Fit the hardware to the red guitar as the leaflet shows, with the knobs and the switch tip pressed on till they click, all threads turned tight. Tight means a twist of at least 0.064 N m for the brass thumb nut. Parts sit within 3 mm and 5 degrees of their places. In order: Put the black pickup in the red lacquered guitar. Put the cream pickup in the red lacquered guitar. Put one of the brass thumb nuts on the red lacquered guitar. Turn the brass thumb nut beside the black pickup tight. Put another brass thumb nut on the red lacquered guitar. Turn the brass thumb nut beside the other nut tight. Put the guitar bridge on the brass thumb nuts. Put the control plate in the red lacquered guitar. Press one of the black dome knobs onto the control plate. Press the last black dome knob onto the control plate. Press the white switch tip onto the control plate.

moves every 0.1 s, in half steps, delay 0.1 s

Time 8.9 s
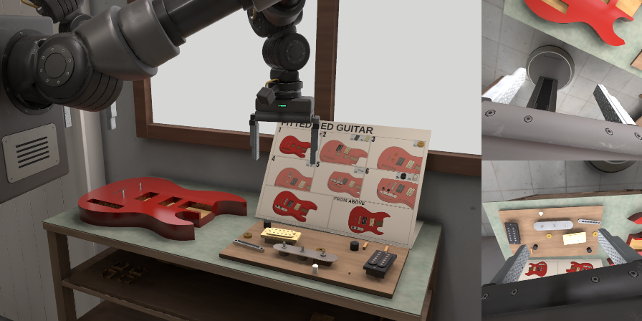C515 R522560482500600500404500529110e525467425 L411549519500600500596500471110e354448525

hold
B500500505
B500500518
R499500502 L497500501 B500500535
R496498505 B500500550
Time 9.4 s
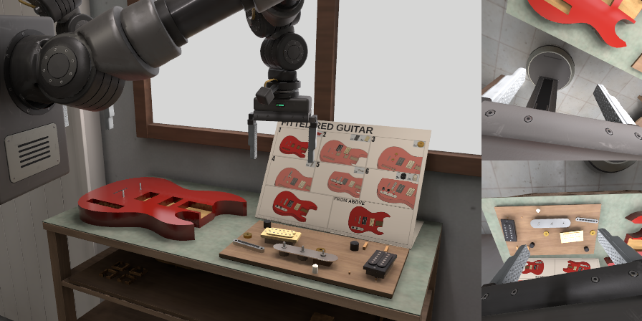C515 R520560489500600500403500524110e525467432 L407549520500600500597500476110e350448524

B500500561
B500500567
R497500501 B500500565
B500500561
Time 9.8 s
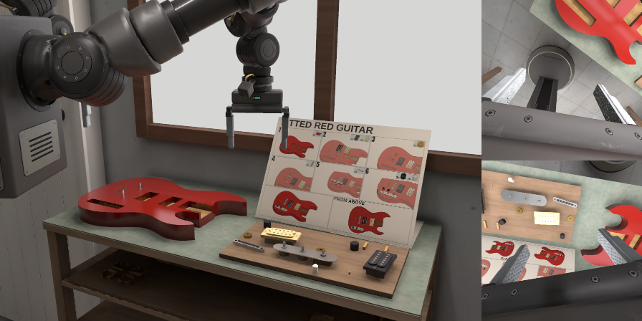C515 R505560517500600500400500505110e521467462 L388549526500600500600500495110e332447518

B500500549
B500500535
R501500496 B500500517
R504500495
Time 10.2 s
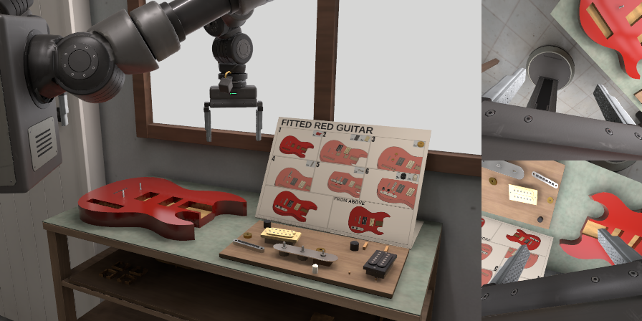C515 R494560531500600500400500494110e517467478 L377549527500600500600500506110e322447513

hold
hold
L500500500
hold
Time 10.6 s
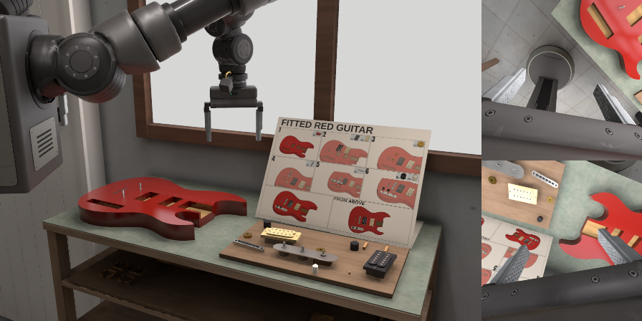C515 R495560530500600500400500494110e517467477 L378549526500600500600500506110e323448513

hold
hold
hold
R514506490500488500500 L493500489
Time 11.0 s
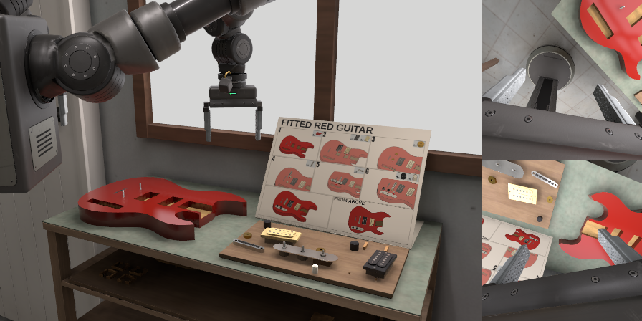C515 R495560530500600500400500494110e517467477 L378549526500600500600500506110e323448513

R528514480500474500493 L483500480
R552526464500454500500 L476498465
R573536450500434500487e532538441 L469498454
R590546439500420500500e529536430 L469500454
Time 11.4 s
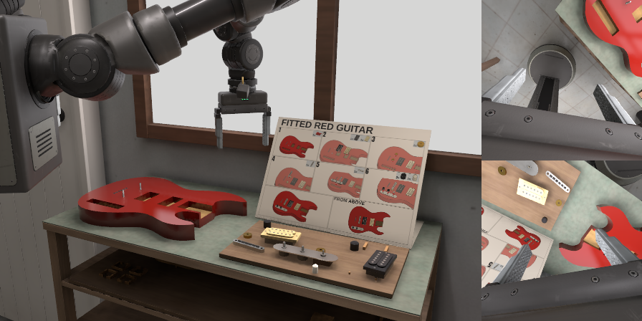C515 R505565524499600500407500464097e522473469 L373549520500600500600500506110e319446512

R598552431500410500494e522526427 L473500460
R601554430501408498500e511508436 L480500470
R601552430501408498494 L485500480
R603550429501408498500
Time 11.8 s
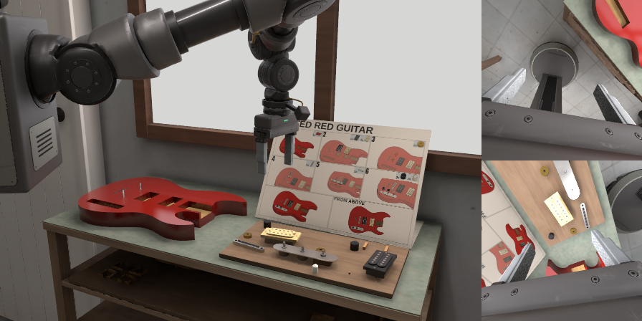C515 R526576510499600500448500415085e525476456 L369549514500600500600500506110e315444511

R601550430501408498494
R603550431501408498500
R605552429501408498493
R603552429501408498500
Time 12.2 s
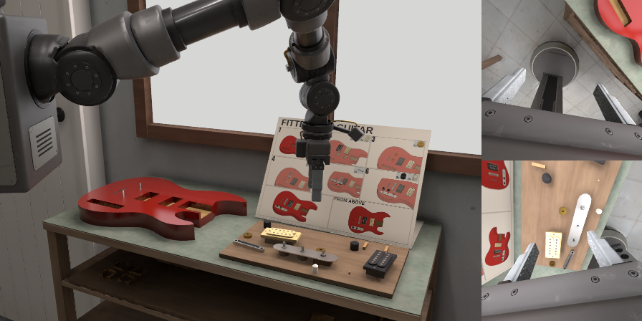C515 R547587495499600500511500401072e525476452 L369549513500600500600500506110e315444511

R600552432501408498495
R595550436501412498500
R587550440501420498500
R573548450501434498500
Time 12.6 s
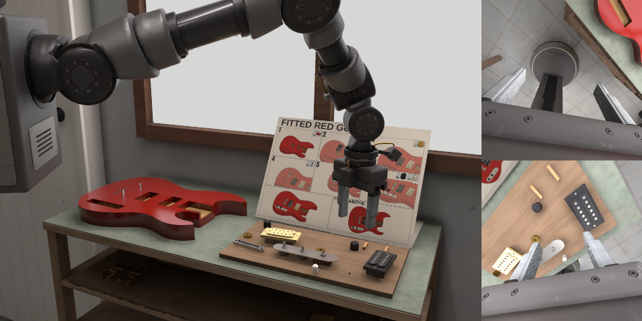C515 R566597482499600500567500426067e527483455 L369549513500600500600500506110e315444511

R554544463501450498500
R533534477501470498500
R516526489501486498497
R505512497500494500500
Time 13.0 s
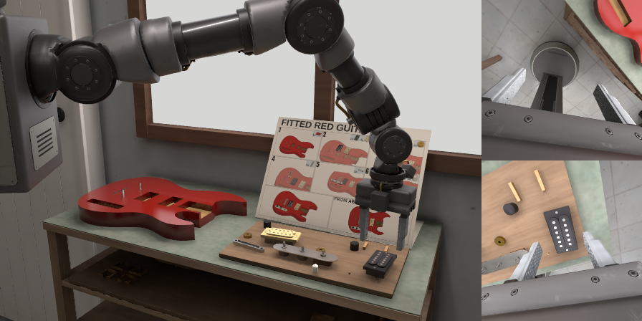C515 R574605476500600500583500445067e529491457 L369549513500600500600500506110e315444511

R500504500
hold
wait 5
R497498501
hold
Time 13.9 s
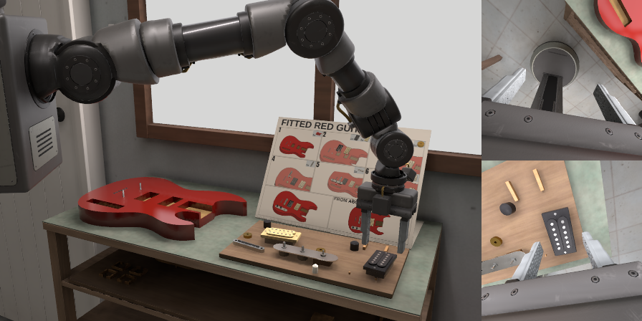C515 R574606476500600500584500446064e529491457 L369549513500600500600500506110e315444511

hold
hold
R498510499
R498522499
R498534499
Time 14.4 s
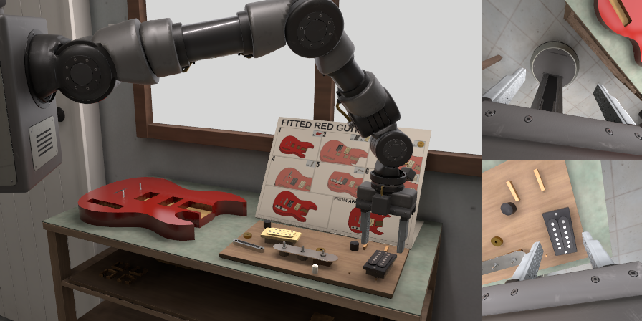C515 R574607476500600500584500446064e530493458 L369549513500600500600500506110e315444511

R500538500501500498500
R497532501
R498520499
hold
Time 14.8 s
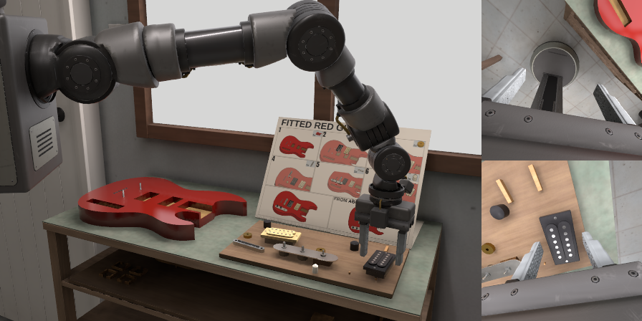C515 R574614476500600500584500446064e531498458 L369549513500600500600500506110e315444511

hold
R500498500
R500500500500500500473
hold
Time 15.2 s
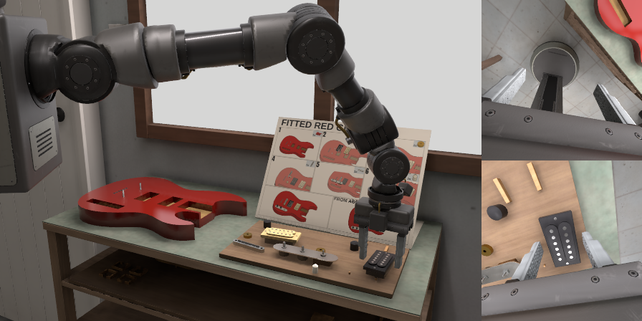C515 R574614476500600500584500446064e531498458 L369549513500600500600500506110e315444511

hold
hold
hold
hold
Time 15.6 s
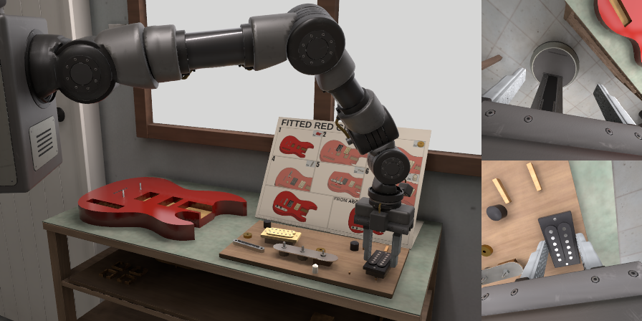C515 R574614476500600500584500446045e531498458 L369549513500600500600500506110e315444511

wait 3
Re502506494
Re501506484
Re502512480
hold
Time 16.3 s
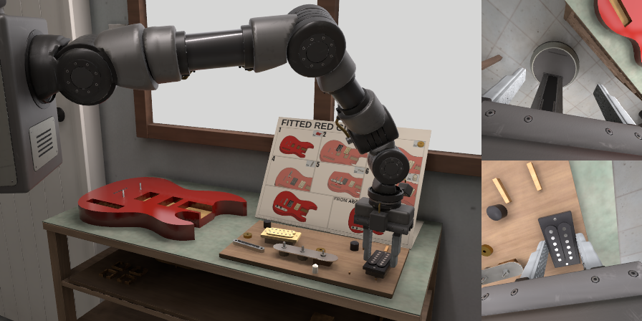C515 R574614476500600500584500446045e531500455 L369549513500600500600500506110e315444511

Re502510488
Re502512486
hold
Re501510485
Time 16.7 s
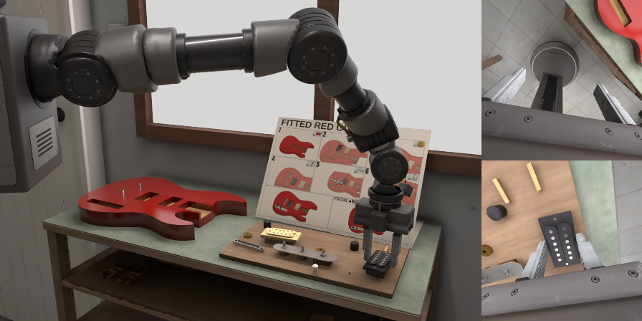C515 R574614476500600500584500446045e531501453 L369549513500600500600500506110e315444512

hold
Re501512484
hold
Re501514490
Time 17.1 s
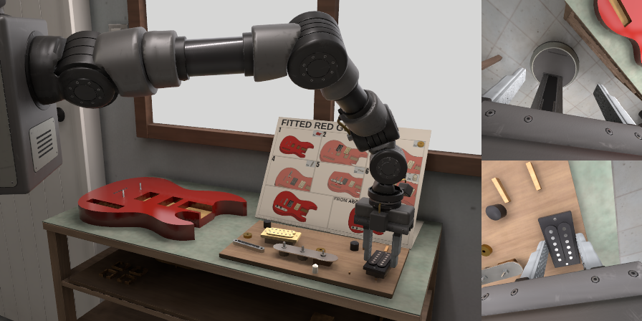C515 R574614476500600501584500446045e531503450 L369549513500600500600500506110e315444511

R501492498e501512485
R500478500
R493456502
R480430510
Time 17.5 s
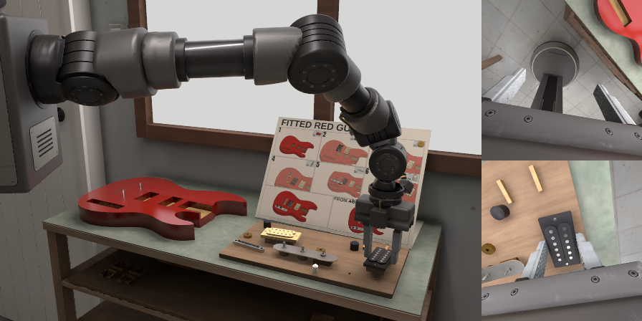C515 R574610477500600500584500446045e531503447 L369549513500600500600500506110e315444511

R458418526
R427430548
R403456563499498502500
R395480571
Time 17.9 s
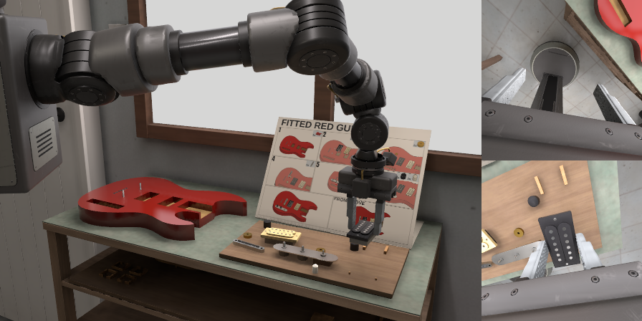C515 R560597485501600500584500446045e530496441 L368549513500600500600500506110e315444511

R391494574e504518514
R389500575
R389498575500498500500
R388498573
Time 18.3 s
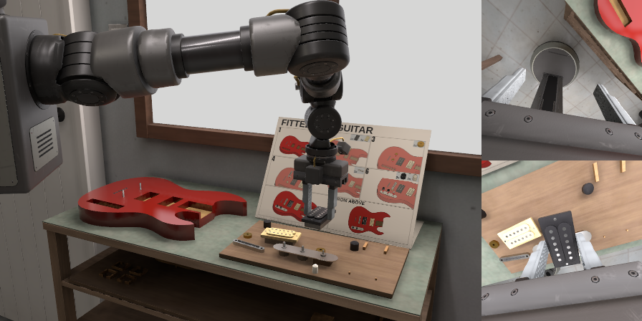C515 R538596500501600500585500447045e531500446 L369549513500600500600500506110e315444511

R388498573
R388500573499498502500
R391500574
R390500573
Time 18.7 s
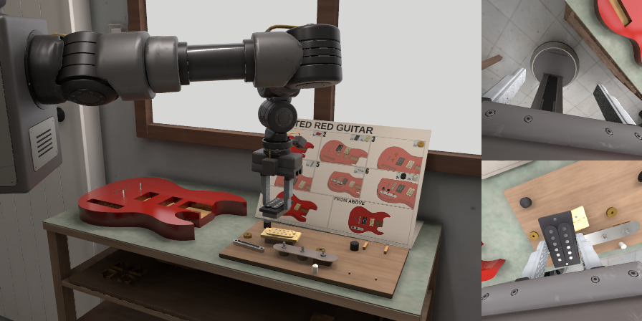C515 R515596515500600500585500448045e531509461 L369549513500600500600500506110e315444511

R395500569500498500500e483542596 Le500498500
R409500559e481520589
R424496553e479500582
R423500548500498500500e474498580
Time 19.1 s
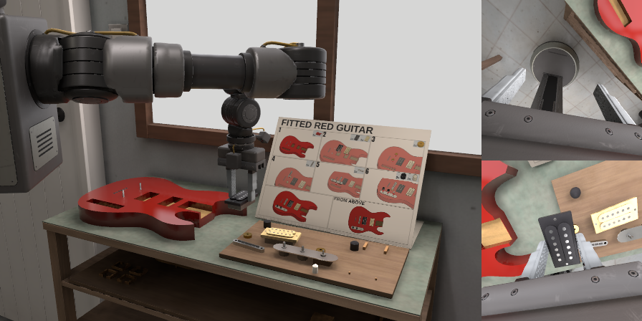C515 R496596528500600500586500448045e527514479 L369549513500600500600500506110e315444511

R410498557e462490597 Le502498501
R396500567e449476612 Le503498499
R391498574e436462618
R390498573500498500500e424452616
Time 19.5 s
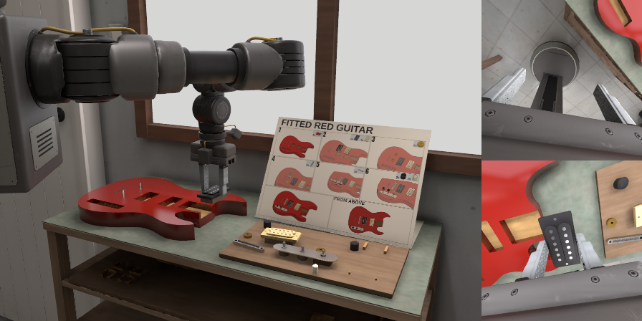C515 R476596542500600500586500449045e517510502 L369549513500600500600500506110e315444511

R390496573e413456610
R390496571e408474600
R388498571501498503500e403478590
R393502570e395478581
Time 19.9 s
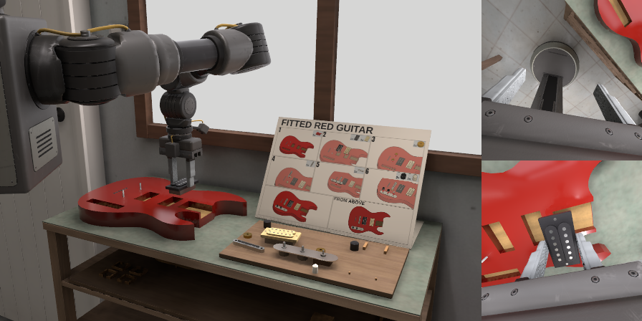C515 R453596557500600500587500450045e498503523 L369549513500600500600500506110e315444511

R398504567502498501500
R409508560
R425520549
R446526535
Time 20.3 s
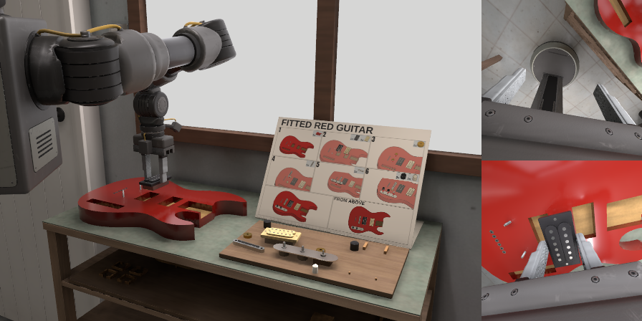C515 R434598570500600500587500451045e478504536 L368549513500600500600500506110e315444511

R471526518
R489520507
R497510501
hold
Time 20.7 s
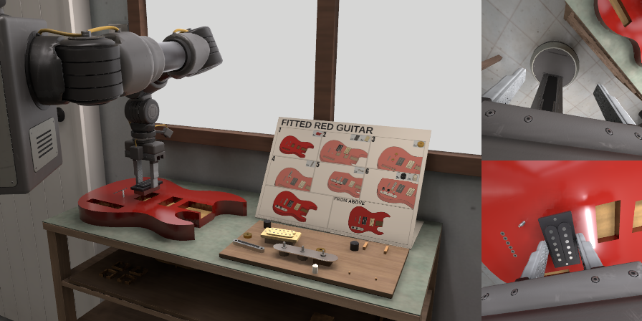C515 R430603572500600500587500451045e474507538 L369549513500600500600500506110e315444511

hold
hold
R500500500
R500504500
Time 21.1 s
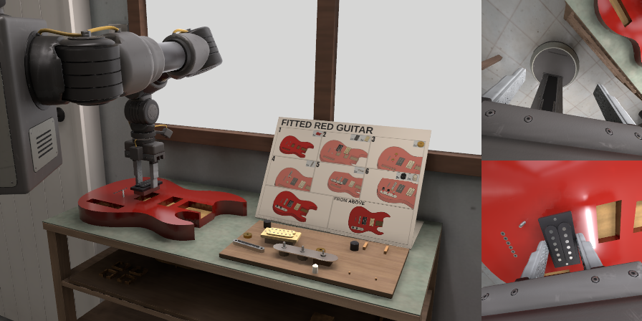C515 R430603572500600501587500451045e474507538 L369549513500600500600500506110e315444511

R498508499
R496510499
R496510501
R498510499
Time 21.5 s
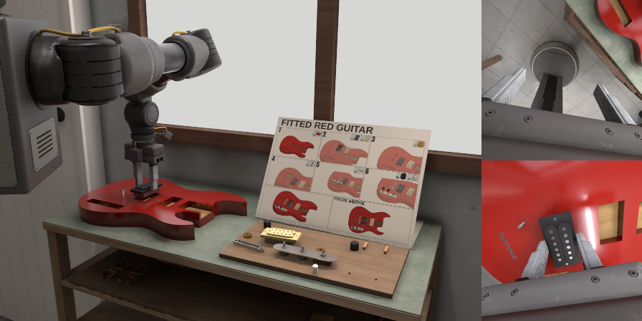C515 R430605572500600500587500451045e473508539 L369549513500600500600500506110e315444511

R500510500
R500508500
R500508500
R500508500
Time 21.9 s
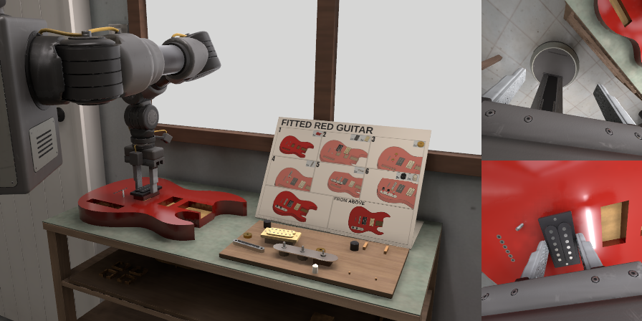C515 R430607572500600500587500451045e473510539 L369549513500600500600500506110e315444511

R500508500
R500508500
R501510498
R501510498
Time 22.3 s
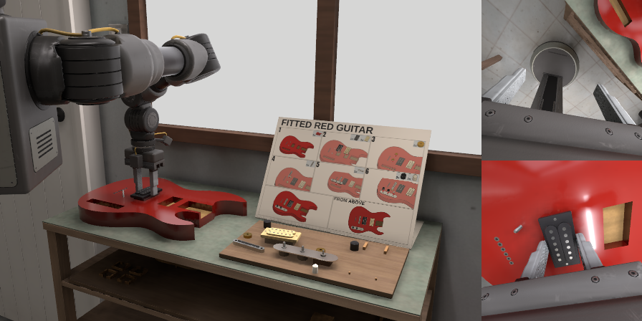C515 R430609572500600501587500451045e472511539 L369549513500600500600500506110e315444511

R500508500
hold
R498500499
hold
hold
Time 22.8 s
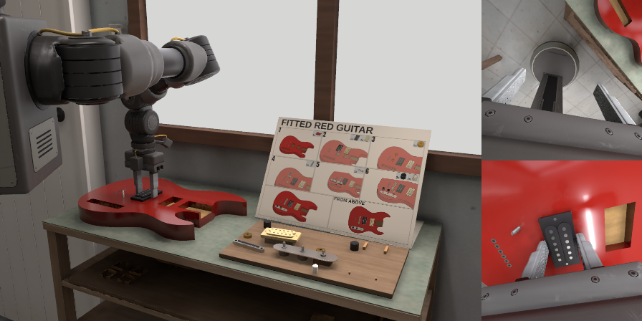C515 R430610572500600500587500451045e472512539 L369549513500600500600500506110e315444511

R500498500
R500498500500500500511
hold
hold
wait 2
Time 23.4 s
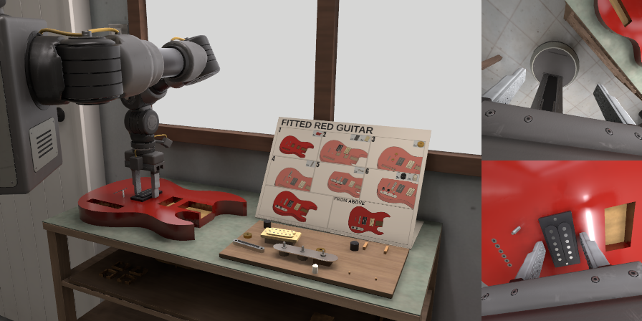C515 R430610572500600500587500451056e472512539 L369549513500600500600500506110e315444511

hold
R500484500
R505466497
R527454482500512500500
R555454461500524500500e561466469
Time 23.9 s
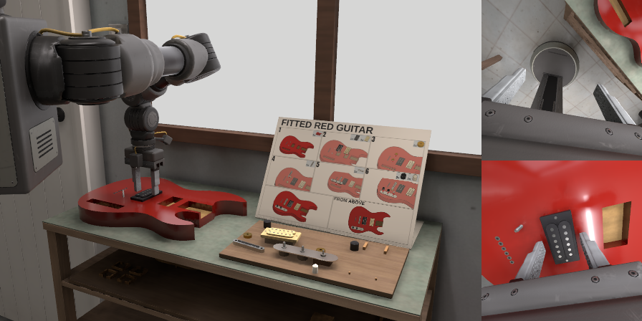C515 R431606572500600500587500450056e475508538 L368549514500600500600500506110e315444511

R583468445500536500500
R600484434498544499503
R610496427498550499500
R608498428500550500500
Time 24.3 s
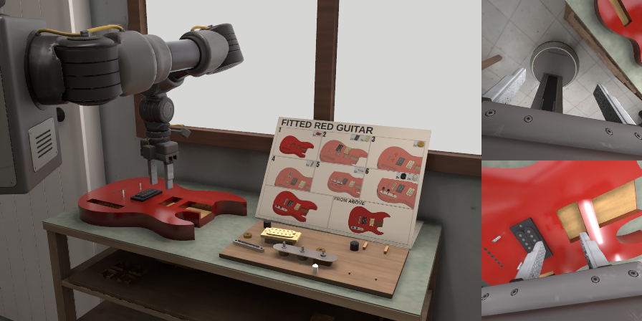C515 R448600560500600500570500428057e495505526 L369549513500600500600500506110e315444511

R609500426500550500500
R608500428498548499500
R610500427498548499500e582500398
R609500426500548500500
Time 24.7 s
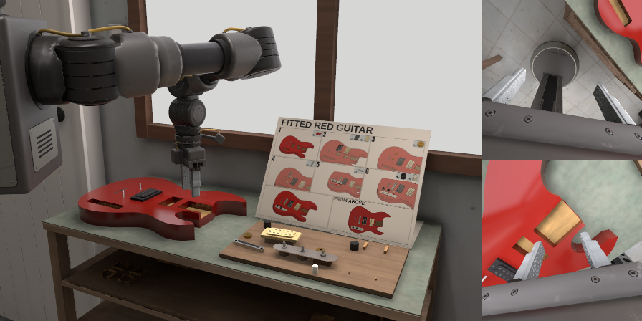C515 R471600545500600500540500409059e514507506 L369549513500600500600500506110e315444511

R609500426500550500503
R608500428498550499500
R607498430498548499500
R608500428500548500504
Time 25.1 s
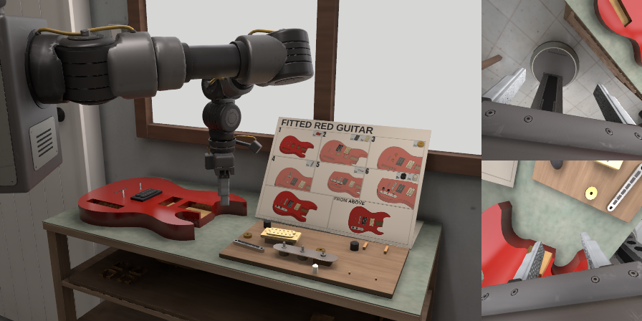C515 R493600530500600500506500400063e527509481 L369549513500600500600500506110e315444511

R603504431500546500500
R595510436498542499500
R578516448499536497500
R559522461501528498500
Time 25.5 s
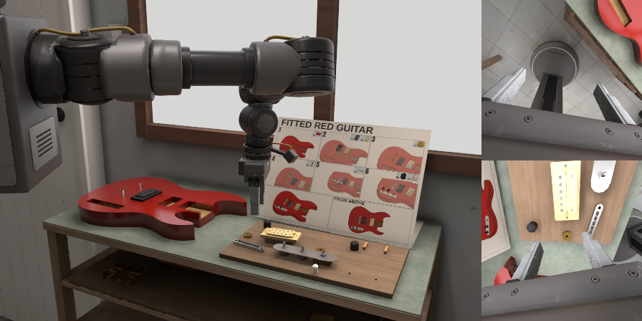C515 R514601516499600500474500403063e531512461 L369549513500600500600500506110e315444511

R535524478501516498500
R516522489
R503512497500502500500
R500504500
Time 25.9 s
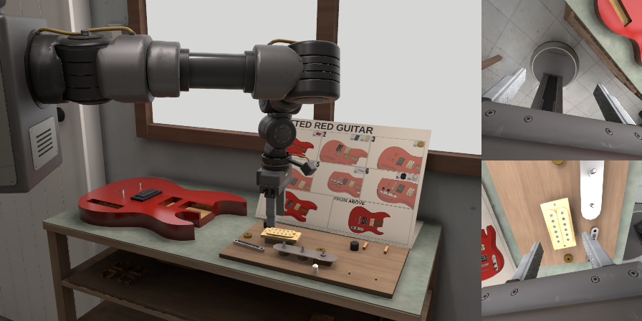C515 R521606512500600500464500407063e531513457 L369549513500600500600500506110e315444511

hold
hold
R498510499
R497522501
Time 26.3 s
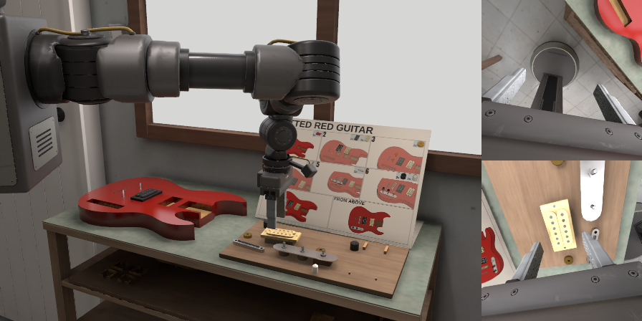C515 R521607512500600500464500407063e531513458 L369549513500600500600500506110e315444511

R497532501
R497534501
R500528500
R500518500
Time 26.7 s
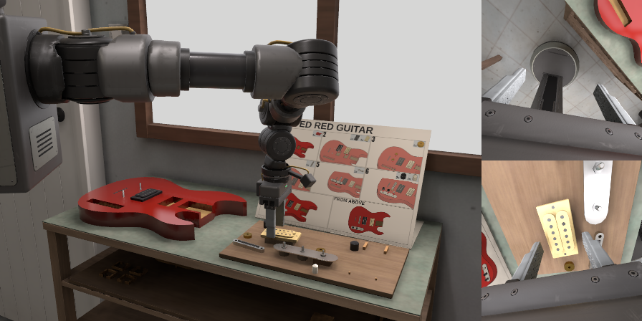C515 R521613512500600500464500407063e531513461 L369549513500600500600500506110e315444511

R500508500
hold
hold
R498500499500500500474
hold
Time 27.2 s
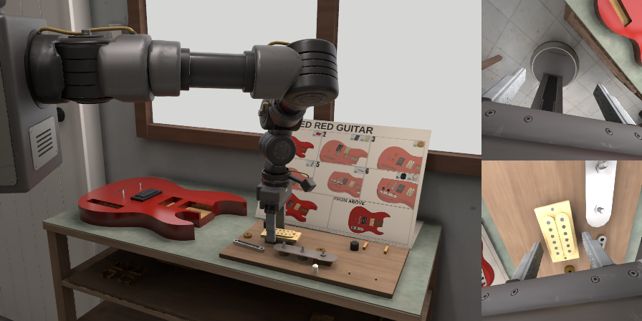C515 R521615512500600500464500407063e531513461 L369549513500600500600500506110e315444511

hold
hold
hold
hold
R500482500
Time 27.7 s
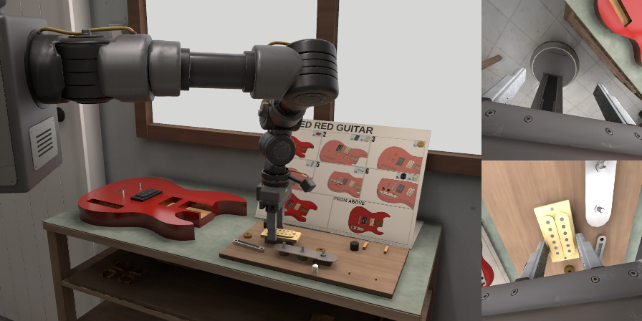C515 R520615512500600500464500407046e531513461 L369549513500600500600500506110e315444511

R497464501
R487438508500494500500
R471422518500484500500
R441426538500466500500
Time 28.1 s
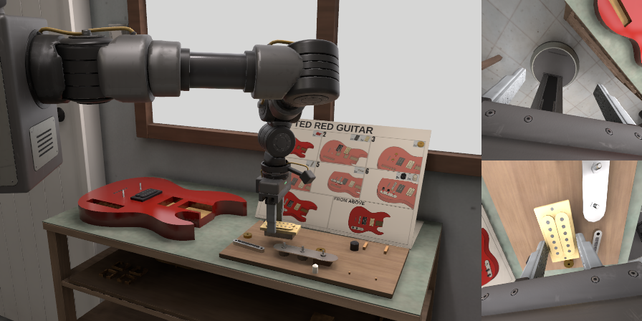C515 R519606513500600500467500406045e531513459 L369549513500600500600500506110e315444511

R412446555498452499500
R396470567498444499500e481478603 Le500500500
R393486570500440500500
R393494570500440500500
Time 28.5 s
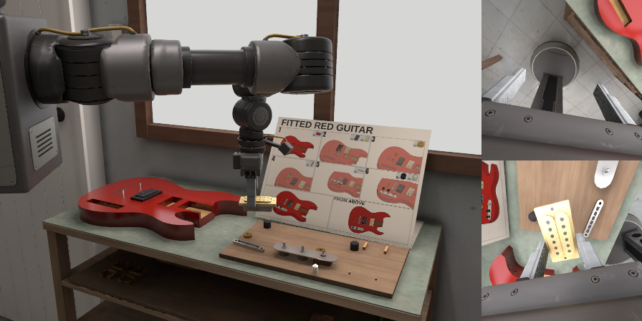C515 R501596525500600500500500400045e528509478 L369549513500600500600500506110e315444511

R390498567500438500500
R389498569500438500500
R390498567500440500500e438482612
R389500569499440502500e429484607
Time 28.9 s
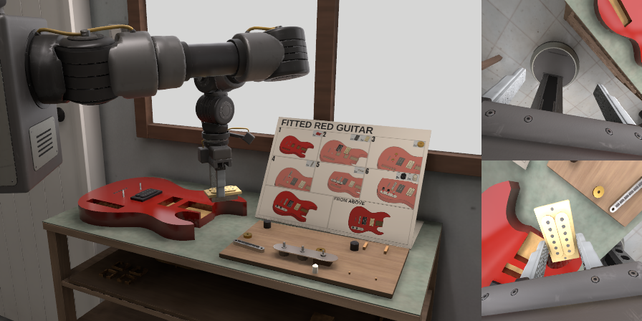C515 R478596539501600500544499410045e516505503 L369549513500600500600500506110e315444511

R393500568502440501500e421486600
R397504563502444501500
R405512557502448501500
R426526545500460500500
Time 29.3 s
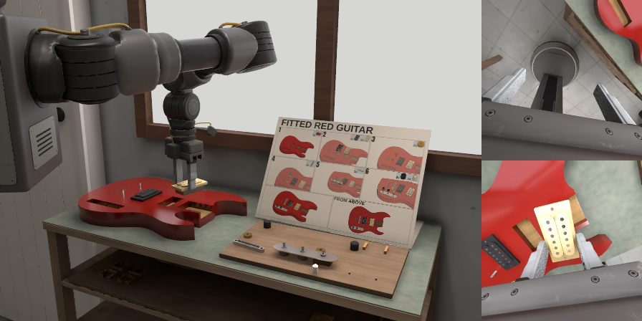C515 R457597552500600500577500436045e499504522 L369549513500600500600500506110e315443511

R447532533500470500500
R473530518502484501500
R489524507502494501500
hold
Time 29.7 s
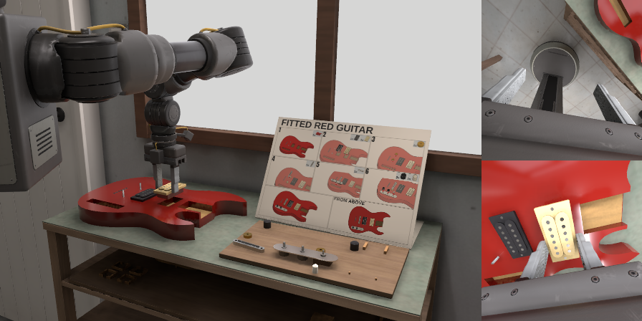C515 R447603559500600500587500451045e492508528 L368549514500600500600500506110e315443511

R501504498
hold
hold
hold
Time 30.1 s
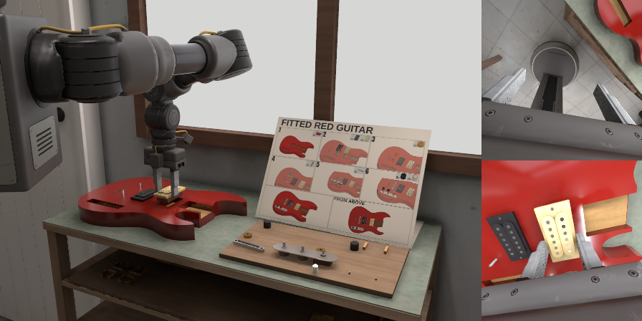C515 R447604559500600500587500451045e492508528 L369549513500600500600500506110e315443511

hold
R500502500
R500504500
R500506500
R500506500
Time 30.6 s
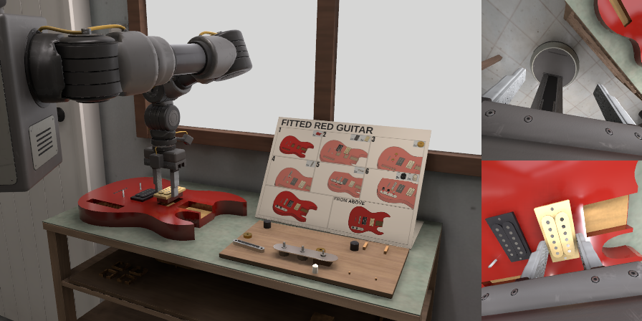C515 R447605559500600500587500451045e492509528 L369549513500600500600500506110e315443511

R500508500
R500508500
R501508498
R501510498
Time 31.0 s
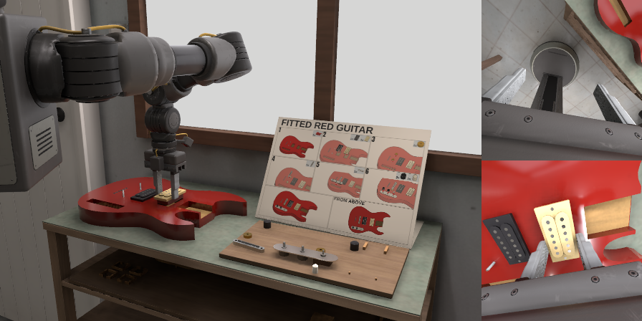C515 R447607559500600500587500451045e492510529 L369549513500600500600500506110e315443511

R500510500
R498508499
R498508499
R500508500
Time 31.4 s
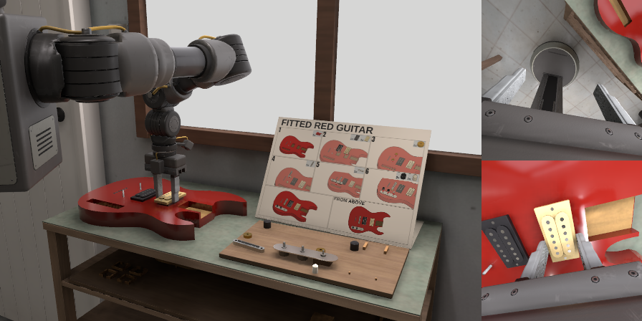C515 R447609559500600500587500451045e491512529 L369549513500600500600500506110e315443511

R500508500
R500506500
hold
hold
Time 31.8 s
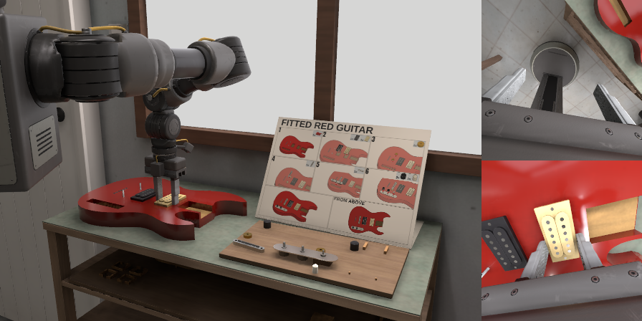C515 R447611559500600500587500451045e491512529 L369549513500600500600500506110e315443511

R500502500500500500511
hold
hold
hold
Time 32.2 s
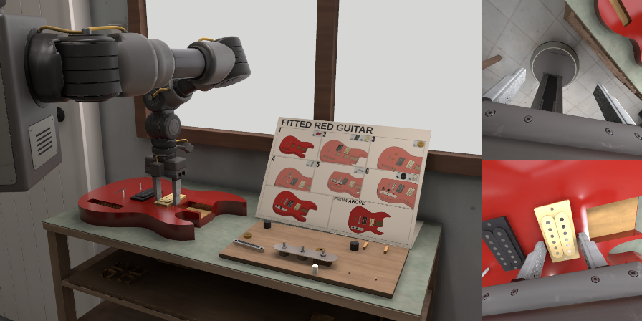C515 R447611559500600500587500451056e491513529 L369549513500600500600500506110e315443511

hold
hold
R500484500
R503468497
R522454484
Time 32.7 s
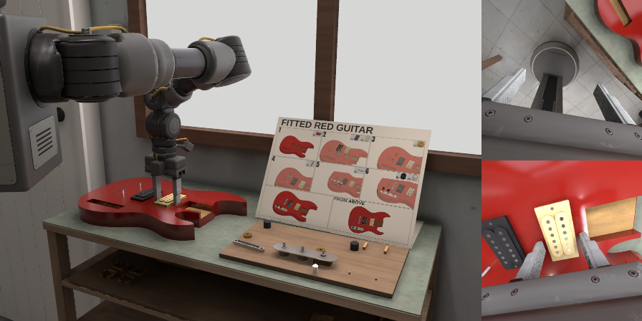C515 R447608559500600500587500451056e492511528 L369549513500600500600500506110e315443511

R548450469500498500497e549466461
R577464452e571472439
R598480438e583484420
R607494432500500500497
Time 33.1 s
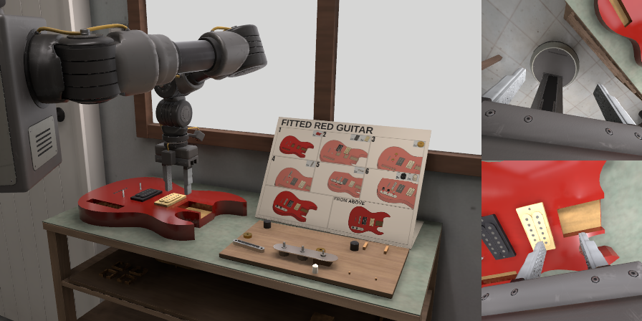C515 R462600549500600501588500452053e505506516 L368549513500600500600500506110e315444511

R608498434500498500496
R607500432
R607498432
R607500432
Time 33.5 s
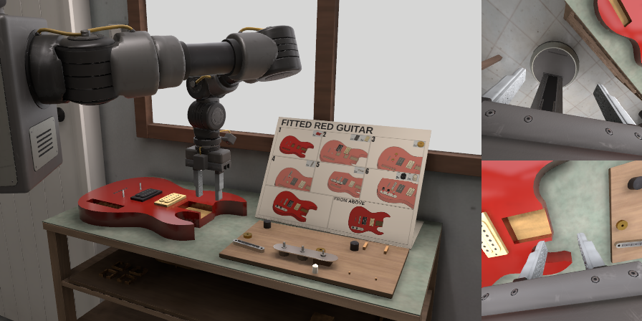C515 R484600536500600501588500453049e521507494 L369549513500600500600500506110e315444511

R607500432498498499496
R606500434
R606500434
R606500434
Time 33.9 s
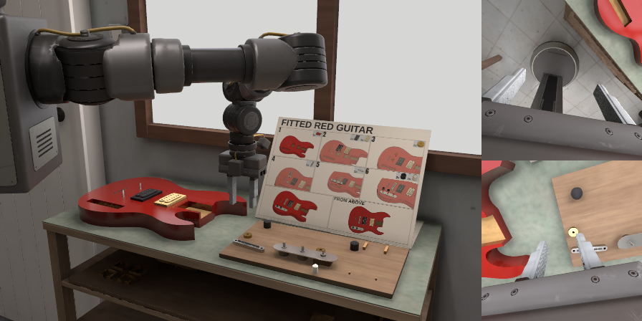C515 R506600522500600500589500454045e530511470 L369549513500600500600500506110e315444511

R606500434500498500497
R607500432
R604502433e504502417
R598506438e502488437
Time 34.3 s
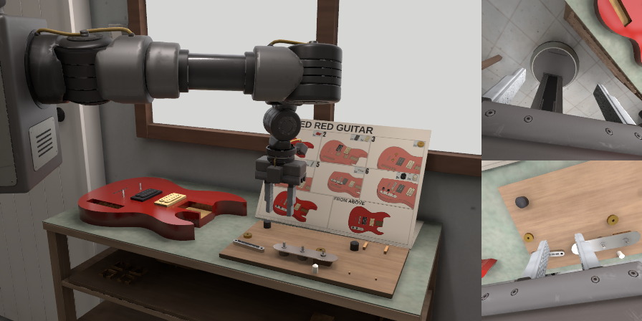C515 R528600508499600500589501454042e531513450 L369549513500600500600500506110e315444511

R590512445501498498497e500480456
R573518457e501484471
R552524469
R532526479
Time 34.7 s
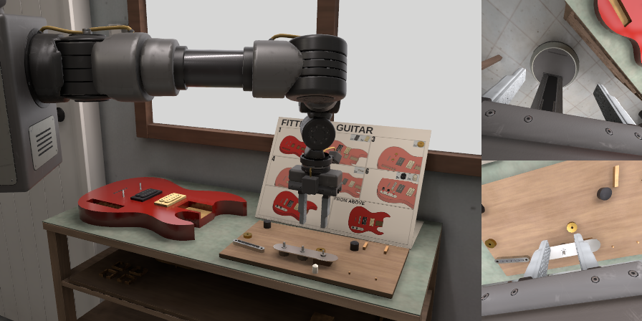C515 R544604498499600500589501455039e531510444 L369549513500600500600500506110e315444511

R513522492
R503512497
hold
hold
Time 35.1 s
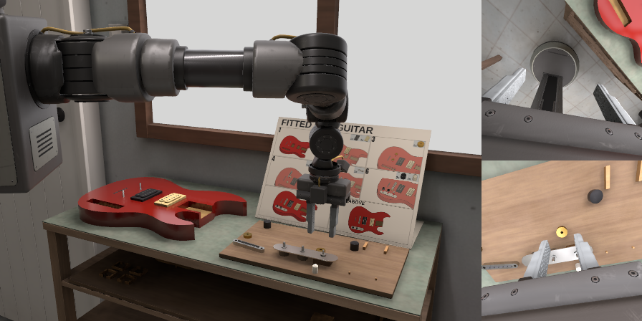C515 R546607497500600501589500455039e531510444 L369549513500600500600500506110e315444511

R500514500
R499528502
R501542503
R502546501
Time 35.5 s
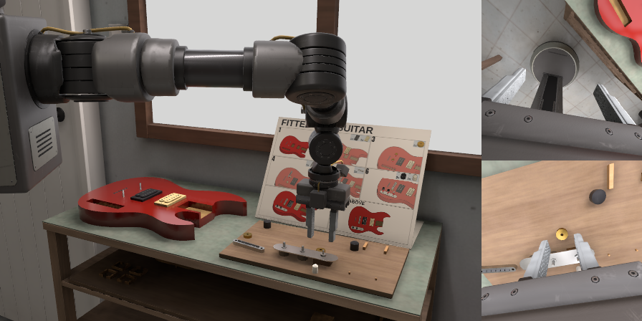C515 R546612497500600500589500455039e531511446 L369549513500600500600500506110e315444511

R500538500
R500524500
R500510500
hold
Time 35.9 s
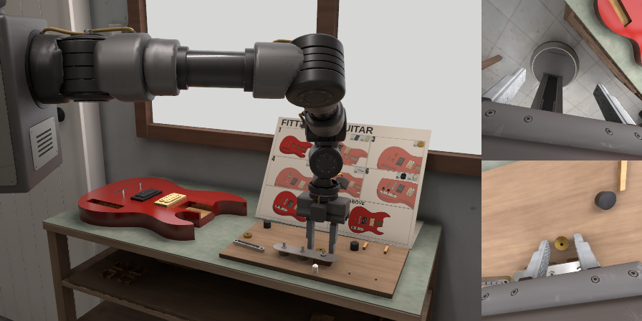C515 R546618497500600500589500455039e531512450 L369549513500600500600500506110e315444511

hold
R500500500500500500473
hold
hold
hold
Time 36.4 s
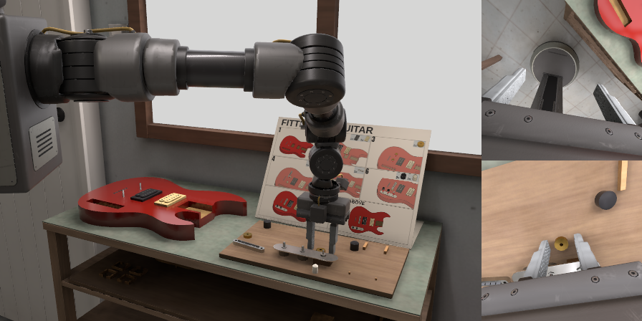C515 R546618497500600500589500455030e531512450 L369549513500600500600500506110e315444511

hold
hold
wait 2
R500482500500500500490
R497464501500498500500
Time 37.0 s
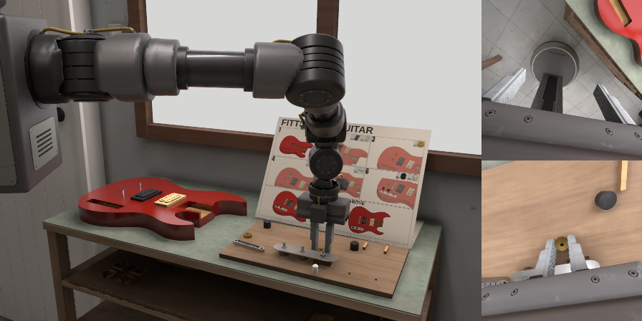C515 R546618497500600500589500455020e531511449 L369549513500600500600500506110e315444511

R487440508500494500500
R473424518500486500500
R445426539498470499500
R420444558498454499500
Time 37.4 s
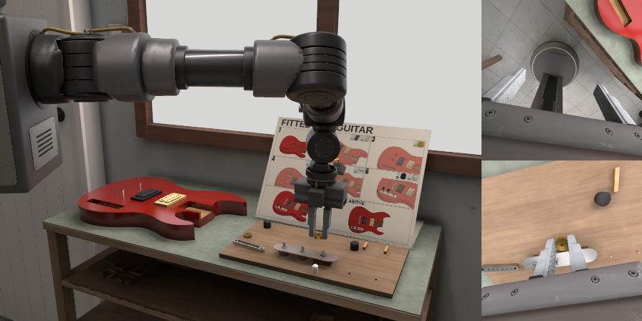C515 R542605500500600501592500462020e531510446 L369549513500600500600500506110e315444511

R403470571498444499500
R397488576499442502500
R395498575499442502500
R395498575500440500500
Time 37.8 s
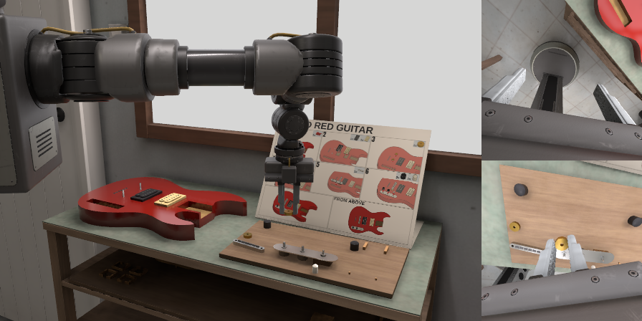C515 R523599514500600500600500500020e531511460 L369549513500600500600500506110e315444511

R396500573500440500500
R398500574500442500500e479508603
R395500575499440502500e469506608
R395498575499440502500e461496611
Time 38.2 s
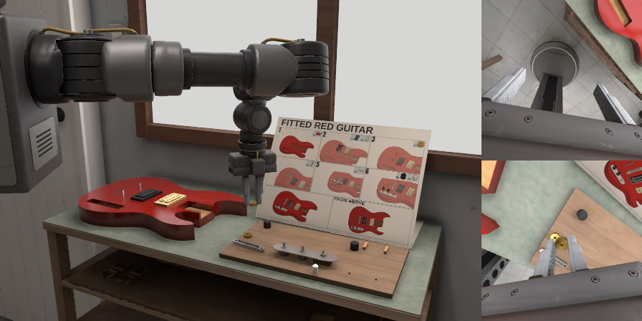C515 R501600530500600500591499542020e526513482 L369549513500600500600500506110e315444511

R396500573499442502500e452484613
R397498576502442501500e441470615 Le500500500
R398498574502442501500e433468608
R398498574500442500500
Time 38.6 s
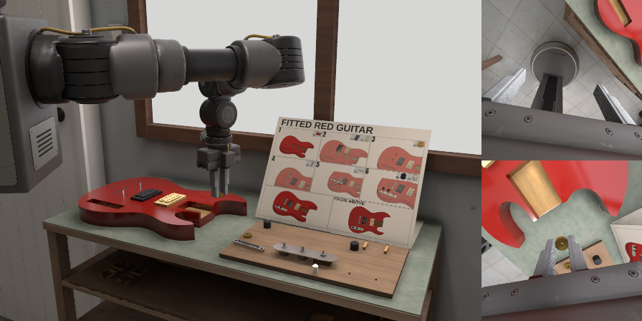C515 R480600545500600500565500576020e515508505 L369549513500600500600500506110e315443511

R398500574500442500500
R398500574502442501500
R398498574502442501500
R396498573500442500500
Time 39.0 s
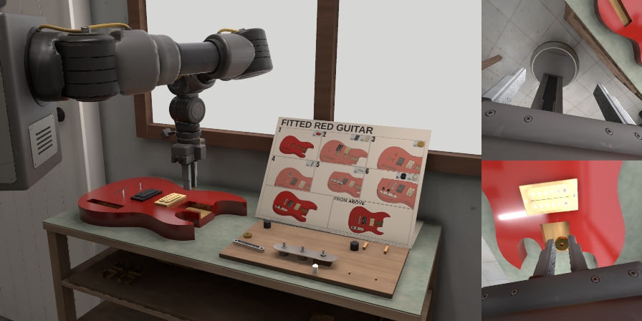C515 R459599561500600500529500596020e497507524 L369549513500600500600500506110e315443511

R396500573500440500500
R398500574502442501500e391490563
R403502569502446501500
R412502562502450501500
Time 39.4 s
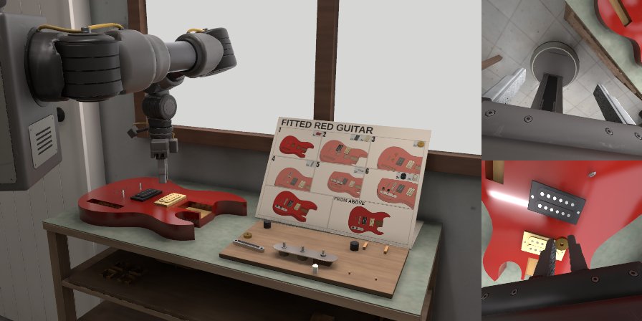C515 R437600576500600500487500599020e474506538 L369549513500600500600500506110e315444511

R428506552502458501500
R444512541500468500500
R464514526500478500500
R481514513502488501500
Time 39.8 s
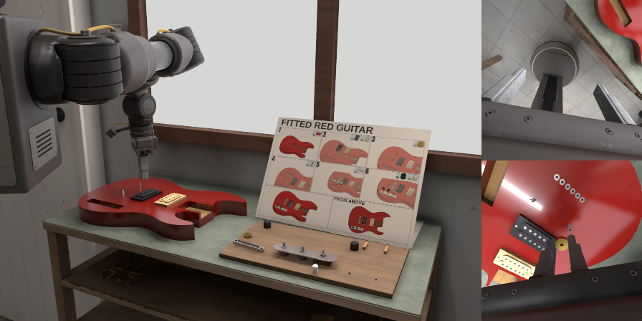C515 R423601586500600499460500592020e458507544 L368549513500600500600500506110e315444511

R494510506502496501500
hold
hold
hold
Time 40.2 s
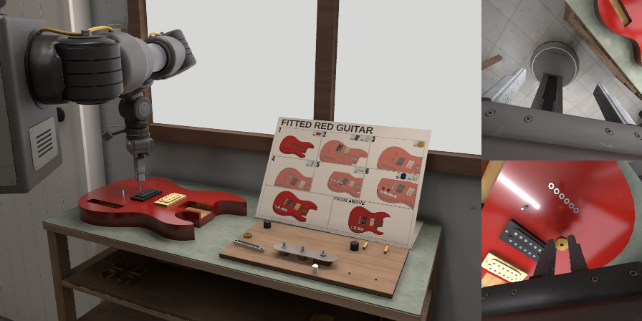C515 R422603587499600500457500590020e457508544 L369549513500600500600500506110e315444511

hold
R498500499
R499504497
R499508497
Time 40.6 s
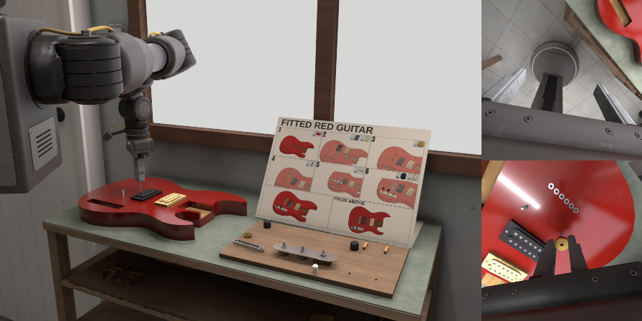C515 R422603587499600500457500590020e457509544 L369549513500600500600500506110e315444511

R500510500
R500510500
R500508500
R500508500
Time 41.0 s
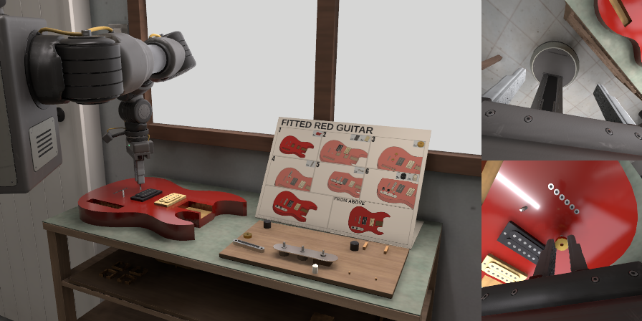C515 R422605587499600500457500590020e457510544 L369549513500600500600500506110e315444511

R501510498
R501512498
R500510500
R500510500
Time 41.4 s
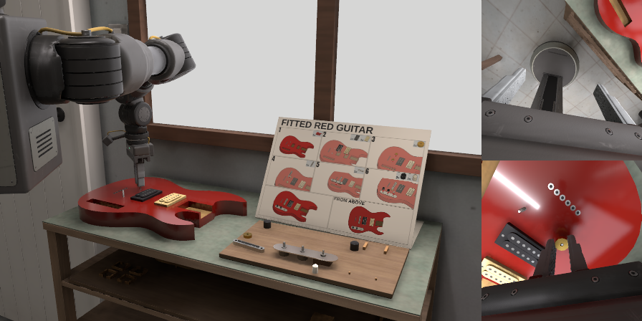C515 R422607587499600500457500590020e456511544 L369549513500600500600500506110e315444511

R498510499
R498510499
R500508500
R500506500
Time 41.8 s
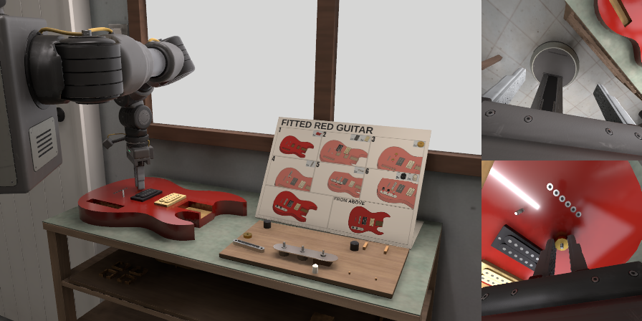C515 R422610587500600500457500590020e456513544 L369549513500600500600500506110e315444511

R500504500
hold
hold
R500504500500546500500
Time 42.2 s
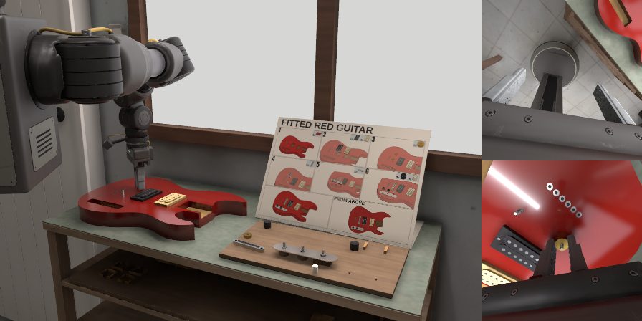C515 R422610587500600500457500590020e456513544 L369549513500600500600500506110e315444511

R500504500500592500500
R500504500500616500500
R500504500500618500500
R500504500500618500500e503514497
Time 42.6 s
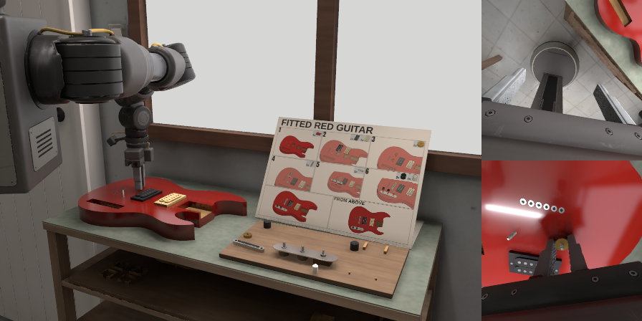C515 R422610587500600500527500596020e457517544 L369549513500600500600500506110e315444511

R500504500500620500500e501506498
R500504500500618500500e501502498
R501504498500616500500e499502502
R501504498500618500500e499504502
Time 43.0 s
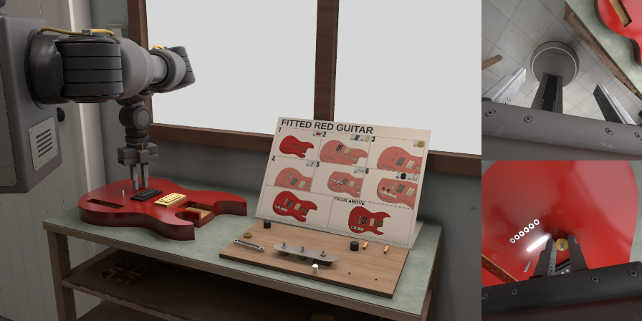C515 R422610588500600501590500544020e457517544 L369549513500600500600500506110e315444511

R501504498500616500500e500502500
R501504498500618500500e497498503
R501504498500620500500
R501504498500618500500e500502500
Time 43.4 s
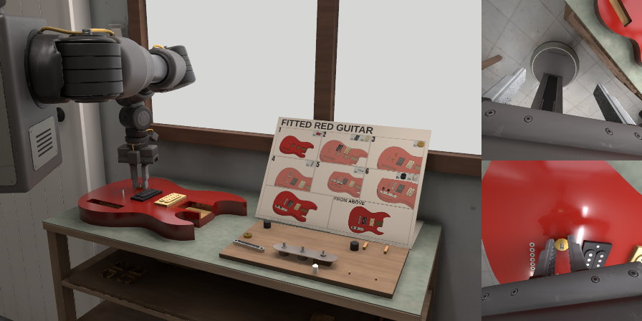C515 R422610588500600501593500463020e457518544 L369549513500600500600500506110e315444511

R501504498500618500500e497496501
R501504498498618499500
R501504498499618502500e499504502
R501504498500616500500e500498500 Le497502501
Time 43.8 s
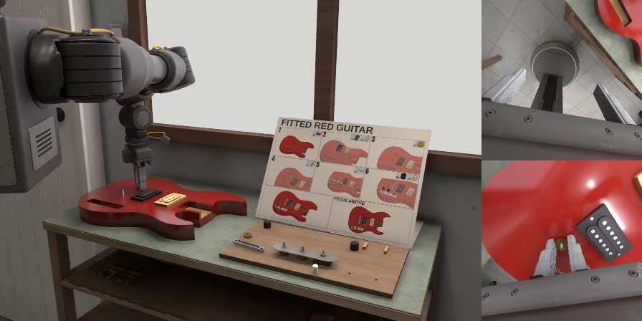C515 R422610587500600500534500406020e457518543 L368549513500600500600500506110e315443511

R501504498500616500500e499502502
R499504497500618500500e499502502
R499504497500618500500
R499504497500616500500e497500501
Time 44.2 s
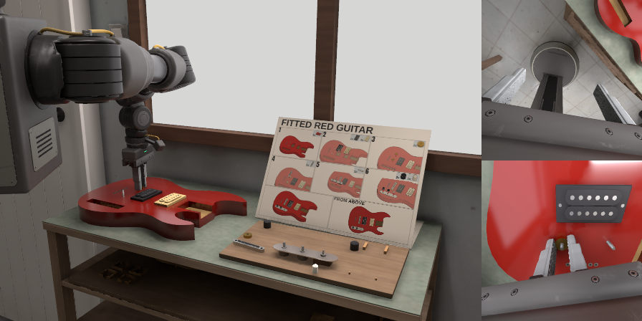C515 R422610587501600500453501412020e457518544 L368549513500600500600500506110e315444511

R498504499499616502500e500502500
R498504499499618502500e500500500
R498504499500618500500e497502501
R498504499500618500500
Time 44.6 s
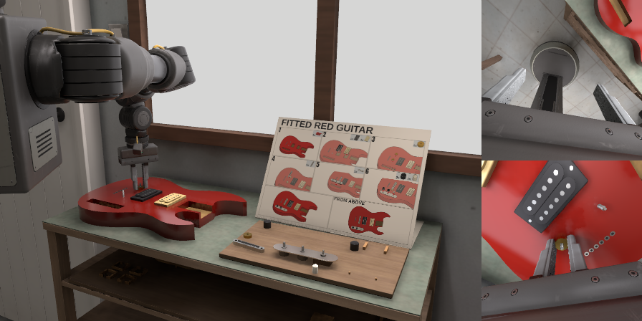C515 R422610587500600500403500476020e457517544 L369549513500600500600500506110e315444511

R498502499499608502500
R500500500499570502500
R500498500500528500510
R500498500500506500500
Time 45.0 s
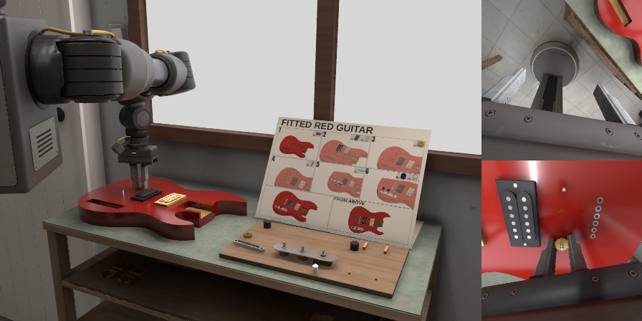C515 R422610587500600500404500527020e457520543 L369549513500600500600500506110e315444511

hold
hold
R501498498500492500500
R501500498500452500500e500482500
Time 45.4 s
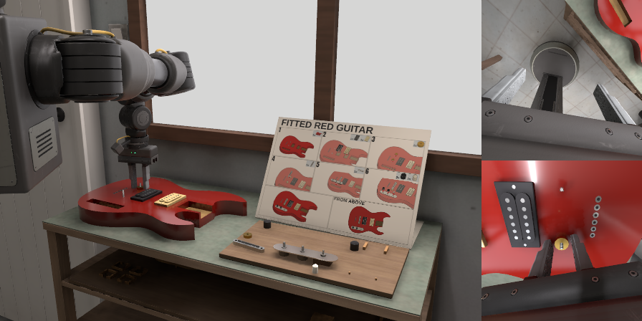C515 R422610587500600500403500526030e457520543 L369549513500600500600500506110e315444511

R500500500500410500500
R500498500500390500500
R500498500500384500500
R500500500500382500500
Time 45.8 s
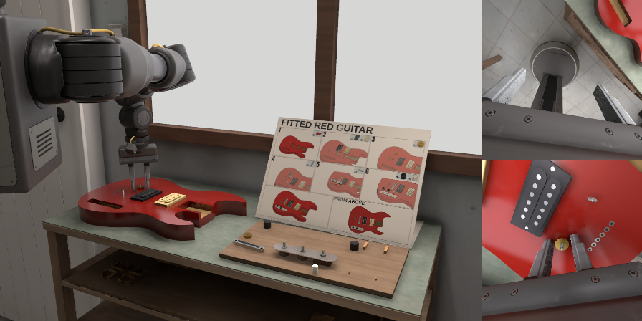C515 R422610587500600500410500456030e457515544 L368549513500600500600500506110e315444511

R500500500500384500500e491470503
R500500500500384500500
R499498502500386500500
R499498502500384500500
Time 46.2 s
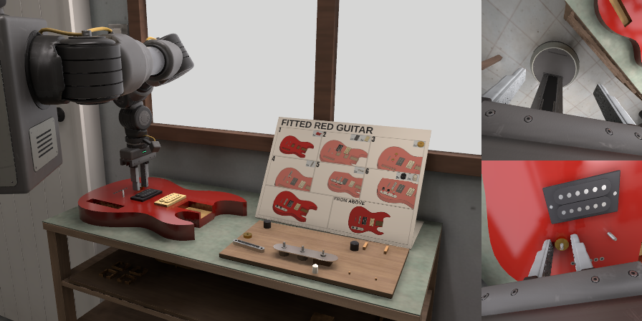C515 R422610587500600500473500404030e455510544 L369549513500600500600500506110e315444511

R500500500500384500500
R500500500500384500500e499496502
R500500500500386500500e506506502
R499500502500384500500e502504501
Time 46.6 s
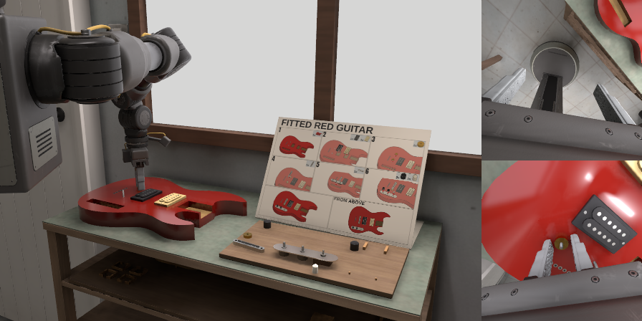C515 R422610587500600500553500415030e454508545 L368549513500600500600500506110e315444511

R500500500500382500500e502500501
R498498499500382500500e502498501
R498500499500384500500e499498502
R498500499500384500500e499496502
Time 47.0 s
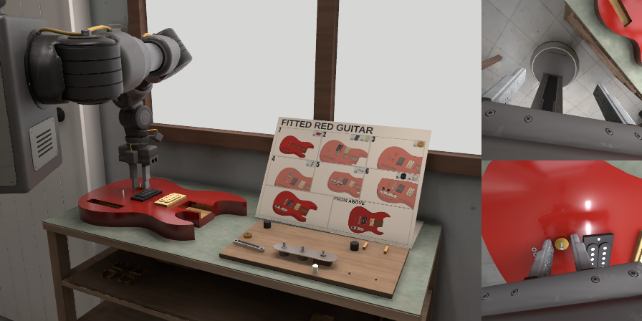C515 R422610587500600500599500483030e454508545 L368549513500600500600500506110e315444511

R500500500500384500500e502500501
R500502500500384500500e504506501
R500498500500384500500e502500501
R498498499500384500500e498498499
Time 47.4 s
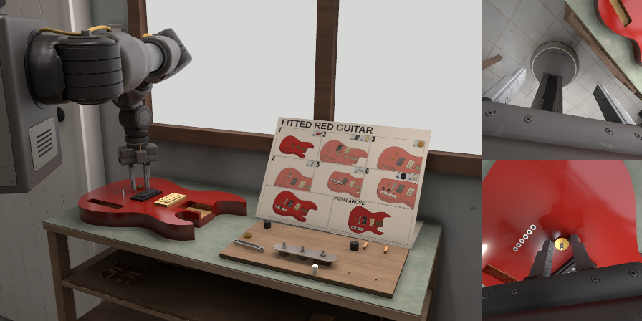C515 R422610588500600500579500561030e454508545 L369549513500600500600500506110e315444511

R499500497500384500500e500498500
R499500497500384500500e500498500
R500498500500384500500e498498499
R500500500500384500500e500502500
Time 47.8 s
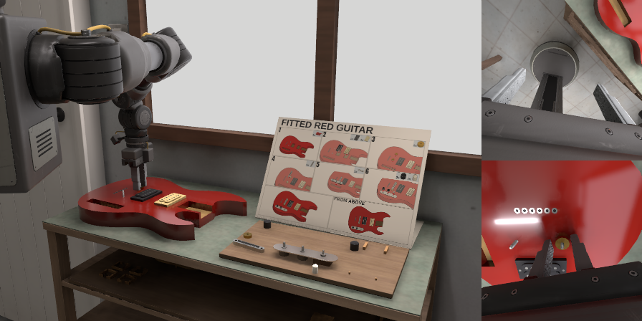C515 R422609587500600500507500600030e454508545 L368549513500600500600500506110e315444511

R501502498500392500500
R500500500500430500500
hold
hold
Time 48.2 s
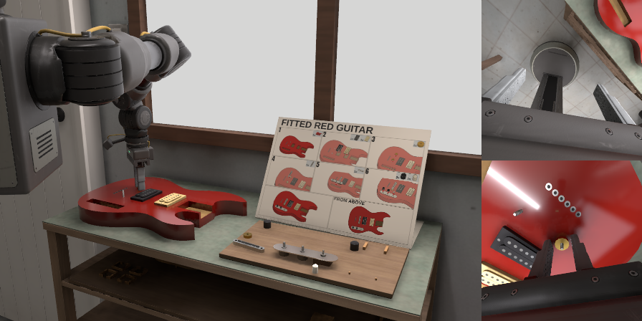C515 R422610587500600500457500590030e453507545 L369549513500600500600500506110e315444511

hold
hold
hold
hold
R502498501500500500482
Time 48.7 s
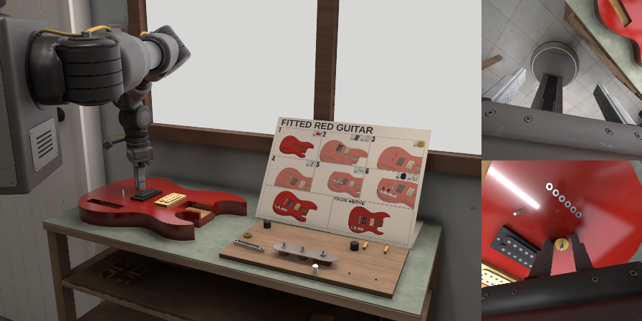C515 R422610587500600500457500590030e453507545 L369549513500600500600500506110e315444511

hold
hold
hold
hold
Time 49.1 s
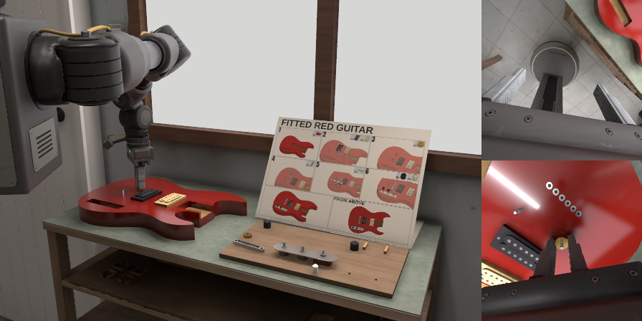C515 R422609587500600500457500590020e453507545 L369549513500600500600500506110e315444511

hold
R500500500500508500491
R500500500500546500500
R500500500500588500500
R500500500500610500500
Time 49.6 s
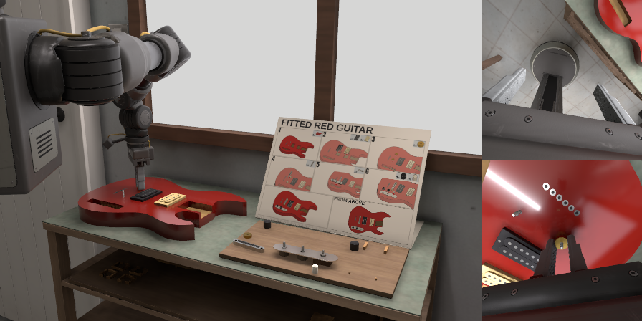C515 R422609587500600500478500597020e454509544 L368549513500600500600500506110e315444511

R500500500500614500500
R500500500500616500500
R500500500500618500500
R500500500500618500500
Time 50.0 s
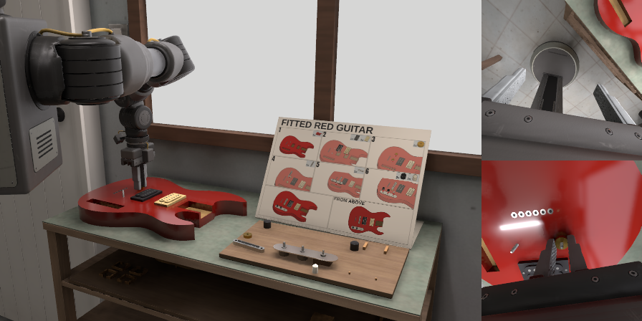C515 R422610587500600500556500583020e457514544 L369549513500600500600500506110e315444511

R500500500500618500500
R500500500500616500500e503514499
R500500500500616500500e501500498
R500500500501616498500e496496501
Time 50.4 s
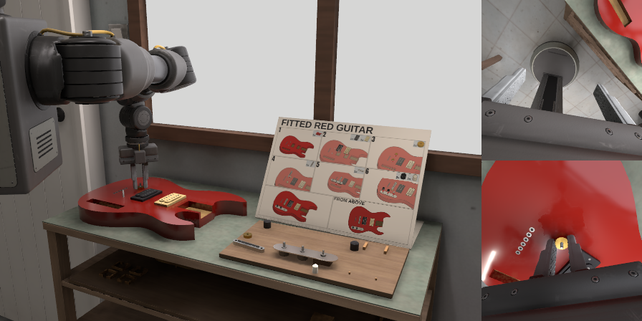C515 R422610587500600500599500513020e457517543 L369549513500600500600500506110e315444511

R500500500501616498500e495498503
R500500500500618500500e497496503
R500500500500618500500
R500500500500616500500e497502503
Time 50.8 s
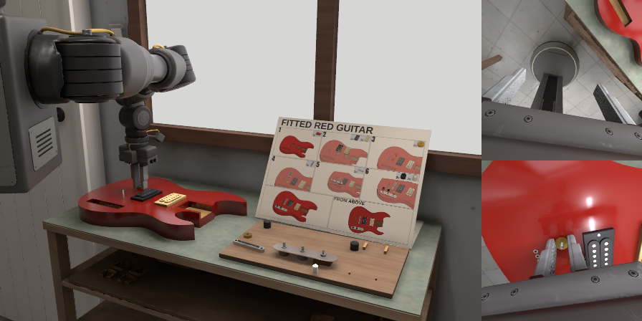C515 R422610587500600500576500435019e457517544 L369549513500600500600500506110e315444511

R500500500500616500500e497500501
R500500500500616500500e497500503
R500500500500618500500e497496503
R500500500500618500500e500500500
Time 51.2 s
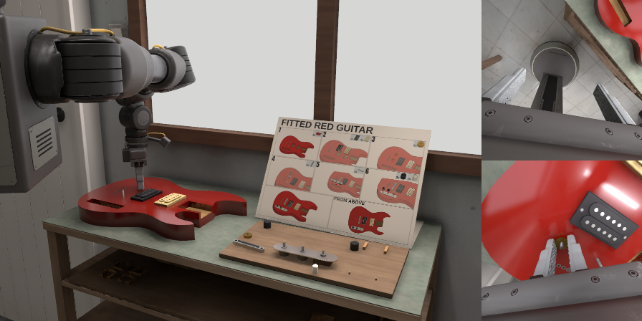C515 R422610587500600500503500400019e457517544 L369549513500600500600500506110e315444511

R500500500500616500500e500500500
R500500500500614500500e500502500
R500500500500616500500e500502500
R500500500500616500500e499502502
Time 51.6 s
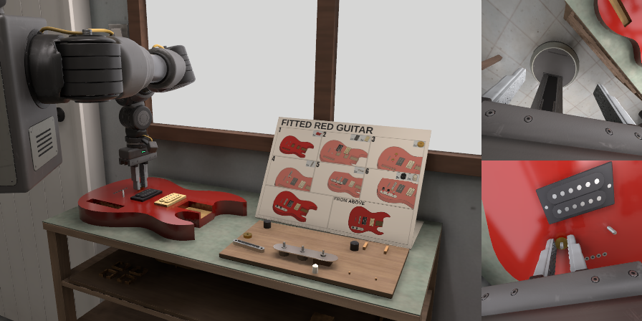C515 R422610587500600500428500430020e457517544 L369549513500600500600500506110e315444511

R500500500500618500500e500498500
R500500500500616500500e499500502
R500500500500608500510
R500500500500570500500
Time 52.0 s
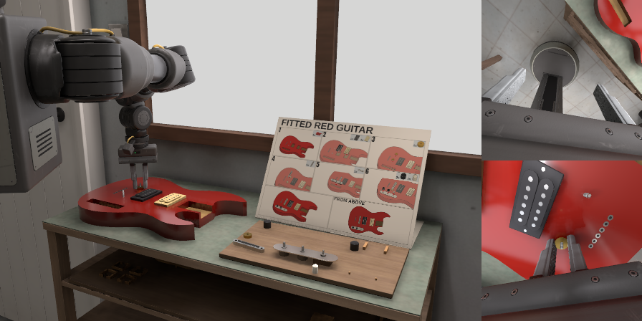C515 R422610587500600500400500506020e457518544 L369549513500600500600500506110e315444511

R500500500500528500500
hold
R498500499500492500500
R498500499500452500500
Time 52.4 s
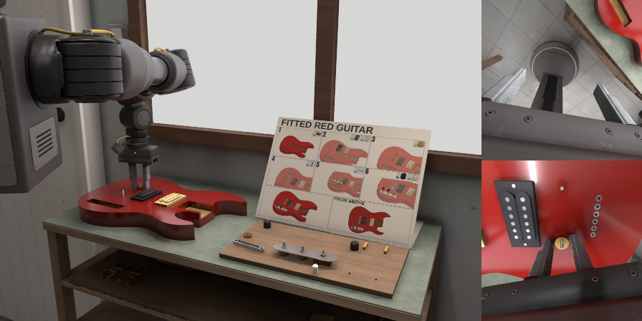C515 R422610587500600500404500527029e457519543 L369549513500600500600500506110e315444511

R500500500500410500500e495480503
R500500500500388500500
R501500498500384500500
R498498499500384500500e491472503
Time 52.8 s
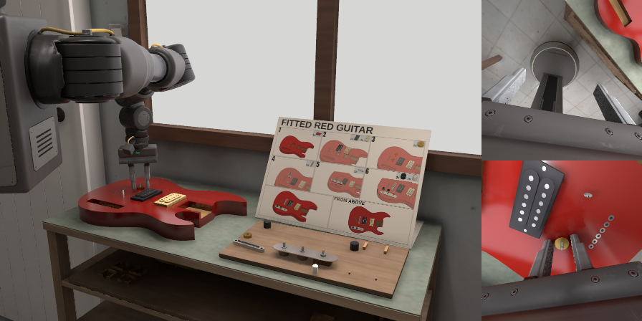C515 R422610587500600500406500466030e456515544 L369549513500600500600500506110e315444511

R500498500500382500500
R500498500500384500500
R500500500500384500500
R500500500500384500500
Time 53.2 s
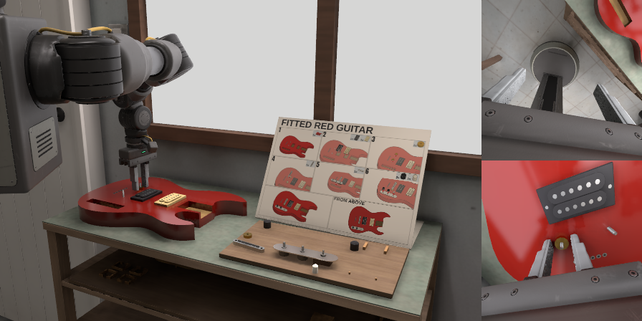C515 R422610587500600500462500407030e454510544 L368549513500600500600500506110e315444511

R500500500500382500500e497494501
R500498500500382500500e504502501
R501500498500386500500
R500500500500386500500e498498499
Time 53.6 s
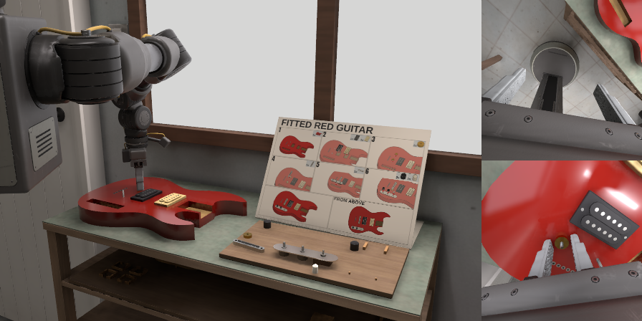C515 R422610587500600500544500410030e454508545 L368549513500600500600500506110e315444511

R500500500500384500500e502502501
R500500500500384500500e502500501
R500500500500384500500e501498503
R500500500500384500500e502502501
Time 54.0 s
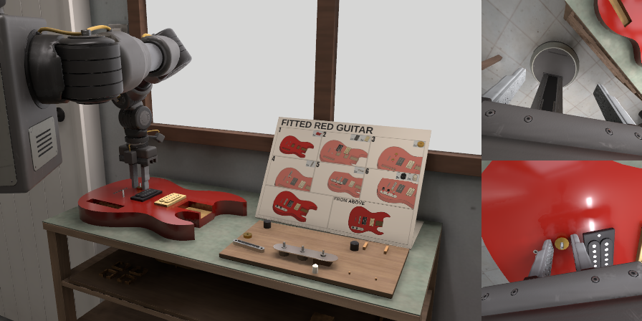C515 R422610587500600500596500472030e453508545 L369549513500600500600500506110e315444511

R500500500500384500500e504504501
R501500498500382500500
R500498500500384500500e502498501
R498498499500384500500e504504501
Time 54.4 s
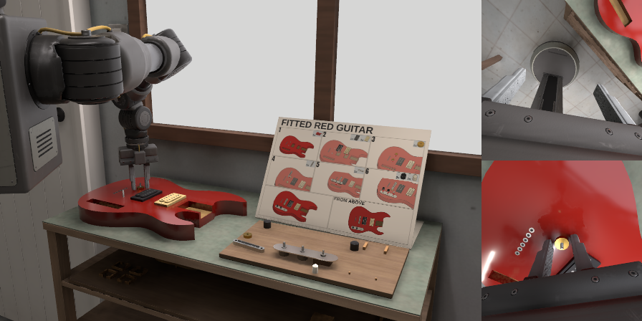C515 R422610587500600500585500553030e454508545 L369549513500600500600500506110e315444511

R500500500500384500500
R500500500500384500500e498498499
R500500500500382500500e502502501
R500500500500382500500
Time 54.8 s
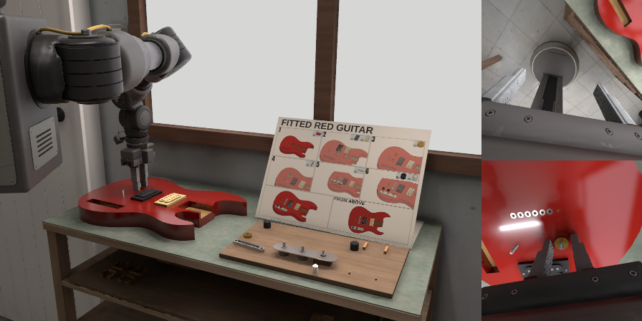C515 R422610587500600501518499598030e454508545 L369549513500600500600500506110e315444511

R500500500498392499500
R499500497498432499500
R500498500500472500500
hold
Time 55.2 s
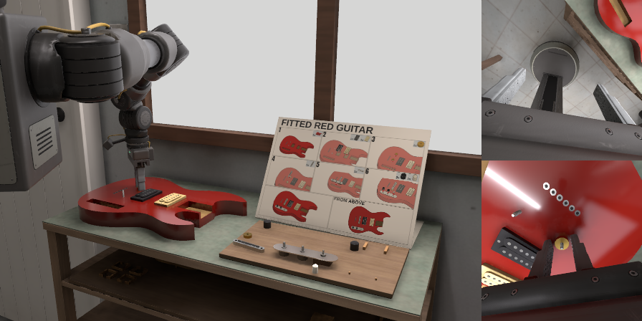C515 R422610587500600500457500590029e452505545 L368549513500600500600500506110e315444512

hold
hold
hold
R498500499500502500483
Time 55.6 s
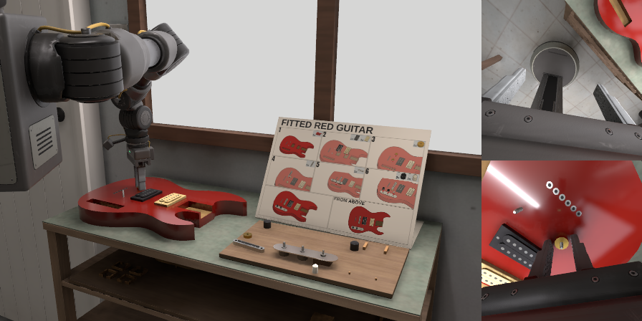C515 R422610587500600500456500590029e452505545 L369549513500600500600500506110e315444512

hold
hold
hold
R500500500500506500500
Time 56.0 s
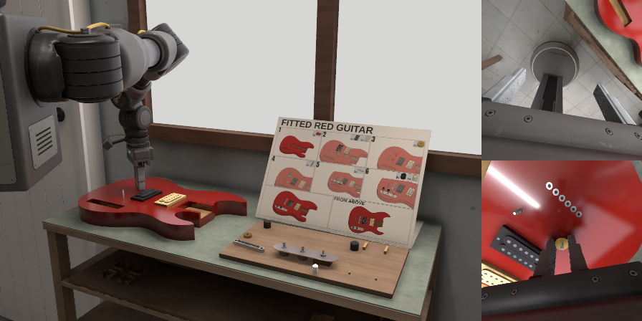C515 R422610587500600500457500590020e452505545 L369549513500600500600500506110e315444512

R500500500500546500500
R500500500500588500500
R500500500500612500490
R500500500500618500500
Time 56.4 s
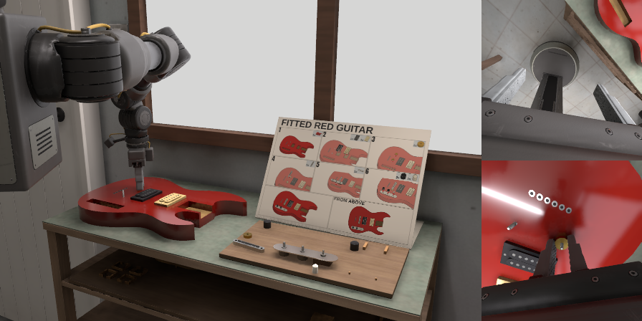C515 R422610587500600500508500600020e454509545 L369549513500600500600500506110e315444512

R500500500500616500500
R500500500502614501500
R500500500502616501500
R500500500500618500500
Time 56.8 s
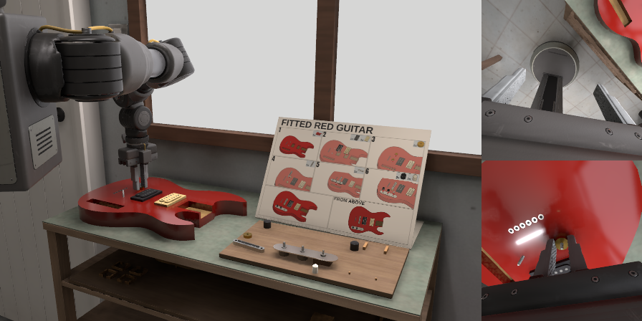C515 R422610587500600500579500561020e457515544 L369549513500600500600500506110e315444512

R500500500500616500500
R501500498500616500500e504510499
R501500498500618500500e502502501
R501500498500616500500e499496502
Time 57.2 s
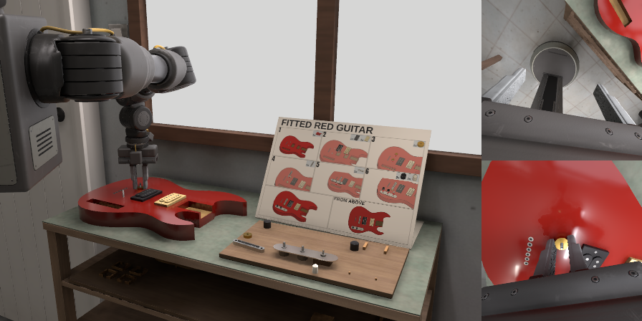C515 R422610587500600500598500482020e457517544 L369549513500600500600500506110e315444511

R499500497500616500500e497496503
R498500499500616500500e495496503
R498500499500616500500
R498500499500616500500e498502499
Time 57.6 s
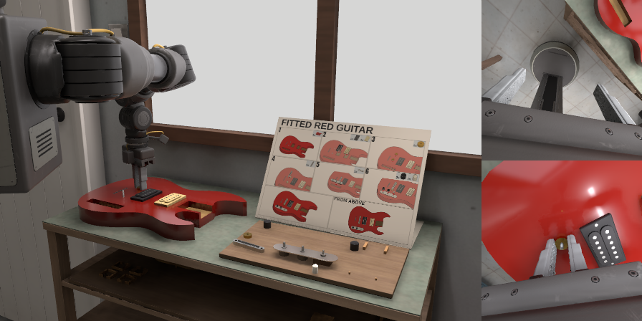C515 R422610587500600501553500415020e457518544 L369549513500600500600500506110e315444511

R498500499500616500500e498500499
R498500499500618500500e498498499
R498500499500618500500e498496499
R498500499500616500500
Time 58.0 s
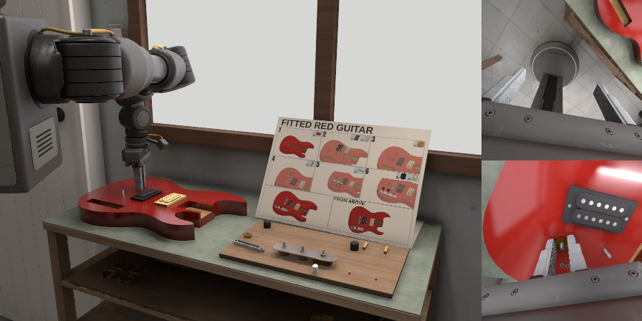C515 R422610587501600500472500404020e457517544 L369549513500600500600500506110e315444511

R498500499500616500500e501502498
R498500499500616500500e501496498
R500500500500616500500e500502500
R500500500500618500500e503502497
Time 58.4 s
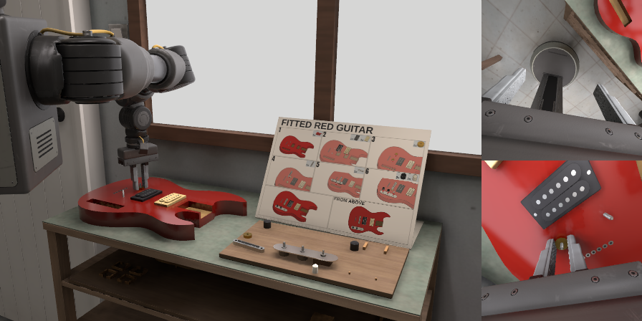C515 R422610587500600500411500455020e457518544 L369549513500600500600500506110e315444511

R500500500500618500500
R500500500500610500510e503512499
R500500500500570500500
R500500500500526500500
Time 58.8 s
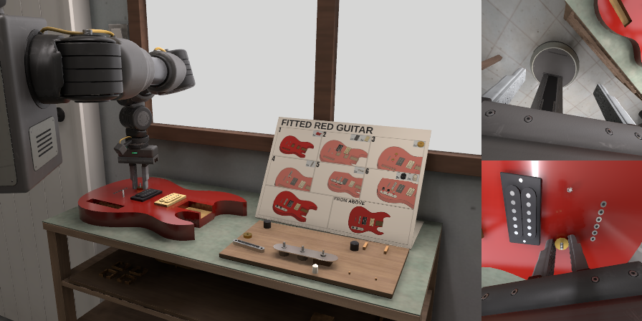C515 R422610587500600499403500525030e457519543 L369549513500600500600500506110e315444511

hold
R500498500500492500500
R500500500500454500500
R500500500500412500500
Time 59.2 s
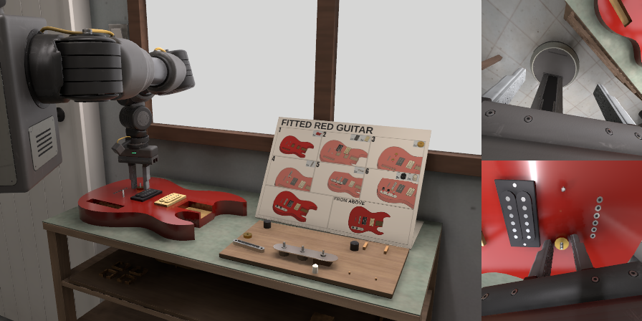C515 R422610587500600499401500515030e457519543 L369549513500600500600500506110e315444511

R500500500500388500500
R498498499502382501500e497470503
R498498499500382500500
R500498500500382500500
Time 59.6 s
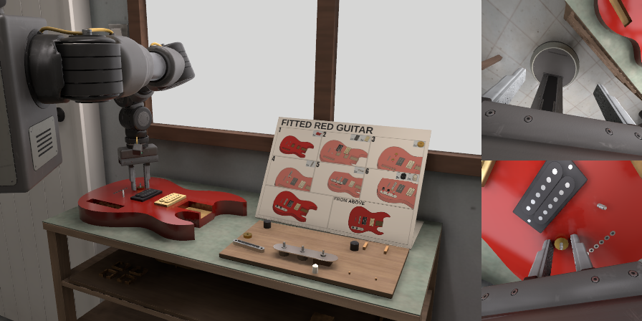C515 R422610587500600500421500438030e456514544 L369549513500600500600500506110e315444511

R500500500500384500500
R501500498500384500500e492474504
R500498500500384500500
R500498500500384500500e496488501
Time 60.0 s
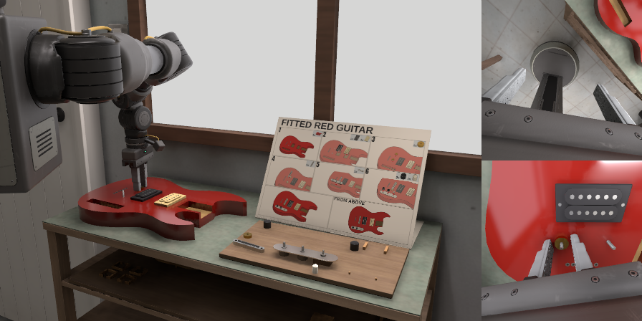C515 R422610587500600500494500400030e454509545 L369549513500600500600500506110e315444511

R500500500500384500500
R500500500500386500500e502502501
R500500500500384500500
R502500501500384500500e502498501
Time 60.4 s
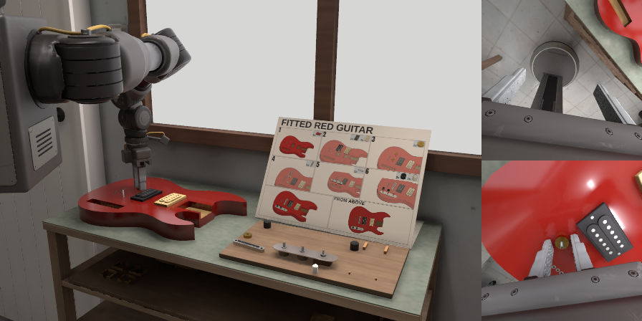C515 R422610587500600500569500428030e453508545 L369549513500600500600500506110e315444511

R500500500500384500500e504504501
R500500500500384500500e506506502
R500500500500384500500e503500503
R500500500500384500500e502502501
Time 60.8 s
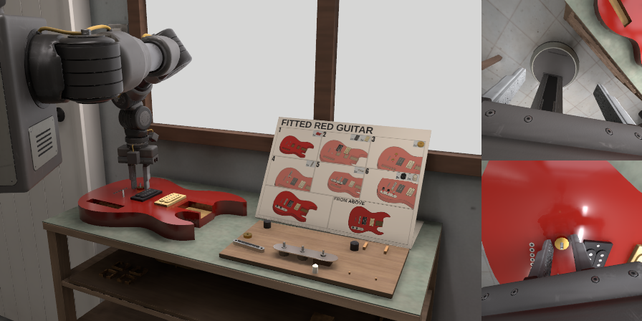C515 R422610587500600500600500503030e454508545 L369549513500600500600500506110e315444511

R498498499500382500500e502500501
R498500499500384500500
R500500500500384500500e498498499
R500498500500382500500e504502501
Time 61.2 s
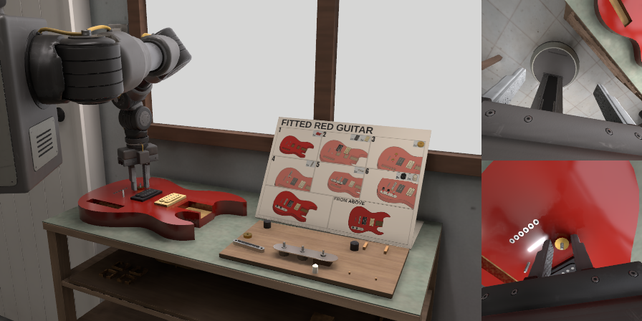C515 R422610587500600500564500577030e453508545 L369549513500600500600500506110e315444511

R501500498500384500500e506506500
R500500500500384500500e502502501
R500500500498384499500e497502503
R500498500498392499500
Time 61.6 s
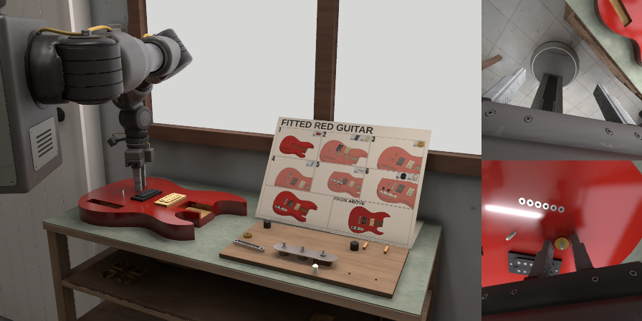C515 R422610587500600500486500599030e454508545 L369549513500600500600500506110e315444511

R498500499500430500500
R500500500
hold
hold
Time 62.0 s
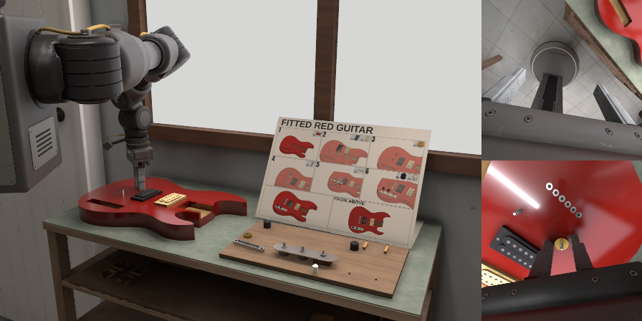C515 R422610587500600500457500590030e453507545 L368549513500600500600500506110e315444511

hold
R500500500500500500482
hold
hold
hold
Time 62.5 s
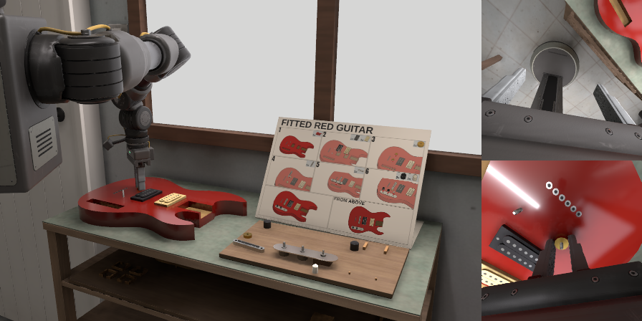C515 R422610587500600500457500590021e453507545 L368549513500600500600500506110e315444511

R500500500500508500500
R498500499500546500500
R498500499500588500500
R498500499500612500500
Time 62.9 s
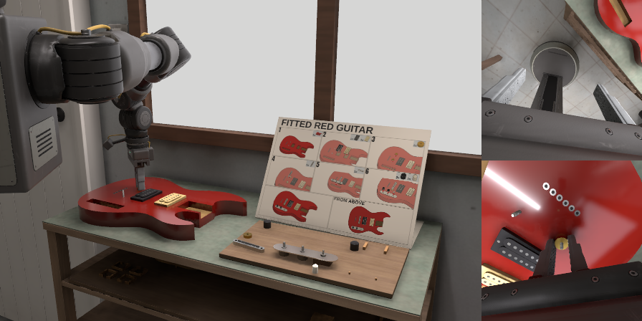C515 R422610587500600500477500597021e454509544 L369549513500600500600500506110e315444511

R500500500500616500500
R500500500500616500500
R500500500500616500500
R500500500502616501500
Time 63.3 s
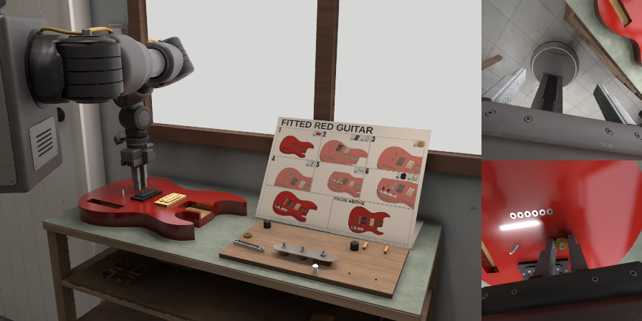C515 R422610587500600500556500583021e456515544 L369549513500600500600500506110e315444511

R500500500502618501500
R500500500500618500500e503510497
R500500500500616500500e497500501
R500500500500616500500e500498500
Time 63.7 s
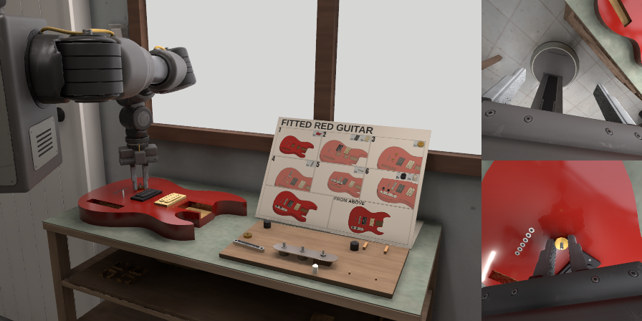C515 R422610587500600500599500514021e457518544 L369549513500600500600500506110e315444511

R500500500500616500500e497494503
R500500500500616500500
R500500500500618500500e499504502
R500500500500618500500e497500503
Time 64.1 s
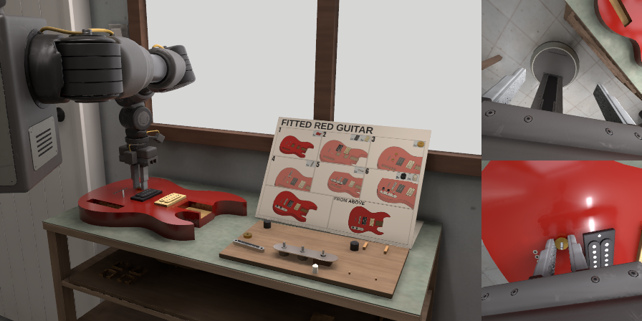C515 R422610587500600500576500436021e457518544 L368549513500600500600500506110e315444511

R500500500500616500500e497496503
R500500500500616500500e500498500
R500500500500616500500e500498500
R500500500500614500500e500502500
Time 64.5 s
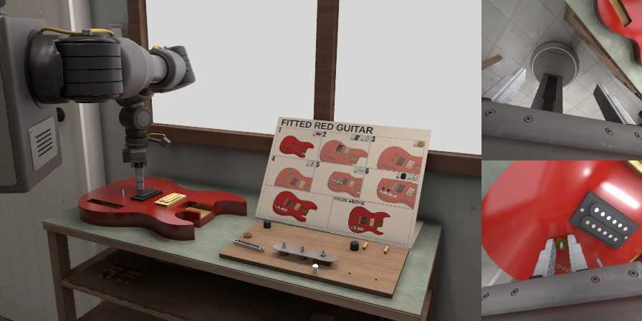C515 R422610587500600500503500400021e457517544 L368549513500600500600500506110e315444511

R500500500500616500500e500500500
R500500500500618500500e500502500
R500500500500616500500e500500500
R500500500500618500500e500500500
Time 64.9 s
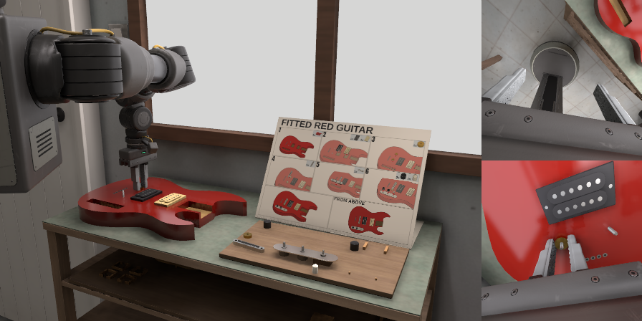C515 R422610587500600500428500430021e457518544 L369549513500600500600500506110e315444511

R500500500500616500500e500500500
R500500500500616500500
R500500500500608500510
R500500500500570500508
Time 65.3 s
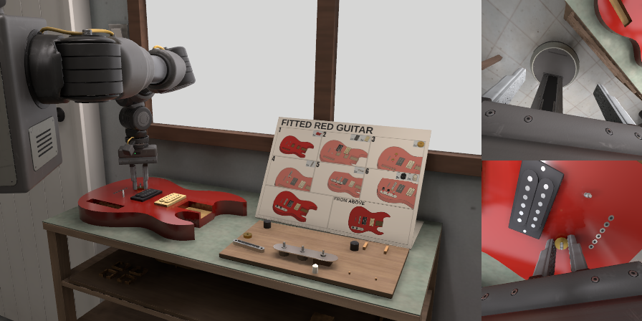C515 R422610587500600500400500506021e457520543 L369549513500600500600500506110e315444511

hold
R499500497500504500500
R498498499500492500500
R500498500500456500500
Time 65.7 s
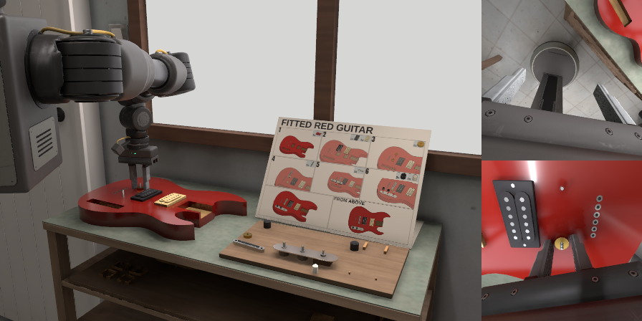C515 R422610587500600500404500527029e457521543 L369549513500600500600500506110e315444511

R500500500500418500500
R500500500500396500500e494476504
R500500500500392500500
R500498500500392500500
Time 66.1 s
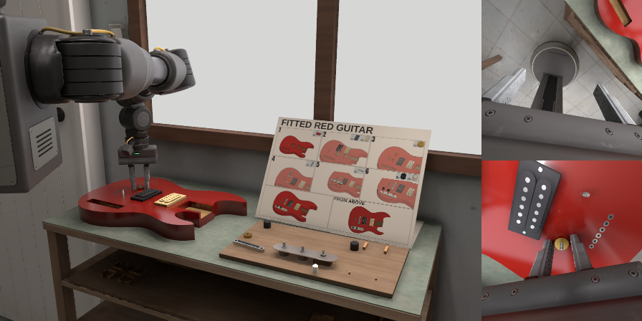C515 R422610588500600500405500469029e457517544 L369549513500600500600500506110e315444511

R500500500500392500500
R500498500500392500500e491470503
R501500498500392500500
R500498500500394500500
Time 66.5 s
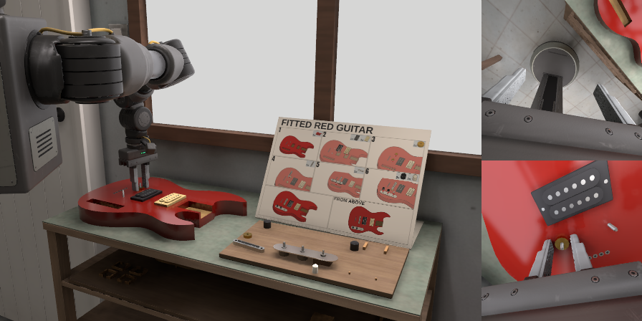C515 R422610587500600500453500412029e455511544 L369549513500600500600500506110e315444511

R498500499500392500500
R498498499500394500500e495488503
R500500500500392500500e497494501
R502500501500392500500e501498503
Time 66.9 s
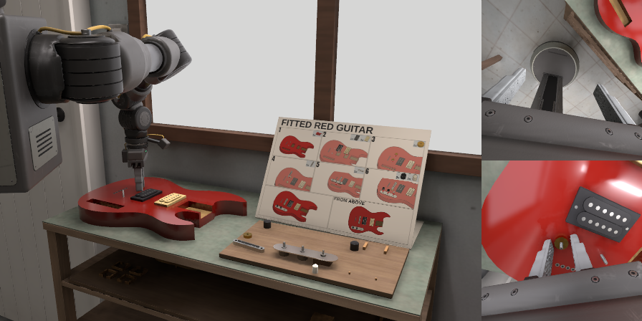C515 R422610587500600500528500404029e454509545 L368549513500600500600500506110e315444511

R500500500500392500500e501500503
R500498500500392500500e502500501
R500500500500392500500e501500503
R500500500500392500500e502502501
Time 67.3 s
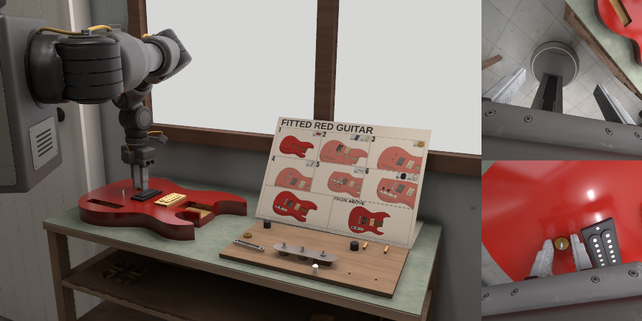C515 R422610587500600500587500451029e454509545 L369549513500600500600500506110e315444511

R500500500500392500500e501500503
R500500500500392500500e501498503
R498498499500394500500e500500500
R498500499500392500500e500502500
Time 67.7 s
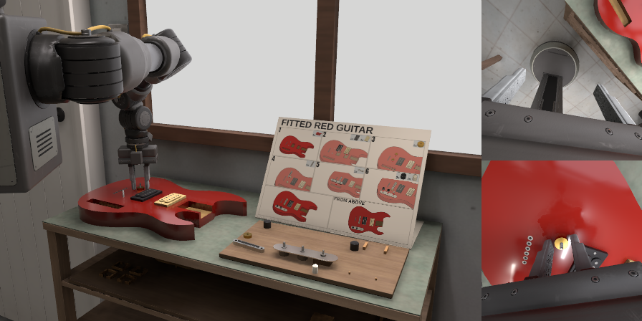C515 R422610587500600500596500526029e454509545 L369549513500600500600500506110e315444511

R500500500500394500500
R500500500500390500500e498498499
R500500500500398500500e504504501
R501500498499434502500
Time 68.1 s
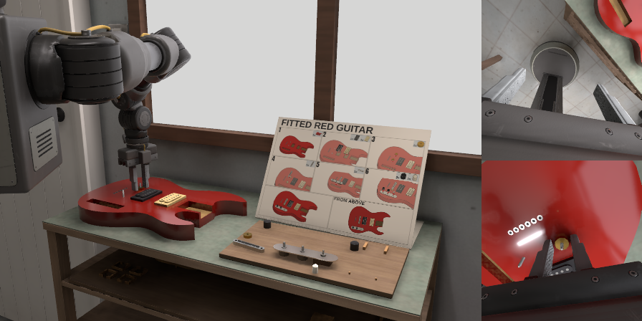C515 R422610587500600500551500586029e454508545 L368549513500600500600500506110e315444511

hold
R500498500500496500500
hold
hold
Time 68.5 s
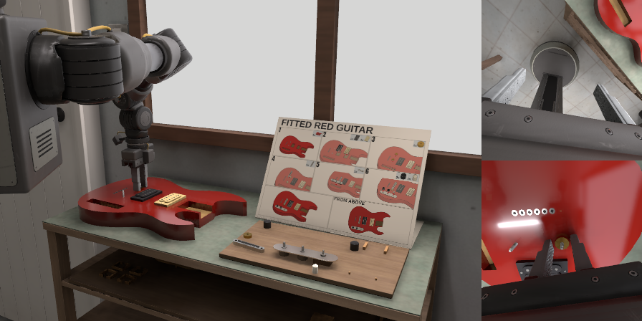C515 R422610587500600500533500594029e454508545 L369549513500600500600500506110e315444511

R500500500500500500483
hold
hold
hold
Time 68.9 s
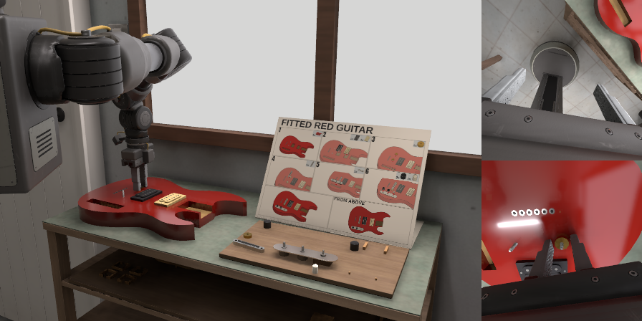C515 R422610587500600500533500594021e454508545 L369549513500600500600500506110e315444511

hold
hold
R500500500500524500500
R500500500500566500500
R500500500500596500500
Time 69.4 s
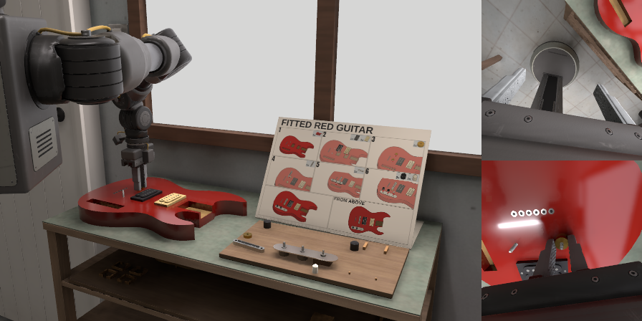C515 R422610587500600500544500590021e454510544 L369549513500600500600500506110e315444511

R500500500500606500500
R500500500500610500500
R500500500500610500500
R500500500500610500500
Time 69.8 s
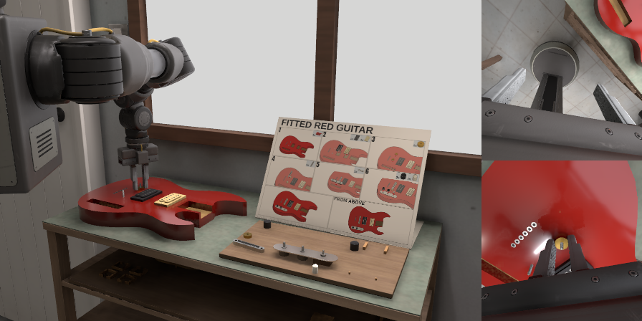C515 R422610587500600500594500534021e456515544 L369549513500600500600500506110e315444511

R500500500500610500500
R500500500500608500500e500506500
R500500500500608500500e497496501
R500500500500610500500
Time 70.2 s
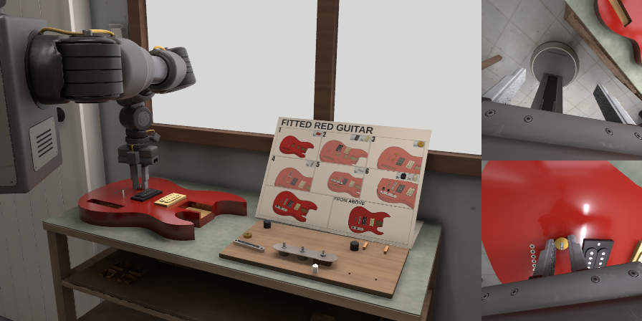C515 R422610587500600500591500458021e457517544 L369549513500600500600500506110e315444511

R500500500500610500500e499504502
R500500500500608500500e497500503
R500500500500610500500e497496503
R500500500500594500500
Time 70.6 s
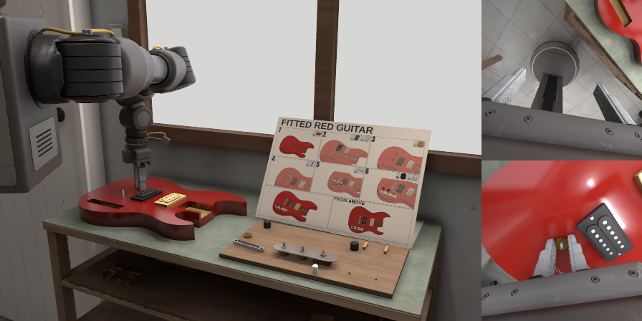C515 R422610587500600500534500406021e457518544 L369549513500600500600500506110e315444511

R500500500500566500500
R500500500500546500500e497498503
R500500500500538500500
R500500500500534500500e497492501
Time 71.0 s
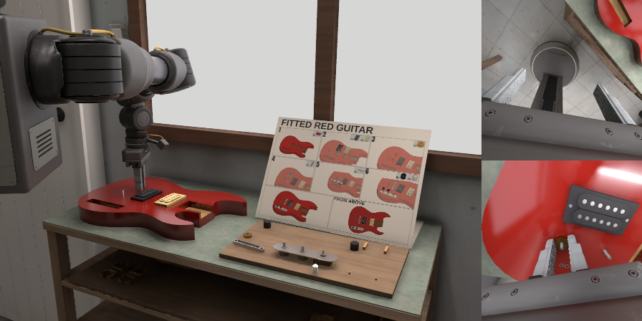C515 R422610587500600500489500401021e457518544 L369549513500600500600500506110e315444511

R500500500500534500500
R500500500500536500500
R500500500500536500500
R500500500500536500500e497498503
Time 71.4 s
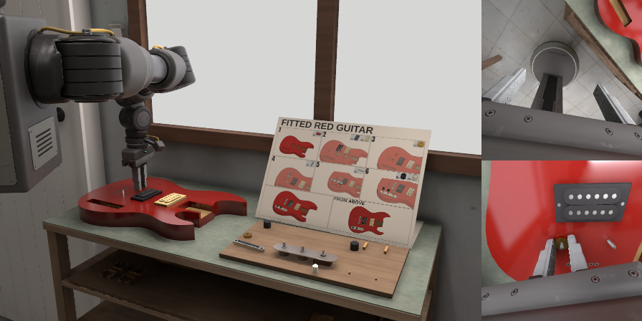C515 R422610587500600500464500407021e457518543 L369549513500600500600500506110e315444511

R500500500500536500500
R500500500500536500500
R500500500500536500500
R500500500500536500500e497498503
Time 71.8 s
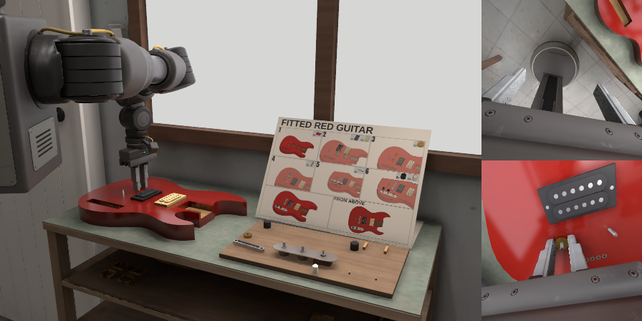C515 R422610587500600500441500419021e457519543 L368549513500600500600500506110e315444511

R500500500500536500500
R500500500500530500500e497488501
R500500500500520500500
R500500500500514500500
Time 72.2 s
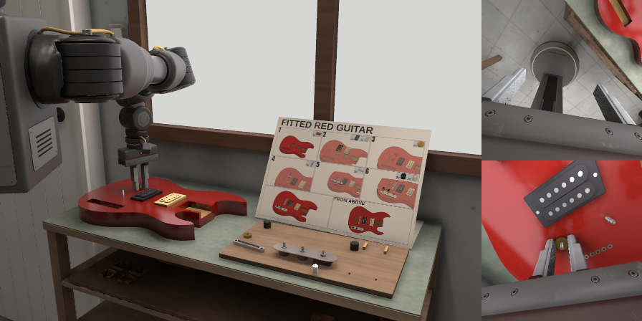C515 R422610587500600500424500435021e457517544 L369549513500600500600500506110e315444511

R500500500500514500500
R500500500500514500500
R500500500500512500500
R500500500500512500500
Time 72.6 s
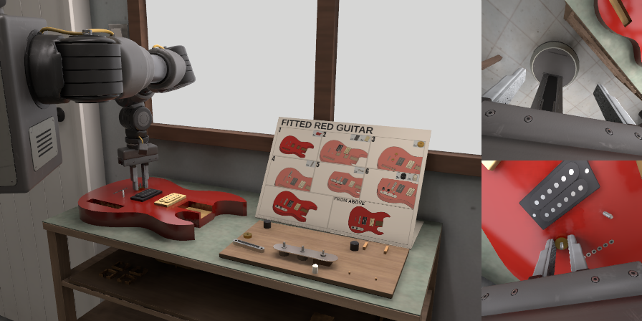C515 R422610587500600500419500442021e457517544 L369549513500600500600500506110e315444511

R500500500500498500500
R500500500500494500500
hold
hold
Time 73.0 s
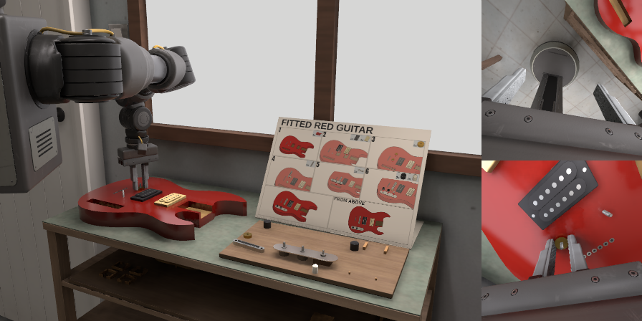C515 R422610587500600500418500442021e457518544 L369549513500600500600500506110e315444511

hold
R500500500500500500511
hold
hold
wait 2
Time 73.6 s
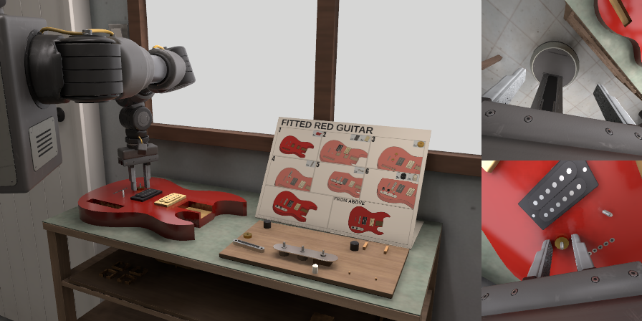C515 R422610587500600500418500443032e457518544 L369549513500600500600500506110e315444511

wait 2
R500482500
R504466495500496500500e510468501
R524454478500484500500
R550456457500472500500
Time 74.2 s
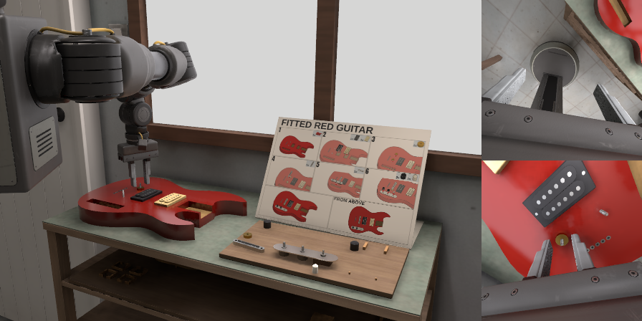C515 R424605586500600500421500439032e460512543 L368549514500600500600500506110e315444511

R578468437500456500500e600460465
R595484424500446500503e612466455
R601494417498442499500e612472446
R598496419498440499500
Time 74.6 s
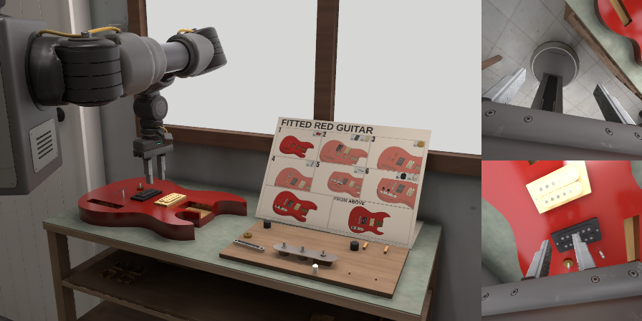C515 R441600571500600501447501415035e482505534 L369549513500600500600500506110e315444511

R600502415498440499500
R599500417499440502500
R601500417499440502500
R602500415498440499503
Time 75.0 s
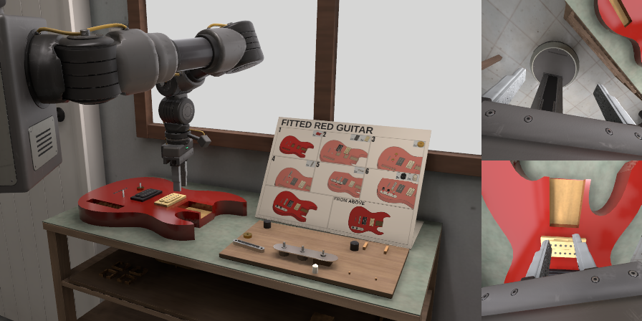C515 R462600554499600501488501401035e504504518 L368549513500600500600500506110e315444511

R600500415499440497500
R597500416498442499500
R599500417500440500500
R598502419500442500500
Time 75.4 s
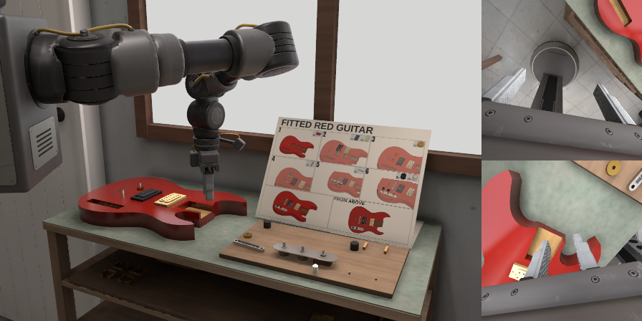C515 R483600537500600500530501405038e520505496 L368549513500600500600500506110e315444511

R595506422500444500500
R585512427500448500500
R568520440498458499500
R550526457499468497500
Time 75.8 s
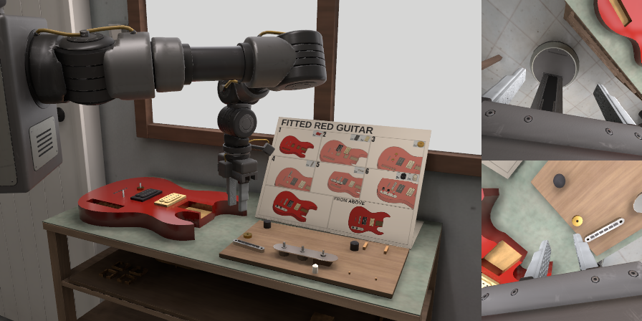C515 R500603522499600500562501422038e529510474 L369549513500600500600500506110e315444511

R530526478501482498500
R514524490500492500500
R503514497
hold
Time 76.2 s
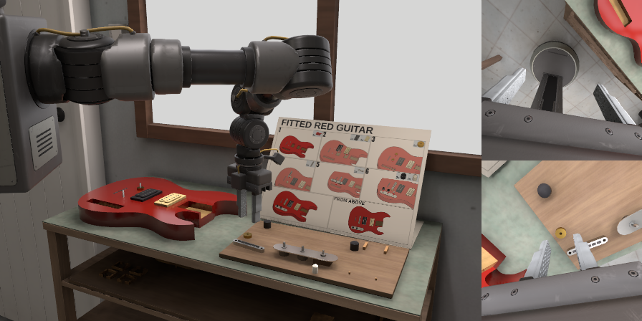C515 R505607518499600500569500427038e530511470 L369549513500600500600500506110e315444511

hold
hold
R497512501
R496526501
R496540501
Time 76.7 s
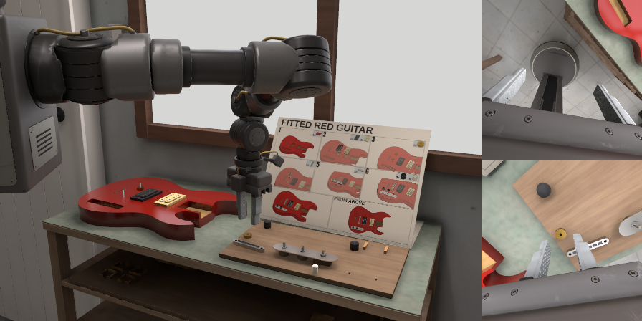C515 R504610518500600500569500427038e529512472 L369549513500600500600500506110e315444511

R496544501
R496538499
R498524499
R500512500
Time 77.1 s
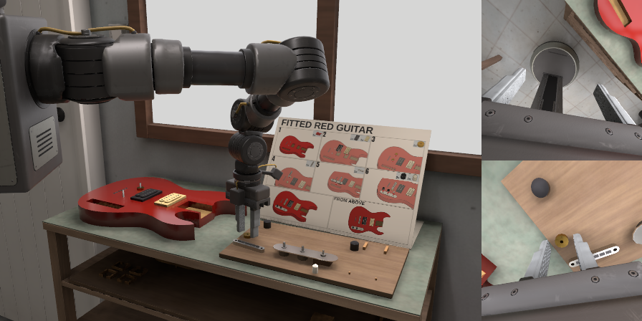C515 R503618518500600500569500427038e528513475 L369549513500600500600500506110e315444511

hold
hold
R500498500501500498474
hold
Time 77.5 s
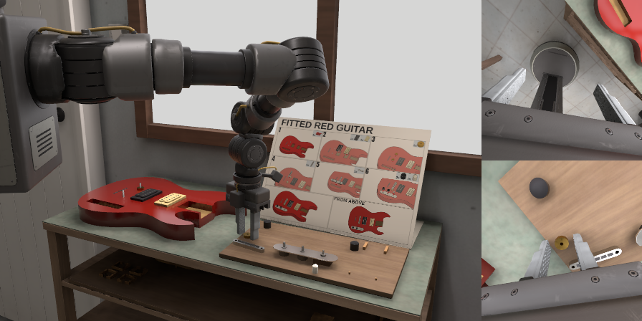C515 R503618519500600500569500427034e528513475 L369549513500600500600500506110e315444511

hold
hold
hold
hold
R500484500
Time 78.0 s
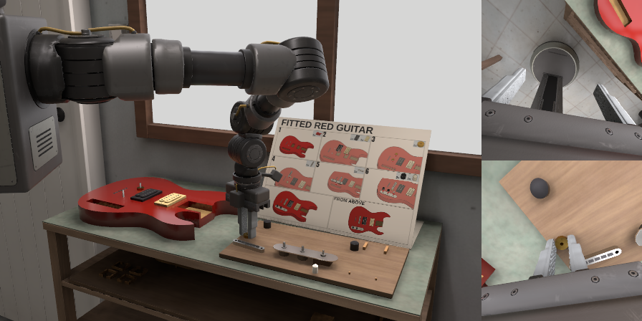C515 R503618519500600500569500427020e528513475 L369549513500600500600500506110e315444511

R497464501500498500500
R485438506500486500500
R470422515500472500500
R443428532500444500500
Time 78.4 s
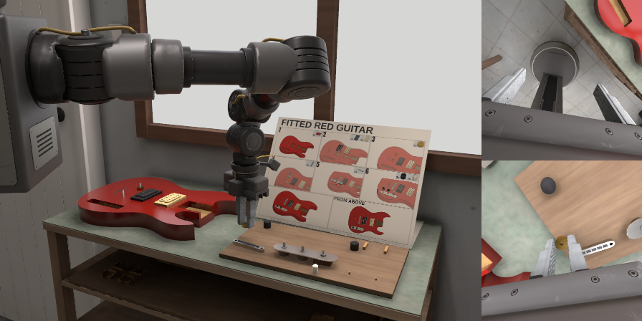C515 R501607520500600501575500434020e529511473 L369549513500600500600500506110e315444511

R417446548498418499500
R403470559498404499500
R400486560497400501500
R398496559499398502500
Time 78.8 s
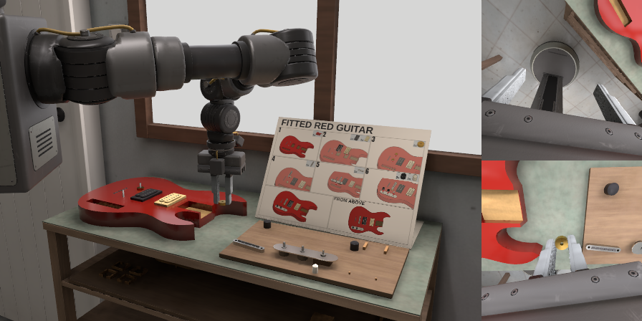C515 R482599531500600500600500492020e522507492 L368549514500600500600500506110e315444511

R400498555500400500500e440488605
R400498554502400501500e431484600
R399498557501400503500
R401500558499400502500
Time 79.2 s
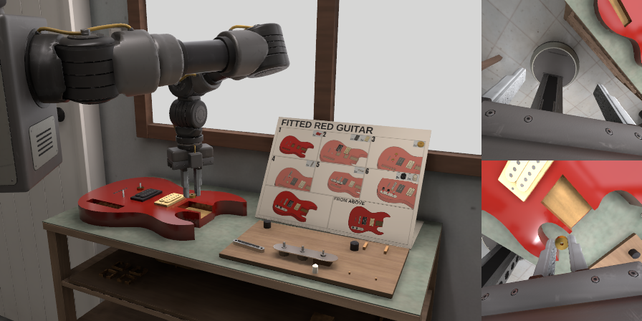C515 R462599543500600500580500561020e508505513 L369549513500600500600500506110e315443511

R401500558500400500500
R401500558500400500500e409486578
R400498555500400500500
R400498555500400500500
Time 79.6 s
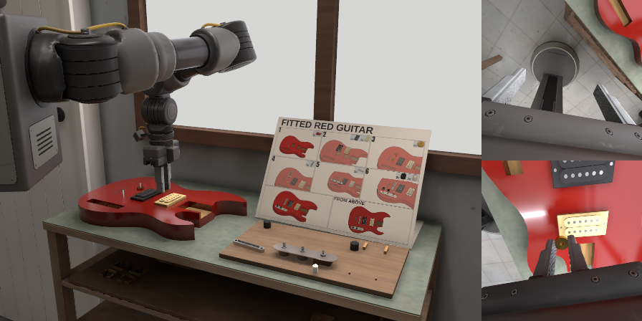C515 R441599555500600499520501598020e489503530 L369549513500600500600500506110e315444511

R399498557501400503500
R409502554501406503500
R417504548502414501500
R428508539500426500500
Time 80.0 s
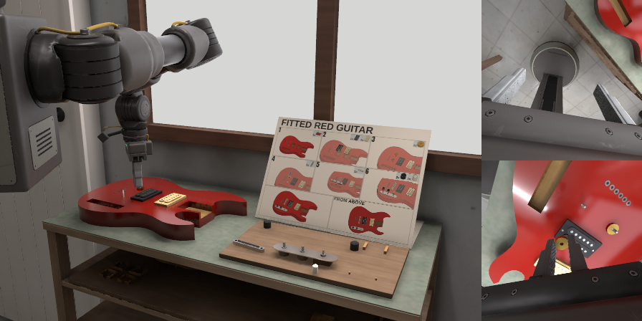C515 R422600566500600500454500589020e469502540 L369549513500600500600500506110e315444511

R443512532500442500500
R463514522500462500500
R481514513502480501500
R492510504502490501500
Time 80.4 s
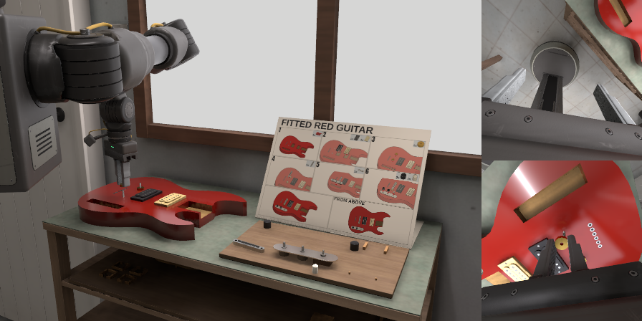C515 R413602571500600499429501571020e459503543 L368549513500600500600500506110e315444511

hold
hold
R500498500
hold
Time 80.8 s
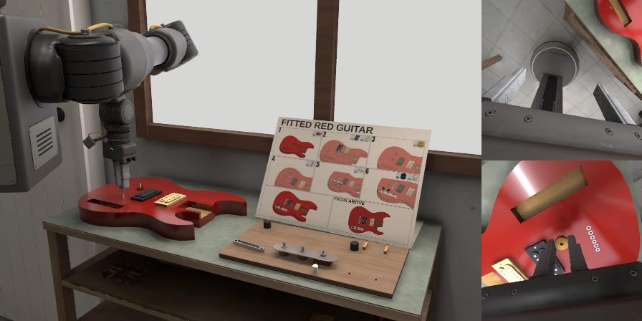C515 R413603571500600500428500569020e458503543 L369549513500600500600500506110e315444511

R500500500
R502504501500502500500
R502506501
R500508500
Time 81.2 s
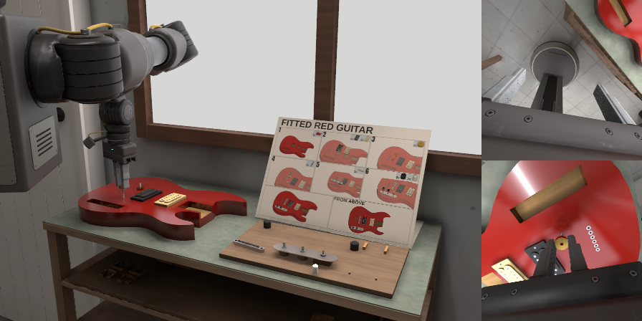C515 R413604571500600500429500570020e458504543 L369549513500600500600500506110e315444511

R498510499
R500510500
R500510500
R500510500
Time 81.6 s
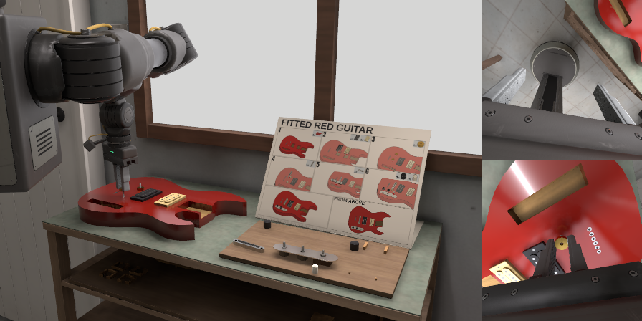C515 R413606571500600500429500570020e458505544 L368549513500600500600500506110e315444511

R501510498
R501508498
R500510500
R500510500
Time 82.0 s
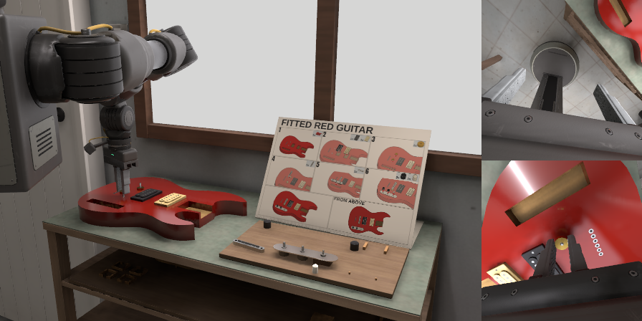C515 R413608571500600500429500570020e458507544 L369549513500600500600500506110e315444511

R498510499
R498510499
R500508500
hold
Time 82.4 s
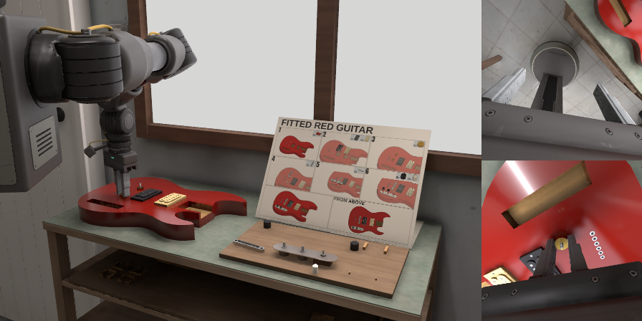C515 R413610571500600500429500570020e457508544 L369549513500600500600500506110e315444511

hold
hold
R500502500500546500500
R500502500500592500500
R500502500500616500500e509522499
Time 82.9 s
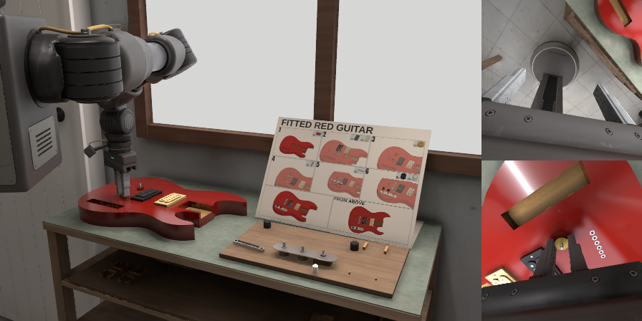C515 R413610571500600500445500583020e458510544 L368549513500600500600500506110e315444511

R500502500500618500500
R500502500500618500500
R500502500500618500500
R500502500500618500500
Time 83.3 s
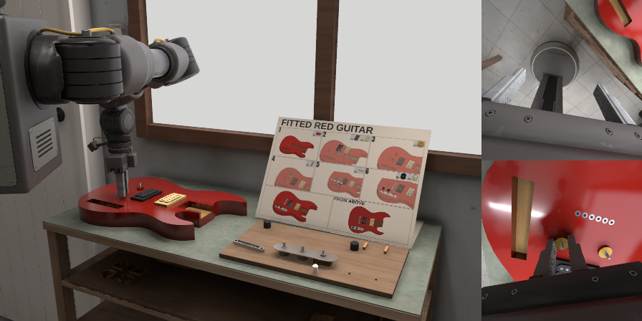C515 R413610571500600500524500597020e460515543 L368549513500600500600500506110e315444511

R500502500500618500500
R500502500500618500500e503506499
R500502500500616500500
R500502500500616500500e500494500
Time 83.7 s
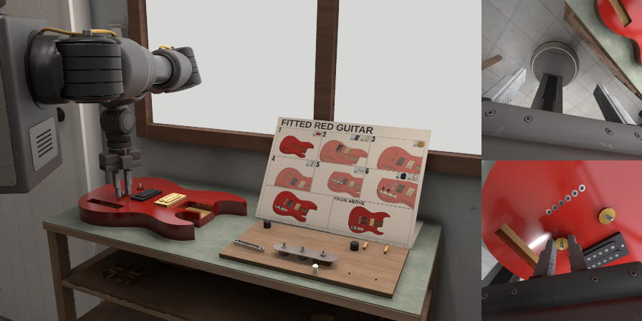C515 R413610571500600500589500546020e461517543 L369549513500600500600500506110e315444511

R500502500500616500500
R500502500501616498500e496492501
R500502500500618500500
R500502500500618500500e500500500
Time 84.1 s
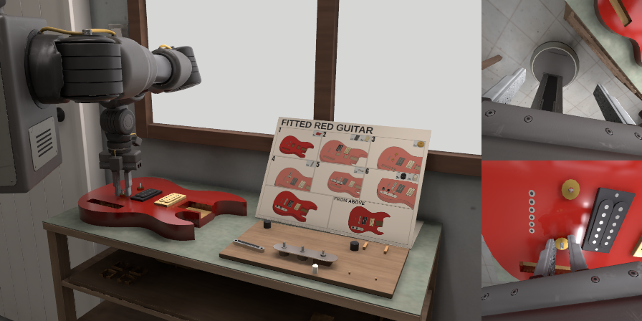C515 R413610571500600500594500466020e461517543 L369549513500600500600500506110e315444511

R500502500500616500500e497498501
R500502500500616500500e497498501
R500502500500618500500e497502501
R500502500500618500500e497500501
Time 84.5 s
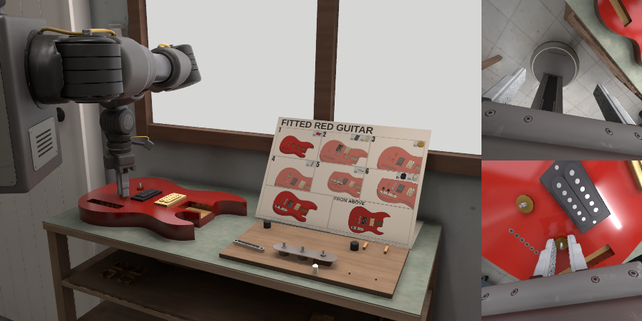C515 R413610571500600501538501407020e461517543 L369549513500600500600500506110e315444511

R500502500500616500500e497500501
R500502500500616500500e497506501
R500502500500616500500e497502501
R500502500500618500500e497502501
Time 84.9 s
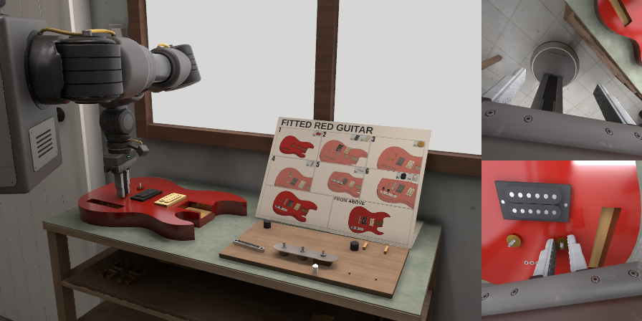C515 R413610571500600500456500410020e460517543 L369549513500600500600500506110e315444511

R500502500500616500500e497498501
R500502500500618500500
R500502500500610500500
R500500500500572500500
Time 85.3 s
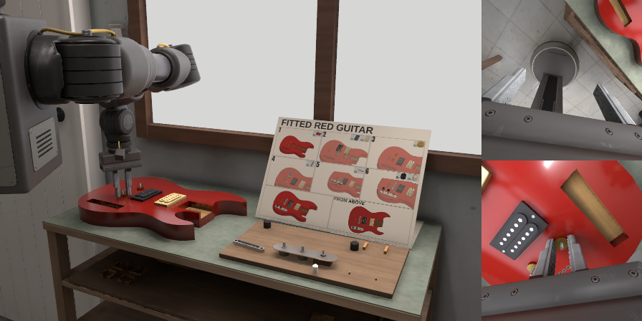C515 R413610571500600500404500471020e461518543 L368549513500600500600500506110e315444511

R500498500500528500510
R500498500500504500509
hold
hold
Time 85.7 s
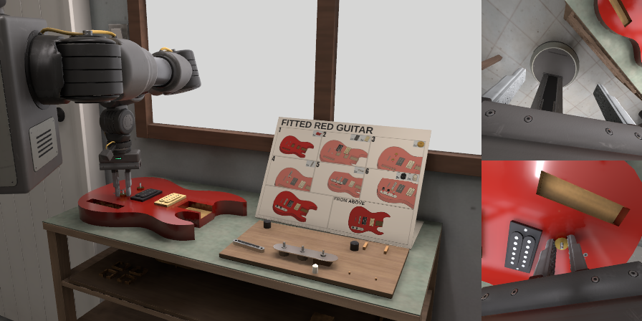C515 R413610571500600500400500493027e461519542 L369549513500600500600500506110e315444511

R500498500500492500500
R500500500500454500500e497484501
R500500500500412500500
R500500500500388500500
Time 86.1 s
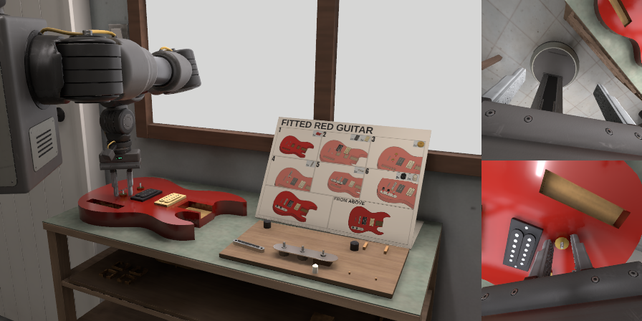C515 R413610571500600500404500472029e460517543 L369549513500600500600500506110e315444511

R500500500500382500500
R500498500500384500500e490472505
R500500500500384500500
R500500500500382500500
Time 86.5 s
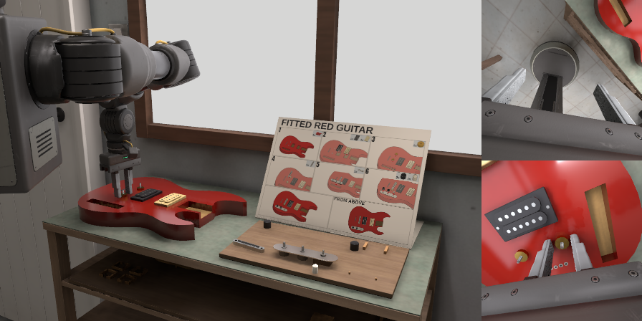C515 R413609571500600500456500410029e459512543 L369549513500600500600500506110e315444511

R499500497500382500500
R500498500500384500500e489470503
R500500500500384500500
R500498500500384500500
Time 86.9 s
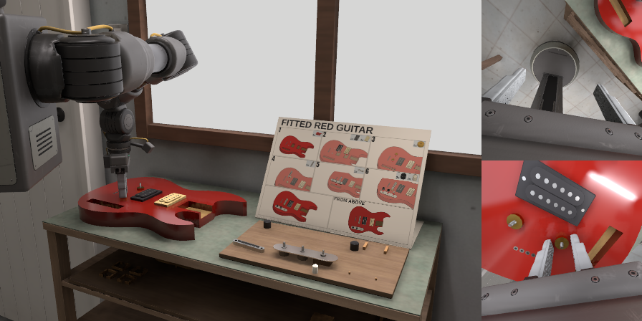C515 R413610571500600500538500407029e457507544 L369549513500600500600500506110e315444511

R498498499500384500500
R500500500500386500500e496488501
R500500500500386500500
R500500500500384500500e500498500
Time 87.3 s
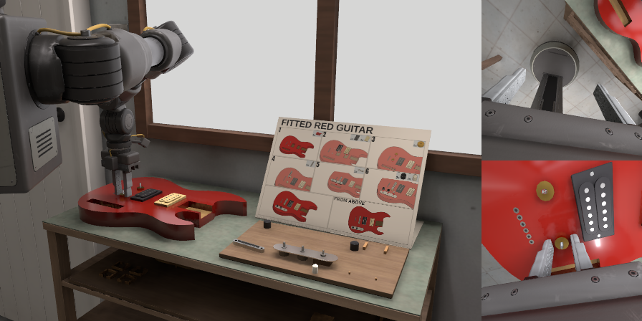C515 R413610571500600500594500466029e455503544 L368549513500600500600500506110e315444511

R500500500500384500500e504504499
R500500500500384500500
R500498500500384500500e500498500
R498498499500384500500e500498500
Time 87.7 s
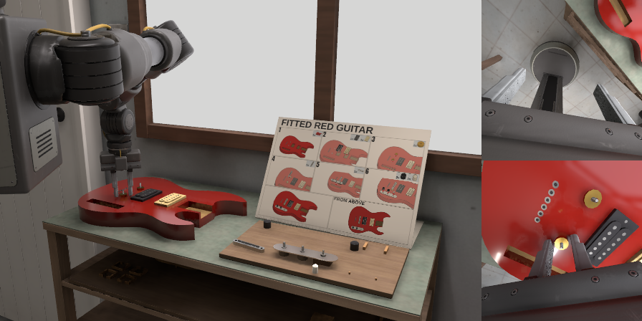C515 R413609571500600500588500547029e455503544 L369549513500600500600500506110e315444511

R501502498500384500500e500506500
R500500500500384500500e500502500
R500500500500384500500e500506500
R500500500500384500500
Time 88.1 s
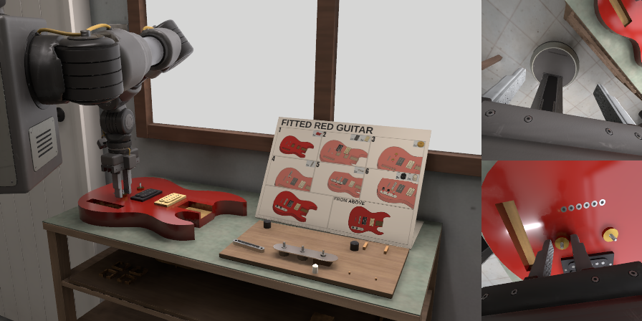C515 R413610571500600500525500597029e455504544 L369549513500600500600500506110e315444511

R500500500500384500500e500498500
R500498500500384500500
R501500498498392499500
R500498500500430500500
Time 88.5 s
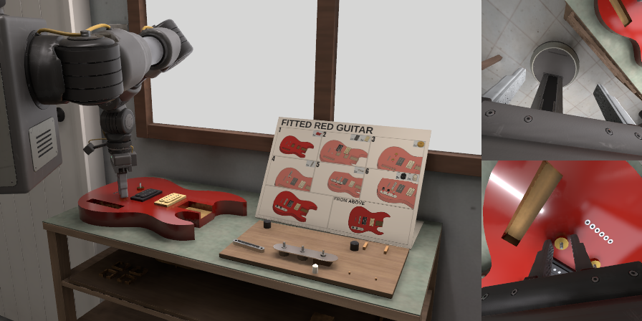C515 R413610571500600500445500584029e453502544 L369549513500600500600500506110e315444511

R500500500500472500500
R500500500
hold
hold
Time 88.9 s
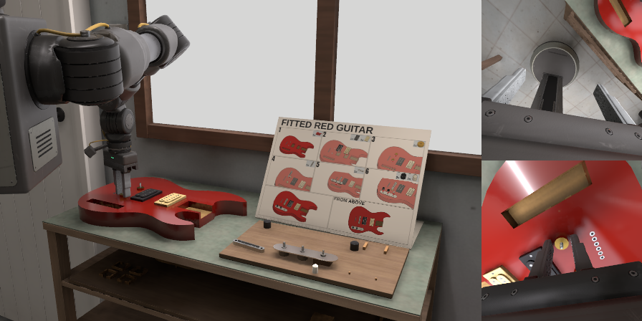C515 R413610571500600500428500570029e453501544 L369549513500600500600500506110e315444511

hold
R500500500500500500483
hold
hold
hold
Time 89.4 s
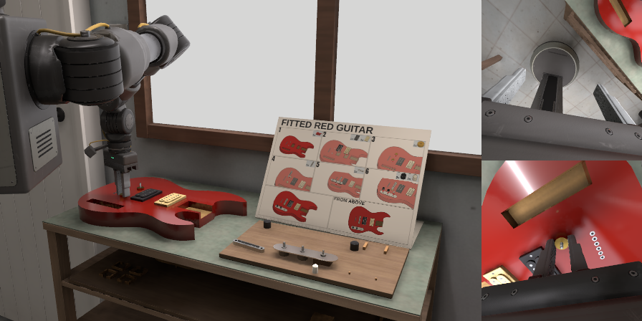C515 R413610571500600500428500570021e453501544 L369549513500600500600500506110e315444511

R500500500500508500500
R500500500500546500500
R500500500500588500500
R500500500500612500500
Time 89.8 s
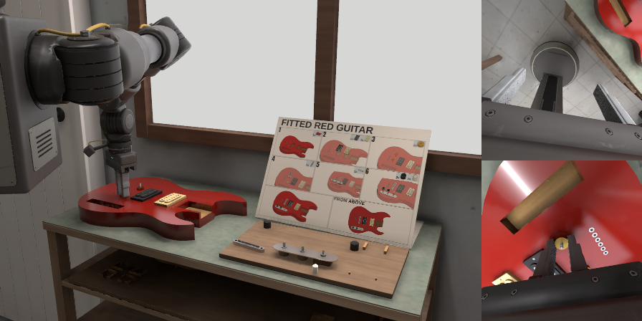C515 R413610571500600500453500588020e454503544 L368549513500600500600500506110e315444511

R500500500500618500500
R500500500500618500500
R500500500500614500500
R500500500500616500500
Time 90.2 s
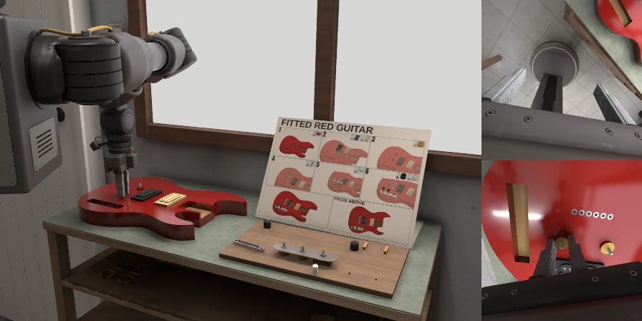C515 R413610571500600500535500594020e458509544 L368549513500600500600500506110e315444511

R500500500500616500500
R500500500500618500500
R500500500500616500500e507520498
R500500500500616500500
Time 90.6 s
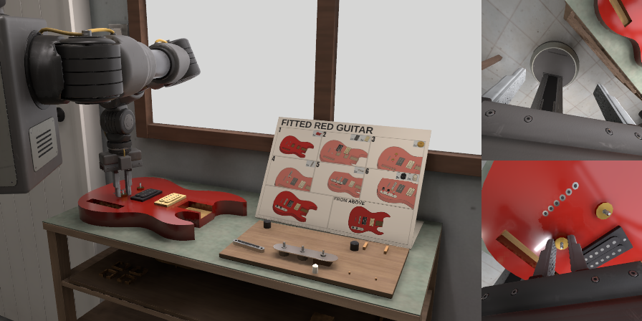C515 R413610571500600500593500537020e460514543 L369549513500600500600500506110e315444511

R500500500500616500500
R500500500500616500500e503510499
R500500500501618498500e498500499
R500500500501616498500e498500499
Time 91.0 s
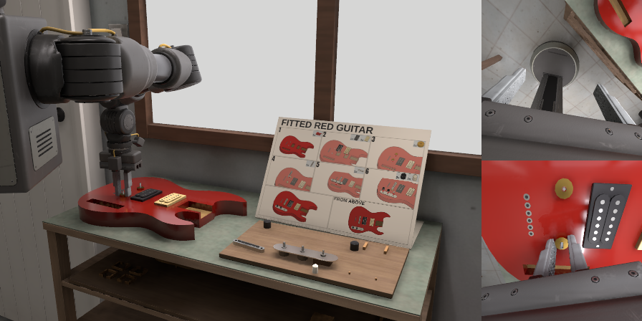C515 R413610571500600500590500456020e461517543 L369549513500600500600500506110e315444511

R500500500500616500500e500498500
R500500500500616500500
R500500500500616500500e497498501
R500500500500616500500e497496501
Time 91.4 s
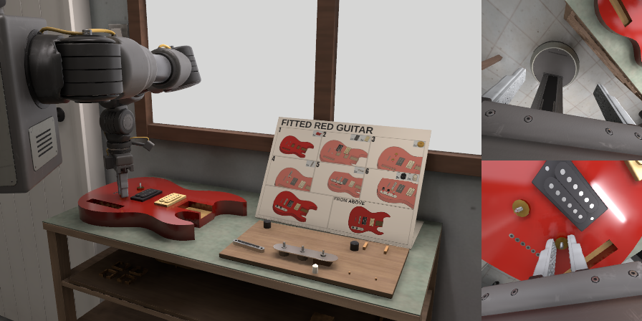C515 R413610571500600500528500404020e461517543 L369549513500600500600500506110e315444511

R500500500500618500500e497494501
R500500500500616500500
R500500500500616500500e497498501
R500500500500616500500
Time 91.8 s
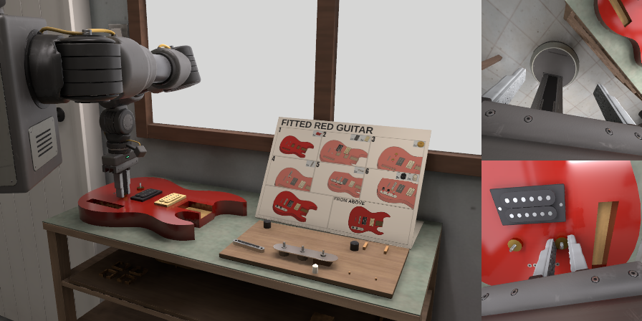C515 R413610571500600500448500415020e461517543 L369549513500600500600500506110e315444511

R500500500500618500500e497492501
R500500500500618500500
R500500500500608500510
R500500500500570500509e503510499
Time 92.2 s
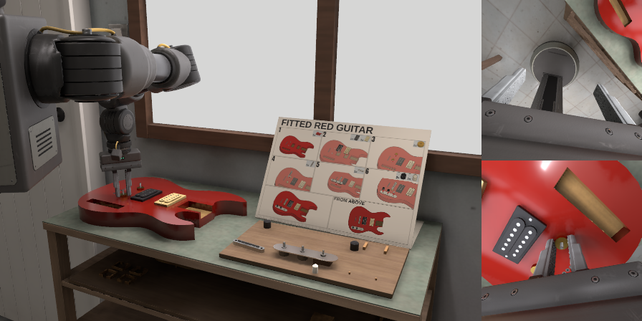C515 R413610571500600500402500480020e461518543 L368549513500600500600500506110e315444511

R500500500500528500500
hold
R499498497500492500500
R501498498500454500500
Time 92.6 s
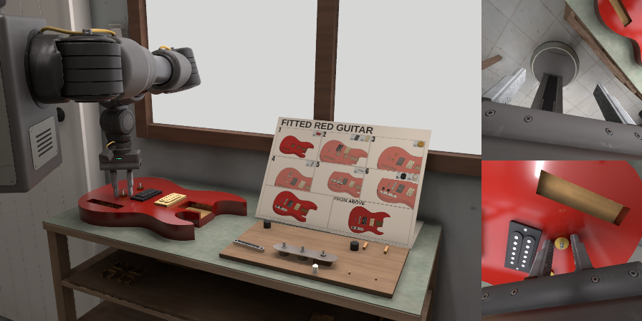C515 R413610571500600500400500491029e461518543 L368549513500600500600500506110e315444511

R500500500500412500500
R500500500500388500500e492476504
R500500500500382500500
R500498500500382500500
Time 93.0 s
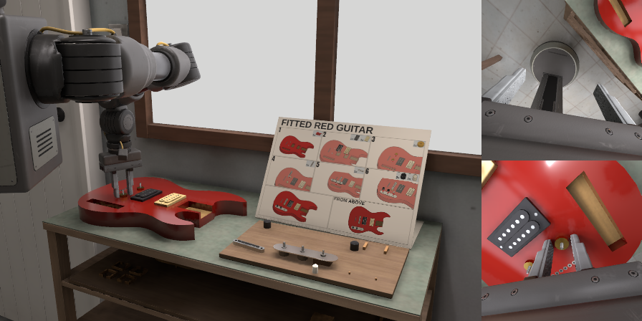C515 R413610571500600500431500428029e460514543 L369549513500600500600500506110e315444511

R498500499500384500500e490476505
R500500500500384500500
R500500500500384500500
R500498500500384500500e487472502
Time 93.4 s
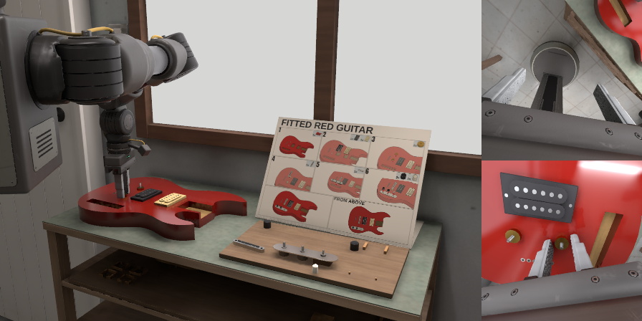C515 R413610571500600500507500400029e458509544 L369549513500600500600500506110e315444511

R500498500500384500500
R500498500500384500500
R498500499500382500500
R500500500500384500500e496492501
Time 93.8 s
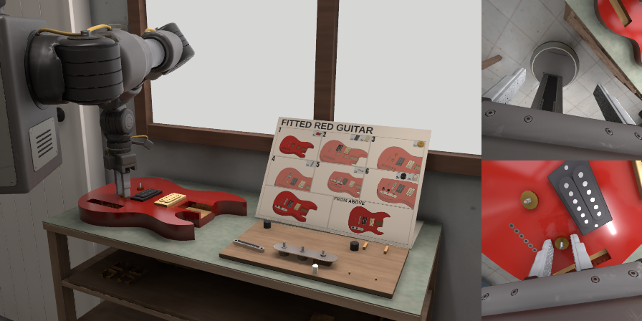C515 R413610571500600500579500439029e455504544 L369549513500600500600500506110e315444511

R500500500500386500500e500502500
R500500500500384500500
R500500500500382500500e500500500
R500498500500382500500
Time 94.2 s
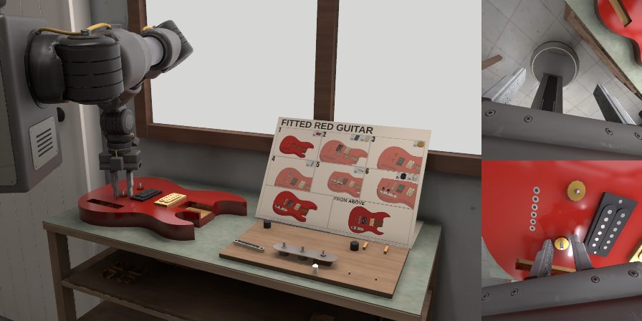C515 R413610571500600500598500518029e455503544 L369549513500600500600500506110e315444511

R501500498500386500500e504504499
R498498499500384500500
R501502498500384500500e500502500
R500500500500384500500e504508499
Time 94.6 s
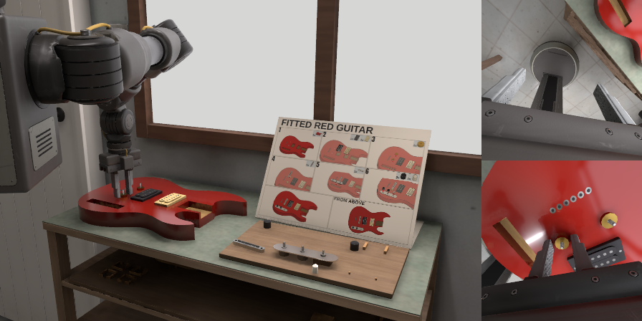C515 R413610571500600500553500585029e454503544 L369549513500600500600500506110e315444511

R500500500498386499500
R500498500500384500500e504502499
R500498500500382500500
R501502498500382500500
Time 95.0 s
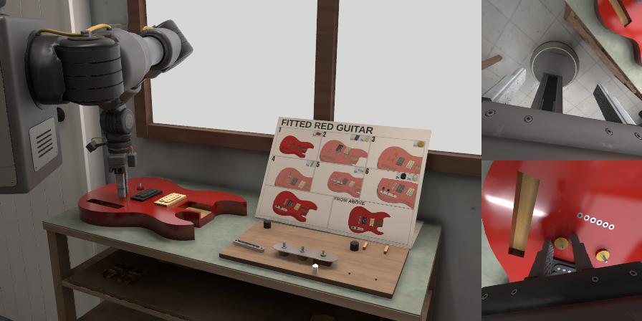C515 R413610571500600500473500596029e455504544 L368549513500600500600500506110e315444511

R499498502500392500500
R500500500500432500500
R500498500500472500500
hold
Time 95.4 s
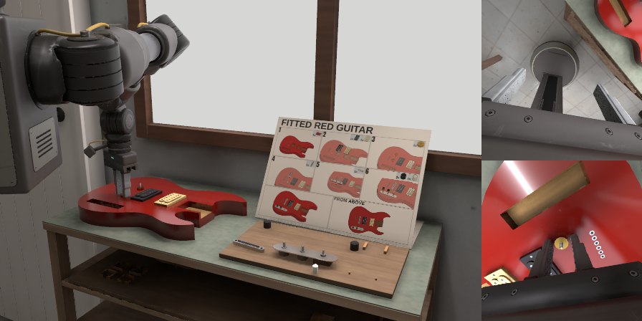C515 R413610571500600500429500570029e453500544 L368549513500600500600500506110e315444511

R500500500
hold
hold
R500500500500500500483
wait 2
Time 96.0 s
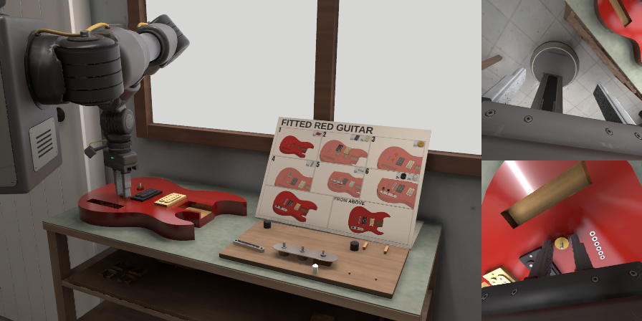C515 R413610571500600500428500570022e453500544 L368549513500600500600500506110e315444511

hold
R500500500500508500500
R500500500500546500500
R500500500500588500500
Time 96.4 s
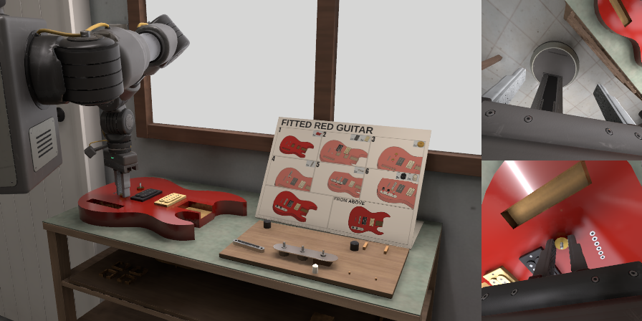C515 R413610571500600500432500574021e453501544 L368549513500600500600500506110e315444511

R500500500500612500500
R500500500500616500500
R500500500500616500500
R500500500500616500500
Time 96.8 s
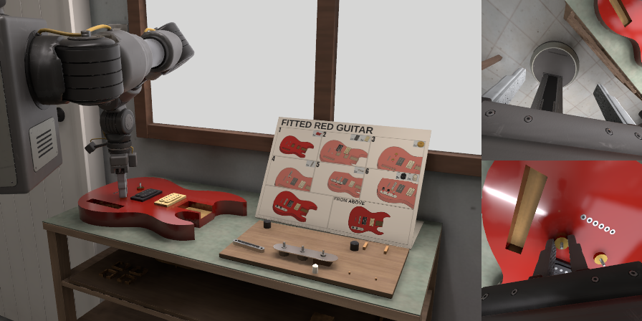C515 R413610571500600500504500600021e457507544 L369549513500600500600500506110e315444511

R500500500500616500500
R500500500500616500500
R500500500500616500500e509522497
R500500500500616500500
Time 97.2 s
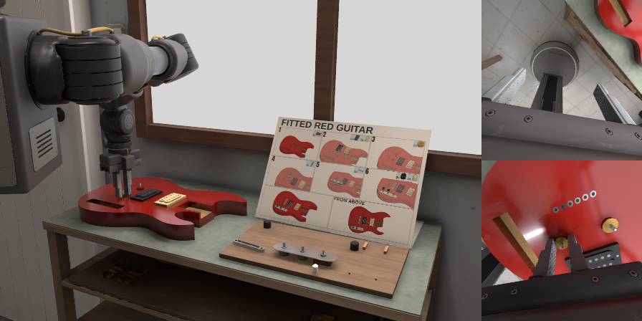C515 R413610571500600500577500563021e459513543 L369549513500600500600500506110e315444511

R500500500500616500500
R500500500500616500500
R500500500500616500500e505512497
R500500500500616500500e503500499
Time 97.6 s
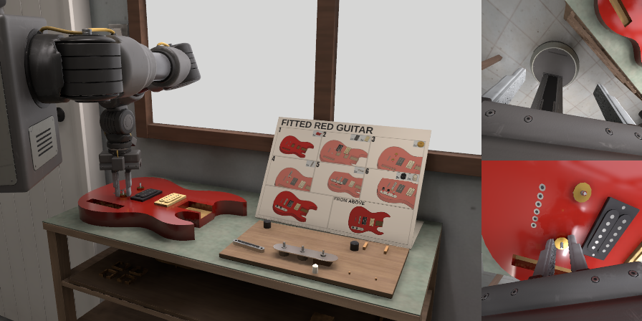C515 R413610571500600500599500486021e461517543 L369549513500600500600500506110e315444511

R500500500501616498500
R500500500501616498500e501498498
R500500500500616500500
R500500500500618500500e497492501
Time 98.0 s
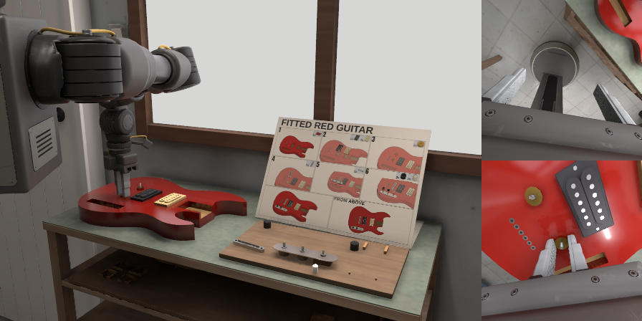C515 R413610571500600500556500417021e461517543 L369549513500600500600500506110e315444511

R500500500500618500500
R500500500501616498500e498496499
R500500500500616500500e500496500
R500500500500616500500e500496500
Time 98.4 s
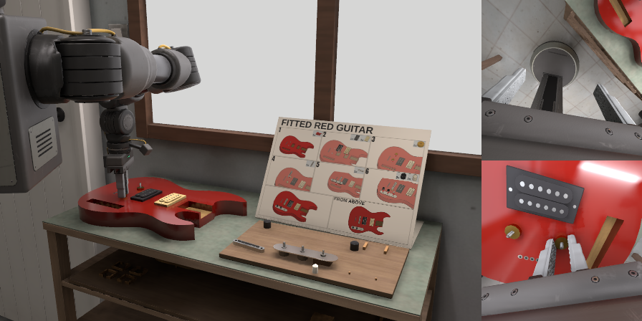C515 R413610571500600500476500403021e460517543 L369549513500600500600500506110e315444511

R500500500500616500500e503500499
R500500500500616500500e500496500
R500500500500616500500e500496500
R500500500501608498510
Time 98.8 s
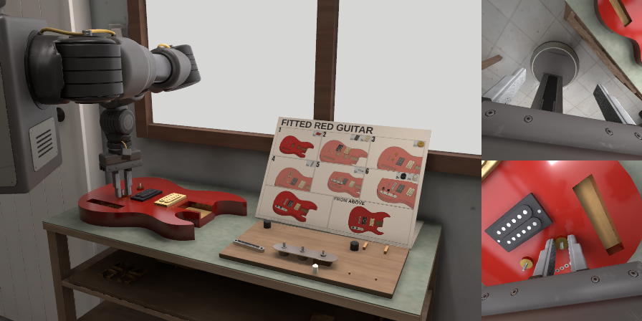C515 R413610571500600500412500453021e460516543 L369549513500600500600500506110e315444511

R500500500500570500508
R500500500500528500500
R500500500500504500500
R499500497500492500500
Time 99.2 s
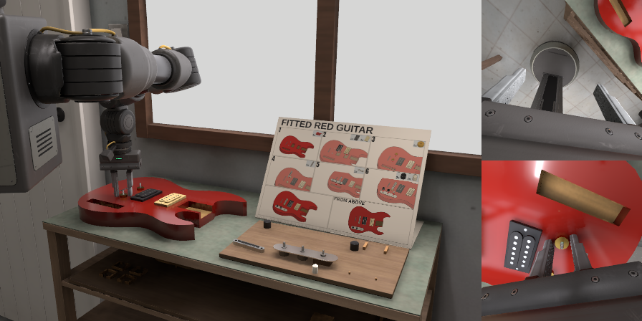C515 R413610571500600500400500493029e461518543 L369549513500600500600500506110e315444511

R501500498500454500500
R500498500500410500500
R500498500500388500500e492476504
R500500500500384500500
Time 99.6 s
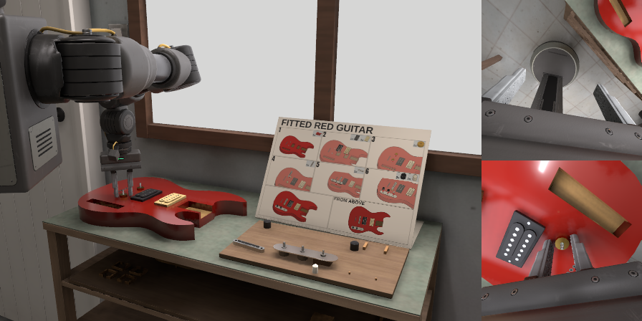C515 R413610571500600500412500453029e460515543 L369549513500600500600500506110e315444511

R498500499500382500500
R498498499500384500500e488472504
R500498500500384500500
R500498500500384500500
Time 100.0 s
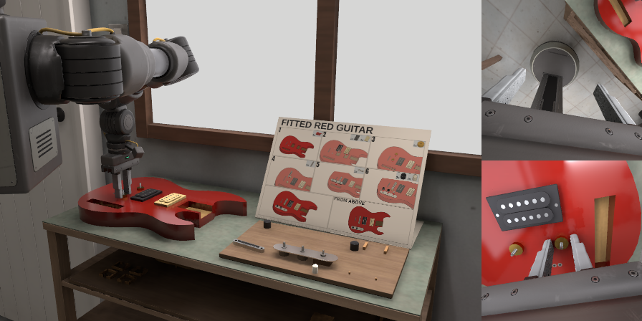C515 R413610571500600500477500403029e458510544 L369549513500600500600500506110e315444511

R501502498500386500500e487474502
R500500500500386500500
R500498500500384500500
R499498502500382500500e496486501
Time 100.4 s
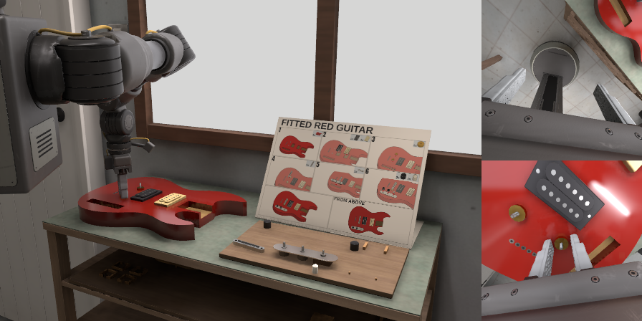C515 R413610571500600500556500417029e455505544 L369549513500600500600500506110e315444511

R500500500500384500500
R500500500500384500500e500502500
R500498500500386500500
R501500498500384500500e504502499
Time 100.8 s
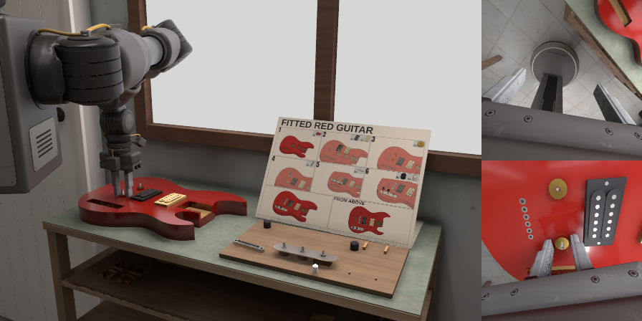C515 R413610571500600500599500485029e455504544 L369549513500600500600500506110e315444511

R498500499499382502500e504504499
R501500498500384500500e504504499
R500500500500384500500e500504500
R500500500500384500500
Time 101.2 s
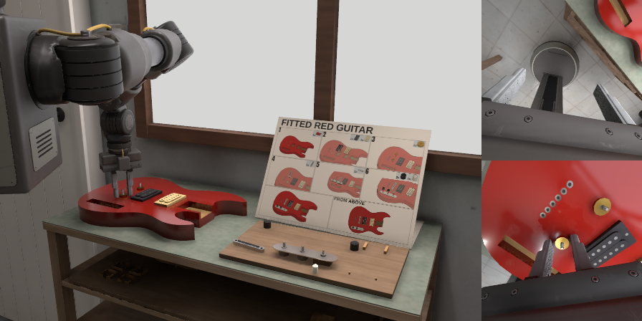C515 R413610571500600500577500564029e455504544 L369549513500600500600500506110e315444511

R500500500500384500500e500500500
R500498500500382500500
R500500500500382500500e500504500
R500498500500384500500e500506500
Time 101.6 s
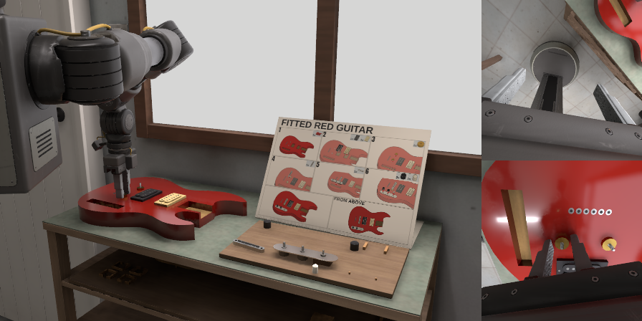C515 R413610571500600500504500600029e455503544 L369549513500600500600500506110e315444511

R501500498500384500500e500502500
R500500500500390500500
R500500500500430500500
R500498500500472500500
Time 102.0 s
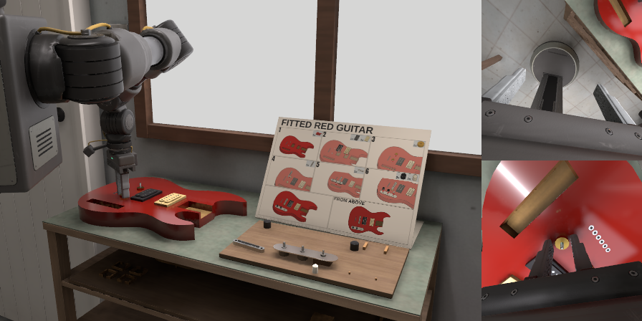C515 R413610571500600500432500573029e454502544 L369549513500600500600500506110e315444511

R500500500
hold
hold
hold
R498500499500502500483
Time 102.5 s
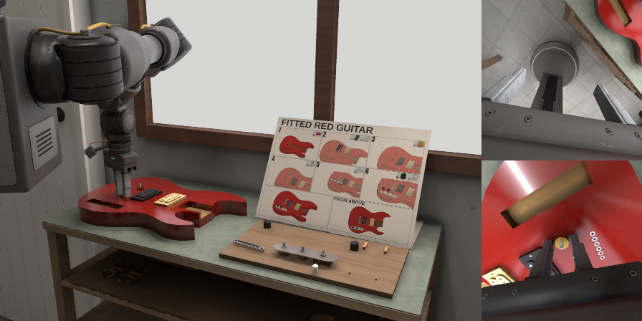C515 R413610571500600500428500570029e454502544 L369549513500600500600500506110e315444511

hold
hold
hold
hold
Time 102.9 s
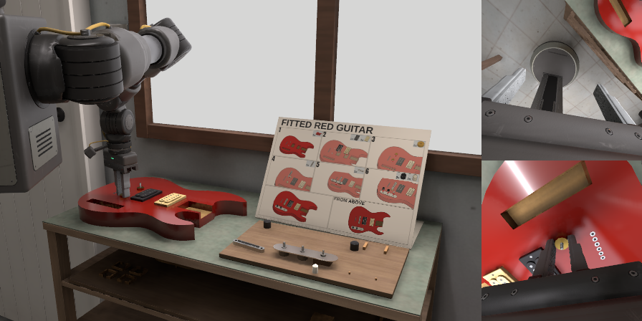C515 R413610571500600500429500570021e454502544 L369549513500600500600500506110e315444511

hold
R500500500500506500500
R500500500500546500500
R500500500500588500500
R500500500500610500500
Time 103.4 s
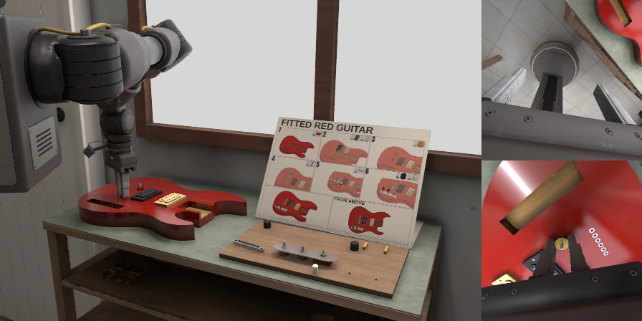C515 R413610571500600500454500589021e455504544 L368549513500600500600500506110e315444511

R500500500500616500500
R500500500500616500500
R500500500500618500500
R500500500500618500500
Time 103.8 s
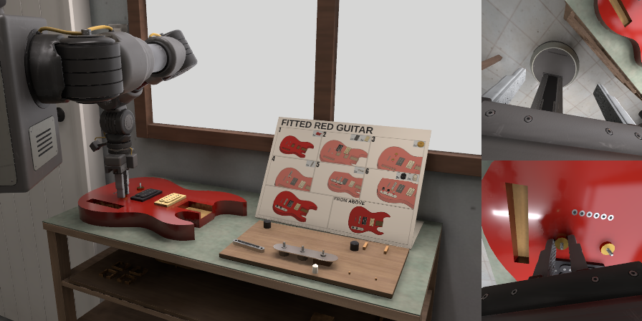C515 R413610571500600500535500594021e458510544 L368549513500600500600500506110e315444511

R500500500500616500500
R500500500500618500500
R500500500500616500500e510518495
R500500500500616500500
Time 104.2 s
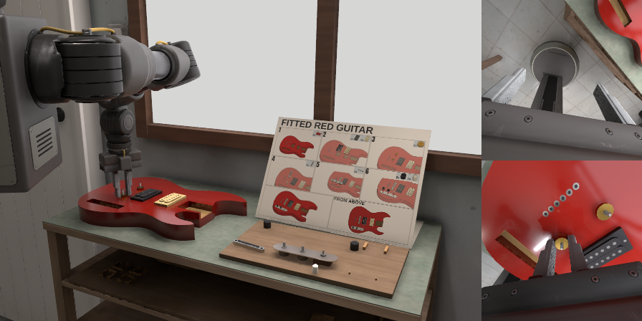C515 R413610571500600500593500537021e460515543 L369549513500600500600500506110e315444511

R501500498500616500500
R501500498500616500500e503502499
R501500498500618500500
R500500500500616500500e497494501
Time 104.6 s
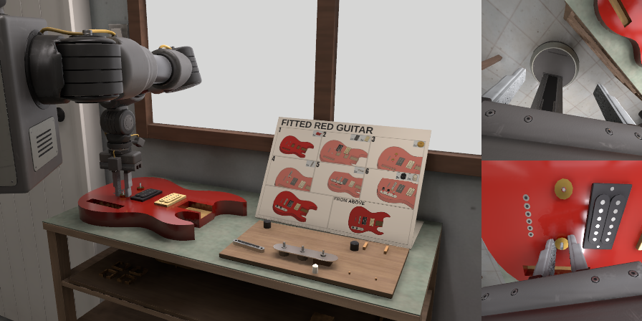C515 R413610571500600500590500456021e461517543 L369549513500600500600500506110e315444511

R500500500500616500500e497496501
R500500500500614500500e497494501
R500500500500616500500
R500500500500616500500e497496501
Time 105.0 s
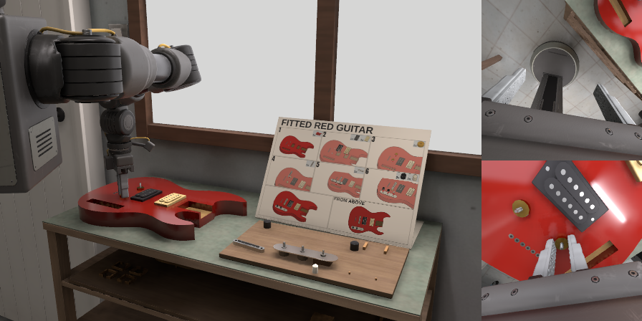C515 R413610571500600500528500404021e461517543 L369549513500600500600500506110e315444511

R500500500500618500500
R500500500500616500500e497494501
R500500500500618500500
R500500500500616500500e497494501
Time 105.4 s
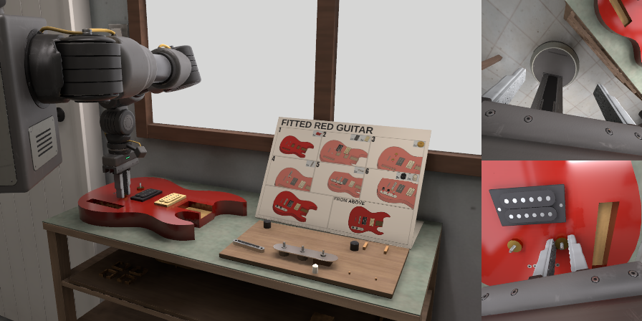C515 R413610571500600500447500415021e461517543 L369549513500600500600500506110e315444511

R500500500500616500500
R500500500500616500500e503508499
R500500500500610500510
R500500500500570500508
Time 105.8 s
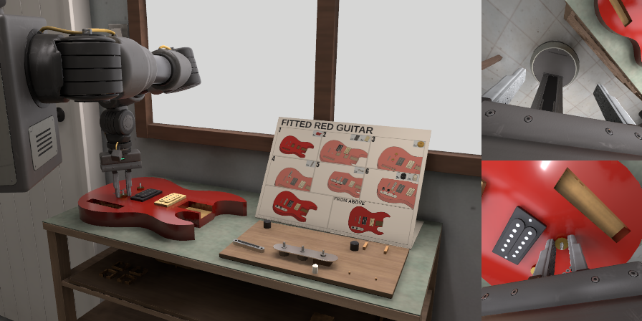C515 R413610571500600500402500480021e461519542 L368549513500600500600500506110e315444511

R500500500500530500500
hold
R500500500500492500500
R500500500500456500500
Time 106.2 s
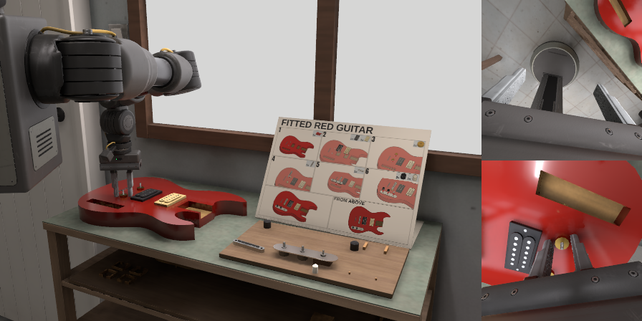C515 R413610571500600500400500491029e461520542 L369549513500600500600500506110e315444511

R500498500500416500500
R498498499500396500500e495476503
R498498499500394500500
R500500500500392500500
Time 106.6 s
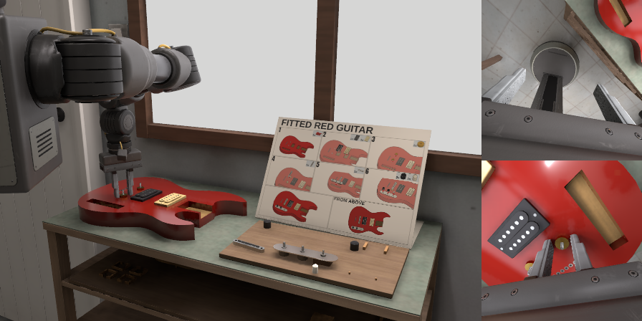C515 R413610571500600500427500432029e460516543 L369549513500600500600500506110e315444511

R500500500500392500500e493476502
R501500498500390500500
R500498500500392500500
R500500500500392500500e491476503
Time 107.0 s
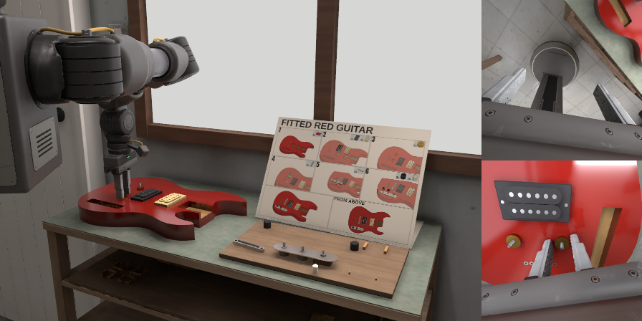C515 R413610571500600500496500400029e459511544 L369549513500600500600500506110e315444511

R500500500500392500500
R500500500500392500500
R500498500500394500500e487474502
R500498500500392500500
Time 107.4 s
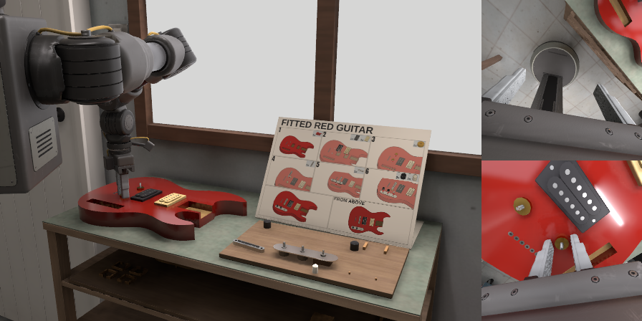C515 R413610571500600500567500426029e456506544 L369549513500600500600500506110e315444511

R500498500500392500500
R501500498500392500500e500494500
R498500499500394500500e500502500
R500500500500394500500
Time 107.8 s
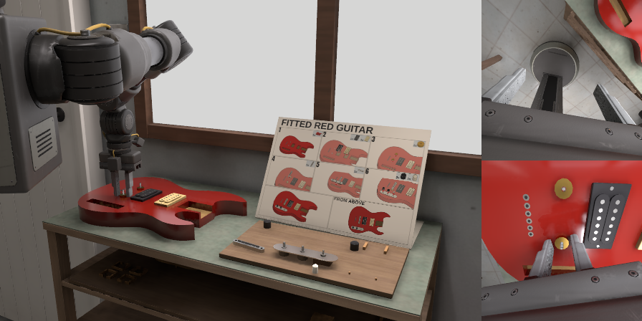C515 R413610571500600500600500494029e455504544 L368549513500600500600500506110e315444511

R500500500500392500500e500502500
R500498500500392500500
R501502498500394500500e504510499
R500500500499394502500
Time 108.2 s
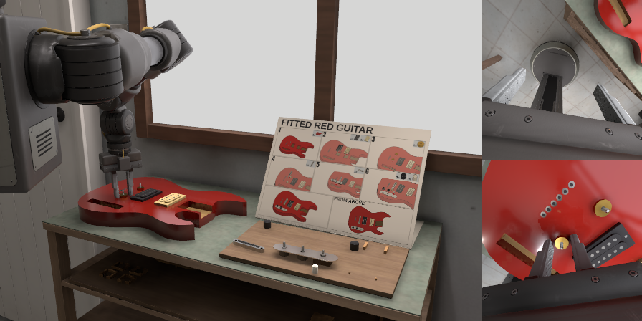C515 R413610571500600500575500566029e455504544 L368549513500600500600500506110e315444511

R500500500499394502500e504502499
R499498502500392500500
R501500498500398500500e500504500
R500498500500436500500
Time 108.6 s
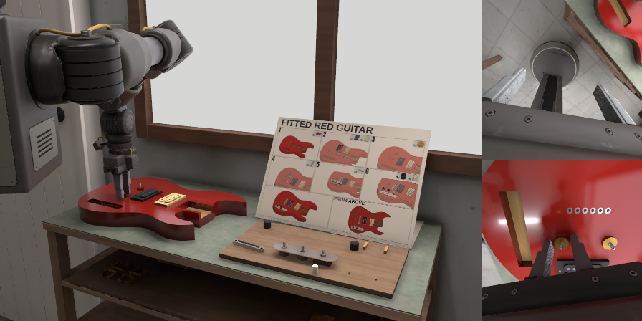C515 R413610571500600500510500599029e455503544 L369549513500600500600500506110e315444511

R500500500500474500500
hold
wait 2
R501500498500500500483
hold
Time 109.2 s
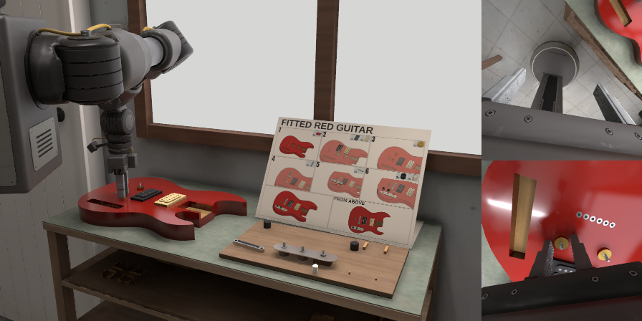C515 R413610571500600500499500600029e455504544 L368549513500600500600500506110e315444511

R500500500
hold
R500500500500524500500
R500500500500566500500
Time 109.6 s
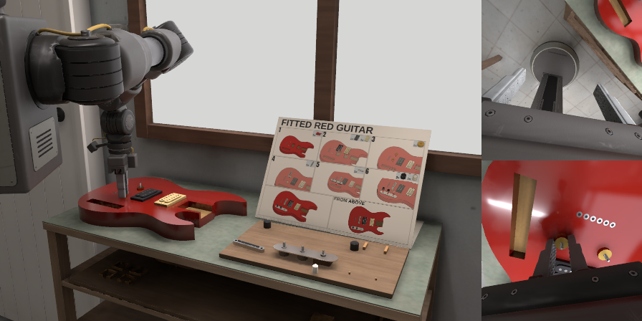C515 R413610571500600500500500600021e455504544 L369549513500600500600500506110e315444511

R500500500500596500500
R500500500500608500500
R500500500500610500500
R500500500500610500500
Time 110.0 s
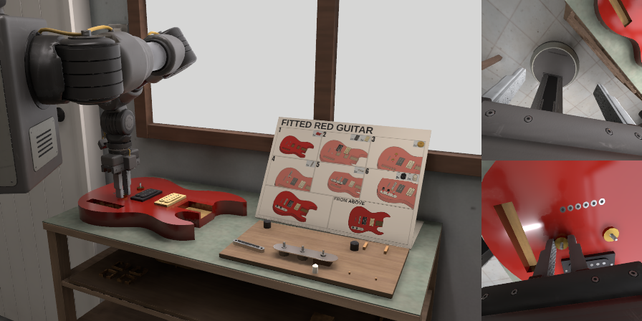C515 R413610571500600500563500578021e458510544 L369549513500600500600500506110e315444511

R500500500500608500500
R500500500500608500500
R500500500500610500500
R500500500500610500500
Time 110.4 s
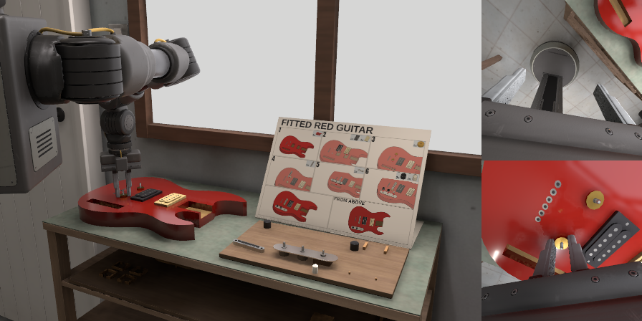C515 R413610571500600500599500511021e460515543 L369549513500600500600500506110e315444511

R500500500500608500500
R500500500500608500500e500504500
R500500500500610500500
R500500500501610498500e496494501
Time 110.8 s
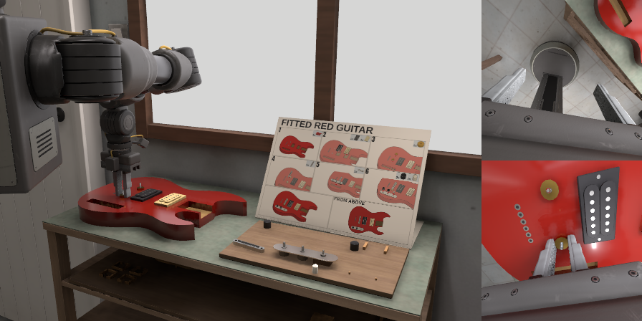C515 R413610571500600500578500437021e461518543 L369549513500600500600500506110e315444511

R500500500500594500500e497490501
R500500500500564500500
R500500500500544500500
R500500500500538500500
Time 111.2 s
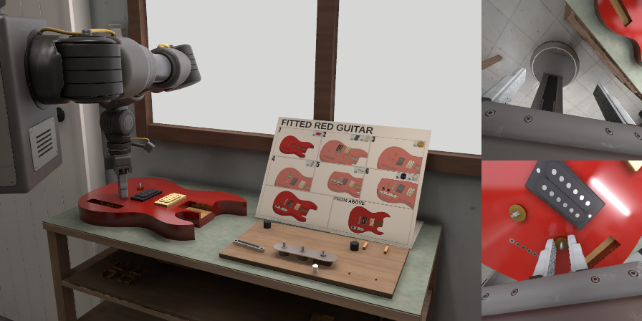C515 R413610571500600500530500405021e461517543 L369549513500600500600500506110e315444511

R500500500500536500500
R500500500500536500500e497500501
R500500500500536500500e497492501
R500500500500536500500
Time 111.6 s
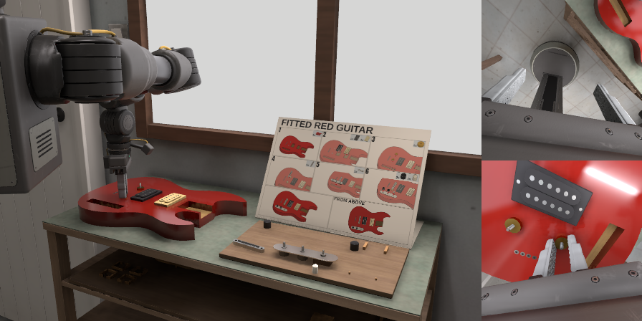C515 R413610571500600500504500400021e461517543 L369549513500600500600500506110e315444511

R500500500500536500500e500496500
R500500500500536500500
R500500500500534500500
R500500500500536500500
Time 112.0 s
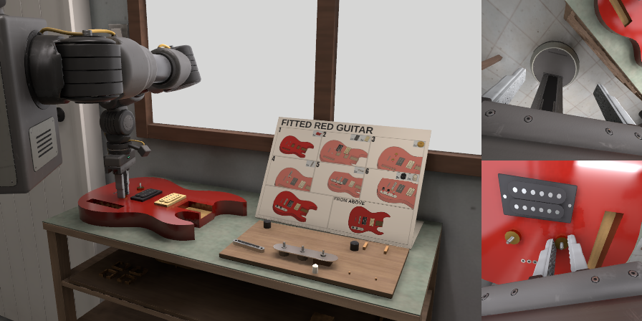C515 R413610571500600500479500402021e461517543 L369549513500600500600500506110e315444511

R500500500500532500500e497494501
R500500500500522500500
R500500500500514500500
R500500500500512500500e497492501
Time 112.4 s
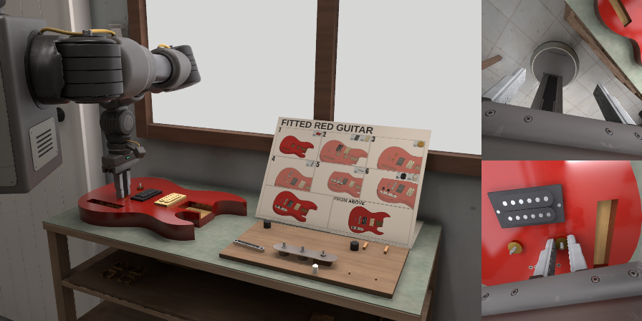C515 R413610571500600500460500408020e460517543 L369549513500600500600500506110e315444511

R500500500500512500500
R500500500500512500490
R500500500500512500500
R500500500500512500500
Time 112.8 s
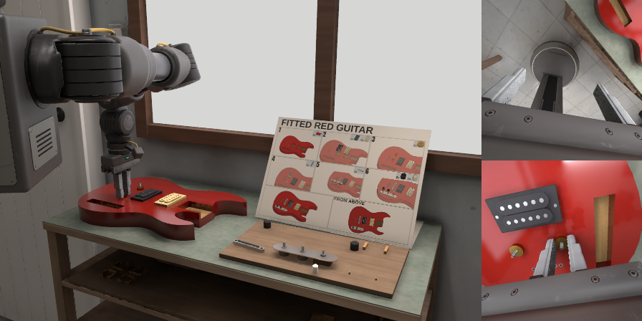C515 R413610571500600500453500412020e460516543 L368549513500600500600500506110e315444511

R500500500500512500500
R500500500500514500500
R500500500500514500500
R500500500500512500500
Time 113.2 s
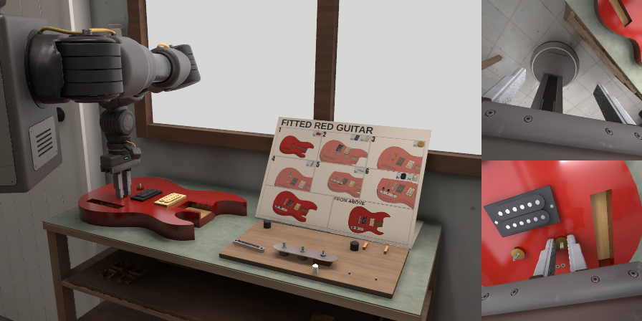C515 R413610571500600500445500416020e460517543 L369549513500600500600500506110e315444511

R500500500500512500500
R500500500500512500500
R500500500500498500500
hold
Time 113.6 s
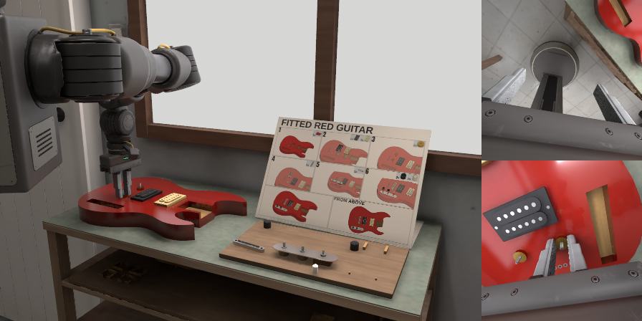C515 R413610571500600500440500420020e460517543 L369549513500600500600500506110e315444511

hold
hold
hold
R500500500500500500512
hold
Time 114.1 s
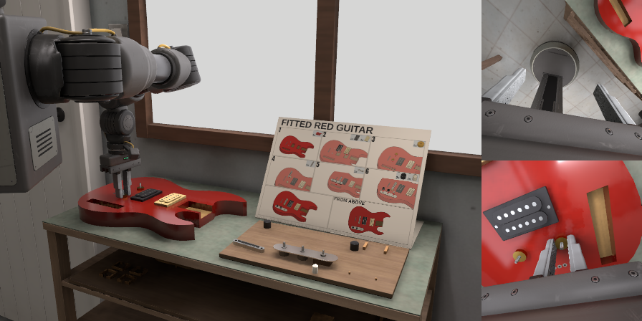C515 R413610571500600500441500419020e460517543 L369549513500600500600500506110e315444511

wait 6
R501500498
hold
hold
hold
R500484500
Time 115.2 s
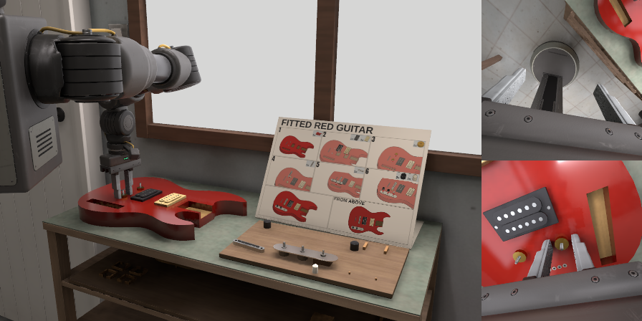C515 R413610571500600500442500419032e461517543 L369549513500600500600500506110e315444511

R503468497e506468500
R522456484e527450496
R545454466e551442485
R572466448e578448473
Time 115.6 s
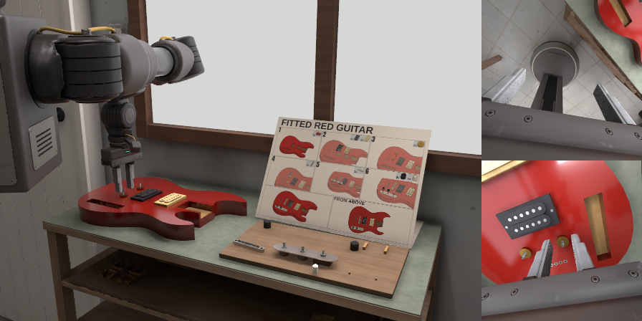C515 R417602568500600500442500419032e466508541 L368549514500600500600500506110e315444511

R590482433e593472461
R600494426e605488450
R601500424e603496443
R600500426
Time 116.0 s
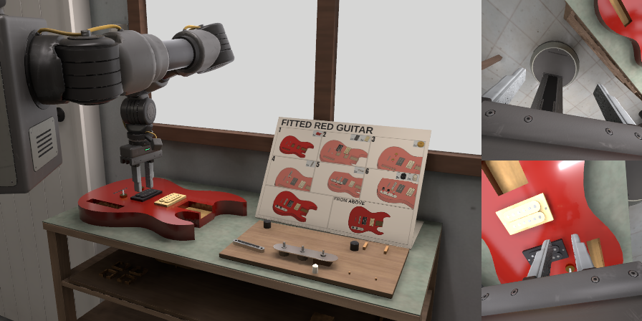C515 R437600553500600500442500419032e487504532 L369549513500600500600500506110e315444511

R598498427
R600500426
R600500426
R600500426500498500500
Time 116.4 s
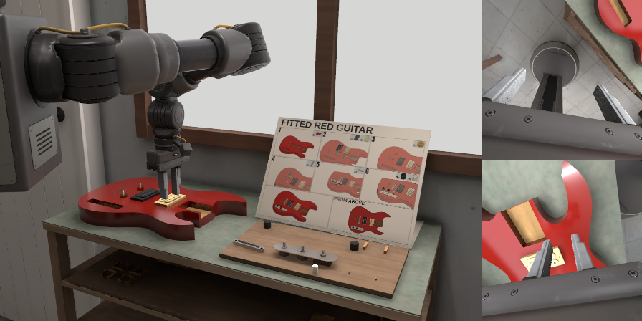C515 R458600538500600501442500419032e507505515 L369549513500600500600500506110e315444511

R598500427
R598500427
R596500426
R598500427
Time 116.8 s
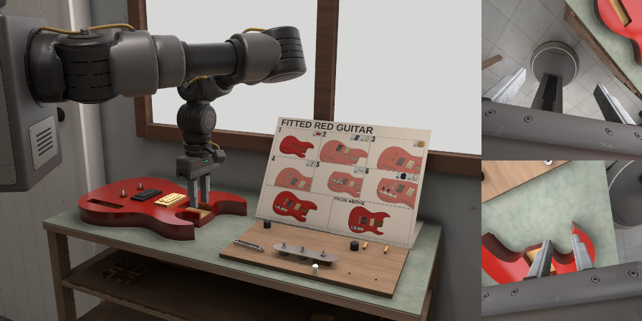C515 R478600523500600501442500418032e523508490 L369549513500600500600500506110e315444511

R598502427
R593508429
R584514437
R565520450
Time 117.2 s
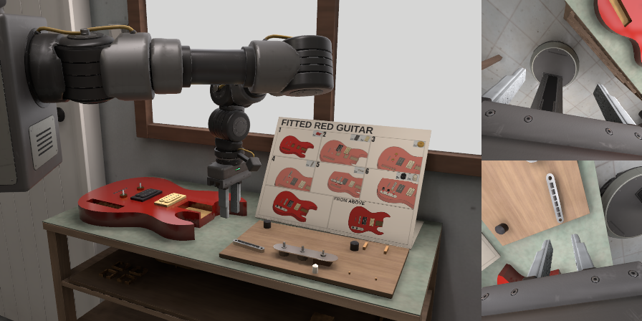C515 R497602508499600501442500418032e531512463 L369549513500600500600500506110e315444511

R547526465
R527526482
R513522492
R503512497
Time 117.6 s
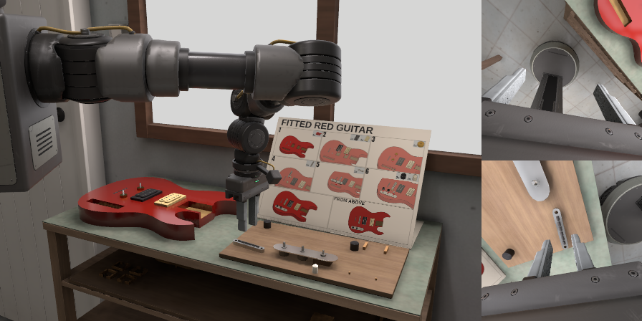C515 R504607503500600500442500418032e531513455 L369549513500600500600500506110e315444511

R500504500
hold
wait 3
R497500501
hold
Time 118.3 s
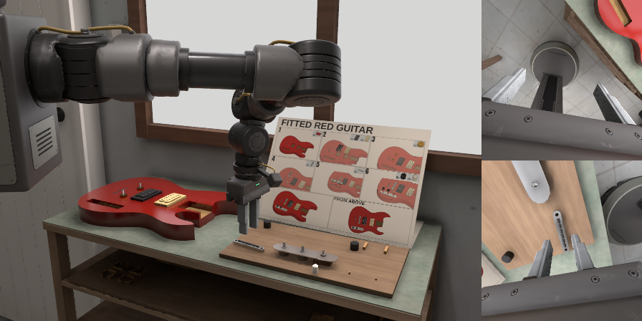C515 R504607503500600500442500418032e531513455 L369549513500600500600500506110e315444511

hold
hold
R500512500
R500526500
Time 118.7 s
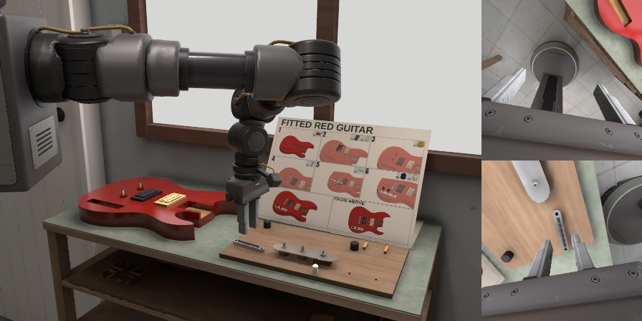C515 R504608503500600501442500418032e531513456 L369549513500600500600500506110e315444511

R498540499
R499544502
R500536500
R500524500
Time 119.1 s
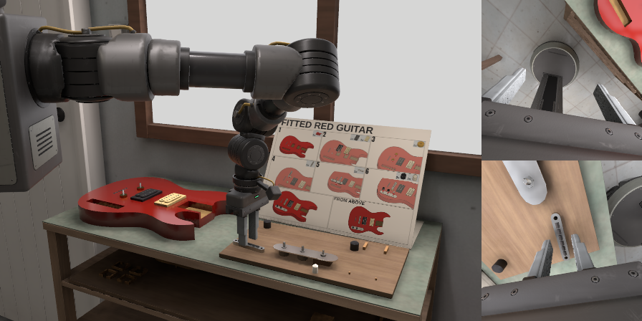C515 R504617503500600500442500418032e531514460 L369549513500600500600500506110e315444511

hold
hold
hold
R500500500500500500477
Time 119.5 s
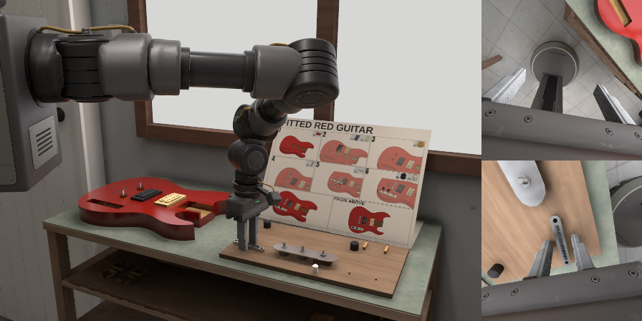C515 R504618503500600500442500418032e531514461 L369549513500600500600500506110e315444511

hold
hold
hold
hold
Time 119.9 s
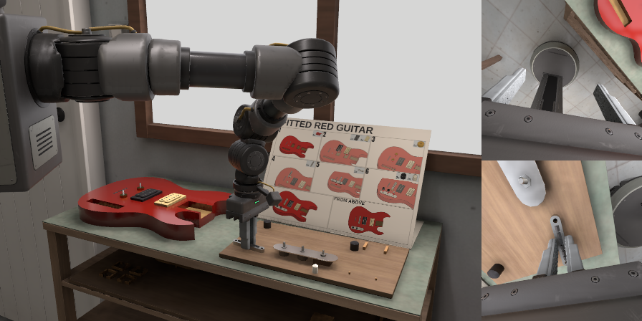C515 R504618504500600500442500418013e531514461 L369549513500600500600500506110e315444511

hold
R500500500500500500494
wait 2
R498484499
R497464501500498500500
R489438509500494500500
R477420520498488499500
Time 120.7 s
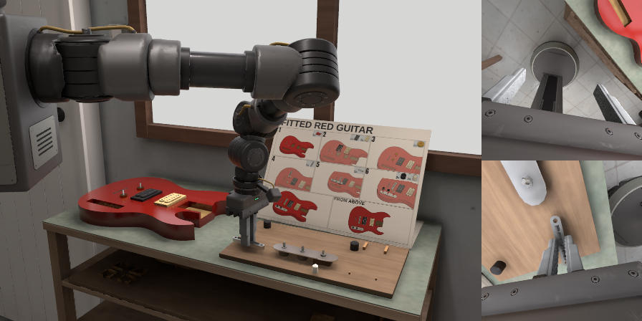C515 R503613504500600501443500418013e531513458 L369549513500600500600500506110e315444511

R450426543498472499500
R426444566498458499500
R408466581498450499500
R402484586500448500500
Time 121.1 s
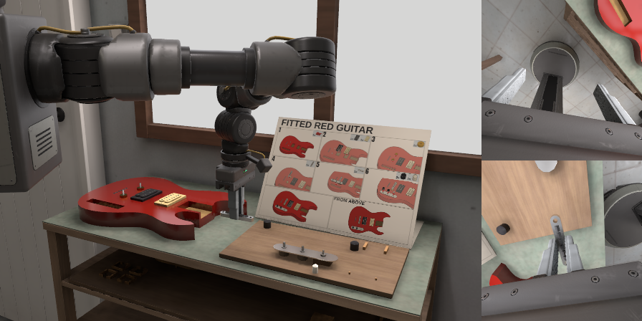C515 R492600514500600500463500407013e528510475 L369549513500600500600500506110e315444511

R403496584500448500500e447482636
R403498584500446500500e439482634
R403498584502446501500e428486624
R401498583502446501500e423488614
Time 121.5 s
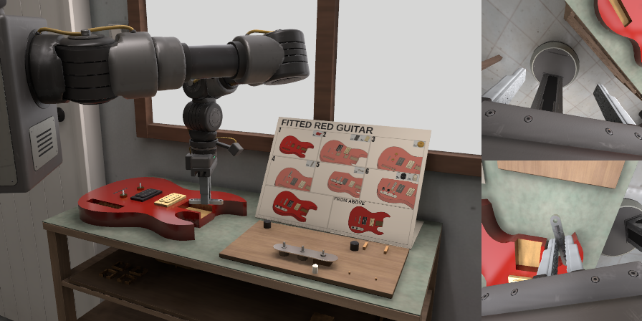C515 R472599532501600500500500400013e516507503 L369549513500600500600500506110e315444511

R403498584500446500500
R402498586500446500500
R403500584500446500500
R404500582501448503500
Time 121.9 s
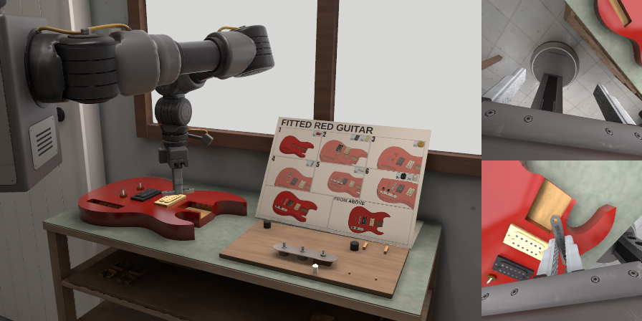C515 R452599549501600500538499408013e497506524 L369549513500600500600500506110e315444511

R404500582501448503500
R404498582502448501500
R409500579502450501500e391492555
R417504574502454501500
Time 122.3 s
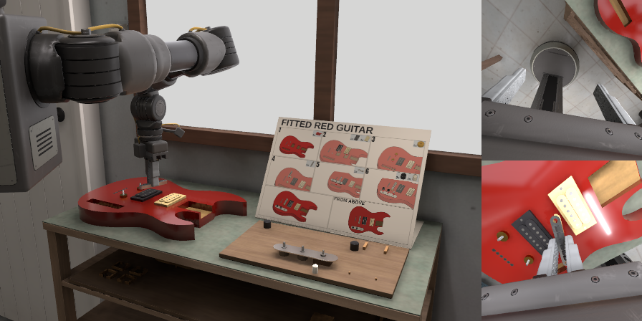C515 R432599566500600500570500428013e476505537 L369549513500600500600500506110e315444511

R431506562502462501500
R447510546502470501500
R468514527502482501500
R484514516502490501500
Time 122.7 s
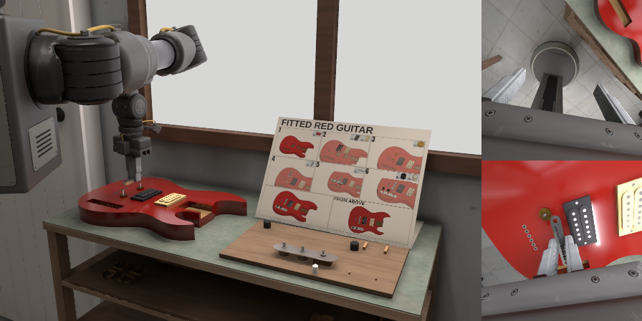C515 R419601578500600500586500449013e461506543 L368549513500600500600500506110e315444511

R494508506
hold
hold
hold
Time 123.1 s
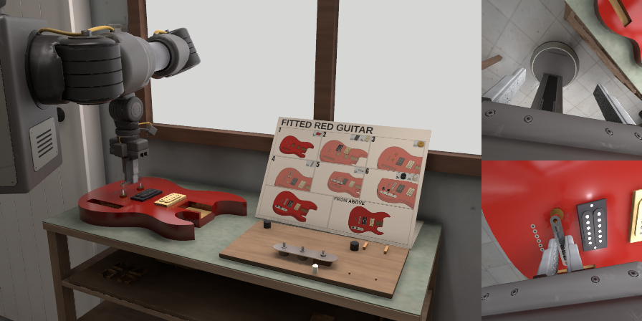C515 R417602579499600501587501451013e460507543 L369549513500600500600500506110e315444511

hold
hold
R503500499
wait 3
R500502500
R501506498
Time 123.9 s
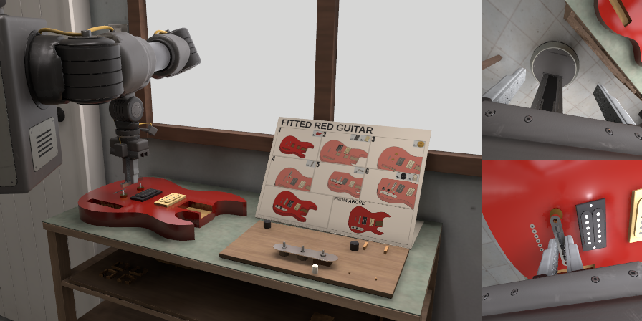C515 R418602579499600501587501451013e460507543 L369549513500600500600500506110e315444511

R501510498
R500510500
R500508500
R498508499
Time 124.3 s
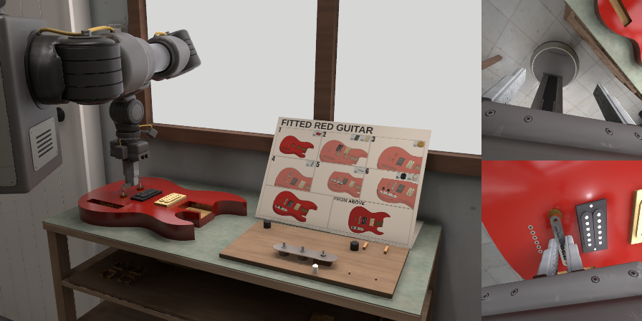C515 R418604579500600500587501451013e460509543 L369549513500600500600500506110e315444511

R498508499
R500510500
R500510500
R500510500
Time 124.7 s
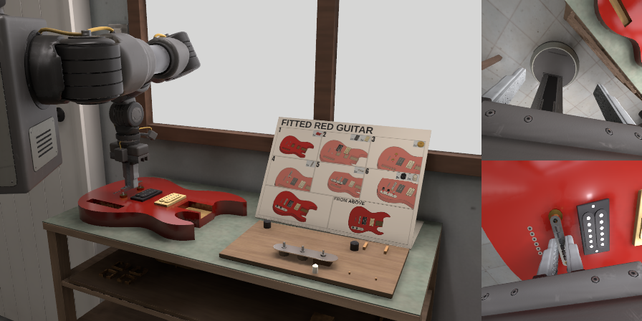C515 R418606579499600501587501451013e460510543 L368549513500600500600500506110e315444511

R500510500
R500510500
R501506498
R501502498
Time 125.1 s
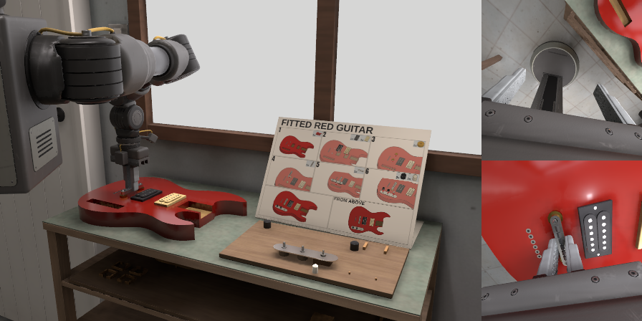C515 R418609579499600500587501451013e459511543 L369549513500600500600500506110e315444511

R500500500501500498500
hold
hold
R500502500500500500511
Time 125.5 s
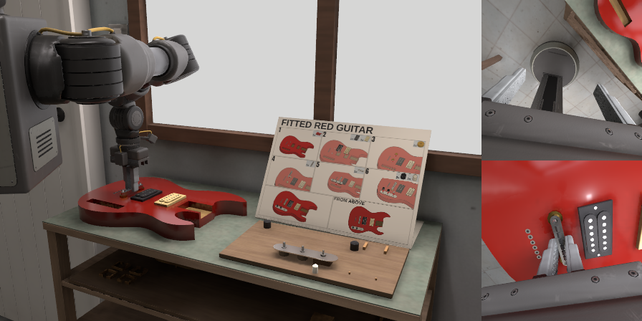C515 R417608579500600501587500451013e459511543 L368549513500600500600500506110e315444511

hold
hold
hold
hold
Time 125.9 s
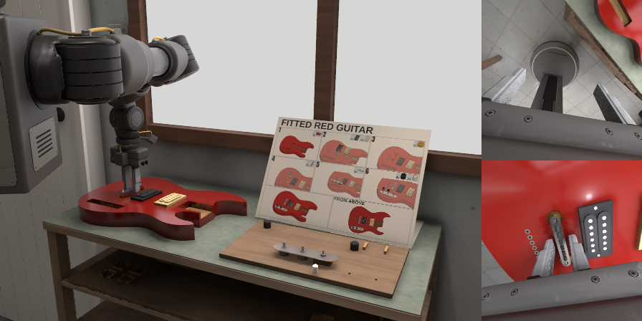C515 R418609579500600500587500451024e459512543 L369549513500600500600500506110e315444511

hold
R501482498
R506466496500502500500
R528458480500510500500
R554464457500520500504
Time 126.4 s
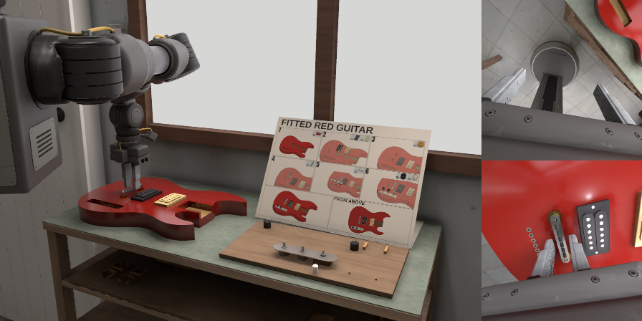C515 R418604578500600501587500450024e463508542 L368549513500600500600500506110e315444511

R581476438500530500500e598478465
R598490427500534500507
R603496422497538501500
R604500421497538501500
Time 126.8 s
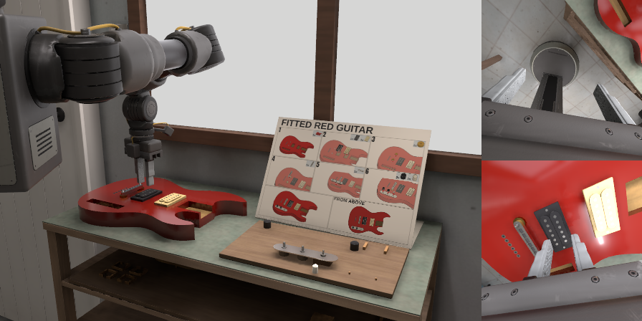C515 R436600565500600501574500432031e485506533 L369549513500600500600500506110e315444511

R602500422498538499500
R602500422500538500505
R602500422500538500500
R606500421498538499500
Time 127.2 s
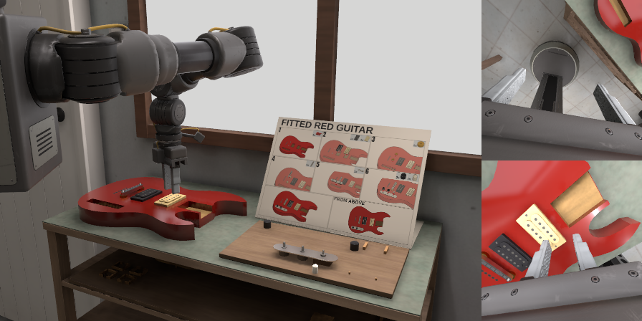C515 R457600549500600501552501415036e506507516 L368549513500600500600500506110e315444511

R603500422498538499500e580500398
R602500422498538499505e574500392
R602500422498538499500
R604500421500538500500
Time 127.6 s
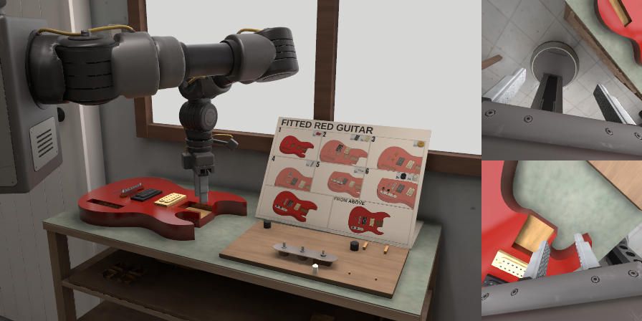C515 R478600533500600500527500404041e522508493 L369549513500600500600500506110e315444511

R604500421500538500500
R604500421500538500505
R602500422498538499500
R602500422498538499500
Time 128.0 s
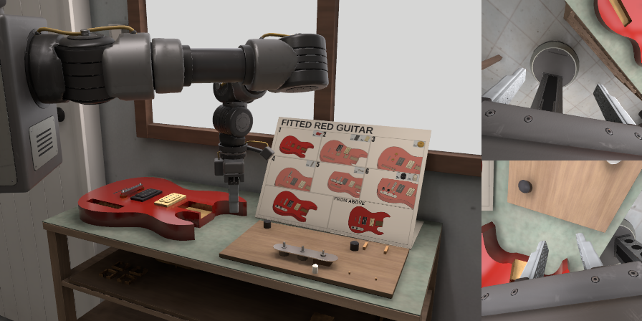C515 R500600516499600500499500400046e531512464 L369549513500600500600500506110e315444511

R600500421499538497500
R602502420501538498505e503498389
R596506426501534498500e497478413 Le500500500
R590510433498532499500e494466435
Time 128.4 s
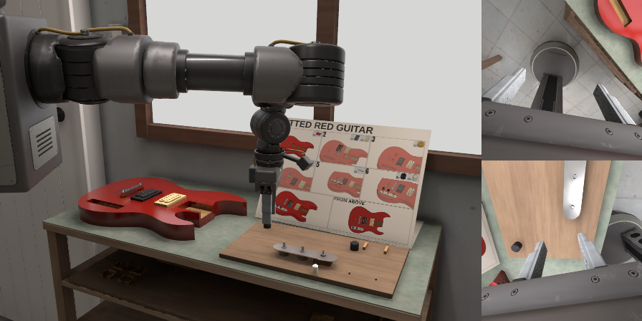C515 R521601500500600500472500404051e531511442 L369549513500600500600500506110e315444511

R572518448500526500500e495474456
R552526462501520498500e496488473
R531528476501512498500
R515522488
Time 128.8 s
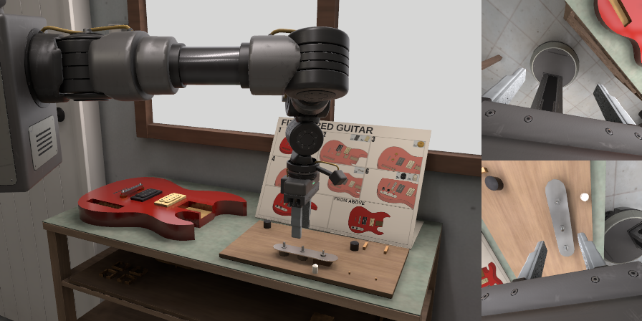C515 R535605490500600500456500410051e530508436 L369549513500600500600500506110e315444511

R505512497
hold
hold
hold
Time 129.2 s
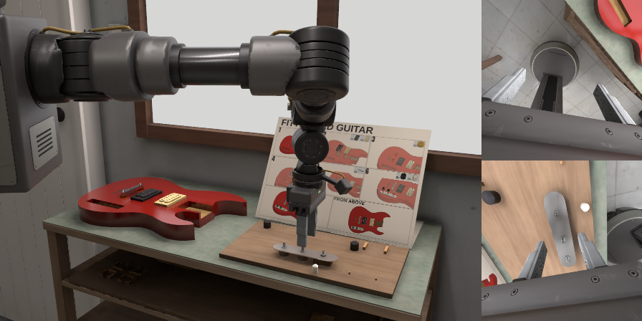C515 R536607489500600500455500410051e530508436 L369549513500600500600500506110e315444511

hold
R498510499500502500500
R496520501
R496528501
R497532501
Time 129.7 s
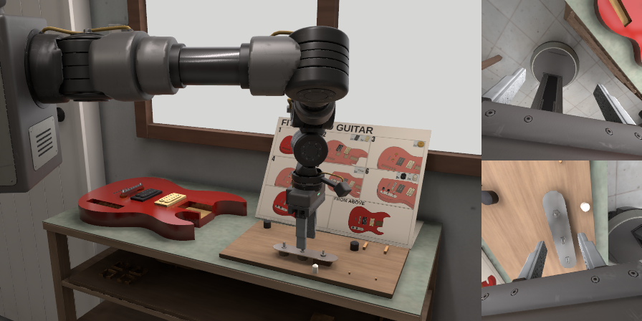C515 R536610489500600500455500411051e531509438 L369549513500600500600500506110e315444511

R498528499
R498518499
hold
hold
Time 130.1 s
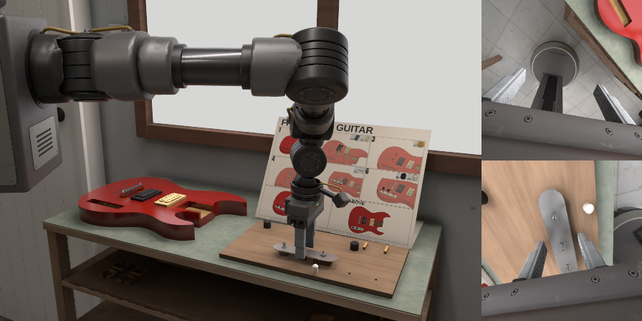C515 R535615489500600500455500411051e531509440 L369549513500600500600500506110e315444511

R500500500
R500500500500500500475
hold
hold
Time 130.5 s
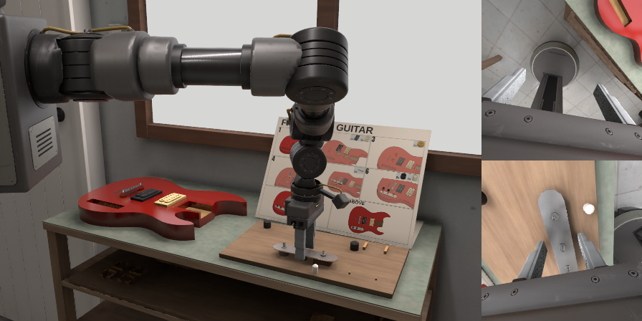C515 R535615489500600500455500411039e531509440 L369549513500600500600500506110e315444511

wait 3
R500500500500500500491
hold
hold
R500482500
R496462501
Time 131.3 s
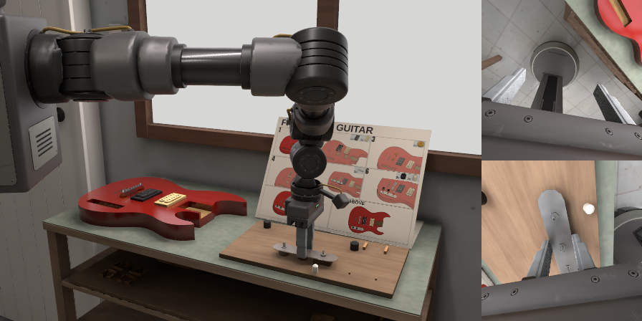C515 R535614489500600500455500411033e531509439 L369549513500600500600500506110e315444511

R482434509
R463418517
R429426536500502500500
R401448552
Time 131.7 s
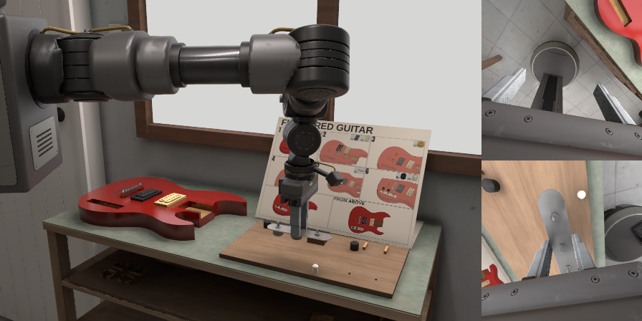C515 R528600493500600501454501411033e530507437 L369549513500600500600500506110e315444511

R385474561
R380492564
R376498562
R379498561
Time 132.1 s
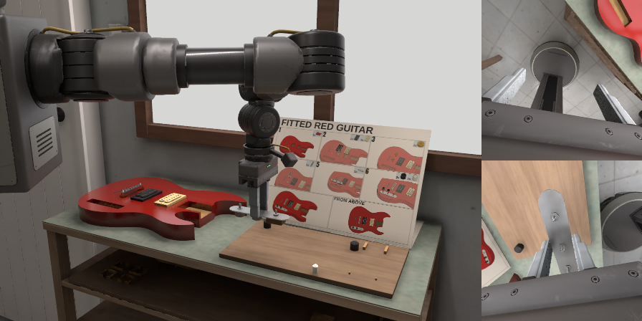C515 R504597505500600500454500411033e531510455 L369549514500600500600500506110e315444511

R376498562500502500500
R378500563e469520646
R378500563e455504649
R381498562e440484651
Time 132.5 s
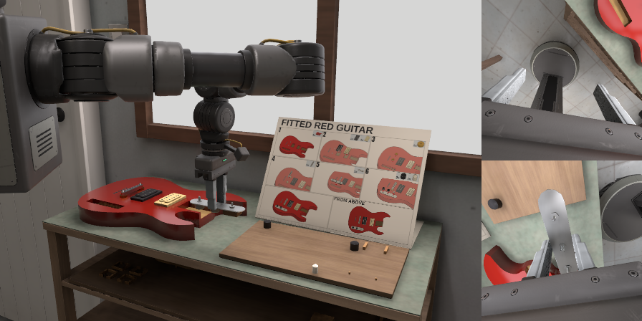C515 R479597518501600500453501412033e525513485 L369549513500600500600500506110e315444511

R379498561e423464650 Le500500500
R379498561499502502500e406448644 Le500500500
R381498560e397452628
R383498561e392470612
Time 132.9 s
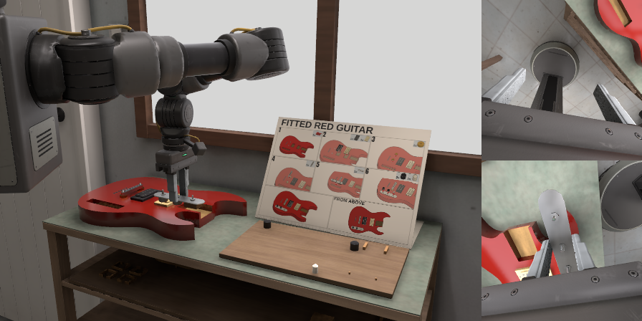C515 R454597531500600500452500412033e507505515 L369549513500600500600500506110e315444511

R381498562
R381498562
R379500561500502500500
R382500558
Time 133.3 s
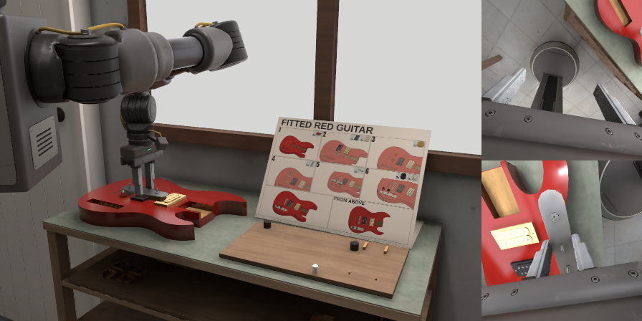C515 R430597544500600499452500412033e483503534 L369549513500600500600500506110e315444511

R384504559
R394512554502500501500e394508541
R417524542e415514529
R439532531e435522519
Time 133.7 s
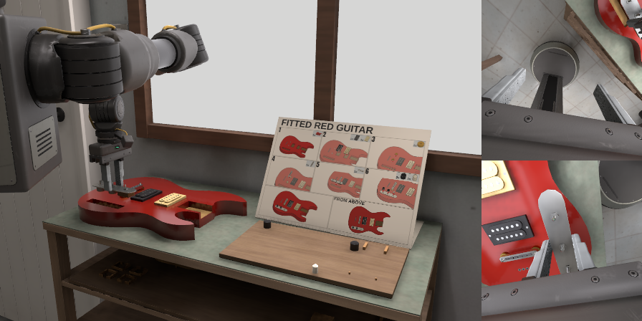C515 R408599555501600499451500413033e461506543 L368549513500600500600500506110e315444511

R467532518
R487528508
hold
R503504499
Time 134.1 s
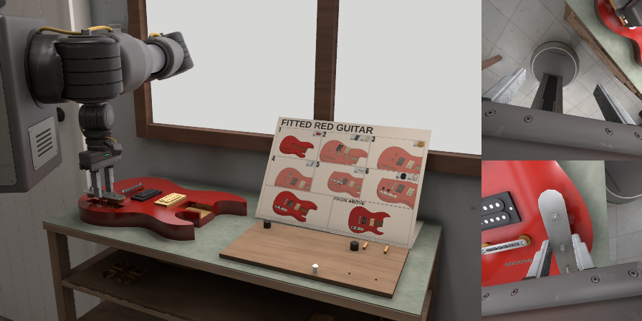C515 R403605558500600500451500413033e456510544 L369549513500600500600500506110e315444511

hold
hold
hold
R500502500
R498506499
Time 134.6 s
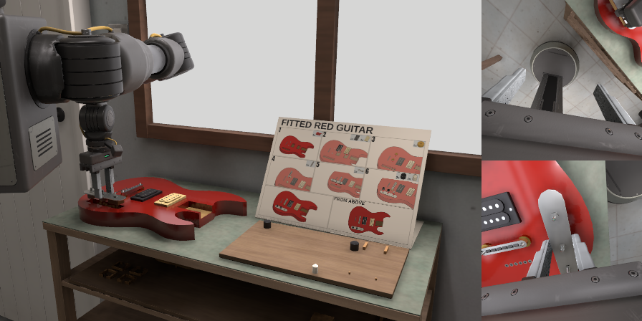C515 R403605558500600500451500413033e456510544 L369549513500600500600500506110e315444511

R499508497
R501510498
R500510500
R500510500
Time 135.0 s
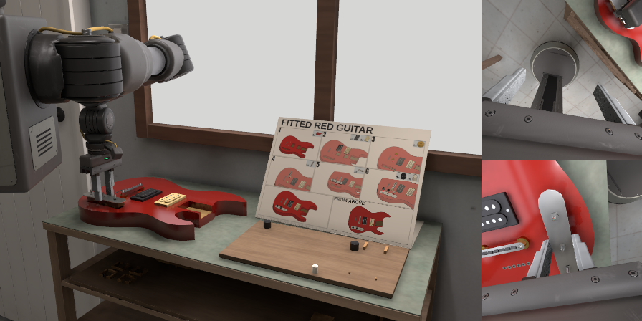C515 R403607558500600500451500413033e456511544 L368549513500600500600500506110e315444511

R500510500
R500512500
R500510500
R500510500
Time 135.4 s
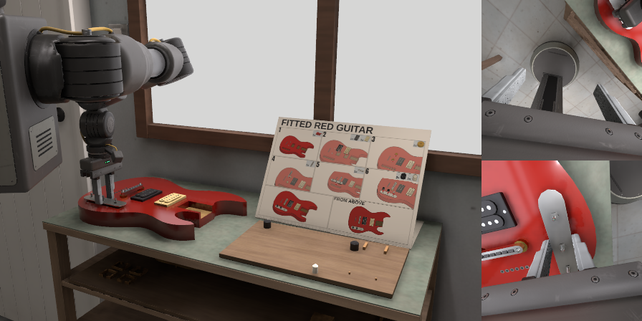C515 R403610558500600500451500413033e455513544 L369549513500600500600500506110e315444511

R500508500
hold
hold
R500500500500500500511
hold
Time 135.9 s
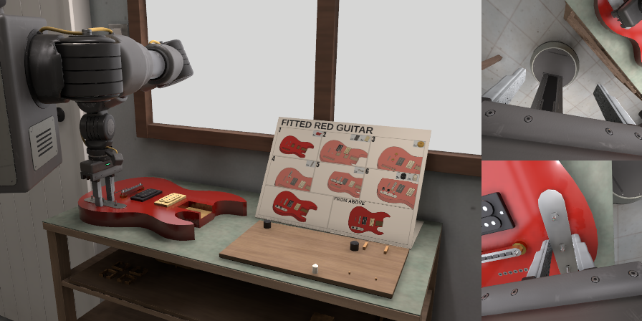C515 R403611558500600500451500413033e455514544 L369549513500600500600500506110e315444511

hold
hold
hold
hold
R498484499
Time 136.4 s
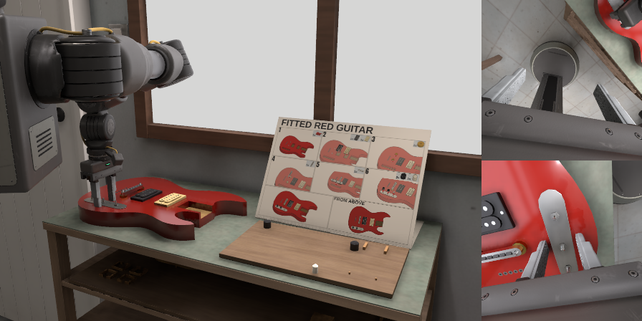C515 R403611558500600500451500413044e455514544 L369549513500600500600500506110e315444511

R503466497
R527452490
R557452479
R590464469e589468472
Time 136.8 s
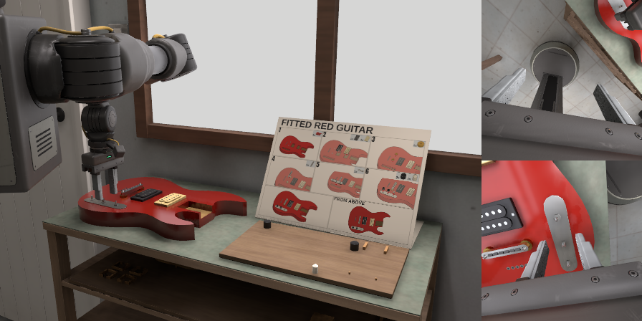C515 R409603556500600500451500413044e462508543 L368549513500600500600500506110e315444511

R612482461500498500500e605478461
R621492458e616488450
R621498458e614496441
R619500457e613496432
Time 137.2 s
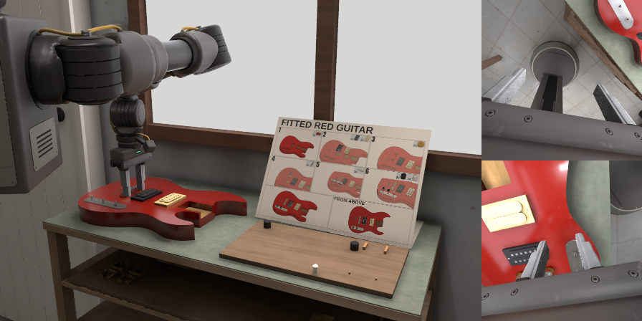C515 R433600547500600501452501412044e485505532 L369549513500600500600500506110e315444511

R619500457498498499497e607496424
R621500458
R621500458
R619500457
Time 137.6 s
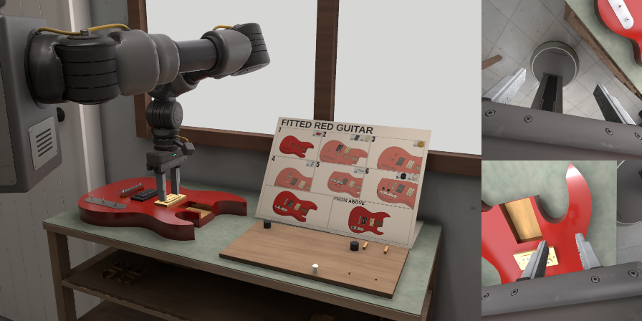C515 R458600538500600500453500412041e507505515 L369549513500600500600500506110e315444511

R621500458
R621500458
R621500458
R621500458500498500500
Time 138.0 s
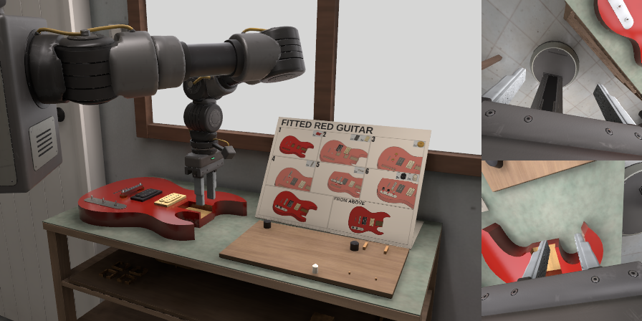C515 R483600530500600500453500412041e523508491 L369549513500600500600500506110e315444511

R621500458
R619500457
R621498458
R621498458
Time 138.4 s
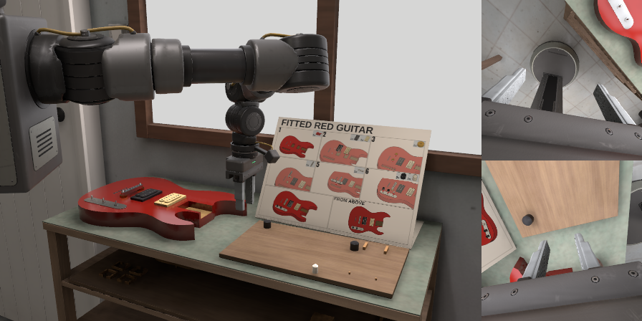C515 R508600521499600500454500411041e530511468 L369549513500600500600500506110e315444511

R621500460501498498497
R619500459
R621500460
R623500458
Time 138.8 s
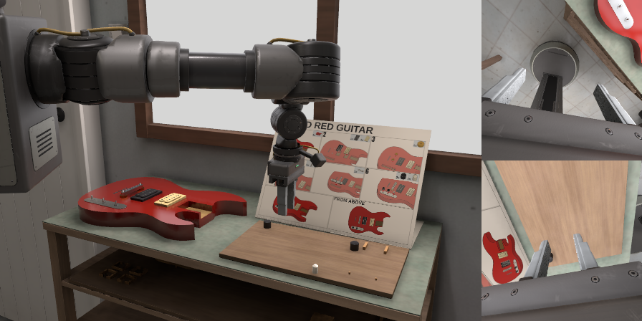C515 R533600512499600500454500411038e531513455 L369549513500600500600500506110e315444511

R621502458
R614506462
R604510467
R584518475501498498500
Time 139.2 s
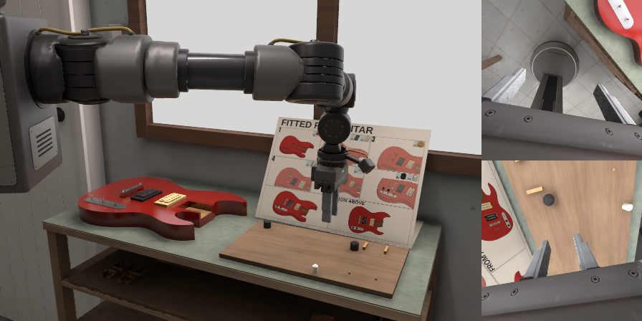C515 R557601503499600500454500411038e531513452 L369549513500600500600500506110e315444511

R563526483
R537528491
R516522497
R504512501
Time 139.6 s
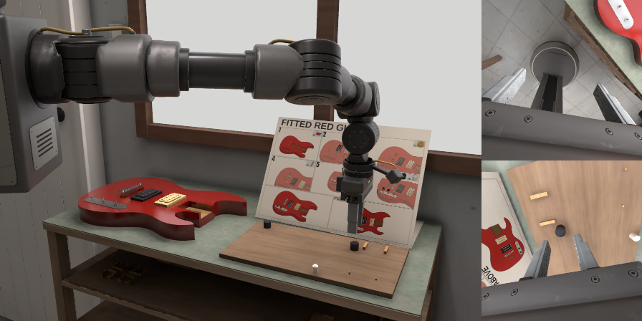C515 R566607500500600500455500411038e531513456 L369549513500600500600500506110e315444511

hold
R500500500
hold
hold
R500512500
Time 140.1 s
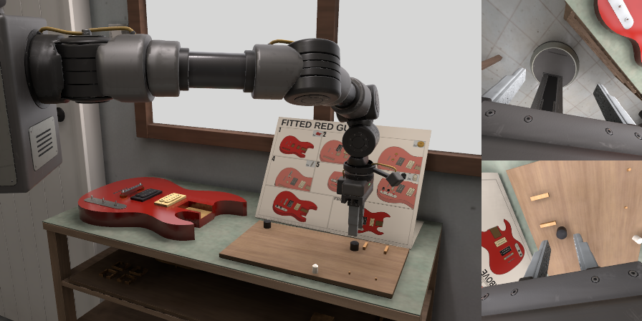C515 R566607500500600500455500411038e531513456 L369549513500600500600500506110e315444511

R500526500
R500540500
R498544499
R497536501
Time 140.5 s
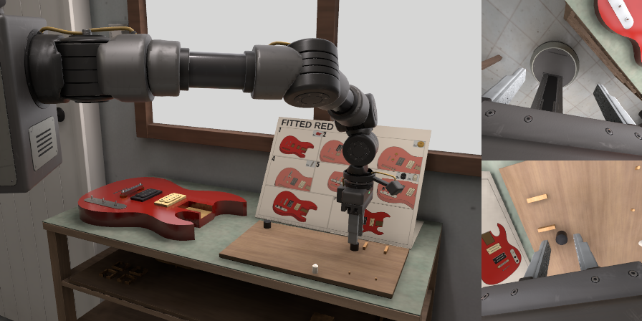C515 R566615500500600500455500411038e531514460 L369549513500600500600500506110e315444511

R500522500
R500510500
hold
hold
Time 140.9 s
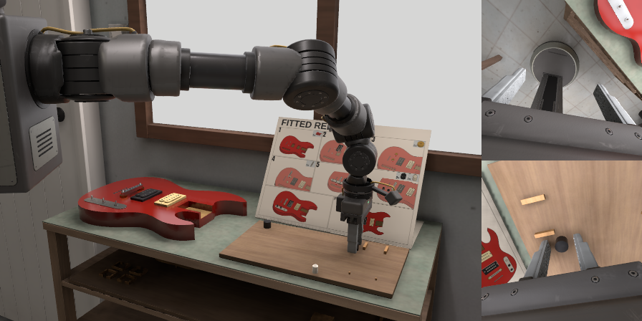C515 R566618500500600500455500411038e531514461 L369549513500600500600500506110e315444511

R500500500500500500471
hold
hold
hold
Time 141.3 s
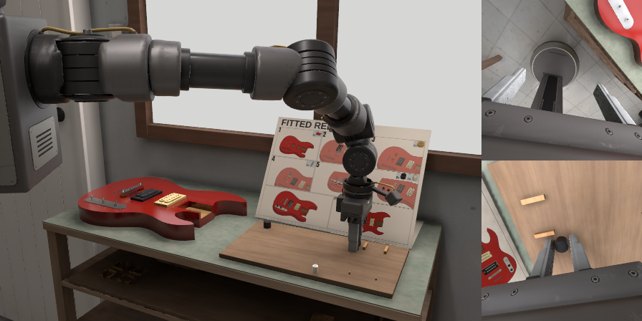C515 R566618500500600500455500411019e531514461 L369549513500600500600500506110e315444511

hold
hold
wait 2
R498482499
R496462501
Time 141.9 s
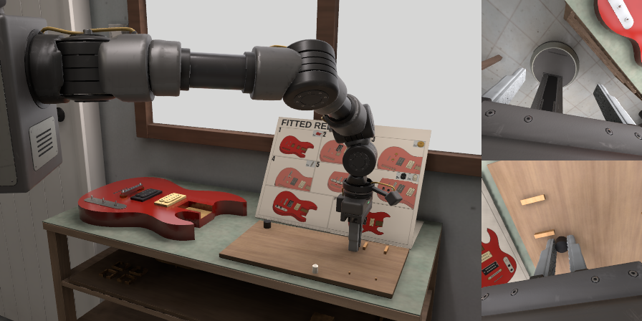C515 R566617500500600500455500411019e531514461 L369549513500600500600500506110e315444511

R485438506500496500500
R467422512500492500500
R431430524498484499500
R402448535498476499500e499502479
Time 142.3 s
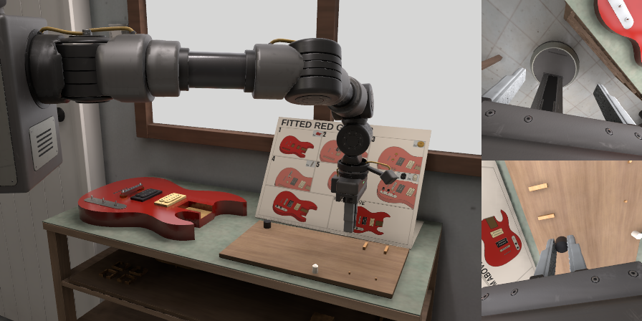C515 R559603503501600500460501408019e531512453 L369549513500600500600500506110e315444511

R383472543499470502500e499506496
R377488546499468502500
R376498543499468502500
R374500543499468502500
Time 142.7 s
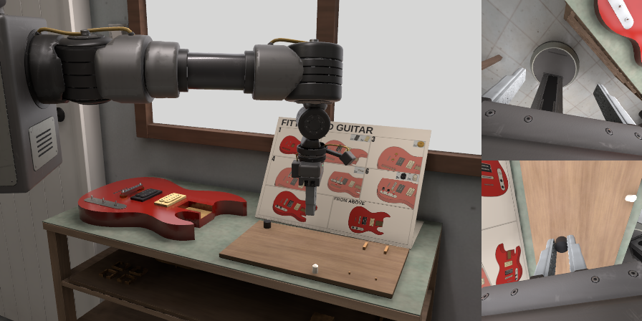C515 R535599512501600500481501402019e531512455 L369549513500600500600500506110e315444511

R372500544499468502500
R374500545499470502500
R374502545499470502500
R374502545499468502500
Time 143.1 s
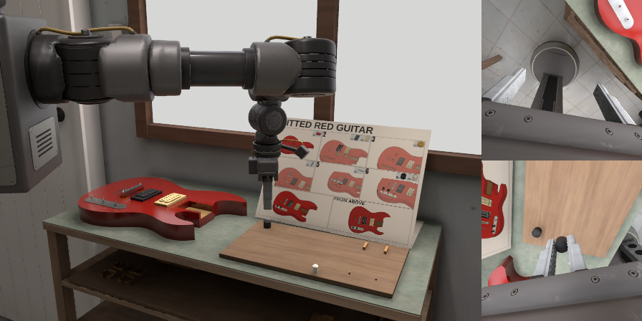C515 R510599521501600500503500400019e530511468 L369549513500600500600500506110e315444511

R374502545499468502500e475490601
R374500545499468502500e466488609
R376500543499470502500e457490612
R376500543499470502500e445492615 Le501502498
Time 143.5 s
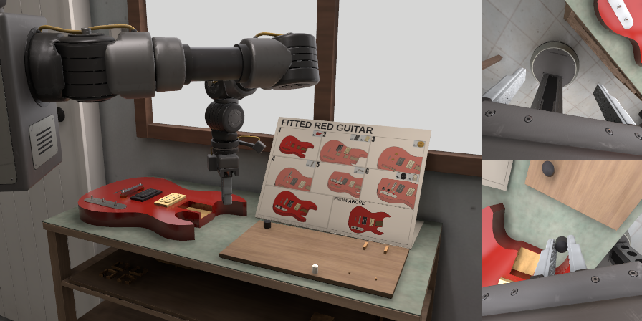C515 R484599531501600500525500403019e523510490 L369549513500600500600500506110e315444511

R376500543500470500500e432480619
R378498544500470500500e422482615
R376498543500468500500e416486609
R376498543499468502500
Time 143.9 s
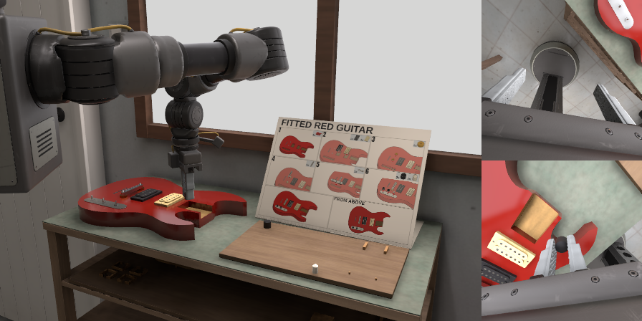C515 R458599540501600500546500411019e507506514 L369549513500600500600500506110e315444511

R378500544500470500500
R378500544500470500500
R376500543502470501500
R379500542501470503500e389496562
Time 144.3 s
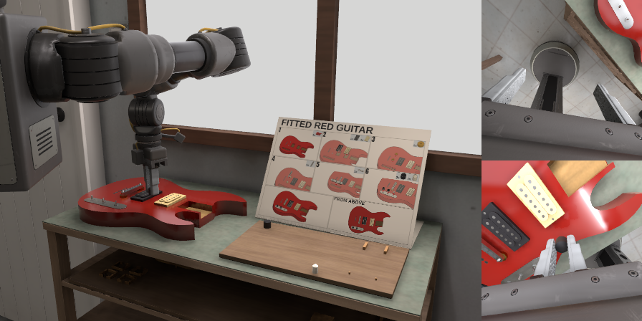C515 R433599549501600500564500423019e486507532 L369549513500600500600500506110e315443511

R379500542500470500500
R381498543500470500500
R383500542501470503500e381490537
R393504538501472503500e390482527
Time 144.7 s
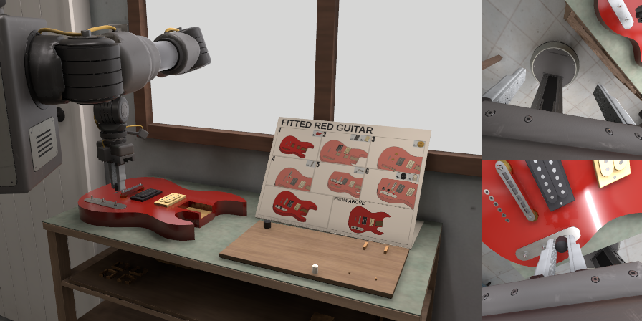C515 R408600558500600500579500439019e461506543 L368549513500600500600500506110e315444511

R412506532502478501500e401490518
R431510524500484500500
R459514516500490500500
R478516510502494501500
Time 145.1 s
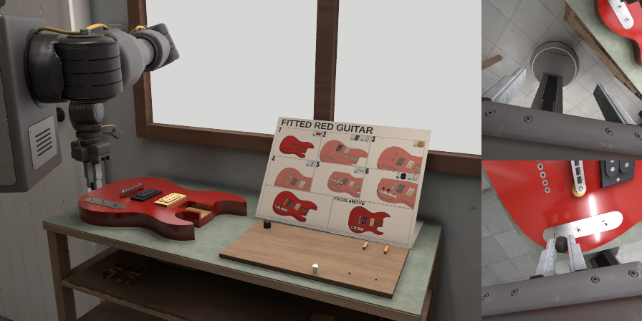C515 R393602563500600500586499450019e445505546 L368549513500600500600500506110e315444511

R492510504502496501500
hold
hold
hold
R500504500
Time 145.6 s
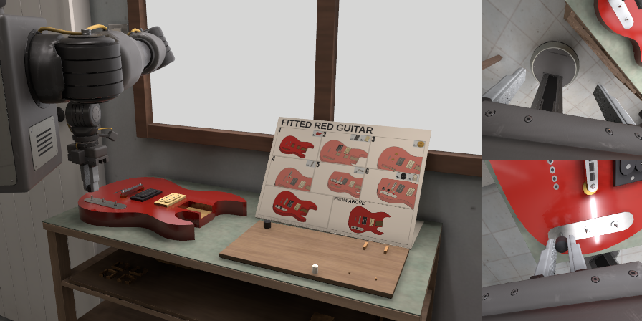C515 R392603564500600500587500451019e444506546 L369549513500600500600500506110e315444511

R500508500
R500510500
R500508500
R500508500
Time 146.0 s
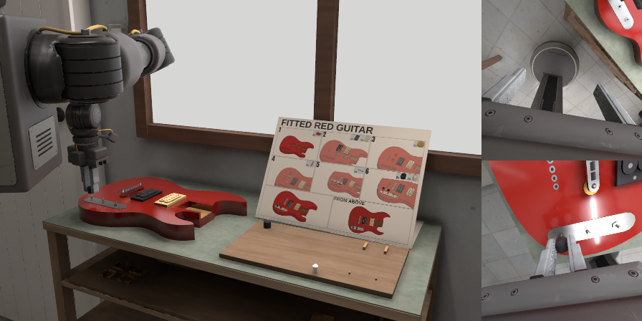C515 R392605564500600500587500451019e443507546 L369549513500600500600500506110e315444511

R500508500
R500510500
R500508500
R500504500
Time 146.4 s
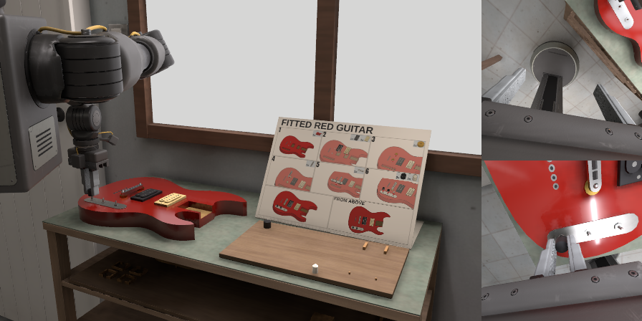C515 R392607564500600500587500451019e443509546 L369549513500600500600500506110e315444511

R500502500
hold
hold
hold
R500504500
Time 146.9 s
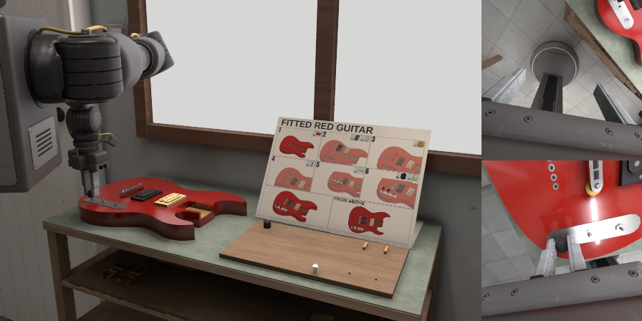C515 R392607564500600500587500451019e443509546 L369549513500600500600500506110e315444511

R500510500
R500514500
R500514500
R500514500
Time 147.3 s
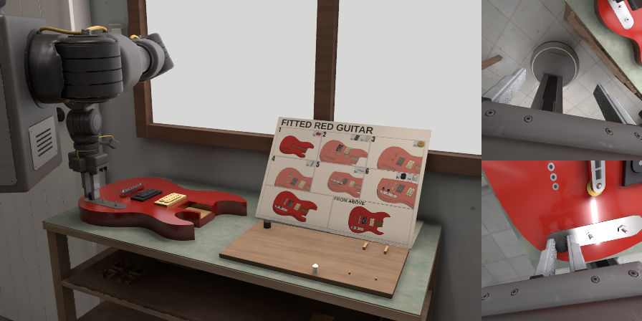C515 R392609564500600500587500451019e443510546 L369549513500600500600500506110e315444511

R500518500
R500520500
hold
R500514500
R500510500
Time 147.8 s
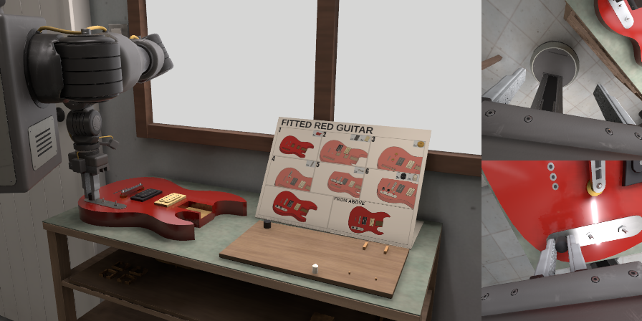C515 R392609564500600501587500451019e443511546 L369549513500600500600500506110e315444511

R500504500
R500502500
R500500500
hold
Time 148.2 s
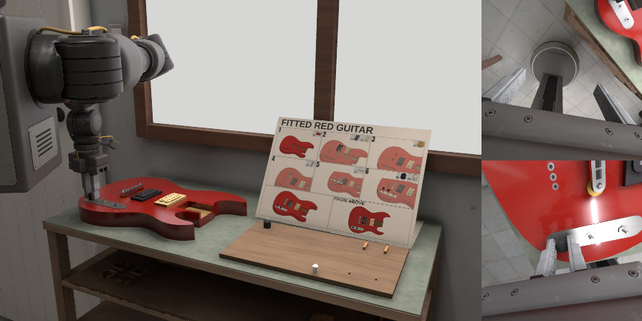C515 R392609564500600500587500451019e443511546 L369549513500600500600500506110e315444511

hold
R498500499500500500511
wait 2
R500500500
hold
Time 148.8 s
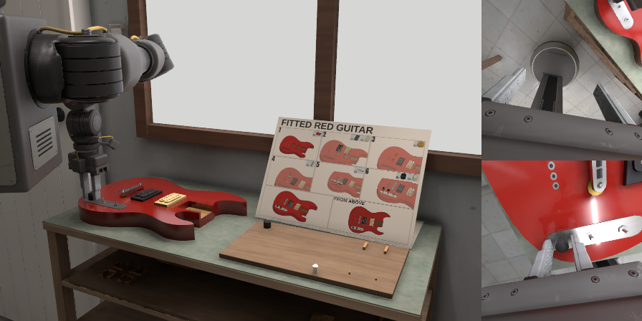C515 R392609564500600500587500451030e443511546 L369549513500600500600500506110e315444511

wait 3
R500482500
R507466498500504500500
R537458491500524500500
R573462482500548500500
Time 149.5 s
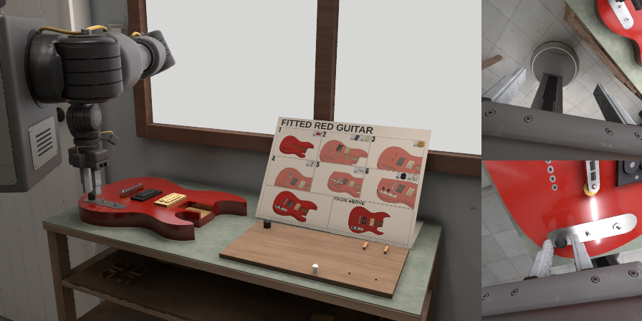C515 R395604563500600500584500446030e447507546 L368549513500600500600500506110e315444511

R607474474500566500500e610484479
R624490469500578500503e621494470
R633498468498582499500e629502460
R630498469498582499500e623502452
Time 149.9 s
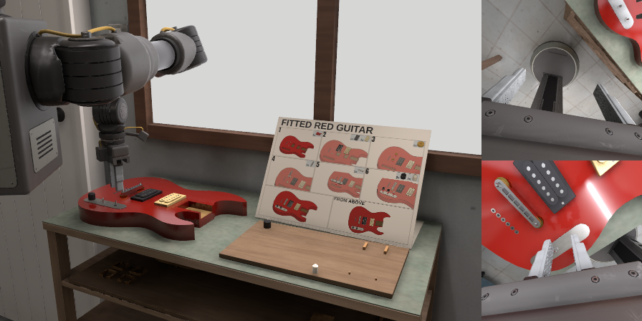C515 R419600558500600501545501411033e471506540 L369549513500600500600500506110e315443511

R633502466498584499500
R629500467500584500500
R631500467500584500500
R631500467500584500500
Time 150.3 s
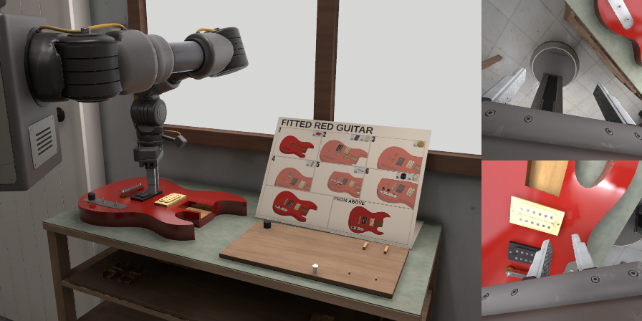C515 R446600551500600500486500401033e496507525 L369549513500600500600500506110e315443511

R631500467498582499503
R631500467498584499500e585500408 Le501500498
R628500469501582498500e575498407
R628500469501582498500e565502406
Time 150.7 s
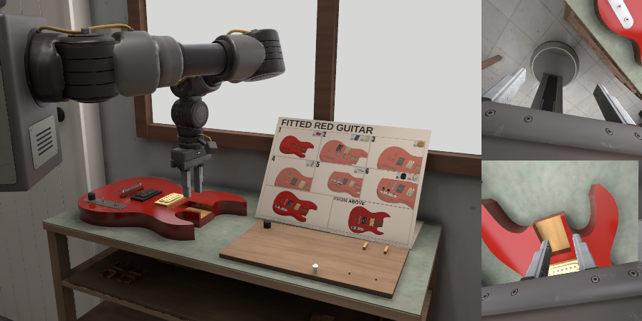C515 R473600544500600500433500426036e514508506 L369549513500600500600500506110e315443511

R631500467500582500500e560508402
R628500469500582500500e547506408
R624504469498580499500
R614510472498574499503
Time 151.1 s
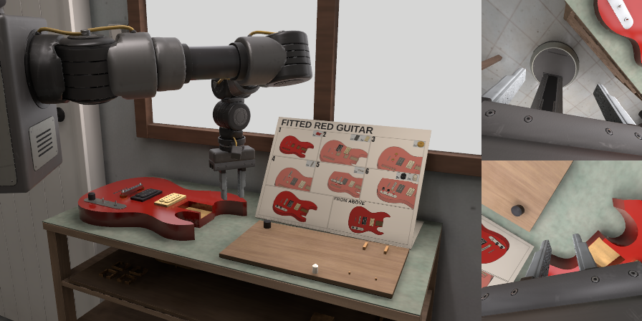C515 R500600537500600500403500477036e524509487 L369549513500600500600500506110e315444511

R594520476501558498500
R571526483501544498500
R541528490501526498500
R518524496501512498500
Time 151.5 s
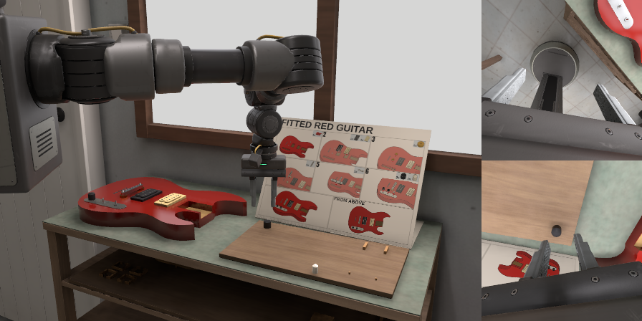C515 R516605533500600500401500510039e527511480 L369549513500600500600500506110e315444511

R507514498
R500504500500500500500
hold
hold
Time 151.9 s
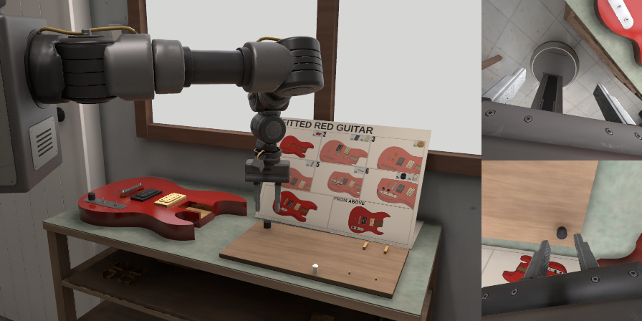C515 R516607533500600500401500512039e527512480 L369549513500600500600500506110e315444511

hold
R500512500
R500526500
R498540499
R500544500
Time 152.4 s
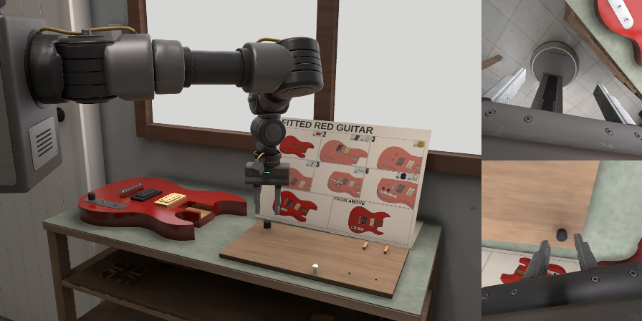C515 R516611533500600500401500512039e527513481 L369549513500600500600500506110e315444511

R500536500
R500522500
R498510499
hold
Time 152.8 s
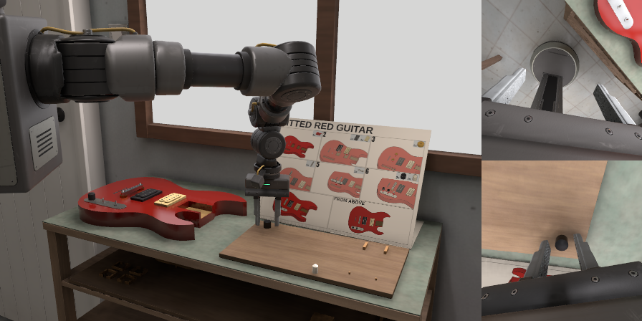C515 R516618533500600499401500512039e526515483 L369549513500600500600500506110e315444511

hold
R500500500500500500471
hold
hold
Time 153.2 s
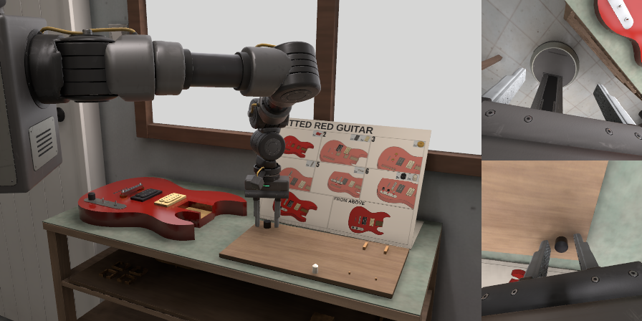C515 R516618533500600499401500512026e526515483 L369549513500600500600500506110e315444511

hold
hold
hold
R500482500
R497462501
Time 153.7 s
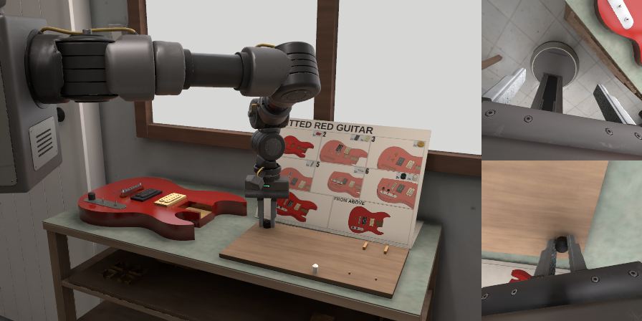C515 R516618533500600499401500512019e526515483 L369549513500600500600500506110e315444511

R484438503500490500500
R465424505500476500500
R430428515500452500500e496476518
R400448522498432499500e483476545
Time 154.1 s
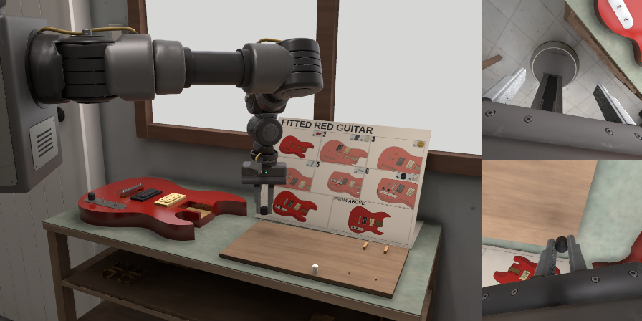C515 R511605534500600500400500500019e527511482 L369549513500600500600500506110e315443511

R379472528498418499500e472482571
R373488528498412499500e462490582
R373496528499412502500e455492586
R373500528499412502500e447494592
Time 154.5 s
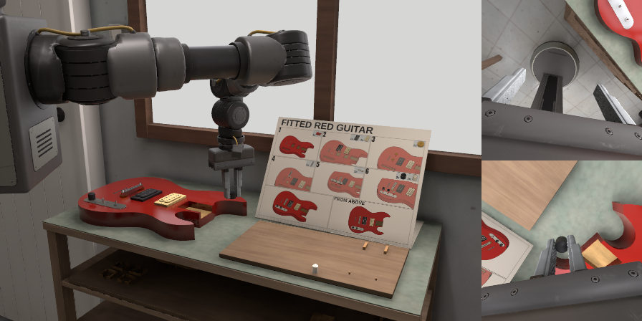C515 R487599540501600500417501445019e519508498 L368549514500600500600500506110e315444511

R373500528499414502500e440492594
R371500527500412500500e428490596
R371500527500412500500
R373500528500412500500
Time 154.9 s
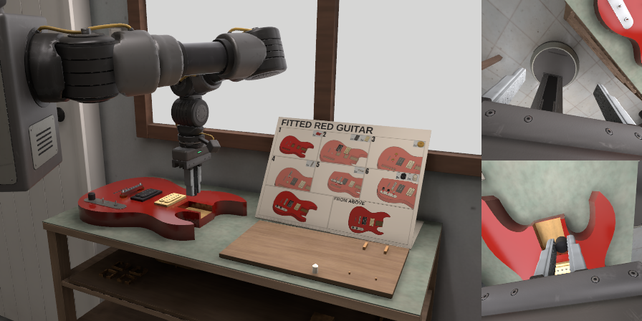C515 R461599545501600500466500406019e504506518 L369549513500600500600500506110e315443511

R373498528499414502500
R376498526499414502500e400492574
R373500528501412503500e389490569
R375500528502414501500
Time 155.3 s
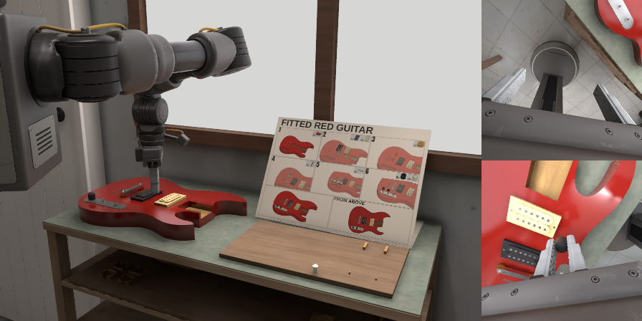C515 R435599551500600500528500404019e483505534 L369549513500600500600500506110e315443511

R380500526500418500500
R391504523500426500500
R410508519502438501500
R428512514501450503500
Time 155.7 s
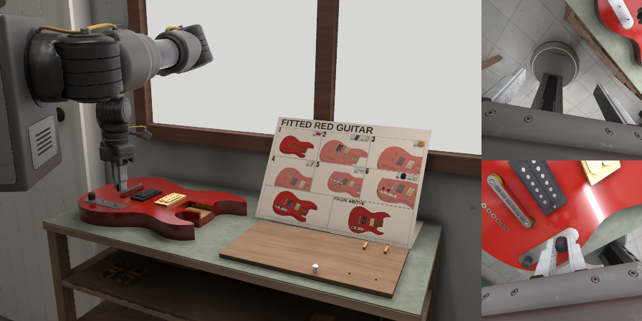C515 R411600557501600500575499434019e461505543 L368549513500600500600500506110e315443511

R455514508499468502500
R477514505500484500500
R491510501
hold
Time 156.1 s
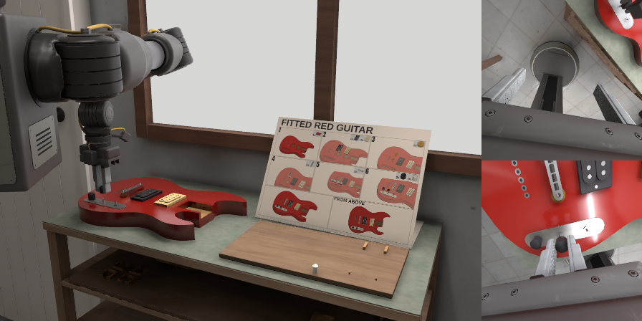C515 R402603558500600500587500451019e454507544 L368549513500600500600500506110e315443511

hold
hold
R500502500
R499506502
R499510502
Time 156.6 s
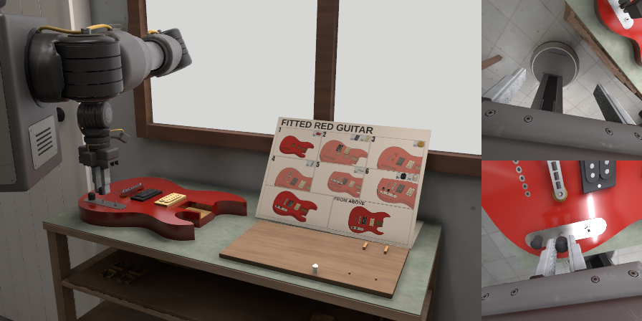C515 R402603558500600500587500451019e454508544 L369549513500600500600500506110e315443511

R500510500
R500508500
R500508500
R500510500
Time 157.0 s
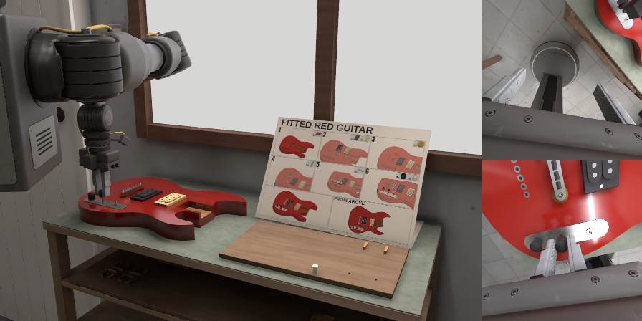C515 R402605559500600500587500451019e454509544 L369549513500600500600500506110e315443511

R500510500500498500500
hold
hold
hold
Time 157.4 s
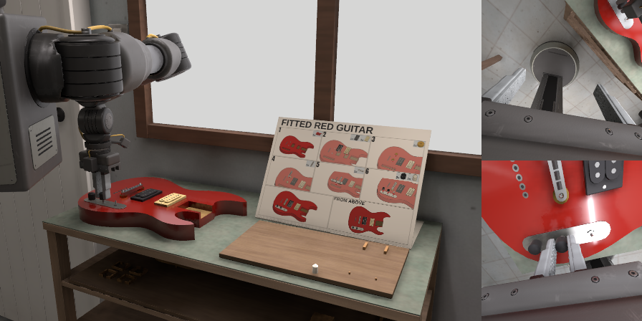C515 R402607559500600500587500452019e454510545 L369549513500600500600500506110e315443511

hold
R501506498
R501512498500500500510
R500510500500500500508
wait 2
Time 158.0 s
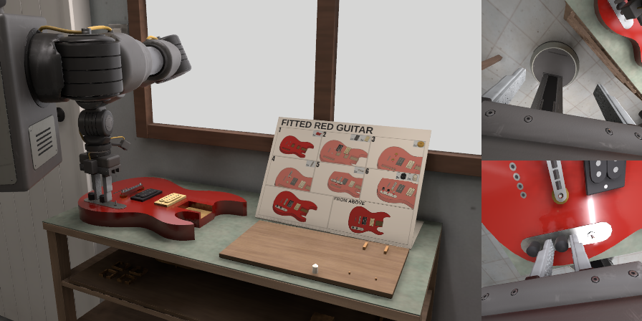C515 R402608559500600500587500452029e454511545 L369549513500600500600500506110e315443511

hold
R501490498
R500480500
R500472500
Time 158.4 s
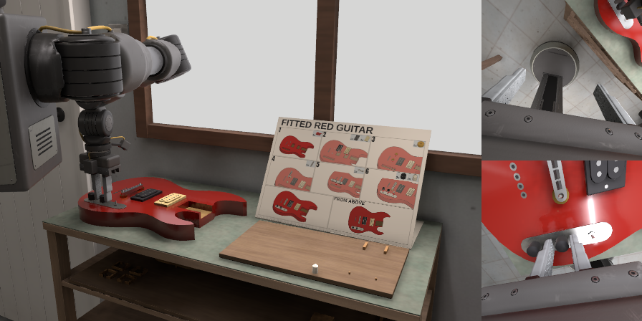C515 R402607558500600500588500452027e454510544 L369549513500600500600500506110e315443511

R498474499
R498484499
R500494500e502492501
Re502494501
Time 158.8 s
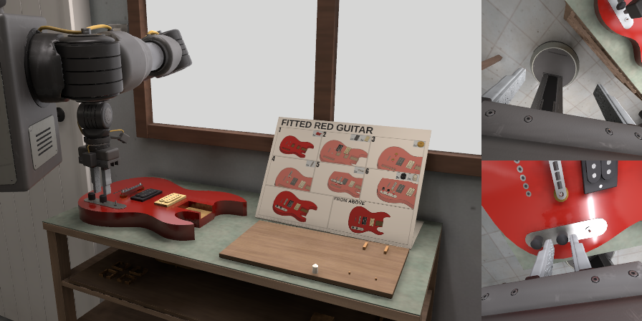C515 R402603558500600500587500452027e455507544 L368549513500600500600500506110e315444511

R500500500500500500473
hold
hold
hold
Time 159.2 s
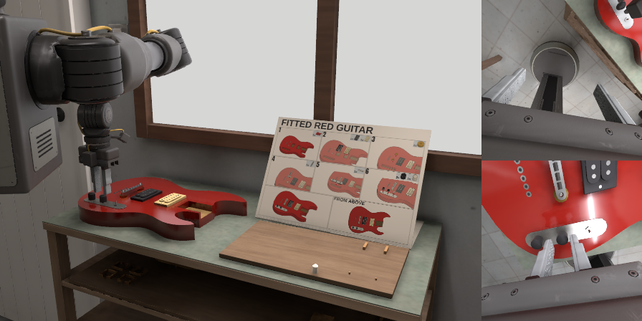C515 R402603559500600500587500452017e454507544 L369549513500600500600500506110e315444511

hold
hold
hold
R501504498
R500510500
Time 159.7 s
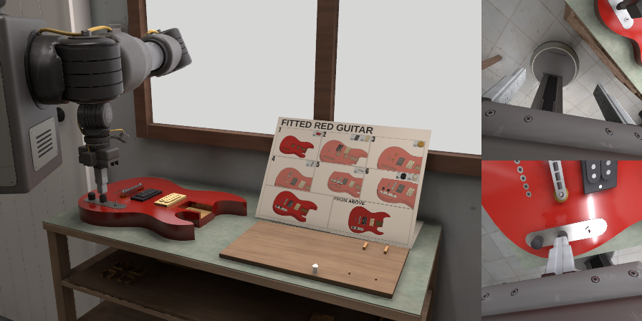C515 R402603559500600500587500452000e454507544 L369549513500600500600500506110e315444511

R500514500
R500514500
R500514500
R500520500
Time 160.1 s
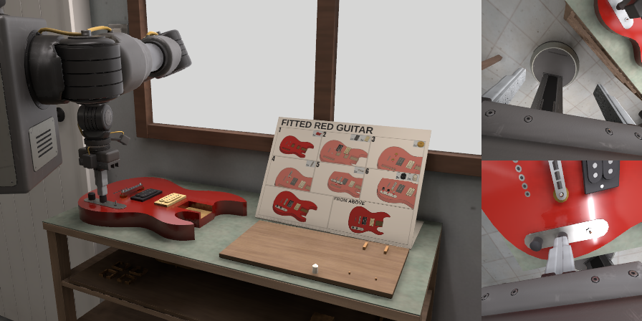C515 R402605558500600500587500451000e454508544 L369549513500600500600500506110e315444511

hold
R502516501
R502504501
R500492500
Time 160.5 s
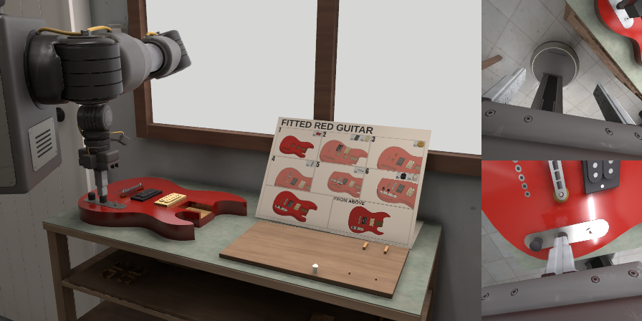C515 R402605558500600501587500451000e454509544 L368549513500600500600500506110e315444511

R500490500
hold
R501496498
hold
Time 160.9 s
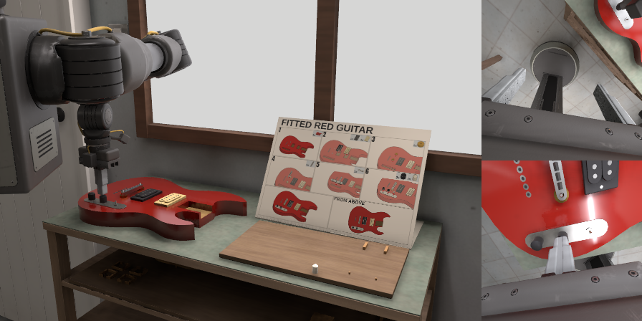C515 R402604559500600500587500452000e454508544 L369549513500600500600500506110e315444511

hold
R505488497
R514478490500500500510
R540480473500500500507
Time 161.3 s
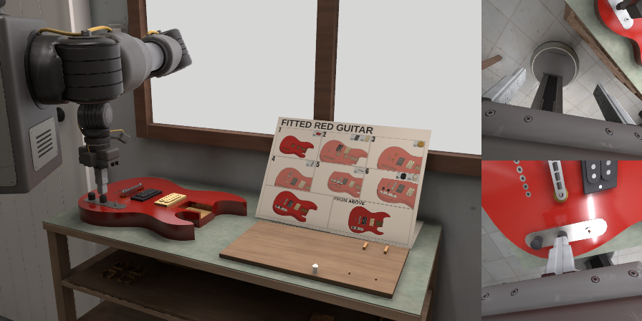C515 R402602558500600500588500452000e456506544 L368549514500600500600500506110e315444511

R569490455500500500505e569488481
R594498445e596490471
R605500438e605494461
R608500434e606496453
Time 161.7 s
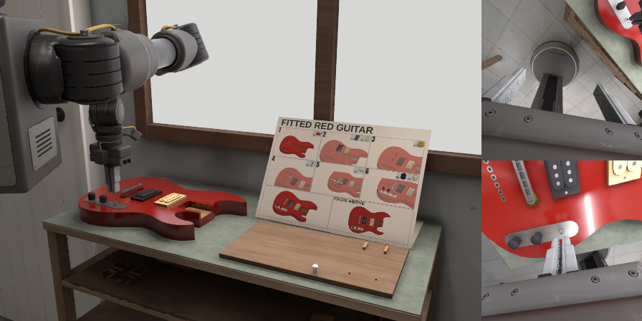C515 R418600549500600501587501452006e474504538 L368549513500600500600500506110e315444511

R609500433500498500504
R609500433
R609500431
R606500434
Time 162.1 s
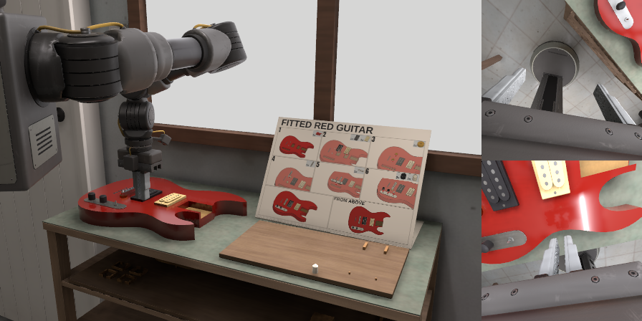C515 R440600535499600501588501452010e497505524 L368549513500600500600500506110e315443511

R606500434498498499505
R608500434
R608500434
R609500433
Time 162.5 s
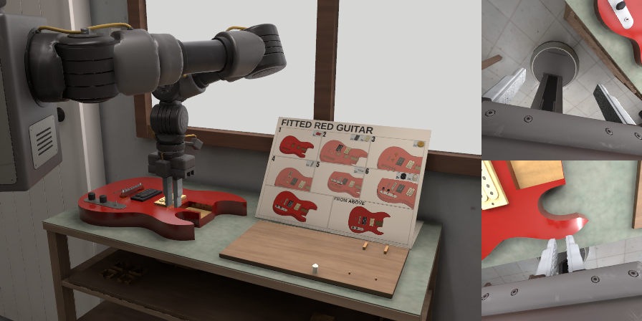C515 R463600521499600501588501453015e518507500 L369549513500600500600500506110e315443511

R607500432501500498504
R607500432501498498500
R606500434498498499503
R606500434
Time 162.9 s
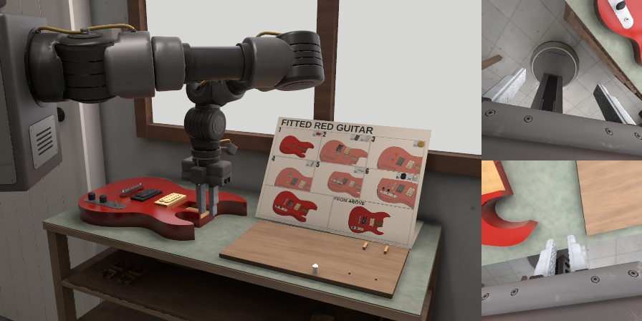C515 R485600507500600501589501454023e530511468 L369549513500600500600500506110e315443511

R606502434
R607502432e501504361
R609500433501498498505e493474380 Le501500496
R610498433501498498500e488448403 Le501500496
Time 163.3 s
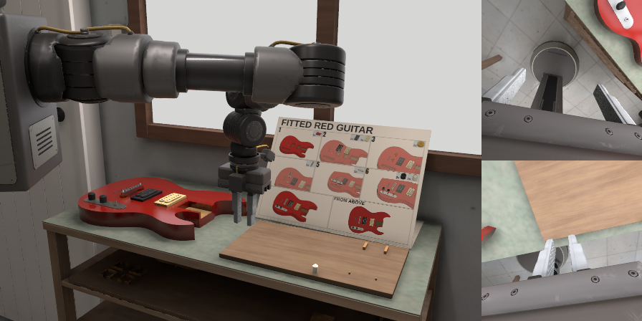C515 R507600493499600500589501454027e531512439 L369549513500600500600500506110e315443511

R608498434e485442425
R602504439e485462438
R591512446e487484451
R573522457
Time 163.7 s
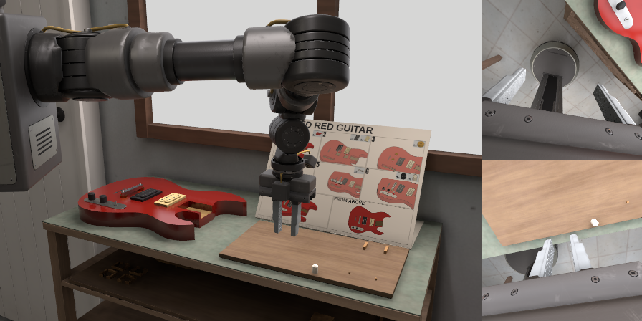C515 R529601480499600500589501455027e528503425 L368549513500600500600500506110e315443511

R553526467501498498503
R530526480
R513522492
R503512499
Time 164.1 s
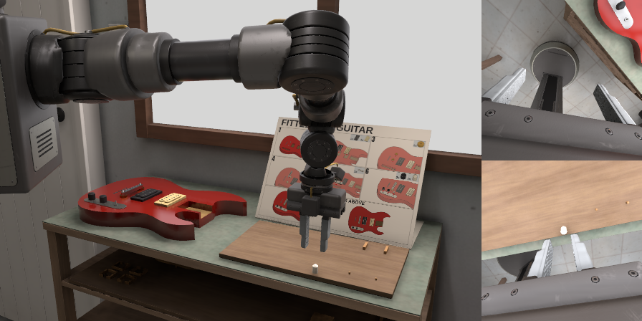C515 R539606474500600500590500455030e527504424 L369549513500600500600500506110e315443511

hold
hold
hold
R500500500
hold
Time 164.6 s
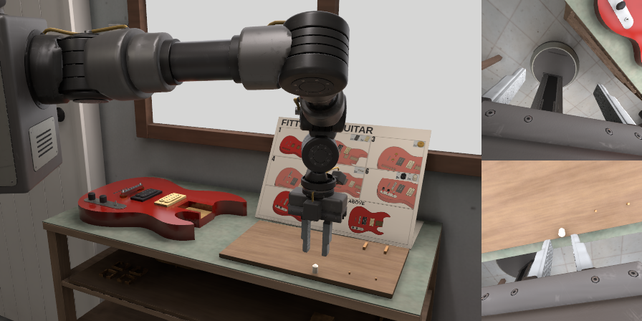C515 R539607474500600500590500455030e527504424 L369549513500600500600500506110e315443511

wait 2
R498512499
R500526500
R500540500
R502544501
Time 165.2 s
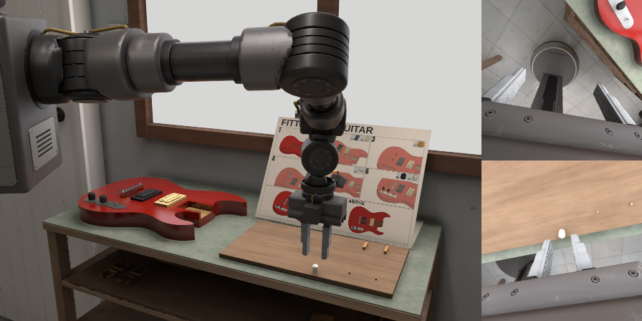C515 R539611474500600500590500456030e528505426 L368549513500600500600500506110e315443511

R500538500
R500522500e503512505
R498510499
hold
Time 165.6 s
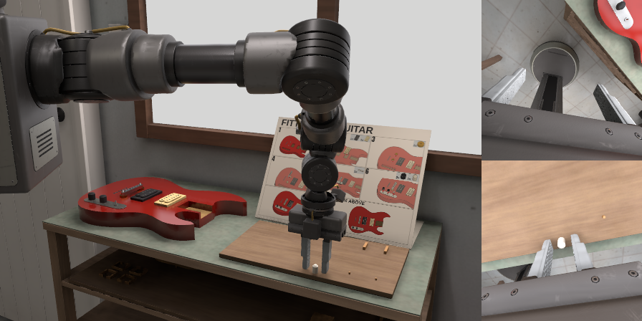C515 R539618474500600500590500455030e529507428 L369549513500600500600500506110e315443511

hold
R500500500500500500470
hold
hold
hold
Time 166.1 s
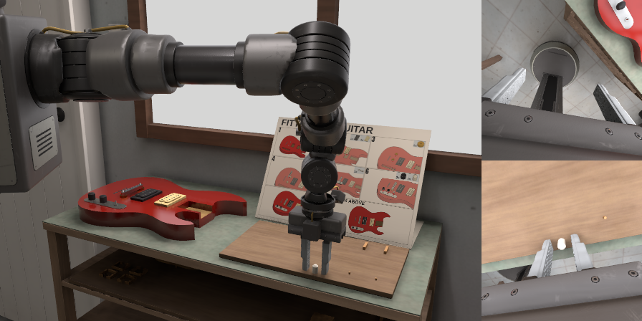C515 R539618474500600500589500455019e529507428 L369549513500600500600500506110e315443511

hold
hold
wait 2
R500482500
R497462501
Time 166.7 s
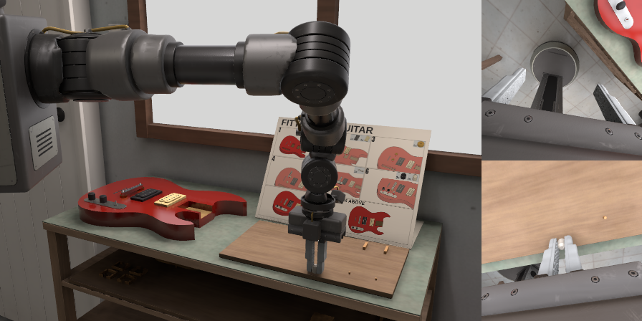C515 R539618474500600500590500455011e529507428 L369549513500600500600500506110e315443511

R484436510
R467420518
R434426539e499494502
R408448556499502502500
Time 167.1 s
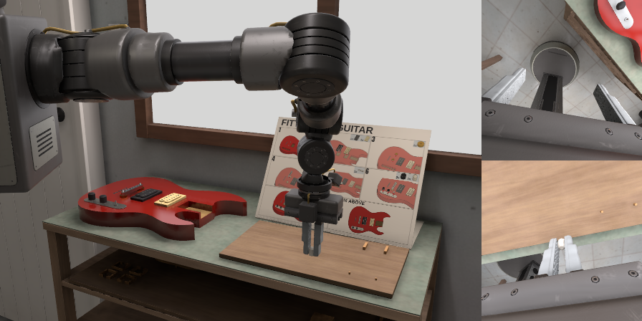C515 R535604477500600501589500455011e527504425 L369549513500600500600500506110e315443511

R393474568
R386490570497502501500
R384498571
R384500571
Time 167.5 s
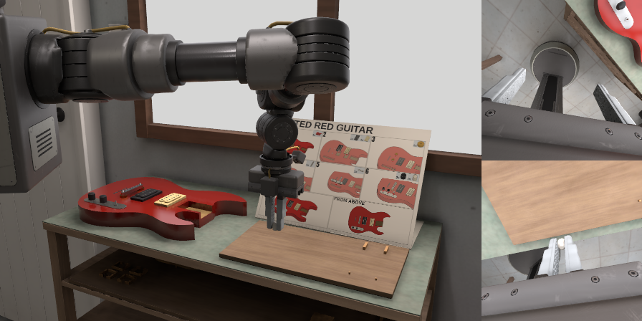C515 R513599490500600500589500454011e531506441 L369549513500600500600500506110e315443511

R386500570
R386500570500502500500
R386500570
R384500571e466530655
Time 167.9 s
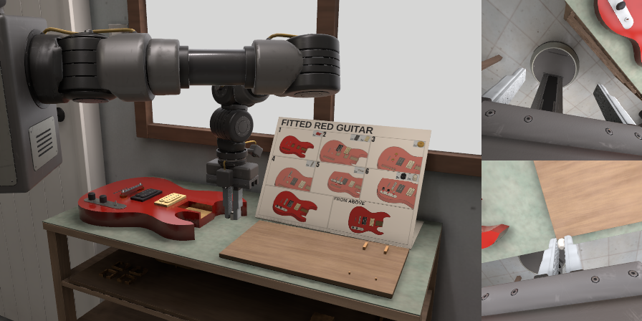C515 R489599505500600500589500453011e530513470 L369549513500600500600500506110e315443511

R384500571e450512658
R385500569500502500500e432484661
R385498569e418464654 Le501500498
R386498570e402452645 Le501502498
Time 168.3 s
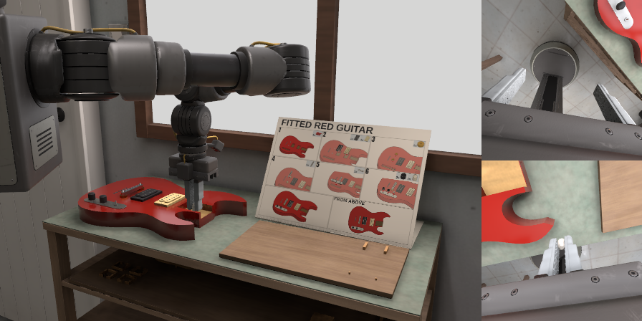C515 R465599520500600500588500453011e516512503 L369549513500600500600500506110e315443511

R386498570e394448629
R386498570502502501500e390460611
R386498570e387480593
R387500568e388494579
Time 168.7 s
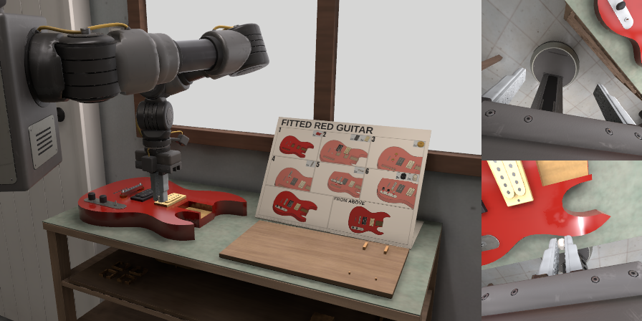C515 R442599534500600500588500452011e493504527 L368549513500600500600500506110e315443511

R391500567499502502500
R400504560
R416508550
R434512539
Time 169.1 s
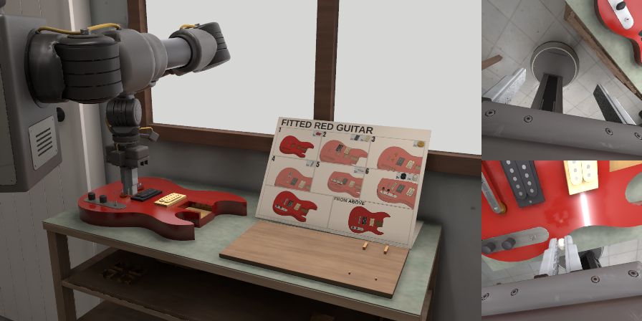C515 R420599548500600500587500451011e472505539 L368549513500600500600500506110e315443511

R456516525
R479514514
R492510504
hold
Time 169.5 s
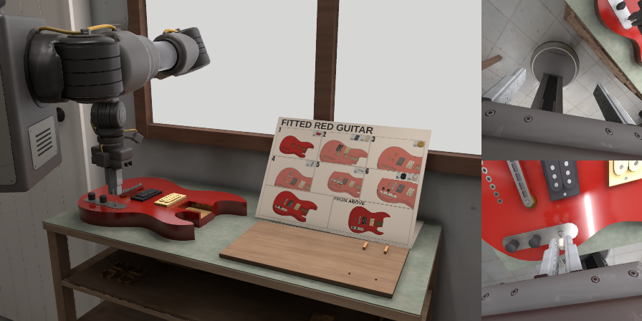C515 R412602553500600500587500451011e466507541 L368549513500600500600500506110e315443511

hold
hold
hold
R502504501
R502508501
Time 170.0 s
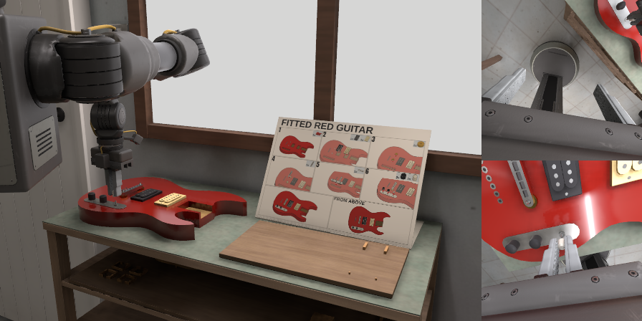C515 R412603552500600500587500451011e466508541 L368549513500600500600500506110e315443511

R502510501
R499510502
R500510500
R498508499
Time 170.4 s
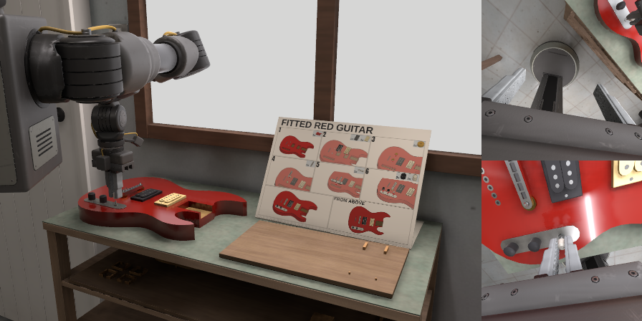C515 R413605553500600500587500451011e466509541 L369549513500600500600500506110e315443511

R500508500
R500508500
R501506498
hold
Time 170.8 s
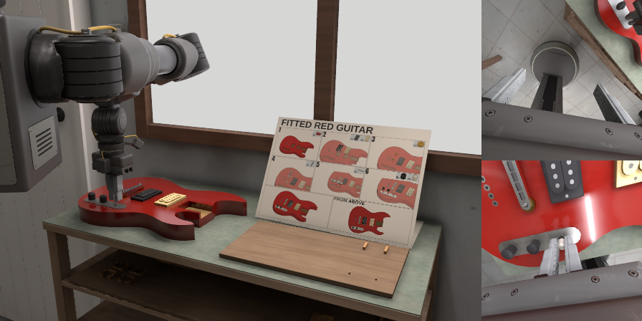C515 R413606553500600500587500451011e466510541 L369549513500600500600500506110e315443511

hold
R500506500501500498500
R500510500
R500512500
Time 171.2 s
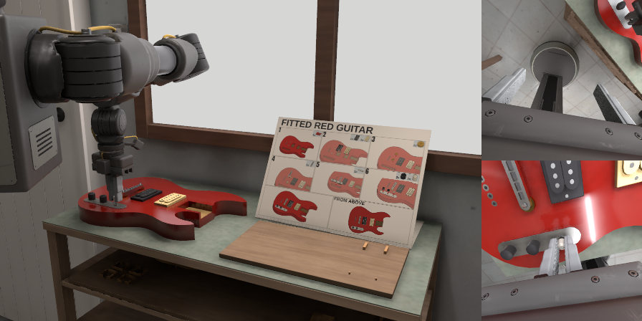C515 R413607553500600501587500451011e465511542 L368549513500600500600500506110e315443511

R500514500
R500516500
R500518500
hold
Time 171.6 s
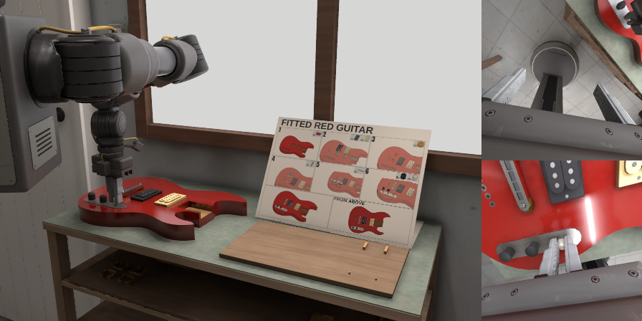C515 R413609553500600501587500451011e465512542 L368549513500600500600500506110e315443511

hold
R500506500
R500504500
R500502500
R500500500
hold
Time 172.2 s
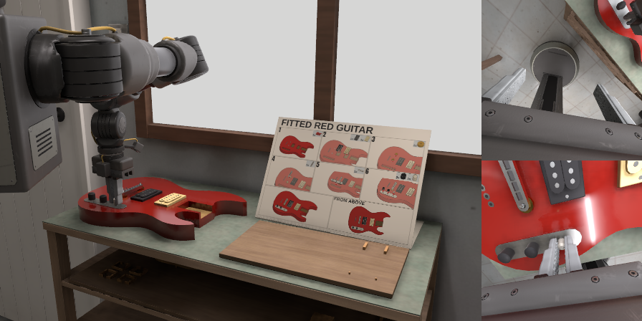C515 R413609553500600500587500451011e465512542 L369549513500600500600500506110e315443511

hold
R500500500500500500511
hold
hold
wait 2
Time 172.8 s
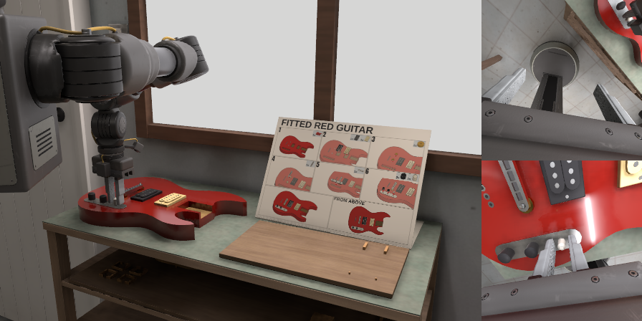C515 R413609553500600500587500451022e465512542 L369549513500600500600500506110e315443511

hold
R498484499e500482500 Le500502500
R499466497500500500503
R502440494
R504424487500500500510
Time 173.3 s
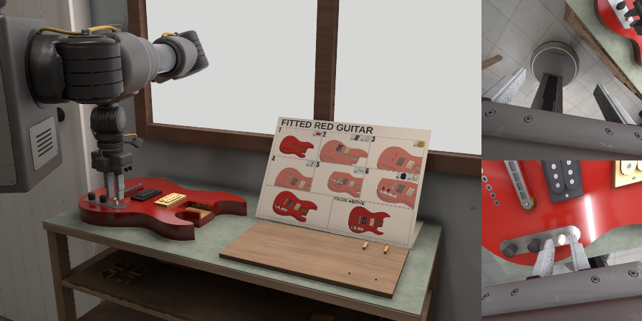C515 R413602552500600501587500451025e466507541 L368549513500600500600500506110e315443511

R507416471e516430489
R512422451500500500513e516420484
R515430435e519428481
R515440429498500499509e521446482
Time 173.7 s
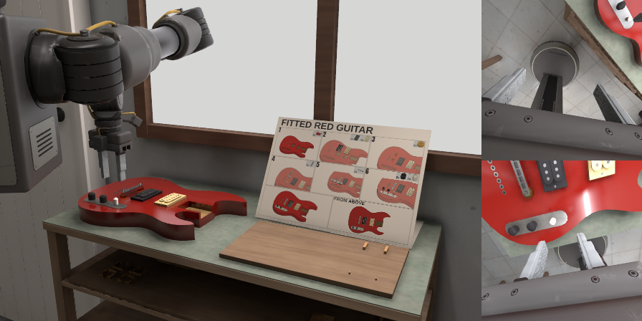C515 R415586543500600501587501451048e470492538 L369549513500600500600500506110e315443511

R515450435e520460483
R513460447498500499503e515468486
R510472463e510476489
R506482477e504484493
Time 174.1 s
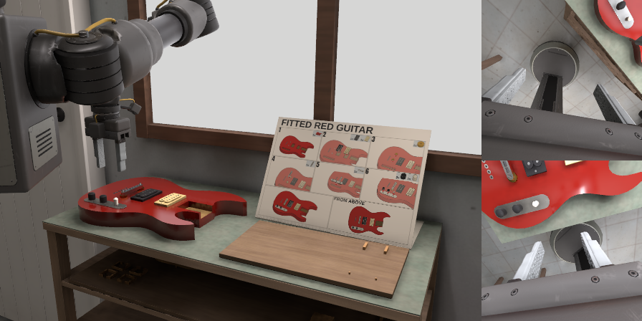C515 R417577532500600501587500451060e473485535 L369549513500600500600500506110e315443511

R502492488e503492497
hold
hold
R500500500
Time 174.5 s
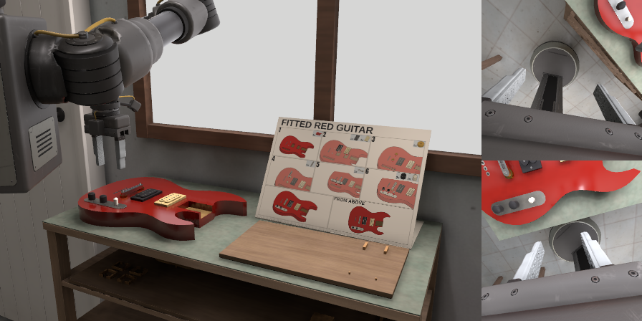C515 R418576531500600501587500451060e473484535 L368549513500600500600500506110e315443511

hold
hold
hold
hold
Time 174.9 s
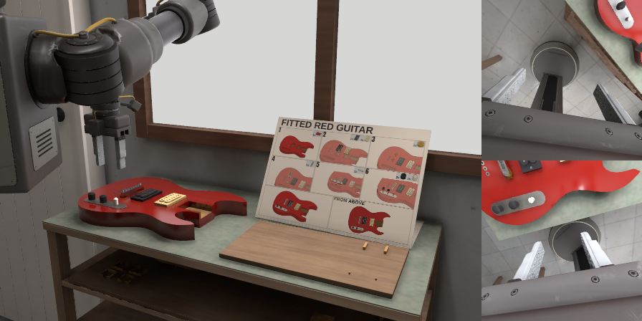C515 R418576531500600501587500451060e473484535 L369549513500600500600500506110e315443511

hold
hold
hold
hold
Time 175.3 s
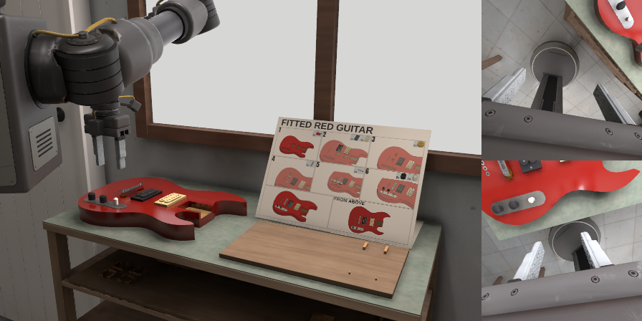C515 R418576531500600501587500451060e473484535 L369549513500600500600500506110e315443511

done
